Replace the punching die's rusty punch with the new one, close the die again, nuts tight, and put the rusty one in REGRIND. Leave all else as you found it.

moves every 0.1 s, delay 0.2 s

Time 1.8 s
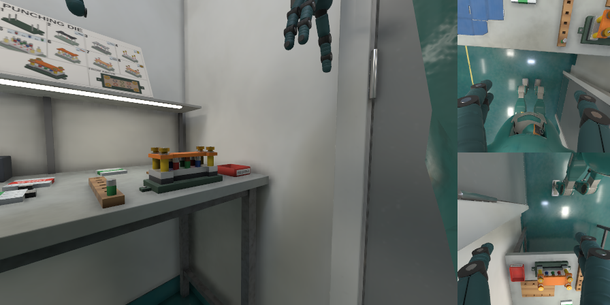C504 R540458337500600500428500430126t500425646i512574647m488574647e480421296 L440459293500600500572501570126t500575645i512426647m488426647e406420229 E456504

hold
R500498500 L500498500
R500492500e499501508 L500492499e498500503
R501485499e498499512 L501484499e497497505
R501480499501500501500e500493511 L501479500501500501500e499490504
R501475499e502488508 L501475500e502486503
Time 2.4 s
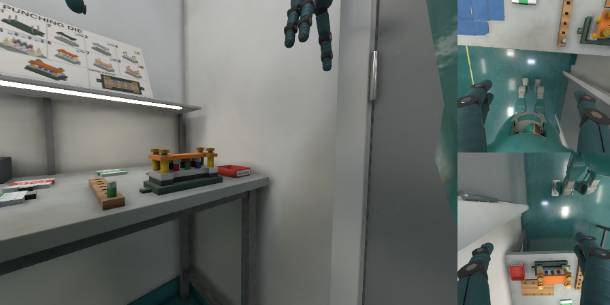C503 R540456336500600500428500430126t500425646i512574647m488574647e480423299 L440456292500600500572500570126t500575645i512426647m488426647e406421230 E456504

R501473499e503486506 L501472499e504483502
R500477500e503485503 L501475499e504482501
R500479500e503484501 L500479500e503482499
R500479499e503484500 L500479499e504481498
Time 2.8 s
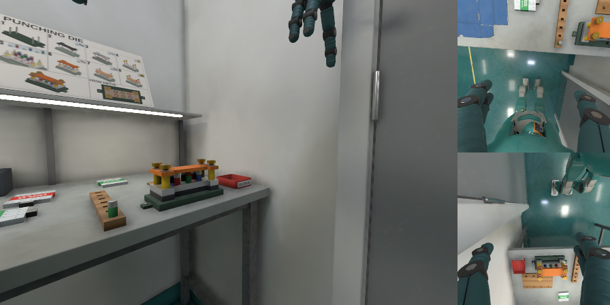C504 R543455336499600501429500430126t500425646i512574647m488574647e483426300 L443454291499600501571501570126t500575645i512426647m488426647e410423230 E456504

R500479499501500501500e503484500 L501478499e505481498
R501478499e504483499 L501477499501500501500e506479497
R501479499e505483498 L501479500e506479496
R500479500e505484497 L500479500e508478495
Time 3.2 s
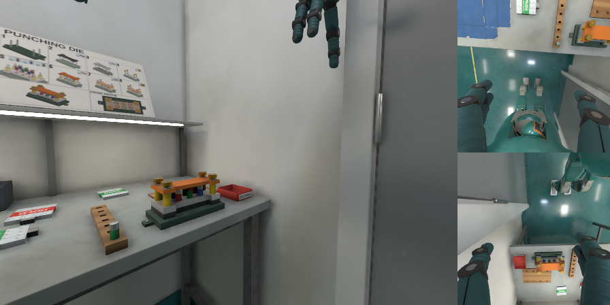C504 R545456336498600502428500431126t500425646i512574647m488574647e486430302 L445456293498600501572501569126t500575645i512426647m488426647e413426231 E456504

R500481500e506485496 L499481500e509479495
R500484500e506489496 L500484500e509484496
R499486501e506490494 L499487501e510486496
R498489502499500499500e507489489 L498490502499500499500e513485495
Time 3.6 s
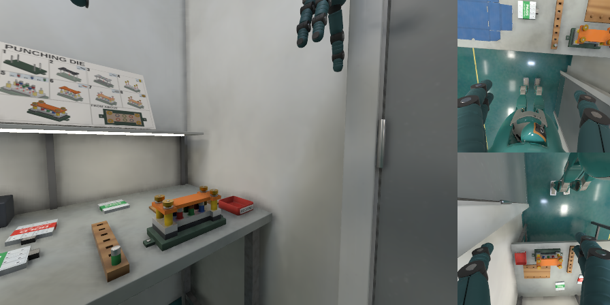C504 R547462333498600502428500430126t500425646i512574647m488574647e491439297 L447461289498600501572501570126t500575645i512426647m488426647e419432226 E456504

R497497503498500498500e504496491 L497500503498500498500e509495499
R497501503 L497504503e502504502
R498503502 Le498505503
hold
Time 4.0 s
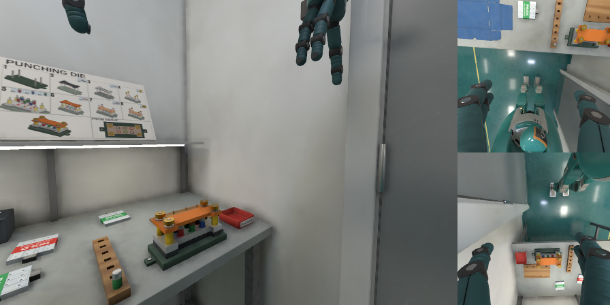C504 R544469333500600500428500431126t500425646i512574647m488574647e491446292 L444470289500600499572501570126t500575645i512426647m488426647e420439224 E456503

L502495499
hold
E507502
E529510
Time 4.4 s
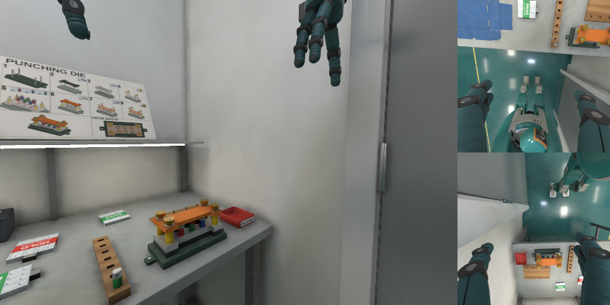C504 R544469333500600500428500431126t500425646i512574647m488574647e491446292 L444469289500600500572501569126t500575645i512426647m488426647e420438224 E456504

E561521
E592532
E611539
E613539
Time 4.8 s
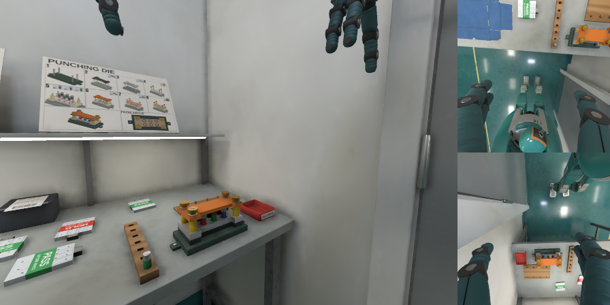C505 R556466328500600500421500438126t500425646i512574647m488574647e499443294 L452467295499600500579501562126t500575645i512426647m488426647e422436233 E468508

E596533
E563522
hold
hold
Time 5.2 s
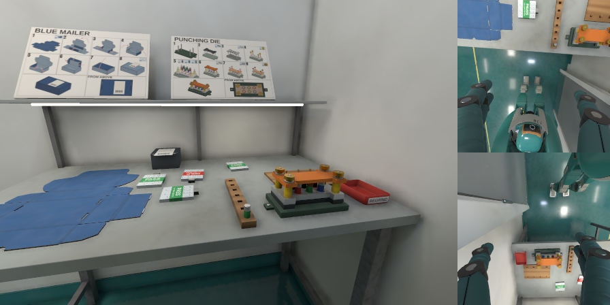C515 R594462291500600501402500480126t500425646i512574647m488574647e528438285 L486462307499600500598501520126t500575645i512426647m488426647e432431265 E493516

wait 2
R500500500
hold
Rt500502500i500498500m500498500 Lt500497500i500503500m500503500
R503495507498501495500t500511500i500489500m500489500e495500498 L501502501501502501500t500489500i500511500m500511500
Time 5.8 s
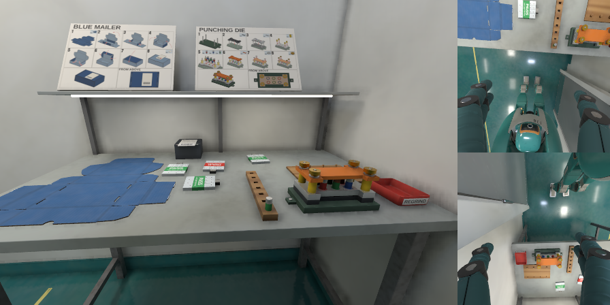C517 R598459276500600501400500493126t500425646i512574647m488574647e531436279 L493460306499600500600501507126t500575645i512426647m488426647e433429271 E495517

R506489517495502487500t500512500i500488500m500488500e488501496 L502506502502506502500t500488500i500512500m500512500e502497499
R506484528492503480500t500511499i500489499m500489499e480504494 L503510503503510504500t500489500i500511500m500511500e503494497
R504483537489503473500t500508499i500490499m500490499e476510493 L503513505505512505500t500492500i500511500m500511500e504493497
R499488543484504467500t500506500i500489500m500489500e477528500 L503516506506515506500t500494500i500511500m500511500e504494497
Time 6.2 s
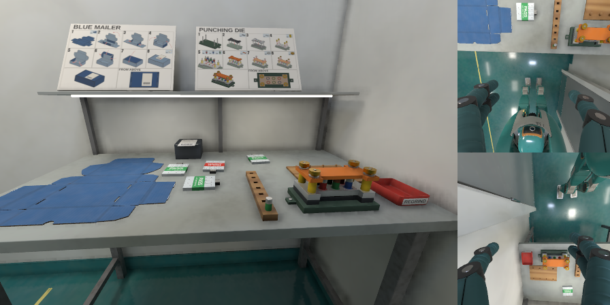C517 R600455282517598493402517495107t500437646i512561647m488561647e526437277 L494462307496600503600504499107t500563646i512438647m488438647e434428271 E495517

R494497547481506463500t500506500i500488500m500488500 L502517506505517507500t500495500i500511500m500511500e503498499
R492508546479508461500t500506500i500487500m500487500 L500519507504518507500t500494500i500511500m500511500e502504503
R493514541479509459500t500507500i500488500m500488500 L499517508504519507500t500493500i500511500m500511500
R494517534480509457500t500508500i500488500m500488500 L498517507504519507500t500492500i500511500m500511500
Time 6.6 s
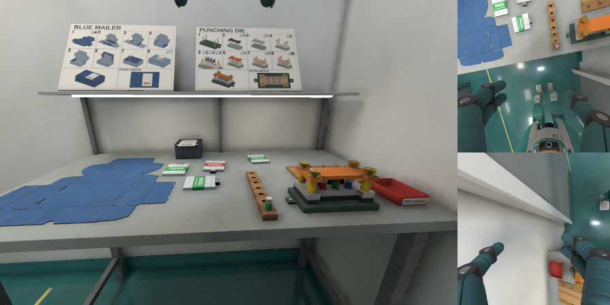C517 R600453302562570464423563491086t500445646i512548647m488548647e520455280 L494470310488599512596514475088t500556646i512451647m488451647e435427271 E495517

R494519528482509456500t500508500i500488500m500488500 L496517505503519507500t500492500i500511500m500511500
R493516524485507454500t500509500i500488500m500488500 L494516505502519506500t500491500i500512500m500512500
R492512522487503453500t500509500i500488500m500488500 L492516506501518506500t500491500i500512500m500512500
R489508521488500453500t500509500i500489500m500489500 L491516505500518506500t500491500i500512500m500512500
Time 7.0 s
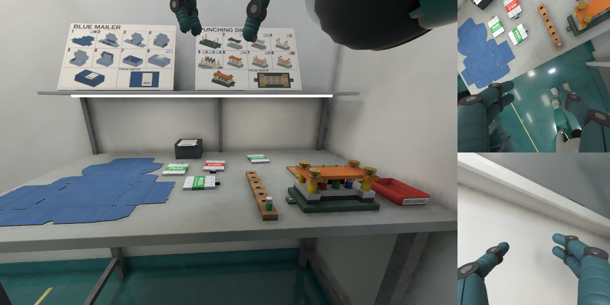C517 R598458314582505442476594474063t500454646i512534647m488534647e527484282 L492477313483596521582525449065t500547646i512464647m488464647e434430272 E495517

R486505521489497453500t500511500i500495500m500495500 L490516504499518506500t500490500i500506500m500506500
R482503521490494455500t500512500i500496500m500496500 L489517503499517506500t500489500i500506500m500506500
R477503522490491456500t500512500 L489516503498517506500t500488500
R473503523489490458500t500502499i500496499m500496499 L488516503497517506500t500497499i500504499m500504499
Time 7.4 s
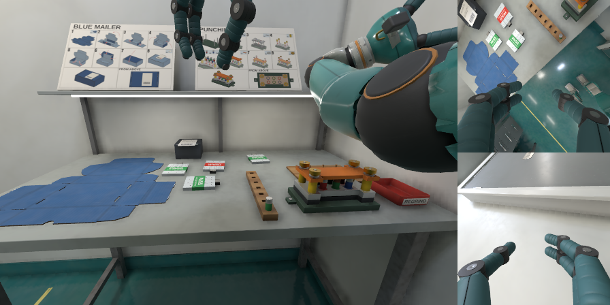C518 R591459324564442450542581459042t500466646i512525647m488525647e540504280 L488484315481595525563532429044t500535646i512474647m488474647e430434273 E495517

R470504523488489460500t500512496i500488497m500488497 L488517502497517505500t500486496i500512497m500512497
R466505523488487462500t500502500i500499500m500499500 L488517501496517504500t500497499i500501499m500501499
R463508522487487463500t500513497i500493498m500493498 L488517500496517504500t500488497i500507498m500507498
R462511522487487464500t500499502i500506502m500506502 L488517499495517504500t500501501i500494501m500494501
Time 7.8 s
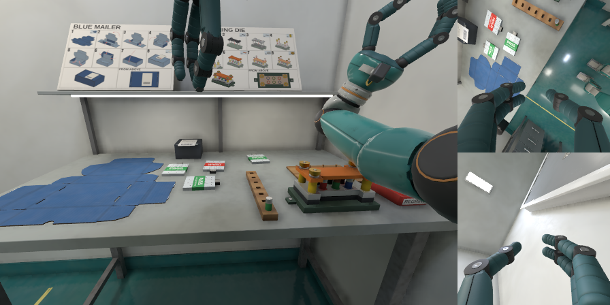C518 R577460335523406473586533460024t500476644i512518645m488518645e553514277 L483492316480595526540532414024t500523644i512482645m488482645e425438274 E495517

R461515522486487465500i500505501m500505501 L489518499495517504500
R460518520486487466500 L490517499494517504500t500504502
R460521519485488467500 L491517498494517503500
R461524517485489467500 L493517498494517502500
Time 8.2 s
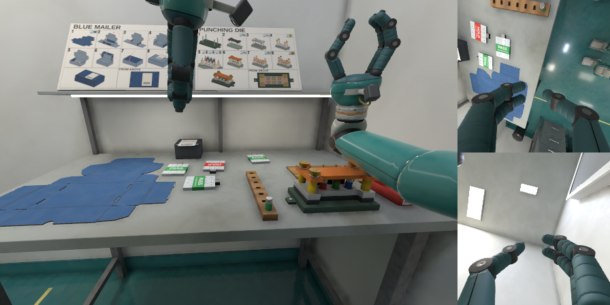C517 R558467346474404494595476478029t500476645i512523646m488523646e564517275 L478499315480595523514526404029t500524645i512477646m488477646e420442274 E495517

R461527516485490467500 L494518497493517502500
R463530515485491467500 L497518497493517502500
R464533513484491466500 L500517497493517501500e498507501
R467535511484492465500 L503516497493518500500
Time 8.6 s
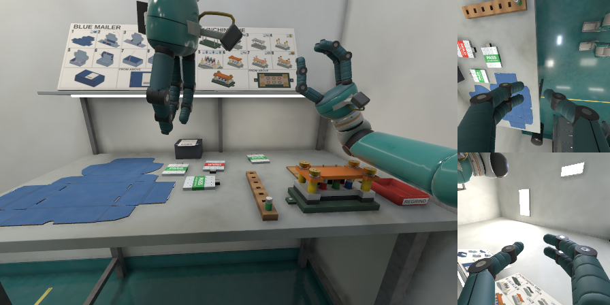C517 R540480353431428508573431504031t500475646i512524646m488524646e573514275 L475507314483597519487517402031t500525645i512477646m488476646e416447275 E495517

R469536510485494465500 L505515498494518500500
R471539509486495463500e510484507 L509516498494517500500
R474538507488496461500e507480509 L512515498494517499500
R478536506489497459500e507475510 L515514498494517498500e507516505
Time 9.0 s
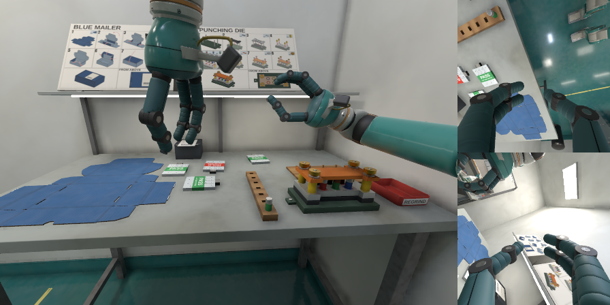C517 R525498358404475511527408529031t500475646i512524646m488524646e579508277 L478515313487598513462507408031t500525645i512476646m488476646e417451276 E495517

R481533504491498457500 L518513498494517498500e510517506
R482531500493498454500 L521513498495516497500
R483525496495498451500 L523511498496515497500
R486520489497497449500 L524509497497514497500
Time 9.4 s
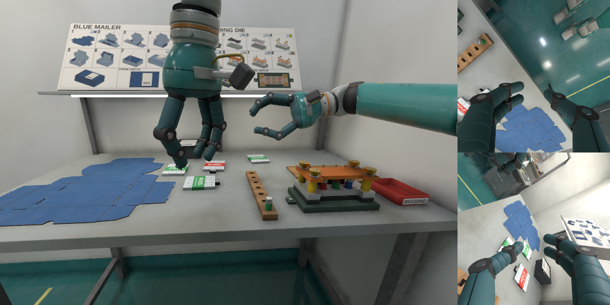C517 R516515360409540506466416543031t500475646i512524646m488524646e580495282 L486520312493600506439500421031t500525645i512476646m488476646e422457279 E495517

R490517482499497448500 L526510496497514497500
R497513478501497452500 L526509497497513497500
R504511477501497458500 L524507497497511497500
R508507479500498465500 L520505497498508498500
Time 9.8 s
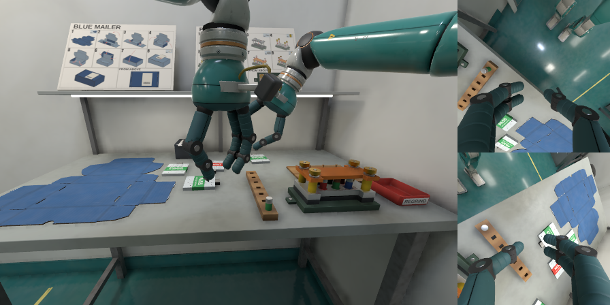C517 R513524352460592502417463542031t500475646i512524646m488524646e573479288 L497525310498600502424500435031t500525645i512476646m488476646e430461280 E495517

R509504483500500474500 L515504498499506499500
R507502489500500485500 L509502499500504499500
hold
R500500500499500499500
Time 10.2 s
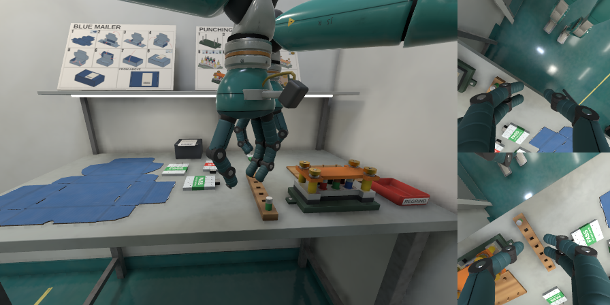C517 R517526345499600501409499541031t500475646i512524646m488524646e567473289 L504526309500600500418500443031t500525645i512476646m488476646e435463281 E495517

R499500500
hold
B502502496
B507506488
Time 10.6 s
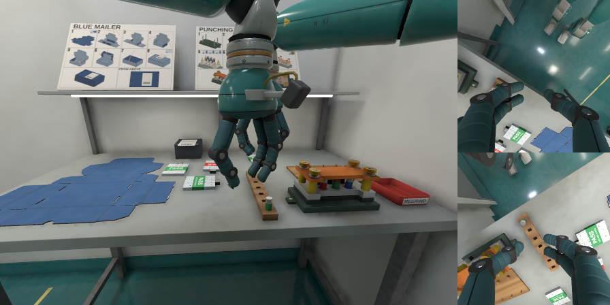C518 R517526345500600500409500541031t500475646i512524646m488524646e566473289 L504526309500600500418500443031t500525645i512476646m488476646e435463281 E495517

B513511477
B519516466
B524520457
B528524449
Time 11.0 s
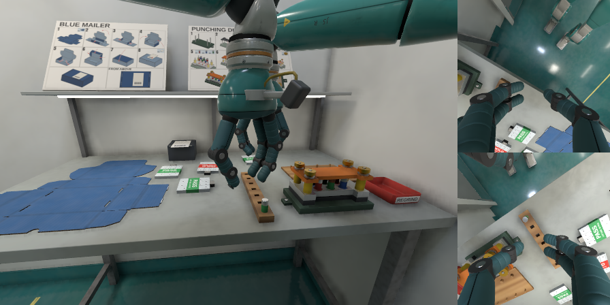C516 R522528350500600500409500542031t500475646i512524646m488524646e570475294 L509528315500600500417500444031t500525645i512476646m488476646e439465288 E495517

L500500500 B532527442
B537529436
B540531432
B541532428
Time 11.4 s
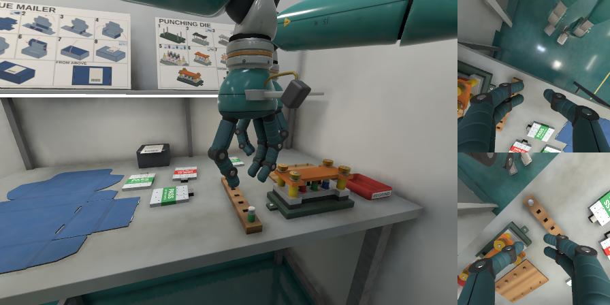C517 R522529350500600501411500546031t500475646i512524646m488524646e568476293 L507529315500600500415500447031t500525645i512476646m488476646e437466292 E495517

B542533426
B542533426
B541533427
B540532429
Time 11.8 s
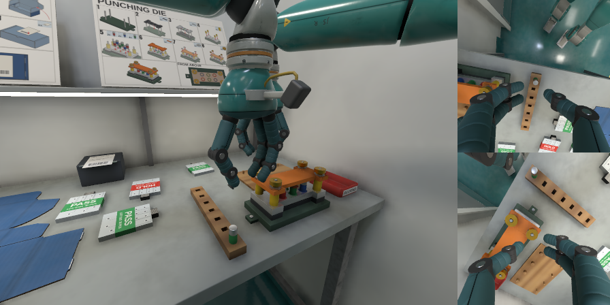C517 R524530352500600500411500546031t500475646i512524646m488524646e570477294 L509530317500600500415500447031t500525645i512476646m488476646e438467293 E495517

B538530434
B535528439
B531525445
B526521454
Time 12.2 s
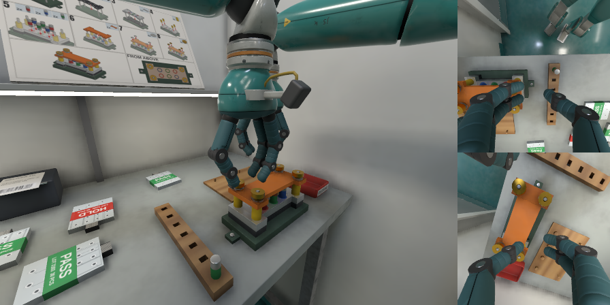C517 R521527351500600500411500546031t500475646i512524646m488524646e567473293 L506527316500600500415500448031t500525645i512476646m488476646e435464292 E495517

B520517463
B515513472
B509508482
B504503493
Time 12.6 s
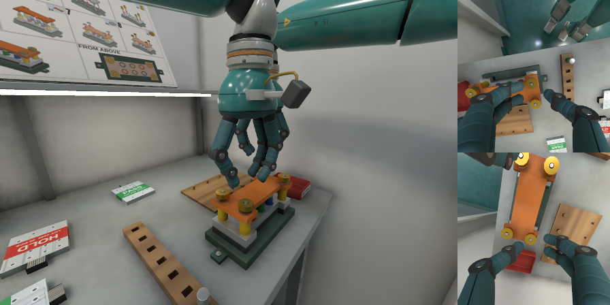C517 R521529351500600500409500542031t500475646i512524646m488524646e570475295 L508529315500600500417500444031t500525645i512476646m488476646e439466288 E495517

hold
hold
hold
hold
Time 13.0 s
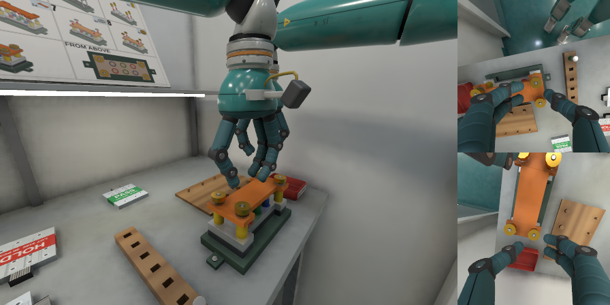C517 R520525352500600500409500541031t500475646i512524646m488524646e569472297 L507525316500600500418500442031t500525645i512476646m488476646e438462287 E495517

R500509500500501500500 L498509500500502500500
R501518500500503500500 L497518499500503500500
R501524500500503500500 L497524499500503500500
R501523501500503500500 L498523499500503500500
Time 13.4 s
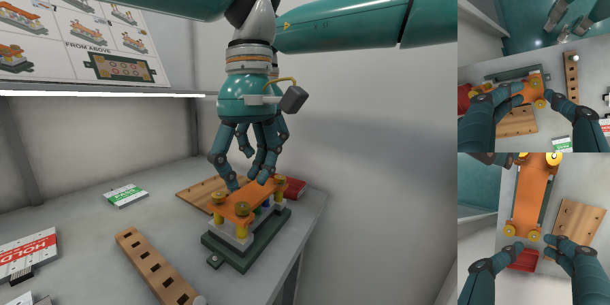C517 R520529352500600500409500542031t500475646i512524646m488524646e569474297 L506529316500600500417500444031t500525645i512476646m488476646e437464288 E495517

R500520501 L499520499
R500515500 L499516500500501500500
R500508499 L499508500
R500503500 L500503500
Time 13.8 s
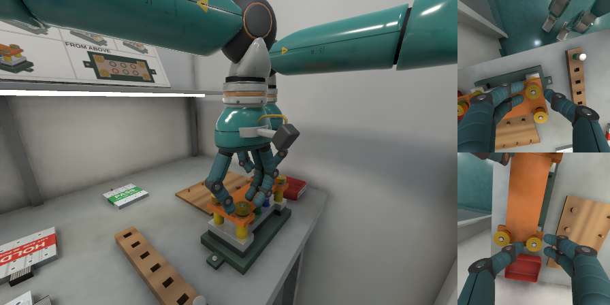C517 R520538352500600500411500545031t500475646i512524646m488524646e569478296 L505538315500600500415500447031t500525645i512476646m488476646e437469288 E495517

R500500500
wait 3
Rt500505500i500495500m500495500 Lt500495500i500504500m500504500
R500500501500499500500 L500499500500499500500
R500500501500497500500t500505500 L500499501500497500500t500495500
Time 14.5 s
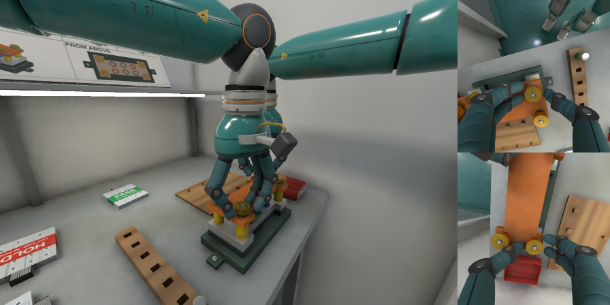C517 R520538352500600500411500545031t500475646i512524646m488524646e569478296 L505539315500600500415500447031t500524645i512476646m488476646e437470288 E495517

R500500500500493500500t500505500i500495500m500495500 L500500501500493500500t500495500i500504500m500504500
R500500500500480500500t500501500i500499500m500499500 L500500500500480500500t500499500i500504500m500504500
R501500501500465500500t500508497i500495498m500495498 L500500500500465500500
R501499501499453500500t500517493i500489496m500489496 L501500500500452500500t500494498
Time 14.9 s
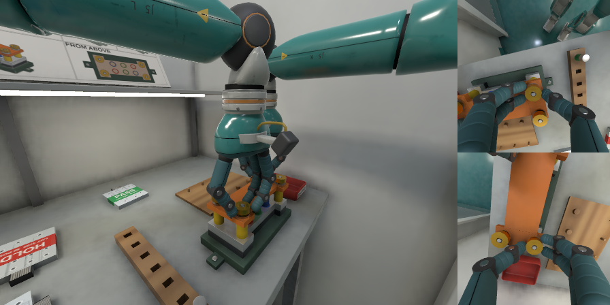C517 R520538352500600500407500536020t500481646i512518647m488518646e569478296 L505539315500600500421500439021t500520646i512481646m488481646e437469288 E495517

R500499501499445500500t500525488i500482493m500482493 L501500499500445500500t500484494i500508497m500508497
R499499501500441500500t500523489i500483493 L501500499500442499500t500475489i500514494m500515494
R499499500500441500500t500523489i500481493m500481493 L501500500500441499500t500475488i500516493m500517493
R499499500500441500500t500518492i500486495m500486495 L501499501500440500500t500475488i500517493m500517493
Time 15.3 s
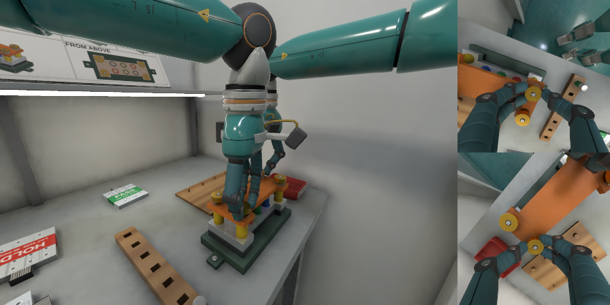C517 R520538352500600500407500464015t500484645i512516646m488516646e568477296 L505539315500600500482500402016t500517645i512484646m488484646e437470288 E495517

R499499500500441500500t500517492i500487495m500487495 L501499502499440500500t500476488
R500499500500440500500t500516494i500488496m500488496 L501499502500440500500
R500499500499440500500t500515494i500489496m500489496 L500499502500441500500t500477489i500516494
R500499500499441500500t500516493i500488496m500488496 L500499502500441500500
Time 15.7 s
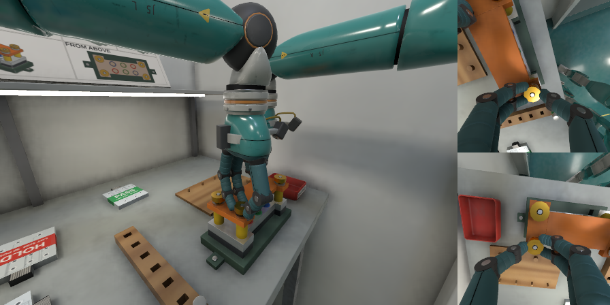C517 R520538353500600500469500405015t500483645i512516646m488516646e568476296 L506539315500600499566500425015t500516645i512484646m488485645e437470288 E495517

R500499500500441500500t500518492i500487495m500486495 L500499502500440500500
R500499500500440500500t500519491i500486494m500485494 L500499502500440500500
R500499500500441500500m500486494 L499499501500441500500t500478490i500515494m500515494
R500499500500441500500 L499499501500440500500
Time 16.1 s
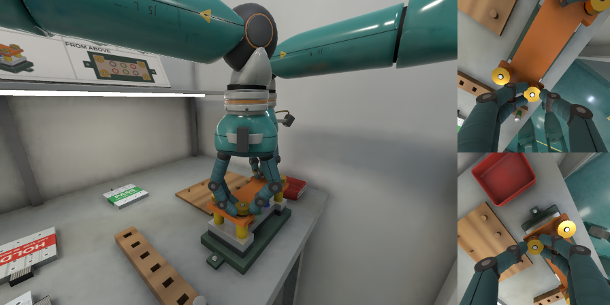C517 R520538353500600500555500417016t500483645i512516646m488516646e568476296 L506539315500600500600500504015t500516645i512484646m488485646e437470288 E495517

R501499500500440500500 L499499501500440500500t500479490
R501499500500440500500 L499499501500441500500
R501499500500441500500 L499499501499441500500t500481492i500513495m500513495
R501499500500441500500 L499499500499440500500t500484493i500511496m500511496
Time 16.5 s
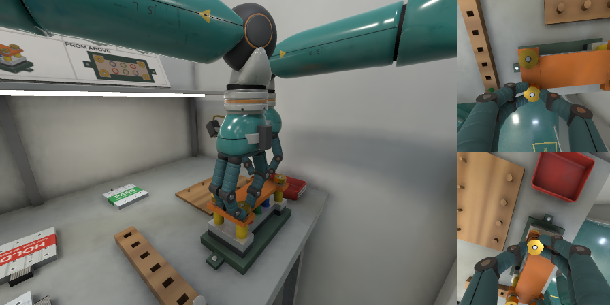C517 R519538352500600499600500492015t500483645i512516646m488516646e568475297 L506538316500600500559500581015t500516645i512484646m488485646e437470288 E495517

R501499500500441500500t500520491m500485494 L499499500500441500500t500483492i500512495m500512495
R501499501500441500500 L499499500500441500500t500480491i500514495m500514495e500495500
R501499501500441500500 L500499500500441500500t500482492i500513495m500513495
R501499501500441500500 L500499500499440500500t500485494i500511496m500511496
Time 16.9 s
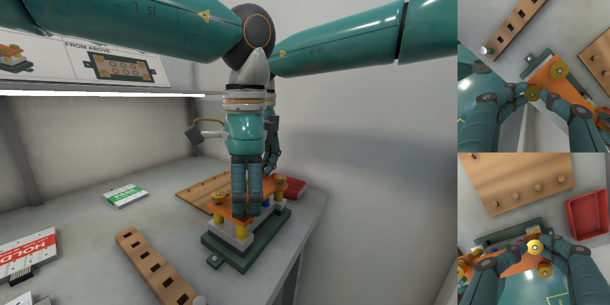C517 R519538352500600500569500572015t500483645i512516646m488516646e568474297 L505538316500600500474500597015t500516645i512484646m488484646e437469288 E495517

R501499501500441500500 L500499499499440500500t500486494i500510496m500510496
R501499501500441501500 L500499499500441500500t500484493i500512496m500511496
R501499501500445501500 L501499500500445500500t500482492i500513495m500513495
R500499501500465500500 L501499500500466500500t500486495i500510497m500510497
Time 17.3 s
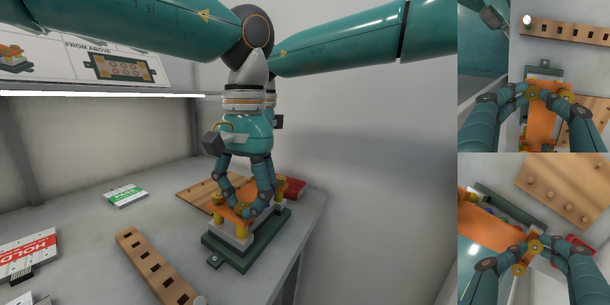C517 R520538352500600500487500599015t500483645i512516646m488516646e569474297 L505538316500600500408500539015t500516645i512484646m488484646e437468288 E495517

L501499500500488500500t500484493i500511496m500511496
R499499501500498500500 Lt500482492i500513495m500512495
Lt500481491i500514495m500513495
Li500513495
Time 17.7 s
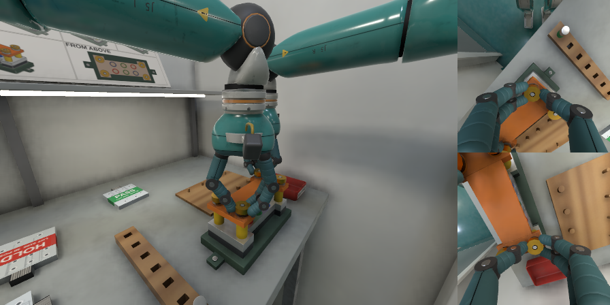C517 R520538352500600500447500585015t500483645i512516646m488516646e569474297 L505538316500600500400500498015t500517645i512484646m488484646e437468288 E495517

Rt500515494i500489496m500489496 Lt500486494i500510496m500509496
R500499501500501500500t500505498i500496499m500496499 Lt500495498i500503499m500503499
R500499501500502500500t500499500i500501500m500501500 L500499500500502499500t500501500i500499500m500499500
R500499500500503500500t500498500i500502500m500502500 L500500500500503500500t500502500i500498500m500498500
R500500500500506500500t500498500i500504500m500503500 L500500500500506500500t500503500i500497500m500497500
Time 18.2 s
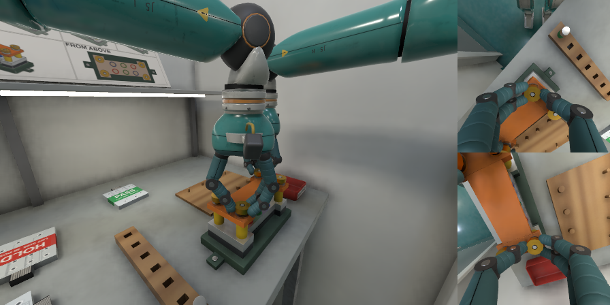C517 R520538352500600500448500585018t500482645i512516646m488516646e569474297 L505538316500600500400500500017t500518645i512483646m488484646e437468288 E495517

R500500500500520500500t500497500i500504500m500504500 L500500500500520500500t500504500i500496500m500496500
R499500500500537500500 L500500500500536500500m500496500
R499500500500549500500 L500500501500549500500i500498500
R499500500501555500500t500498500i500501500m500502500 L500500501501556500500t500502500
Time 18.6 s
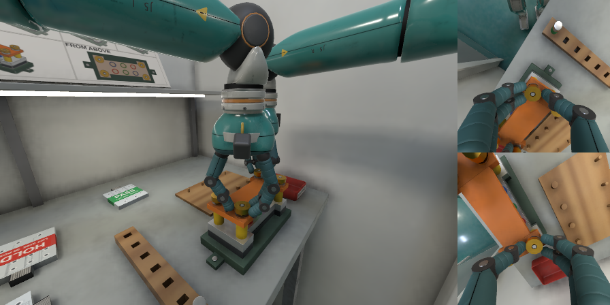C517 R520538352500600500476500597025t500478646i512520646m488520646e568474297 L505538316500600500404500529025t500522646i512479646m488480646e437468288 E495517

R499500500501558500500i500501500 L501500500501558500500i500499500
R500500500500559500500i500501500 L501500500500559500500m500499500
R500500501500559500500i500501500m500501500 L500500500500559500500
R500500501501559500500i500501500e500504500 L500500500501559500500
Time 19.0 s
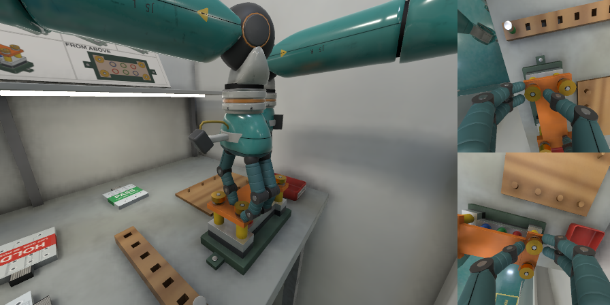C517 R520538352500600500558500581028t500477646i512521646m488522646e568474297 L505538316500600500461500592028t500524646i512478646m488478646e437469288 E495517

R500499501501560500500 L501500500501559500500
R500500500500559500500 L501500500500559500500
R500500501500559500500 L501499500500559500500
R500500501501559500500 L500499499501559500500m500500501
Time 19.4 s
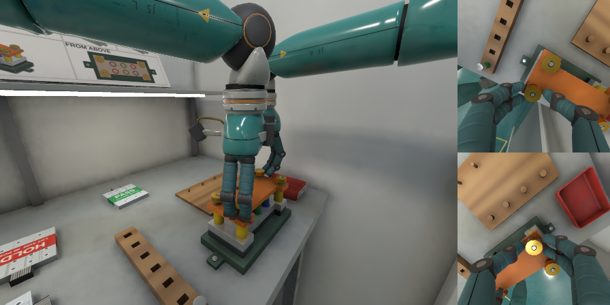C517 R520538352500600500600500505029t500477646i512522646m488523646e568475296 L506538316500600500547500588029t500524646i512478646m488478646e437469288 E495517

R500499500501559500500 L500500499501560500500
R501499500500560500500 L500500499500560500500
R501500501500560500500 L500500499500559500500
R500500500500559500500 L500500500500559500500
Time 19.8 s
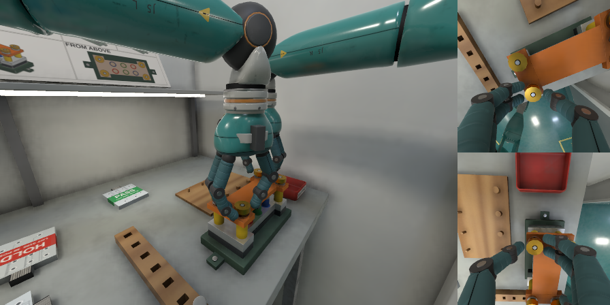C517 R520538353500600500566500425029t500477646i512522646m488523646e568476296 L506538315500600500598500518029t500524646i512478646m488477647e437469288 E495517

R500500500500559500500 L500500500500559500500
R501500500500559500500 L500500499500559500500
R501500500501559500500 L499500499501559500500
R501499499501559500500 L499499500501559500500
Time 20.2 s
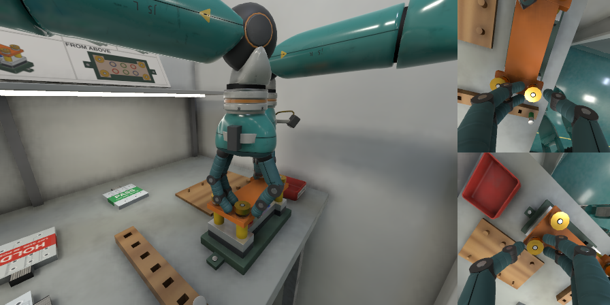C517 R520538353500600500483500401029t500477646i512522646m488523646e568476296 L506538315500600500576500435029t500524646i512478646m488478647e437470288 E495517

R500499499500559500500 L499499500500559500500
R501500500500559500500 L499500500500559500500
R500501500500560500500 L499500500500559500500
R500500499500559500500 L500500500500559500500
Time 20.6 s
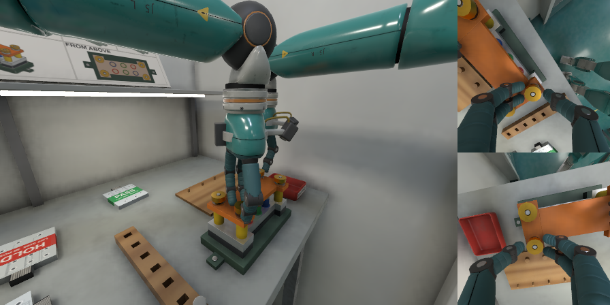C517 R520538353500600500413500451029t500477646i512522646m488523646e569477296 L505538315500600500497500400029t500524646i512478646m488478647e437470288 E495517

R500500499500559500500 L500500501500559500500
R500500499500555500500 L500500501500555500500
R500500500500534500500 L500500500500535500500
R500500500500512500500
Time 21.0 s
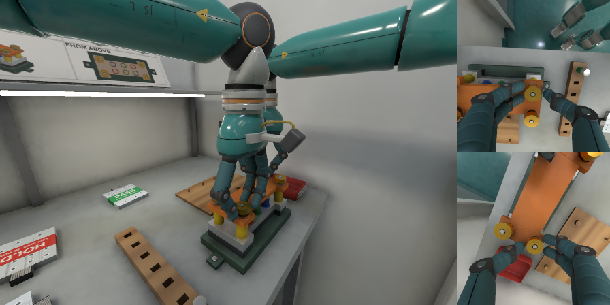C517 R520538352500600500407500536029t500477646i512522646m488523646e569477296 L505538315500600500422500438029t500524646i512478646m488478647e437470287 E495517

hold
R499500500500500500500
Rt500504500i500496500m500496500 Lt500495500i500503501m500505500
Rt500505500m500495500 Li500504501m500506500
R500500499500498500500t500505500i500496500 L500499501500499500500t500495500i500505500m500506500
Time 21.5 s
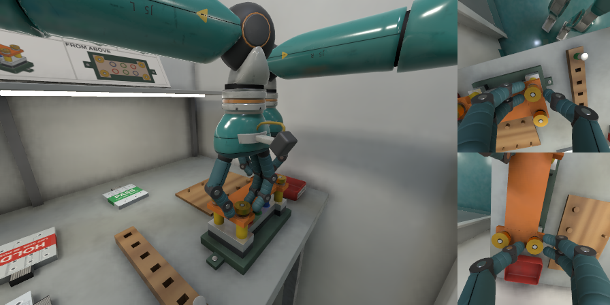C517 R520538352500600500411500546029t500477646i512522646m488523646e568477296 L505538315500600500415500447029t500524646i512478646m488478647e437470287 E495517

R500500499500497500500t500505500i500496500m500495500 L500499501500497500500i500503500m500501500
R500500500500493500500t500503499i500499500m500499500 L500500500500493500500t500494498i500504498m500505498
R500500500500480500500t500508497i500495498m500495498 L500500500500479500500t500488495i500508497m500509496
R500500500500466500500t500513494i500491496m500491496 L500500500500464500500t500485493i500510496m500512495
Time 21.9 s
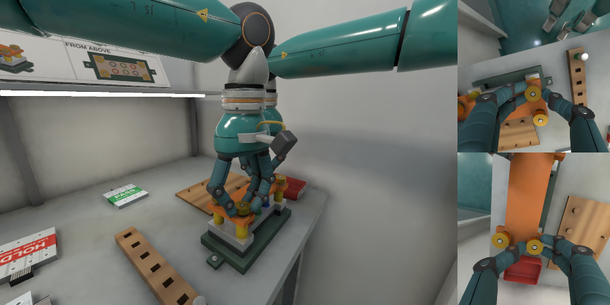C517 R520538352500600500409500542019t500481646i512518647m488518647e569477296 L505538315500600500417500444021t500520646i512482647m488482647e437470287 E495517

R500499501500453500500t500512495i500492497m500492497 L500499500500452500500t500486494m500510496
R500499501500445500500t500510497 L500499500500445500500t500486495i500510497m500510497
R500499501500441500500i500494499 L501499500500442500500
R499499500500441500500 L501499500500441500500
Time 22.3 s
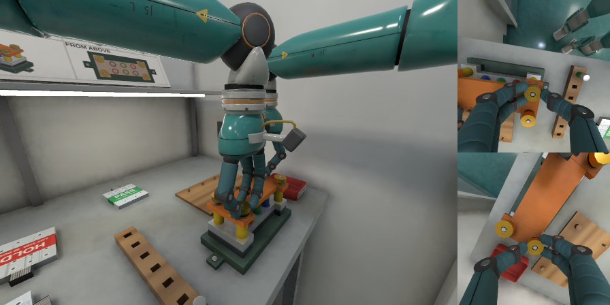C517 R520538352500600500401500487016t500483645i512517645m488517646e569477296 L505538315500600500462500408016t500518645i512484646m488485646e436470287 E495517

R499499500499441500500 L501499500500440500500t500485494m500509497
R499499500499440500500 L501499501500440500500
R499499500500440500500t500511496 L500499501500441500500
R499499500500441500500t500511495i500493497m500492497 L500499501500441500500e500496500
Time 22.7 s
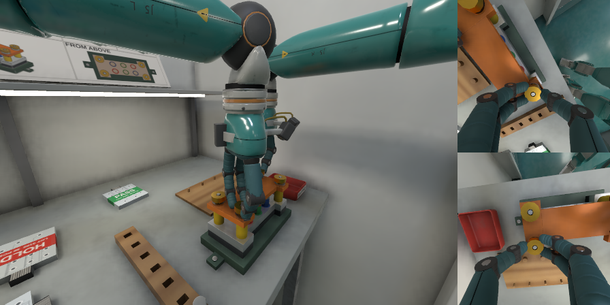C517 R520538353500600500448500414016t500483645i512516646m488517646e568476296 L506538315500600500548500412016t500518645i512484646m488485646e437470287 E495517

R500499500500441500500t500513494i500492497m500491497 L500499501500441500500
R500499499500440500500t500514494i500491497m500490497 L500499501500440500500
R500499499500440499500 L500499502500440500500
R500499499500441499500 L499499502500440500500
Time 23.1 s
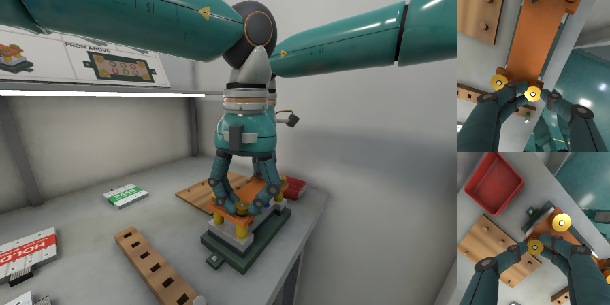C517 R520538353500600500535500406016t500483645i512516646m488517646e568475296 L506538315500600500598500482016t500518645i512484646m488485646e437469288 E495517

R500499499499441500500 L499499501500441500500
R500499499499440500500 L499500501500440500500
R501499499500441500500 L499500501500440500500
R501499499500441500500 L499499501500440500500
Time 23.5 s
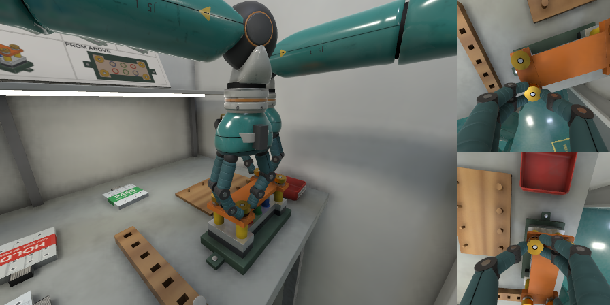C517 R519538352500600500595500469016t500483645i512516646m488516646e568474297 L506538315500600500575500566016t500517645i512484646m488485646e437469288 E495517

R501499499500441500500 L498499501500441500500
R501499500500440500500 L498500501500441500500
R501499500500441499500 L498500500500441500500
R501499500500441499500 L499499500499440500500
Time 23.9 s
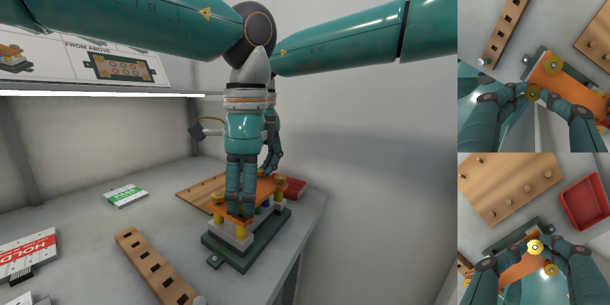C517 R519538352500600500584500555016t500483645i512516646m488516646e569474296 L506538316500600500495500600016t500517645i512484646m488485646e437469288 E495517

R501499500499441500500 L499499500499441500500
R501499500499441500500 L499500499500441500500
R501499500500441500500 L499499499500441500500
R501499501500444500500 L499499499500444500500
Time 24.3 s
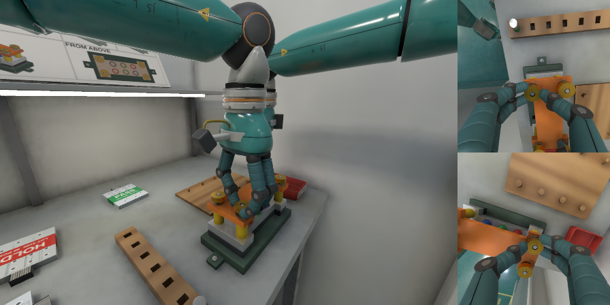C517 R520538352500600500510500599016t500483645i512516646m488516646e569474297 L505538316500600500419500559016t500517645i512484646m488485646e437469288 E495517

R500499501500465500500 L500499500500465500500
R500499500500488500500 L500500500500488500500
hold
hold
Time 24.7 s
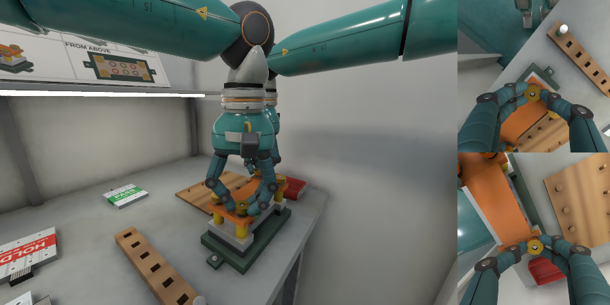C517 R520538352500600500448500586016t500483645i512516646m488516646e569473296 L505538316500600500400500499016t500517645i512484646m488485646e437469288 E495517

R500499500500501500500t500510496i500493497m500492497 L500499500500501500500t500490496i500508497m500507498
R500499500500505500500t500504499i500498499m500497499 L500499500500505500500t500496499i500503499m500502499
R499499500500520500500t500499500i500501500m500501500 L500500500500521500500t500501500i500499500m500499500
R499499500500536500500t500498500i500502500m500502500 L500500500500538500500t500502500i500498500m500498500
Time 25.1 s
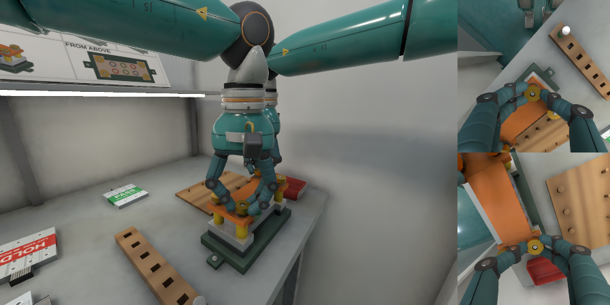C517 R520538352500600500449500586016t500483645i512516646m488516646e569473297 L505538316500600500400500500016t500517645i512483646m488484646e436469288 E495517

R499500500500549500500t500497500i500503500m500503500 L501500500500550500500t500503500i500497500m500497500
R499500500500556500500t500496500i500504500m500504500e500504500 L501500500500557500500t500504500i500496500m500496500
R500500500501558500500i500504500 L500500500501559500500m500496500
R500500500501559500500i500502500 L500499501501559500500
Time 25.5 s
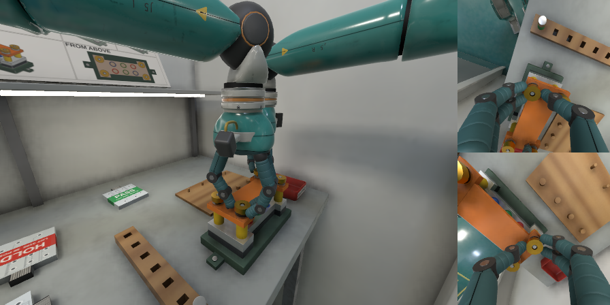C517 R520538352500600500506500600022t500479646i512519646m488519646e569474297 L505538316500600500418500557022t500520646i512480647m488481647e437469288 E495517

R500499501500559500500i500501500 L501499501501559500500t500501500m500498500
R499500501500559500500t500499500i500501500m500501500 L501500500500559500500t500501500
R499501501500559500500 L501500499500559500500m500499500
R500500501501560500500 L501499499500559500500
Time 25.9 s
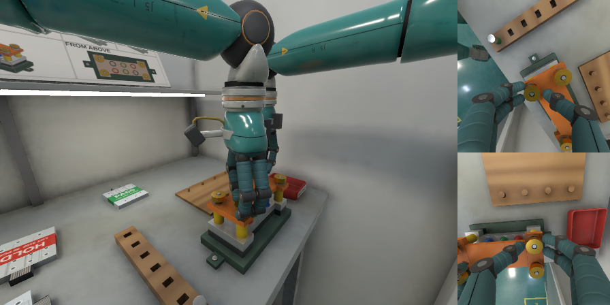C517 R520541351500600500581500559027t500477646i512522646m488522647e569478296 L506541315500600500492500600028t500523646i512478647m488478647e437473287 E495517

R501500500501559500500 L501500499501559500500
R501499500500559500500 L500500500501560500500
R500499501500559500500 L500500500501559500500
R500500501501559500500 L500500499500559500500
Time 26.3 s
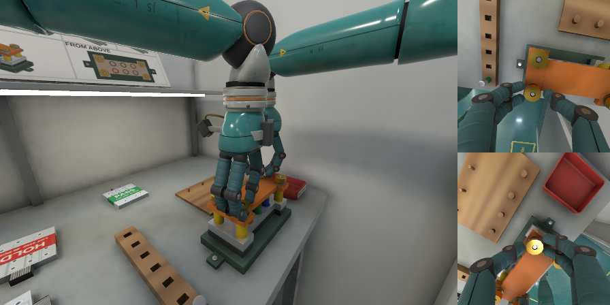C517 R520541351500600500596500473029t500476646i512522646m488522647e569478296 L506541315500600500573500568029t500524646i512478647m488477647e437473287 E495517

R501500500501559500500 L500500499500559500500
R501500500500560500500 L500500499500559500500
R501500500500560500500 L499499499501559500500
R501500500500559500500 L499499500501560500500
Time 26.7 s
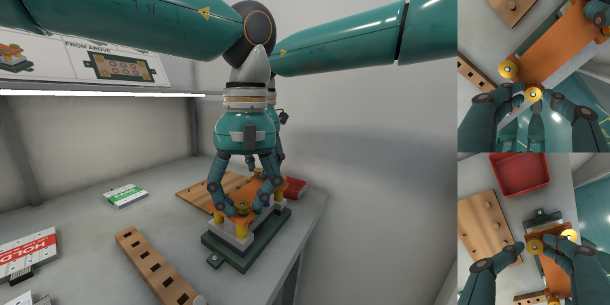C517 R520541352500600500539500408029t500476646i512522646m488522647e569478296 L506541315500600500599500486029t500524646i512478647m488477647e437473287 E495517

R501500500501559500500 L499500500500560500500
R501500500501559500500 L500500500500559500500
R500499499500559500500 L500500500501559500500
R500499499500559500500 L499500500501559500500
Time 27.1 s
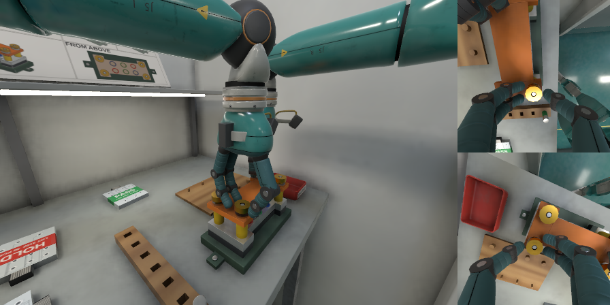C517 R520541352500600500453500412029t500476646i512522646m488522647e569479296 L506541314500600500550500413029t500524646i512478647m488477647e437473287 E495517

R500500499501560500500 L499500500500559500500
R500500500501560500500e501506499 L499500500500559500500
R500500500500559501500 L500500500500559500500
R499500499500555501500 L499500501501555500500
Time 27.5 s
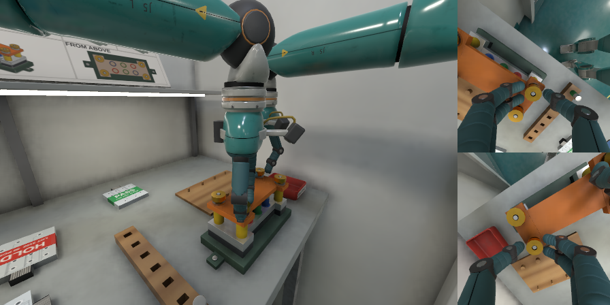C517 R520541351500600500402501482029t500476646i512522646m488522647e569480296 L506541314500600500464500407029t500524646i512478647m488477647e437473287 E495517

R500499500500534500500 L500500501501535500500
R500500500500512500500
hold
R500500500
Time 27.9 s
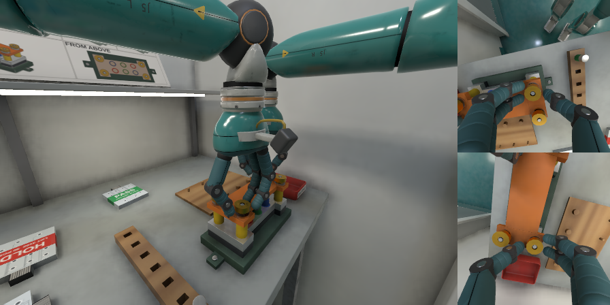C517 R520540351500600500410500544029t500476646i512522646m488522647e569481296 L505541315501600500415501447029t500524646i512478647m488477647e436473287 E495517

Rt500505500i500497500m500496500 Lt500496500i500504500m500505500
Rt500506500i500496500m500495500 Lt500495500i500505500
R500500500500499500500m500495500 L500499499499499501500t500495500i500505500m500505500
R500500500500497500500t500504500i500496500m500495500 L500500499499497501500i500502500m500502500
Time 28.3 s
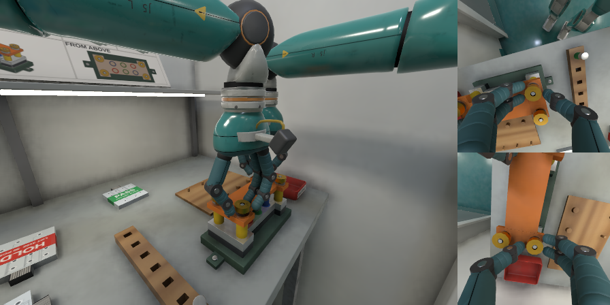C517 R520541351500600500411500545023t500480646i512521646m488520647e569481296 L505541315500600500415501447023t500521646i512480647m488480647e437473287 E495517

R500500500500493500500t500501500i500496501 L500500500500493500500t500495498i500504498m500504498
R500500500500480500500t500505499i500498500m500497499 L500500500500480500500t500492497i500506498m500506498
R500500500500465500500t500509496i500496498m500494497 L500500500500465500500t500494497i500505498m500505498
R500500500500452500500t500512495i500494497m500492497 L500500500500452500500t500493498i500505499
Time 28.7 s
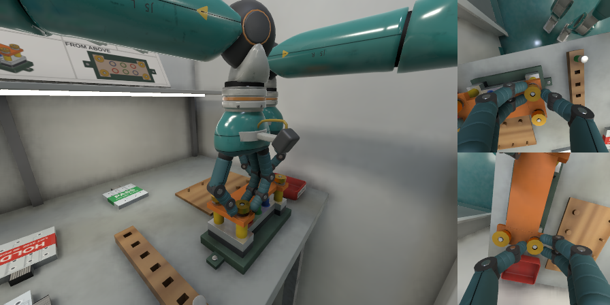C517 R520541351500600500403500524018t500482646i512517647m488517647e570481296 L505541314500600500430499429018t500518645i512482646m488483646e437473287 E495517

R500500500500444500500 L500499500500444500500t500492497i500507498m500505498e500496499
R499499500500441500500m500492497 L500499500500442500500t500491497
R499499500500441499500t500512495i500493497m500490496 L501499500500441500500t500490497i500508498m500506499
R499499500499441499500t500513494i500492497m500489496 L501500500500440500500t500489496i500508497m500507498
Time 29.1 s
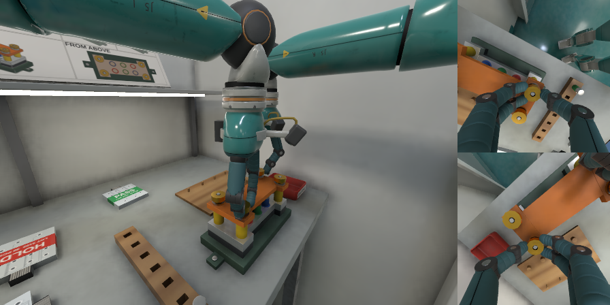C517 R520538352500600500411500454017t500483645i512517646m488517646e569477296 L505538315500600500493500400017t500518645i512483646m488484646e437469287 E495517

R499499500499440500500t500514494i500492497 L500499500500440500500i500508497
R499499499500440500500 L500500501500440500500t500487495i500509497m500508498
R499499499500441500500 L500500501500441500500t500489496i500508497m500506498
R499499499499441500500 L500499501500441500500t500487495i500509497m500507498
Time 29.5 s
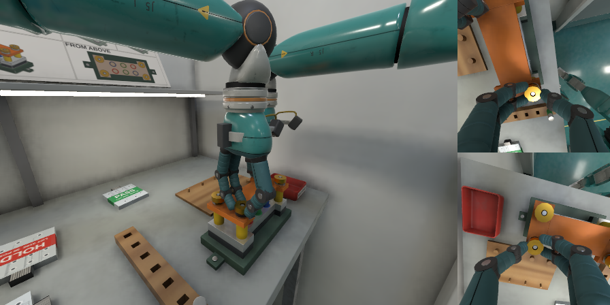C517 R520538353500600500481500402016t500483645i512516646m488517646e569476296 L506538315500600500574500433016t500518645i512484646m488485646e437469287 E495517

R500499499499441500500 L500499501500441500500t500486494i500510496m500508497
R500499499500440499500 L500500501500440500500t500485494m500509497
R500499499500440499500 L500500501500440500500
R500499499500441500500 L499499501500441500500
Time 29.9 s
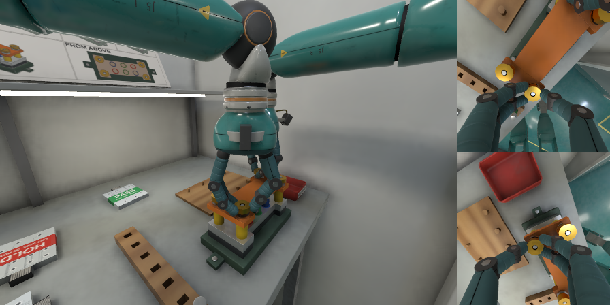C517 R520538353500600500565500424016t500483645i512516646m488517646e568475296 L506538315500600500599500516016t500517645i512484646m488485646e437469287 E495517

R501499499500441500500 L499499501500441500500
R501499499500441500500 L499500501499440500500
R501499499499441499500 L499500501499440500500
R501499499499441499500 L499499500500441501500
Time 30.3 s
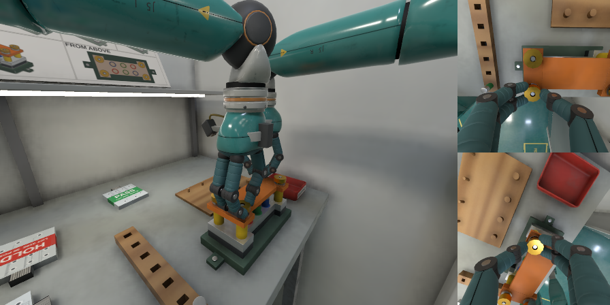C517 R519538352500600500600500503016t500483645i512516646m488517646e568475296 L506538316500600500549500587016t500517645i512484646m488485646e437469287 E495517

R501499499500440500500 L499499500500441501500
R501499499500440500500 L499500500500441500500
R501499500500441500500 L499500499500440500500
R501499500500441500500 L499499499500441500500
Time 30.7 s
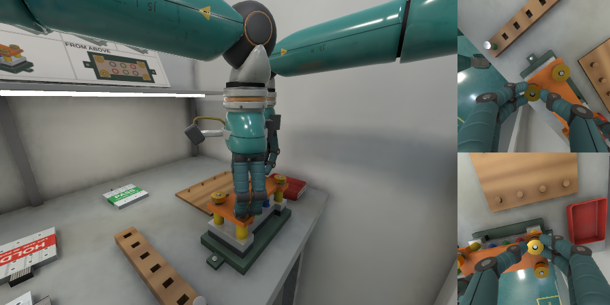C517 R519538352500600500551500586016t500483645i512516646m488517646e569474296 L505538316500600500453500588016t500517645i512483646m488485646e437469287 E495517

R501499500500441500500t500512495i500494498m500491497 L499499499499441500500t500488495i500510497m500508497
R501499500500441499500t500513495i500493498m500490497 L500500499499441500500t500486494i500511496m500510496e500496500
R501499500499445499500t500514494i500492497m500489496 L500500499500444500500
R500499501499465500500 L500499499500465500500t500489495i500509497m500508497
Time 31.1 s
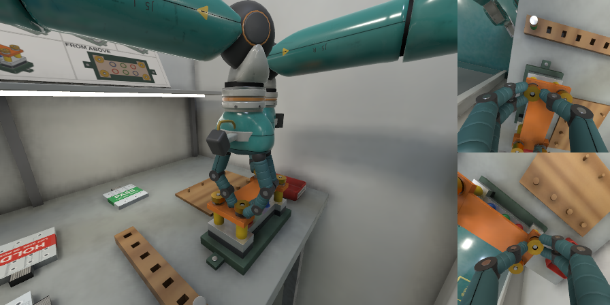C517 R520538352500600500476500597016t500483645i512516646m488517646e569474296 L505538316500600500404500530016t500517645i512483646m488485646e437468287 E495517

Rt500511496i500493498m500491497 L500499500500488500500t500491496i500508497m500506498
R500499500t500510496i500495498m500492497 Li500508498
Rt500512495i500494498m500491497
R500499500500500500500t500510496i500495498m500492497
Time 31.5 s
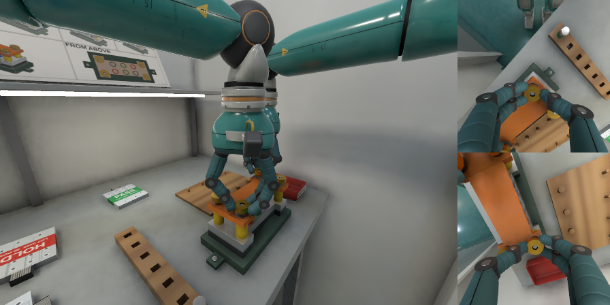C517 R520538352500600500447500585016t500483645i512517646m488517646e569474296 L505538316500600500400500498016t500517645i512483646m488484646e437468288 E495517

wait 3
R500498500
hold
hold
R500498500500501500500t500508497i500496499m500494498 L500500500500501500500t500493498i500506498m500504499
R500498500500505500500t500503499i500499499m500498499 L500500500500505500500t500498499i500502499m500502499
R499499500501520500500t500499500i500501500m500501500 L500500500500520500500t500501500i500499500m500499500
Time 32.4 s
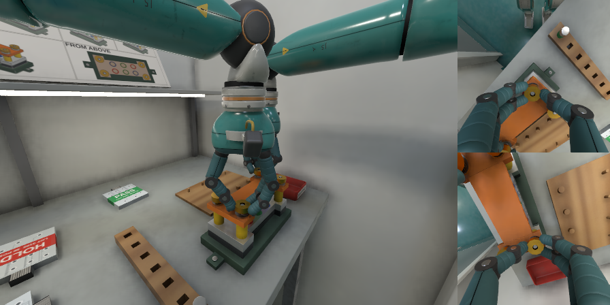C517 R520537352500600500448500585016t500483645i512517646m488517646e569473296 L505538315500600500400500500016t500517645i512483647m488484646e437468287 E495517

R499499500501537500500t500498500i500502500m500502500 L500500500500537500500t500502500i500498500m500498500
R499499500500549500500t500497500i500504500m500503500 L500500500500549500500t500503500i500497500m500496500
R500500500500556500500t500497500i500504500m500504500 L500500500500556500500t500504500i500497500m500496500
R499501500500559500500m500503500 L501500500500559500500i500497500m500497500
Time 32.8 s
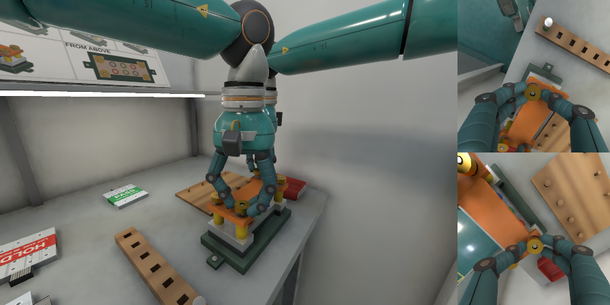C517 R520537352500600500494500600022t500480646i512519646m488519646e569473296 L505538316500600500412500547021t500520645i512481647m488482646e437468287 E495517

R499500500500559500500t500498500i500501500 L501500500500559500500m500497500
R499500500501559500500t500498500 L501500500501560500500
R500500501501560500500i500500501 L501500500501560500500i500499500
R501500501501560500500i500501501e501505500 L500500500500559500500t500501500
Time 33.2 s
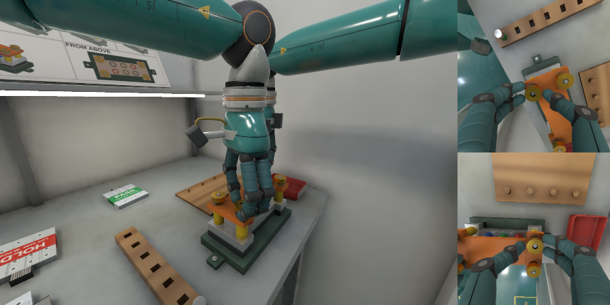C517 R519537352500600500574500567027t500478646i512522646m488522646e568474297 L506538316500600500481500598028t500523645i512478647m488478646e437469288 E495517

R500500501501559500500t500499500 L500500500500559500500
R500500501500559500500m500501500 L501500500500560500500
R501499501500560501500 L501499500501560500500
R501500500501559500500 L500499499500559500500
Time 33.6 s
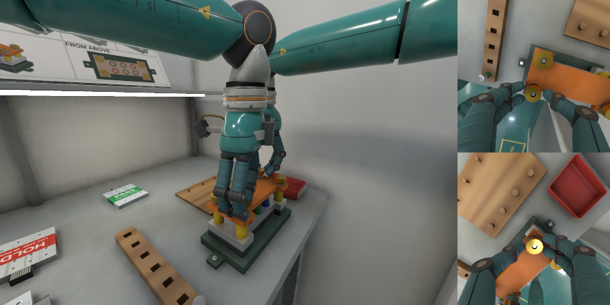C517 R519537352500600500599500484029t500476646i512523647m488522646e568475297 L506538316500600500565500576029t500524645i512477647m488478646e437469288 E495517

R501500500501559500500 L500500499500559500500
R500500500500559500500 L500500499500559500500
R501500501500559500500 L500500499500559500500
R501500500500560500500 L500500499500559500500
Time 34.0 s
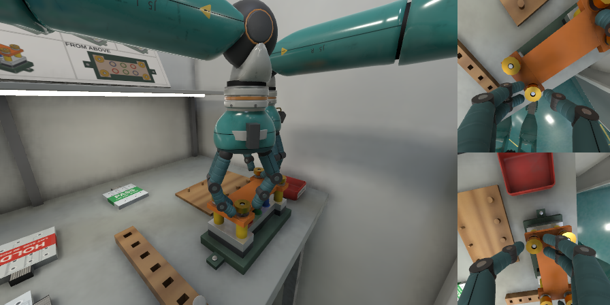C517 R520537352500600500549500413029t500476646i512523647m488523647e568475297 L506538315500600500600500497029t500524645i512477647m488478646e437469288 E495517

R501499500501559500500 L499500500500559500500
R500500500501559500500 L499500500500559500500
R500500500500559501500 L499500500500559499500
R500500499500559501500 L499500500500559499500
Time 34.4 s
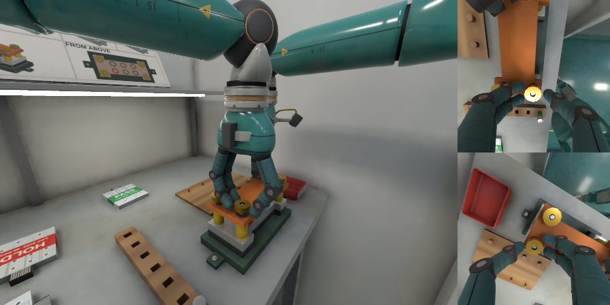C517 R520537352500600500463500407029t500476646i512523647m488523647e569476296 L506538315499600500560500420029t500524645i512477647m488478646e437469288 E495517

R501499499500560500500 L499499500500560500500
R501500499500559500500 L500499500500560500500
R500500499500559500500 L500500500500559500500
R500500499500559500500 L499501500501559500500
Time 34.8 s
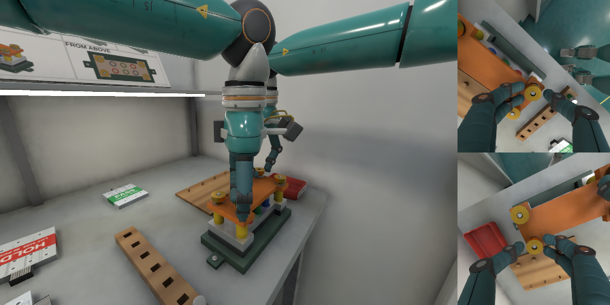C517 R520537352500600500404500471029t500476646i512523647m488523647e569476296 L505537315500600500474500403029t500524645i512477647m488478646e437469288 E495517

R499500500500555500500 L499500501501555500500
R500500500500535500500 L500500501500534500500
L500500500500513500500
hold
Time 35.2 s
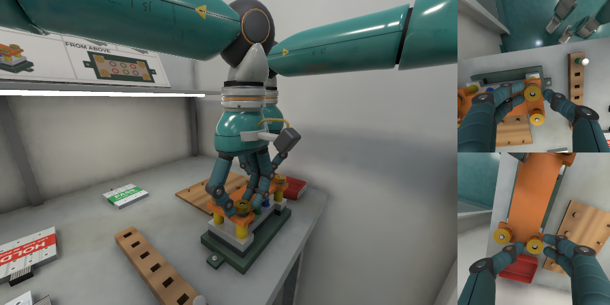C517 R520537352500600500410500543029t500476646i512523647m488523647e569477296 L505538315500600500416500445029t500524645i512477647m488478646e436470288 E495517

hold
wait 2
R500501500
hold
hold
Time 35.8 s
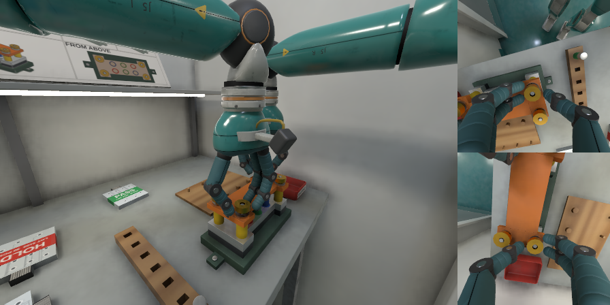C517 R520537352500600500411500545029t500476646i512523647m488523647e569477296 L505538315500600500415500447029t500524645i512477647m488478646e436470288 E495517

hold
Rt500506500i500494500m500495500 L500499500500499500500t500496500i500506499m500504500
R500500500500499500500 L501500500499498500500
R499500500500497500500m500495500 L501500500499497500500t500496500i500505500m500504500
R499500500500493500500t500504500i500496500m500495500 L500500500500493500500t500496500i500504500m500504500
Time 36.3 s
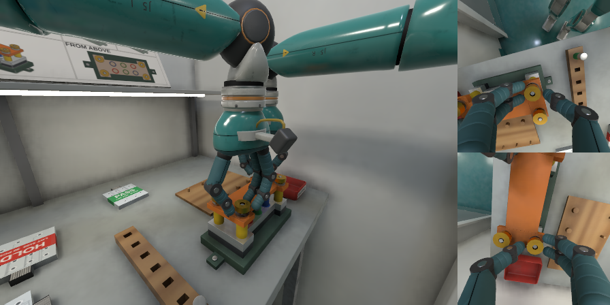C517 R520537352500600500410500544022t500480646i512519647m488520647e569477296 L505537315500600500416500446024t500521645i512481646m488480646e436470288 E495517

R500500500500480500500t500504498i500497498m500498499 L500500500500480500500t500498500i500501500m500501500
R500500500500466500500t500510496i500493497m500494498 L500500500500465500500t500494498i500504498m500504499
R500500500500454500500t500515493i500490496m500491496 L500500500500453500500
R500499501500445500500m500490496 L500500500500445500500t500494497i500505498
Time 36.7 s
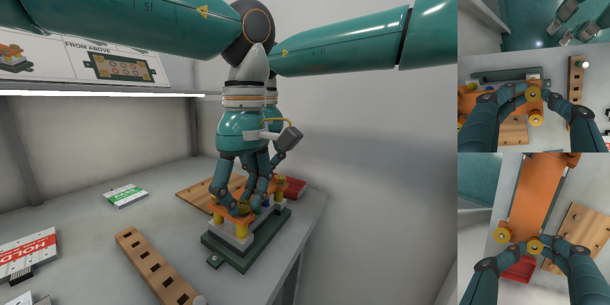C517 R520537352500600500401500516018t500482645i512516646m488518646e569477296 L505538315500600500436500423019t500519645i512483646m488483646e436470288 E495517

R499499501500441500500t500514494i500490496m500489496 L500499500500441500500t500493497i500505498m500504498
R499499500500441499500i500490497 L500499500500441500500t500491497i500507498m500505498
R499499500500441499500 L500499500500441500500e502495500
R499499500499441500500 L501499500500441500500t500491497m500505498
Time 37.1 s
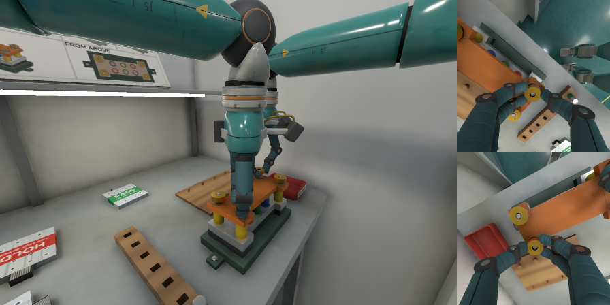C517 R520537352500600500424500436016t500483645i512515646m488517646e569476296 L505538315500600500516500401017t500518645i512483646m488484646e436470288 E495517

R499499500499440500500 L500499501500440500500
R499499499500440500500 L500500501499441500500
R499499499500441500500 L500499501499441500500
R499499499500441500500 L500499501500440500500t500489496i500508497m500506498
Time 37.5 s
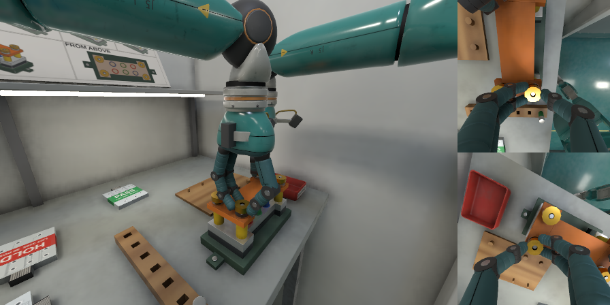C517 R520537352500600500502500400016t500483645i512515646m488517646e568475296 L506538315500600500587500451017t500518645i512484646m488484645e437469287 E495517

R499499499500441500500 L500499500500441500500t500488495i500509497m500508498
R499499499499440499500 L500499501500440500500t500489496i500508497m500507498
R499499498499440499500 L500499501500441501500t500488495i500509497
R500499498500441500500 L500499500500441501500t500490497i500508498
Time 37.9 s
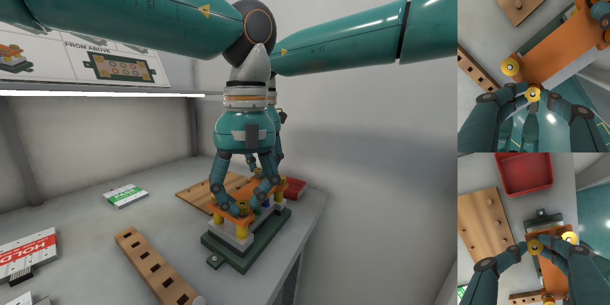C517 R520537352500600500580500439016t500483645i512515646m488517646e568475296 L506538316500600500593500538017t500518645i512484646m488484646e437469287 E495517

R500499498500441500500 L500499500500441500500t500488495i500509497m500508497
R500499498499441500500 L499499500500441500500t500487495i500511496m500509497
R501499498499441500500 L499500500500441500500t500489496i500509497m500508498
R501499499499441500500 L500499500500440500500t500492497i500508497m500506498
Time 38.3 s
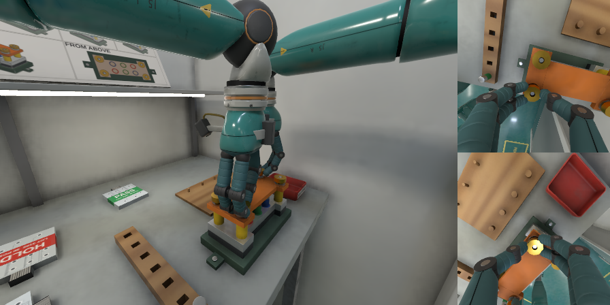C517 R519537352500600500597500524016t500483645i512515646m488517646e568474296 L506538316500600500529500596016t500517645i512483646m488484646e437468287 E495517

R501499499500440500500 L500499500500440500500
R501499499500440500500 L500500500500441500500t500491496
R501499499500440499500 L500499500500441500500t500489496i500510497m500508497
R501499499500441499500 L500499500500440500500t500488495i500511496m500509497
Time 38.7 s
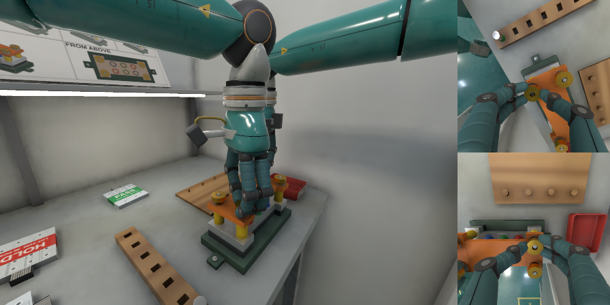C517 R520537352500600500542500591016t500483645i512515646m488517646e569474296 L505538316500600500444500583017t500517645i512483646m488484646e437468287 E495517

R501499500499441500500 L500500500500441500500t500487495
R501499500499444500500 L500499500500445500500m500509497
R501499500500466500500 L500499500500465500500
R501499500500488500500 L500500500500487500500
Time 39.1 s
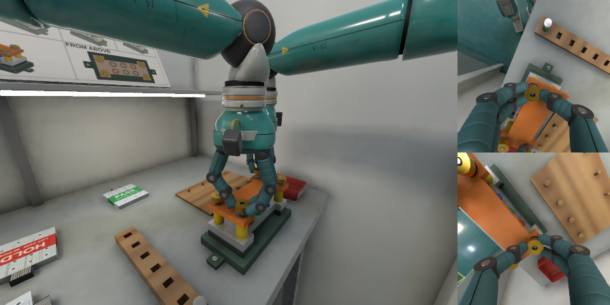C517 R520537352500600500457500590016t500483645i512515646m488517646e569473297 L505537315500600500401500510016t500517645i512484646m488484646e437468288 E495517

hold
hold
R500499500500501500500t500509497i500494498m500494498 L500499501500502500500t500490496i500508497m500507498
R500499500500505500500t500503499i500498499m500498499 L500499501500505500500t500497499i500503499m500502499
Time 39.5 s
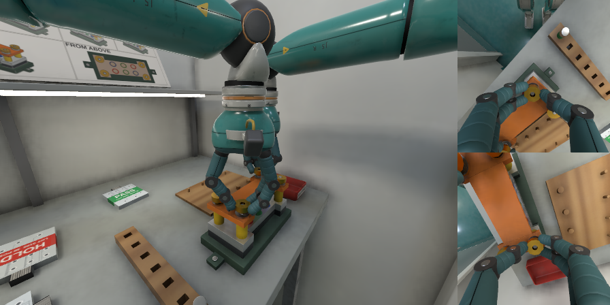C517 R520537352500600500447500585016t500483645i512515646m488517646e569473296 L505537315500600500400500498016t500517645i512484646m488484646e437468288 E495517

R500499500500520500500t500499500i500501500m500501500 L501500501500520500500t500501500i500499500m500499500
R500499500500537500500t500498500i500502500m500502500 L501500501500538500500t500502500i500498500m500498500
R500500500500549500500t500497500i500503500m500503500 L500500501500550500500t500503500i500497500m500496500
R500500500500556500500t500497500i500504500m500503500 L500500500500557500500t500503500i500497500m500496500
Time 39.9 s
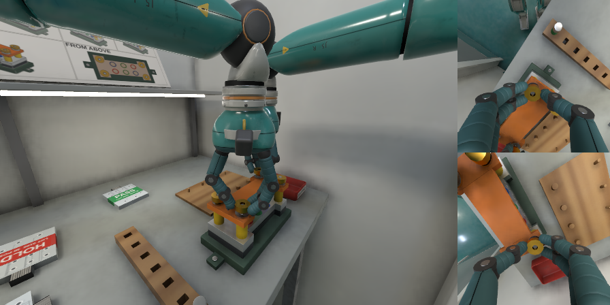C517 R520537352500600500475500597019t500481645i512517647m488519646e569473297 L505537316500600500404500529020t500519645i512482646m488483646e437468288 E495517

R500500500500559500500t500497500m500502500 L501500499500559500500m500497500
R499500500501559500500 L501500500500559500500
R499500501501559500500i500502500m500501500e499504500 L501500500500560500500t500501500i500499500
R499500501500559500500t500499500i500502500 L501500500500560500500t500501500i500499500m500499500
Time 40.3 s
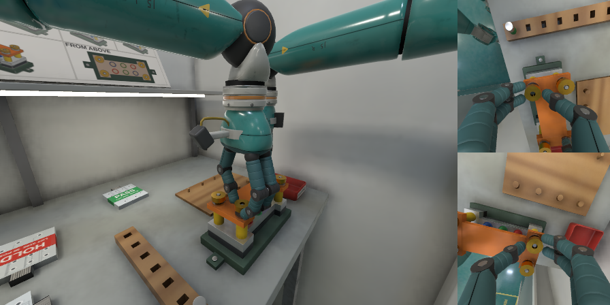C517 R520537352500600500557500582026t500478645i512521647m488521646e569473297 L505537316500600500460500592026t500522645i512479646m488479646e437468288 E495517

R500500501500560500500t500499500 L501500500500560500500t500501500m500498500
R500500501501559500500m500501500 L500500499500559499500t500501500i500499500
R500500501501559500500 L500500499500559499500
R500500500501559500500 L500499500501559500500
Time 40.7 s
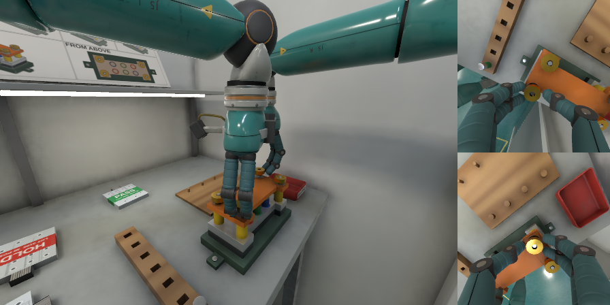C517 R519537352500600500600500506028t500477645i512522647m488522646e568474296 L506537316500600499547501588028t500523645i512478647m488478646e437469288 E495517

R501500500500559500500 L501499500501559500500
R501500501500560501500 L501500499500559500500
R501500501501559500500 L500500499500559500500
R501500500501559500500 L499500499500560500500
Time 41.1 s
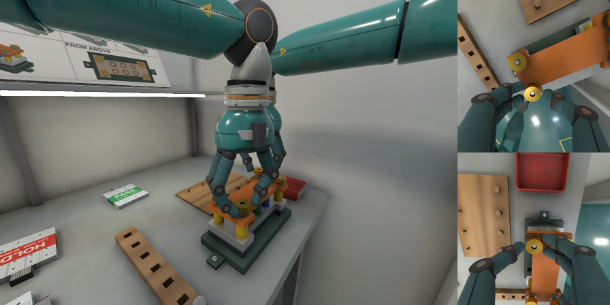C517 R520537352500600500567500426029t500477645i512522647m488523646e568475296 L506537316500600500598500519029t500523645i512477647m488477646e438469288 E495517

R501499500500559500500 L499500499500559500500
R501499500500560500500 L499500499500559500500
R500500500501559500500 L499500500500559499500
R500500499501559500500 L499500500500559499500
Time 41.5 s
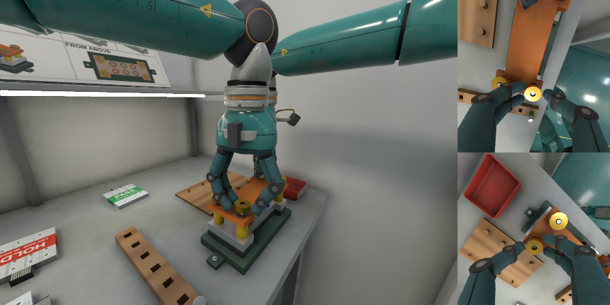C517 R520537352500600500484500401029t500477645i512522647m488523646e568475296 L506537315499600500576500435029t500523645i512477647m488477646e437469288 E495517

R500500499500560500500 L500500500500559500500
R501499500500559501500 L500499500501559500500
R500500500501559501500 L499500500500560500500
R500500499501560500500 L499500501500560500500
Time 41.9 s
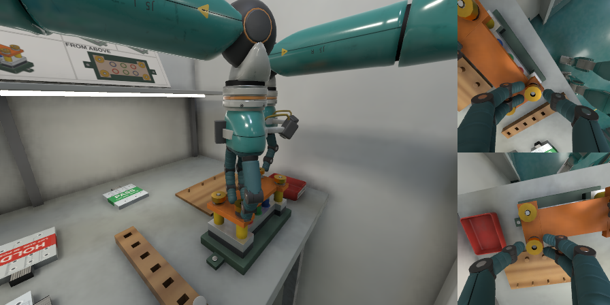C517 R520537352500600500413500450029t500477645i512522647m488523646e569476296 L506537315500600500497500400029t500523645i512477647m488477646e437470287 E495517

R500500499500559500500 L500500501500559500500
R500500499500555500500 L500500501500555500500
R500500499500534500500 L500500500500534500500
R500500500500512500500 L500500500500512500500
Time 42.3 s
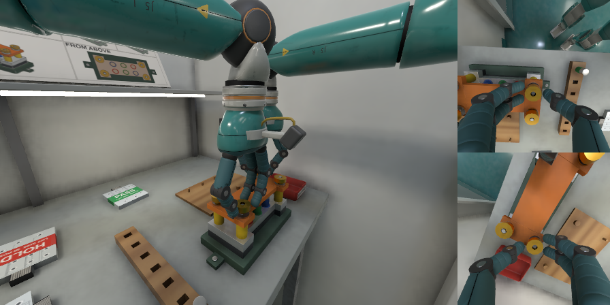C517 R520537352500600500406500535029t500477645i512522647m488523646e569476296 L505537315500600500421500438029t500523645i512477647m488477646e437470287 E495517

R500500500
hold
Rt500504500i500496500m500496500 Lt500496500i500504500m500503500
Rt500505500i500495500 Li500505500m500504500
R500500500500499501500i500495500m500496500 L500500500500499500500t500496500
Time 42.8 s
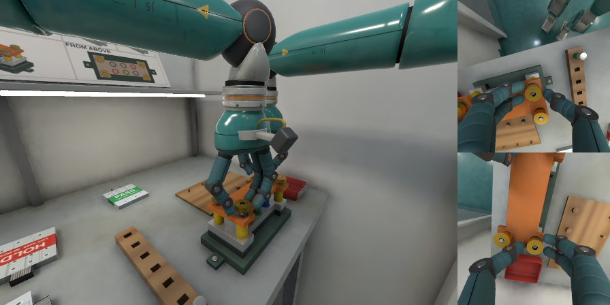C517 R520537352500600500410500545029t500477645i512522647m488523646e569477296 L505537315500600500415500447029t500523645i512477647m488477646e437470287 E495517

R500500500500497501500t500505500i500495500m500495500 L500500500500497500500t500496500i500505500m500504500
R500500500500493500500t500501500i500499500m500499500 L500500500500493500500t500499500m500504500
R500500500500480500500t500504499i500497499m500497499 L500500500500479500500t500501500i500501500
R500500501500465500500t500508497i500494498m500494498 L500500499500464500500t500495499i500503499m500501500
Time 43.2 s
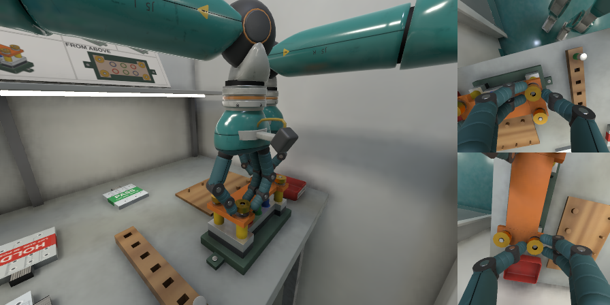C517 R520537352500600500409500541019t500482646i512517647m488519647e569477296 L505537315500600500417500444020t500519645i512482647m488482646e437470287 E495517

R500500501500453500500t500510496i500493497m500492497 L500500499500452500500t500490496i500506497m500504498
R499500501500445499500 L500500500500444500500t500486495i500509497m500508497
R499499501500442499500t500510496i500493497m500491497 L500500500500442500500t500490496i500507497m500506497
R499499501500441500500i500494498 L500499501500441500500i500508498m500507498
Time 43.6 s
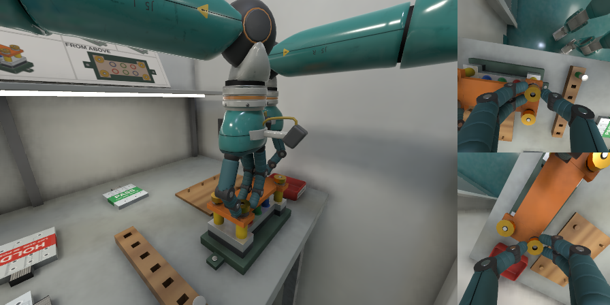C517 R520537352500600500401500485017t500483645i512516646m488518646e569476296 L505537315500600500462500408017t500518645i512483646m488483646e437470288 E495517

R499499501499440500500t500512495i500493498m500491497 L500499501500441500500e501496500
R499499500499440500500t500511496 L500499500500441500500t500489496
R498500500500440500500 L500500500500440500500t500490496m500506498
R498500500500441500500t500513495m500490497 L500500500500440500500
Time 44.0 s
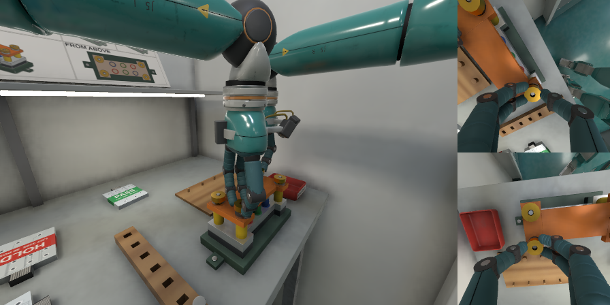C517 R520537352500600500449500414017t500483645i512515646m488518646e568475296 L506537315500600500547500412017t500518645i512484646m488484646e437469287 E495517

R498500499500441500500t500514495i500491497m500489497 L500500500500440500500
R498500499500440500500t500515494 L500500500499440500500
R499500499500440500500m500489496 L499500500499441500500
R499500498499440500500 L499500500500441500500
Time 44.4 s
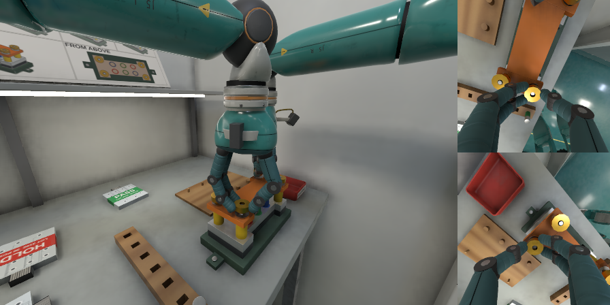C517 R520537353500600500535500406016t500483645i512515646m488518646e568475296 L506537315500600500599500483017t500518645i512484647m488484646e437469287 E495517

R499500498499440499500 L500500500500441500500
R499500498500441499500 L500500500500440500500t500489496i500508497m500507498
R499500498500441500500 L499500500500440500500t500490497i500507497m500506498
R500500498499441500500 L499500500500441500500
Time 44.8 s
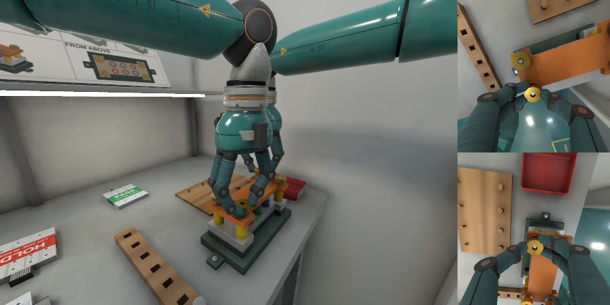C517 R519537352500600500595500470016t500483645i512515646m488518646e568474296 L506537316500600500575500566017t500518645i512484647m488484646e437469287 E495517

R501500498499440500500 L500500500500441500500
R501500499500440500500 L500500500500441500500
R501500499500441500500 L500499500500441500500
R501499499500441500500 L499499500500440500500t500489496i500509497m500507498
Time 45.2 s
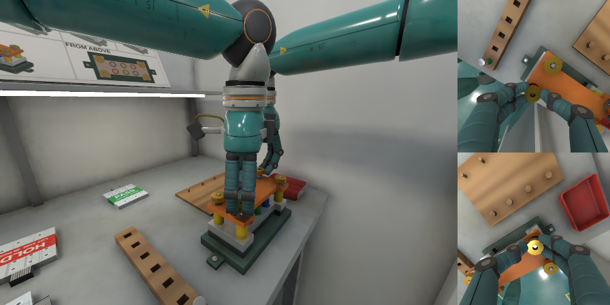C517 R519537352500600500583500556016t500483645i512515646m488518646e568474296 L505537316500600500495500600016t500517645i512484646m488484646e437469287 E495517

R501498499500441500500 L499499500500440500500t500487495i500510497m500508497
R501498500500441499500 L500498500500441500500t500486494i500511496m500510496
R501499500500441499500 L500498499500441500500e499495500
R501499500499445500500 L500498500500445499500
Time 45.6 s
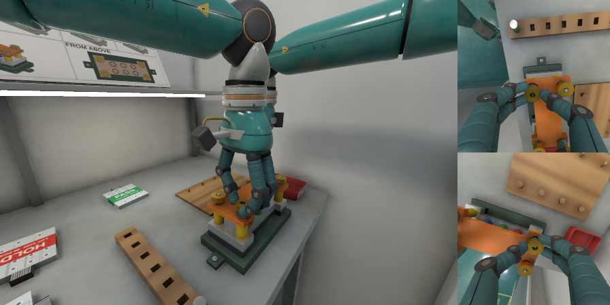C517 R520537352500600500509500600016t500483645i512515646m488518646e569473296 L505537316500600500419500559016t500517645i512484646m488484646e437468287 E495517

R501499500499465500500 L500499500500465499500m500510497
hold
R500500500500498500500t500512495i500492497m500489496 L500500500500498500500
Rt500509496i500494498m500491497 Lt500491497i500508497m500507498
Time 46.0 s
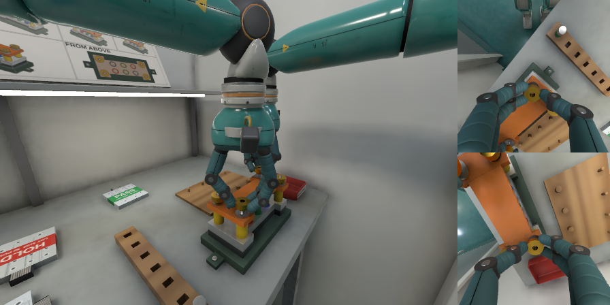C517 R520536352500600500447500585016t500483645i512515646m488518646e569472297 L505536316500600500400500498016t500517645i512484646m488484646e436467288 E495517

hold
L500499500
L500495500
L500489500
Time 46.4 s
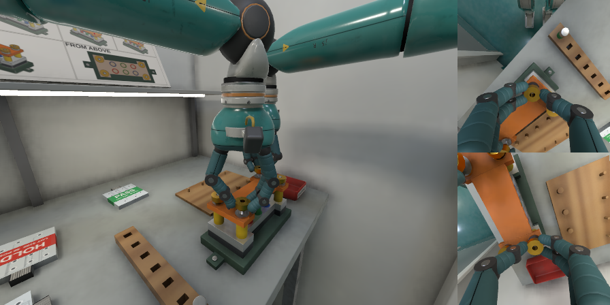C517 R520536352500600500447500585017t500483645i512515646m488518646e569473297 L505536315500600500400500498016t500517645i512484646m488483646e436467288 E495517

L500487500500501500500
L499487501500504500500
L491491504500516500500
R500499500 L482495507500531500500
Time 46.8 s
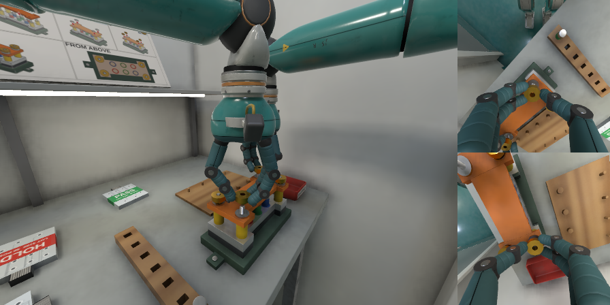C517 R520536352500600500447500585017t500483645i512515646m488518646e569473297 L505532315500600500400500499016t500517645i512484646m488483646e436464287 E495517

R500495500 L475499509500544500500
R500489500 L472501511500551500500t500489496i500509497m500508497
R500486500 L470502512500554501500t500488495i500510497m500509497
R499487497 L470502512500555501500t500486494i500511496m500510496
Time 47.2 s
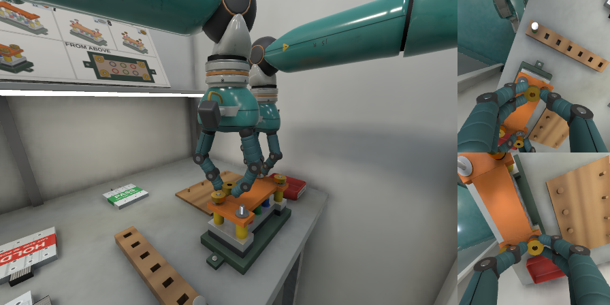C517 R520535352500600500447500585017t500483645i512515646m488518646e569471297 L497530319500600500413500549016t500517645i512484646m488483646e428464286 E495517

R495491484500498500500 L470502512500555500500
R490495470500496500500 L470503512500555500500
R486499457500494500500e518503497 L473504511501554500500
R483501448500493500500t500511496m500490497 L476508510501555500500
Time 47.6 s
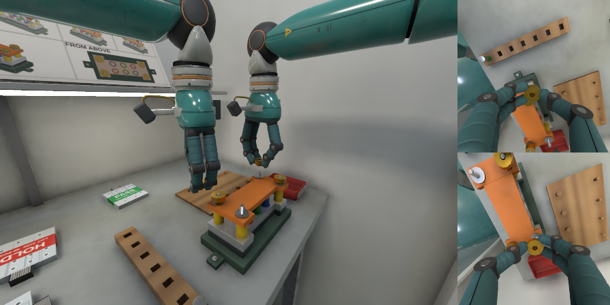C517 R518530347500600500445500584017t500483645i512515646m488518646e573469296 L483531324500600500477501597016t500517645i512484646m488484646e419466284 E495517

R482503443500493500500 L482517507500555500500
R481503442499493500500t500512496i500493498 L488524505500554500500
R481503442499493500500t500513495i500492497m500488496 L492529503501555500500
R481505443499493500500t500514495i500491497 L493530503501555500500
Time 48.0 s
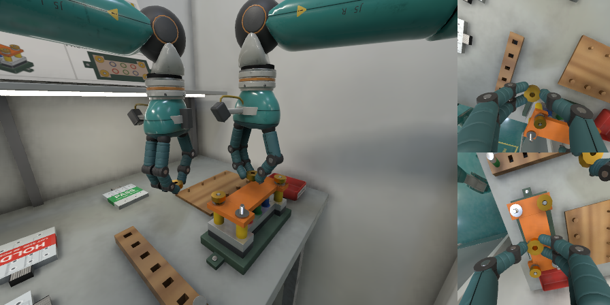C517 R511530324500600501437499578017t500483645i512515646m488518646e579471295 L474537328500600499556500583016t500517645i512484646m488484646e415470283 E495517

R483514449499492500500m500487495 L493531503501555501500
R486527458499491500500t500511496i500492498m500489496 L494532503501553501500
R492542476499493500500t500510496i500494498m500490496 L495529502500542500500
R497552492500496500500t500509497m500490497 L497527501500530500500
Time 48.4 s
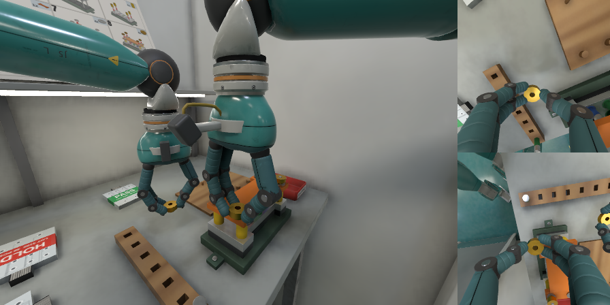C517 R503535300500600500428500570016t500484645i512515646m488518646e576475295 L471550329500600500599500515016t500517645i512484646m488484646e415477282 E495517

R500548499500498501500 L498521501500516500500
R500538500500499501500t500511495i500493497m500489496 L500513500t500492497i500508498m500507498
R500525500t500513495i500492497m500488496 L500506500
R500515500t500510496i500494498m500490497
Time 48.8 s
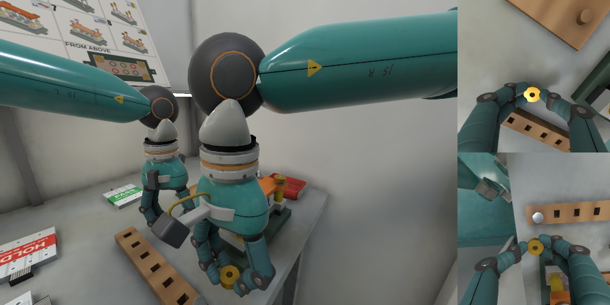C517 R502556296500600500424500565017t500483645i512515646m488518646e574486294 L469561330500600500597500477016t500517645i512484646m488484646e416482282 E495517

R500507500 Lt500491497i500508497
hold
hold
Rt500512496i500493498m500488496
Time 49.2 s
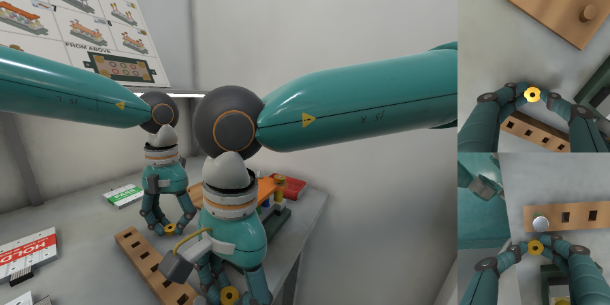C517 R501562296500600500424500565016t500483645i512515646m488518646e574489293 L469562330500600500597500478016t500517645i512484647m488484646e416482282 E495517

Rt500513494i500491497m500487495 Lt500490496
Rt500514494 Lt500488495i500509497m500508497
Lt500487495i500510497m500509497
Lt500486494i500511496m500510496
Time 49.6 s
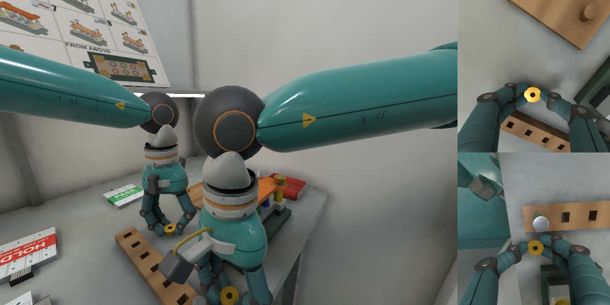C517 R501562296500600500424500565016t500484645i512515646m488518646e574489293 L470562330500600500597500478016t500517645i512484646m488484646e416482282 E495517

Rt500510496i500493498m500490497 Lt500490496i500508497m500507497
Rt500503499i500498499m500497499 Lt500497499i500503499m500502499
R500501501t500499500i500501500m500501500 Lt500501500i500499500m500499500
Rt500498500i500502500m500502500 Lt500502500i500498500m500498500
Rt500497500i500503500m500503500 Lt500503500i500497500m500497500
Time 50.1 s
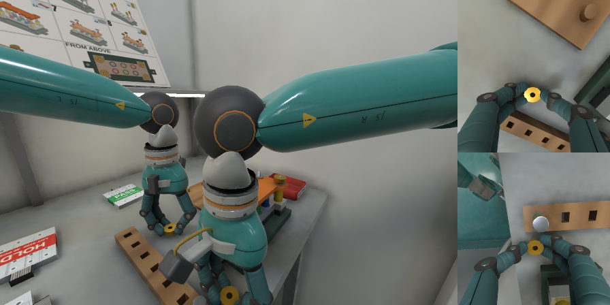C517 R501562296500600500424500565018t500483645i512516646m488519646e574489294 L469562330500600500597500478018t500518645i512483646m488483646e416482282 E495517

Rt500496500i500505500m500504500 Lt500504500i500496500m500496500
R500499500t500493500i500508500m500506500 Lt500506500i500493500m500493500
R500488500t500492500i500509500m500507500 Lt500506500i500492500m500495500
R500475500500503500500t500495500i500505500m500504500 Lt500506500i500493500
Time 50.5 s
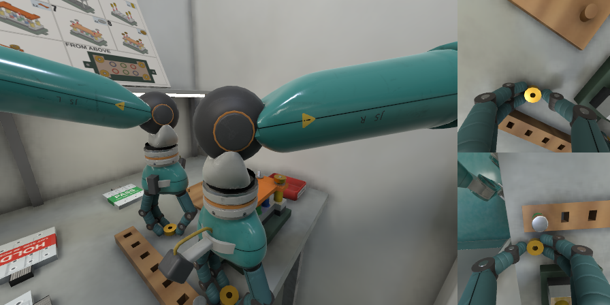C517 R501562296500600500424500565026t500479645i512520646m488523646e574489294 L469562330500600500597500478025t500522645i512480646m488479646e416482282 E495517

R500461500500513500500i500501500m500499500 Li500494501m500499501
R501453501500525500500t500501500m500498500 Lt500500501i500500501
R500459500500539500500 Lt500498500i500501500
R500469500499551500500 Li500503500
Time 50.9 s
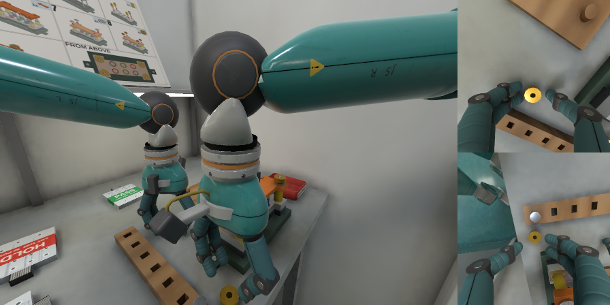C517 R501546296500600501438499579034t500474645i512525646m488525646e575481295 L469562330500600500597500478036t500528645i512473647m488476647e416482282 E495517

R501476501499556500500
R502480503500557500500
R504486507500557500500
R507491512500557500500
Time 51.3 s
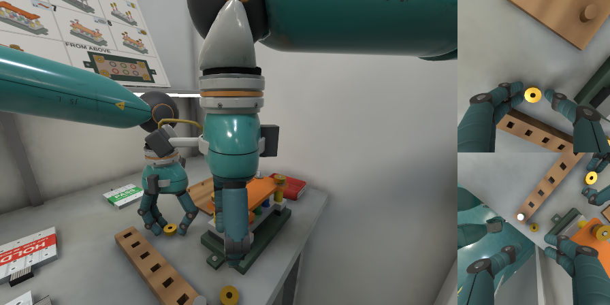C517 R502534297500600500514500599032t500475645i512524646m488525646e576477295 L469562330500600500597500478033t500526645i512476647m488476647e416482282 E495517

R509496516500557501500
R511499519501557501500
R512500520500558500500
R512500519500557500500
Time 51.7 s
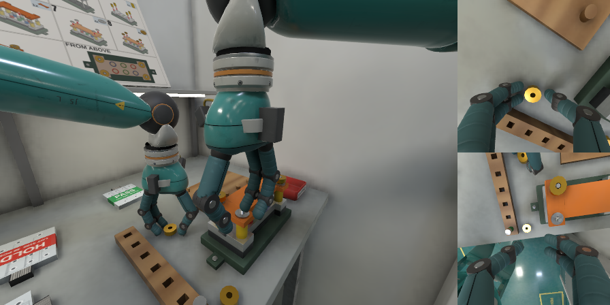C517 R506532304500600500585500553032t500475645i512524646m488525646e579477295 L469562330500600500597500478032t500526645i512476647m488476647e416482282 E495517

R512501519500557500500
R512501519500557500500
R512500520500558500500
R512500520501557500500 L500499500
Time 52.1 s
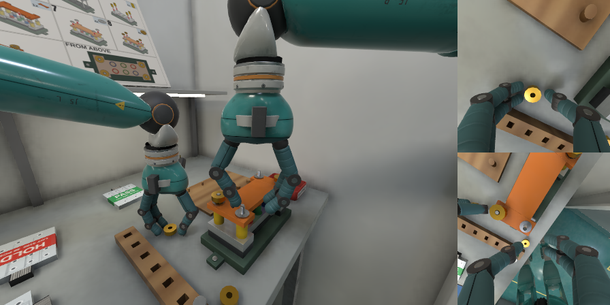C517 R511532312500600500595500470032t500475645i512524646m488525646e583478294 L469562330500600500597500478032t500526645i512476647m488476647e416482282 E495517

R512500520501557500500 L501489500500503500500
R511500519500557500500 L502477500500510500500
R512499519500557500500 L505467499500528500500
R512500519500557500500 L508462498500545500500
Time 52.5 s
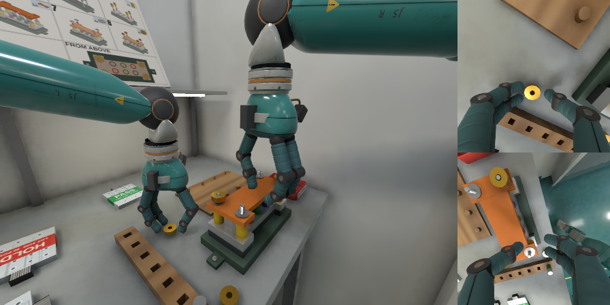C517 R516532321500600500538500408032t500475645i512524646m488525646e585478293 L470557330500600500596500471032t500526645i512476647m488476647e415479282 E495517

R512500519501557500500 L510459498500554500500
R512501519501557500500 L511460497500557500500
R512500519500557500500 L514465496500558500500
R512500519500558500500 L519473495500558500500
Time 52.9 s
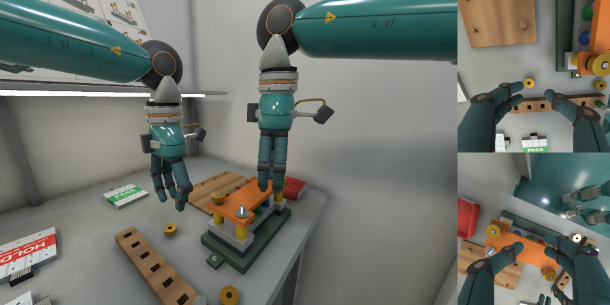C517 R522532329500600500455500411032t500475645i512524646m488525646e586479292 L474540329500600500549500413032t500526645i512476647m488476647e416470283 E495517

R511500520501557500500 L529484493500557500500e520490506
R511500520501557500500 L537494492500557500500
R512500519500556500500 L538499491500554500500
R511503517500552500500 L534502492500548500500
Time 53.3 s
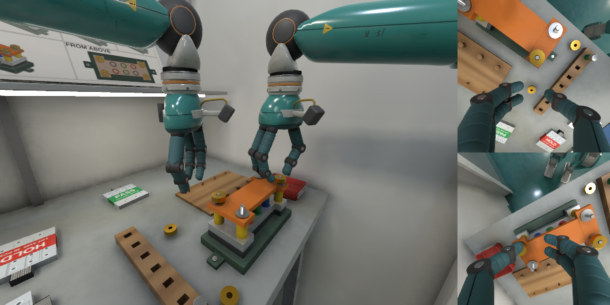C517 R527531338500600500403500477032t500475645i512524646m488525646e585480292 L486532326500600500465500406032t500526645i512476647m488476647e423466285 E495517

R507508511501535500500 L520508495500530500500
R503514505501515500500 L506516498500511500500
R500515501500504500500 L500517500
R499511500 L500512501
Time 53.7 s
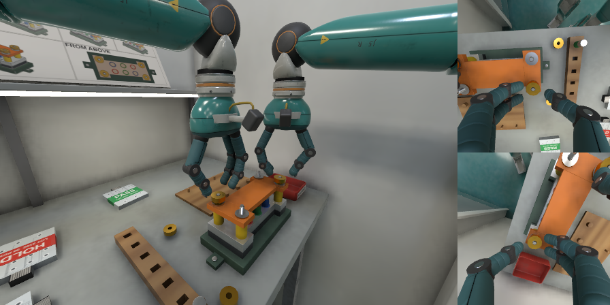C517 R530535343500600500405500530032t500475645i512524646m488525646e584482292 L495535323500600500426500432032t500526645i512476647m488476647e431469287 E495517

R500506500 L500506500500500500500
hold
hold
hold
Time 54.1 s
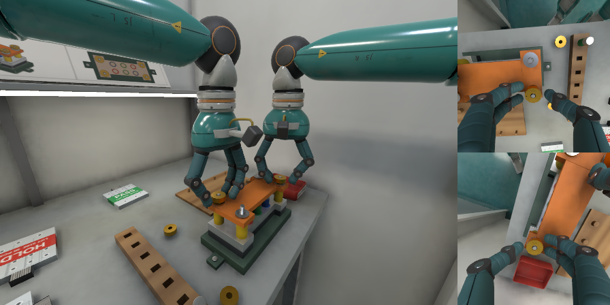C517 R530538343500600500405500531032t500475645i512524646m488525646e584483292 L495538323500600500426500433032t500526645i512476647m488476647e431470287 E495517

hold
Rt500507501i500493501m500492501 L499500501t500492500i500505500m500505500
R500500501500499500500t500501500i500499500m500498500 L499500501500499500500t500491500
R500500501500497500500t500510497i500492498m500492498 L499500501500497500500t500496500i500505500m500505500
R500500501500493500500t500505500i500495500m500494500 L499500501500493500500i500505500m500506500
R500500501500484500500t500503501i500496500m500496500 L499500501500482500500t500498499i500502499m500502499
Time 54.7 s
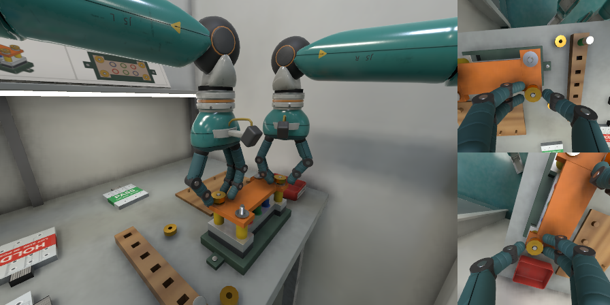C517 R530538343500600500404500530026t500478645i512521647m488521647e584483292 L495539324500600500427500432023t500520645i512480647m488479647e431470287 E495517

R500500501500472500500t500496502i500497501m500502501 L500500501500469500500t500488496i500508497m500508497
R500500501500457500500t500506497i500496498m500496498 L500500500500456500500t500479491i500514494m500514494
R500500501500447500500t500517493i500490496m500489496 L501500500500447500500t500475488i500517493m500517493
R500500501500442500500t500524489i500485494m500483493 L501500500500442500500t500479490i500515494m500514494
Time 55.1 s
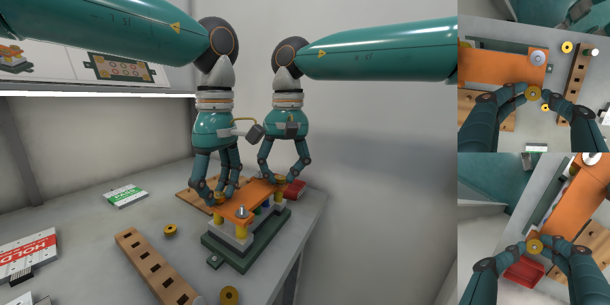C517 R530538343500600500400500497021t500479646i512517647m488518647e584482292 L495539324500600500455500410018t500518645i512483646m488484646e431470287 E495517

R500499501500440500500t500516493i500488495m500490496 L501500501500440500500t500482493i500512496m500511497
R499499500500441500500t500516493i500487495m500488496 L501499501500441500500t500480491i500514495m500512495
R499499500500441500500i500487496 L501499501500441500500t500478490i500516494m500514495
R499499500500440500500 L500500502500440500500t500477489m500515494
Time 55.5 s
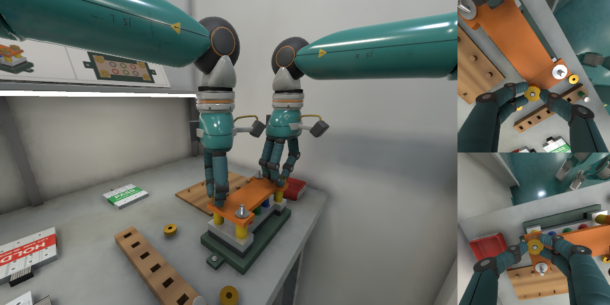C517 R530538344500600500447500415016t500483644i512517646m488515646e584480293 L495539324500600500549500413015t500517645i512484646m488485645e431470287 E495517

R499499500500440499500 L500500502500440500500
R499499500500441499500 L500500502500440500500
R500500500500440500500 L499500502500440500500t500477489
R500500500500441500500 L499500502500441500500
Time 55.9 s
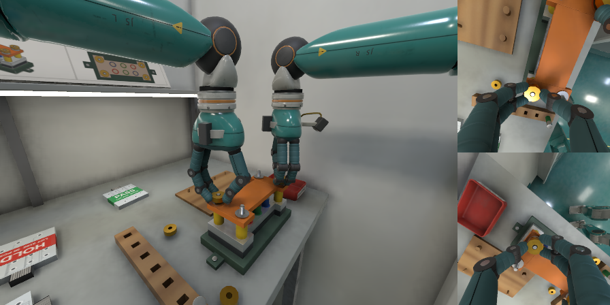C517 R530538344500600500523500403016t500483644i512517646m488515646e584479293 L496539324500600500596500474015t500517644i512484645m488485645e431470287 E495517

R500499500500441500500 L499500502500440500500
R500499500500441500500t500518492i500486494m500487495 L499500501500441500500
R500500500500440500500t500517493i500487495 L498500501500440500500
R500500500500440499500t500518492i500486494 L498500501500441500500e499496500
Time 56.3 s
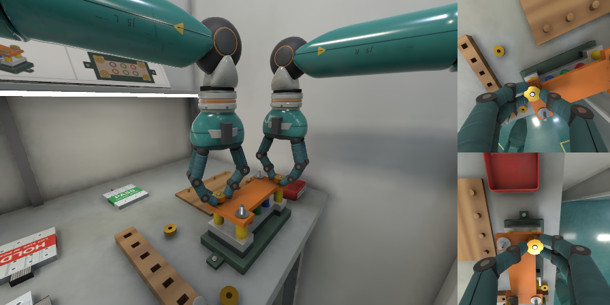C517 R530538344499600500590500457016t500483644i512516646m488515646e584478293 L496539324500600500581500559015t500516644i512484646m488485645e432471287 E495517

R500499500500441500500t500520490i500484493m500485494 L498500501499441500500
R500499500500441500500t500523489i500483493m500483493 L498500500499440500500
R501499500500441500500 L498500500500441500500
R501499500500441500500 L499500500500441500500
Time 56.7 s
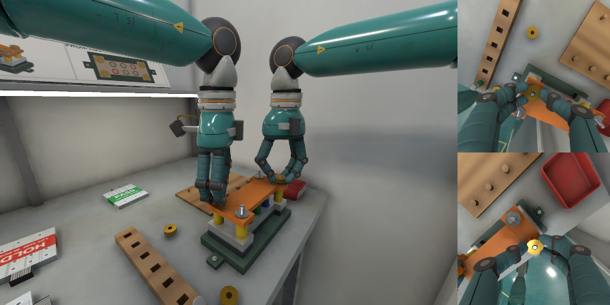C517 R530538343500600500590500544015t500483644i512516646m488515646e584476293 L495539325500600500504500600015t500516644i512484646m488485645e432470287 E495517

R500499501500441500500 L499500499500441500500
R500499501500440500500 L499500499500440500500
R500499501500440500500 L499500499500440500500
R500499501500441500500 L500500499500441500500
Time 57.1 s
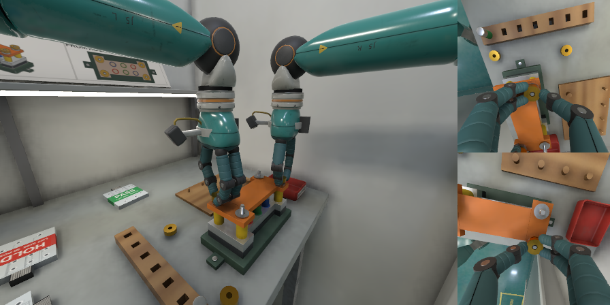C517 R530538343500600500523500597015t500483644i512516646m488515646e584475293 L495538325500600500425500566015t500516644i512484646m488485645e431469287 E495517

R500499501500445500500 L500500499500445500500i500517493
R500499501500465500500 L500500500500466500500
L500501500500488500500
R499499501500498500500
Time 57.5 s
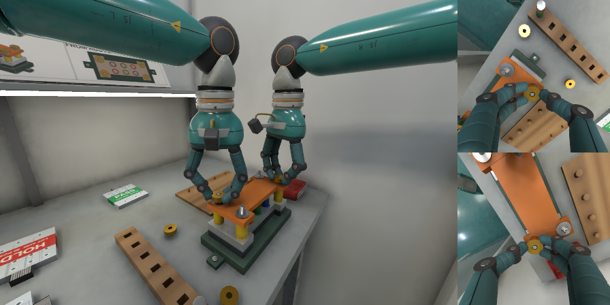C517 R530538343500600500444500583015t500483644i512516646m488515646e585475293 L495538324500600500401500490015t500516644i512484646m488485645e431469287 E495517

hold
hold
R499499500500501500500t500518492i500487495m500488495 Lt500482492i500513495m500512496
R499499500500502500500t500506498i500496499m500496499 L500500500500501500500t500494498i500505499m500504499
R499499500500503501500t500499500i500501500m500501500 L500500500500502500500t500501500i500499500m500499500
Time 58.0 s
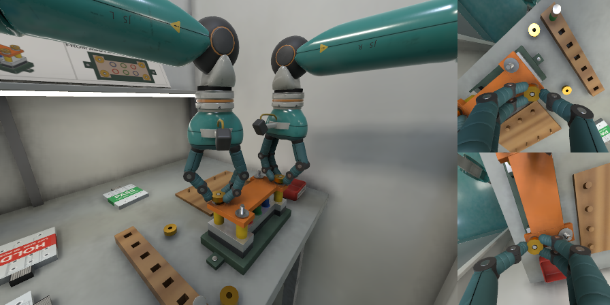C517 R530538343500600500440500580015t500483644i512516646m488515646e585475293 L495538324500600500401500485015t500516644i512484646m488485645e431469287 E495517

R499500500500506501500t500498500i500502500m500502500 L500501500500506500500t500502500i500498500m500498500
R499500500500519500500t500497500i500503500m500503500 L500501500500520500500t500503500i500497500m500497500
R499500500500535500500i500503500m500503500 L500501500500535500500i500497500m500497500
R499500500500547500500 L501500500500548500500t500502500m500497500
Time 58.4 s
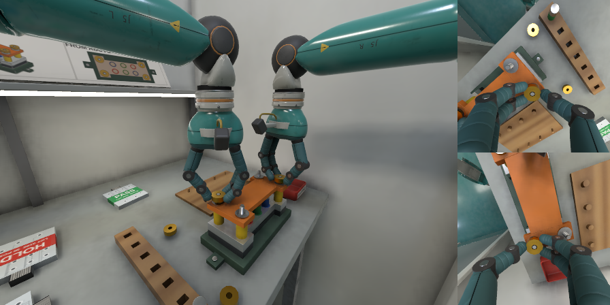C517 R530538343499600500447500585020t500480645i512518646m488517646e585475293 L495538324500600500400500494019t500519645i512482646m488483646e431469287 E495517

R500500500500555500500t500499499 L501499500500555500500
R500500500500558500500t500500499 L500499501500558500500t500501500i500499500m500498500
R500500500500559500500i500501500m500502500 L500500501500559500500t500502500i500499500
R499500500500560500500t500499501i500502500 L501500500500560500500i500499500m500498500
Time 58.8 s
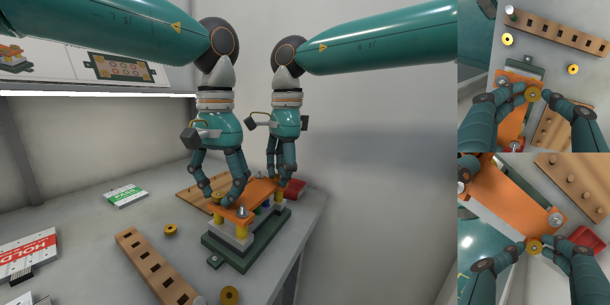C517 R530538343500600500518500598024t500478645i512520646m488519646e584475293 L495538324500600500422500563024t500521645i512479646m488480646e431470287 E495517

R499500500500559500500m500503500 L501500500501560500500i500499500
R500500501501559500500t500498501 L501500500501559500500t500501501m500499501
R500500501501560500500i500501500 L500500500500559500500
R500500500500559500500 L500500499500559500500i500499500
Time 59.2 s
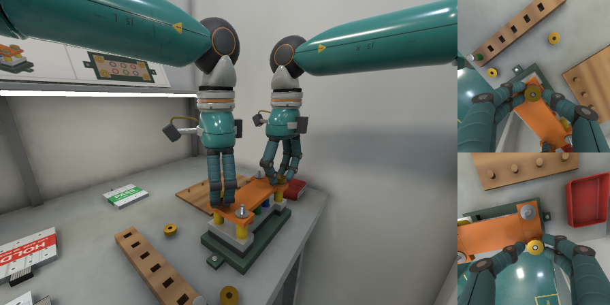C517 R529538343500600500588500547027t500477645i512522646m488522646e584476293 L495539324500600500501500600027t500523645i512478646m488478646e431470287 E495517

R500500500500559500500 L501500499501559500500
R500500501500559500500 L500500500501559500500
R501500501500559501500 L500500500500559500500
R501500500500559500500 L500500499500559500500
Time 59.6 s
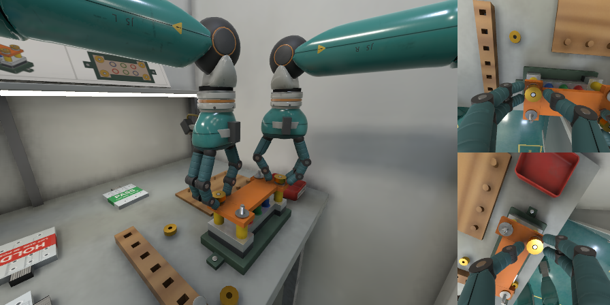C517 R530538343500600500592500461029t500476645i512522646m488523646e584477293 L495539324500600500579500562029t500523646i512477646m488478647e431470287 E495517

R501500500500559500500 L500500499500559500500
R500500500501559500500 L499500499500559500500
R501500500501560500500 L499500499501560500500
R501500500500560500500 L500500500501560500500
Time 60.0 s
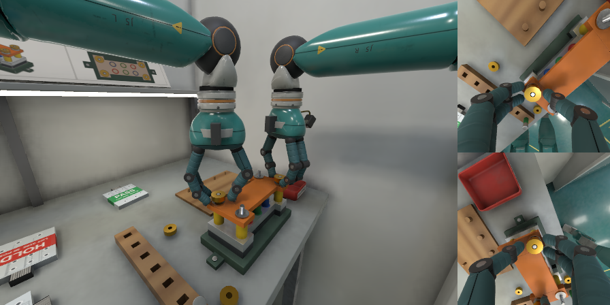C517 R530538344500600500527500404029t500476645i512522646m488523646e584478293 L495539324500600500597500478029t500523646i512477646m488478647e431471287 E495517

R501500500500559500500 L500500500500559500500
R500500500500559500500 L500500500500559500500
R500500499500559501500 L499500500500559500500
R500500499500559501500 L499500500500559500500
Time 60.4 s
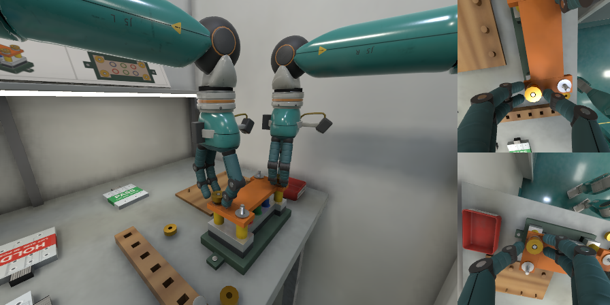C517 R530538344500600500441500419029t500476645i512522646m488523646e584479293 L495539324500600500543500410029t500523646i512477646m488478647e431471287 E495517

R501500499500559500500 L499500500500559500500
R500500499500560500500 L499500500501559500500
R499500499500555500500 L499500501501555500500
R500500500500534500500 L500500501500534500500
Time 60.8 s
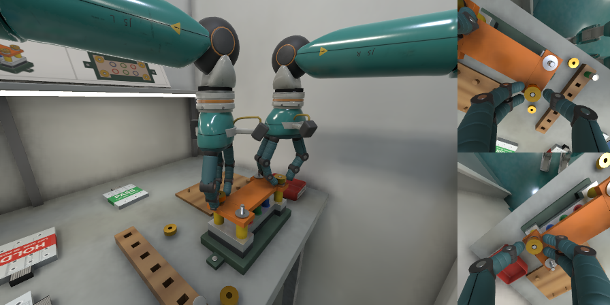C517 R530538343500600500400500495029t500476645i512522646m488523646e584481293 L495539324500600500456500410029t500523646i512477646m488478647e430471287 E495517

R500500500500512500500 L500500500500512500500
hold
R500500500 L500500500500500500500
hold
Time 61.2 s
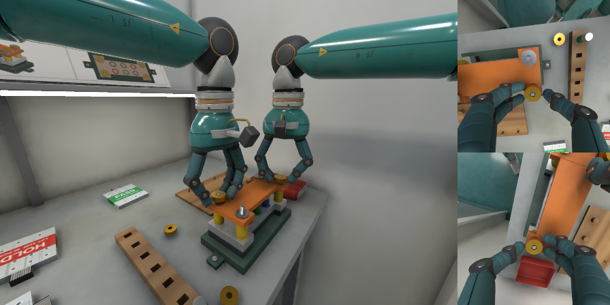C517 R530538343500600500407500536029t500476645i512522646m488523646e584482292 L495539324500600500424500436029t500523646i512477646m488478647e430471287 E495517

Rt500504500i500496500m500497500 Lt500495500i500503501m500505500
Rt500505500m500496500 Lt500494500i500504501m500506500
R500500500500499500500i500496500 L500499500500499500500t500494500
R500500500500497500500t500499500i500495500m500496500 L501499500500497500500i500506500m500504500
R500500500500493500500t500499500m500496500 L501500500500493500500t500494497i500504498m500504498
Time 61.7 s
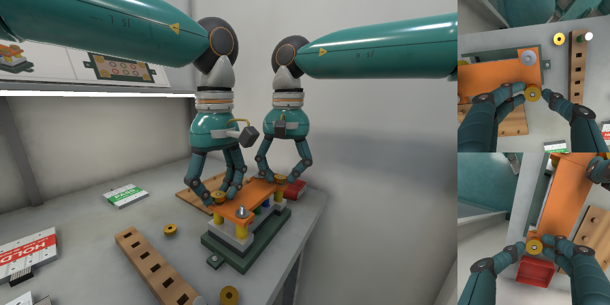C517 R530538343500600500407500536023t500479645i512520646m488520646e584482292 L495539324500600500424500435022t500520646i512480647m488481647e430471287 E495517

R500500501500480500500t500503499i500499500m500499500 L501500500500480500500t500488495i500507497m500509497
R501500501500466500500t500510497i500496498m500496498 L500500500500465500500t500487494i500507496m500509496
R501500501500453500500i500495498 L501499500500453500500t500490496i500505498m500507497
R500500501500445500500t500507498m500497499 L501499500500445500500t500489496i500506498m500507497
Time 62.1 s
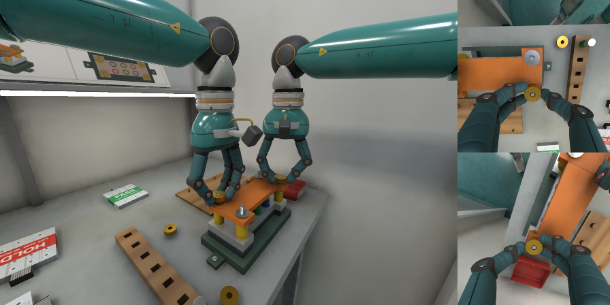C517 R530538343500600500401500514020t500480645i512517647m488517646e584481293 L495539324500600500440500420017t500518645i512483646m488483646e431471287 E495517

R499499501500441500500t500507498i500494498m500495499 L501499500500441500500m500507498
R499499500500440500500t500508497i500493497m500494498 L501499500500440500500t500488495i500507498m500508497e501496500
R499500500500441500500t500510496i500492497m500493497 L501499501500441500500t500486495i500509498m500510497
R499500500500441500500 L500499501500441500500t500488495i500507498m500509497
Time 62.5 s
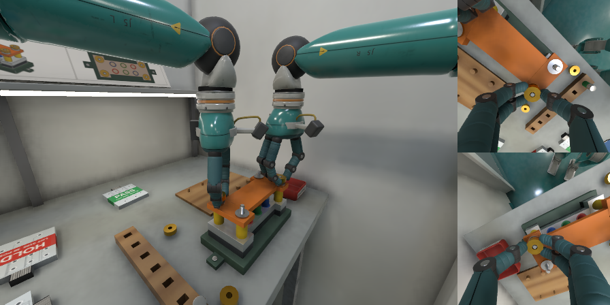C517 R530538344500600500423500437017t500482645i512517646m488516646e584479293 L495539324500600500519500402017t500517645i512483646m488484646e431470287 E495517

R499499500500441499500t500511496i500491497m500493498 L500499501500441500500t500486495i500508498m500510497
R499499500500440499500 L500499501500440500500t500485494i500509497
R499500500500440500500t500509497i500493498m500494498 L500499501500440500500t500486495i500508497
R500500500499441500500 L500499501500441500500t500485494i500509497m500511496
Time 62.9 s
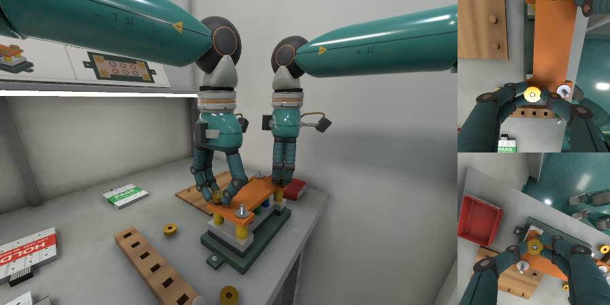C517 R530538344500600500501500400016t500483645i512516646m488516645e584478293 L496539324500600500588500453016t500517645i512484646m488484646e431470287 E495517

R500499500500441500500t500509497i500492498m500493498 L499499501500441500500
R500500500500441500500i500493498 L499499501500441500500
R500500499500441500500 L499499501500440500500
R500500499500441500500t500511496i500492497m500492497 L499499500500441500500
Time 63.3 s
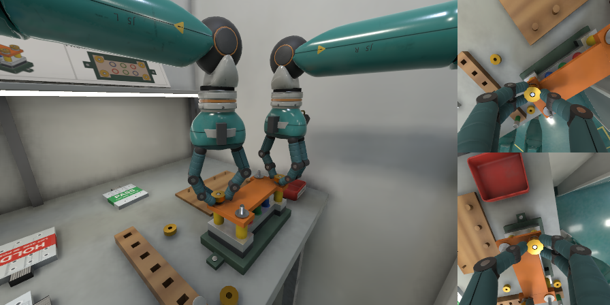C517 R530538344500600500579500439016t500483645i512516646m488516646e584477293 L496539324500600500592500540016t500517645i512484646m488484646e432470287 E495517

R500500500500440500500t500509497i500493498m500494498 L499499500500441500500
R500500500500441499500 L499499500500440500500
R500499500500441499500t500510497m500493498 L499499500500440500500
R500500500500441500500t500512496i500491497m500492497 L499498500500441500500
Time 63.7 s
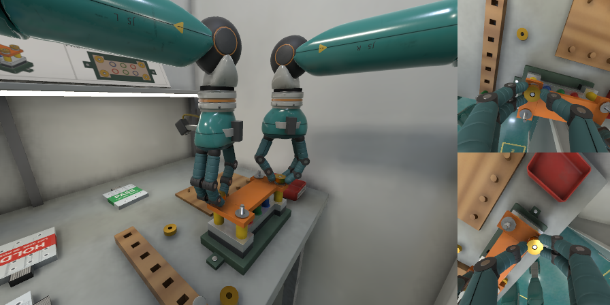C517 R530538343500600500597500523016t500483645i512516646m488516646e584476293 L495538324500600500526500596016t500517645i512484646m488484646e432470287 E495517

R501500500500440500500t500513495i500490496m500491497 L499498499500441500500t500487495i500507497m500509497
R501500500500440500500t500514494m500490496 L499499499500441499500t500486494i500509497m500510496
R501500500500441500500i500490496 L499498499500441499500t500485494m500511496
R500499500500441500500 L500498499499440500500e500495500
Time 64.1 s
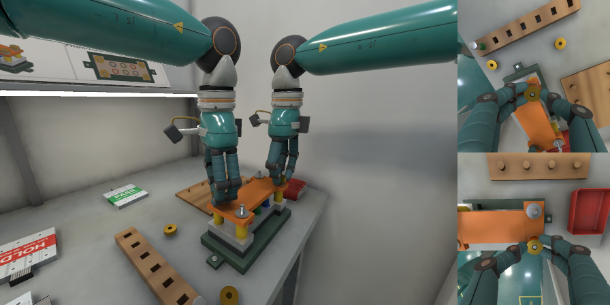C517 R530538343500600500543500590016t500483645i512516646m488516646e585475293 L495538325499600500441499581016t500517645i512484646m488484646e431470287 E495517

R500499500500440500500 L500498499499440500500
R500500501500444500500 L500498499500445500500
R500500501500466500500 L500498499500466500500
R500499500500488500500 L501498500500488500500
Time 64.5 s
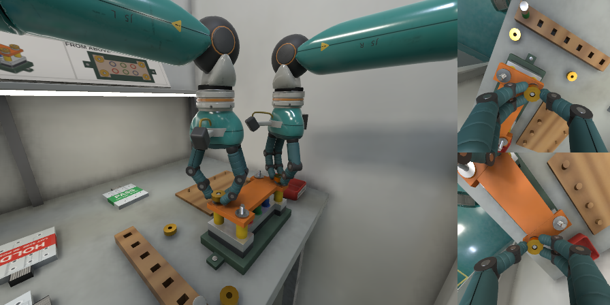C517 R530538343500600500457500590016t500483645i512515646m488516646e585474293 L495538324500600500400500505016t500517645i512483646m488484646e431468287 E495517

hold
hold
R500500500500501500500t500510496i500493498m500493498 L501498500500501500500t500489495i500507497m500508497
R499500500500505500500t500504499i500497499m500498499 L501499500500505500500t500496499i500502499m500503499
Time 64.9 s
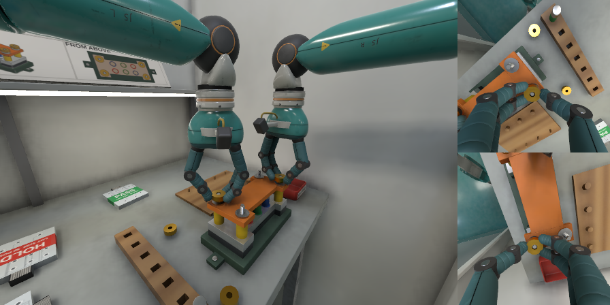C517 R530538343500600500439500579016t500483645i512515646m488516645e585474293 L495538324500600500401500485016t500517645i512483646m488484646e431468287 E495517

R499500500500520500500t500499500i500501500m500501500 L501499500500520500500t500501500i500499500m500499500
R499500500500537500500t500498500i500502500m500502500 L500499500500537500500t500502500i500498500m500498500
R499500500500549500500t500497500i500504500m500503500 L500499500500549500500t500502499i500496500m500496500
R500500500500556500500t500497500i500504500m500504500 L500500500500556500500t500503499i500496500m500496500
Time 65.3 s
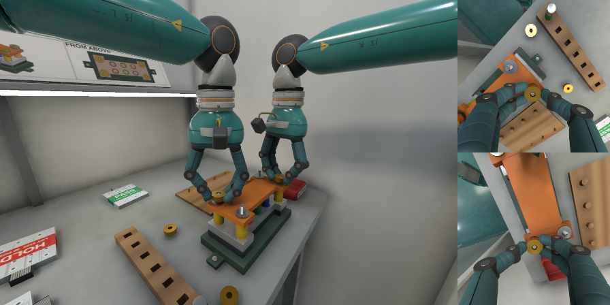C517 R530538343500600500458500591019t500481646i512516646m488517646e585474293 L495538324500600500400500507019t500519646i512482646m488483647e431468287 E495517

R500500500500559500500m500503500 L500501500500559500500t500504499i500496500m500496500
R500500500500559500500i500503500 L500500501500559500500t500503500m500497500
R499500501501559500500t500499500m500501500 L501500501500560500500
R500500501501559500500m500501501 L501500500500559500500
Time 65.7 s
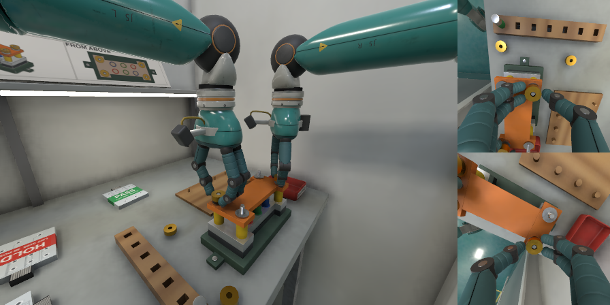C517 R530538343500600500539500592026t500478646i512520646m488520646e584475293 L495538324500600500438500579027t500523645i512478647m488479647e431469287 E495517

R500500500500560500500t500499500m500502501 L500500499500559500500
R500499501500560500500 L500499499501559500500
R500499501500559500500i500501500m500501500 L500500500501560500500
R500500501501559500500 L501500500500560500500
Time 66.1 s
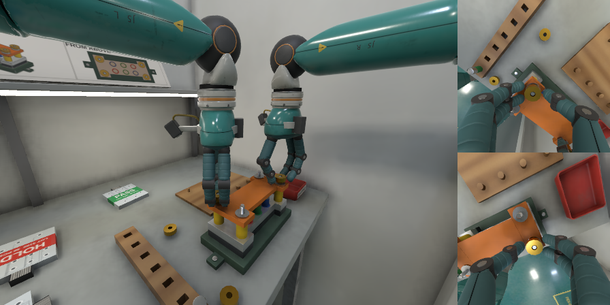C517 R530538343500600500596500527028t500477646i512522646m488522647e584476293 L495538324500600500523500597029t500524645i512477647m488478647e431469287 E495517

R500500500501559500500 L501500500500559500500
R500500500500559500500 L500500499500559500500
R501500500500560500500 L499500499500559500500
R501500500500560500500 L500500499500560500500
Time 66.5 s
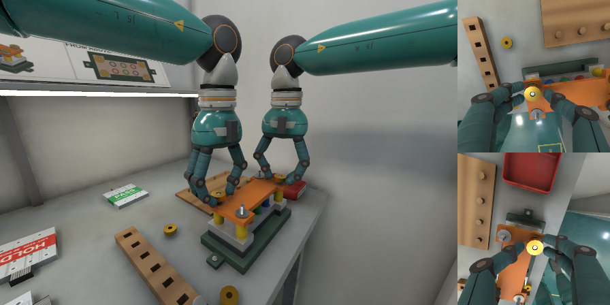C517 R530538344500600500581500442029t500476646i512523646m488523647e584476293 L496538324500600500590500543029t500524645i512477647m488478647e432470287 E495517

R501500500501559500500 L500500499500560500500
R501500500501559500500e501506499 L500500499500559500500
R501500500500559500500 L499499500500559500500
R500499500500559501500 L499499500500559500500
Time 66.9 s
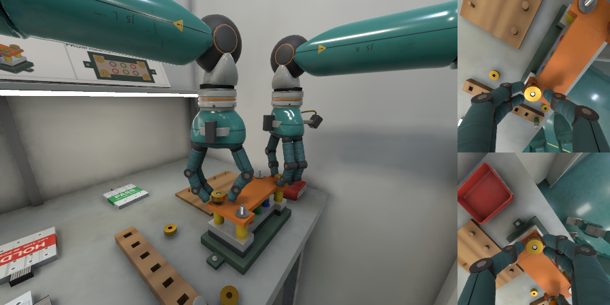C517 R530538344500600500505500400029t500476646i512523646m488523647e584478293 L496538324500600500590500456029t500524645i512477647m488478647e431470287 E495517

R500499500501559500500 L499500500500559500500
R500500499500560500500 L499500500500559500500
R500500499500559500500 L499500500500559500500
R500500499500559500500 L499500500500559499500
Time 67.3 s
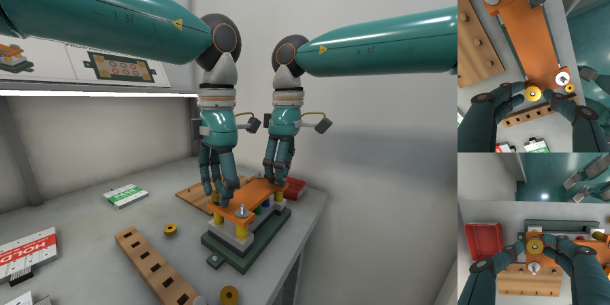C517 R530537344500600500425500434029t500476646i512523646m488523647e584480293 L495538324499600500522500402029t500524645i512477647m488478647e431470287 E495517

R500500499500559501500 L500500501500559499500
R500500500501555500500 L500500501500555500500
R501500500500534500500 L500500500500534500500
R500500500500512500500 L500500500500512500500
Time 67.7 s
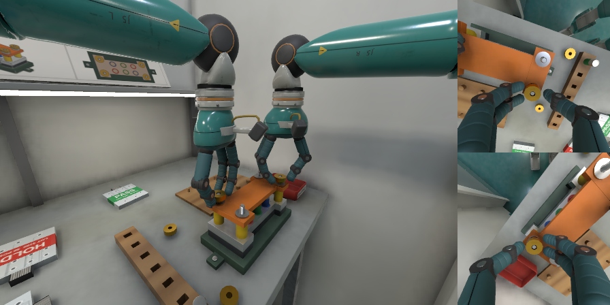C517 R530538343500600500401500517029t500476646i512523646m488523647e584481293 L495538324500600500438500422029t500524645i512477647m488478647e431470287 E495517

R500500500
hold
Rt500505500i500497500m500496500 Lt500496500i500504500m500504500
Ri500496500m500495500 Li500505500m500505500
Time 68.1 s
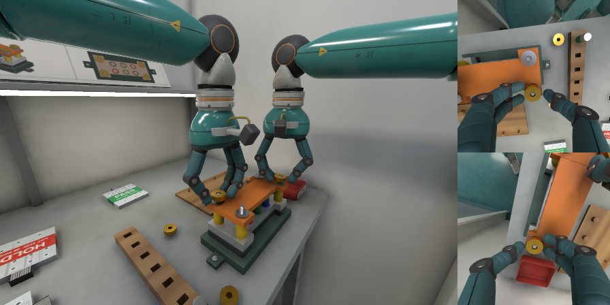C517 R530538343500600500407500536029t500476646i512523646m488523647e584482293 L495538324500600500423500436029t500524645i512477647m488478647e431470287 E495517

R500500500500499500500t500505500i500496500m500495500 L500500500501499500500t500495500m500505500
R500500500500497500500t500504500i500496500m500495500 L500500500501497500500t500495500i500505500m500505500
R500500500500493500500t500501500i500496500 L500499500500493500500t500498499i500502499m500502499
R500500500500480500500t500504498i500499499m500498499 L500499500500479500500t500493497i500505498m500506498
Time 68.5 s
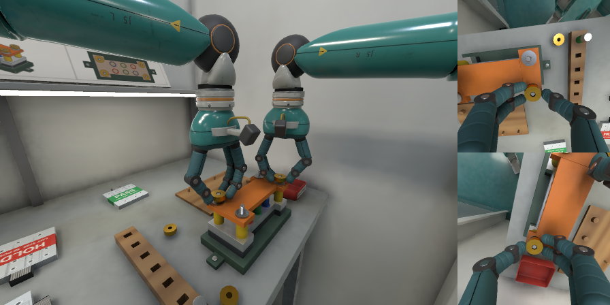C517 R530538343500600500406500535021t500481646i512519646m488518647e584482293 L495538324500600500424500435021t500520645i512482647m488482647e430470287 E495517

R500500500500465500500t500510496i500495498m500494497 L500500500500464500500t500488494i500509496m500510496
R500500500499453500500t500515494i500492497m500490496 L500500500500453500500t500489496i500508497m500508497
R499499500499445500500t500515494i500491497m500489496 L500499500500445500500t500491497i500507498m500506498
R499499500500442500500i500491497 L500499500500441500500
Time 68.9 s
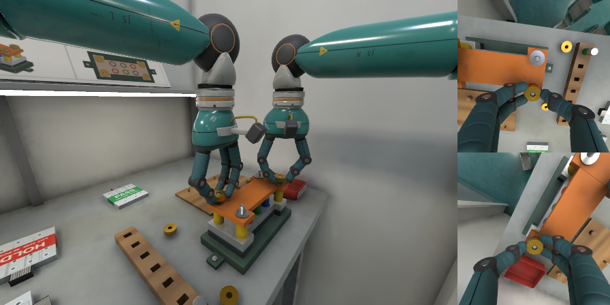C517 R530538343500600500400500497017t500482645i512517646m488517646e584481293 L495538324500600500455500410016t500518644i512484646m488484646e431470287 E495517

R499499500500441500500m500489496 L501499500500441500500
R499499500500440500500 L501499500500441500500e501496500
R499499500500440500500 L500499500500440499500
R499499500500441500500 L500499501500440499500
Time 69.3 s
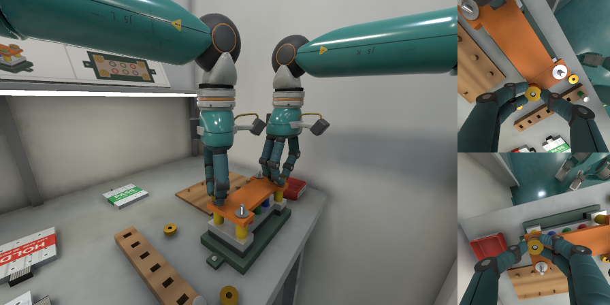C517 R530538344500600500438500421016t500483645i512516645m488516646e584479293 L495538324499600500540500408017t500518645i512484646m488484646e431470287 E495517

R499499499500441500500 L500500501500440500500
R499499499500441500500t500512495i500493498m500491497 L500500501500441500500t500489496i500507498m500507498
R499499499500440499500t500511496i500495498m500492497 L500499501500441500500t500487495i500508497m500508497
R499499499500440499500t500512495i500493498m500491497 L500499501500440500500t500486495i500509497m500509497
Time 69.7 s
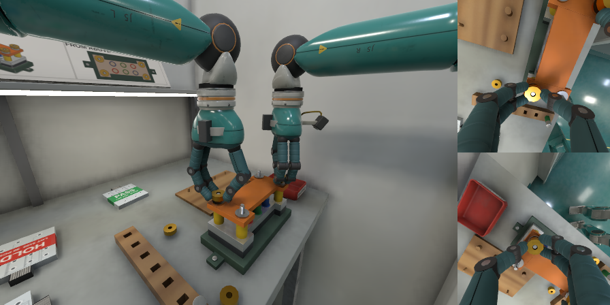C517 R530538344500600500523500403016t500483645i512516645m488516646e584478293 L495538324500600500597500475017t500518645i512484646m488484646e431469287 E495517

R500499499500441500500t500514494i500492497m500490496 L499499501500441500500i500510497
R500499499499441500500i500491497m500489496 L499499501500441500500m500510497
R500499499500440500500t500513495i500493498m500490497 L499500500500440500500
R500499499500441500500t500514494i500492497m500489496 L499500500500441500500
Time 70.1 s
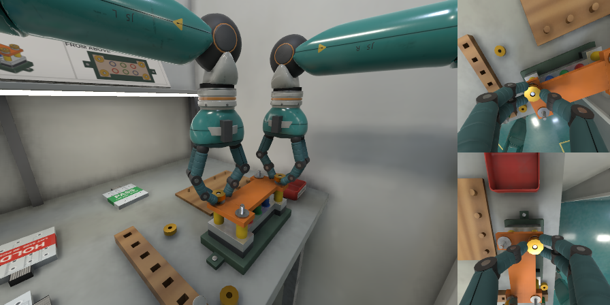C517 R530537343500600500590500457016t500483645i512516646m488516646e584476293 L496538324500600500580500559016t500517645i512484646m488484646e431469287 E495517

R500499499500441500500 L499500500500441500500
R501499500500441500500i500491497 L499500500499441500500
R501499500500440500500t500509496i500495498m500492497 L499500500500440500500
R501499500500440499500 L499500500500440500500
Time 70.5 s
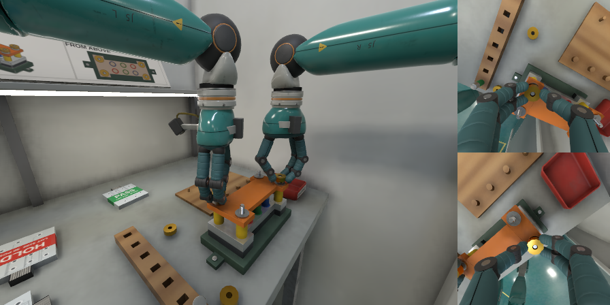C517 R529537343500600500590500544016t500483645i512516646m488516646e584476293 L495538324500600500504500600016t500517645i512484646m488484646e431469287 E495517

R501499500500441499500 L499499500500441500500
R500499500500441500500 L499499499500441500500
R500499500500441500500t500510497 L499500499500441500500
R500499500500441500500 L500500499500441499500
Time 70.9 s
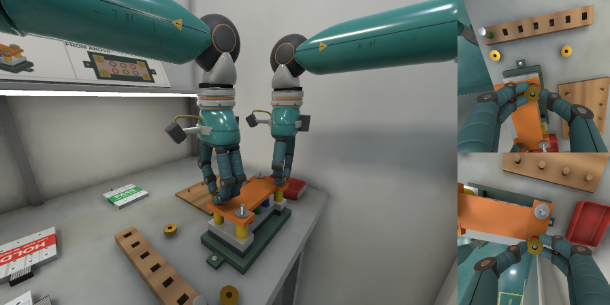C517 R530537343500600500522500598016t500483645i512516646m488516646e585475293 L495538324499600500424500565016t500517645i512484646m488484646e431469287 E495517

R500499500499444500500t500511496i500494498 L500500499500444500500
R500499500499465500500 L500500500500465500500
R499499500500488500500 L500500500500488500500
R499499500
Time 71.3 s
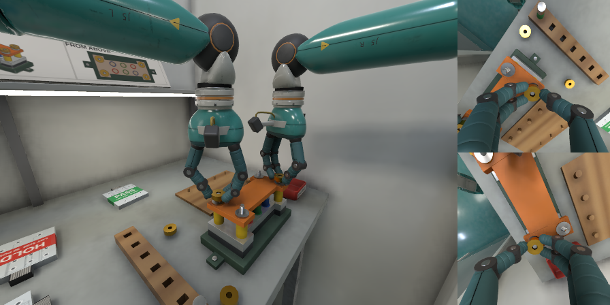C517 R530537343500600500443500582016t500483645i512516646m488516646e585474293 L495538324500600500401500489016t500517645i512484646m488484646e431469287 E495517

L500500500500500500500
Rt500509497i500495499m500493498 Lt500490496i500508497m500507497
Rt500503499i500498499m500498499 L500500500500501500500t500497499i500503499m500503499
R499499500500505500500t500499500i500501500m500501500 L500500500500505500500t500501500i500499500m500499500
R499499500500520500500t500498500i500502500m500502500 L500500500500521500500t500502500i500498500m500498500
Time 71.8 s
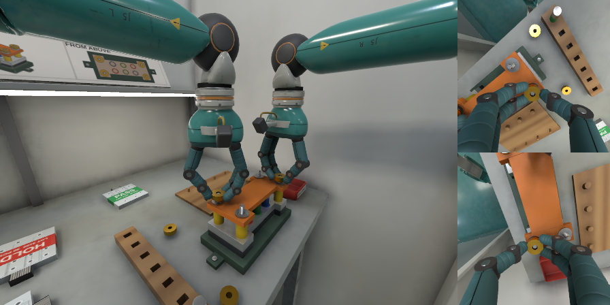C517 R530537343500600500440500580017t500483645i512516646m488517646e585474293 L495538324500600500401500484016t500517645i512484646m488484646e431469287 E495517

R499500500500536500500t500497500i500504500m500503500 L500500500500538500500t500503500i500497500m500497500
R500500500500548500500t500497500i500504500m500504500 L500500500500550500500t500504500i500496500m500496500
R500501500500555500500m500503500 L500500500500557500500m500496500
R500500500500559500500t500498500i500501500 L501500501500559500500
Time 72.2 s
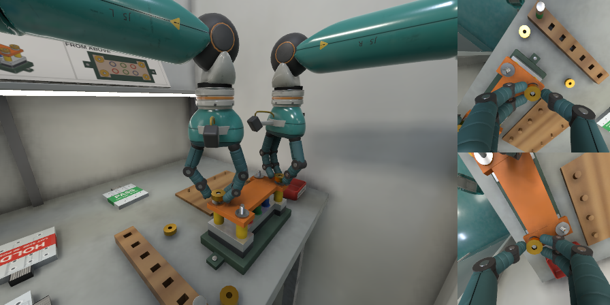C517 R530537343500600500474500597023t500479646i512519646m488519646e584474293 L495538324500600500403500525022t500520645i512481646m488481646e431469287 E495517

R500500500501560500500i500501501m500501500 L501500501500559500500m500498500
R500500500501559500500m500501500 L501500500501559500500i500499500
R500500501500559500500t500499500i500501501 L500500500501560500500t500501500m500499500
R500500501500559500500i500501500m500501500 L500499500500559500500
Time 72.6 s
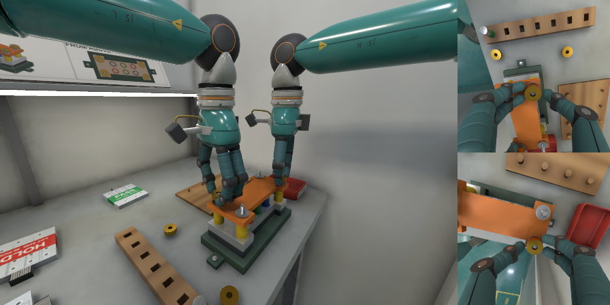C517 R530537343500600500558500581027t500477646i512521646m488522647e584475293 L495538324500600500458500591027t500523645i512478647m488478646e431470287 E495517

R500500501500559500500 L500499500500558500500
R500500501501559500500 L501500500500559500500
R500500501501559500500 L501500499501559500500
R500500500500559500500 L501500499501560500500
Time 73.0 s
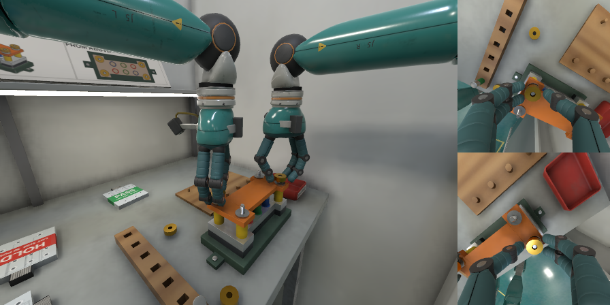C517 R530537343500600500600500505029t500476646i512522647m488522647e584476293 L495537324500600500544500590029t500524645i512478647m488478646e431470287 E495517

R500499500500560500500 L500500499500560500500
R500500500500559500500 L500500499500559500500
R501500500500559501500 L500500500500559500500
R501500500501559500500 L499500500500559500500
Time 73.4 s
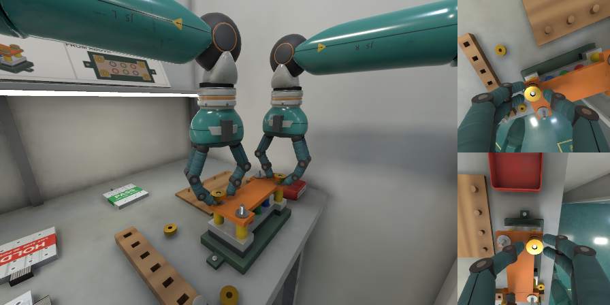C517 R530537344500600500566500425029t500476646i512522647m488523647e584477293 L496537324500600500598500521029t500524645i512478647m488478646e431470287 E495517

R501500500500559500500 L500500499500559500500
R500500500500559500500 L499500499501559500500
R501500500500560500500 L499500500501559500500
R500499499500560500500 L499500500500560500500
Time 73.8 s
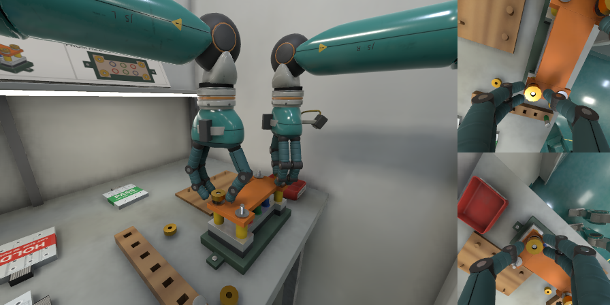C517 R530537344500600500484500401029t500476646i512522647m488523647e584478293 L495538324500600500578500437029t500524645i512478647m488478646e431470287 E495517

R500500499500559500500 L500500500500560500500
R500500499500559500500 L500500500500559500500
R500500500500559500500e500507499 L499499500500559500500
R500500500500559500500 L499499500500559500500
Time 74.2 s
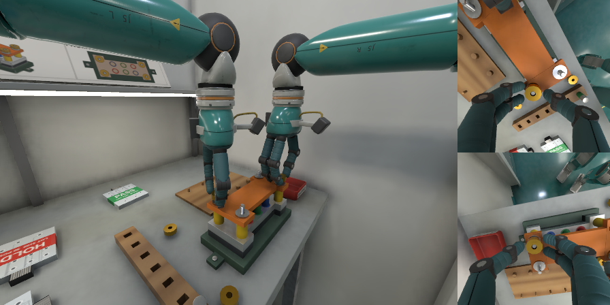C517 R530537343500600500413500451029t500476646i512522647m488523647e584479293 L495538324500600500499500400029t500524645i512478647m488478646e431470287 E495517

R500501499500556500500 L500500501500556500500
R500499500501535500500 L500500501500535500500
R500500500500512500500
hold
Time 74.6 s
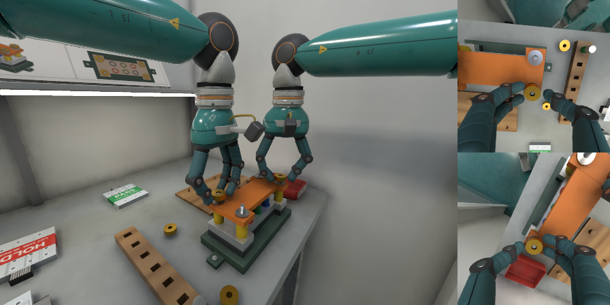C517 R530540342500600500405500531029t500476646i512522647m488523647e585484292 L495541323500600500426500433029t500524645i512478647m488478646e431473286 E495517

L500500500500500500500
hold
Rt500505500i500496500m500496500 Lt500496500i500504500m500504500
Rt500506500i500495500m500495500 Li500505500m500505500
R501500500500499500500m500495500 L500500500501499500500t500496500i500505500
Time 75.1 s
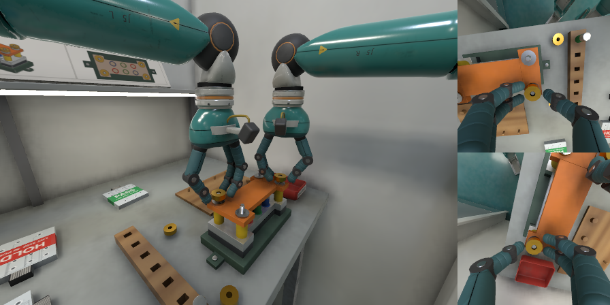C517 R530540342500600500406500535028t500477646i512522647m488522647e585484292 L495541323500600500423500436028t500523645i512478647m488478646e431474286 E495517

R501500500500497500500t500501500i500495500m500495500 L500500500501497500500t500496500i500505500m500505500
R500500500500493500500t500504498i500498499m500498499 L500500500500492500500t500499500i500501500m500501500
R500500500500480500500t500510496i500494498m500495498 L500500500500479500500t500495498i500504498m500504498
R501500500500466500500t500515494i500491496m500491496 L500500499500465500500t500490496i500508497m500508497
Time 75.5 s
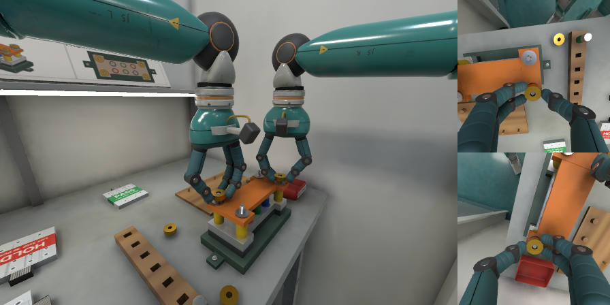C517 R531540342500600500405500532020t500481646i512518647m488518647e585484292 L495541323500600501426500433020t500519645i512482647m488482647e431473286 E495517

R500499500500453500500t500512495i500492497m500492497 L500500499500453500500t500489496i500509497m500508497e501496500
R500499500500445500500t500509497i500493498m500493498 L500499500500444500500t500492497i500507498m500506498
R499499500500442500500 L500499500500441500500t500491497i500508497m500507498
R499499500500441500500t500511496i500492497m500491497 L500499500500441500500t500490496
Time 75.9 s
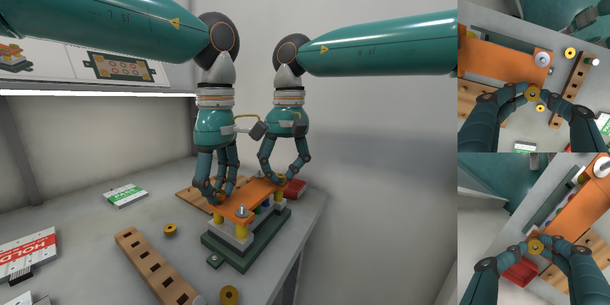C517 R531540343500600500403500475016t500483645i512517646m488517646e585483292 L495541323500600501475500403016t500518645i512484646m488484646e431472286 E495517

R499499500500440500500t500512495i500491497m500490497 L500499500500441500500t500489496i500509497m500508498
R499499500500440499500t500514494m500490496 L500499500500440499500t500488496
R500499500500441499500i500491497 L500499500500440499500i500509497
R500499499500441500500 L500500500500441500500m500508497
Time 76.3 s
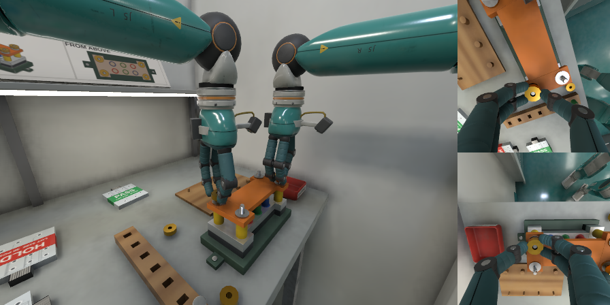C517 R530537344500600500458500409016t500483645i512516646m488516646e584478293 L495537324499600500559501419016t500518645i512484646m488485646e431469287 E495517

R500499499500440500500 L500500500500441500500t500487495i500510497
R500499499500441500500 L500500500500441500500t500486494m500509496
R500499499500441500500 L500500501500440500500i500510496
R500499499500440499500 L500499501500440500500m500508497
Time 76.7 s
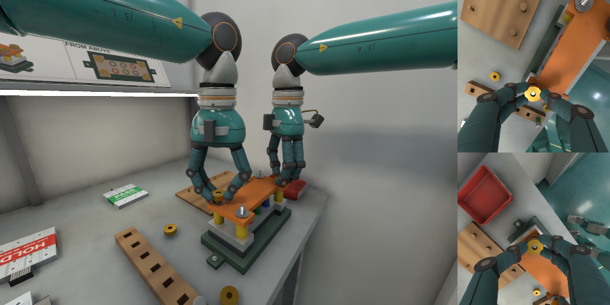C517 R530537344500600500544500410016t500483645i512516646m488516646e584477293 L496537324500600501600500496016t500518645i512484646m488485646e431469287 E495517

R500499499500440499500 L499499500500441499500m500509497
R501499499499441500500 L499499500500441499500t500489496i500508497m500507498
R501499499499441500500 L499499500500440500500t500491497i500506498m500505499
R501499499500441500500 L499499500499440500500t500489496i500508498m500507498
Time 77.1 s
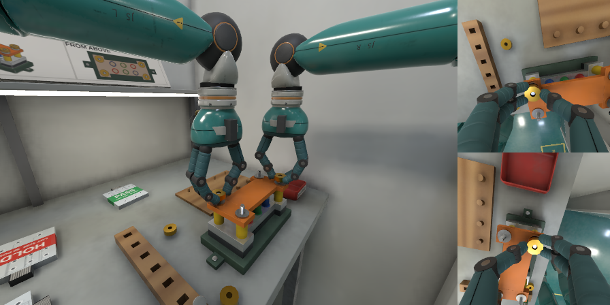C517 R530537343500600500598500479016t500483645i512516646m488516646e584476293 L495537324500600501566500575016t500518645i512485646m488485646e431469287 E495517

R501499499500440500500 L499500500500441500500t500488495i500509497m500508497
R501499499500440499500 L499500500500441500500t500487495m500509497
R501499500500441499500 L499500500500441500500t500486494i500510496m500510496
R502499500500441500500 L499500500500440500500t500488495i500509496m500508497
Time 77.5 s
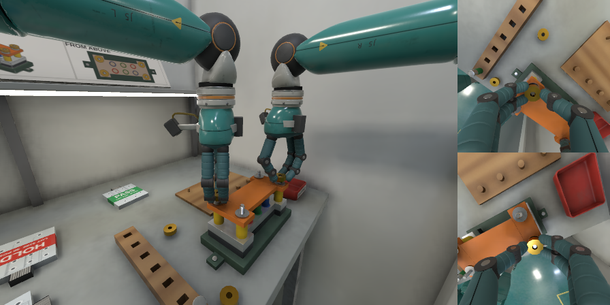C517 R530537343500600500577500563016t500483645i512516646m488516646e584475293 L495537324500600500482499598016t500517645i512484646m488484646e431469287 E495517

R502499500500441500500 L499499499500440500500t500490496i500508497m500507497
R501499500500441500500 L500499499500441500500t500488495i500510496m500508497e499496500
R501499500500441500500 L500500499500441499500t500487494i500511496m500510496
R501499500500445500500 L500499499500445499500t500489496i500509497m500508497
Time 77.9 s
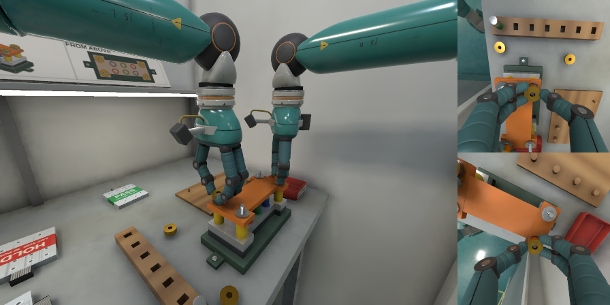C517 R530537343500600500499500600016t500483645i512516646m488516646e585474293 L495537324500600500412499547016t500517645i512484646m488484646e431469287 E495517

R501499500500465500500 L500499500500466500500i500510497
L500499500500488500500m500509497
hold
L500500500500500500500
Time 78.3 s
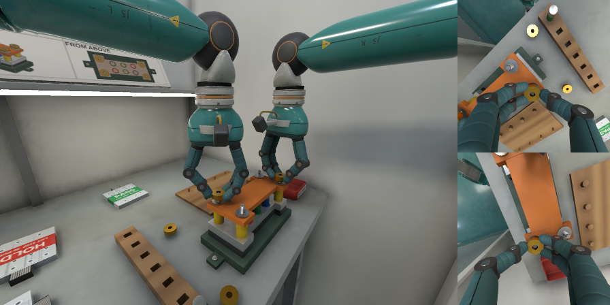C517 R531540342500600500439499579016t500483645i512516646m488516646e586477293 L495540323500600500401500485016t500517645i512484646m488484646e431471286 E495517

Rt500510496i500493497m500492497 Lt500490496i500508497m500507498
R500499500500501500500t500503499i500497499m500497499 L500500500500501500500t500497499i500503499m500502499
R500499500500505500500t500499500i500501500m500501500 L500500500500505500500t500501500i500499500m500499500
R500500500500519500500t500498500i500502500m500502500 L500500500500521500500t500502500i500498500m500498500
R499500500500536500500t500497500i500503500m500503500 L500500500500538500500t500503500i500497500m500497500
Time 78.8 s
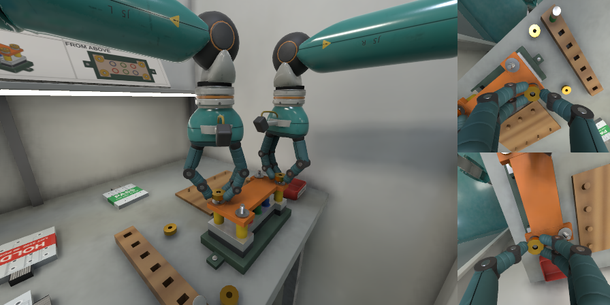C517 R531540342500600500440499580017t500483645i512517646m488517646e586477293 L495540323500600500401500486017t500518645i512483647m488484646e431472286 E495517

R499500500500548500500t500497500i500504500m500503500 L501500500500550501500t500504500i500497500m500496500
R499500500500555500500 L501500500500556501500i500497500
R499500500500559500500 L501499501500559500500
R499500500500560500500t500498500m500501500 L500499501500559500500i500498500
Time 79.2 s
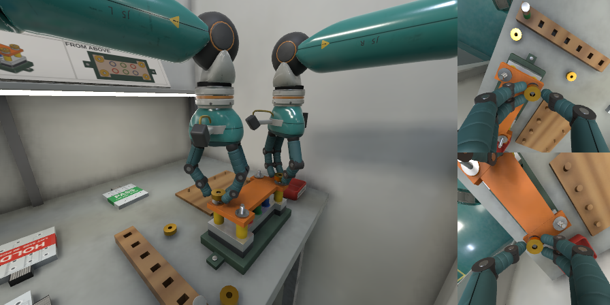C517 R530537343500600500494500600024t500479645i512520646m488520646e585474293 L495537324500600500411499545024t500522645i512480647m488480646e431469287 E495517

R500500500500559500500i500501500m500501500 L500500500500559500500m500499500
R500500501501559500500m500501500 L501500500500560500500t500501500m500499500
R500499501501560500500t500499500m500501500 L501500500500560500500
R500499501500560501500 L501500500501560500500m500499500
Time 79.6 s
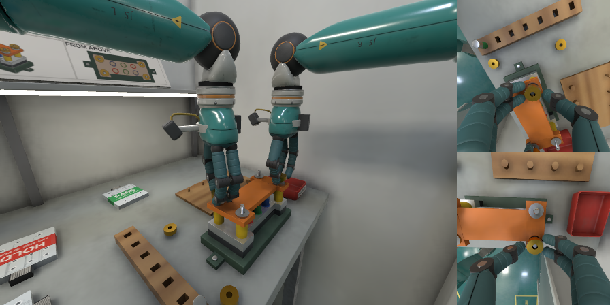C517 R530537343500600500574500567027t500477645i512522646m488522646e584475293 L495537324500600500479500598027t500523645i512478647m488479646e431469287 E495517

R500500501500559501500 L500500499501559500500
R500500501500559500500 L500500499500559500500
R500500501500559500500 L500500500500559500500
R500500500501559500500 L500500500500559500500
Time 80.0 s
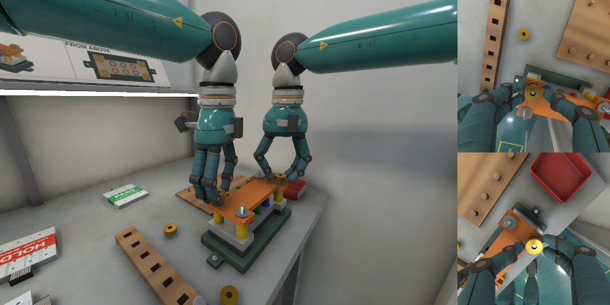C517 R530537343500600500599500483028t500477645i512522646m488522646e584476293 L495537324500600500564500577029t500524645i512478647m488478646e431469287 E495517

R501500500500559500500 L500500499500559500500
R501499500500560500500 L500500499500560500500
R501500500500560500500 L500500499501559500500
R501500500500559500500 L500500499501559500500
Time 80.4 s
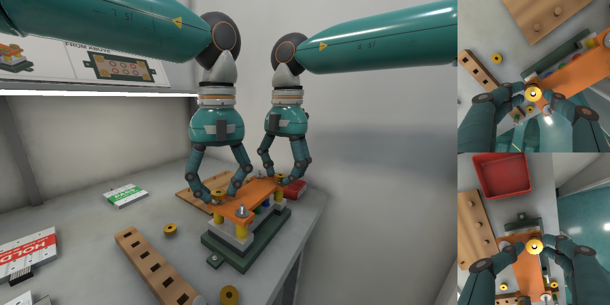C517 R530540343500600500549500413028t500477645i512522646m488522646e585480293 L496540323500600500600500499029t500524645i512478647m488478646e432473286 E495517

R501500500500559500500 L499500500500560500500
R500500500500559500500 L499499500500559501500
R500500499500559500500 L499499500500559500500
R500500499501560500500 L500500500500560500500
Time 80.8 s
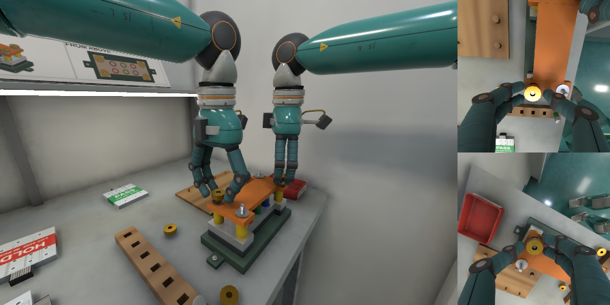C517 R531540343500600500463500407028t500477645i512522646m488522646e585481293 L496540323500600500562500421029t500524645i512478647m488478646e431473286 E495517

R500500499501559500500 L500500500500559500500
R500500499500559500500 L500500500500559500500
R500500499500560501500 L499500500500560500500
R500500500500556501500 L499500500500556500500
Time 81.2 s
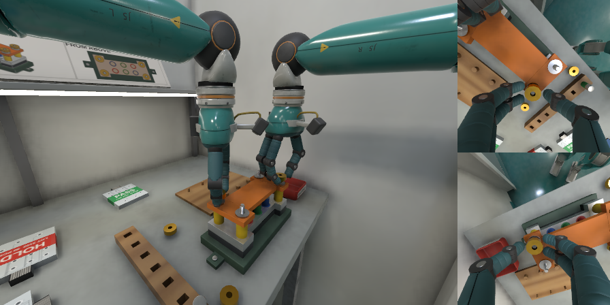C517 R531540342500600501404500471028t500477645i512522646m488522646e585482292 L495540323500600500477500403029t500524645i512478647m488478646e431473286 E495517

R500500500500534500500 L500500500500534500500
R500500500500512500500 L500500500500512500500
R500500500
hold
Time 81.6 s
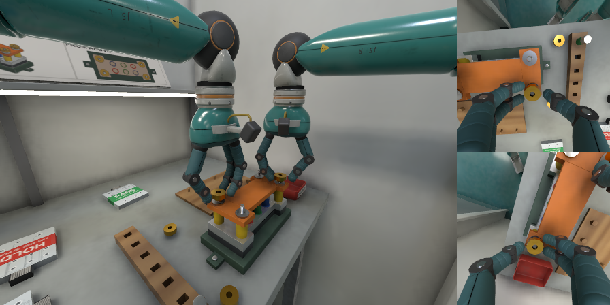C517 R531540342500600500406500534028t500477645i512522646m488522646e585483292 L495540323500600500423500436029t500524645i512478647m488478646e431473286 E495517

Rt500504500i500496500m500496500 Lt500497500i500505499m500504500
R500500500500499500500 L500500501500499500500t500496500i500506500
Rt500505500i500496500m500496500 L500500501500498500500m500504500
R499500500500497500500t500505500i500496500m500496500 L500500500500497500500t500496500i500504500m500505500
R499500500500493500500t500501500i500499500m500499500 L500500500500493500500t500496500i500500499
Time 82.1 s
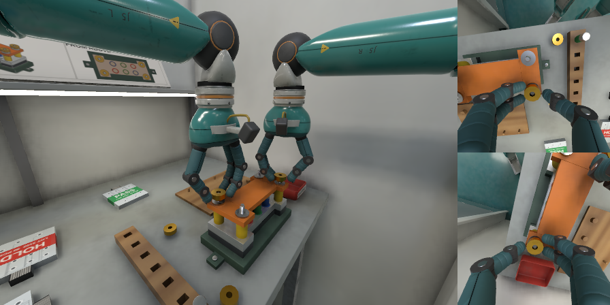C517 R531540342500600500406500534022t500480645i512519646m488519646e585483292 L495540323500600500424500436023t500521645i512481647m488480646e431473286 E495517

R500500501500480500500t500506498i500495499m500496499 L500500500500479500500t500497499i500503499m500502499
R500500501500466500500t500512495i500492497m500492497 L500500500500464500500t500495498i500506498m500503498
R500499500500453500500t500514494i500490496m500490496 L500500500500452500500t500491496i500509497m500506497
R499499500500445499500t500514494i500489496m500489496 L501500500500445500500
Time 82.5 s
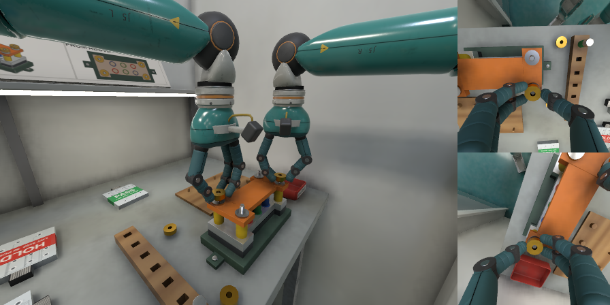C517 R530537343500600500401500513018t500482645i512517646m488517646e585480293 L495537324500600500440500420019t500519645i512482646m488483646e430470287 E495517

R499499500500442499500 L501499500500442500500t500491497i500509498
R499499500499440500500m500490497 L500499500500440500500i500508498m500505499e501496500
R499499500499440500500i500491497 L500499500500441500500t500490497
R499499500500440500500 L500500500500441500500i500508497
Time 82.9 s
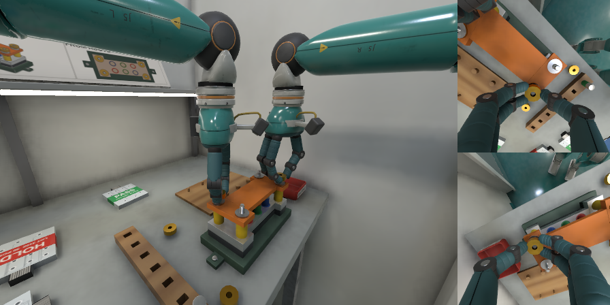C517 R531540343500600500423500436016t500483645i512515646m488516646e585481292 L495540323500600500519500402017t500518645i512484646m488484645e431473286 E495517

R499499500500440500500 L500500500500440500500t500489496i500509497m500506498
R499499500500441500500 L500500501500440500500
R499499500500441500500 L500500501500440500500
R499499499500441500500 L500500501500441500500t500487495i500511497m500507498
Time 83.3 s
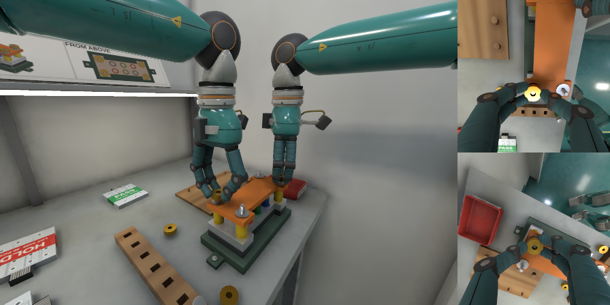C517 R530537344500600500502500400016t500483645i512516646m488516646e584477293 L495537324500600500589500453016t500518645i512484646m488485646e431469287 E495517

R500500499500441500500t500512496i500492498m500492498 L500500501500441500500t500486494i500512496m500508497
R500500499500440500500t500510497i500494498m500494498 L500500501500440500500
R500500499500441499500t500511496i500493498m500493498 L499500501500441500500
R500500499500441499500t500512495i500492497m500492497 L499500501500441500500
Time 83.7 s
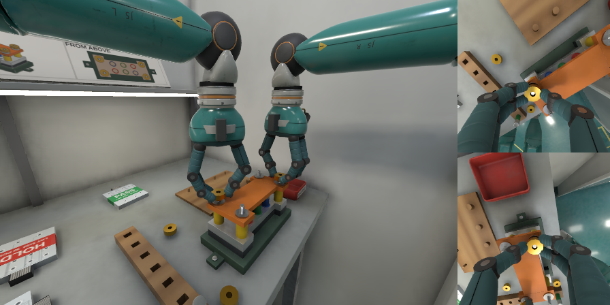C517 R530537344500600500579500439016t500483645i512516646m488516646e584476293 L496537324500600500592500540016t500517645i512484647m488485646e431469287 E495517

R500500499500440500500t500510496i500494498m500494498 L499500501500440500500
R500500499499440500500i500493498m500493498 L499500500500440500500
R500500500499441500500t500512495i500492497m500492497 L499500500500441500500
R500500500500441500500t500510496i500493497m500493497 L499500500500441500500
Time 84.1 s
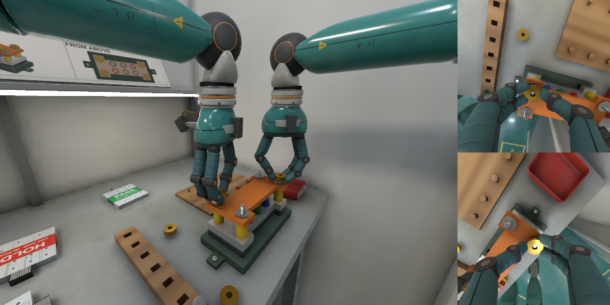C517 R530537343500600500597500524016t500483645i512516646m488516646e584475293 L495537324500600500526500597016t500517645i512484647m488485646e431469287 E495517

R501499500500440500500i500494498m500493498 L499500500500441499500
R501499500500440500500t500511496i500492497m500492497 L499499500500441499500
R501499500500441500500t500512495i500491497m500490497 L499499500500440500500
R501498500500441500500t500514494i500490496m500489496 L500499500500440500500
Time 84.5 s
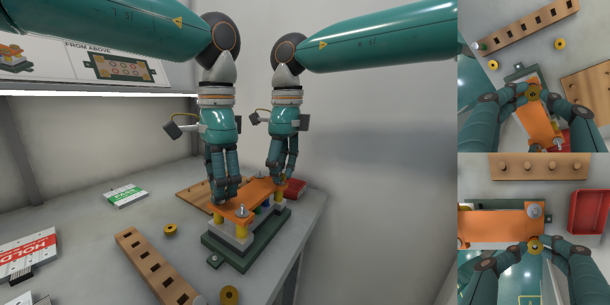C517 R530537343500600500542500591016t500483645i512516646m488517646e584474293 L495537324500600500441500581015t500517645i512484647m488485646e431469287 E495517

R500498500500441500500 L500498499500441500500
R500499500500445500500 L500498499500445500500
R500500500500465500500t500513495i500490497 L500499500500465500500
L500500500
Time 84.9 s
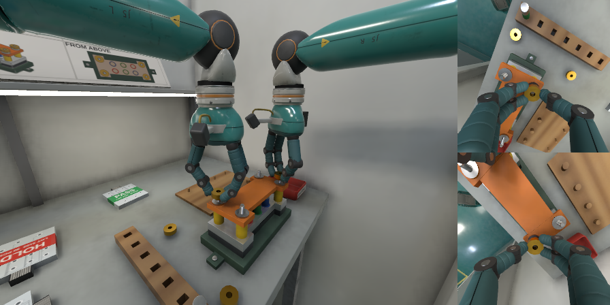C517 R530536343500600500456500590016t500483645i512516646m488516646e585473293 L495536324500600500400500505016t500517645i512484647m488485646e431468287 E495517

R500500500500498500500t500511496i500492498m500491497 L500500500500498500500
Rt500509497i500494498m500493498
hold
L500499500
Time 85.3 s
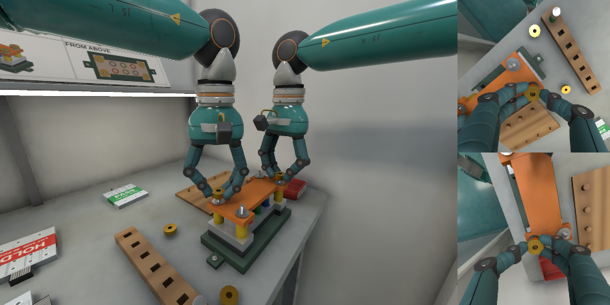C517 R530536343500600500439500579016t500483645i512516646m488516646e585473293 L495536324499600500401500484016t500517645i512484647m488485646e431468287 E495517

L500494500
L500489500
R500499500 L500486500500501500500
R500499500 L499487501500505500500
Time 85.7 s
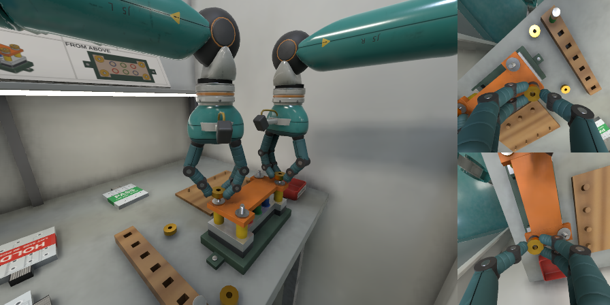C517 R530536343500600500439500579016t500483645i512516646m488517646e585473293 L495535324499600501401500485016t500517645i512484647m488485646e431467287 E495517

R500494500 L494491505500519500500
R500489500 L488496510500535500500
R499487500 L484500513500547500500
R498487498 L482502515500553500500
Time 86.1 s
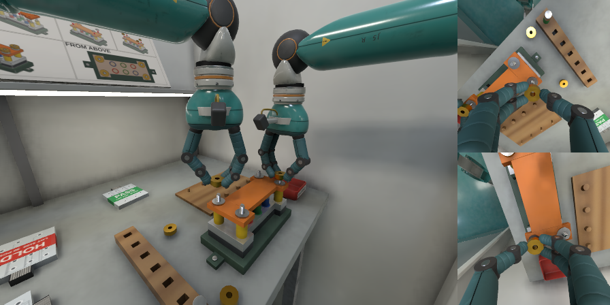C517 R530534343499600500439499579016t500483645i512516646m488517646e585472293 L493530326500600501400500505016t500517645i512484647m488485646e429465287 E495517

R490491490500499499500 L482503516500555500500
R480495480500497499500 L482504515500556500500
R469499469500496500500 L484508513500556501500
R462501462500496500500 L487511511501556501500
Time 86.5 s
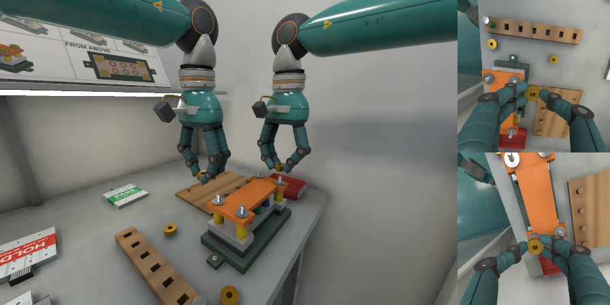C517 R527530340500600500438500578016t500483645i512516646m488517646e584470294 L485531332500600500433500575016t500517645i512484647m488485646e426467286 E495517

R459503458499495500500 L490516508501556500500
R459503458499495500500 L491520507500556500500
R459503458500495500500 L492522507500556501500
R459504459500495501500 L493522507501556500500
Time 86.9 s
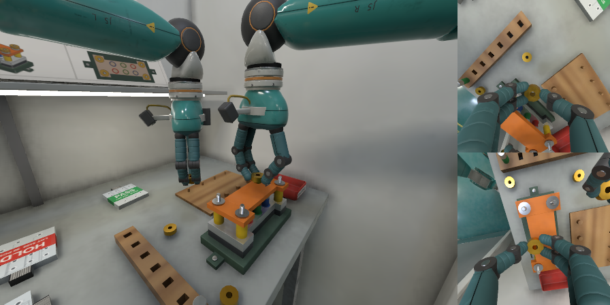C517 R510531323500600500432500574016t500483645i512516646m488517646e577471295 L480537337500600500511500599016t500517645i512484647m488485646e426471286 E495517

R465515465500494501500 L493522506501556500500
R472530472500494500500 L493522506500556500500
R484544484499496500500 L493522506500556501500
R495551495499497501500 L494521506501554500500i500513495m500508498
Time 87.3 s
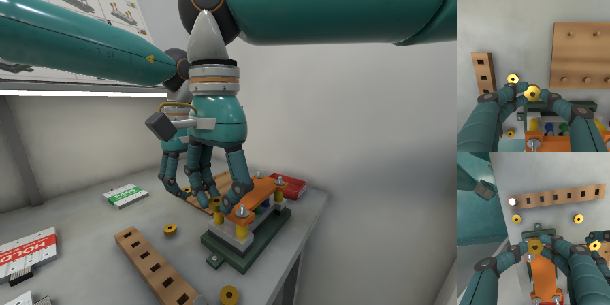C517 R494536307500600501426500568016t500483645i512516646m488517646e566476297 L477547340500600500582500557016t500517645i512484647m488485646e427477286 E495517

R500546500t500510496i500492497m500491496 L495523505500545500500
R500536501t500512495i500491496m500490496 L496523504500533500500
R500525500t500513495i500490496m500489496 L497519502501519500500
R501515500 L499513500
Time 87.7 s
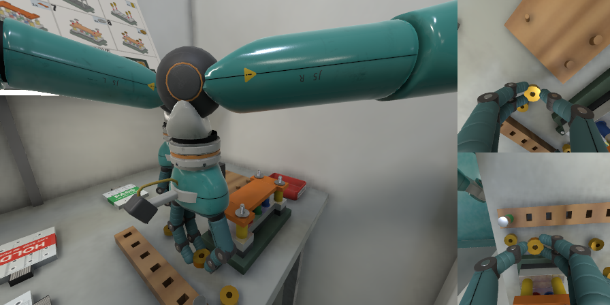C517 R491556304500600500424500565016t500483645i512516646m488516646e563487295 L474557342500600500599500488016t500517645i512484647m488484646e429482285 E495517

R500506500 L501507500500501500500
Rt500509497i500494498m500493498
Rm500492497
Rm500493498
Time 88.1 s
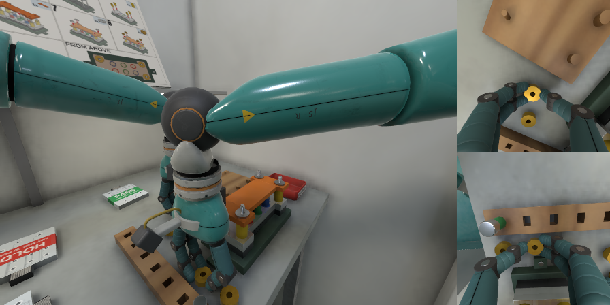C517 R491561304500600500424500565016t500483645i512516646m488516646e563489295 L474562342500600500597500477015t500517645i512484647m488485646e429484285 E495517

hold
Rt500510496i500493498m500492497
Rt500511496i500492498m500491497
Rt500513495i500491497m500489496
Rt500510496i500492497m500491497 L500500500
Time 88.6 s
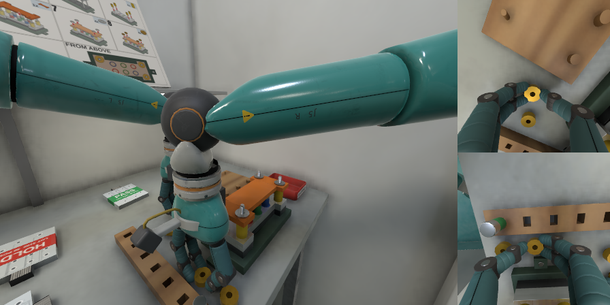C517 R491562304500600500424500565016t500483645i512516646m488516646e563489295 L474562342500600500597500477015t500517645i512484647m488485646e429484285 E495517

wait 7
Ri500493498m500492497 Lt500488495
Rt500505498i500497499m500496499 Lt500494498i500506498m500504499
Rt500499500i500501500m500501500 L500501500t500501500i500499500m500499500
Rt500498500i500502500m500502500 Lt500502500i500498500m500498500
Rt500497500i500503500m500503500 Lt500502500i500497500m500497500
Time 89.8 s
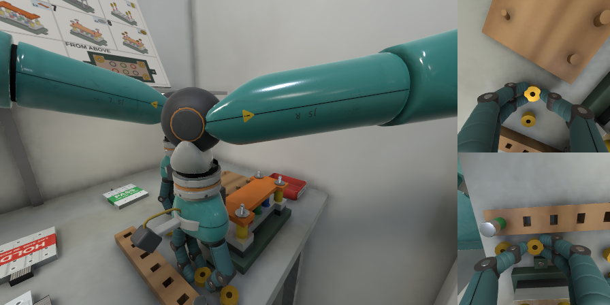C517 R491561304500600500424500565017t500483645i512516646m488517646e563489295 L474561342500600500597500477016t500518645i512484647m488484646e429484285 E495517

R500501500t500496500i500504500m500504500 Lt500503500i500496500m500496500
R500499500t500494500i500506500m500505500 Lt500509500i500490500m500490500
R500490500t500494500i500506500m500505500 Lt500517500i500479499m500483500
R500478500i500503500 Lt500522500i500470498m500478500
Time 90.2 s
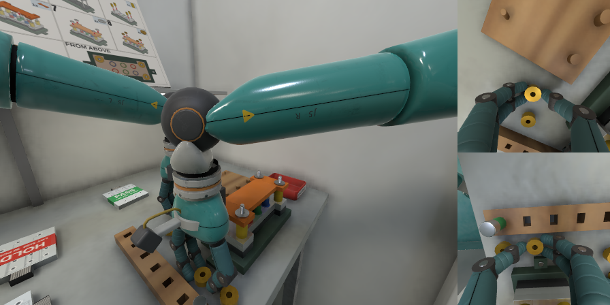C517 R491561304500600500424500565023t500479645i512520646m488520646e563489295 L474562342500600500597500477023t500521645i512481647m488481646e429484285 E495517

R500468500501502500500t500499500 Li500471498m500480500
R500462500500507500500 Li500489500m500488500
R500462500500525500500 Li500501501
R501468500500543500500 Li500506501m500499500
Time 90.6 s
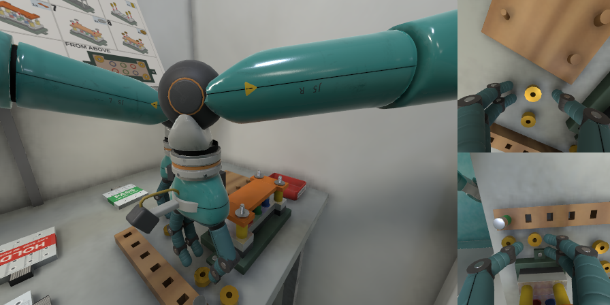C517 R491551304500600500426499567032t500475645i512524646m488524646e564482296 L474562342500600500597500477069t500542645i512452645m488459647e429484285 E495517

R501473500500553500500 Li500505501
R500477500499556500500 L500498500
R501480498499556500500 L501489499
R504482496500557500500 L503478499500502500500
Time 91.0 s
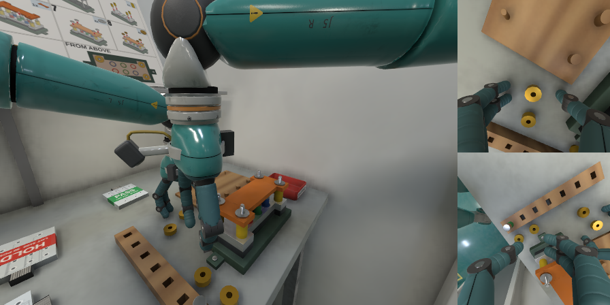C517 R491537304500600500482500598032t500475645i512524646m488524646e565477297 L474562342500600500597500477070t500544645i512456647m488457647e429484285 E495517

R507483493501557500500 L510466498500506500500
R510485491500557500500 L517457496500509500500
R512486490500557501500 L523451494500512500500
R512487489500557501500 L527453493500513500500
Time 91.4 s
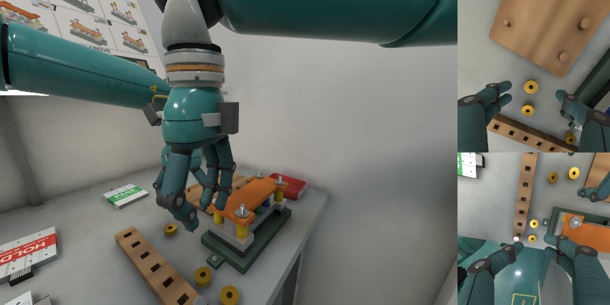C517 R494529302500600500563500578032t500475645i512524646m488524646e568474297 L477550342500600501596500472070t500544645i512457647m488457647e429476286 E495517

R512487488500557500500 L539465491499514500500
R513487489500557500500 L549481489499514500500
R513486489500558500500 L555493487500514500500
R512486489499557500500 L553501488500513500500
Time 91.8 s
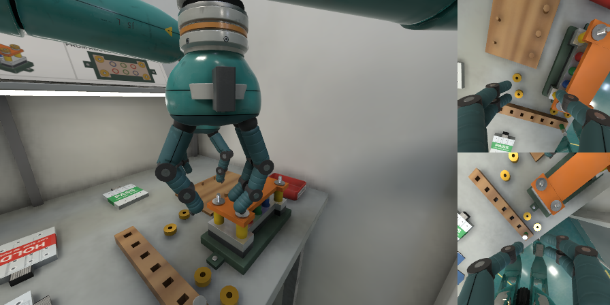C517 R499523297500600500600500504032t500475645i512524646m488524646e573472296 L491533338500600500588500453070t500544645i512457647m488457647e439468288 E495517

R511486489500557501500 L540514491500511500500
R512487489500556500500 L525526494500508500500
R510488490500551500500 L511527498500505500500
R508490492500543500500 L502520500
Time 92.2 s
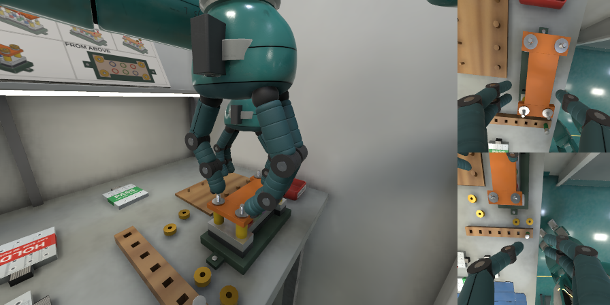C517 R504517292500600501568501426032t500475645i512524646m488524646e578469295 L511536333500600500578500438070t500544645i512457647m488457647e454471287 E495517

R506493495499529500500 L499510500
R504496497499515500500 L500504499
R501499499500506500500 L500501500
hold
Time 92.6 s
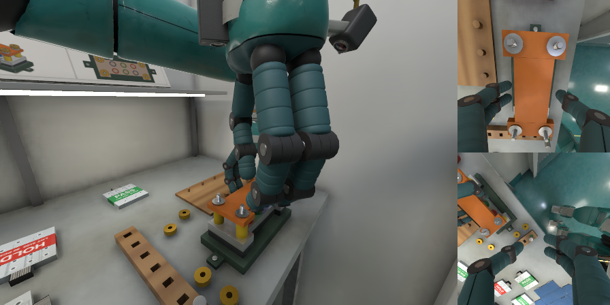C517 R508513289500600500520500402032t500475645i512524646m488524646e581466295 L513543333500600500576500435070t500544645i512457647m488457647e455474287 E495517

hold
R500500500
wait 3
L499500501
L498501502
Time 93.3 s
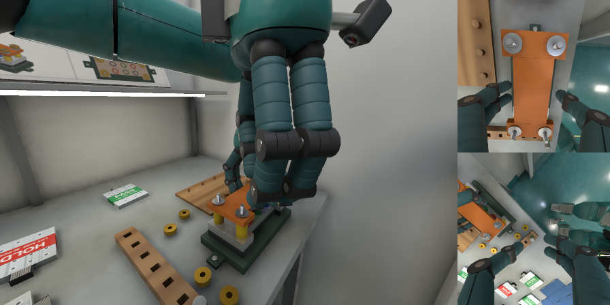C517 R508513289500600500517500401032t500475645i512524646m488524646e580466295 L513543333500600500576500435070t500544645i512457647m488457647e455474287 E495517

L498501502
hold
hold
hold
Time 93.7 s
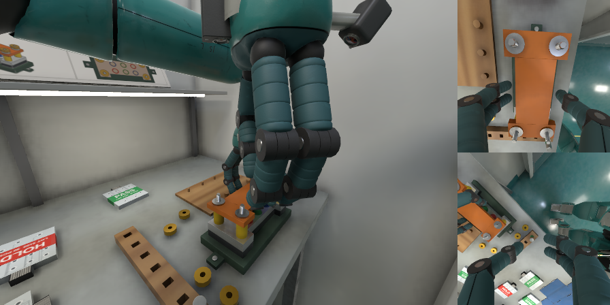C517 R508513289500600500517500401032t500475645i512524646m488524646e580466295 L512543334500600500576500435070t500544645i512457647m488457647e455475287 E495517

hold
Lt500491501i500508500m500508500
Lt500488501i500512500m500512500
Lt500489500m500512500
Lt500491498i500507499m500507499
Lt500479494i500515497m500514497
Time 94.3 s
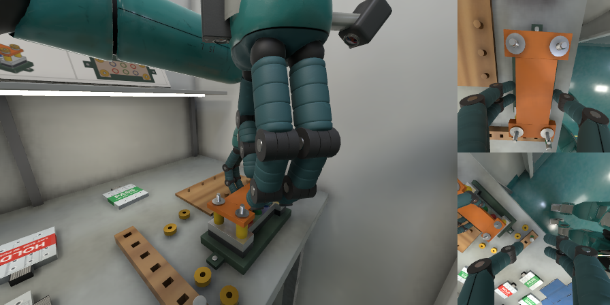C517 R508513289500600500517500401032t500475645i512524646m488524646e580466295 L512543334500600500576500435053t500536646i512465647m488465647e455475287 E495517

Lt500467488i500525493m500524493
Lt500465486i500527492m500526492
Lt500464486i500529491m500528492
Lt500466488i500527492m500527493
Lt500468488m500526493
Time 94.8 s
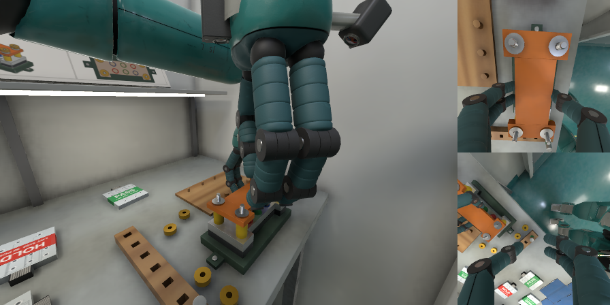C517 R508513289500600500517500401032t500475645i512524646m488524646e580466295 L512543334500600500576500435049t500533645i512467646m488467646e455475287 E495517

Lt500469489i500526493
Li500525494m500525494
L500499500t500470490m500524494
L500495500
L500491500i500524493
L500488500t500471490
L500485499
L500484499
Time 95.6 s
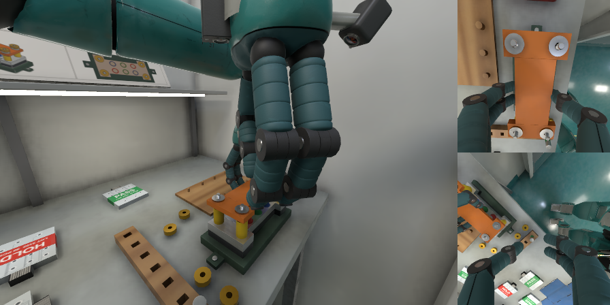C517 R508513289500600500517500401032t500475645i512524646m488524646e580466295 L512541334500600500576500435049t500533645i512467647m488466646e455473287 E495517

L500485500
L500483500
L498480501
L487483505
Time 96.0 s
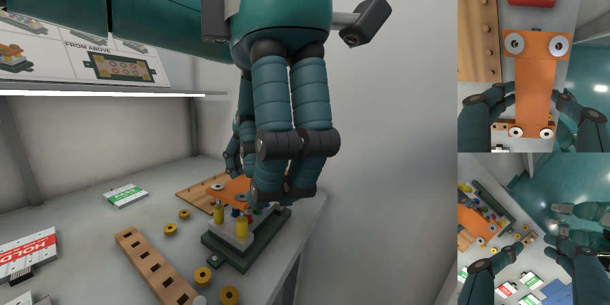C517 R508513289500600500517500401032t500475645i512524646m488524646e580466295 L512534334500600500576500435049t500533645i512467647m488466646e454469287 E495517

L474490510
L463495514
L458498516
L460499516
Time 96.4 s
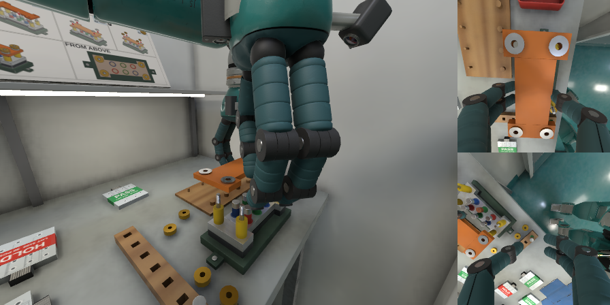C517 R508513289500600500517500401032t500475645i512524646m488524646e580466295 L502529338500600500576500435049t500533645i512467647m488466646e446467288 E495517

L464499515
L471499512
L476499509
L483499506
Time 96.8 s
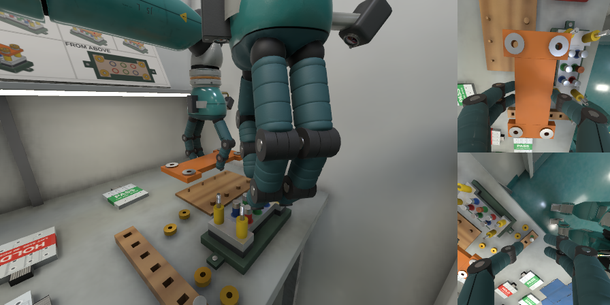C517 R508513289500600500517500401032t500475645i512524646m488524646e581466295 L486529344500600500576500435049t500533645i512467647m488466646e437467288 E495517

L490499504
L496499502
hold
hold
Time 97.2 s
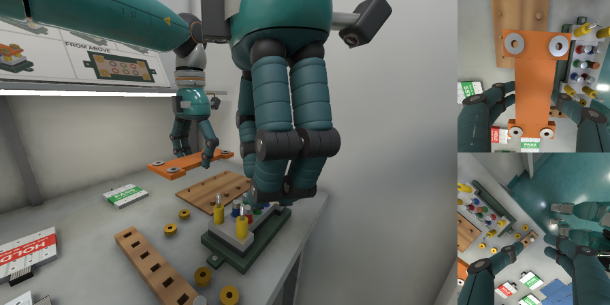C517 R508513289500600500517500401032t500475645i512524646m488524646e581466295 L481529346500600500576500435049t500533645i512467647m488466646e435467287 E495517

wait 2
R501503507t500507500i500496500m500492500 L500498500
R503507516t500509500m500490500
R505512527t500504500i500496500m500496500 L500499500
R507516537t500504500i500496500m500495500
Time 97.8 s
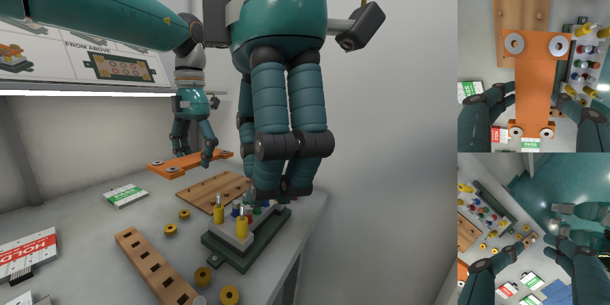C517 R508514292500600500517500401023t500480645i512521646m488519646e581467294 L481529346500600500576500435049t500533645i512467647m488466646e435467287 E495517

R508520545i500496500
R509522550i500496500
R509522552i500499500m500499500
R509523551t500505499i500497499m500496499
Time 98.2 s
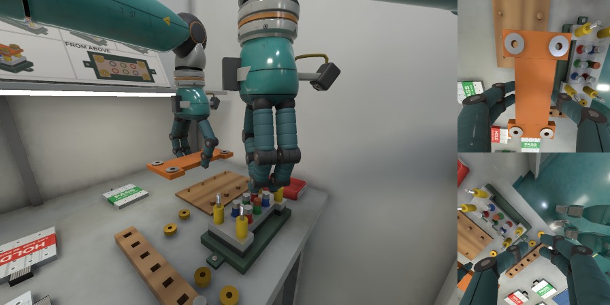C517 R512522311500600500517500401015t500483645i512517646m488515646e583472294 L481529346500600500576500435049t500533645i512467647m488466646e435467287 E495517

R508523545t500501500i500499500m500499500
R506524536t500506498i500495499m500495499
R503522520t500498501i500499501m500502501
R500519506
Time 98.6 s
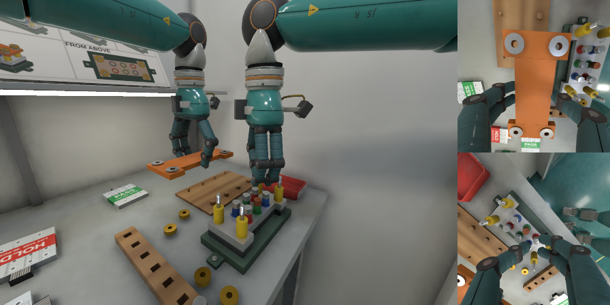C517 R516533331500600500517500401010t500486645i512515646m488513646e580476294 L481529346500600500576500435049t500533645i512467647m488466646e435467287 E495517

R500510500
R500503499
hold
hold
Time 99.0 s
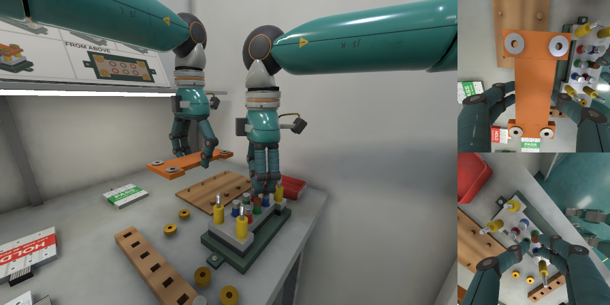C517 R516538332500600500517500401013t500484645i512515647m488515647e579479294 L481529346500600500576500435049t500533645i512467647m488466646e435467287 E495517

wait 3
R499508500
R499516500
R500518499499500500500
R500513500
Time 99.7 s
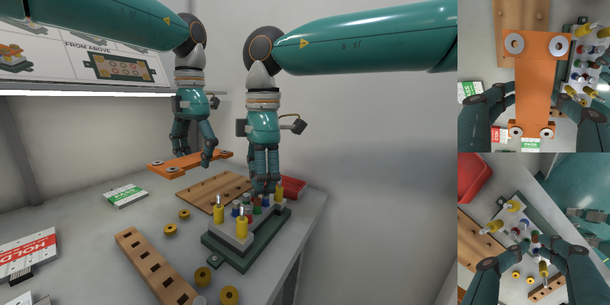C517 R516540332500600500517500401013t500484645i512515647m488515647e579480294 L481529346500600500576500435049t500533645i512467647m488466646e435467287 E495517

R500508500
hold
hold
hold
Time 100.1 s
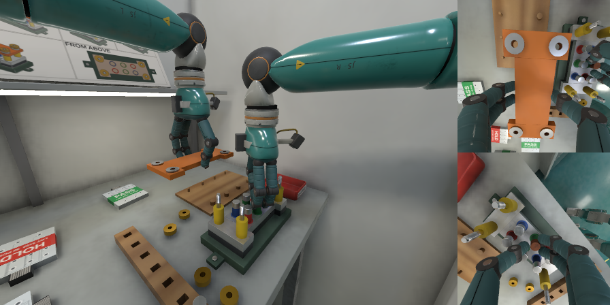C517 R516545332500600499517500401013t500484646i512515647m488515647e579482294 L481529346500600500576500435049t500533645i512467647m488466646e435467287 E495517

hold
Rt500505500i500495500m500494500
hold
Rt500505500i500495500m500494500
Rt500501499i500498499m500498499
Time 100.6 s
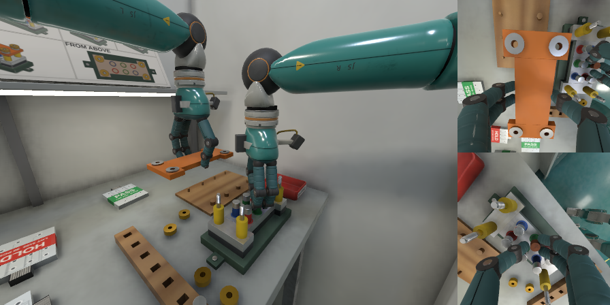C517 R516545332500600500517500401010t500486646i512513647m488513647e579482294 L481529346500600500576500435049t500533645i512467647m488466646e435467287 E495517

Rt500507497i500495498m500495498 Lt500471491
Rt500512494i500490496m500491496
Rt500516493i500488495m500489495
hold
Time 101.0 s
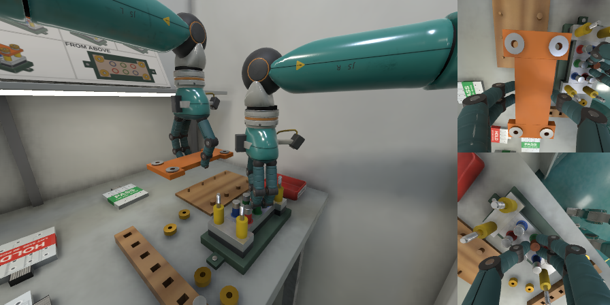C517 R516545332500600500517500401006t500488646i512512647m488510647e579482294 L481529346500600500576500435049t500533645i512467647m488466646e435467287 E495517

Ri500487494m500489495
hold
hold
R500495500i500488495m500490496
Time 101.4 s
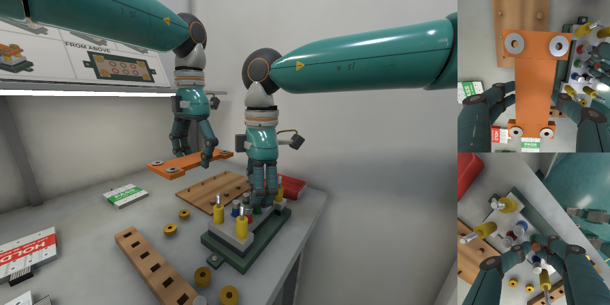C517 R516545332500600500517500401004t500489645i512511647m488509646e579482294 L481529346500600500576500435049t500533645i512467646m488467646e435467287 E495517

R500490500
R500486500
R500486499
R500486500
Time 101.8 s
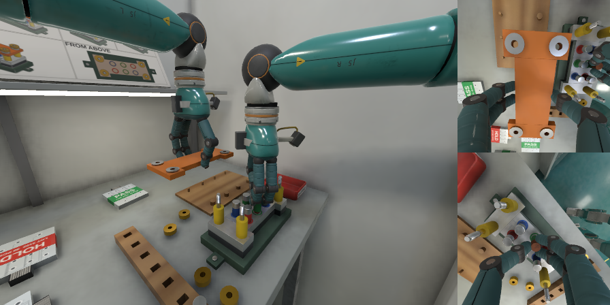C517 R516543332500600500517500401003t500489645i512511647m488509646e579481294 L481529346500600500576500435049t500533645i512467646m488467646e435467287 E495517

R500486500
R500491500
hold
hold
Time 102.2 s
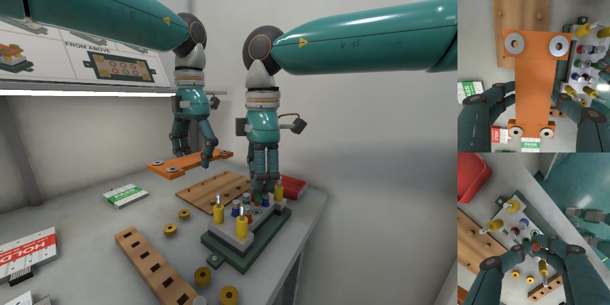C517 R516537332500600500517500401003t500489645i512511647m488509646e579478294 L481529346500600500576500435049t500533645i512467646m488467646e435467287 E495517

hold
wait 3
R500489499
R499478497500501500500
R495470488 Lt500472492
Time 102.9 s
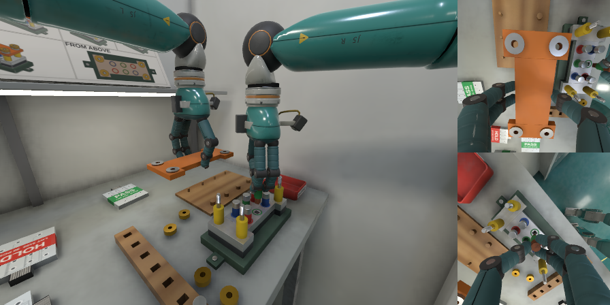C517 R516535332500600499517499401003t500489645i512511647m488509646e579477294 L481529346500600500576500435049t500533645i512467646m488467646e435467287 E495517

R490470475500501500500
R483480463501502499500
R476494454
R467500454499501500500
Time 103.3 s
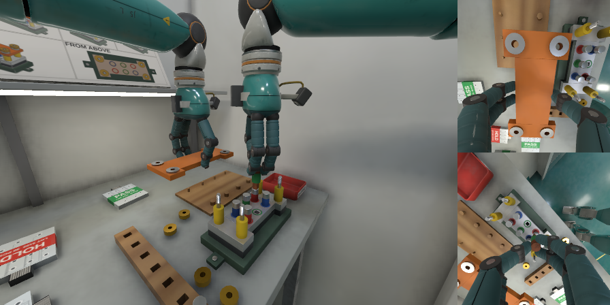C517 R511524322500600501514501401003t500489645i512511647m488509646e579472295 L481529346500600500576500435050t500534645i512467646m488467646e435467287 E495517

R460501460499502501500 Li500522494m500522494
R455509471
R454518481500501500500
R458527488500501500500
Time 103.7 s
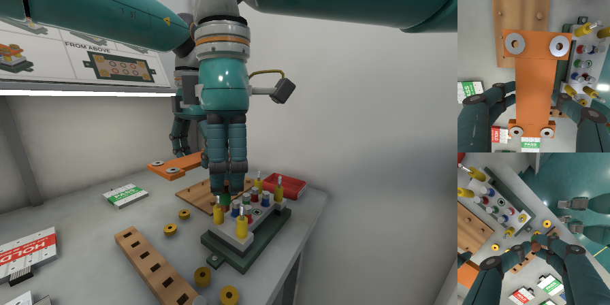C517 R494525305500600500512500401003t500489645i512511647m488508646e567474297 L481529346500600500576500435050t500534645i512467646m488467646e435467287 E495517

R465533492500501500500
R478532495
R490526498
R497518499
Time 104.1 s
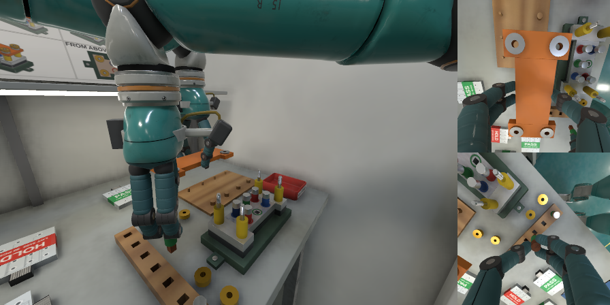C517 R479538301501600500511500401003t500489645i512511647m488508646e553480296 L481529346500600500576500435050t500534645i512467646m488467646e435467287 E495517

R500512500i500487494m500491496
Lt500473492
hold
hold
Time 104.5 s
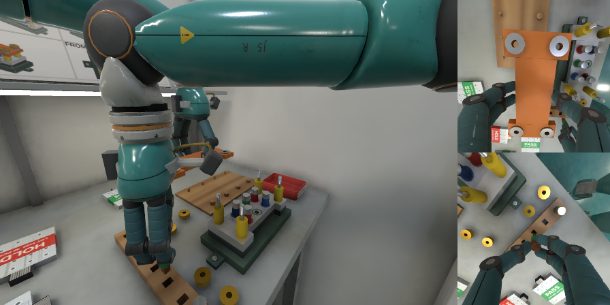C517 R478544301500600500511500401003t500489645i512511646m488508646e552484295 L481529346500600500576500435050t500534645i512467646m488467646e435467287 E495517

Lt500472492
hold
R500500500
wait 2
R500501500500501500500
R501504500
R501505500
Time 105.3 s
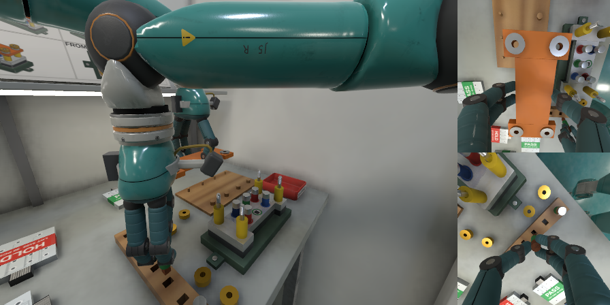C517 R478544301500600500510500401003t500489645i512511646m488508646e552484295 L481529346500600500576500435050t500534645i512467646m488467646e435467287 E495517

R500505500
R500505500
R500506499
R500505499
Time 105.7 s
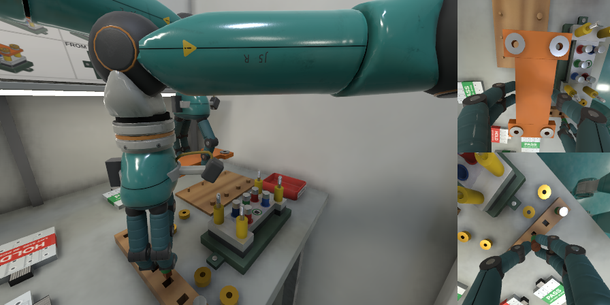C517 R479547301500600500510500401003t500489645i512511646m488508646e552485295 L481529346500600500576500435050t500534645i512467646m488467646e435467287 E495517

R500505500
R500504500
R500503500
R500503500
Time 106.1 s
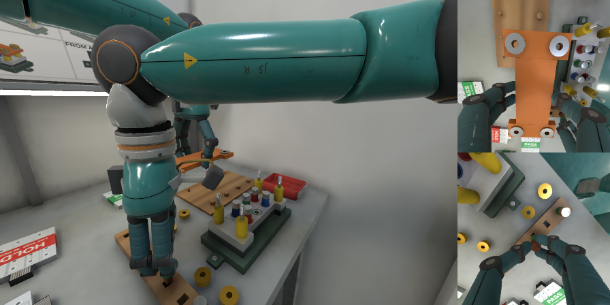C517 R479549301500600500510500401003t500489645i512511646m488508646e552486295 L481529346500600500576500435050t500534645i512467646m488467646e435467287 E495517

R500505499
R500506499
R501505500m500492497
R501505500
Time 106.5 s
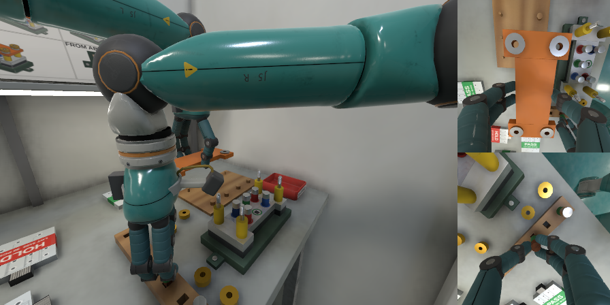C517 R479551301500600500510500401003t500489645i512511646m488508646e552487294 L481529346500600500576500435050t500534645i512467646m488467646e435467287 E495517

R500505500
R500506500
R500504500
R500499499
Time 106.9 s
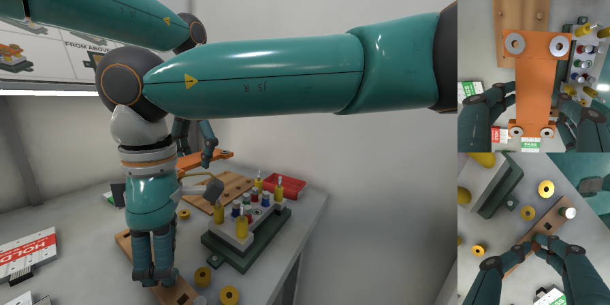C517 R479553301500600500510500401003t500489645i512511646m488509646e552488294 L481529346500600500576500435050t500534645i512467646m488467646e435467287 E495517

hold
hold
hold
hold
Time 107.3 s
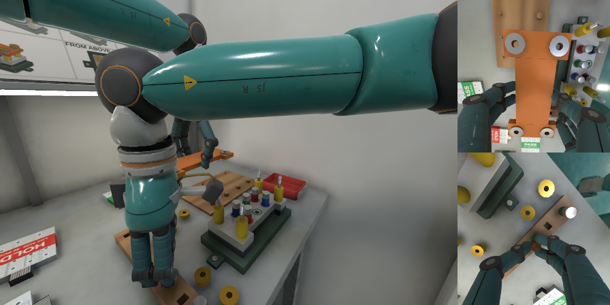C517 R479553301500600500510500401003t500489645i512511646m488509646e552488294 L481529346500600500576500435050t500534645i512467646m488467646e435467287 E495517

hold
R501500500t500511496i500490496m500494498
Rt500504499i500497499m500498500
Rt500499500i500501500m500501500
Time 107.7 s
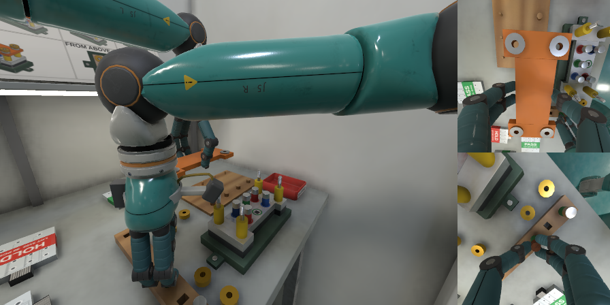C517 R479553301500600500510500401003t500489645i512511646m488509646e552488294 L481529346500600500576500435050t500534645i512467646m488467646e435467287 E495517

Rt500498500i500502500m500502500
Rt500497499i500503499m500503499
Rt500496500i500504500m500505500
Rt500494500i500505500m500508500
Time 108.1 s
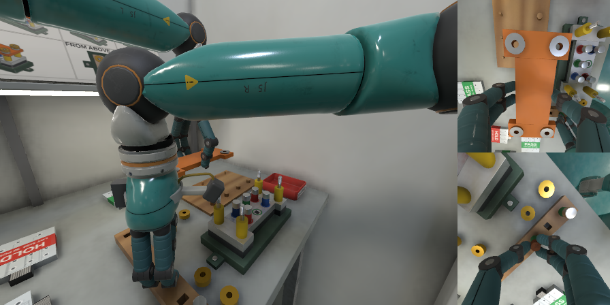C517 R479553301500600500510500401008t500486645i512513647m488511646e552488294 L481529346500600500576500435050t500534645i512467646m488467646e435467287 E495517

hold
Rt500498500i500502500m500504500
Rm500501500
R500499500
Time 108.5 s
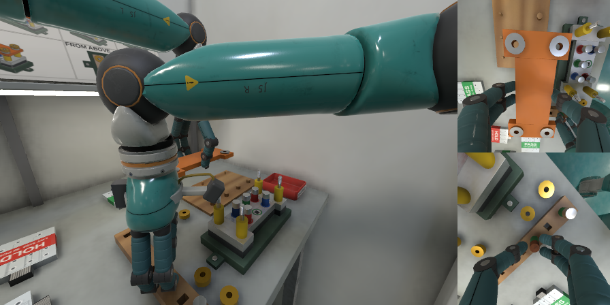C517 R479553301500600500510500401019t500481645i512518647m488518646e552488294 L481529346500600500576500435050t500534645i512467646m488467646e435467287 E495517

R501491499
R503483497
R514481489500498500500
R525483479500497500500
R529486476500496500500
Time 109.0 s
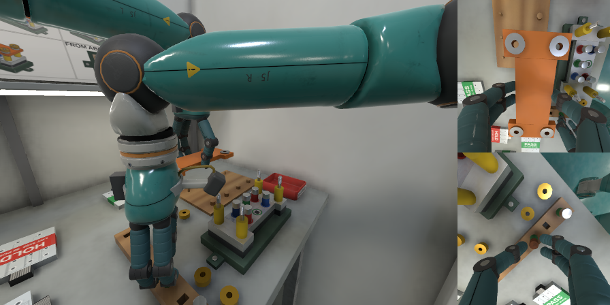C517 R480548300500600500511500401019t500481645i512518647m488518646e555485295 L481529346500600500576500435050t500534645i512467646m488467646e435467287 E495517

R527490478500496500500
R516500487
R506509495
R501509499
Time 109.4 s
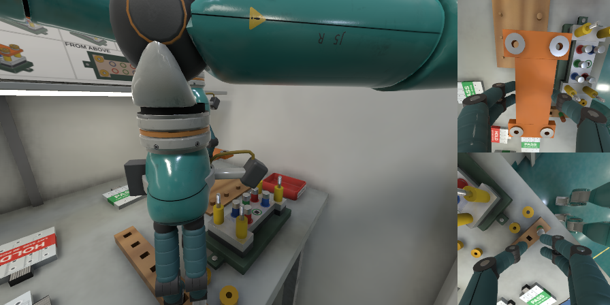C517 R492543291500600501516501401019t500481645i512518647m488518646e566484295 L481529346500600500576500435050t500534645i512467646m488467646e435467287 E495517

hold
hold
hold
hold
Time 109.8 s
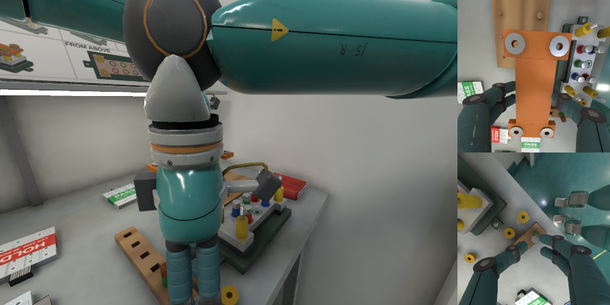C517 R492546290500600500516500401019t500481645i512518647m488518646e566485295 L481529346500600500576500435050t500534645i512467646m488467646e435467287 E495517

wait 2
R500508500
R500516499
R500518499
R500515500
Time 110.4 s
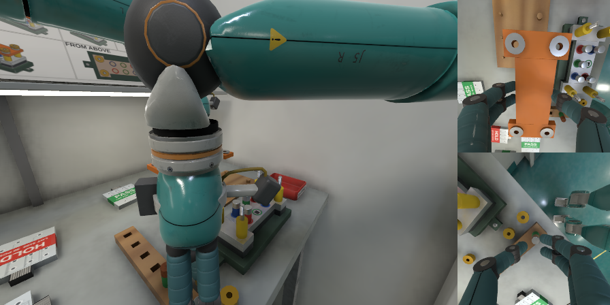C517 R492549290500600500516500401019t500481645i512518647m488518646e566487295 L481529346500600500576500435050t500534645i512467646m488467646e435467287 E495517

R500508500
hold
hold
hold
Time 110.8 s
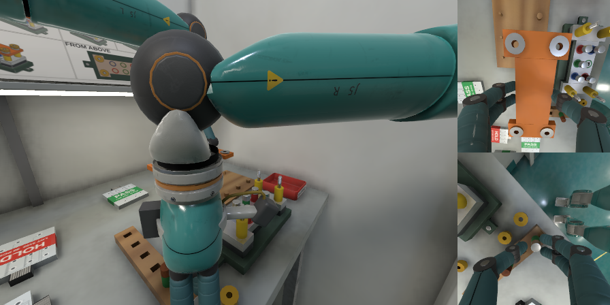C517 R492553290500600500516500401019t500481645i512518647m488518646e566489294 L481529346500600500576500435050t500534645i512467646m488467646e435467287 E495517

hold
Rt500505500i500495500m500495500
hold
Rt500505500i500495500
Rt500505500i500495500m500495500
Rt500505500i500495500m500495500
Rt500500499i500497500m500495500
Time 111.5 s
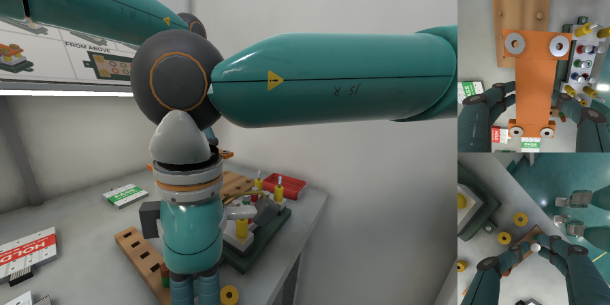C517 R492553290500600500516500401010t500486645i512513647m488513647e566490294 L481529346500600500576500435050t500534645i512467646m488467646e435467287 E495517

Rt500504498i500497498m500498498
Rt500509496i500493497m500494497
Rt500516493i500490495m500491495
Ri500489495m500490496
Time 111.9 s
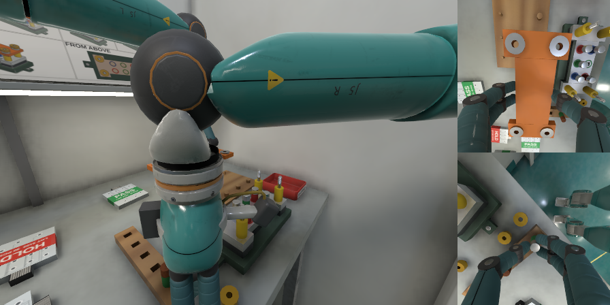C517 R492553290500600500516500401006t500488645i512511647m488511646e566490294 L481529346500600500576500435050t500534645i512467646m488467646e435467287 E495517

hold
Rm500490496
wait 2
R500495500
R500489500
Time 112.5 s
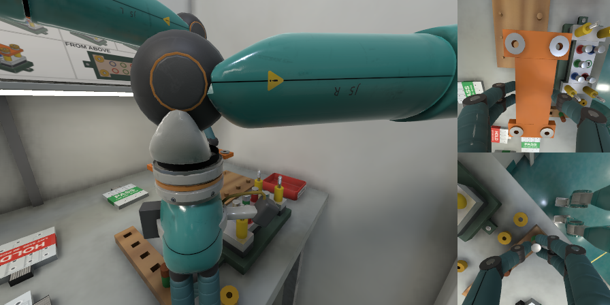C517 R492553290500600500516500401004t500489645i512511646m488510646e566490294 L481529346500600500576500435050t500534645i512467646m488467646e435467287 E495517

R500483500
R500478501
R503468506
R508460512
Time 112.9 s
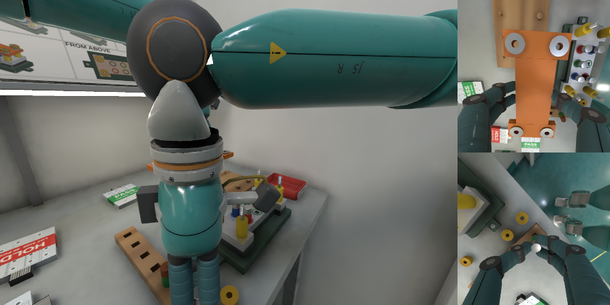C517 R492546290500600500516500401004t500489645i512511646m488510646e566486295 L481529346500600500576500435050t500534645i512467646m488467646e435467287 E495517

R512455521
R517456530
R522470541
R526486549
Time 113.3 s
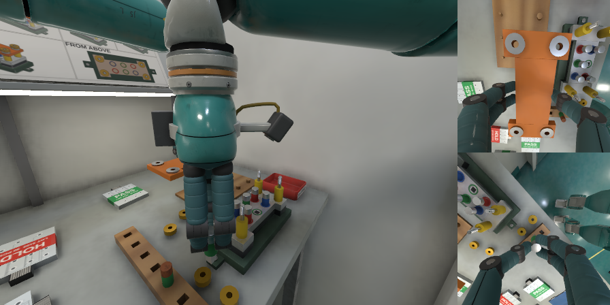C517 R497528299500600500516500401004t500489645i512511646m488510646e571475296 L481529346500600500576500435050t500534645i512467646m488467646e435467287 E495517

R529495552
R529500552
R526508547500500500500
R522516540
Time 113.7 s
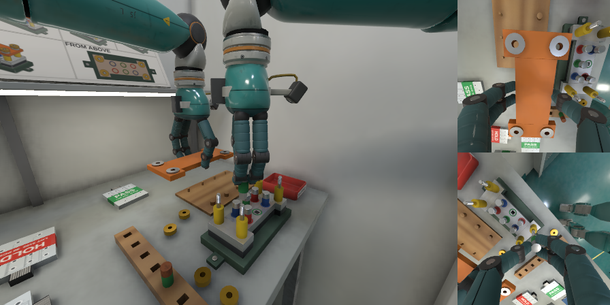C517 R510524321499600500516500401004t500489645i512511646m488510646e579472295 L481529346500600500576500435050t500534645i512467646m488467646e435467287 E495517

R513524523
R504527507
R499521500
R499513499
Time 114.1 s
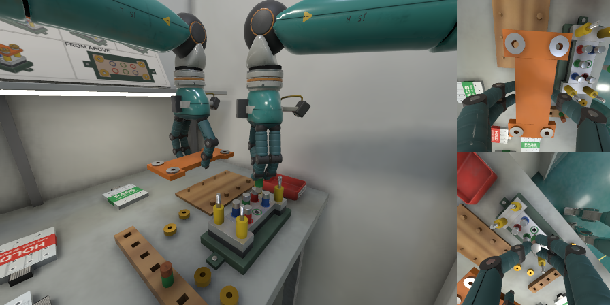C517 R516533332499600499516500401004t500489645i512511646m488510646e580476294 L481529346500600500576500435050t500534645i512467646m488467646e435467287 E495517

R500506499
hold
R500500500
hold
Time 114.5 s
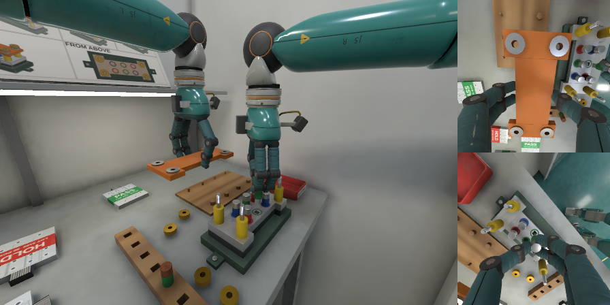C517 R516537332500600500516500401004t500489645i512511646m488510646e580478294 L481529346500600500576500435050t500534645i512467646m488467646e435467287 E495517

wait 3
R500501500
R500503500
R500505499
R500506499
R500506499
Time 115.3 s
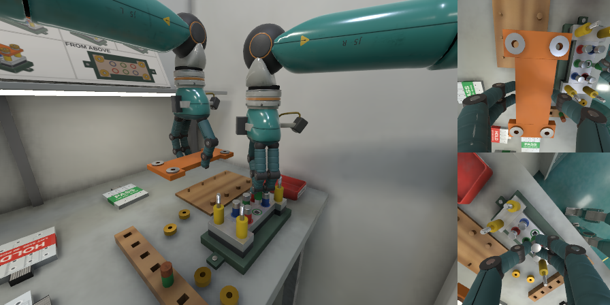C517 R516538332500600500516500401004t500489645i512511646m488510646e580478294 L481529346500600500576500435050t500534645i512467646m488467646e435467287 E495517

R500505500
R499505500
R499505500
R500504500
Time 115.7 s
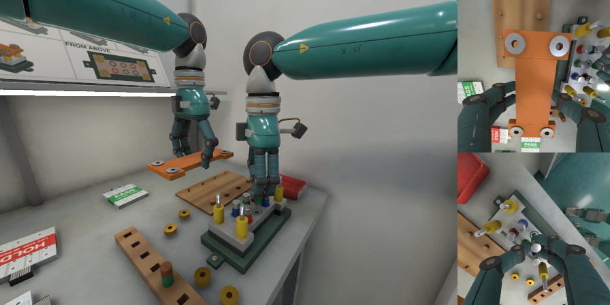C517 R516540332500600500516500401004t500489645i512511646m488510646e579480294 L481529346500600500576500435050t500534645i512467646m488467646e435467287 E495517

R500502500
R500502500
R500504500
R500505500
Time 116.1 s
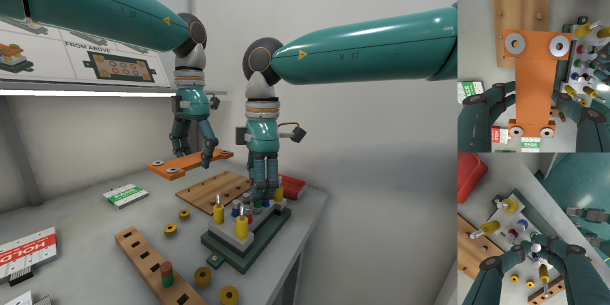C517 R516542332500600500516500401004t500489645i512511646m488510646e579480294 L481529346500600500576500435050t500534645i512467646m488467646e435467287 E495517

R500505499
R500505499
R500506499
R500506500
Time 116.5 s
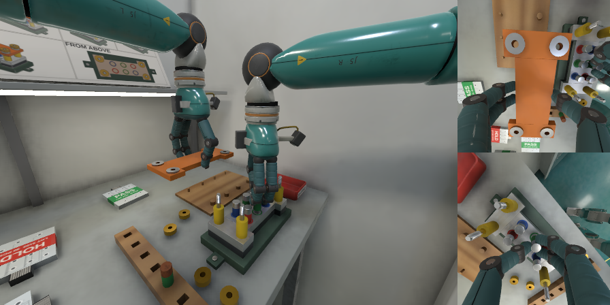C517 R516544332500600500516500401004t500489645i512511646m488510646e579481294 L481529346500600500576500435050t500534645i512467646m488467646e435467287 E495517

hold
hold
R500500499
hold
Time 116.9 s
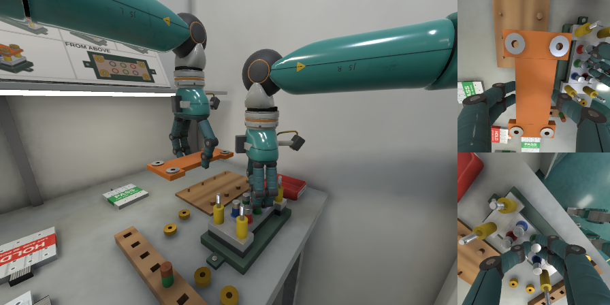C517 R516546332500600500516500401004t500489645i512511646m488510646e579482294 L481529346500600500576500435050t500534645i512467646m488467646e435467287 E495517

hold
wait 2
R500500500
Rt500507497i500494497m500495498
Rt500499500i500499500m500499500
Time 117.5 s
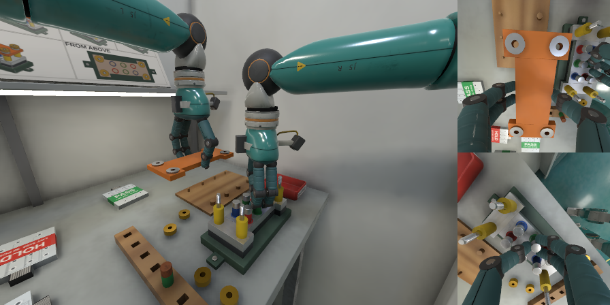C517 R516546332500600500516500401004t500489645i512511646m488510646e579482294 L481529346500600500576500435050t500534645i512467646m488467646e435467287 E495517

Rt500498500i500501500m500502500
Rt500498500i500503500m500503500
hold
Rt500499500
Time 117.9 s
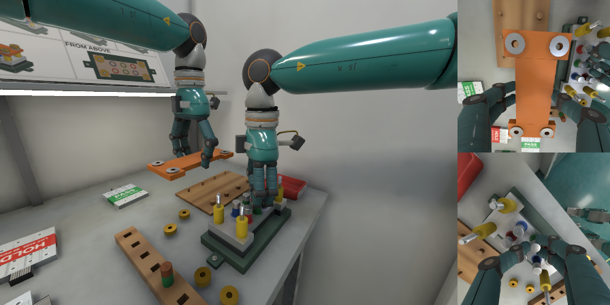C517 R516546332500600500516500401008t500487645i512512646m488512646e579482294 L481529346500600500576500435050t500534645i512467646m488467646e435467287 E495517

R500496499
R500489499
R500479500500496500500
R500470500500488499500
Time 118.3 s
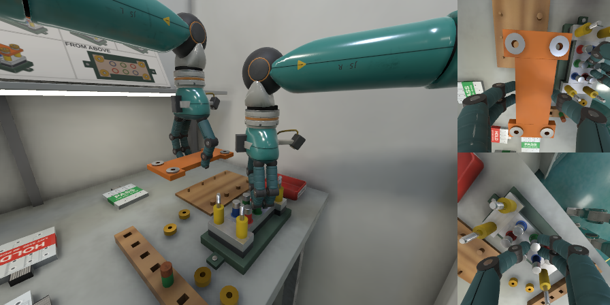C517 R516544332500600500516500401011t500486645i512514646m488513646e579481294 L481529346500600500576500435050t500534645i512467646m488467646e435467287 E495517

R500469497500474499500t500499500m500501500
R499476490500457500500i500501500
R497483484500447500500
R496488479499444500500t500499500
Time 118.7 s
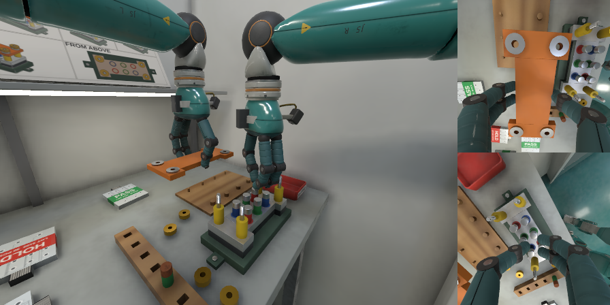C517 R515532330500600500553500415012t500485645i512514646m488514646e580474294 L481529346500600500576500435050t500534645i512467646m488467646e435467287 E495517

R496489477499443499500
R496490476500443500500
R496490476500443500500
R496490476500443500500
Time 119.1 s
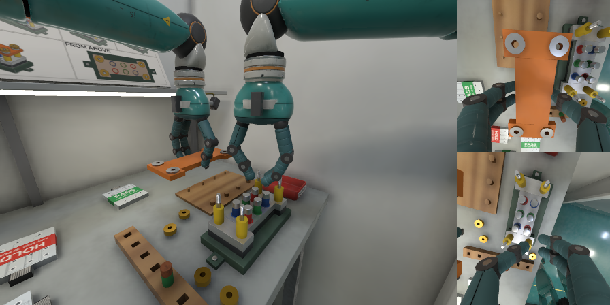C517 R513527320500600500599500485013t500484645i512515646m488514646e583471294 L481529346500600500576500435050t500534645i512467646m488467646e435467287 E495517

R496489476499443499500
R496489476499443499500
R495489476500443500500
R495490476499443500500
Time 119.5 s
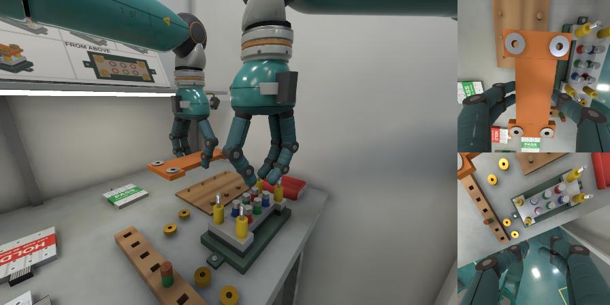C517 R512522310500600500576500566013t500484645i512515646m488514646e583469294 L481529346500600500576500435050t500534645i512467646m488467646e435467287 E495517

R496490476499443499500
R496490476500444500500
R495489476500444500500
R496489477499444499500
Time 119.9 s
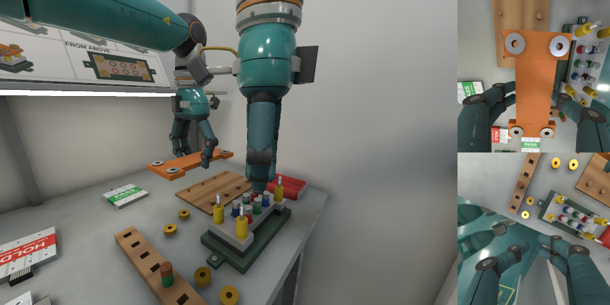C517 R510517299500600500500500600013t500484645i512515646m488514646e583467294 L481529346500600500576500435050t500534645i512467646m488467646e435467287 E495517

R496491480499451499500
R497494485499464500500
R498496490500476500500
R500497494500486500500
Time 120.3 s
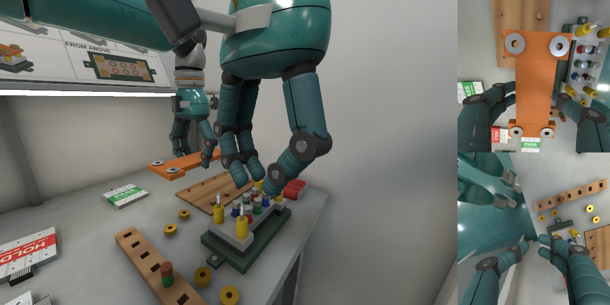C517 R508513290500600500434500575013t500484645i512515646m488514646e581466295 L481529346500600500576500435050t500534645i512467646m488467646e435467287 E495517

R500499497500492500500 L504499498
R500500499 L510500496
L518500493
L524500491t500473492i500521495
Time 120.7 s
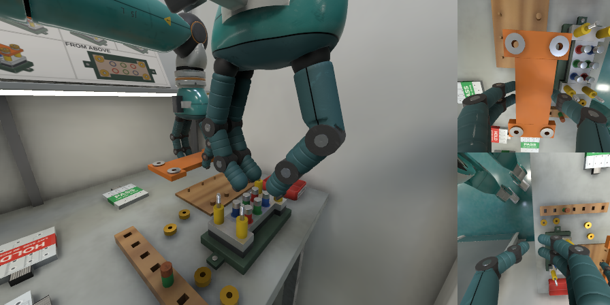C517 R508513289500600500423500564013t500484645i512515646m488514646e581466295 L483529345500600500576500435050t500534645i512467646m488467646e436467287 E495517

L531501488
L536502485
L539502484
L538502485
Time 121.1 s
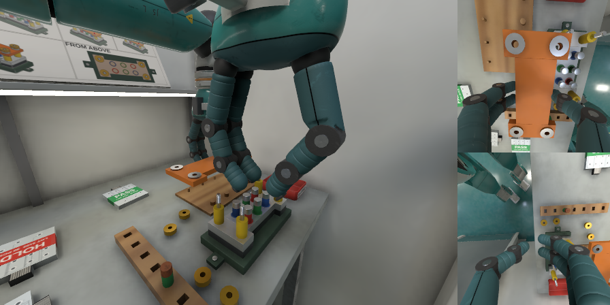C517 R508513289500600500424500565013t500484645i512515646m488514646e581466295 L496530340500600500576500435050t500534645i512467646m488467646e443467288 E495517

L532503487
L525504490
L516506494
L507508497
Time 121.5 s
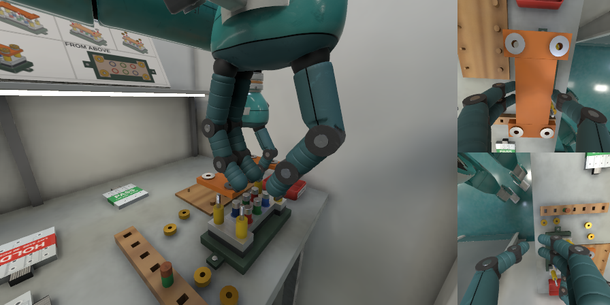C517 R508513289500600500424500565013t500484645i512515646m488514646e580466295 L510532334499600500576500435050t500534645i512467646m488467646e452468287 E495517

L501508499
hold
hold
hold
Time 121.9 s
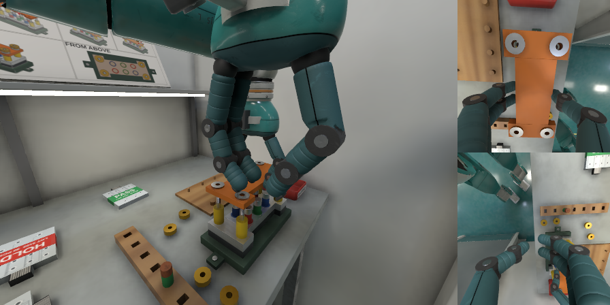C517 R508513289500600500424500565013t500484645i512515646m488514646e580466295 L512535334499600500576500436050t500534645i512467646m488467646e454470287 E495517

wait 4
L501499500
L501500500
L501502499
L500503499
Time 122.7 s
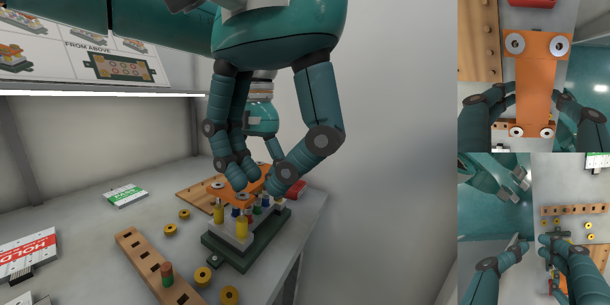C517 R508513289500600500424500565013t500484645i512515646m488514646e581466295 L512535334500600500576500435050t500534645i512467646m488467646e454470287 E495517

L500504500
L500505500
L500505500
L500504500
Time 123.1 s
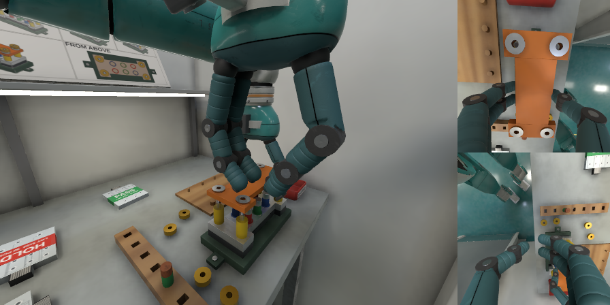C517 R508513289500600500424500565013t500484645i512515646m488514646e581466295 L512537334500600500576500435050t500534645i512467646m488467646e454471287 E495517

L500505500
L499505500
L500503500
L500500500
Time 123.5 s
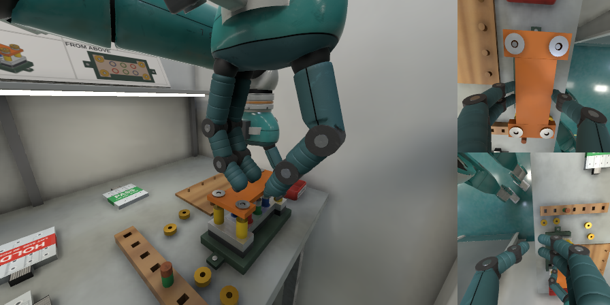C517 R508513289500600500424500565013t500484645i512515646m488514646e581466295 L512540333500600500576500435050t500534645i512467646m488467646e455473287 E495517

hold
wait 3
L500499499500499500500
L500501499
L500503500
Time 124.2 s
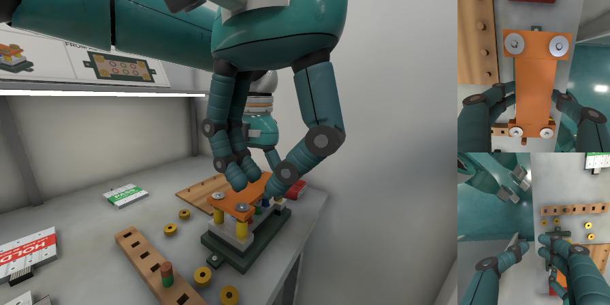C517 R508513289500600500424500565013t500484645i512515646m488514646e580466295 L512540333500600500576500436050t500534645i512467646m488467646e455473287 E495517

L501504500
L501505500
L500506500
L500505499
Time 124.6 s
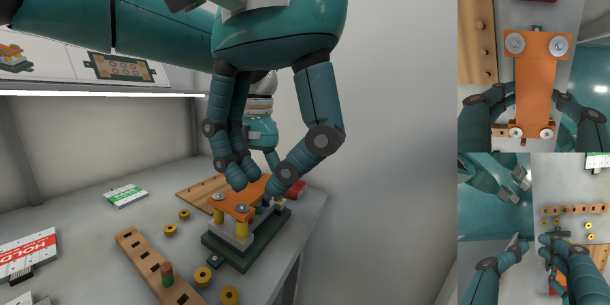C517 R508513289500600500424500565013t500484645i512515646m488514646e581466295 L512542333500600500577500436050t500534645i512467647m488467646e455474287 E495517

L500499500
hold
hold
hold
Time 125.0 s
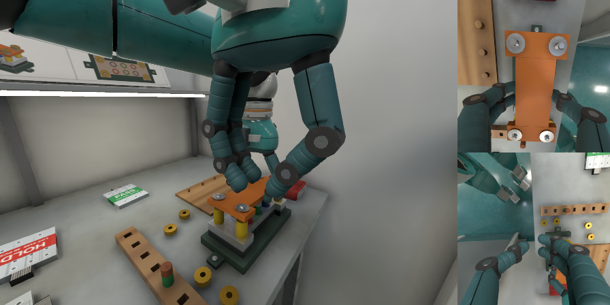C517 R508513289500600500424500565013t500484645i512515646m488514646e581466295 L512542334500600500577500436050t500534645i512467647m488467646e455474287 E495517

hold
hold
L500495499
L500492499
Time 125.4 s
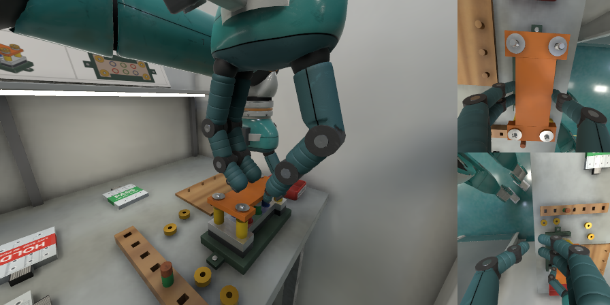C517 R508513289500600500424500565013t500484645i512515646m488514646e581466295 L512542334500600500577500436050t500534645i512467647m488467646e455474287 E495517

hold
hold
L500498500
hold
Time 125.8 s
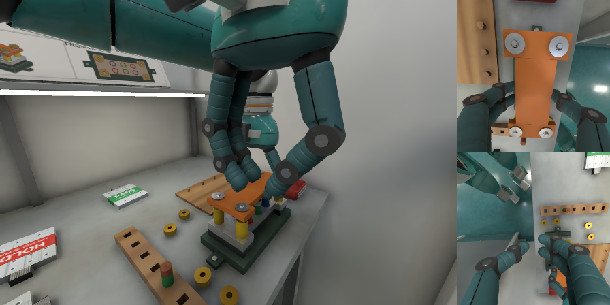C517 R508516288500600500423500564013t500484645i512515646m488514646e581469294 L512544332500600500577500436050t500534645i512467647m488467646e455476286 E495517

hold
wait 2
L501499499
L501501499
L500503499
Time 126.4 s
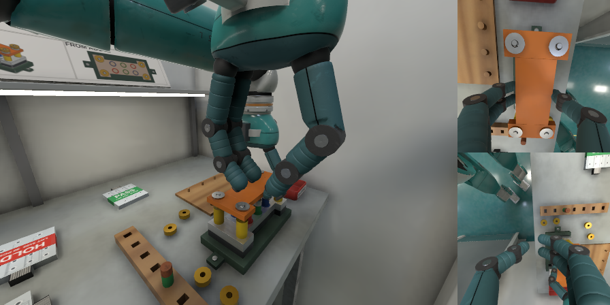C517 R508513289500600500424500565013t500484645i512515646m488514646e581466295 L512540333500600500577500436050t500534645i512467647m488467646e455473287 E495517

L500505499
L500505499500500500500
L500499500
hold
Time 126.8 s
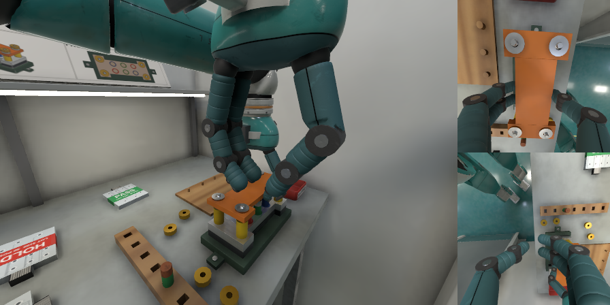C517 R508513289500600500424500565013t500484645i512515646m488514646e581466295 L512541333500600500577500436050t500534645i512467646m488467646e454473287 E495517

hold
hold
hold
hold
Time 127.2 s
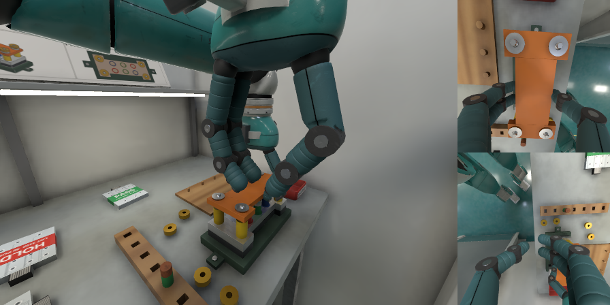C517 R508516288500600500423500564013t500484645i512515646m488514646e581469294 L512544333500600500577500436050t500534645i512467647m488467646e455476286 E495517

L501497499
L501495499
hold
hold
hold
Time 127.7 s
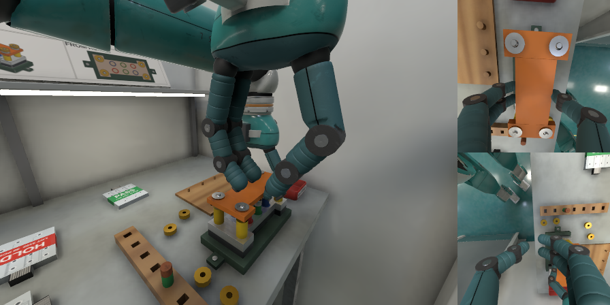C517 R508513289500600500424500565013t500484645i512515646m488514646e581466295 L512540333500600500577500436050t500534645i512467647m488467646e454473287 E495517

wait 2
L500499500
L499499501
L499500501
L499503501500500500500
L499505500
L500505500
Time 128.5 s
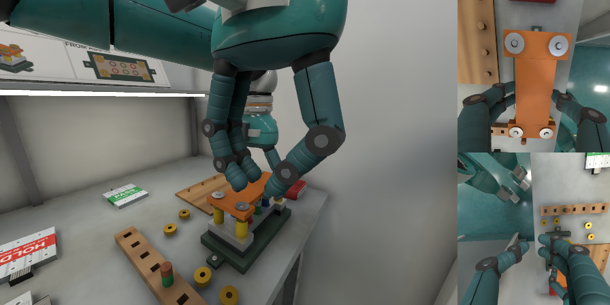C517 R508513289500600500424500565013t500484645i512515646m488514646e581466295 L512540334500600500577500436050t500534645i512467647m488467646e454473287 E495517

L500504500
L500505499
hold
L500501500
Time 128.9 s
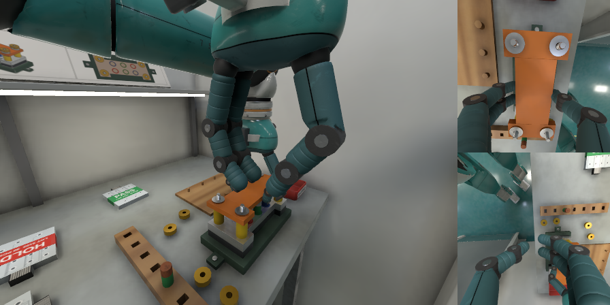C517 R508513289500600500424500565013t500484645i512515646m488514646e581466295 L512543334500600500576500436050t500534645i512467646m488467646e455474287 E495517

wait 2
L500501500t500482496i500514497m500515497
Lt500496500i500503500m500504500
Lt500501500i500499500m500499500
Lt500502500i500498500m500498500
Lt500503500i500497500m500497500
Lt500504500i500495500m500495500
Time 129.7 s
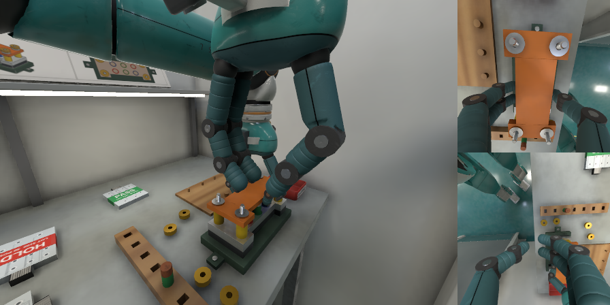C517 R508513289500600500424500565013t500484645i512515646m488514646e581466295 L512543334500600500577500436053t500536646i512466647m488466646e455475287 E495517

Lt500504500
Li500497500m500497500
hold
L500500500
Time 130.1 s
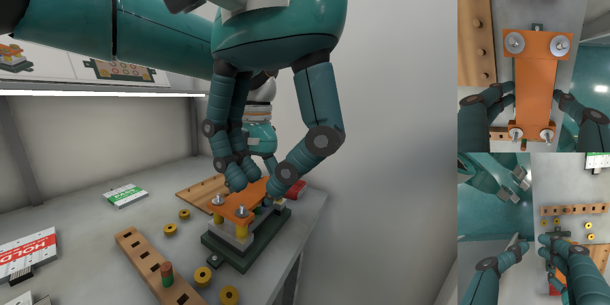C517 R508513289500600500424500565013t500484645i512515646m488514646e580466295 L512544334500600500577500436062t500540646i512461647m488461646e455475287 E495517

L500499500
L500495500
L500490500
L500485500
L500482500
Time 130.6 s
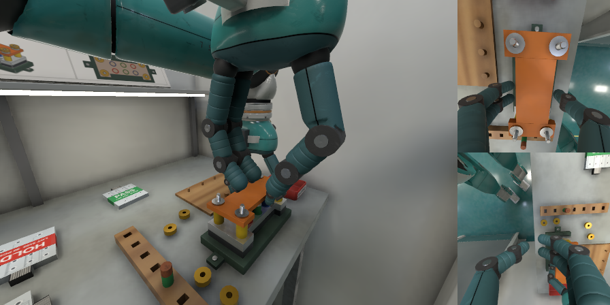C517 R508513289500600500424500565013t500484645i512515646m488514646e580466295 L512542334500600500577500436063t500541646i512461647m488461646e455474287 E495517

L500484500
L499489500
L500494500
hold
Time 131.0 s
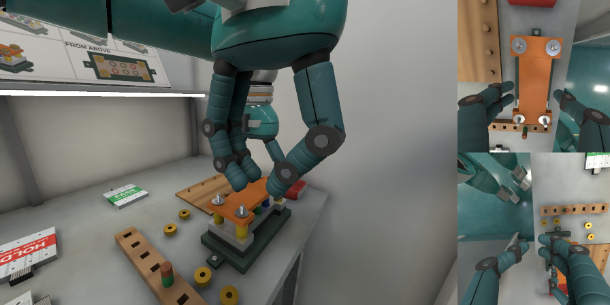C517 R508513289500600500424500565013t500484645i512515646m488514646e581466295 L512535334500600500577500436063t500541646i512461647m488461646e454470287 E495517

hold
hold
R495505504t500493500i500507500m500507500 L493495501500497500500t500494500i500506500m500506500
R490512510t500490500i500510500m500510500 L484491504500494500500t500488500i500512500m500512500
R483519516 L471492507500491500500t500488500i500512500m500512500
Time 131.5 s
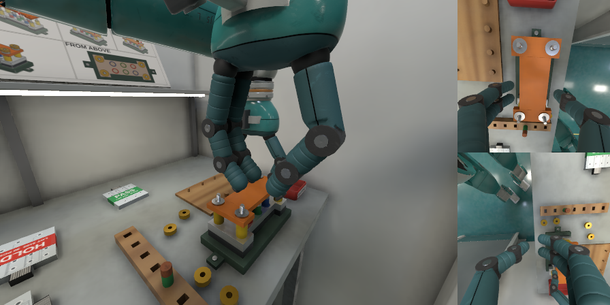C517 R508513289500600500424500565013t500484645i512515646m488514646e580466295 L512534334500600500577500436063t500541646i512461647m488461646e453469287 E495517

R477525520 L460497510500489500500t500496500i500503500m500503500
R473531524 L452502512500487500500t500490498i500508499m500507499
R472535525 L449508512500485500500t500496500i500504500m500503500
R478542519 L455522510500485500500t500490498i500508499m500507499
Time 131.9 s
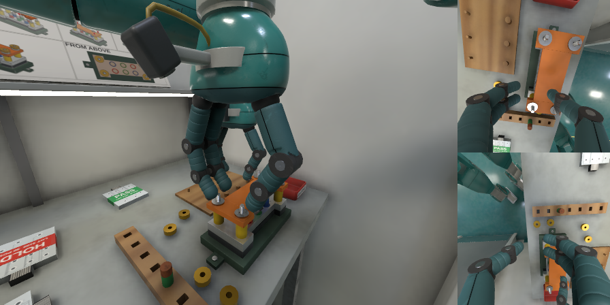C517 R499522297500600500424500565032t500475645i512524646m488524646e571472296 L497532337500600500585500448042t500530646i512471647m488471646e439468288 E495517

R487548512 L464535508500486500500t500479492i500517495m500517495
R494547506 L472539507499487500500t500497499i500503499m500503499
R498540502 L478535506500489500500t500507502i500496501m500497501
R500530500 L486527503500493500500m500492503
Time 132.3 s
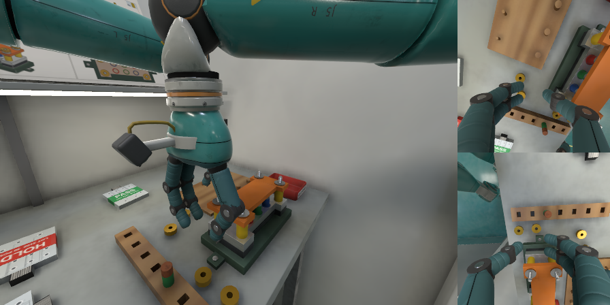C517 R492542304501600500424501565033t500474645i512525646m488524646e564483296 L479543341500600500595500468015t500514641i512483644m488482644e429475286 E495517

R500521500 L493519501500496500500
R500510500 L498510501
hold
hold
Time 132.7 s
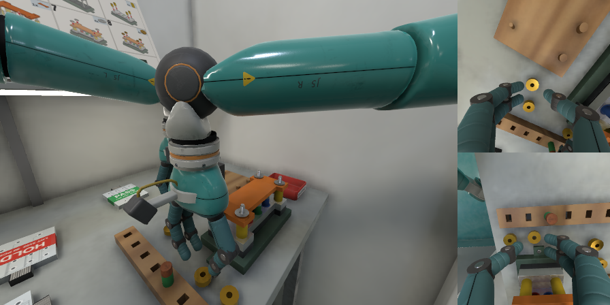C517 R491554304500600500424500565033t500474645i512525646m488524646e564488295 L474554342500600499597500478032t500525645i512476646m488476646e428479286 E495517

hold
hold
R501509500 L499508500
R501517500 L499516500
R500518500 L499518500
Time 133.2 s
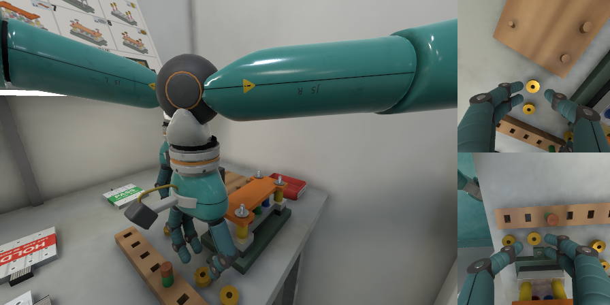C517 R491554304500600500424500565033t500474645i512525646m488524646e564488295 L474554343500600500597500477033t500526645i512476646m488476646e428480286 E495517

R499514500 L500513500
R499508500 L500507500
R500503500 L500503500
hold
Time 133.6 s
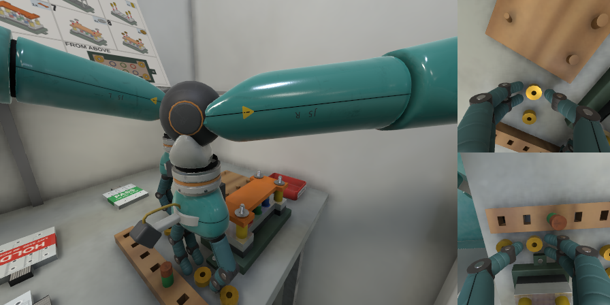C517 R491561304500600500424500565033t500474645i512525646m488524646e563492294 L474561343500600500597500477033t500526645i512476646m488476646e430483285 E495517

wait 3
Rt500503500i500497500m500497500 Lt500496500i500504500m500504500
Rt500507500i500493500m500494500 Lt500491500m500505500
Rt500505499i500496500m500497500 Lt500496500i500505500
Rt500511497i500492498m500492498 Lt500496500i500505500m500505500
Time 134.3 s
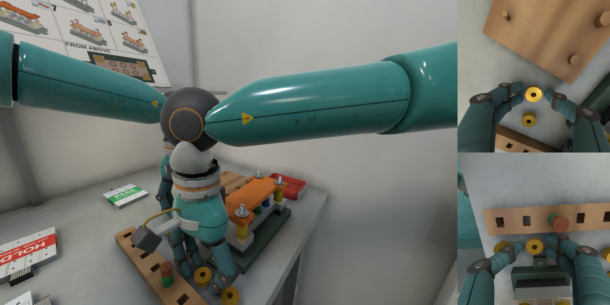C517 R491561304500600500424500565030t500476645i512524646m488523646e563492294 L474561343500600500597500477030t500524645i512477646m488477647e430484285 E495517

Rt500515495i500489497m500489497 Lt500496500i500505500m500505500
Li500505500
Ri500490497m500490497 Lt500497499i500502499m500502499
Ri500489497 Lt500494497i500503498m500505498
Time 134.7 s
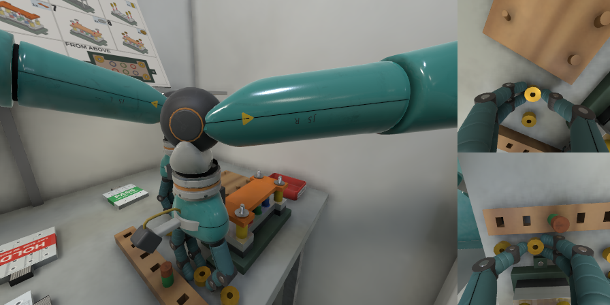C517 R491561304500600500424500565016t500484644i512518646m488517645e563492294 L473561343500600500597500477019t500519646i512482646m488482647e430484285 E495517

Rt500511496m500490497 Lt500490496i500505498m500507497
Lt500491496
Lt500491497i500507498m500509497
hold
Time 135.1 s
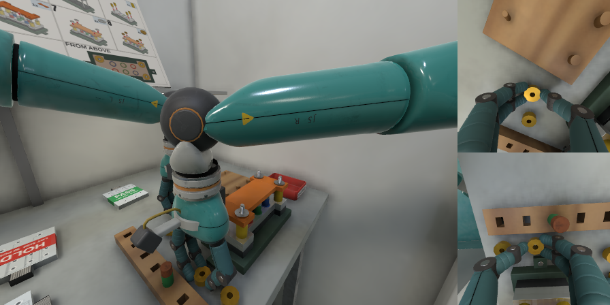C517 R491561304500600500424500565016t500484644i512517646m488516645e563492294 L473561343500600500597500477017t500517645i512483646m488482646e430484285 E495517

hold
R500489500 L500490500500495500500
R500476500 L501480499500486500500
R500463500500501500500 L502476498501470500500
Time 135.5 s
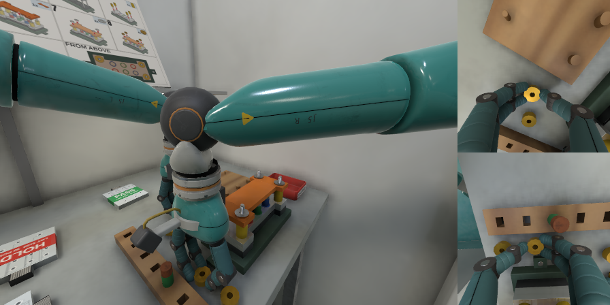C517 R491561304500600500424500565016t500483644i512517646m488516646e564491294 L473561343500600499598500478017t500517645i512484646m488483646e429483285 E495517

R501454500500502500500 L504478496500455500500
R503449503500503500500 L506477495499448500500t500490496
R508450508499505500500 L508477494499446500500t500489496i500508498m500510497
R522468521499506500500 L508478493500446500500t500487495i500509497m500511496
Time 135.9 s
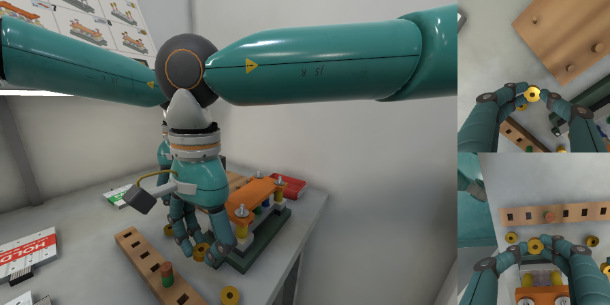C517 R491544305500600501425499566016t500483644i512517646m488516646e565480296 L475551341500600500595500530017t500517645i512484646m488483646e427477286 E495517

R534487534500506500500 L508478493500446500500m500512496
R540497541500505499500 L508478493499446500500t500486495i500510497
R541500541500505499500 L509478493499446500500
R541501541500506500500 L509479492500445500500
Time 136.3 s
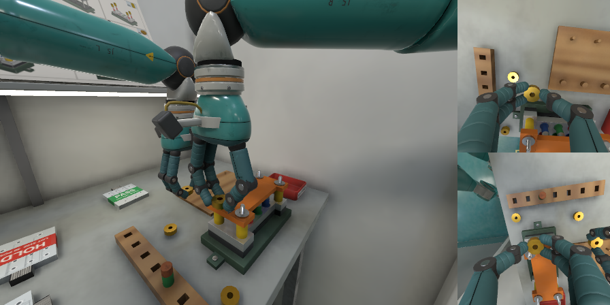C517 R502532316500600500431500572016t500483644i512517646m488516646e575475296 L478541339500600500544500590016t500517645i512484646m488483646e426472286 E495517

R540500540500506500500 L510483491500446500500
R538499538500505500500 L512488489499446500500
R534500534500504500500 L515494486499446500500
R525503525500503500500 L517497485500446500500
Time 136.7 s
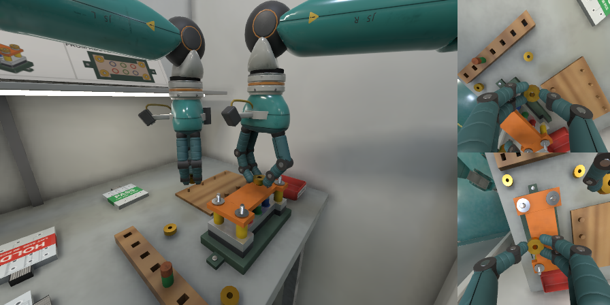C517 R520532333500600500437500578016t500483644i512517646m488516646e584473294 L482533335500600500464500593016t500516645i512484646m488483646e426467286 E495517

R515504515501502499500 L518499485500446500500
R507503507 L518500484500446499500
L517501485499449499500
R500500500500501500500 L512503489499462500500
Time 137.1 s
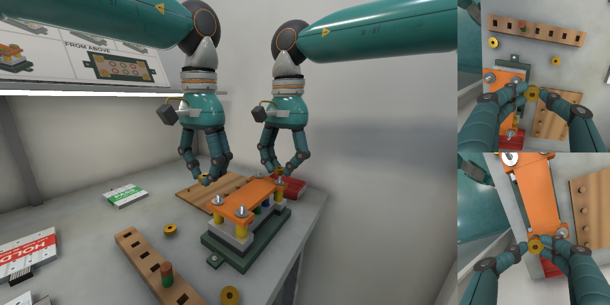C517 R530533343500600500441500580016t500483644i512517646m488516646e585474293 L490532328500600500408500538016t500516645i512484646m488483646e428466287 E495517

L507505494500476500500
L503504498500488500500t500489496i500508497m500511497
L501502499t500491496i500507497m500509497
Lt500491497
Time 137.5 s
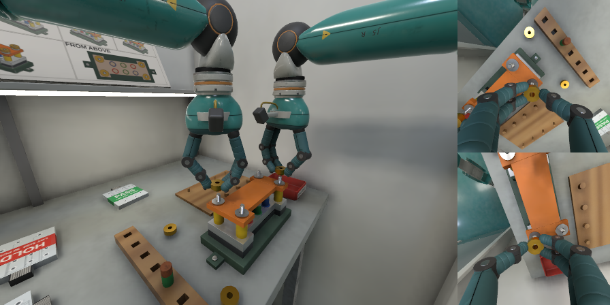C517 R530533343500600500441500581016t500483644i512517646m488516646e585474293 L495533324500600500401500489016t500516645i512484646m488483646e430467287 E495517

hold
hold
hold
R500501499
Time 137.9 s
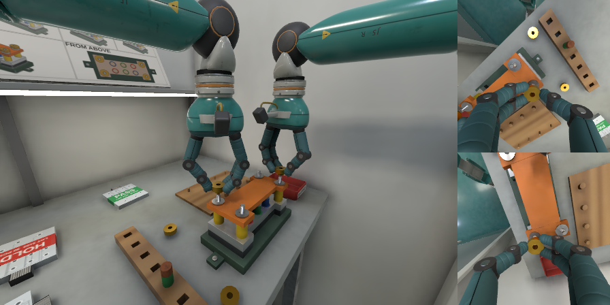C517 R530533343500600500441500581016t500483644i512517646m488516646e585474293 L495533324500600500401500488016t500517645i512484646m488483646e430467287 E495517

R500502499 L499502500
R500504500 L500504500
R500505500 L500506500
R500506500 L500506500
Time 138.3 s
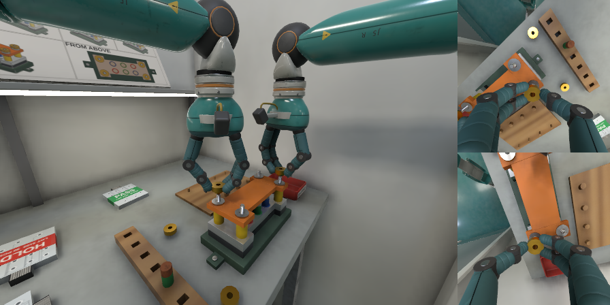C517 R530534343500600500441500581016t500483644i512517646m488516646e585474293 L495534324500600500401500488016t500517645i512484646m488483646e430468287 E495517

R500506500 L500505500
R500505500 L500505500
R500505500 L500506500t500490496i500506498m500508497
R500505500 L500505500
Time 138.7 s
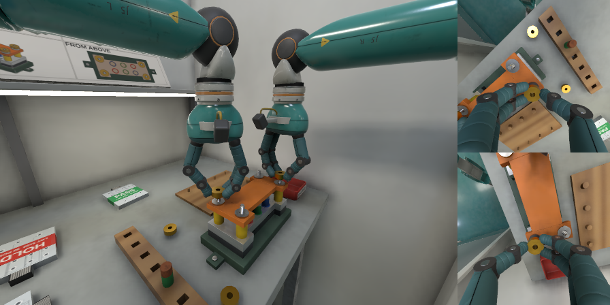C517 R530536343500600500441500581016t500483644i512517646m488516646e585475293 L495536324500600500401500488016t500517645i512484646m488483646e430469287 E495517

R500499500 L500500500t500489495i500507498m500509497
Lt500488495m500510497
L500500500
hold
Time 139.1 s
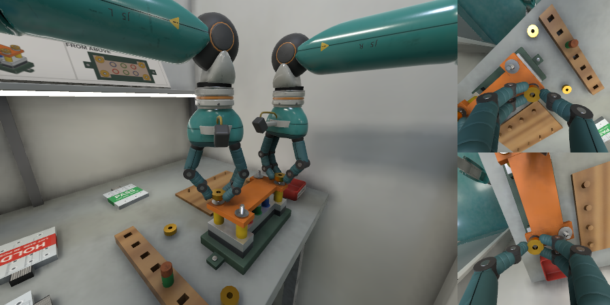C517 R530537343500600500441500581016t500483644i512517646m488516646e585476293 L495537324500600500401500488016t500517645i512484646m488483646e431469287 E495517

Li500508497
hold
R499499500500503500500 L500500500500503500500t500491496i500506498m500508497
R499500499500518500500 L500500500501518500500
R499500499500535500500 L499501501501535500500
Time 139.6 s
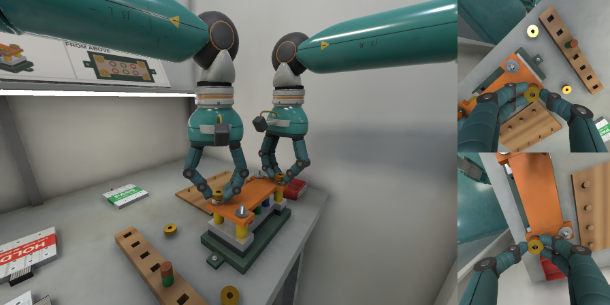C517 R530537343500600500442500581016t500483644i512517646m488516646e585476293 L495537324500600500401500489016t500517645i512484646m488483646e430469287 E495517

R499500499500548500500 L499501501500549500500
R499501500500556500500 L500501501500556500500
R499500500500559500500 L500501501500559501500t500491497
R499500500501559500500 L500501501500559501500
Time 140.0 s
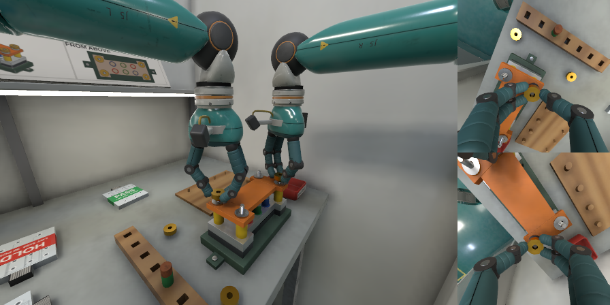C517 R530537343500600500495500600016t500483644i512516646m488516646e584476293 L495537324500600500411500545016t500517645i512484646m488483646e430469287 E495517

R499501500501560500500 L501501501500559500500
R499500500500559501500 L501501501500559500500t500489496i500507498m500510497
R499500501500559501500 L501501501501560500500t500487495i500508497
R499500501500559500500 L501501501501559500500t500486495i500510497m500512496
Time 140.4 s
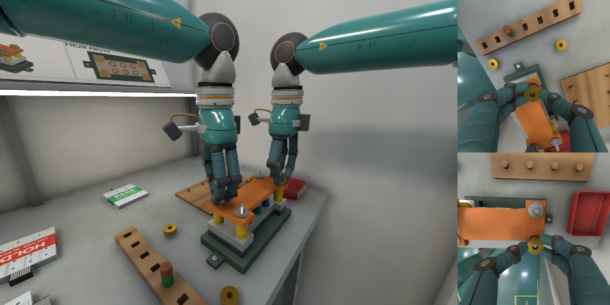C517 R530537343500600500575500566016t500483644i512517646m488516646e584477293 L495537325500600500478500598016t500517645i512484646m488483646e431470287 E495517

R499500501500559500500 L501501500500559500500
R500500501500560500500 L501501500500559500500
R500500500500560500500 L501501500501560500500
R500500500500559500500 L501501499501560500500
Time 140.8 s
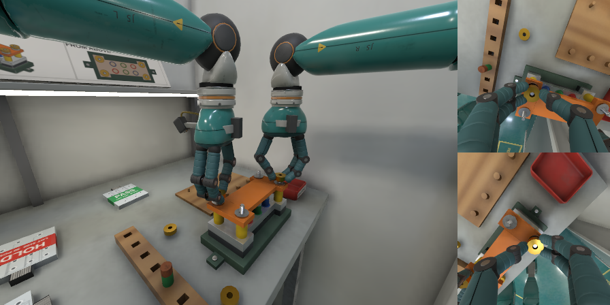C517 R529537343500600500599500483016t500483644i512517646m488516646e584478293 L495537325500600500563500578016t500516645i512484646m488483646e432470287 E495517

R500500500500559500500 L500501499500559500500
R500500500500560500500t500513495m500492498 L500501499500559500500
R501500500500559500500 L500501499500559500500
R501501500500559500500 L500501499500559500500
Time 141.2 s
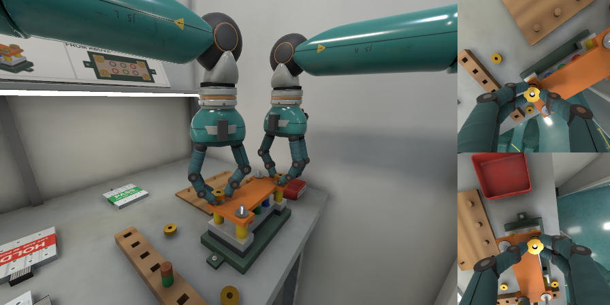C517 R530537344500600500548500412016t500483645i512516646m488516645e584479293 L496537324500600500600500500016t500516645i512484646m488483646e432470287 E495517

R501501500500559500500 L500501499500560500500
R500500499501559500500 L499501499500560499500
R500500499501560500500 L499501499500559499500
R500501499500560500500 L499501500500559500500
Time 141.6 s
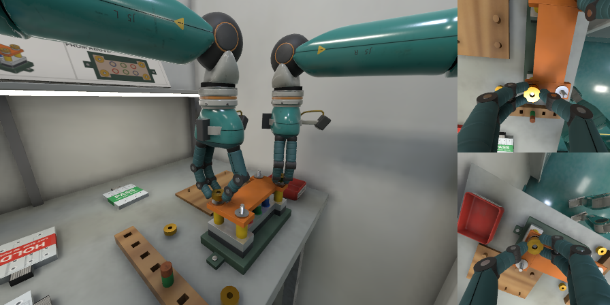C517 R530537344500600500462500407016t500483645i512516646m488516646e584481293 L496537324499600500562500422016t500516645i512484646m488483646e431470287 E495517

R500501499500559500500 L499501500500560500500
R500500499500559500500 L499501500500560500500
R500500499500559500500e500509498 L499501500500559500500
R500501499500556500500 L499501500500555500500
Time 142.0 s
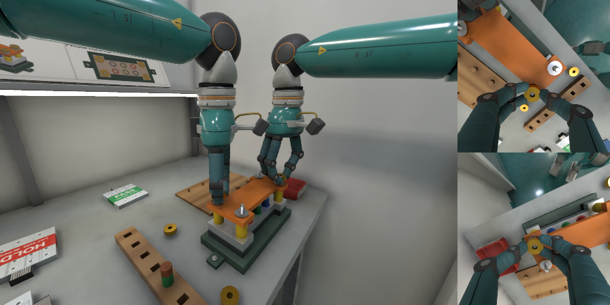C517 R530537344500600500404500472016t500483645i512516646m488516646e584483293 L495537324500600500478500403016t500517645i512484646m488483646e431470287 E495517

R500501499500535500500 L499501500500535500500
R500500499500512500500 L500501500500513500500
R500500500500502500500 L500501500
hold
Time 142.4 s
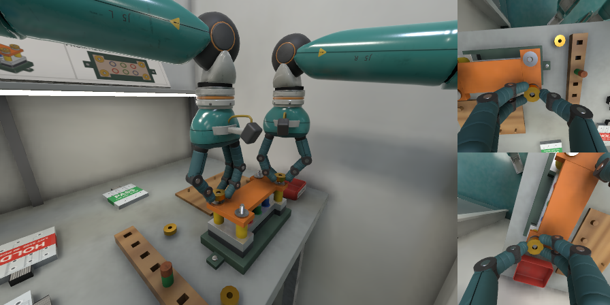C517 R530537343500600500406500535016t500483645i512516646m488516646e584485292 L495537324500600500424500435016t500517645i512484646m488483646e430470287 E495517

L500500500500500500500
hold
hold
hold
L500500500
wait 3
Ri500492497 Li500509497m500511496
R499501500500499500500t500506498i500496499m500496499 L500501500500499500500t500494498i500504499m500505499
R499501500500495500500t500499500i500501500m500501500 L500501500500494500500t500501500i500499500m500499500
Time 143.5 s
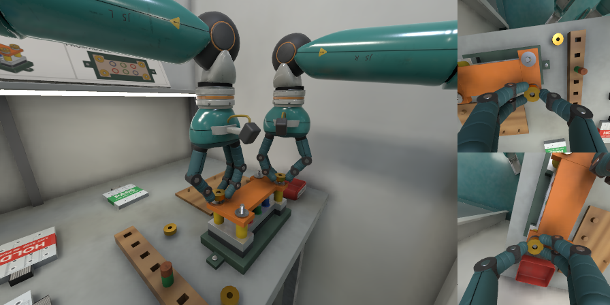C517 R531540342500600500406500535016t500483645i512516646m488516646e584488292 L495540323500600500423500436016t500517645i512484646m488483646e431473286 E495517

R499501500500481500500t500498500i500502500m500502500 L500501500500479500500t500502500i500498500m500498500
R499501501500465500500t500498500i500503500m500503500 L501501500500463500500t500503500i500497500m500497500
R500500501500453500500t500497500i500504500m500504500 L501501500500451500500t500503500i500496500m500497500
R500500501500445500500 L500500501500444500500t500503500i500496500m500497500
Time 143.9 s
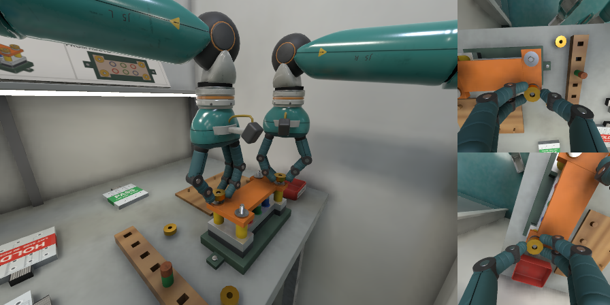C517 R530537343500600500401500516020t500481645i512518646m488518646e584484292 L495537324500600500439500421020t500519645i512483646m488481646e431470287 E495517

R499500501500441500500 L500500501500441499500
R499500500500441499500t500499500m500502500 L501500500500441499500t500502500i500498500
R499499500500441500500t500499500i500501500 L501500500500441500500
R500500500500440500500t500498500i500501500 L501500501500441500500t500501500i500499500
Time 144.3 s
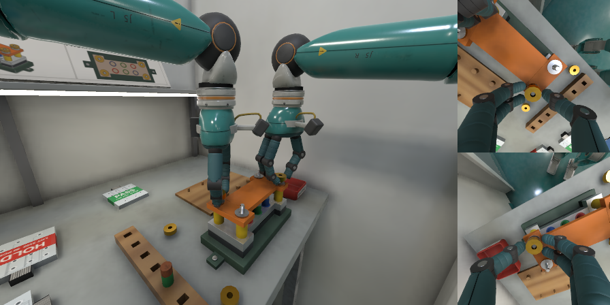C517 R530540343500600500422500437026t500478645i512521646m488521646e584485292 L496541323500600500519500402026t500522645i512479646m488478647e431474286 E495517

R500501500500441500500 L500500501500441500500t500501500
R499500500500441499500m500501500 L500500501499440500500
R500500500500441499500 L500500501499441500500
R500500500500441500500 L499501501500441500500
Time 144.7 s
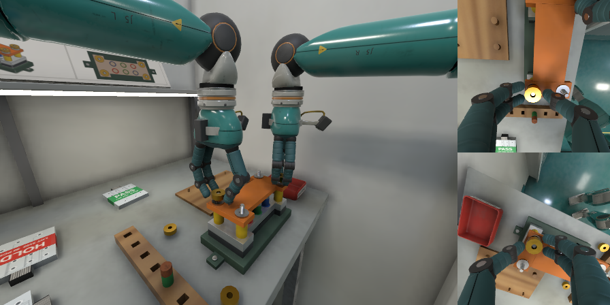C517 R530537344500600500500500400028t500476645i512522646m488522646e584480293 L495537324500600500588500453028t500523645i512478646m488478647e431471287 E495517

R500500499499441500500 L499501500500441500500
R500500499499441500500 L500500500500441500500
R499500499500440500500 L500500500500440500500
R500500499500441500500 L499500500500441500500
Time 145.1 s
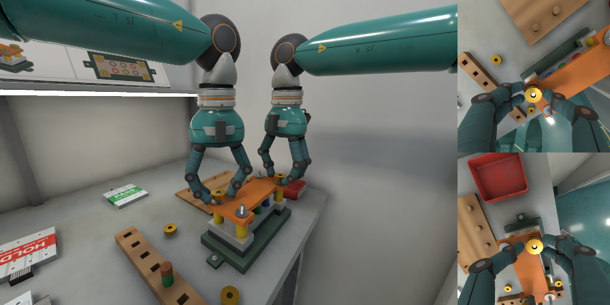C517 R530540343500600500578500438029t500476645i512522646m488523646e584481293 L496541323500600500592500540029t500524645i512478646m488478647e432474286 E495517

R500500499500441500500 L499500500500441500500
R500500500500440500500 L499500501500440500500
R501500500500441500500 L499500500500441500500
R501500500500441500500 L499500499500441500500
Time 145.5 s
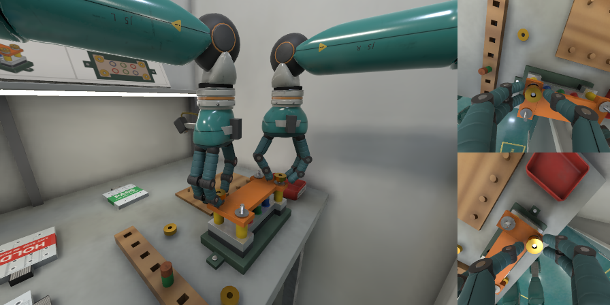C517 R530540342500600500598500522029t500476645i512522646m488523646e585480293 L495541324500600500526500597029t500524645i512478646m488478647e431474286 E495517

R501500500500441500500 L499500499499441500500
R501500500500441500500 L500500500499441499500
R501500500500441500500 L500500500500441500500
R501500500500441499500 L500500499500441500500
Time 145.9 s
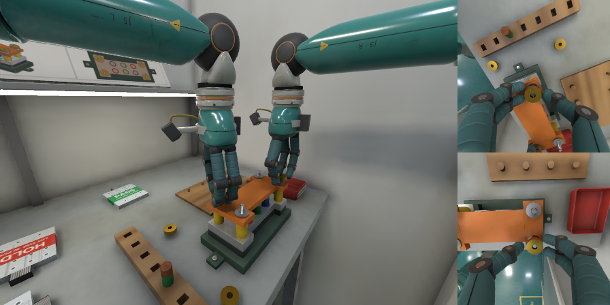C517 R530537343500600500544500590029t500476645i512522646m488523646e585476293 L495537324500600500441500581029t500524645i512478646m488478647e430472287 E495517

R500500500500440499500 L500500499500440500500
R500500500499445500500 L500501499500445500500
R500500501499466500500 L500501499500466500500
R500500501500488500500 L501500500500488500500
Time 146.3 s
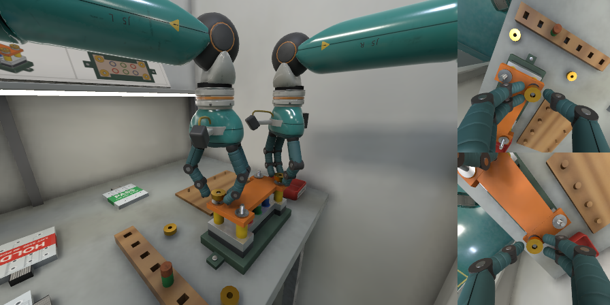C517 R530537343500600500458500591029t500476645i512522646m488523646e585475293 L495537324500600500400500505029t500524645i512478646m488478647e430472287 E495517

hold
hold
Rt500503500i500496500m500497500 Lt500496500i500504500m500504500
R501500499500501500500t500504500m500496500 L499500500499501499500t500495500m500505500
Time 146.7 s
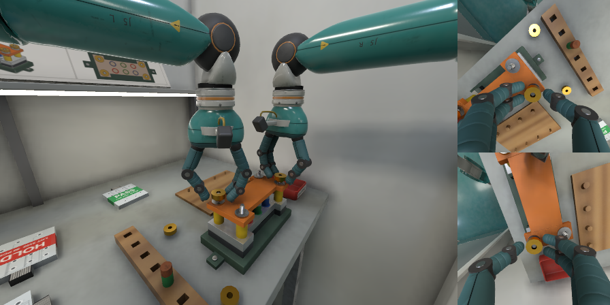C517 R530540342500600500440500580029t500476645i512522646m488523646e585478293 L495541323500600500401500484029t500524645i512478646m488478647e431475286 E495517

R501500499500503500500t500504500i500496500m500496500 L499500500499503499500t500495500i500505500
R500500500500507500500t500504500i500496500m500496500 L500500500500507500500t500495500i500505500m500505500
R500500500500519500500t500504500i500496500m500496500 L500500500501521500500t500499500i500501500m500501500
R500500500500533500500t500501500i500499500m500499500 L500500500501536500500t500494497i500504498m500505498
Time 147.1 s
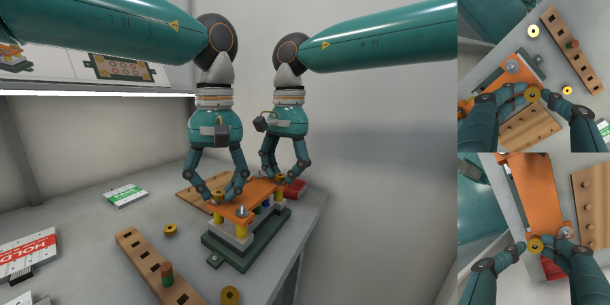C517 R531540342500600500445500583021t500480645i512518646m488519646e586478293 L495541323500600500401500490020t500519646i512482647m488482647e431475286 E495517

R500500500500546500500t500505498i500496499m500497499 L500501500500548500500t500488495i500507497m500508497
R500500500500555500500t500509496i500493497m500494497 L500500500500556501500i500508497m500509496
R500500500500559500500 L500500500500559500500t500488495i500508497m500510496
R500500500500559500500t500510497i500492497m500493498e499506500 L500500500500559500500t500488495i500509497
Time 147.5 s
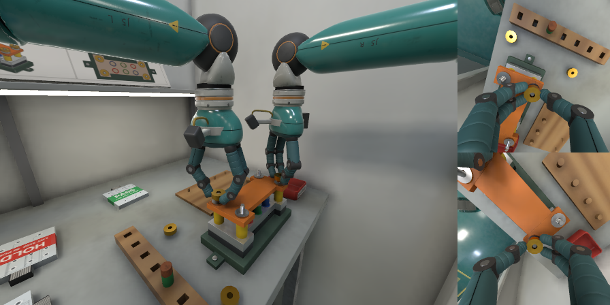C517 R530540342500600500506500600018t500482645i512517646m488517646e585479293 L495541323500600500416500555016t500517645i512483646m488483646e431475286 E495517

R500500500501559500500t500510497 L500500500501559500500t500487494i500509497m500511496
R500500500501560500500t500512496i500491497m500493498 L500500500501560500500t500487495
R500500500500560500500t500509497i500493498m500495499 L500499500500559501500
R500500500500560500500t500511496i500492497m500494498 L500499500500559501500
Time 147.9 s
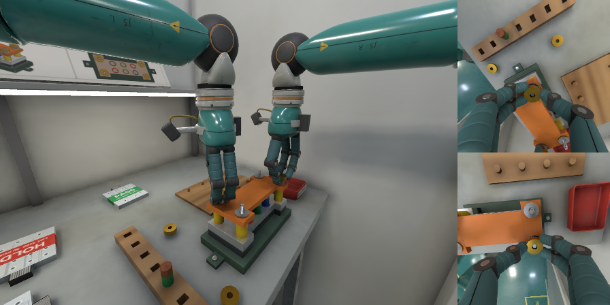C517 R530540342500600500582500558016t500482645i512516646m488516646e585480292 L495541324501600500490500600016t500517645i512484645m488484646e431475286 E495517

R500500500500559500500t500512495i500490497m500492498 L500500500501560500500
R500500500500559500500t500514494i500489496m500491497 L500500499501560500500
R500500500500559500500 L500499499501559500500
R500500500500559500500m500492497 L500500500500559500500
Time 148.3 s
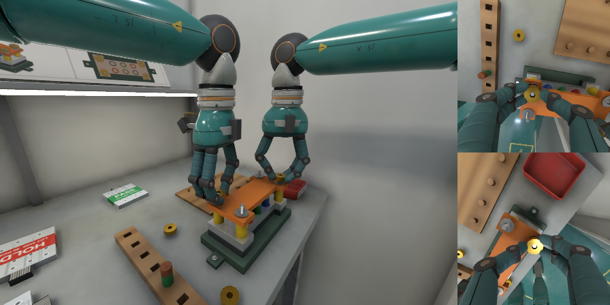C517 R530540343500600500596500472016t500482645i512516646m488515646e585482293 L496541323500600500572500569016t500517645i512484645m488484646e431475286 E495517

R500500500500560500500 L500500500500559500500
R500500500500560500500t500509497i500493498m500495499 L500499500501559500500t500488495i500506498m500508497
R500500500500560500500 L500500500501560500500i500507498m500509497
R500500500500559500500 L500500500501560500500
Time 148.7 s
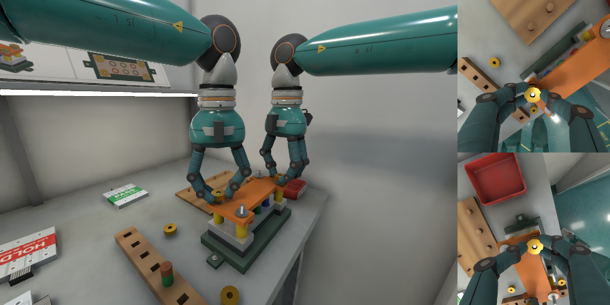C517 R530540343500600500538500407016t500483645i512516646m488515646e584483293 L496541323500600500599500488016t500517645i512484646m488484646e432475286 E495517

R500500500501559500500m500495498 L500500500500559500500t500487495i500508498
R500500500501559500500 L499500500500559500500t500486494m500510496
R500500500500559500500 L499500500501559500500
R500500500500560500500 L500500500501560500500m500510497
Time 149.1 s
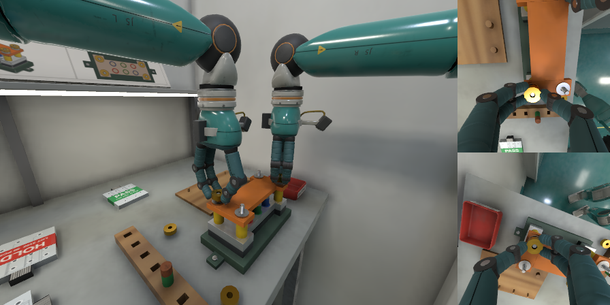C517 R530540343500600500452500412016t500482645i512516646m488516646e584484292 L496541323500600500553500415016t500517645i512484646m488484646e431474286 E495517

R500500500500559500500 L500500500500559500500
R500500499500559501500 L500500500500559500500
R500500499501560500500 L499500500500560500500
R500500499500555500500 L500500500500556500500
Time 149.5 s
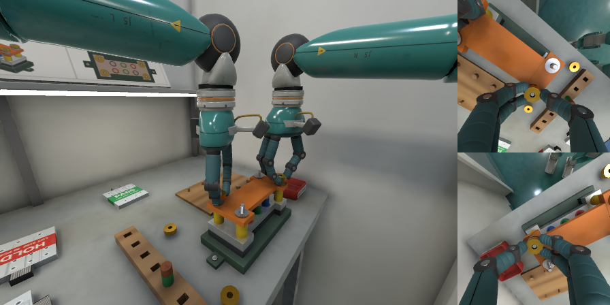C517 R531540343500600500401500483016t500482645i512516646m488516646e584486292 L495541323500600500466500406016t500517645i512484646m488484646e431474286 E495517

R500500500500534500500 L500500500500534500500
R500500500500513500500 L500500500500512500500t500491497i500505498m500507498
hold
hold
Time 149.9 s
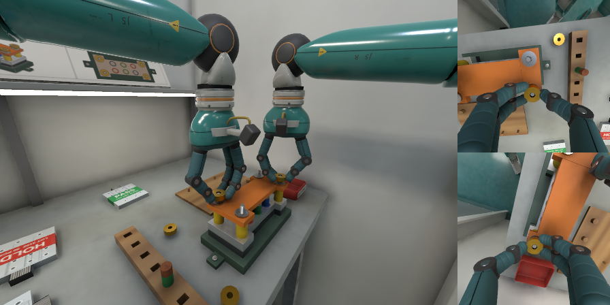C517 R531540342500600500407500536016t500482645i512516646m488516646e584487292 L495541323500600500423500436016t500517645i512484646m488484646e431474286 E495517

R500500500500498500500t500508497i500495498m500496499 L501500500500499500500t500493497i500504498m500505498
R500500500500495500500t500503499i500498499m500499499 L501500500500495500500t500498499i500502499m500502499
R500500501500480500500t500499500i500501500m500501500 L501500500500479500500t500501500i500499500m500499500
R500500501500464500500t500498500i500502500m500502500 L501500500499462500500t500502500i500498500m500498500
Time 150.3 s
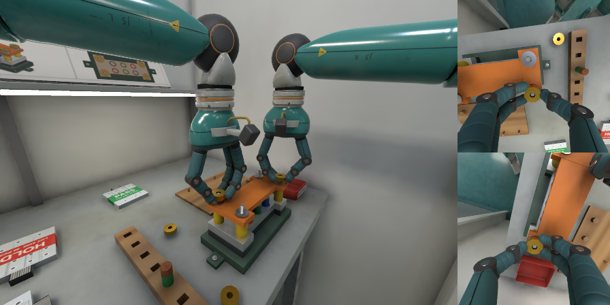C517 R531540343500600500406500533017t500482645i512517646m488516646e584487292 L495541323500600500425500434017t500518645i512484646m488483646e431474286 E495517

R500500501500452500500t500497500i500503500m500504500 L501500500499450500500t500503500i500496500m500497500
R500500500500444500500t500496500i500504500m500504500 L500500500500444500500t500503500i500496500m500496500
R500500500500441500500i500503500m500504500 L500500500500442500500m500497500
R499499501500441500500 L500500500500441500500
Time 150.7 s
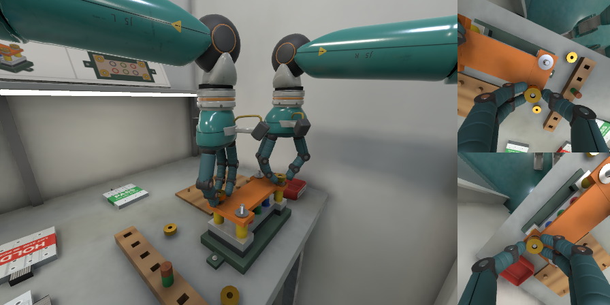C517 R531540343500600500406500466024t500479645i512520646m488519646e584486292 L496541323500600500485500401024t500521645i512480646m488480646e431474286 E495517

R499500500500441499500i500502500 L500500500500441500500t500501500i500498501m500498500
R500500500500440499500 L500500501500441500500t500501500
R500500500500441500500 L500500501499441500500t500501500
R499500500499441500500 L500500501499441500500
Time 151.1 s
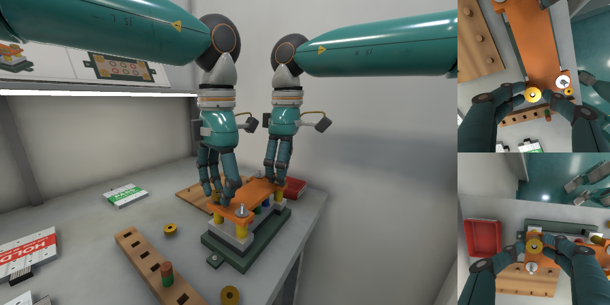C517 R530540343500600500468500405028t500477645i512522647m488522646e584483292 L496541323500600500568500426027t500523645i512478646m488478646e431475286 E495517

R499500499499441500500 L500500501500441500500
R499500499500441500500 L500500500500440500500
R500500500500441500500 L500500500500440500500
R500500500500441500500 L499500501500441500500
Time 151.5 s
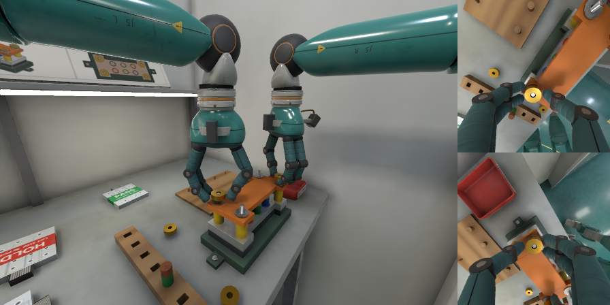C517 R530540343500600500554500416029t500477645i512523647m488522646e584482293 L496541323500600500600500507028t500523645i512478647m488477646e431475286 E495517

R500500499500441500500 L499500501499441500500
R500500499500440500500 L499500500499441500500
R500500499500440500500 L500500499500441500500
R501500499500441500500 L499500500500441500500
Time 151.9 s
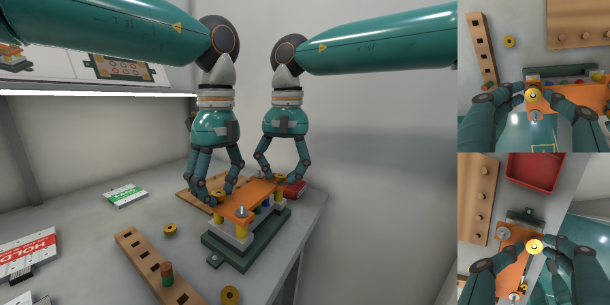C517 R530540342500600500599500490029t500477645i512523647m488522646e585480293 L496541324500600500557500582028t500523645i512478647m488477646e431475286 E495517

R501500500500441500500 L499500500500441500500e500497500
R501500500500441500500 L499500500499440500500
R501500500500441499500 L500500500499441500500
R501500500499441499500 L500500499500441500500
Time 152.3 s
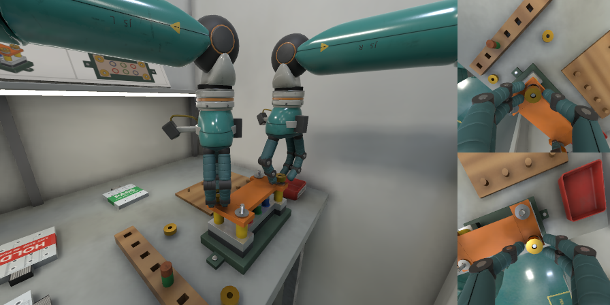C517 R530540342500600500570500571029t500477645i512523647m488522646e585479293 L495541323500600500471500596028t500523645i512478647m488477646e431475286 E495517

R500500500499441500500 L500500499500440500500
R500500500500440500500 L499500500500440500500
R501500501500440500500 L500500499499441500500
R501499501500445500500 L500500499499445500500
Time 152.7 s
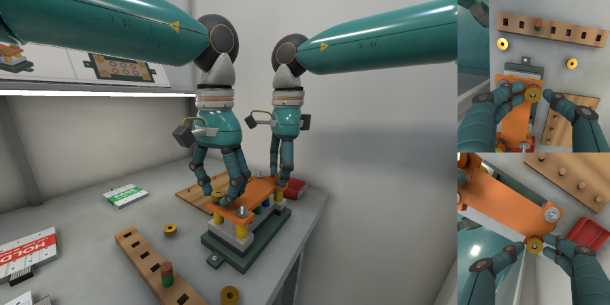C517 R530537343500600500489500599029t500477645i512523647m488522646e585475293 L495538324500600500407500538029t500523645i512478647m488477646e430472287 E495517

R500500500500466500500 L500500499500466500500
R500500500 L500500500500487500500
R500500500500498500500
hold
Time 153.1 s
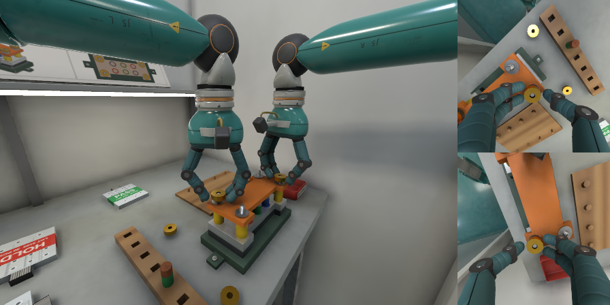C517 R530537343500600500440500580029t500477645i512523647m488522646e585475293 L495538324500600500401500485029t500523645i512478647m488477646e430472287 E495517

hold
Rt500504500i500496500m500497500 L500500500500501500500t500496500i500505500m500504500
R500500500500502500500t500505500i500495500m500496500 L500500500500502500500m500505500
R500500500500503500500i500495500 L500500500500503500500t500496500i500505500
R499500500500507500500t500505500i500495500m500496500 L500500500500507500500t500496500i500504500m500505500
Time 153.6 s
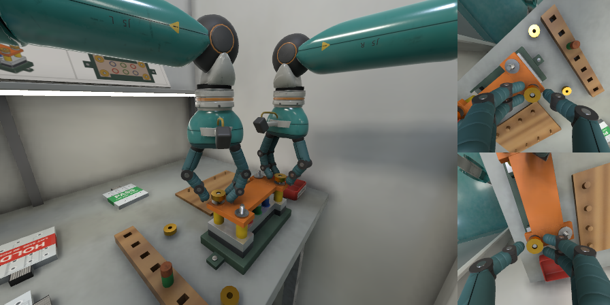C517 R530537343500600500440500580026t500478645i512521647m488521646e585475293 L495538324500600500401500486025t500522645i512479647m488479646e430472287 E495517

R499500500500520500500i500499500m500496501 L500500500501521500500t500499500i500502500m500501500
R499500500500534500500t500504499i500497499m500499500 L500500500501535500500t500494498i500505498m500504498
R500500500500546500500t500507497i500495498m500497499e499505500 L500500501500547500500t500490496i500508497m500507497
R500500500500555500500t500510495i500493497m500495497 L500500501500555500500t500488495i500509496m500509497
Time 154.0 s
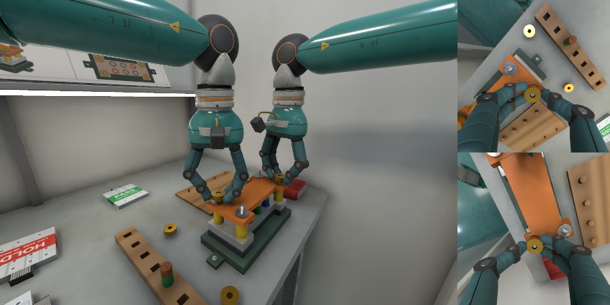C517 R530537343500600500460500591019t500481646i512518647m488517647e585475293 L495538324500600500400500509019t500519645i512483647m488482647e430472287 E495517

R499500500500558500500t500510496 L500500501500558500500t500488495i500510497m500510497
R499500500500559500500t500511496i500492497m500494498 L500500501500560500500t500491497i500507498m500507498
R499500500501560500500i500492498 L501499500501560500500
R499500500501560500500 L501499500501560500500
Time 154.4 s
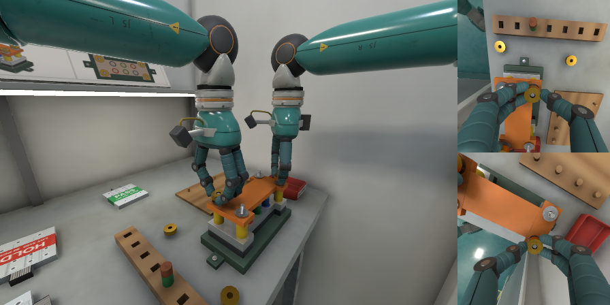C517 R530537343500600500539500592017t500483645i512517646m488516646e584477293 L495538324500600500439501579016t500517645i512485646m488483646e431472287 E495517

R500500501500559500500t500512496i500491497m500493498 L501500500501559500500
R500500501500559500500t500513495i500489496m500491497 L501500500500559500500
R500500501500560500500t500510496i500492497m500494498 L501500500500560500500
R500500501500560500500t500511496i500491497m500493498 L501500500501560500500t500490496m500507498
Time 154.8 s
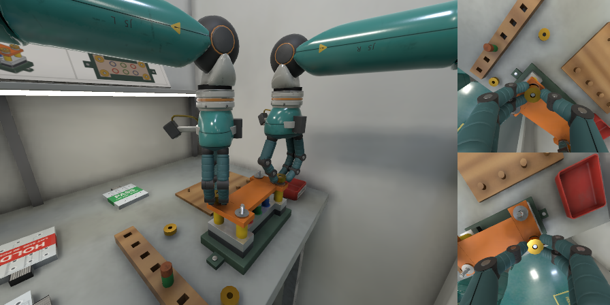C517 R530537343500600500596500527016t500483645i512517646m488516646e584478293 L495538324500600500523500597017t500518645i512485646m488483646e431472287 E495517

R500500500501559500500t500510496i500492497m500494498 L501500500501559500500
R500500500501559500500t500512496i500491497m500493498 L500500500501559500500
R500500501500559500500t500510496i500492497m500494498 L500500499501559500500t500491497
R500500500500559500500 L500500499500559500500
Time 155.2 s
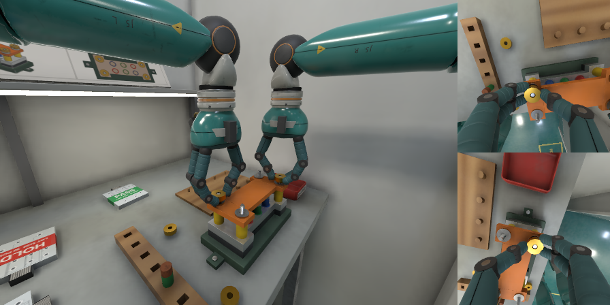C517 R530537343500600500581500441016t500483645i512517646m488516646e584479293 L496538324500600500591500542016t500517645i512485646m488483646e431472287 E495517

R501500500500559500500 L500500499500559500500
R501500500500560500500 L500500499501560500500
R500500500500560500500 L500500499501560500500
R500500500500559500500 L500500499500559500500t500490496
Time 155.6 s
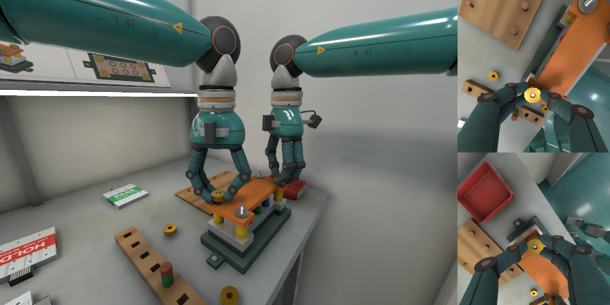C517 R530538344500600500505500400016t500483645i512517646m488516646e583480293 L496538324500600500590500455016t500518645i512485646m488483646e431471287 E495517

R500500500501559500500 L500500500500559500500
R500500499501559500500i500492498 L500500500500559500500
R500500499500559500500t500511496 L499500500501559500500
R500500500500559500500t500513495i500490497m500493498 L499500500501559500500
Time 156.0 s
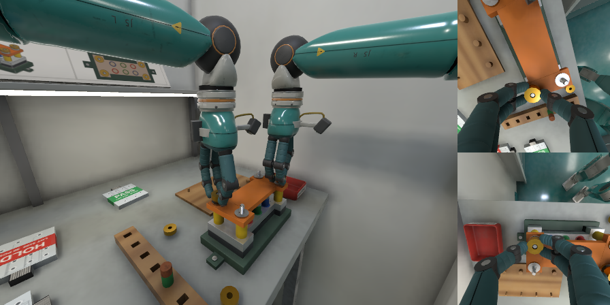C517 R530538344500600500425500434016t500483645i512517646m488516646e584482293 L495538324500600500521500402016t500517645i512485646m488483646e431471287 E495517

R500500499500560500500t500514494i500489496m500492497 L499500500500560500500
R500500499501556500500t500515494m500491497 L500500500500556500500
R500500500500534500500t500513495i500491497m500493498 L500500500500535500500
R500500500500512500500t500510496i500492497m500495498
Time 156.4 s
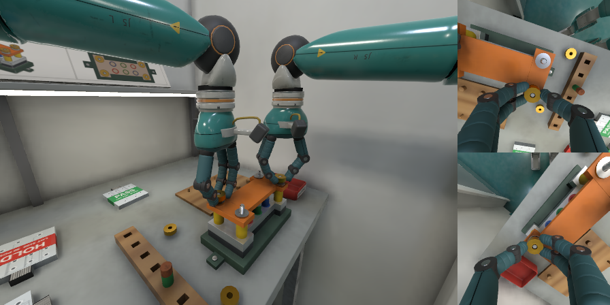C517 R530538343500600500401500516016t500483645i512517646m488516646e584484292 L495538324500600500438500422016t500517645i512485646m488483646e430471287 E495517

hold
Ri500492498 L500500500500500500500
Rt500508497i500494498m500496499 Lt500493497i500505498m500505498
R500500500500499500500t500503499i500498499m500499499 L500500500500499500500t500498499i500502499m500502499
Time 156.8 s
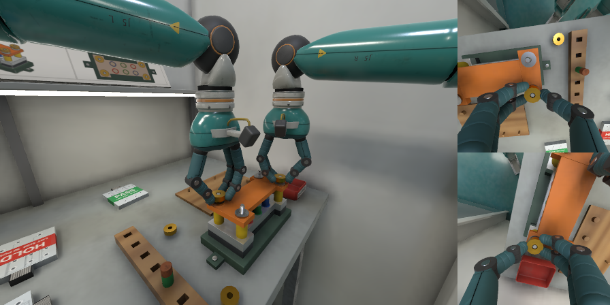C517 R531538343500600500407500536016t500483645i512517646m488516646e584484292 L495538324500600500423500436016t500517645i512485646m488483646e430471287 E495517

R500500500500495500500t500499500i500501500m500501500 L500500500500495500500t500501500i500499500m500499500
R499500501500481500500t500498500i500502500m500502500 L500500500500479500500t500502500i500498500m500498500
R499500501500465500500t500497500i500503500m500503500 L501500500500462500500t500503500i500496500m500497500
R500500500500452500500t500497500i500504500m500504500 L501500500500450500500t500503500i500496500m500496500
R500500500500444500500t500497500i500503500 L500499501499444500500t500503500m500497500
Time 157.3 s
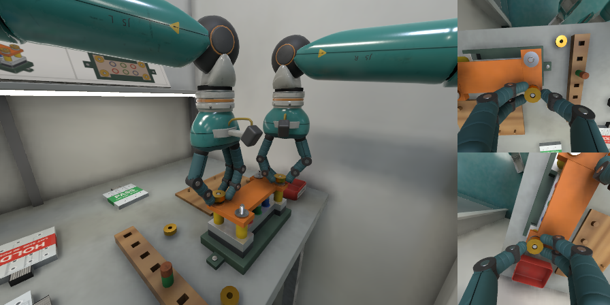C517 R530538344500600500401500516021t500480645i512519646m488517646e584483292 L495538324500600500439500421020t500520645i512483646m488481646e430471287 E495517

R499500501500441500500 L500499501499441500500t500501500i500497500
R499500501499441500500m500502501 L500500500500441500500t500501500
R500499500499440500500e499499501 L501501500500441500500t500501500i500498500
R500500500500440500500i500501500 L500500501500441500500
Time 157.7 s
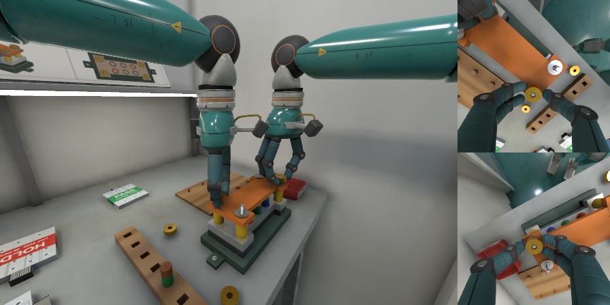C517 R530538344500600500422500438027t500477646i512522646m488521646e584481293 L495538324500600500518500402027t500522645i512479646m488478646e431471287 E495517

R500501500500441500500m500501500 L500500501500440500500m500499500
R499499500500441500500 L500499501500440500500
R499500500500441500500t500499500 L500500500499441500500
R499500500500441500500 L500501500499441500500
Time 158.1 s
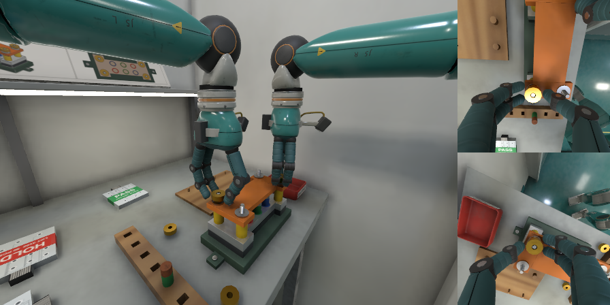C517 R530541343500600500500500400028t500477646i512523647m488522647e584483293 L496541323500600500589500453028t500523645i512478646m488478646e432475286 E495517

R500500499500441500500 L500500501500441500500
R500500499500441500500 L499500501500441500500
R500500499500440500500 L499500500500440500500
R500500499500440500500 L499500500500441500500
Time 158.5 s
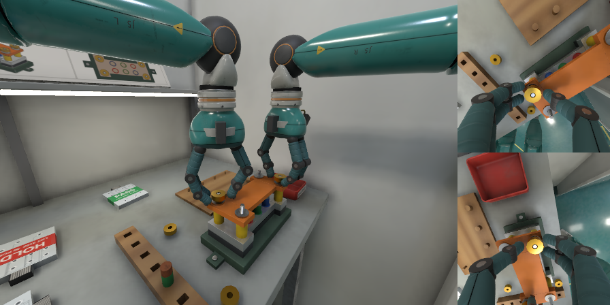C517 R530541343500600500578500438029t500476646i512523647m488523646e584482293 L496541324500600500592500540029t500523645i512478647m488477646e432475286 E495517

R500500499500441500500 L499500500500441500500
R500499500500441500500 L499500500499440500500
R501499500499441500500 L500500500499440500500e500497500
R501500500499441500500 L500500499500441500500
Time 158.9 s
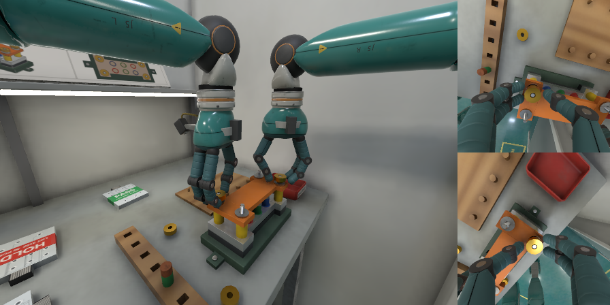C517 R530541342500600500598500522030t500476646i512523647m488523646e585480293 L495541324500600500526500597029t500523645i512478647m488477646e431476286 E495517

R501501500500441500500 L499500499500442500500
R501500500500440500500 L499500500500441500500
R501500500500440500500 L500500500500440500500
R501500500500441500500 L500500499500441500500
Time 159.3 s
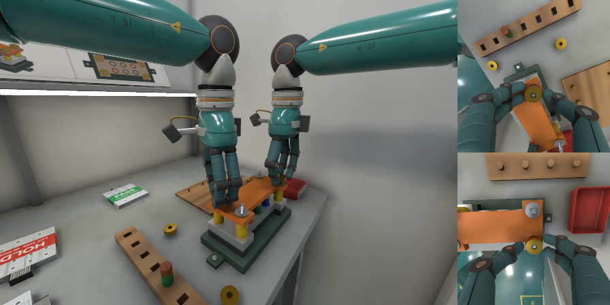C517 R530541342500600500543500590030t500476646i512523647m488523646e585479293 L495541323500600500441500581029t500523645i512478647m488477646e431475286 E495517

R501500500500441500500 L500500499499441500500
R500500501500445500500 L500500499499445499500
R500500501500465500500 L501500499500465500500
L500500500500487500500
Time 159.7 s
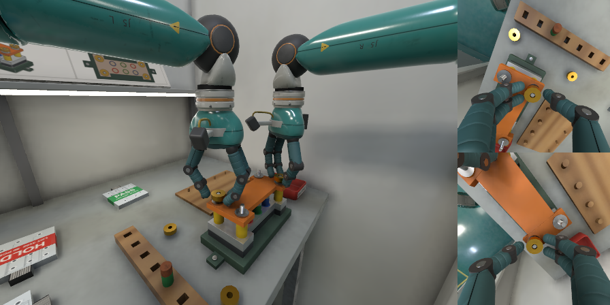C517 R531541342500600500458500591030t500476646i512523647m488523646e585478293 L495541323500600500400500505029t500523645i512478647m488477646e431475286 E495517

hold
hold
Rt500505500i500495500m500495500 L500500500500501500500t500496500i500505500m500504500
R500500500500501499500 L500500500500502500500
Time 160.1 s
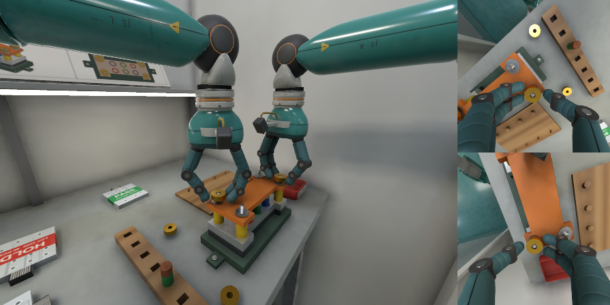C517 R531541343500600500440500580030t500476646i512523647m488523646e585478293 L495541323500600500401500484029t500523645i512478647m488477646e431475286 E495517

R500500499500503499500t500505500i500495500 L500500500500503500500m500504500
R499500499500507500500t500505500i500495500m500495500 L500500500500507500500t500496500i500505500m500504500
R500500500500519500500t500504498i500497499m500498499 L500500501500521500500t500496500m500504500
R500500500500533500500t500509496i500494497m500493497 L499500501500536500500t500496499i500504499m500503499
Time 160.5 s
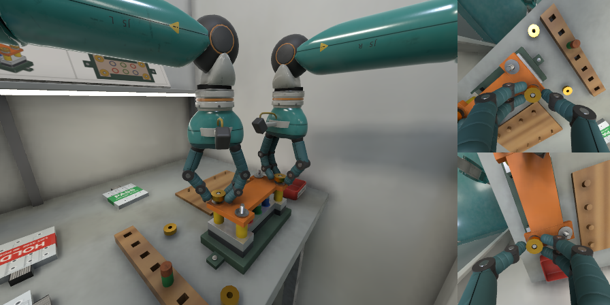C517 R531541342501600500443500582021t500480646i512518647m488518647e585478293 L495541323500600500401500488021t500520645i512482647m488481646e431475286 E495517

R500500500500546500500t500514494i500490496m500490496 L499500501501548500500t500491496i500507497m500506497
R499500500500555500500t500509497i500494498m500494498 L500500501501555500500t500487494i500511495m500509496
R499499500501558500500t500509497i500493498 L500500501500558500500i500510496
R499499500501559500500 L500500501500559500500t500487495i500511496m500511497
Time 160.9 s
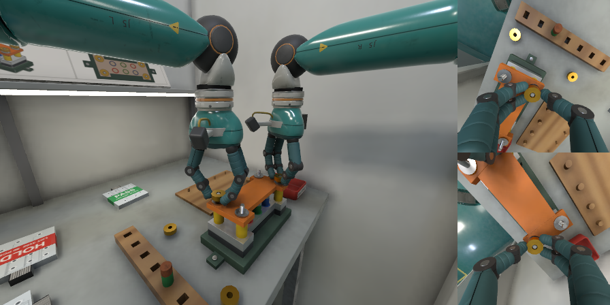C517 R530541342500600499495501600016t500483645i512516646m488516646e585479293 L495541323500600500411500545017t500517645i512484646m488483646e431475286 E495517

R499500500501560500500m500494498 L500499500501560500500
R500500500501560500500 L501499500501560500500
R500499500500559500500t500510496m500493498 L500500500501559500500
R500500500500560500500 L500500500501559500500
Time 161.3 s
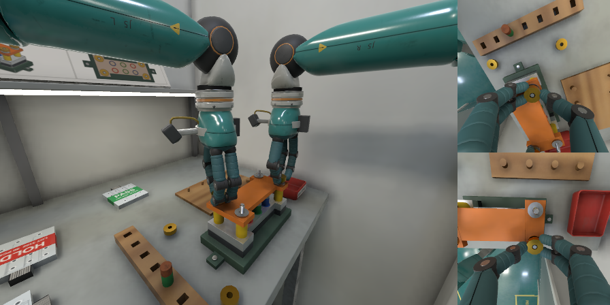C517 R530541342501600500575500566017t500483645i512516646m488516646e585480293 L495541324501600500479500598016t500517645i512485646m488484646e431475286 E495517

R500500500501560500500t500511496i500492497 L500500500501560501500
R500500500501559500500 L500500500500560501500
R500500500500559500500 L500500500500559500500
R500500500500559500500t500513495i500491497m500492497e498506499 L500500500500559500500
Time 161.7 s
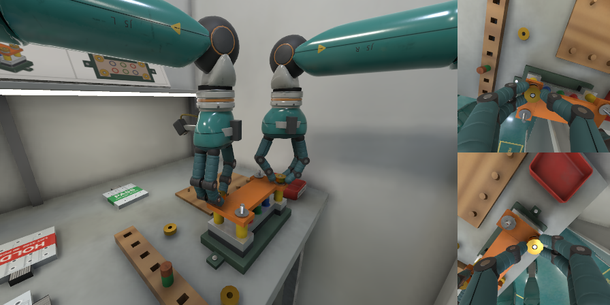C517 R530541342500600500599500483016t500483645i512516646m488516646e585481293 L496542324500600500564500577016t500517645i512485646m488484646e432475286 E495517

R500499500500560500500t500514495i500490497m500491497 L500500500501560500500
R500500500500560500500 L500500500501559500500
R500500500500560500500 L500500500501559500500
R500500500501559500500 L500500500500559500500
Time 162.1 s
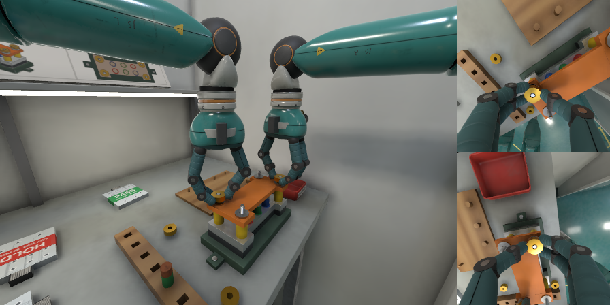C517 R530538344500600500548500412016t500483645i512516646m488516646e583480293 L496539324500600500600500498016t500517645i512485646m488484646e431472287 E495517

R500500500501559500500 L500499500500560500500
R500500500500559500500 L500500500500560500500
R500500500500560500500 L499500500501560499500
R500500500500559500500 L499499500500559499500
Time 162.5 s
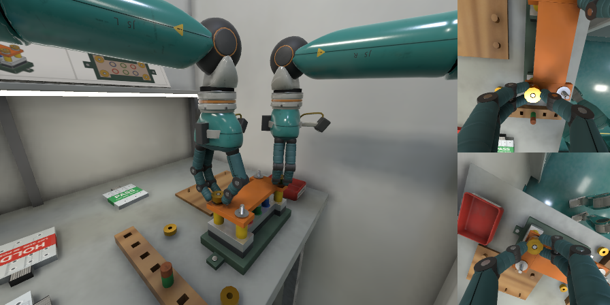C517 R530538344500600500461500408016t500483645i512516646m488515646e583482293 L495539324500600500561500421016t500517645i512485646m488484646e431471287 E495517

R500500499500559500500 L499500500500559500500
R500500499501560500500 L500500500501560500500
R500500499501559500500 L499500500501559500500
R500500499500555500500 L499500500500555500500
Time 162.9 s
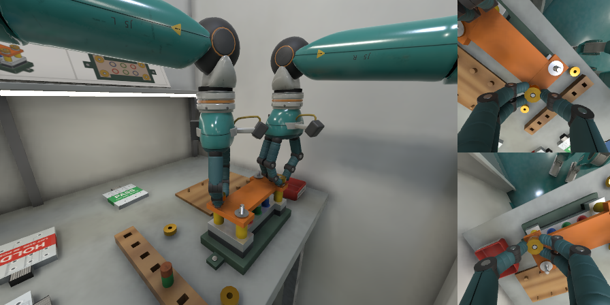C517 R530538344500600500404500473016t500483645i512516646m488515646e583483292 L495539324500600500476500403016t500517645i512485646m488484646e431471287 E495517

R500500500500535500500 L500500500500534500500
L500500500500512500500
hold
R500499500500500500500
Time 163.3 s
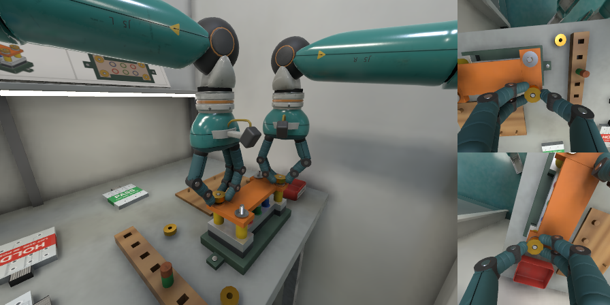C517 R530538343500600500407500536016t500483645i512516646m488515646e583485292 L495539324500600500423500436016t500517645i512485646m488484646e430471287 E495517

hold
Rt500510496i500492497m500493498 Lt500490496i500507497m500507497
R500500500500499500500t500503499i500497499m500498499 Lt500496499i500502499m500502499
R500500500500495500500t500499500i500501500m500501500 L500499500500495500500t500501500i500499500m500499500
R500500500500481500500t500498500i500502500m500502500 L500499500500479500500t500502500i500498500m500498500
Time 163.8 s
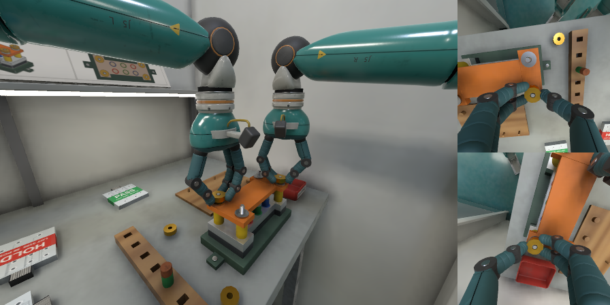C517 R530538343500600500406500535016t500482645i512516646m488516646e583485292 L495539324500600500423500436016t500518645i512484646m488484646e430471287 E495517

R500500501500465500500t500497500i500503500m500503500 L500500500500462500500t500503500i500497500m500497500
R499500501500452500500t500496500i500504500m500504500 L501500500500450500500t500503500i500497500m500497500
R499500500499445500500 L501500500499444500500t500503500i500497500
R499500500499442500500 L501500500499441500500
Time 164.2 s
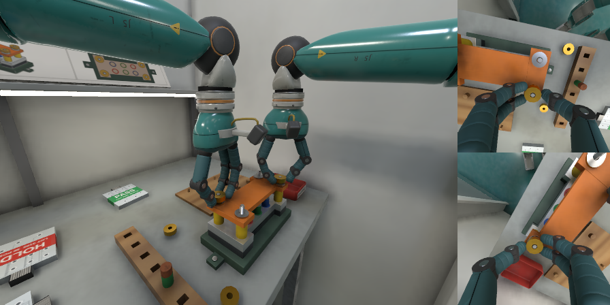C517 R530538344500600500401500488023t500479645i512520646m488519646e584483292 L495539324500600500464500407023t500521645i512481646m488481646e431471287 E495517

R500500501500441500500m500502500 L500500501500441500500i500498500m500498500
R500500500500440500500t500499500i500501500 L500500501500441500500i500498500
R499500500500441500500 L500500501500441500500t500501500
R499500500500441500500m500501500 L500500500500441500500
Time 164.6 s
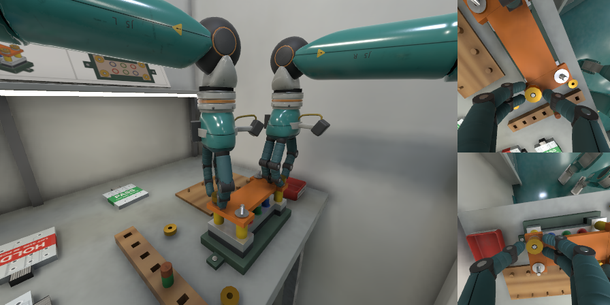C517 R530538344500600500447500415027t500477645i512522646m488521646e584481293 L495539324500600500550500413027t500523645i512479646m488478646e431472287 E495517

R500499500500440500500 L500500500500440500500
R500499500500441500500 L500500501500441500500
R499500499499441500500 L500500501500441500500
R499500499499441500500 L500500500500441500500
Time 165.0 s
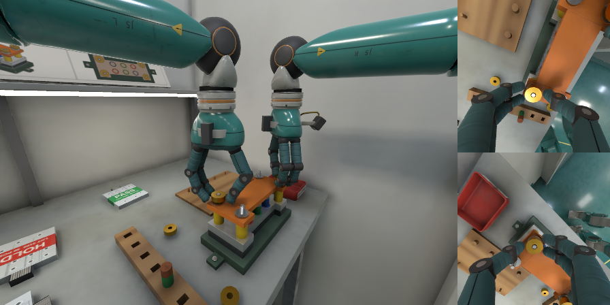C517 R530538344500600500533500405029t500476645i512522647m488522646e584479293 L495539324500600500599500485029t500524645i512478646m488478646e431472287 E495517

R500500500500441500500 L500500500499441500500
R501500500500441500500 L499500500499441500500
R500500499500441500500 L499500500500441500500
R500500499500441500500 L499500500500441500500
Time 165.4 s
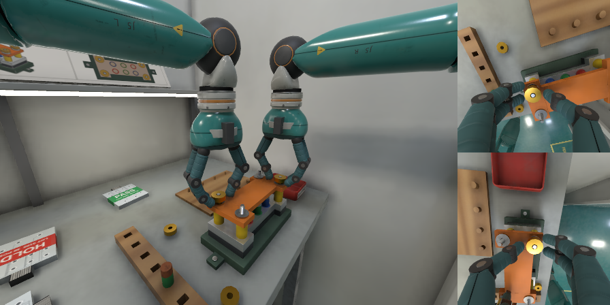C517 R530538343500600500594500466029t500476645i512522647m488522646e584478293 L495539324500600500574500568029t500524645i512478646m488478646e431472287 E495517

R500500499500441500500 L499500500500441500500
R500500500499440500500 L499500500500440500500
R501500500499441500500 L500500500500441500500
R501500500500441500500 L500500500500441500500
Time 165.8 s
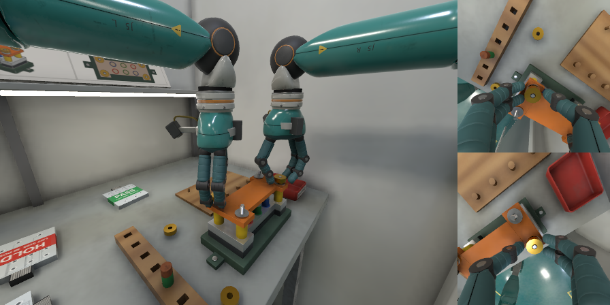C517 R530538343500600500585500552029t500476645i512522647m488522646e584477293 L495539324500600500493500600029t500524645i512478646m488478646e431473287 E495517

R501500500500441500500 L500500499500441500500
R501500500499440500500 L500500499499440499500
R501500500499441500500 L499500500499441499500e499498501
R500500500500441500500 L499500500500441500500
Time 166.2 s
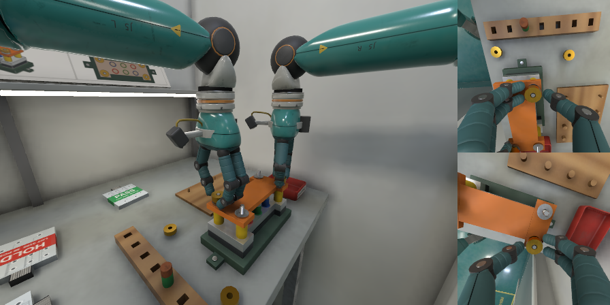C517 R530538343500600500512500599029t500476645i512522647m488522646e584476293 L495539324500600500418500557029t500524645i512478646m488478646e430473287 E495517

R500500500500445500500 L500500499500445500500
R501499501500465500500 L501500499500465500500
hold
R500500500 L500500500
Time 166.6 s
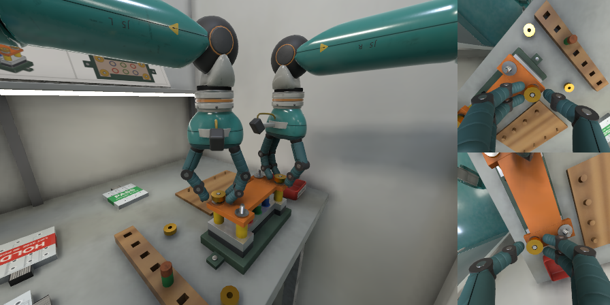C517 R531541342500600500442500581029t500476645i512522647m488522646e585478293 L495542323500600500401500486029t500524645i512478646m488478646e431475286 E495517

hold
Rt500504500i500496500m500497500 Lt500497500i500504500m500503500
Rt500505500i500495500m500496500 Lt500496500m500504500
R500500500500501500500t500505500 L500500500500501500500i500504500
R500500500500502500500t500505500i500495500m500496500 L500500500500502500500t500496500i500504500m500504500
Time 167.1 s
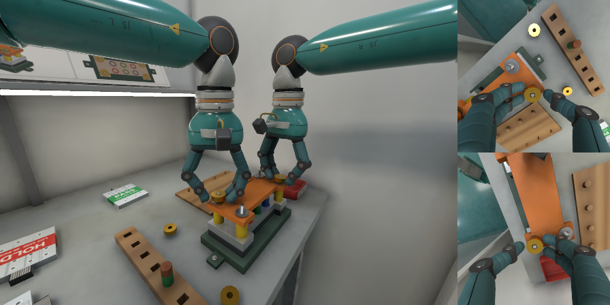C517 R531541342500600500441500581026t500478645i512521647m488521646e585478293 L495542323500600500401500485026t500523645i512479646m488479646e431475286 E495517

R500500500500503500500t500501500m500496500 L500500500500503500500t500496500i500504500m500504500
R499500500500504500500t500506498i500495499m500496499 L500500500500504500500t500494498i500505499m500504499
R499501500500506500500t500518492i500487495m500488496 L499500500500506500500t500480491i500515494m500515494
R500501500500515500500t500528486i500480491m500481492 L499500500500515500500t500469482i500524488m500524488
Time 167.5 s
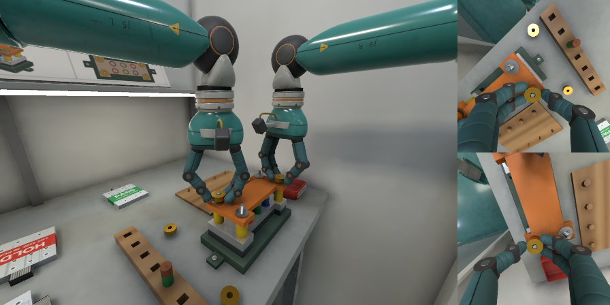C517 R531541342500600500444500583019t500481646i512517647m488518646e585478293 L495542323500600500401500489019t500519645i512482647m488483646e431475286 E495517

R500500500500526500500t500524488i500482492m500484493 L500500501500526500500t500471484m500523489
R499499500500539500500t500525488i500481492m500483493 L500499501500539500500i500523490m500524490
R499499500501550500500t500524488 L500499501500550500500m500523490
R499499500501555500500t500519492i500486495m500488496 L500499501500555500500
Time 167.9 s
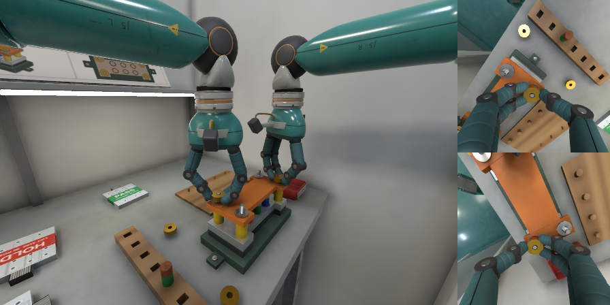C517 R530541342500600500471501596015t500483645i512516646m488515646e585479293 L495542323500600500402500519014t500516644i512485645m488484645e431475286 E495517

R499499500500555500500t500516494i500488496m500490497 L500499500501556500500t500473485
R499499500500556500500t500515494e499506500 L500499500501557500500
R500500500501556500500m500490497 L500499500500556501500t500474486i500521490m500522490
R500500500501556500500t500514494i500489496m500491497 L500499500500557501500
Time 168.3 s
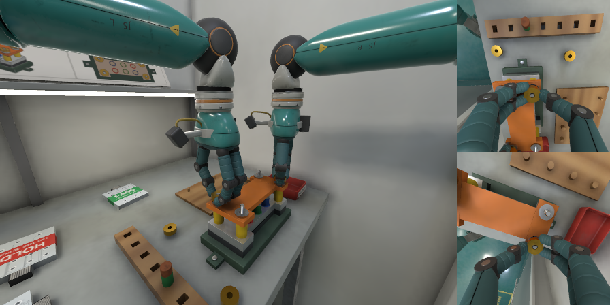C517 R530541342500600500549500587015t500483645i512516646m488516646e585480293 L495542324501600500447500585014t500516644i512485646m488484646e431475286 E495517

R500500501500555500500t500513495i500490496m500492497 L500499500501556500500
R500500501500556500500 L500499500501556500500
R500500500500556500500 L500499500500556500500
R500500500500555500500t500514494i500489496m500491497 L499499500500556500500
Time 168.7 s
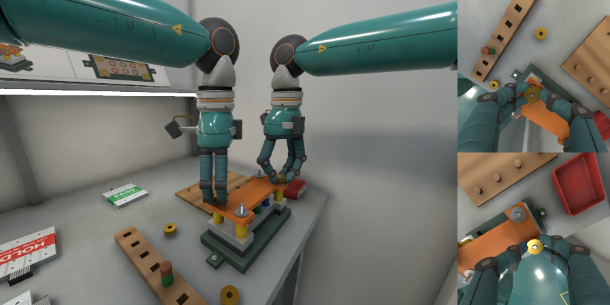C517 R530541342500600500598500521016t500483645i512516646m488516646e584481293 L496542324500600500529500596014t500516644i512485646m488484646e431475286 E495517

R500500500500554500500t500512496i500491497m500493498 L499499500501555500500
R500500500501544500500 L499499500501544500500
R500500500500533500500t500511496 L499499500501533500500
R500500500500528500500i500492497m500494498 L499499500501529500500
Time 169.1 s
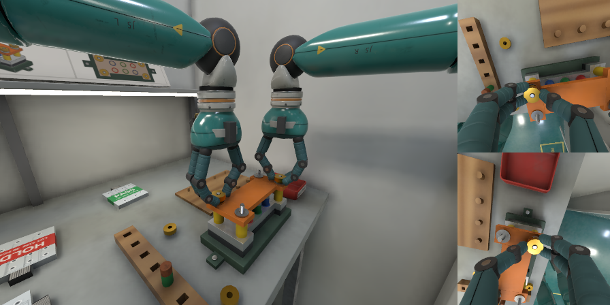C517 R530541343500600500583500444016t500483645i512516646m488516646e584482293 L496542323500600500590500545014t500516644i512485646m488484646e432475286 E495517

R500500500500527500500t500510496 L499499500500528500500
R500499500500527500500 L499499500500527500500
R500500500500528500500i500493497 L499499500501527500500
R499500500500528500500m500495498 L499499500501527500500
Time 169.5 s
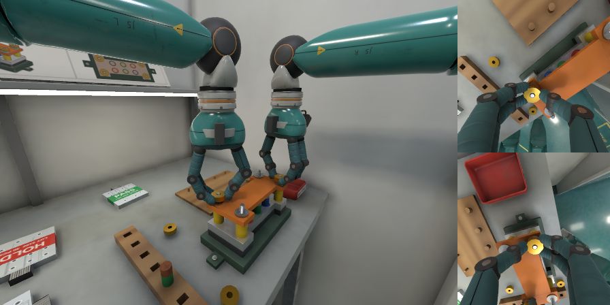C517 R530541343500600500551500414016t500483646i512516646m488516646e584483293 L496542323500600499600500502014t500516644i512485646m488484645e432475286 E495517

R499499499500527500500i500492497m500494497 L499499501500527500500
R500499499500527500500t500512495i500490497m500492497 L499499501500527500500
R500499500500527500500t500515494i500488496m500490497 L499498501501527500500
R499499500500527500500t500518492i500487495m500489496 L499499501501528500500
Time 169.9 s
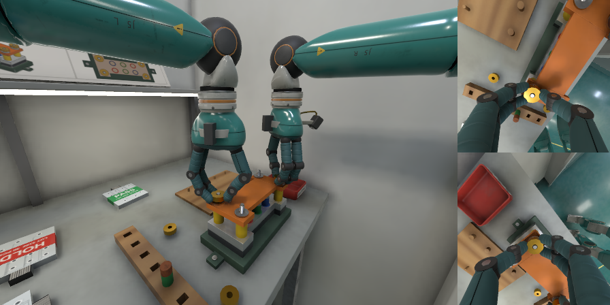C517 R530541343500600500512500401016t500483645i512516646m488516646e584483293 L496542323500600499593500462014t500516644i512485645m488484645e432475286 E495517

R499499500500526500500 L499499501500526500500
R499499500500520500500t500517493 L499498501500520499500
R499499499500513500500t500516493i500488495m500490496 L499498501500513499500
R499499499500510500500 L499499501500510500500
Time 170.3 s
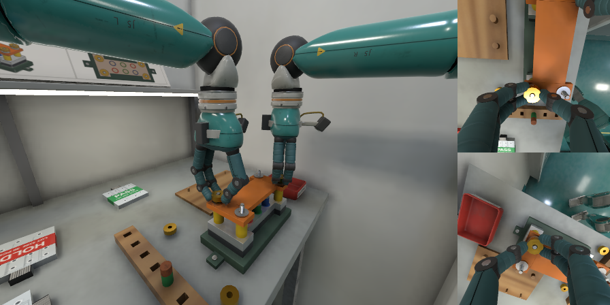C517 R530541343500600500474500404015t500483645i512516646m488516646e584484293 L496542323500600500571500430014t500516644i512485645m488485645e432475286 E495517

R500500500500496500500 L500500500500497500500
hold
hold
hold
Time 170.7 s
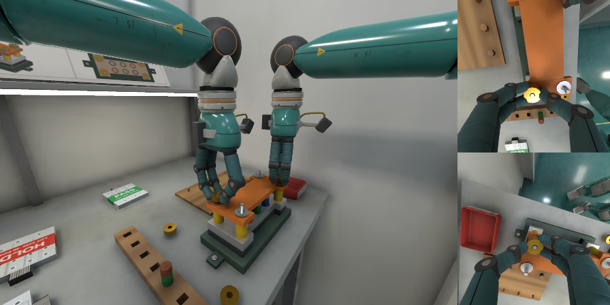C517 R530541343500600500471500404015t500483645i512516646m488516646e584484292 L496542323500600500568500427014t500516644i512485645m488485645e432475286 E495517

hold
R499500500500512500500 Lt500475487i500520491m500521491
R499500500500524500500
R499499500500527500500
R499499500501526500500
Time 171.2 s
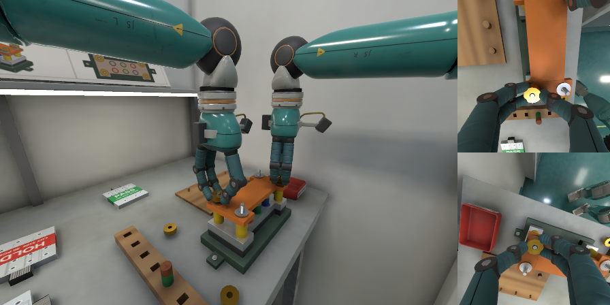C517 R530541343500600500460500409015t500483645i512516646m488516646e584484292 L496542323500600500568500427014t500516644i512485645m488485645e432475286 E495517

R500500500500498500500t500517492i500487495m500488495
hold
hold
hold
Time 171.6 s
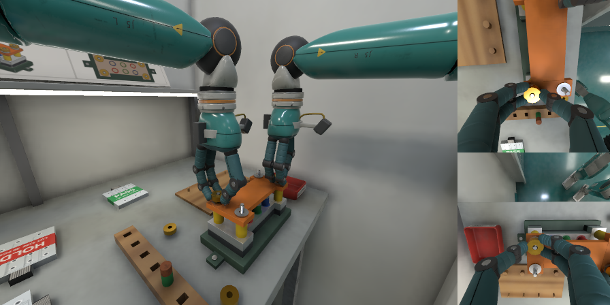C517 R531541343500600500448500415015t500484645i512515646m488516646e584484293 L496542323500600500568500427014t500516644i512485645m488485646e432475286 E495517

hold
R499500500500507500500t500515494i500488496m500489497 L499500500500507500500
R499500500501514500500t500513495i500490496m500491497 L499499500501514500500
R499499500501516500500t500514494i500489496m500490497 L499499501501516500500
R498499500500516500500t500516493i500488495m500488495 L499498501500515500500
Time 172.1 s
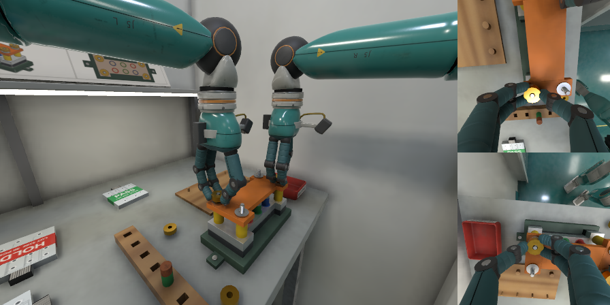C517 R531541343500600499442500418015t500484645i512516646m488516646e584485292 L496542323500600500563500422014t500516644i512485645m488485645e431475286 E495517

R498500500500510500500t500518492i500487495m500486495 L499498501500510500500
R498500500500504501500t500519492
Lm500520491
Ri500487495
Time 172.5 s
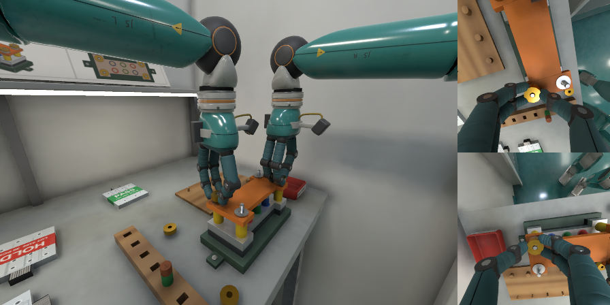C517 R531541343501600500429500429015t500483645i512515646m488516646e584485292 L496542323500600500549500413014t500516644i512485646m488485645e431475286 E495517

R500500500500500500500t500518492 Lt500475488i500520492
hold
hold
hold
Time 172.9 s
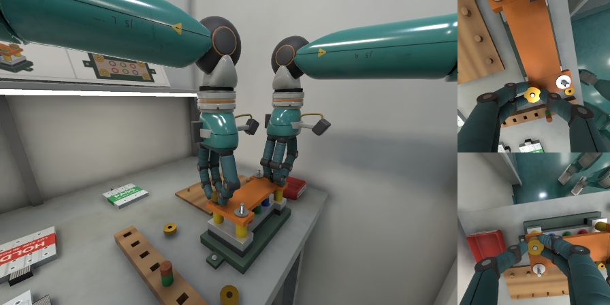C517 R531541343500600500429500429015t500483645i512515646m488517646e584485292 L496542323500600500549500413014t500516644i512485646m488485645e431475286 E495517

R498500500t500516494i500489496m500488496 Lt500478490i500517493m500516493
Rt500507498i500495499m500495499 Lt500490496i500507497m500507497
R498499501t500499500i500501500m500501500 Lt500501500i500499500m500499500
R498500501500501500500t500498500i500502500m500502500 Lt500502500i500498500m500498500
Rt500497500i500503500m500503500 Lt500503500i500497500m500497500
Rt500497500i500504500m500504500 Lt500503500i500496500m500496500
Rt500494500i500507500m500505500 Lt500505500i500494500m500493500
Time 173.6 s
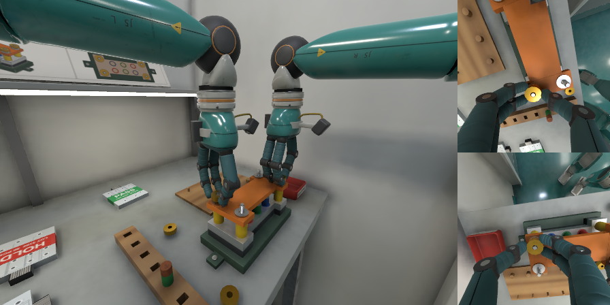C517 R530541343500600500429500430021t500480646i512518647m488519646e584485293 L496541323500600500549501413020t500520645i512482646m488483646e431474286 E495517

R500498500i500507500m500504500 L500499500t500505500
R500488500500497500500i500505500m500503500 L500488499500499500500t500503500i500496500m500496501
R499479498500490500500i500502500 L496479500500496500500
R494483490500470500500 L477483505500485500500
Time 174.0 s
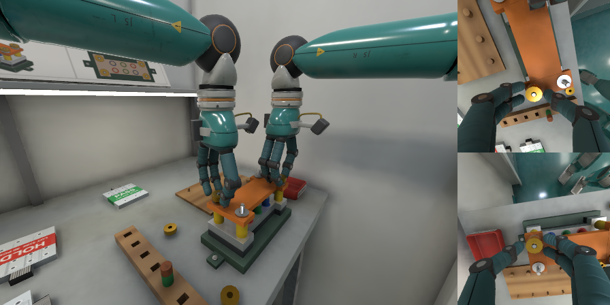C517 R530539343500600500430500429032t500475646i512525647m488523646e584484293 L496539323500600500549500413031t500525645i512477646m488477646e431473286 E495517

R489493481500452500500 L458496509499473500500m500499500
R486499477500444500500 L450512511499465499500
R485500476500442500500 L454526510500462499500
R485500475500442500500 L467538507500465500500
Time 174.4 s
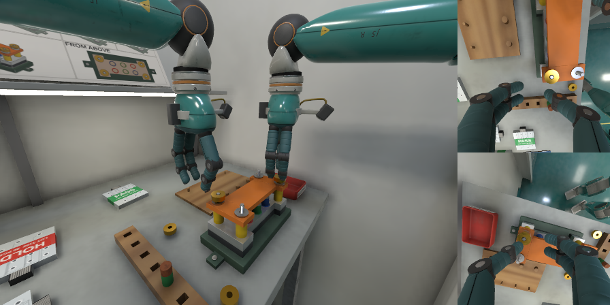C517 R526535336500600500485500401033t500474646i512525647m488524646e585481293 L480537326500600500577500436032t500525645i512476646m488476647e420472283 E495517

R486499476500442500500 L480543504500471501500
R486500476499442499500 L489537503500481501500
R485500475499442499500 L495525502500490500500
R484500475500442500500 L498512501500495500500
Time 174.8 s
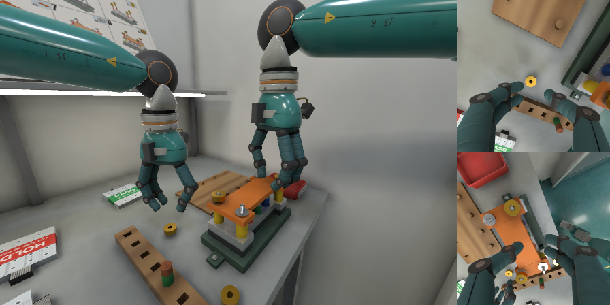C517 R520535325500600500567500426033t500474646i512525647m488524646e586481293 L470554329500600500597500474032t500525645i512476646m488475646e414481281 E495517

R485500476500442500500
R485500476499442500500
R485500475499442500500
R485500475499442500500
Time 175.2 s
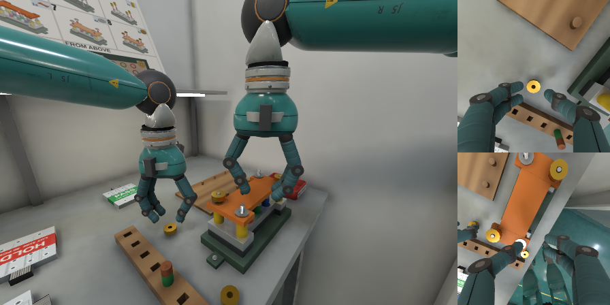C517 R513535314500600500600500504033t500474646i512525647m488524646e583480293 L470557329500600500598500478032t500525645i512476646m488475646e415482281 E495517

R485500476500442500500
R485500476500442500500
R486500476500442499500
R488504479500443499500
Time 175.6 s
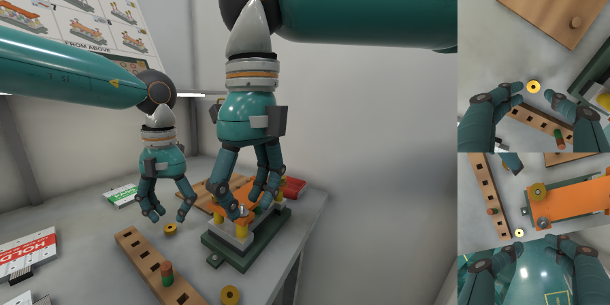C517 R506535304500600500560500580033t500474646i512525647m488524646e579479294 L470557329500600500598500478032t500525645i512476646m488475646e415482281 E495517

R490509483499443500500
R494517490499442500500
R497525496500443500500
R499533500500449500500
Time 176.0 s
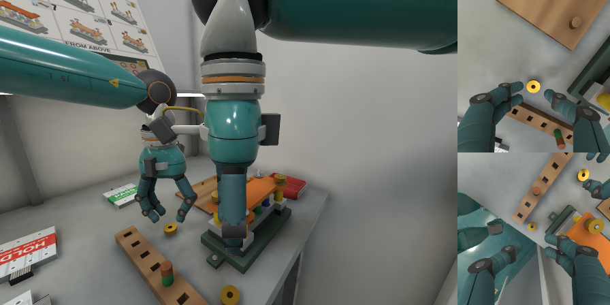C517 R502539296500600500477500597033t500474646i512525647m488524646e576481295 L470557329500600500598500478032t500525645i512476646m488475646e415482281 E495517

R500536500500458499500
R500532500500474500500
R500524500500490500500
R500513500500497500500
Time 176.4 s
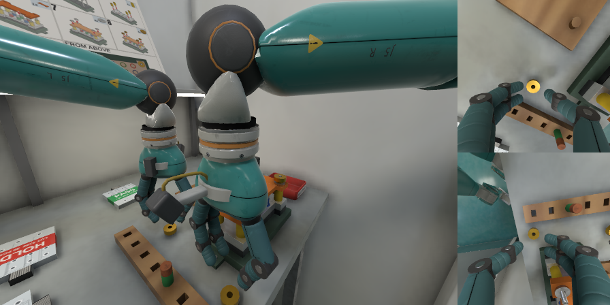C517 R502553296500600500425500567033t500474646i512525647m488524646e575487294 L470557329500600500598500478032t500525645i512476646m488475646e415482281 E495517

hold
hold
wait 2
R501508500 L500509499
R502517500 L499517498
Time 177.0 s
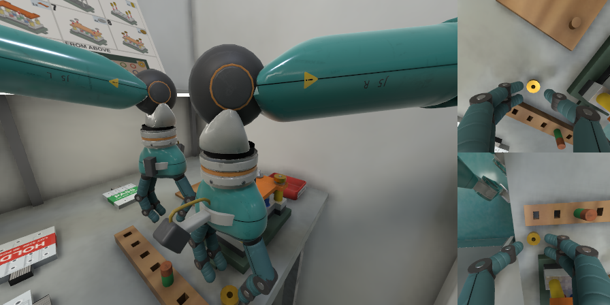C517 R502557296500600500424500565033t500474646i512525647m488524646e575489294 L470557329500600500598500478032t500525645i512476646m488475646e415482281 E495517

R501518500 L499519499
R500514501 L500514500
R500508500 L500508500
hold
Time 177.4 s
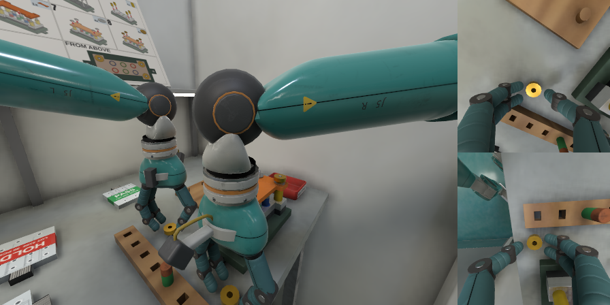C517 R502563296500600500424500565033t500474646i512525647m488524646e575492293 L469563328500600500598500478032t500525645i512476646m488475646e415486281 E495517

hold
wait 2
Rt500506500i500492500m500495500 Lt500496500i500504500m500505500
Ri500490500
Ri500495500 Lt500496500i500504500
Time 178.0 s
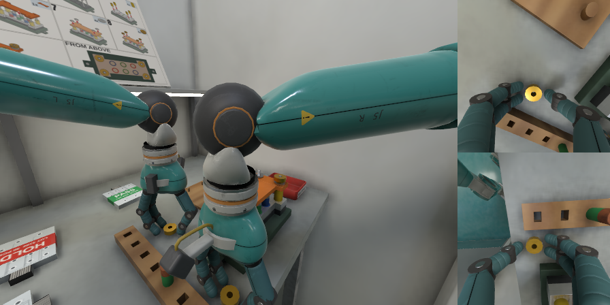C517 R502564296500600500424500565031t500475646i512524647m488524646e575492293 L469565328500600500598500478031t500525645i512476646m488476646e416486281 E495517

Rt500506500i500495500m500495500 Lt500496500i500504500m500505500
Rm500495500 Lt500496500i500504500m500505500
Rt500502499i500498499m500499500 Lt500496500i500504500
Rt500505498i500495498m500498499 Lt500499500i500501500m500501500
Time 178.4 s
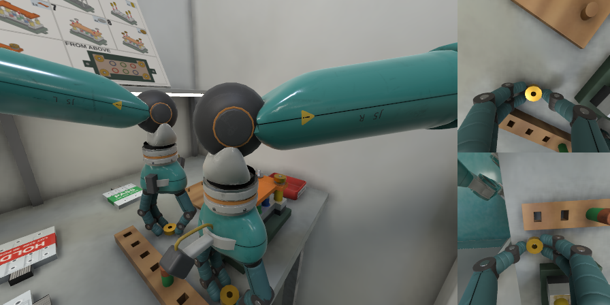C517 R502564296500600500424500565019t500481646i512518647m488518647e575492293 L469565328500600500598500478021t500520645i512481646m488482647e416486281 E495517

Rt500509496i500492497m500496498 Lt500494498i500504499m500504499
Rt500510496i500491497m500494498 Lt500489496i500508497m500507497
Rt500511496i500490497m500493498 Lt500488495i500510496m500509496
Lt500488495i500512496m500510496
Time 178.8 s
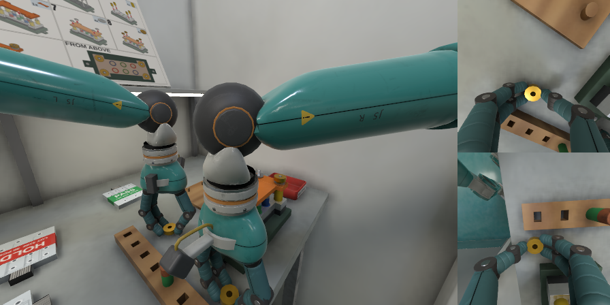C517 R502564296500600500424500565017t500483645i512517646m488517646e575492293 L469565328500600500598500478018t500518645i512482647m488484646e416486281 E495517

Rm500493498 Lt500491497i500509498m500507498
hold
hold
R500489500
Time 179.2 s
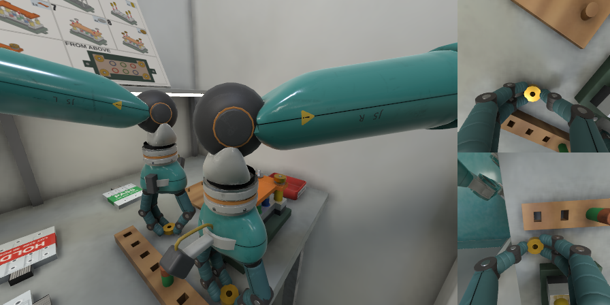C517 R502564296500600500424500565016t500483645i512517647m488517646e575492293 L469565328500600500598500478016t500517645i512483647m488485646e416486281 E495517

R500476500 L500499500500499500500
R500462500500501500500 L501490500501496500500
R501452501500502500500 L502481499500490500500
R503448506500504500500 L503473499500473500500
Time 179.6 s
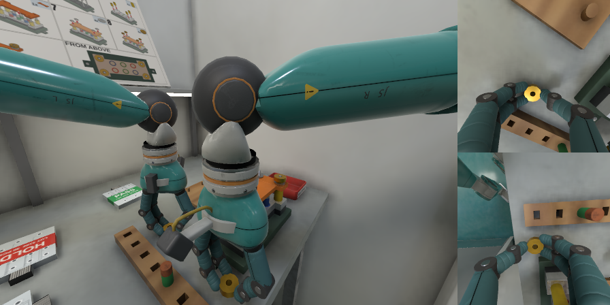C517 R502554296500600500424500565016t500483645i512517647m488517646e575487294 L470563328500600500598500481016t500518645i512483647m488485646e415485281 E495517

R505452514499507500500t500512496i500489496m500492497 L505470498500457499500
R510470532499508500500t500513495i500488496m500491497 L507469497500450499500t500490497i500509497
R516488549500508499500t500514494i500487495 L506469497499448500500t500488495i500510496m500508497
R519498556500508499500 L506469498499447500500t500487495i500511496m500509497
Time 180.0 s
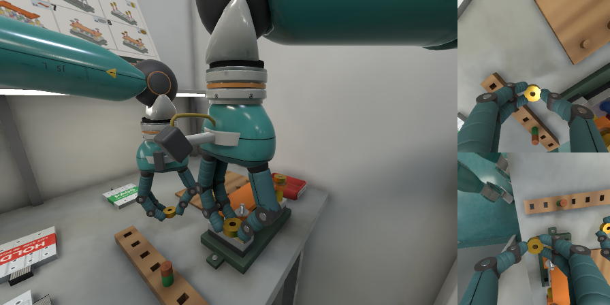C517 R504535304500600500430500572016t500483645i512517647m488516646e578476295 L472550327500600501593499536016t500518645i512483647m488485646e414480281 E495517

R519500557500508500500 L508469497499447500500t500486494i500512495
R518500556500508500500 L512474496499447500500m500510497
R518500555501508500500 L516482493500447500500
R518501553501507500500 L523490491500447500500
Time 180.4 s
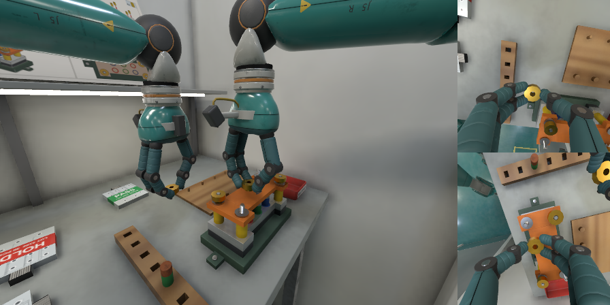C517 R513534328500600499440501580016t500484645i512517646m488516646e578475295 L475537326500600500539500592016t500517645i512483646m488485646e415474282 E495517

R516501548501507500500 L528497490499447500500
R511503535501505500500 L530499489499447500500
R507505522501503499500 L530500488500447500500
R503504510 L530500488500447500500
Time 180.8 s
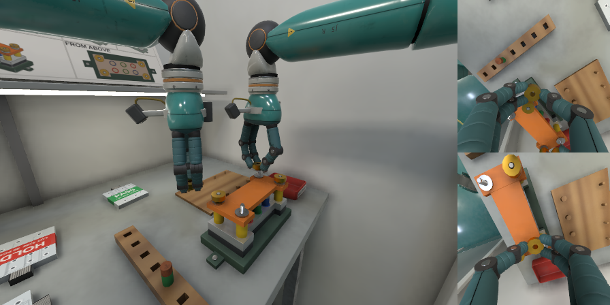C517 R520535349499600499448500586016t500484645i512517646m488516646e572475296 L487535322500600500461500592016t500517645i512483646m488485646e422473284 E495517

L530500488500447499500e521497504
L529500489500449499500e521497504
L527500490500453500500
L519504492499465500500
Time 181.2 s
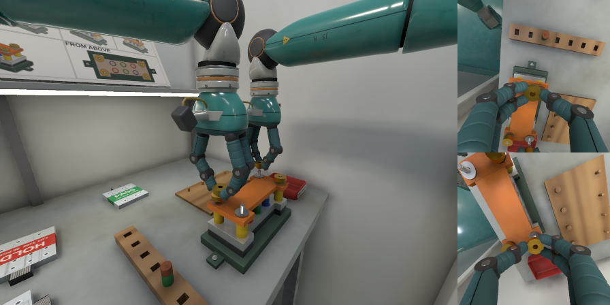C517 R520536351500600500449500586016t500484645i512517646m488516646e570475296 L500535317500600501407500538016t500517645i512483646m488485646e432472286 E495517

L511505496500479499500
L504504499500490499500t500489496i500510496m500508497
L501501500500497500500t500491497i500508497m500506498
hold
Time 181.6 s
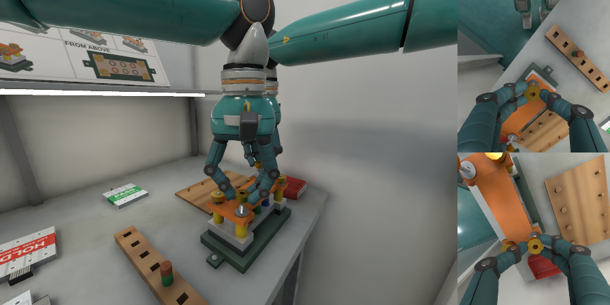C517 R520536351500600500449500586016t500484645i512517646m488516646e570475296 L505536315500600500400500502016t500517645i512483646m488485646e436473287 E495517

hold
hold
Rt500513495m500490496 L499500500
L499501501
R500502500 L499502501
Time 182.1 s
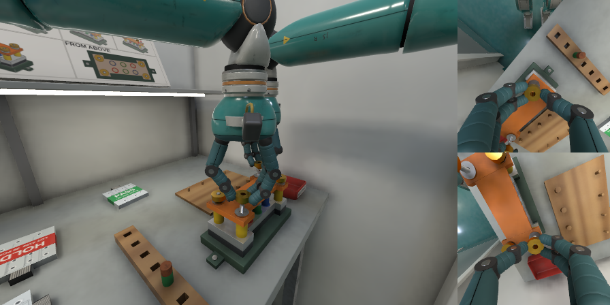C517 R520536351500600500449500586016t500484645i512517646m488516646e570475296 L506536315500600500400500501016t500517645i512483646m488485646e436473287 E495517

R500504500 L499504500
R500506500 L500505500
R500505500500500501500 L500506500
R500505500 L500506500
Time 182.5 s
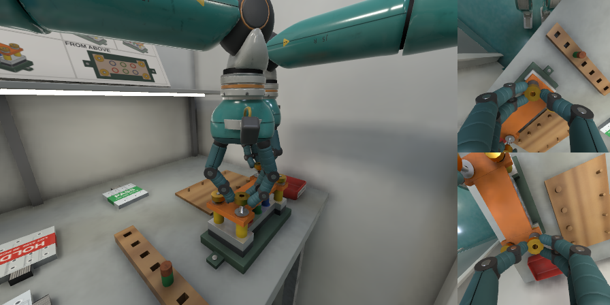C517 R520537351500600500449500586016t500483645i512516646m488516646e570476296 L505538315500600500400500501016t500517645i512483646m488485646e436474287 E495517

R500505500 L500506500
R500506500 L500506500
R500505500 L499505500
R500499500 L500500500t500489496i500510497m500507497
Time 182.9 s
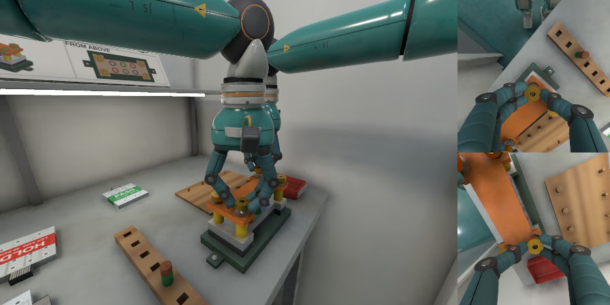C517 R520540351499600500449500586016t500483645i512516646m488516645e570477296 L505540315500600500400500502016t500517645i512483646m488485646e436475287 E495517

Lm500508497
hold
hold
hold
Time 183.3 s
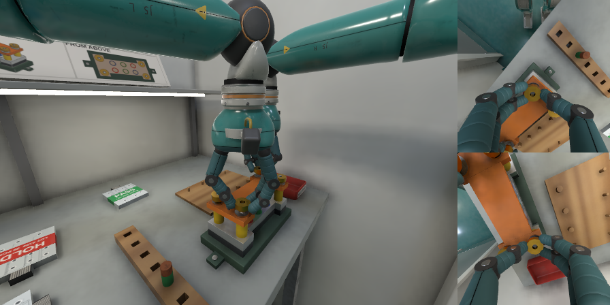C517 R520540351500600500449500586016t500483645i512516646m488516645e570477296 L506540315500600500400500501016t500517645i512483646m488485646e436475287 E495517

hold
R500500500500518500500 L499500501500518500500t500491496i500508497m500506498
R500501500500537500500i500487495m500492497 L500501501500538500500
R500501500500549500500 L501501501500550500500i500509497
R500501500500556500500 L501501501500556500500t500490496i500510496m500507497
R499501500500559500500 L501501500501558500500t500491497i500509497m500506498
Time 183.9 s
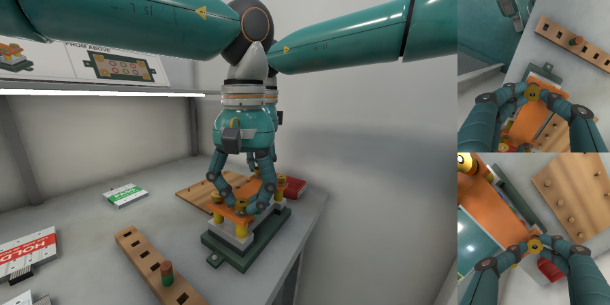C517 R520540351499600500494500600016t500483645i512516646m488516645e570477296 L506540315500600500412500548016t500517645i512483646m488485646e437475287 E495517

R499500500500560500500 L501501500501559500500t500490497
R500500500500559500500 L501501500500559501500t500491497
R500501500500559500500 L501501499500559501500t500490496
R500501500500560500500 L501501499501560500500t500489496i500510497m500507498
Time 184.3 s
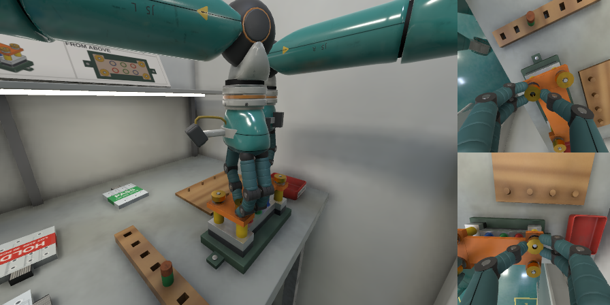C517 R520540351499600500574500568016t500483645i512516646m488516645e570478296 L506540315500600500481500598016t500517645i512483646m488485646e437475287 E495517

R500500500500559500500 L501501499500560500500t500487495i500511496m500509497
R500500501500559500500 L501501498500559500500t500486495i500512496
R500501501500560500500 L501501498500560500500
R501500500500559500500 L500501498500560500500
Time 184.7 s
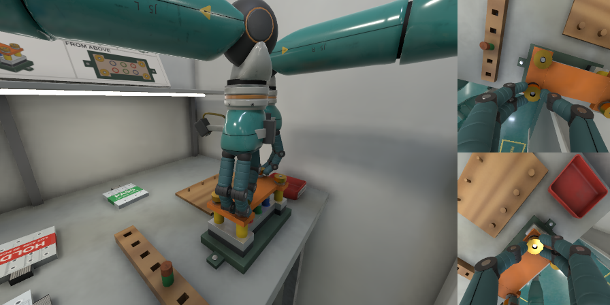C517 R520540351500600500599500485016t500483645i512516646m488516645e569478296 L506540315500600500565500576016t500517645i512483646m488485646e438474287 E495517

R501500500500559500500 L500501498500559500500
R501501500500560500500 L499501498501559500500
R501500500500560500500 L499501498501560500500
R501500500500559500500 L499501498500560500500
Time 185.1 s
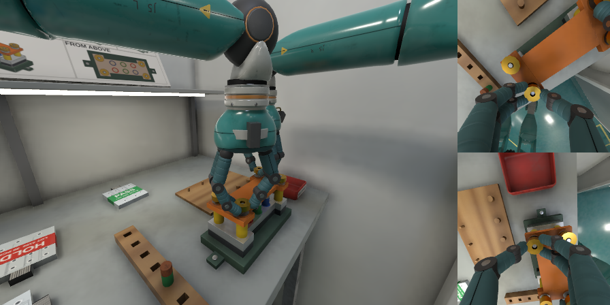C517 R520540352500600500550500413016t500483645i512516646m488516645e569479296 L506540314500600500600500497016t500517645i512483646m488485646e437474287 E495517

R501501500500559500500 L498501498500559500500
R501500500500560500500 L498501499500559500500
R501500499500559500500 L498501499500559501500
R501500499500559500500 L498501500500560501500
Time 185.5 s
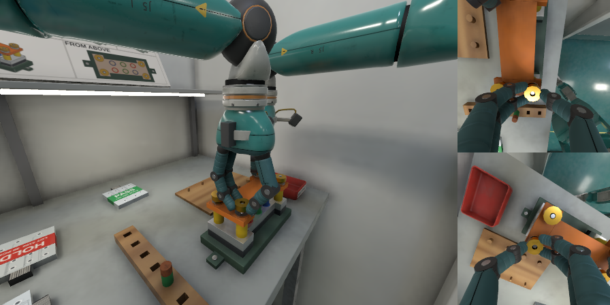C517 R520540352500600500463500407016t500483645i512516646m488516645e569479296 L506540314500600500560500420016t500517645i512483646m488485646e436474287 E495517

R501500499500560500500 L498501500500560500500
R501500499500560500500e501506499 L498501500500559500500
R501501499500559500500 L498501501500559500500
R500501499500559500500 L499501501500559500500
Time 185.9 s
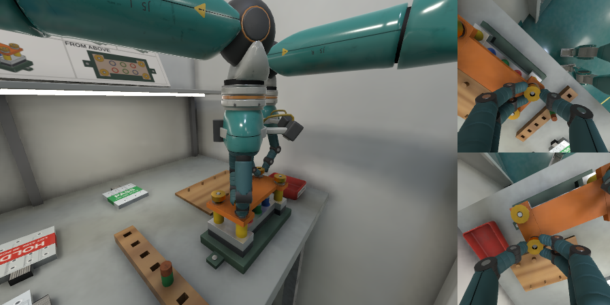C517 R520540352500600500404500471016t500483645i512516646m488516645e569481296 L505540314500600500475500403015t500517645i512483646m488485646e436474287 E495517

R500500499500555500500 L499501501500555500500
R500500499500535500500 L499501501500535501500
L499501501500512501500
L499501500500502500500
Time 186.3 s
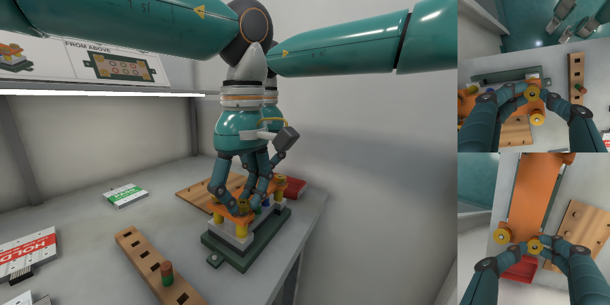C517 R520540351500600500410500543016t500483645i512516646m488516645e570482296 L505541315500600500416500445015t500516645i512483646m488485646e436474287 E495517

hold
Rt500510496i500490497m500494499 Lt500490496i500510497m500507498
R500501500500499500500t500504499i500497499m500498500 L500501500500498500500t500497499i500503499m500502499
R500501500500495500500t500499500i500501500m500501500 L500501500500494500500t500501500i500499500m500499500
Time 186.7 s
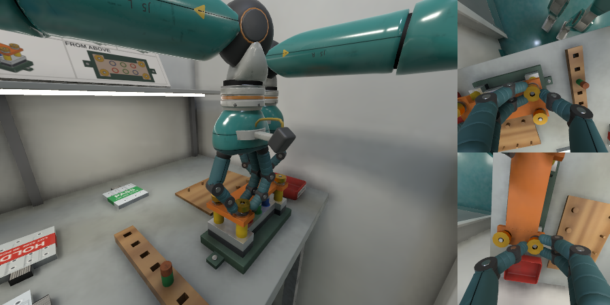C517 R520540351500600500410500544016t500483645i512516646m488516646e570482296 L505541315500600500415500447016t500517645i512482646m488485646e436474287 E495517

R500501501500480500500t500498500i500502500m500502500 L501501499500479500500t500502500i500498500m500498500
R500501501500464500500t500497500i500503500m500503500 L502501499500462500500t500503500i500497500m500497500
R499500501500451500500t500496500i500503500m500504500 L502501499500449500500t500504500i500496500m500496500
R499499501500444500500 L501500500500443500500
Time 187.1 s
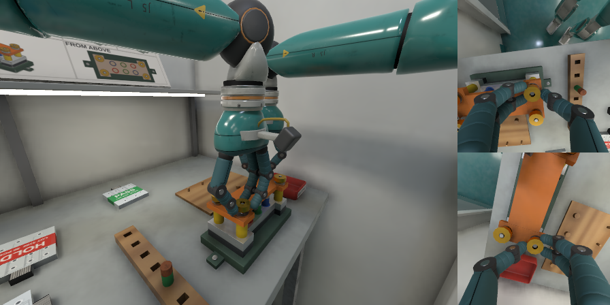C517 R521540352500600500401500516021t500480646i512519646m488518646e570482296 L506541314500600500435500424021t500519645i512480646m488482647e436474287 E495517

R499499501500442500500t500497500m500501500 L501499500500442500500i500499500
R500500500500441500500i500502500m500501500 L501499500500441500500t500501500m500498500
R500500500500441500500 L501500500500441500500t500501500
R500500500500441500500m500502501 L500500501500441500500t500501500
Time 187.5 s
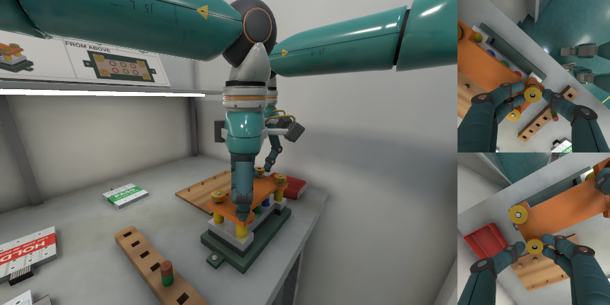C517 R520540352500600500424500435027t500477646i512521646m488521646e569480296 L506541314500600500517500401027t500522645i512478646m488479646e437474287 E495517

R499500500500441500500 L500500501499441500500t500501500m500499500
R499500500500441500500 L500500501500441499500
R499500500500440500500 L500500500500440500500t500501500i500499500
R500500500500441500500 L500500500500440500500
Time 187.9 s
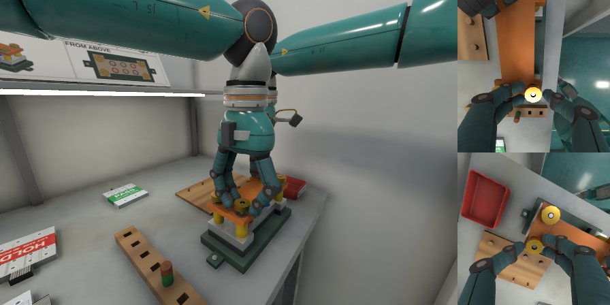C517 R520540352500600500503500400029t500476646i512522647m488522647e569479296 L506541315500600500587500451028t500523645i512478646m488478647e437474287 E495517

R500500500500441500500 L500500501500441500500
R500500499500441500500 L500500501500441500500
R499500499500441500500 L499500500499441500500
R500500499500440500500 L499501500499441500500
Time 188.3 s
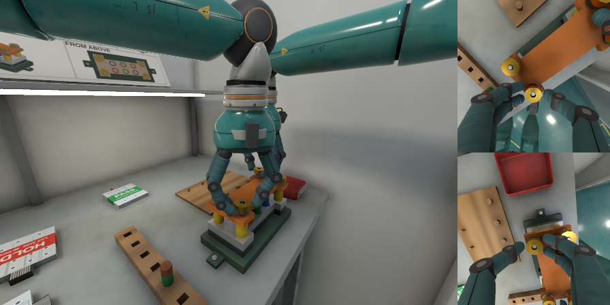C517 R520540352500600500580500439029t500476646i512522647m488523647e569478296 L506540315500600500593500538029t500524645i512477646m488478647e437474287 E495517

R500501499500440500500 L499501500500441500500
R501501500500441499500 L500500500500441500500
R500500500500441499500 L499500500500440500500
R500500499499441500500 L499500500500440500500
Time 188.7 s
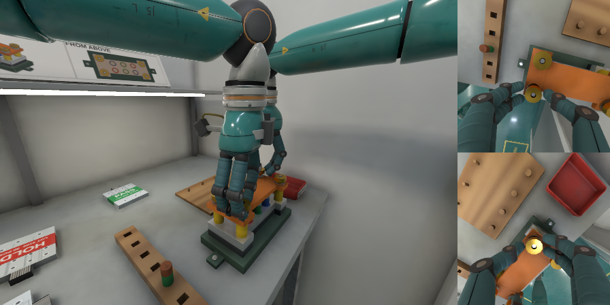C517 R520540351500600500597500525029t500476646i512522647m488523647e570478296 L506540315500600500529500596029t500524645i512477646m488478647e437475287 E495517

R500500499499440500500 L499500500500441500500
R501500500500441500500 L500500499500441500500
R501500500500441500500 L500500499500441500500
R501500500500441500500 L500500499500441500500
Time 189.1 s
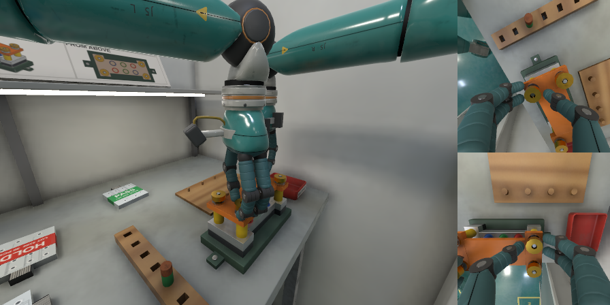C517 R520540351500600500541500591029t500476646i512522647m488523647e570477296 L505541315500600500442500582029t500524645i512477646m488478647e437475287 E495517

R501500501499441500500 L500500499500441499500
R501500501499445500500 L500500500500445499500
R500500500500466500500 L500500500500466500500
R500500500500488500500 L500500500499488500500
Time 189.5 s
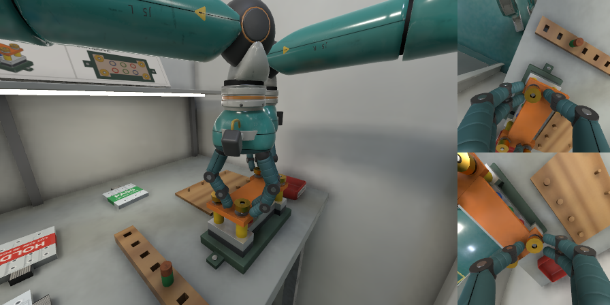C517 R521540351500600500457500590029t500476646i512522647m488523647e570477296 L505540314500600501400500509029t500524645i512477646m488478647e436476286 E495517

R500500500500498500500
L500500500500500500500
hold
hold
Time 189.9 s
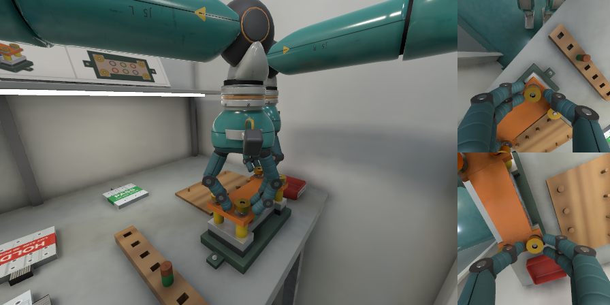C517 R520540351500600500447500585029t500476646i512522647m488523647e570477296 L505540314500600500400500498029t500524645i512477646m488478647e436476287 E495517

Rt500504500i500496500m500495500 Lt500496500i500504500m500504500
R500500500500501500500t500505500i500495500 L500500500500501500500i500505500m500505500
R500500500500503500500t500505500m500494500 L500500500500503500500t500495500
R500500500500507500500t500505500i500495500m500495500 L500500500500508500500t500496500i500505500m500505500
R499500500500520500500t500504499i500498499m500497499 L500500501500521500500t500498500i500501500m500502500
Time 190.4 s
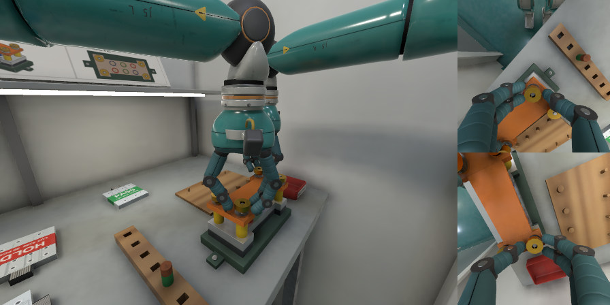C517 R520540351500600500448500586022t500480646i512519647m488519647e570477296 L506540314500600500400500499023t500521645i512480646m488481647e436476286 E495517

R499500499500535500500t500507497i500495498m500495498 L500500501500536500500t500494498i500504499m500505499
R499500499500547500500t500510495i500493497m500493497 L500500500500548500500t500491496i500507497m500507497
R500500500501555500500 L500500500500556500500t500491496
R499499500501559500500t500511496i500491497m500492497e500504500 L500500500501559500500t500489496i500508497m500509497
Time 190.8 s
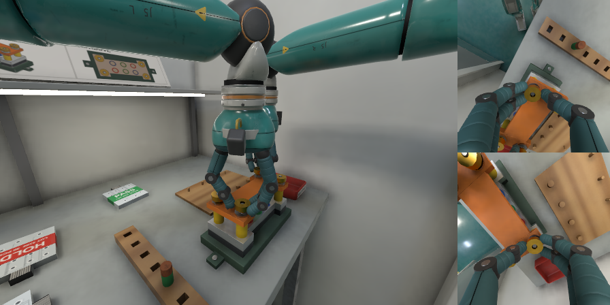C517 R520540351500600500494500600017t500482645i512517646m488516646e570477296 L506540315500600500412500548017t500518645i512483646m488483647e436476287 E495517

R499499500500559500500i500492498 L500500500501559500500t500488496i500509498m500510497
R500499500500559500500 L500500500500560501500t500487495i500510497m500511496
R500499500501559500500 L500500500500559501500t500486495m500511496
R500500500501560500500 L500500500500559500500
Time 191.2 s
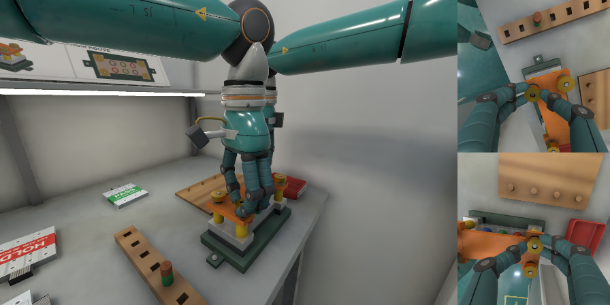C517 R520540351500600500566500575016t500483645i512517646m488516646e570478296 L506540315500600500471500596016t500517645i512484646m488484646e437475287 E495517

R500500501500560500500 L500500500500559500500
R500500501500559500500t500512496i500492497 L500500500500559500500
R500500501500559500500 L500500500500560500500
R500500501500560500500 L500500500500559500500
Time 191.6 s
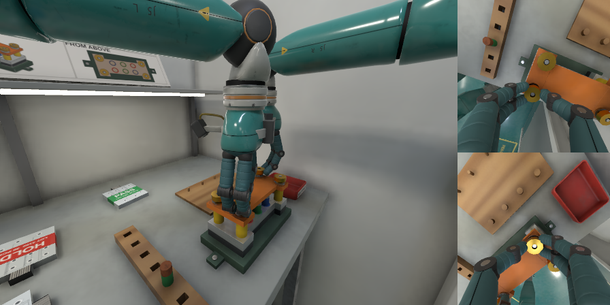C517 R520540351500600500600500495016t500482645i512516646m488516646e569478296 L506541315500600500557500582016t500517645i512484646m488484646e437475287 E495517

R500500500500559500500t500512495i500491497m500492497 L500500500501559500500
R501500500501559500500 L500500500501559500500
R501500500501560500500 L500500500500559500500
R501500500500559500500t500514494i500490496m500491497 L500500500500559500500
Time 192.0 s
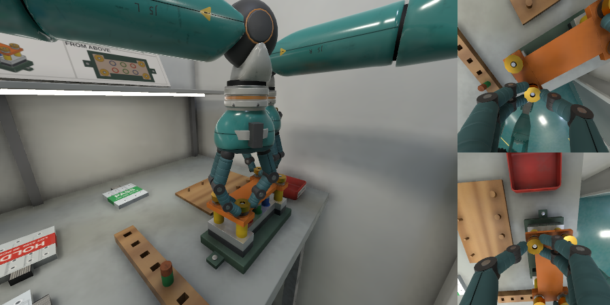C517 R520540352500600500559500419016t500483645i512516646m488515646e569479296 L506541315500600500600500507016t500517645i512484646m488484646e437474287 E495517

R501500500500559500500t500515494m500490497 L500500500500559500500
R501500500500559500500 L500500500500560500500
R501499500500559500500 L500500500500559500500
R501500500500559500500 L500500500500559500500
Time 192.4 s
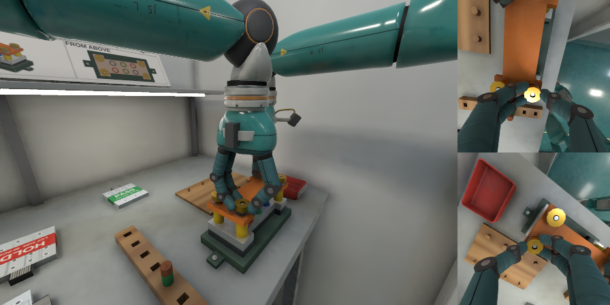C517 R520540352500600500473500404016t500483645i512516646m488515646e569480296 L506541314500600500568500427016t500517645i512484646m488484646e438474287 E495517

R500500499501559500500t500513495i500491497m500491497 L500500500500559500500
R500500499501560500500t500510497i500493498m500493498 L500500500500560499500
R500500499500560501500t500510496i500492498 L500500500500560499500
R500500499500559501500i500493498 L500500500500559500500
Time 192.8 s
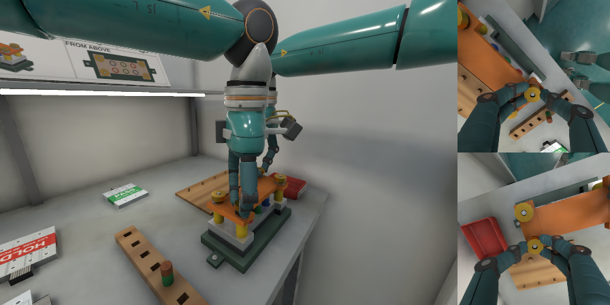C517 R520540352500600500408500461016t500483645i512516646m488515646e569480296 L506541314499600500485500401016t500517645i512484646m488484646e437474287 E495517

R500500499500555500500 L500500500501555500500
R500500500500534500500 L500500500500535500500t500488496i500508498m500509497
R500500500500512500500 Lt500487495i500509497m500510497
L501500500500502500500t500491497i500506498m500508498
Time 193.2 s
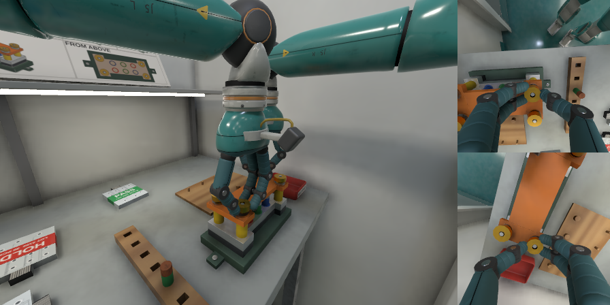C517 R520540351500600500409500541016t500483645i512516646m488516646e570481296 L506541314500600500417500444016t500517645i512484646m488484646e437474287 E495517

hold
Rt500508497i500494498m500495498 Lt500493497i500505498m500506498
R500500500500499500500t500503499i500498499m500498499 L500500499500499500500t500497499i500502499m500502499
R500500500500495500500t500499500i500501500m500501500 L500500499500495500500t500501500i500499500m500499500
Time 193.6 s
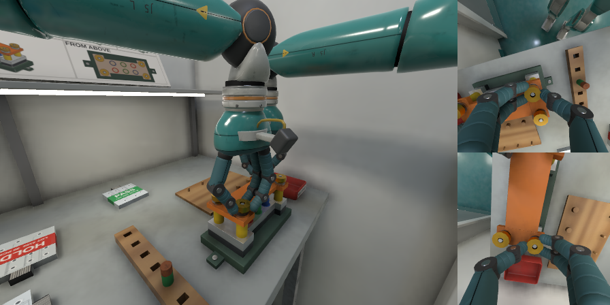C517 R520540351500600500410500545016t500483645i512516646m488516646e570481296 L506541314500600500415500448016t500518645i512484646m488484647e437474287 E495517

R500500500500480500500t500498500i500502500m500502500 L501500500500479500500t500502500i500498500m500498500
R500500501500463500500t500497500i500503500m500503500 L501500500500462500500t500503500i500497500m500497500
R500500501500451500500t500496500i500504500m500505500 L500500500500451500500t500504500i500495500m500496500
R499499500500444500500t500495500i500504500m500506500 L500500500500444500500
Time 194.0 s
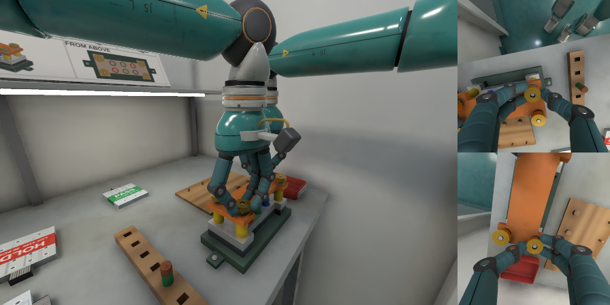C517 R520540351500600500403500525020t500481646i512518647m488517647e570481296 L506541314500600500428500430020t500520646i512483646m488482647e437474287 E495517

R500499500500441500500t500497500m500504500 L500500500500441500500
R500500501500440499500 L501500500500440500500i500498500m500498500
R500501501500441499500 L501500500500441500500
R499500500500441500500 L500500501500441500500
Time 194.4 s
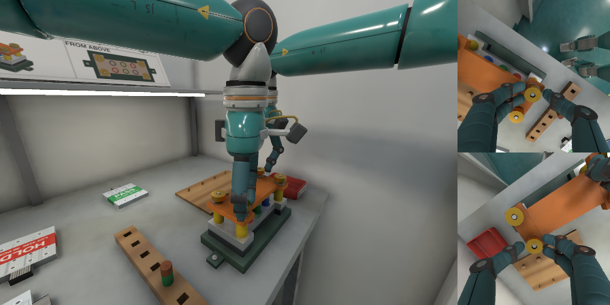C517 R520540352500600500417500444029t500476646i512522647m488523647e569480296 L506541314500600500504500400027t500523646i512478646m488478647e437474287 E495517

R499499500500441500500 L500500501500440499500
R499499500500441500500 L500500500500441499500
R499500500499440500500 L500500500500441500500
R500501499499441500500 L500500501499440500500
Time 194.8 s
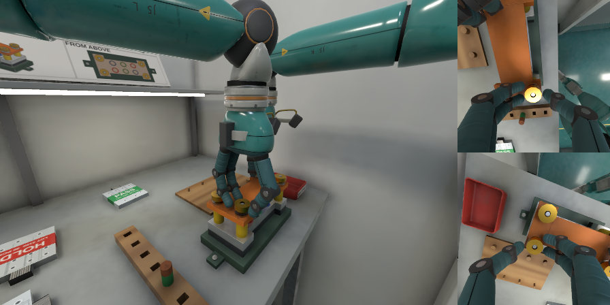C517 R520540352500600500492500400030t500476646i512523647m488523647e569479296 L506541314500600500581500441029t500523646i512478646m488477647e437475287 E495517

R500500499500441500500 L500500501499440500500
R500500500500440500500 L499500500500441500500
R500500499500441500500 L500500500500441500500e500497500
R500500499500441500500 L499500501500440500500
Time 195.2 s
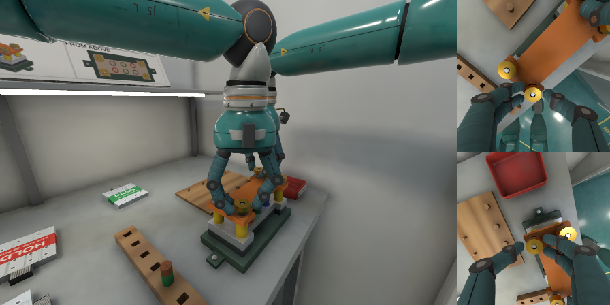C517 R520540352500600500573500431030t500476646i512523647m488523647e569478296 L506541315500600500596500526029t500523646i512478646m488477647e437475287 E495517

R500500499500441500500 L499500501500441500500
R500500499500440500500 L499500500500441500500
R500500500500441500500 L499500500500441500500
R500500500500441500500 L499500500500441500500
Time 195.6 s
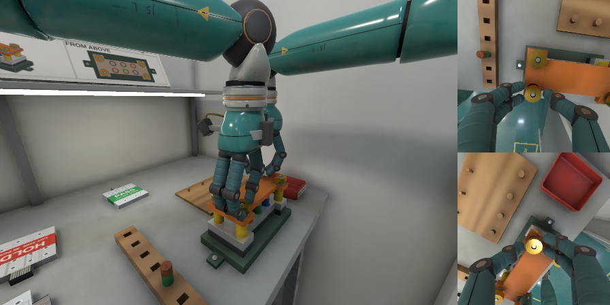C517 R520540351500600500599500514030t500476646i512523647m488523647e570477296 L506541315500600500539500592029t500523646i512478646m488477647e437474287 E495517

R500500500500440500500 L500500499499441500500
R501500500500441500500 L500500499499441500500
R501500500500441499500 L500500499500440500500
R501500500500441499500 L500500499500440500500
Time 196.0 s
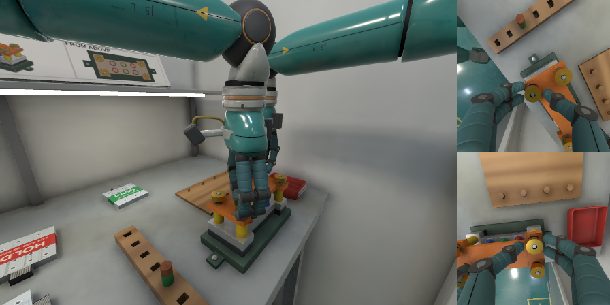C517 R520540351499600500551500586030t500476646i512523647m488523647e570477296 L506541315500600500454500589029t500523646i512478646m488477647e437475287 E495517

R501500500499441500500 L500500500500441500500
R501500501499444500500 L500501500500445500500
R500500501500465500500 L500500500500466500500
L500500500500488500500
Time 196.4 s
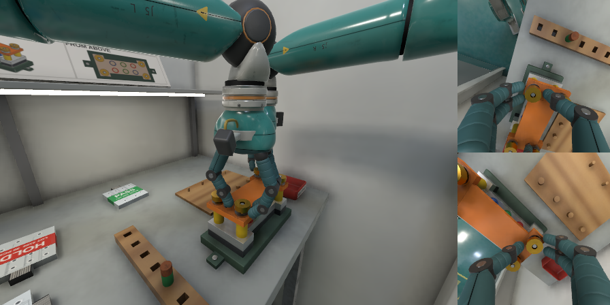C517 R521540351500600500466500594030t500476646i512523647m488523647e570477296 L506541315500600500402500520029t500523646i512478646m488477647e437475287 E495517

R500500500500498500500
hold
hold
R500500499500501500500t500505500i500496500m500496500 Lt500496500i500503500m500505500
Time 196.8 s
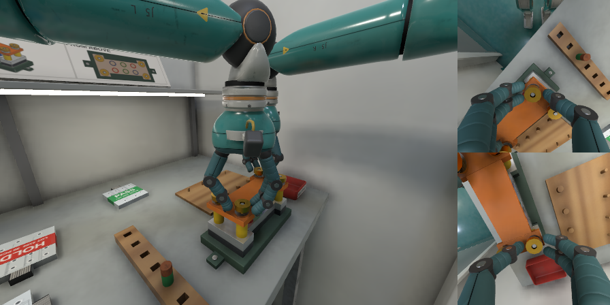C517 R520540351500600500447500585030t500476646i512523647m488523647e570477296 L506541314500600500400500499029t500523646i512478646m488477647e437475287 E495517

R500500499500502500500i500495500m500495500 L500500499500501499500t500495500i500504500
R500500500500503500500t500505500i500495500m500495500 L500500499500503499500t500495500i500504500m500505500
R500500500500507500500t500505500i500495500m500495500 L500500500500507500500t500495500i500504500m500505500
R500500499500520500500t500504499i500498499m500498499 L500500501500520500500t500501500i500504500m500501500
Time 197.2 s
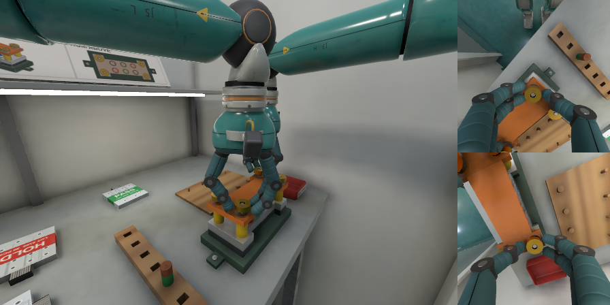C517 R520540351500600500448500586022t500480646i512520647m488520647e570477296 L506541314500600500400500501022t500520646i512480646m488481647e436476287 E495517

R500500499500535500500t500508497i500495498m500495498e500504500 L500500501500535500500t500496498i500502499m500504498
R500500500500547500500t500510495i500493497m500493497 L500500500500547500500t500492497i500503499m500506498
R499500500500555500500t500509496i500492497 L500500500501555500500t500489496i500505498m500507497
R499499500501559500500t500511496i500491497m500492498 L500499500501559500500t500489496i500506498m500508497
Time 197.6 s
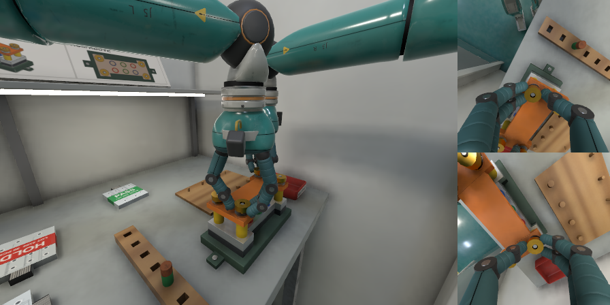C517 R520540351500600500484500599017t500483645i512518646m488517646e570478296 L506541315500600500408500538019t500519645i512483646m488483647e436475287 E495517

R500499500501560500500i500491497m500492498 L500499500500559500500t500488496i500507498m500509497
R500499500500559500500t500512496 L501500500500559501500t500487495i500508497m500510496
R500500500500560500500i500491497m500492497 L501499499501560500500t500486494m500511496
R500500500500560500500t500514495i500490497m500491497 L501499499501560500500t500489496i500507498m500509497
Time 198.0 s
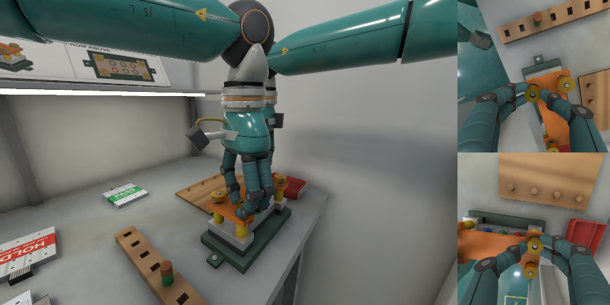C517 R520540351500600500566500575016t500483645i512517646m488516646e570478296 L506541315500600500470500595016t500517645i512484646m488483646e437475287 E495517

R500500500501559500500t500514494 L500500499500560500500t500490496i500505498m500508497
R500500500501559500500 L500499499500559500500t500489496i500506498m500509497
R500500500500559500500i500489496 L501499499500559500500t500490496i500505498m500508497
R500500500500560500500 L500500499501559500500t500489495i500506498m500509497
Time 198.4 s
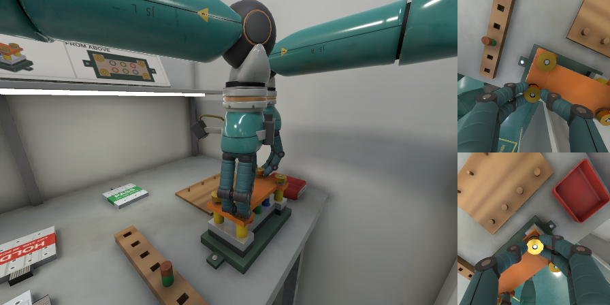C517 R520540351500600500600500495016t500483645i512517646m488516646e569478296 L506541315500600500557500582016t500517645i512484646m488484646e437475287 E495517

R501499500500559500500 L500499499501559500500t500490496i500505498m500507497
R501499500500559500500 L500499499501559500500t500491497m500507498
R500500500500559500500 L500499499500559500500t500489496i500506498m500508497
R500500500500559500500 L500499499500559500500t500491497i500505499m500507498
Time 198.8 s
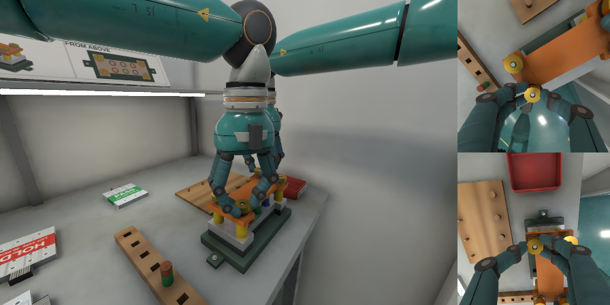C517 R520540352500600500558500419016t500483645i512516646m488516646e569479296 L506541315500600500600500507016t500517645i512484646m488484646e437474287 E495517

R501499499501559500500 L500500499501560500500
R501499499501559500500 L500499499501560500500i500505498
R500500500500559500500 L500499500500559500500
R500500499500560500500 L500500500500559500500
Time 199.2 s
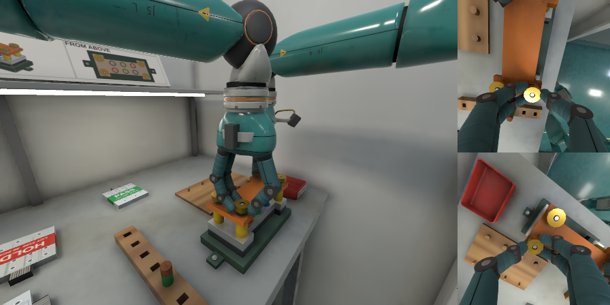C517 R520541352500600500473500404016t500483645i512516646m488516646e569479296 L506541314500600500568500427017t500517645i512483646m488483646e437474287 E495517

R500499499501560500500e501506499 L500500500501559500500
R500500499501559500500 L500499500501559500500t500489496i500506498m500509497
R500500499500559501500 L500499500500560500500t500488495i500507498m500510497
R500499499500559501500 L500500500500560500500t500486494i500508497m500511496
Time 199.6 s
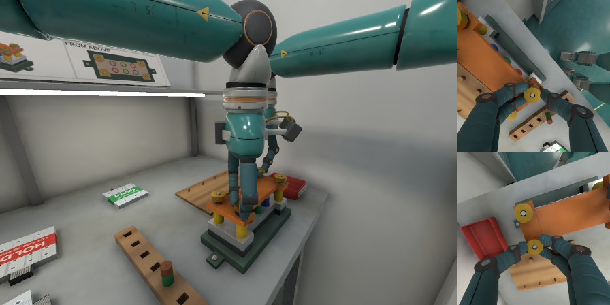C517 R520541352500600500408501461016t500483645i512516646m488516646e569481296 L506541314500600500486500401017t500517645i512484646m488483646e437474287 E495517

R500499499500556500500 L500500500500555500500
R500500500500535500500 L500499500500534500500t500485494i500509497m500512496
hold
L501499499500502500500t500488496i500507498m500510497
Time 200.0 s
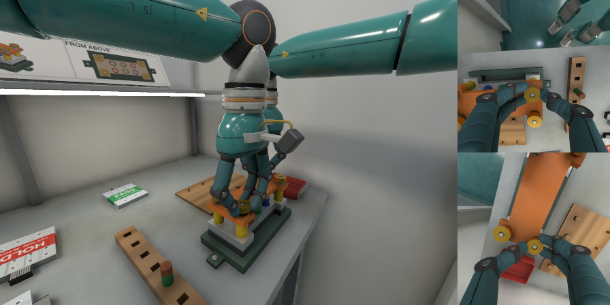C517 R520541351500600500409500541016t500483645i512516646m488516646e569482296 L506541314500600500418500443016t500517645i512484646m488484646e437474287 E495517

Lt500490496i500506498m500508497
Rt500511496i500492498m500493498 Lt500492497i500505499m500507498
R500499500500499500500t500504499i500497499m500498499 L501500499500499500500t500497499i500502499m500503499
R500499500500495500500t500499500i500501500m500501500 L501500499500495500500t500501500i500499500m500499500
R500500500500480500500t500498500i500502500m500502500 L501500499500480500500t500502500i500498500m500498500
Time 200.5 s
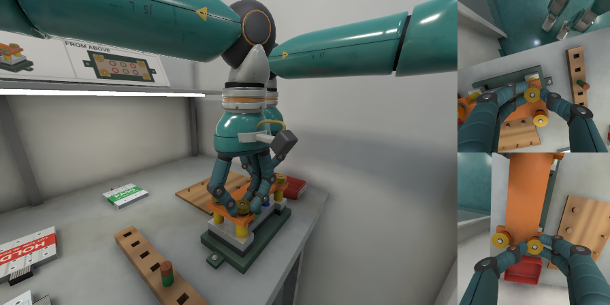C517 R520541351500600500411500545016t500483645i512516646m488516646e569482296 L506541314500600500415500447016t500517645i512484646m488483647e437474287 E495517

R500500500500463500500t500497500i500503500m500503500 L501500499500463500500t500503500i500496500m500497500
R500500501500451500500t500497500i500504500m500504500 L500500500500450500500t500503500i500496500m500496500
R499500501500444500500t500497500m500504500 L500500500500444499500
R499500500500441500500 L500500500500441499500t500502500
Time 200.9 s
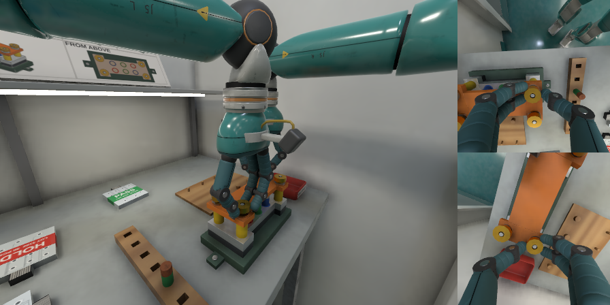C517 R520541351500600500400500507022t500480646i512519646m488519646e569482296 L506541314500600500442500419022t500521646i512481646m488480647e437474287 E495517

R499500500500441499500 L500500501499441500500t500502500
R500499501500441500500t500499500i500501500 L501500501499441500500i500499501
R500499500500441500500m500501500 L501500500500441500500i500498501
R500500500500441500500t500499500 L500500500500441500500
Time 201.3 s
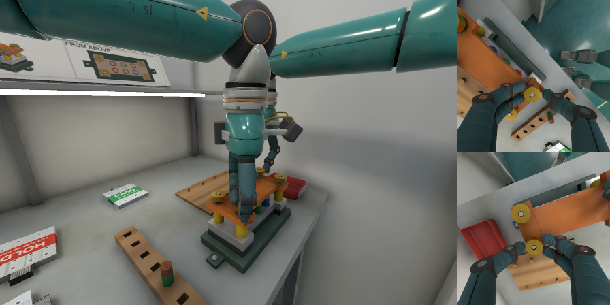C517 R520541352500600500431500427027t500477646i512522647m488522646e569480296 L506541314500600500526500404027t500523646i512479646m488478647e437474287 E495517

R499500500500441500500 L500499501500441500500i500499500
R499500500500440500500 L500499501500440500500
R500500500500440499500 L500500501500440500500
R500500499500441499500 L500500500499441500500
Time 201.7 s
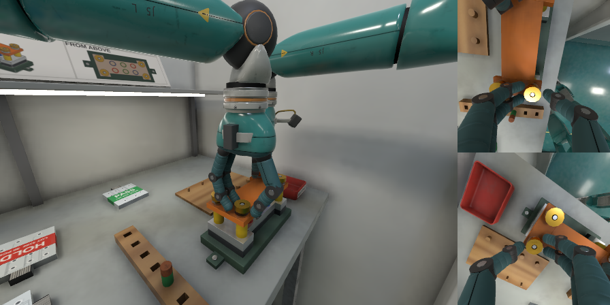C517 R520541352500600500513500401029t500476646i512522647m488523646e569479296 L506541315500600500592500460029t500523646i512477647m488478647e437474287 E495517

R499500499499441500500 L500500500499441500500
R500499499499441500500 L499500500500441500500
R500499499500441500500 L499500501500441500500
R501500500500441500500 L499500501500440500500
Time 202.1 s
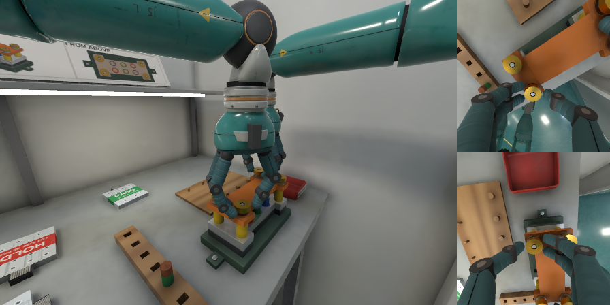C517 R520541351500600500586500449029t500476646i512522647m488523646e569478296 L506541315500600500588500547029t500523646i512477647m488478647e437475287 E495517

R501501500499440500500 L499501500500440500500
R500500499499441500500 L499500499500441500500
R500500499500441500500 L499500500500441500500
R501500500500441500500 L500500500500441500500
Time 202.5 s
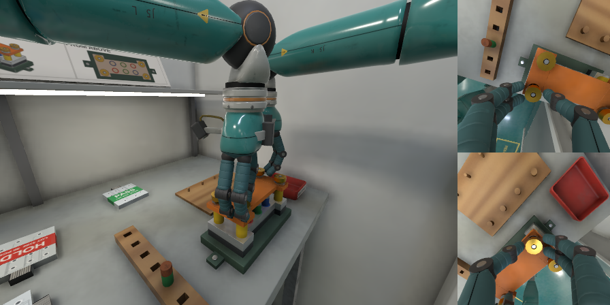C517 R520541351500600500594500535029t500476646i512522647m488523646e569478296 L506541315500600500518500598029t500523646i512477647m488478647e437476287 E495517

R501500500500441500500 L500500500499441500500
R500500500500441500500 L500499499499441500500
R500500500499440500500 L500500499500441500500
R501500500499440500500 L500500499500441500500
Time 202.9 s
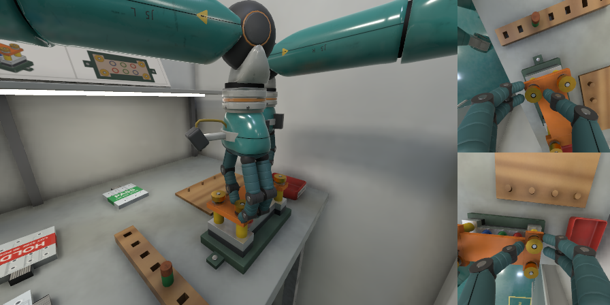C517 R520541351500600500531500595029t500476646i512522647m488523646e570477296 L506541315500600500435500576029t500523646i512477647m488478647e437476287 E495517

R501500501500445500500 L500500499500445500500
R500499501500466500500 L500500500500465500500
R500499500500488500500 L500500500
R500500500500498500500
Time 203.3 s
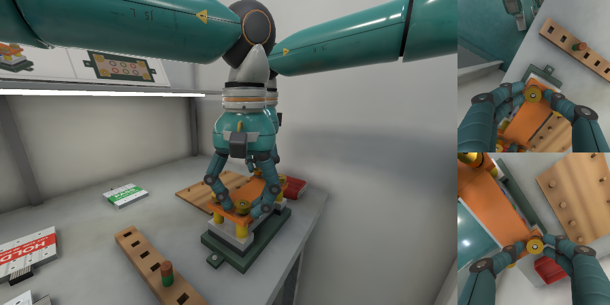C517 R520541351500600500452500587029t500476646i512522647m488523646e570477296 L506541314500600500400500504029t500523646i512477647m488478647e437477286 E495517

L500500500500500500500
hold
Rt500505500i500496500m500496500 Lt500495500i500504500m500505500
Ri500495500 L500500500500501500500i500505500m500506500
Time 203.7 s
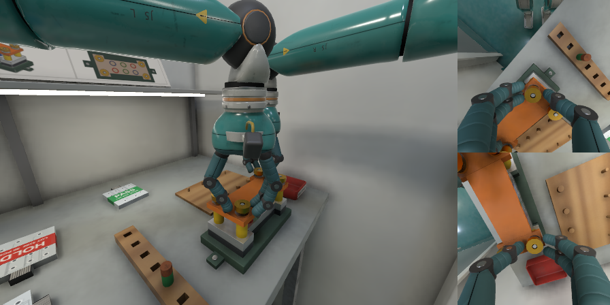C517 R520541351500600500448500585029t500476646i512522647m488523646e570477296 L506541314500600500400500499029t500523646i512477647m488478647e437477286 E495517

R499500500500501500500t500505500i500495500m500496500 Lt500495500i500505500
R499500500500503500500t500504500i500495500m500495500 L500500500500503500500t500496500i500505500m500504500
R500500500500507500500t500503499i500499500m500499500 L500500500500507500500t500495498i500503499m500504498
R500500499500520500500t500507497i500496498m500496498 L500500500500520500500t500491496i500505498m500507497
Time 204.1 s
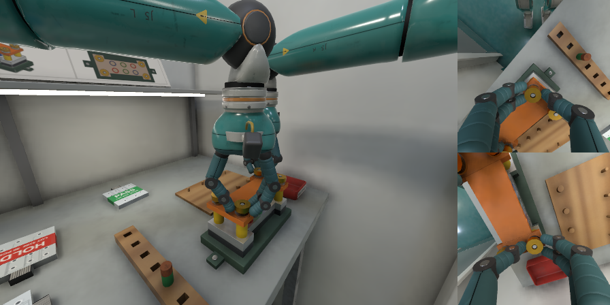C517 R520541351500600500451500587020t500481646i512517647m488518647e570477296 L506541314500600500400500503019t500519646i512483647m488482647e437477286 E495517

R500500499500534500500t500511495i500493497m500494497 L500500501500535500500
R500500500500547500500i500492497m500493497 L500500501500548500500t500491496i500504498m500507497
R499499500501555500500t500510496i500492497m500493498 L500499501500555500500i500505498m500508497
R499499500501558500500 L501499501500558500500t500491497
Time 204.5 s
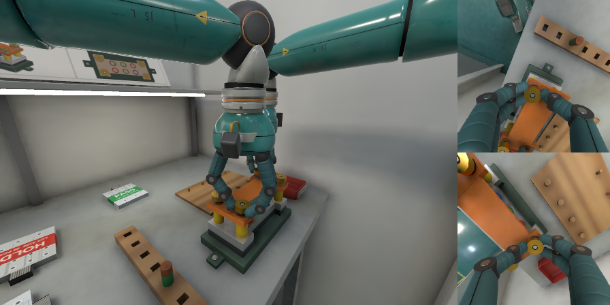C517 R520541351500600500495500600017t500483645i512517646m488517646e570477296 L505541315500600500412500548017t500518645i512484646m488483646e437476286 E495517

R500499500500559500500i500492497m500493498 L501499501501559500500
R500499500500560500500e498504500 L501499500501559499500
R500499500500560500500 L501499500500560500500
R500500500501560500500t500511496i500491497m500493498 L501500500500560500500
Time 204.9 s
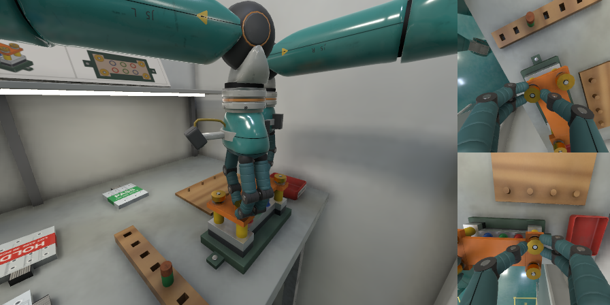C517 R520541351500600500574500567016t500483645i512517646m488517646e569478296 L506541315500600500481500598017t500518645i512484646m488483646e437476286 E495517

R500500500501560500500 L501500500500560500500
R500499500500559500500t500512496m500492498 L501499499501559500500t500490496i500506498m500509497
R500499500500559500500t500513495i500490496m500492497 L501499499501559500500t500491497i500504499m500508498
R500499500500559500500t500514495m500491497 L501500499500559500500
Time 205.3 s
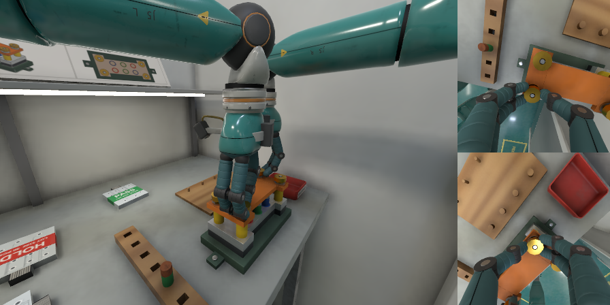C517 R520541351500600500599500484016t500483645i512516646m488516646e569479296 L506541315500600500566500576017t500517645i512484646m488483646e437475286 E495517

R500500500500559500500 L501500499500559500500
R500500500500560500500 L500499499501560500500m500508497
R500499500501559500500 L500500499501559500500i500505498
R500499499501559500500 L500500499500559500500
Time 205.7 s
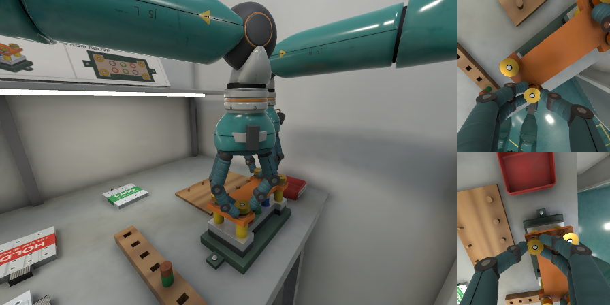C517 R520541352500600500549500413016t500483645i512516646m488516646e568479296 L506541315500600500600500496017t500517645i512484646m488483647e437475287 E495517

R500500499500559500500 L500499499500559500500
R500500500500559500500 L499499499500559500500
R500499499500560500500 L499500499501560500500
R500499499501560500500t500511495i500491497m500493497 L499500499501560500500
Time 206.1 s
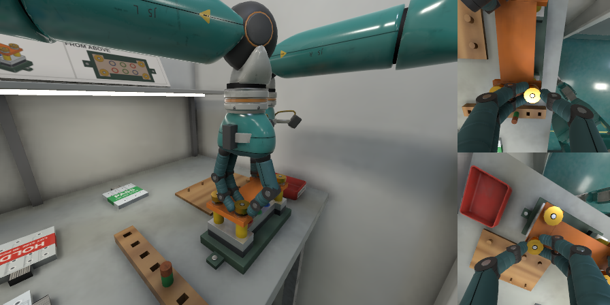C517 R520541352500600500463500407016t500483645i512516646m488516646e568480296 L506541314500600500560500420017t500517645i512484646m488483646e437475287 E495517

R500500499501559500500t500510496i500493498m500494498 L499499500500559500500t500490496m500509497
R500500499500559500500t500511495i500492497m500493497 L499499500500559500500t500491496m500508497
R500499500500559501500t500513495i500491497 L499500500500559500500
R500500499500559500500t500512495 L499500500500559500500i500504499
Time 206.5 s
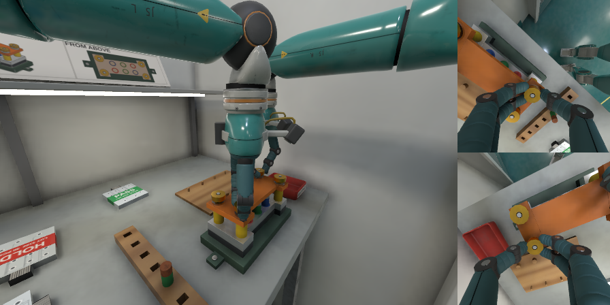C517 R520541352500600500404500471016t500483645i512516646m488516646e569481296 L506542314500600500474500403016t500517645i512484646m488483646e437474287 E495517

R500500499501555500500t500513495m500492498 L499499500500555500500
R499499500501535500500t500512496m500493498 L500499500500535500500
R500499500500513500500t500510496i500493498m500494498 L500499500500513500500
hold
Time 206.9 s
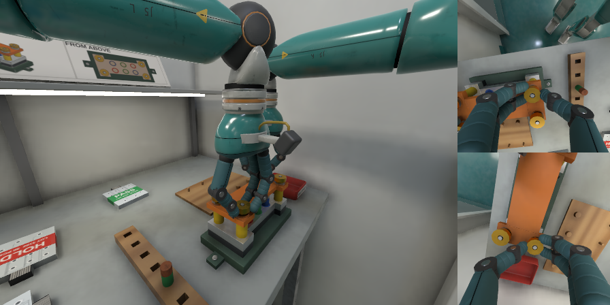C517 R520541351500600500410500543016t500483645i512516646m488516646e569481296 L506542314500600500416500446017t500517645i512484646m488483646e437474287 E495517

Rt500509496m500495498
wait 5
R500500500500499500500t500505498i500496499m500497499 L501499500500499500500t500496499i500502500m500504499
R500500500500495500500t500499500i500499500m500499500 L501499500500495500500t500499500i500501500m500501500
R500499501500479500500t500499500i500502500m500502500 L501499500500479500500t500501500i500498500m500498500
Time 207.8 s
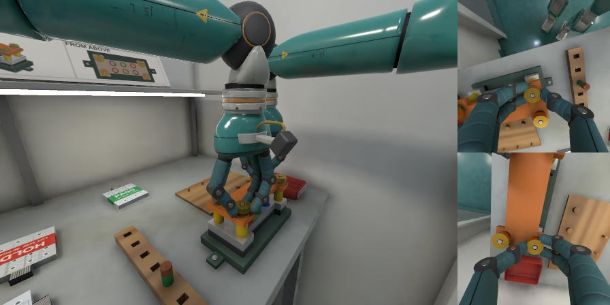C517 R520541351500600500411500545016t500483645i512516646m488516646e569481296 L506542314500600500415500447017t500517645i512484646m488483646e437474287 E495517

R500500501500462500500t500498500i500503500m500503500 L501499500500462500500t500502500i500497500m500497500
R499500500499451500500t500497500i500504500m500505500 L500499500500450500500t500503500i500495500m500496500
R499500500499444500500 L500500500500444500500t500502499m500497500
R500500501500441500500t500498500m500502500 L500500500500441500500
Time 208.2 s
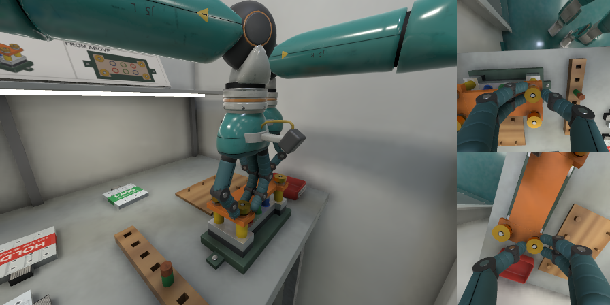C517 R520541352500600500400500506022t500480645i512519646m488519646e569481296 L506541314500600500443500418022t500521646i512482646m488481647e437474287 E495517

R500500501500440500500 L501500500500440500500t500502500i500498500m500499500
R499500500500441500500t500499500i500501500m500501500 L501500500500441500500m500499500
R499500500500441500500t500499500i500501500e499502500 L501500501500441500500
R500500500500441500500t500499500 L500500501499441500500
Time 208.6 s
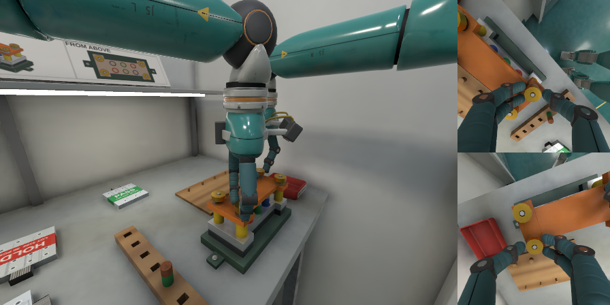C517 R520541352500600500432500426026t500478645i512521647m488521646e569480296 L506541314500600500527500404027t500522645i512479646m488478647e437474287 E495517

R500500500499441500500i500501500 L500500500499441500500i500499500
R499500500500441499500m500501501 L500500500500441500500
R499500499500441500500 L500500501500441500500
R500499499500440500500 L499500501500440500500
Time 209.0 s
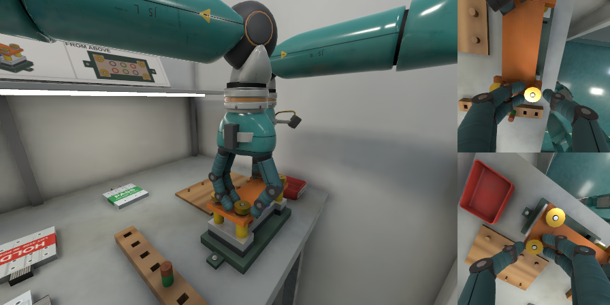C517 R520541352500600500515500401028t500477645i512522647m488522646e568480296 L506541314500600500592500461028t500523645i512478646m488478647e438475287 E495517

R500499500500441500500 L499500500500441500500
R500500500500441500500 L499500500500441500500
R500500499499441500500 L499500501500441500500
R500499499499441500500 L499500501499440500500
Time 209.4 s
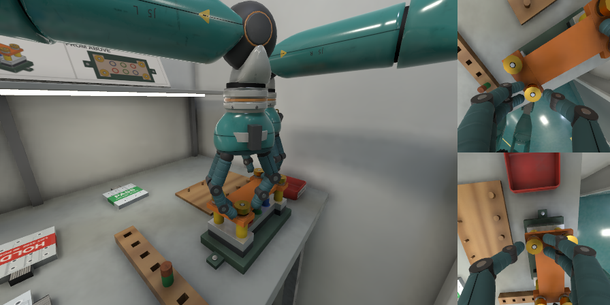C517 R520541352500600500586500450029t500477645i512523647m488523647e569479296 L506541315500600500588500547028t500523645i512477646m488478647e437475287 E495517

R500500499500441500500 L500500500499441500500
R501500500500440500500 L500500499500441500500
R501500500500440500500 L500500500500440500500
R501500500500441500500 L499500500500440500500e499497501
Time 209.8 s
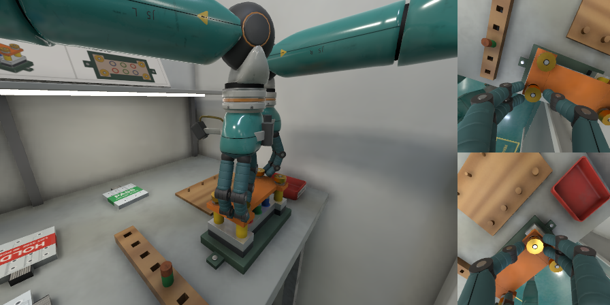C517 R520541351500600500593500536029t500477645i512523647m488523647e569478296 L506541315500600500518500598028t500523645i512477646m488478647e437476287 E495517

R501500499500441500500 L499500500500441500500
R500500500499440500500 L499499499499441500500
R500499501499440500500 L500499499499441500500
R500500500500441500500 L500500499500441500500
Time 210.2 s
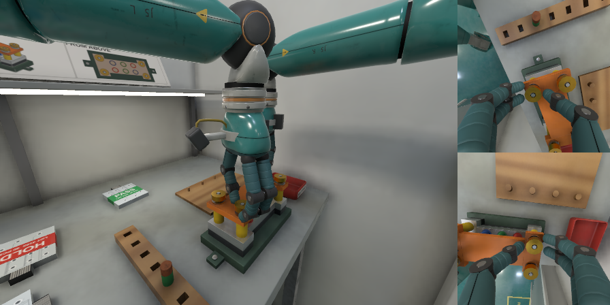C517 R520541351500600500530500595029t500477645i512523647m488523647e570477296 L506541315500600500434500575028t500523645i512477646m488478647e436475287 E495517

R501500500500445500500 L500500499500444500500
R501500500500465500500 L500500500500465500500
L500500500500488500500
L500500500
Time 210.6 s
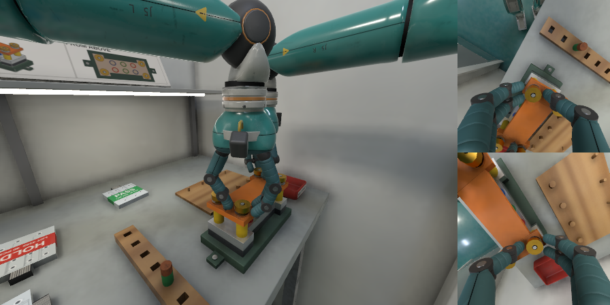C517 R520541351500600500450500587029t500477645i512523647m488523647e570477296 L506541314500600500400500503028t500523645i512477646m488478647e436475287 E495517

hold
L500500500500500500500
hold
Rt500505500i500495500m500494500 Lt500495500i500504500m500505500
L500500500500501500500
R500500501500501499500t500505500i500495500m500494500 L500500501500502500500i500504500m500505500
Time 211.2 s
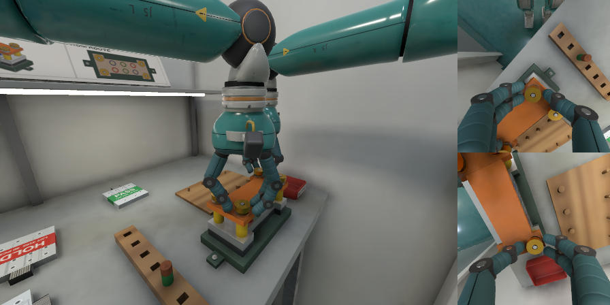C517 R520541351500600500447500585028t500477645i512522647m488522647e570477296 L506541314500600500400500499027t500523645i512478646m488478647e436475287 E495517

R500500501500502499500t500501500i500499500m500498500 L500500501500502500500t500501500i500504500m500504500
R500500500500504500500t500514495i500490497m500489496 L500500500500503500500t500499500i500501500m500501500
R500500500500505500500t500526487i500481492m500480491 L500500500500504500500t500489496i500507498m500508497
R500500500500510500500t500530483i500476489m500476489 L500500500500510500500t500482493i500511496m500513495
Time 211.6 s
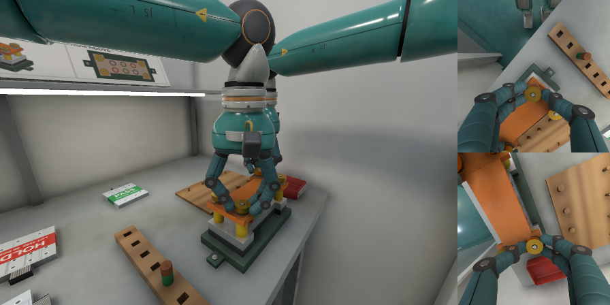C517 R520541351501600500450500586018t500482645i512518647m488517647e570477296 L506541314500600500400500502021t500520646i512482646m488483647e437475287 E495517

R499499500500520500500t500526486i500479491m500480491 L500500500500520500500t500484493
R499499500501533500500t500525487m500481492 L500500500500533500500t500484493i500511496m500513495
R499499500501546500500t500524488i500480492 L500499500500546500500t500482492i500512495m500515494
R499499500501553501500i500481492m500482492 L500499500500554500500t500481492
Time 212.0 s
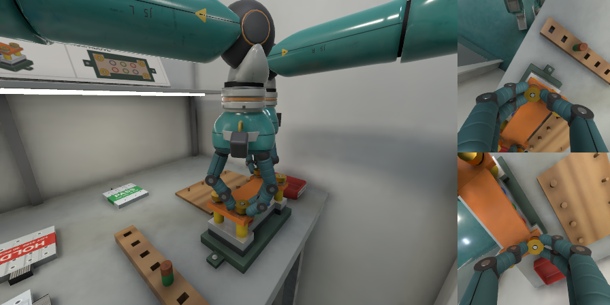C517 R520541351501600500478500598014t500484644i512516646m488515646e570477296 L505541315500600500405500532016t500517645i512484646m488484646e436475287 E495517

R499499500501555501500 L501500501500556500500i500513495m500516494
R499499501500556500500t500523489m500482493 L501500500500556500500t500479491i500514495m500518493
R499499501500556500500m500483493 L501499500500556500500t500482492i500512496m500515494
R500499501501556500500 L500500500500556500500t500483492i500511496
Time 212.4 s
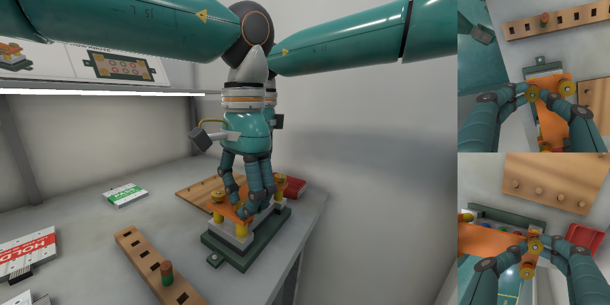C517 R520541351500600500557500582014t500484644i512516646m488515646e569477296 L506541315500600500460500592015t500517645i512485645m488484646e437475287 E495517

R500499501501556500500 L500500500501557500500t500483493m500514495
R500499501500556500500i500482493 L500500500501556500500t500484493i500510496m500513495
R500499501500556500500 L500500500500556500500
R500499501501556500500e499504499 L500500500500557500500m500514495
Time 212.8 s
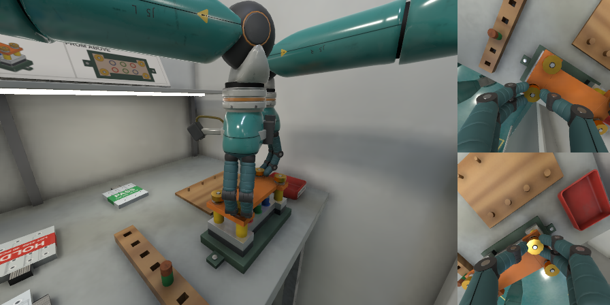C517 R519541351500600500599500513015t500484644i512516646m488515646e569478296 L506541315500600500542500591015t500517645i512485646m488484646e437475287 E495517

R501499501501557500500t500522490i500482493m500484494 L500500500501557500500t500481492i500512496m500515494
R501499500500550500500t500521490 L500500500501550500500t500479490i500514495m500517493
R501499500500538500500i500483493 L500500500500538500500m500518493
R500499500500530500500t500521490i500484493m500485494 L500500500500530500500m500517493
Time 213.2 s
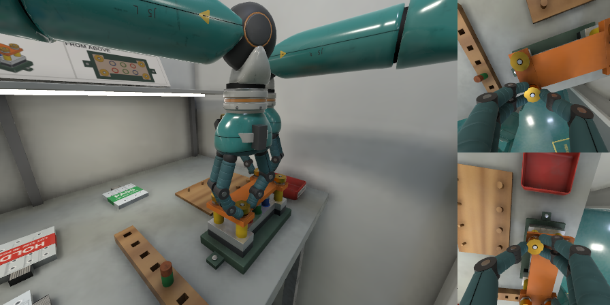C517 R519541352500600500577500437015t500483645i512516646m488515646e568479296 L506541315500600500595500531015t500517645i512485646m488484646e437475287 E495517

R500499500500527500500t500520491 L500499500500527500500
R500499500500527500500 L500499500501527500500i500513495
R500499500500528500500i500485494m500486495 L500500500501528500500t500485494i500509497m500512496
R500499500500527500500t500519491 L500499500500527500500t500484493i500510496m500513495
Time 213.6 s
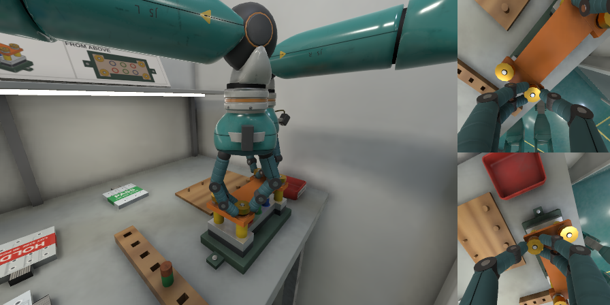C517 R520541352500600500543500410015t500483645i512516646m488515646e568480296 L506541315500600500599500488015t500517645i512485646m488485646e438474287 E495517

R500499500501527500500 L500499500500527500500t500482492i500511495m500514494
R500499499501523500500t500519492 L500500500500523499500t500480491i500513495m500516494
R500499499500516500500 L500499500500516499500
R500499500499511500500 L500499500500511500500
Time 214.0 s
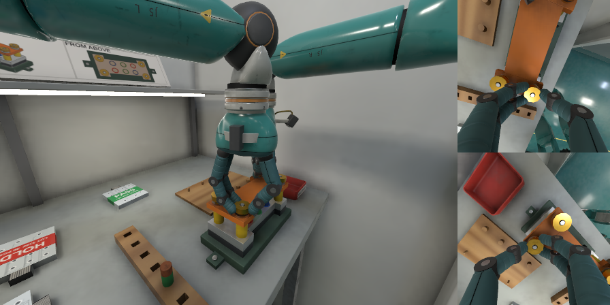C517 R520541352500600501506501400015t500483645i512516646m488515646e569480296 L506541314500600500588500452015t500517645i512485645m488485646e437474287 E495517

R500500500500500500500 L500500500500500500500
hold
hold
hold
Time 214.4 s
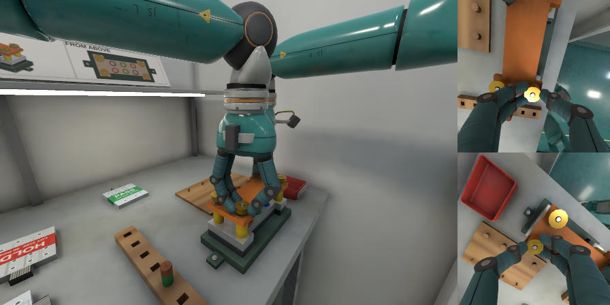C517 R520541352500600500501500400015t500483645i512516646m488515646e569480296 L506541314500600500585500448015t500517645i512485646m488485646e437474287 E495517

hold
R500500500500502500500t500518492i500487495m500487495
R500500500500512500500t500517492m500488495
R500500499500522500500t500517493
R500500499500526500500t500516493i500488495
R500499499500526500500
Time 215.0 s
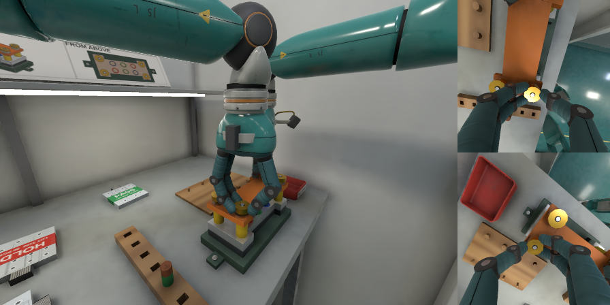C517 R520541352500600500489500401015t500483645i512516646m488515646e569480296 L506542314500600500585500448015t500517645i512485646m488485646e437474287 E495517

R500499500500520500500
R500499500500513500500
R500499500500510500500t500518492i500488495
R500499500500509500500
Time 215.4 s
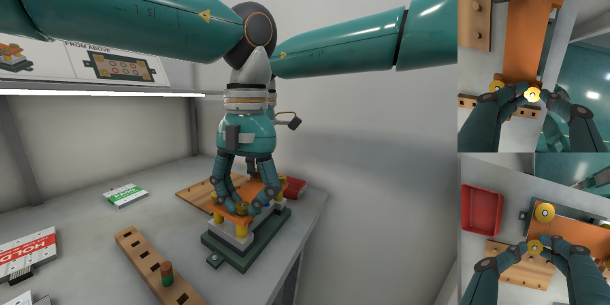C517 R520541352500600500458500409015t500483645i512515646m488515646e569480296 L506541314500600500585500448015t500517645i512485646m488485646e437474287 E495517

R500499499500509500500
R500499499500510500500
R500499500500517500500
R500499500500524500500 Lt500481491i500512495m500515494
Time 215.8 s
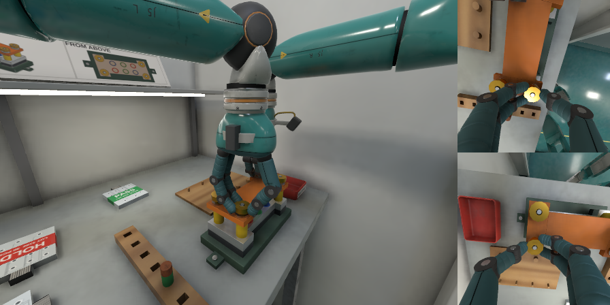C517 R520541352500600500445500416015t500483645i512515646m488515646e569480296 L506541314500600500585500448015t500517645i512485646m488485646e437474287 E495517

R500499499500527500500
R500499500500525500500
R500499500500516500500
hold
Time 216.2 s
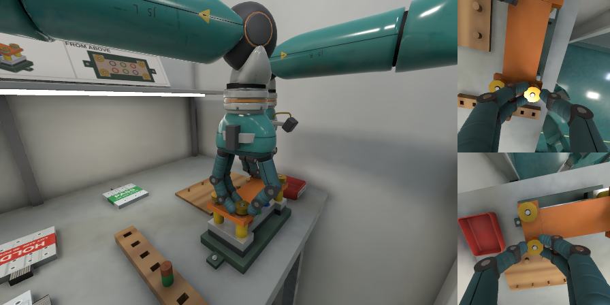C517 R520541352500600500420500440015t500483645i512515646m488516646e569481296 L506541314500600500585500448015t500517645i512485646m488485646e437474287 E495517

hold
L500500500500510500500
L500500500500519500500
L500500500500522500500t500480491i500514495
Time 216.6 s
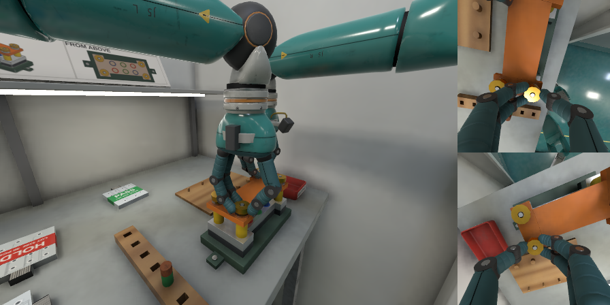C517 R520541352500600500415500447015t500483645i512515646m488516646e569481296 L506541314500600500584500446015t500517645i512484646m488485646e437474287 E495517

L500500501501521500500
L500500501501513500500
L500500501500505500500
hold
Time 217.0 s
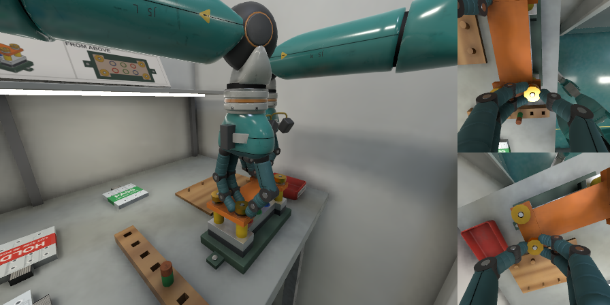C517 R520541352500600500415500447015t500483645i512515646m488516646e569481296 L506542314500600500565500424015t500517645i512484646m488485646e437474287 E495517

hold
L500500500500500500500
hold
hold
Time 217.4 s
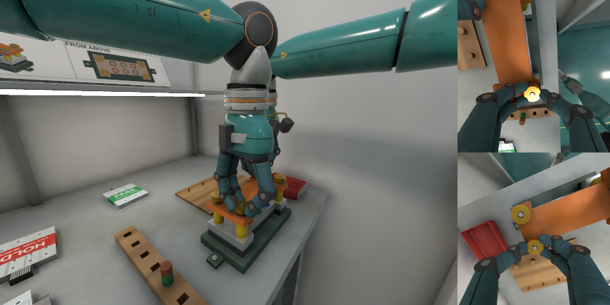C517 R520541352500600500415500447015t500483645i512515646m488516646e569481296 L506541314500600500564500423015t500517645i512484646m488485646e437474287 E495517

hold
L500500500500500500500
hold
hold
hold
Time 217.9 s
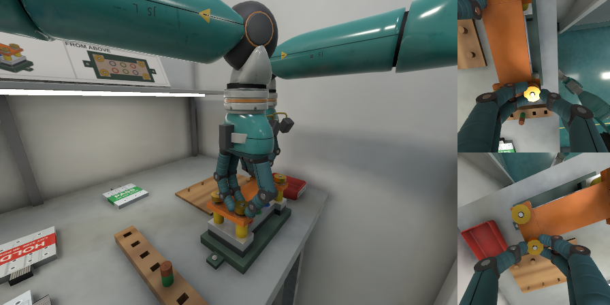C517 R520541352500600500415500447015t500483645i512515646m488516646e569481296 L506541314499600500565500424015t500517645i512484646m488485646e437474287 E495517

Lt500481491m500514494
Rt500509497i500494498m500494498 L500500501t500491497i500507498m500507498
Rt500499500i500501500m500501500 L500500501500502499500t500501500i500500501m500499500
Rt500498500i500502500m500502500 Lt500502500i500498500m500498500
Rt500497500i500503500m500503500 L501500501500502500500t500502500i500497500m500497500
Rt500497500i500504500m500503500 Lt500503500i500496500m500496500
R500500500500500500500t500496500i500505500m500504500 Lt500503500i500496500m500496500
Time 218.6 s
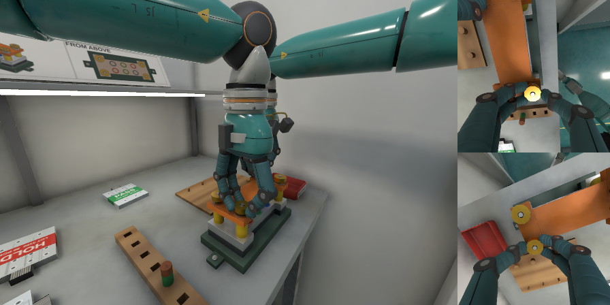C517 R520541352500600500415500447020t500480645i512517646m488518647e569481296 L506541314500600500564500423019t500519645i512482647m488484646e437474287 E495517

Ri500505500m500504500 Li500498500
R500499500i500503500 L500498500
R500489500500497500500 L499489500m500498500
R500480497500491500500 L496480500500499500500t500501500i500499500m500498500
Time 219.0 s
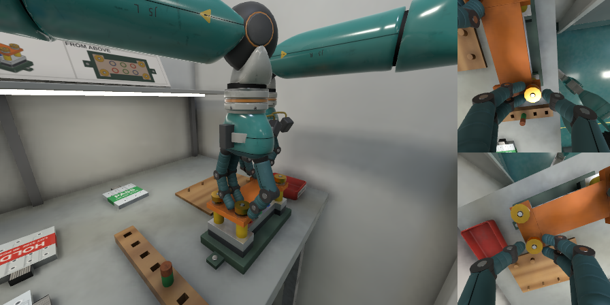C517 R520541352500600500415500447028t500477645i512522646m488522647e569481296 L506541314500600500563500423026t500522645i512478646m488480646e438474287 E495517

R496483486500473500500 L483476497500496500500m500498500
R492493473500453500500 L468478494500492500500t500501500
R490498466500444500500 L455479494500489500500t500501500
R489499465499443500500 L448479497500487500500
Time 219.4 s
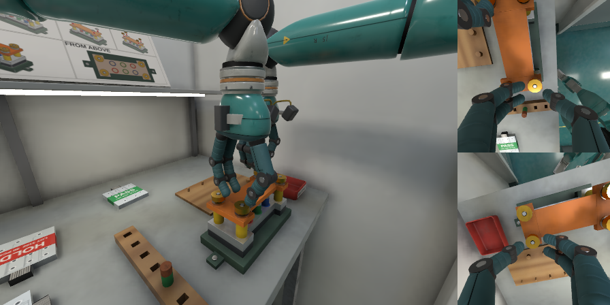C517 R519535347500600500434500425030t500476645i512523646m488523647e573478296 L501533314500600500566500425028t500523645i512478647m488478646e430469286 E495517

R488500465499443500500 L450479510500486500500
R487500465499443500500 L458478525499486500500
R485500467500443500500 L473478539499486500500
R481500470500443500500 L487479548500486500500
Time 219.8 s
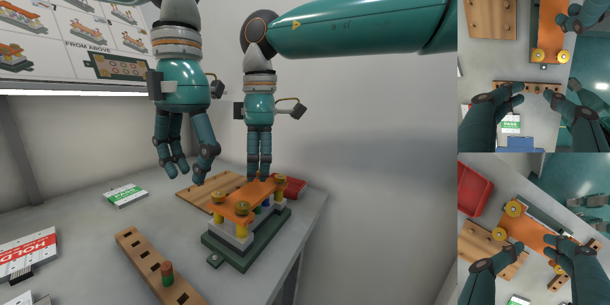C517 R514535332500600500515500401030t500476645i512523646m488523647e578477295 L480524316500600501580500440029t500524645i512478647m488477647e413464281 E495517

R478500471499443499500 L497482547500488501500
R477500471499443499500 L501486541500490501500
R476500472499443500500 L502491529501493500500
R474500474500443500500 L502494518501495500500
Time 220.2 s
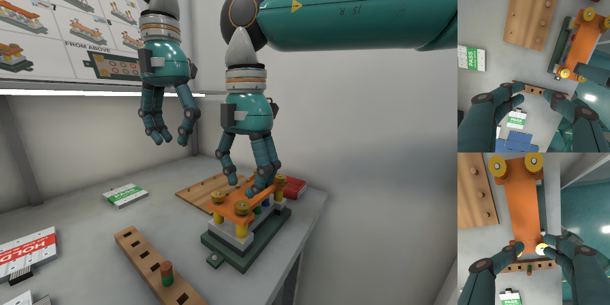C517 R505535318501600500586500448030t500476645i512523646m488523647e574477296 L475515335500600499590500457029t500524645i512478647m488477647e423461284 E495517

R472501477500443500500 L501497508
R471503480499443500500
R471510483499442500500
R474517486500443500500
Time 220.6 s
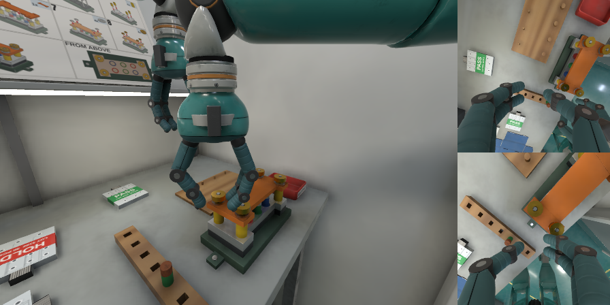C517 R493535307500600500595500532030t500476645i512523646m488523647e565477297 L475513342500600500593500463029t500524645i512478647m488477647e427460285 E495517

R477522487500444500500
R480523488500448500500
R485521491500463500500
R492516495500478500500
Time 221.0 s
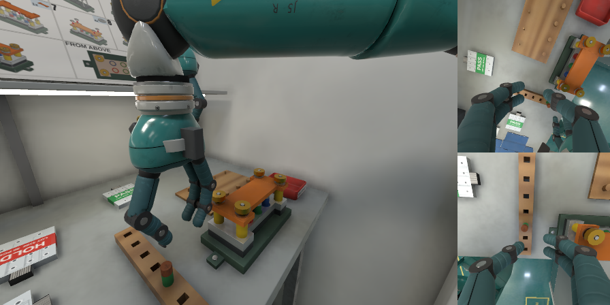C517 R482543301500600500539500592030t500476645i512523646m488523647e555481296 L475513342500600500593500463029t500524645i512478647m488477647e427460285 E495517

R497509498500490500500
hold
hold
R500500500
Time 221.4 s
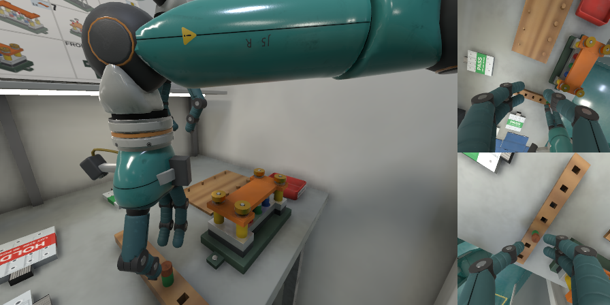C517 R479549299501600500510500600030t500476645i512523646m488523647e552483296 L475513342500600500593500462029t500524645i512478647m488477647e427460285 E495517

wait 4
L500501501
hold
hold
hold
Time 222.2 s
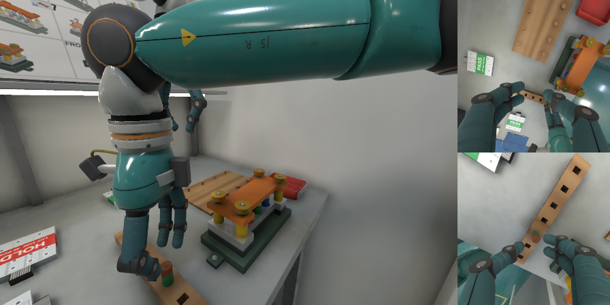C517 R479549299500600500510500599030t500476645i512523646m488523647e552483296 L475513342500600500593500462029t500524645i512478647m488477647e428460285 E495517

R500508501
R500516501
R500518500
R500515501
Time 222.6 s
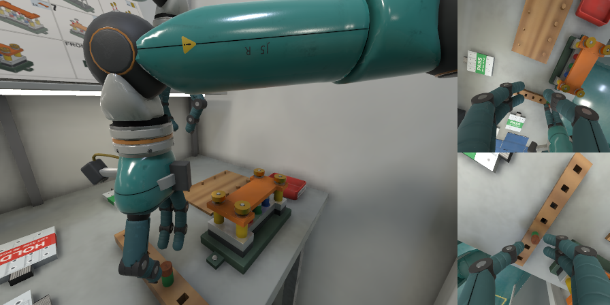C517 R479552299500600500510500599030t500476645i512523646m488523647e552485295 L475513342500600500593500462029t500524645i512478647m488477647e428460285 E495517

R500508500
R500502500
hold
hold
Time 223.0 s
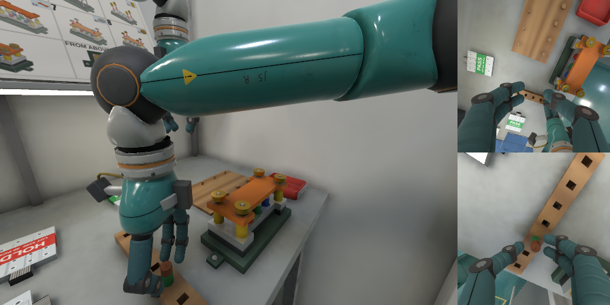C517 R479556299500600500510500599030t500476645i512523646m488523647e552487295 L475513342500600500593500462029t500524645i512478647m488477647e428460285 E495517

hold
Rt500505500i500495500m500495500
hold
Rt500505500m500495500
Rt500505500i500495500m500495500
Rt500505500i500496500m500495500
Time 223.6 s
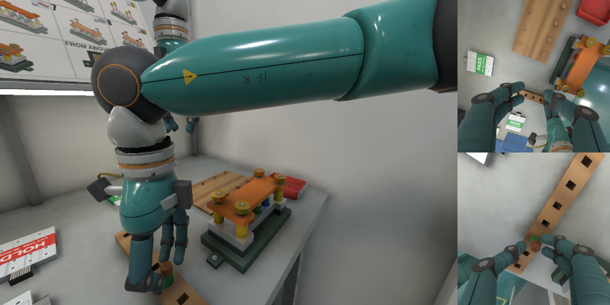C517 R479556299500600500510500599021t500481645i512519646m488519647e552487295 L475513342500600500593500462029t500524645i512478647m488477647e428460285 E495517

Rt500505500i500495500m500495500
Rt500505500i500495500m500495500
Rt500505500i500495500m500495500
Rt500505500i500495500m500495500
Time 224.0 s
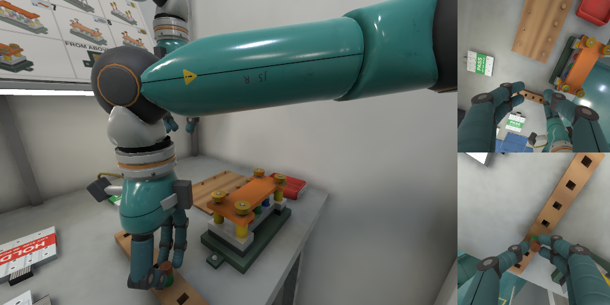C517 R479556299500600500510500599010t500486645i512514646m488513647e552487295 L475513342500600500593500462029t500524645i512478647m488477647e428460285 E495517

Rt500499500i500495500m500500499
Rt500505498i500497499m500496498
Rt500510495i500494497m500492496
Ri500495497
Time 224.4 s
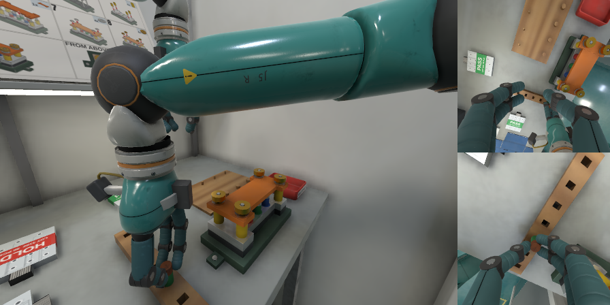C517 R479556299500600500510500599007t500487646i512511647m488512647e552487295 L475513342500600500593500462029t500524645i512478647m488477647e427460285 E495517

Rm500493498
Ri500494497
hold
hold
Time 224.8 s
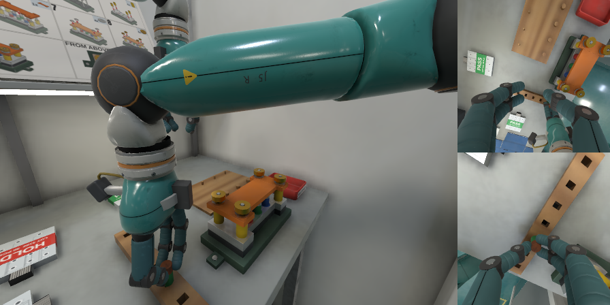C517 R479556299500600500510500599005t500489645i512511646m488511646e552487295 L475513342500600500593500462029t500524645i512478647m488477647e428460285 E495517

R500495500
R500489500
R501484500
R503481501
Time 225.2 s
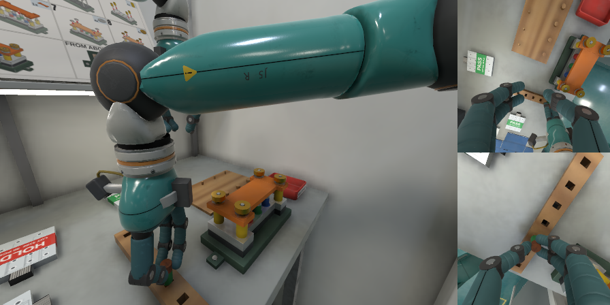C517 R479554299500600500510500599005t500489645i512511646m488511647e552485295 L475513342500600500593500462029t500524645i512478647m488477647e428460285 E495517

R510472504
R517464507
R525457511
R531456513
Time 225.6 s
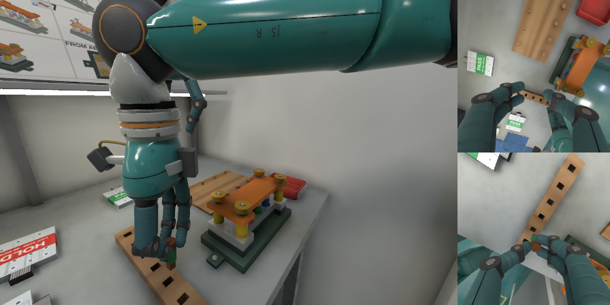C517 R483542301500600500510500599005t500489645i512511646m488511647e557478296 L475513342500600500593500462029t500524645i512478647m488477647e428460285 E495517

R540467516502500499500m500492497
R547482519504500499500t500510496i500492497m500491497
R551493523505500498500t500512495i500491497m500490496
R552498526506500498500
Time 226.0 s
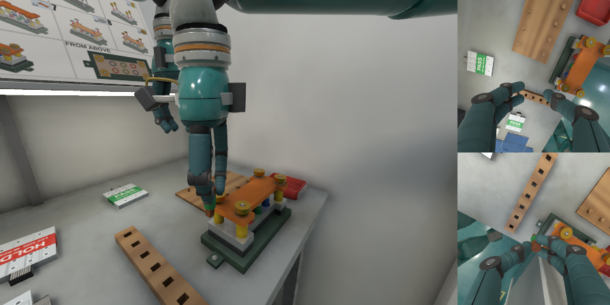C517 R500528308501600504510496599005t500489645i512511646m488511647e573470296 L475514342500600500593500462029t500524645i512478647m488477647e428460285 E495517

R548500532507500498500
R542500538508500497500i500491496
R539500543509500497500
R537501545509500497500
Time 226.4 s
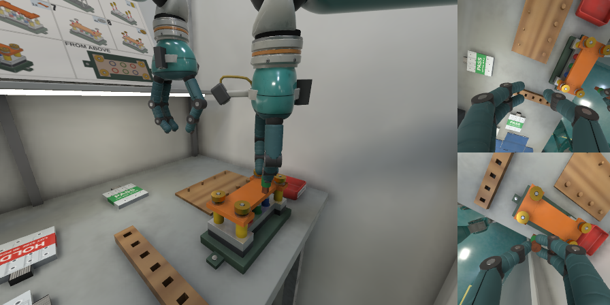C517 R521527322504599514510485598004t500489645i512511646m488511646e590468292 L475513342500600500593500462029t500524645i512478647m488477647e427460285 E495517

R533501547508500497500
R528500550507500498500t500511496i500492497m500491497
R521502553507500498500t500509496i500493497m500492497
R515507554506500498500t500511496i500492497
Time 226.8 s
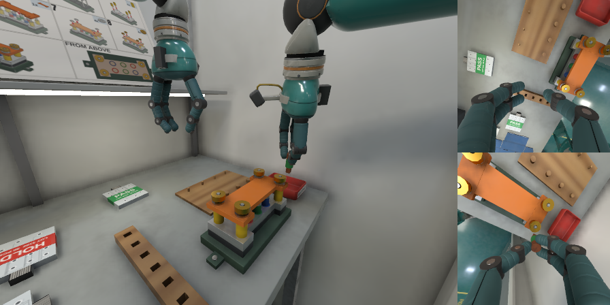C517 R536527343507596526509474596004t500489645i512511646m488511647e595468289 L475513342500600500593500462029t500524645i512478647m488477647e427460285 E495517

R510519550505500499500t500512495i500491497m500490496
R509530546
R508535540i500491496
R506533534
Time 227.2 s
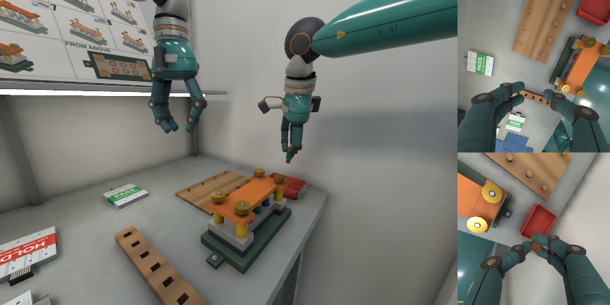C517 R542535365509594532509468594004t500489645i512511646m488511647e587473293 L475514342500600500593500462029t500524645i512478647m488477647e428460285 E495517

R503527522
R501520510
R500511503
R499504501501500500500t500508496i500494497m500493497
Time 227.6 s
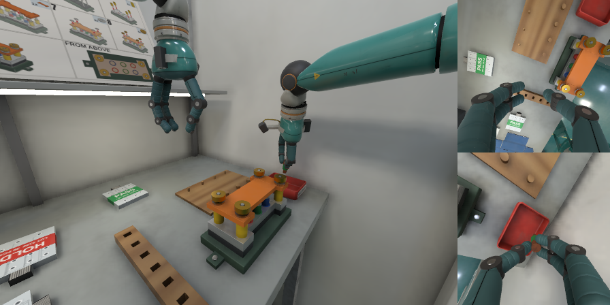C517 R545547376509594532509467594004t500489645i512511646m488511647e578480295 L475513342500600500593500462029t500524645i512478647m488477647e428460285 E495517

hold
hold
Ri500494498
hold
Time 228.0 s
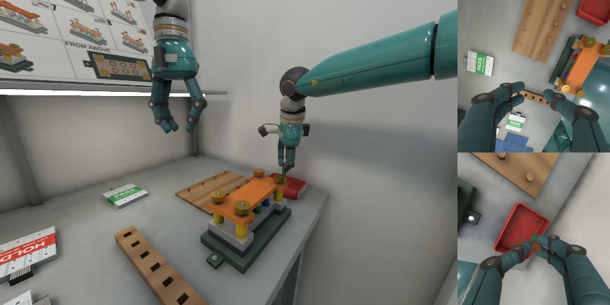C517 R545548376509594533509466594005t500489645i512511646m488511647e577481295 L475513342500600500593500462029t500524645i512478647m488477647e427460285 E495517

hold
R499507500
R499514501
R499517501
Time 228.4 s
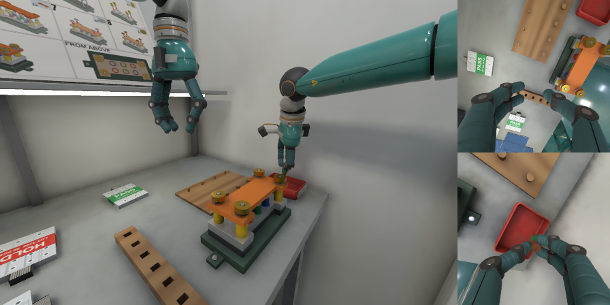C517 R545549376509594533509466594005t500489645i512511646m488511647e577481295 L475513342500600500593500462029t500524645i512478647m488477647e428460285 E495517

R500514501
R500511500
R500509500
hold
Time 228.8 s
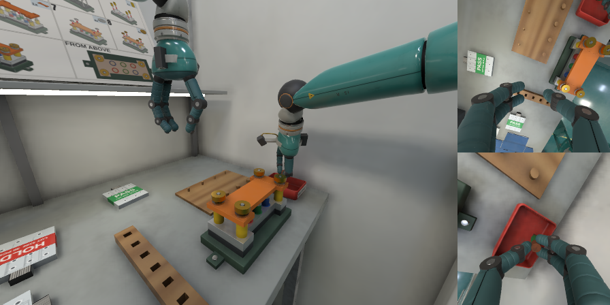C517 R545555377509594533509467594005t500489645i512511646m488511647e575485294 L475513342500600500593500462029t500524645i512478647m488477647e428460285 E495517

hold
hold
Rt500506498i500495498m500495498
Rt500502499i500498499m500498499
Rt500499500i500501500m500501500
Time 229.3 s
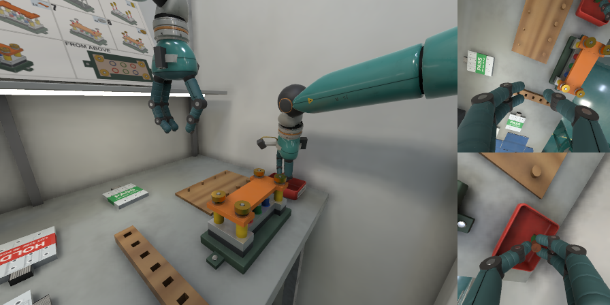C517 R544556377509594533509466594005t500489645i512511646m488511647e575485294 L475513342500600500593500462029t500524645i512478647m488477647e428460285 E495517

Rt500498500i500502500m500502500
Rt500497500i500504500m500503500
Rt500496500i500505500m500504500
Rt500489500i500512500m500512500
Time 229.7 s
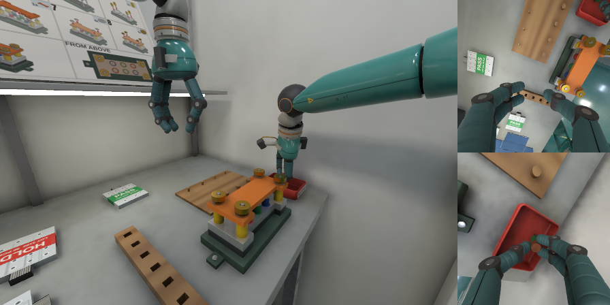C517 R544556377509594533509466594009t500487645i512513646m488513647e575485294 L475513342500600500593500462029t500524645i512478647m488477647e428460285 E495517

Ri500508500m500509500
Rt500493500
hold
R500499500
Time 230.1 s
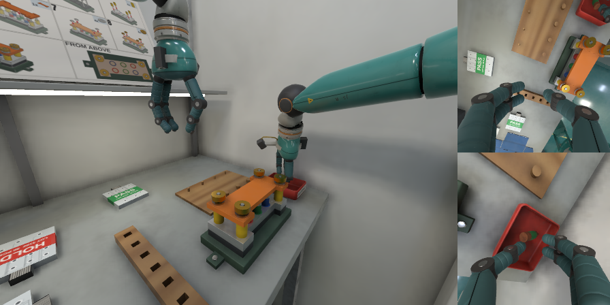C517 R544556377509594533509466594028t500477645i512522646m488522647e575485294 L475513342500600500593500462029t500524645i512478647m488477647e428460285 E495517

R499494498
R498487496
R498477493
R497469489499501500500
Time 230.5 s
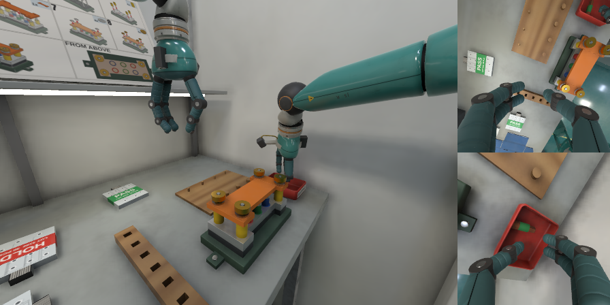C517 R544554376509594533509466594029t500476646i512523646m488523647e577484294 L475513342500600500593500462029t500524645i512478647m488477647e428460285 E495517

R494465486496503502500
R491464484493507504500
R485463480490514506500
R480464477487519508500
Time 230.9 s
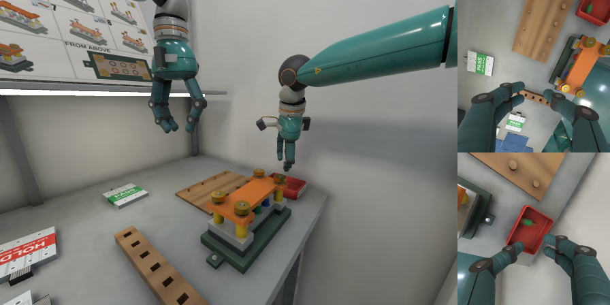C517 R541539370508596528515472595030t500476646i512523646m488523647e581476294 L475513342500600500593500462029t500524645i512478647m488477647e427460285 E495517

R478464476486522508500
R478465476487523506500
R480467477490521504500
R482471479493519503500
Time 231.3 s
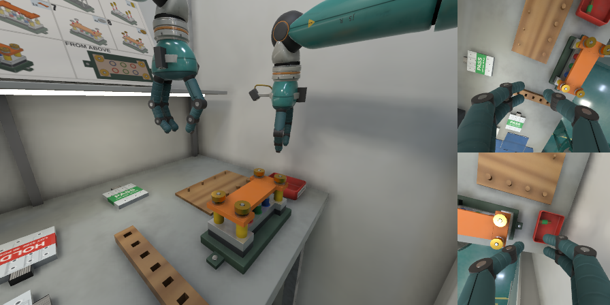C517 R532523359502600507546493588030t500476646i512523646m488523647e575468296 L475513342500600500593500462029t500524645i512478647m488477647e428460285 E495517

R487480485496513502500
R492489491498508500500
R496495496 L500500500
R499498499500501500500
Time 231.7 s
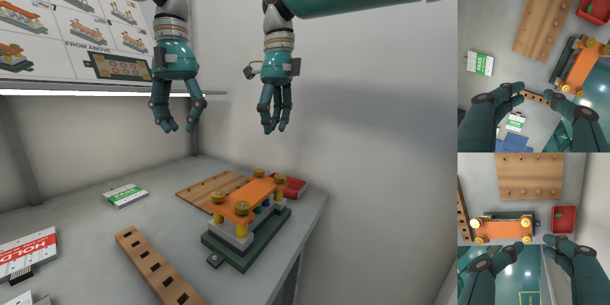C517 R526514352500600500564500577030t500476646i512523646m488523647e573464296 L475513342500600500593500462029t500524645i512478647m488477647e428460285 E495517

hold
hold
hold
hold
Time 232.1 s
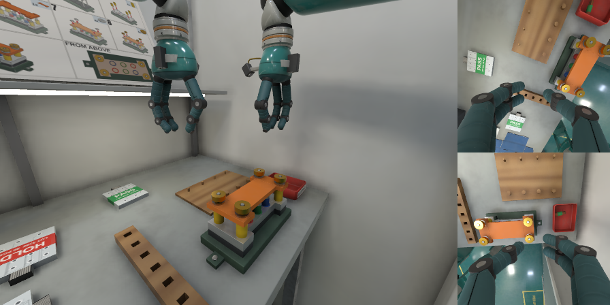C517 R526513352500600500565500576030t500476646i512523646m488523647e573464296 L475513342500600500593500462029t500524645i512478647m488477647e427460285 E495517

hold
hold
hold
hold
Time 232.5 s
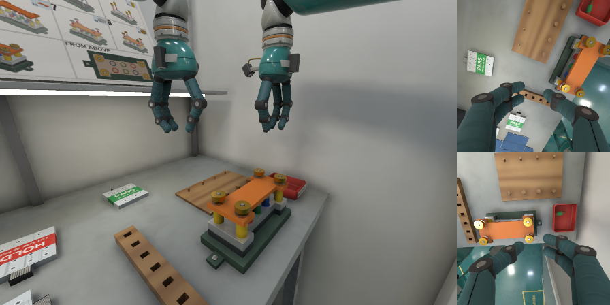C517 R526513352500600500565500576030t500476646i512523646m488523647e573464296 L475513342500600500593500462029t500524645i512478647m488477647e427460285 E495517

hold
hold
hold
hold
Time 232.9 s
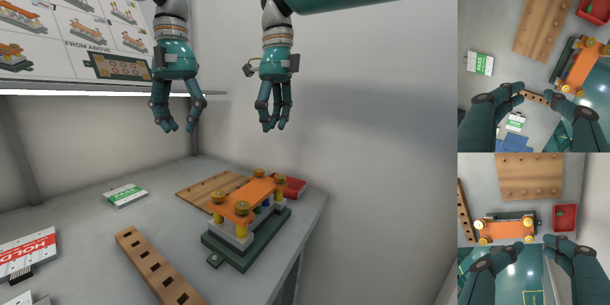C517 R526513352500600500565500576030t500476646i512523646m488523647e573464296 L475513342500600500593500462029t500524645i512478647m488477647e427460285 E495517

done
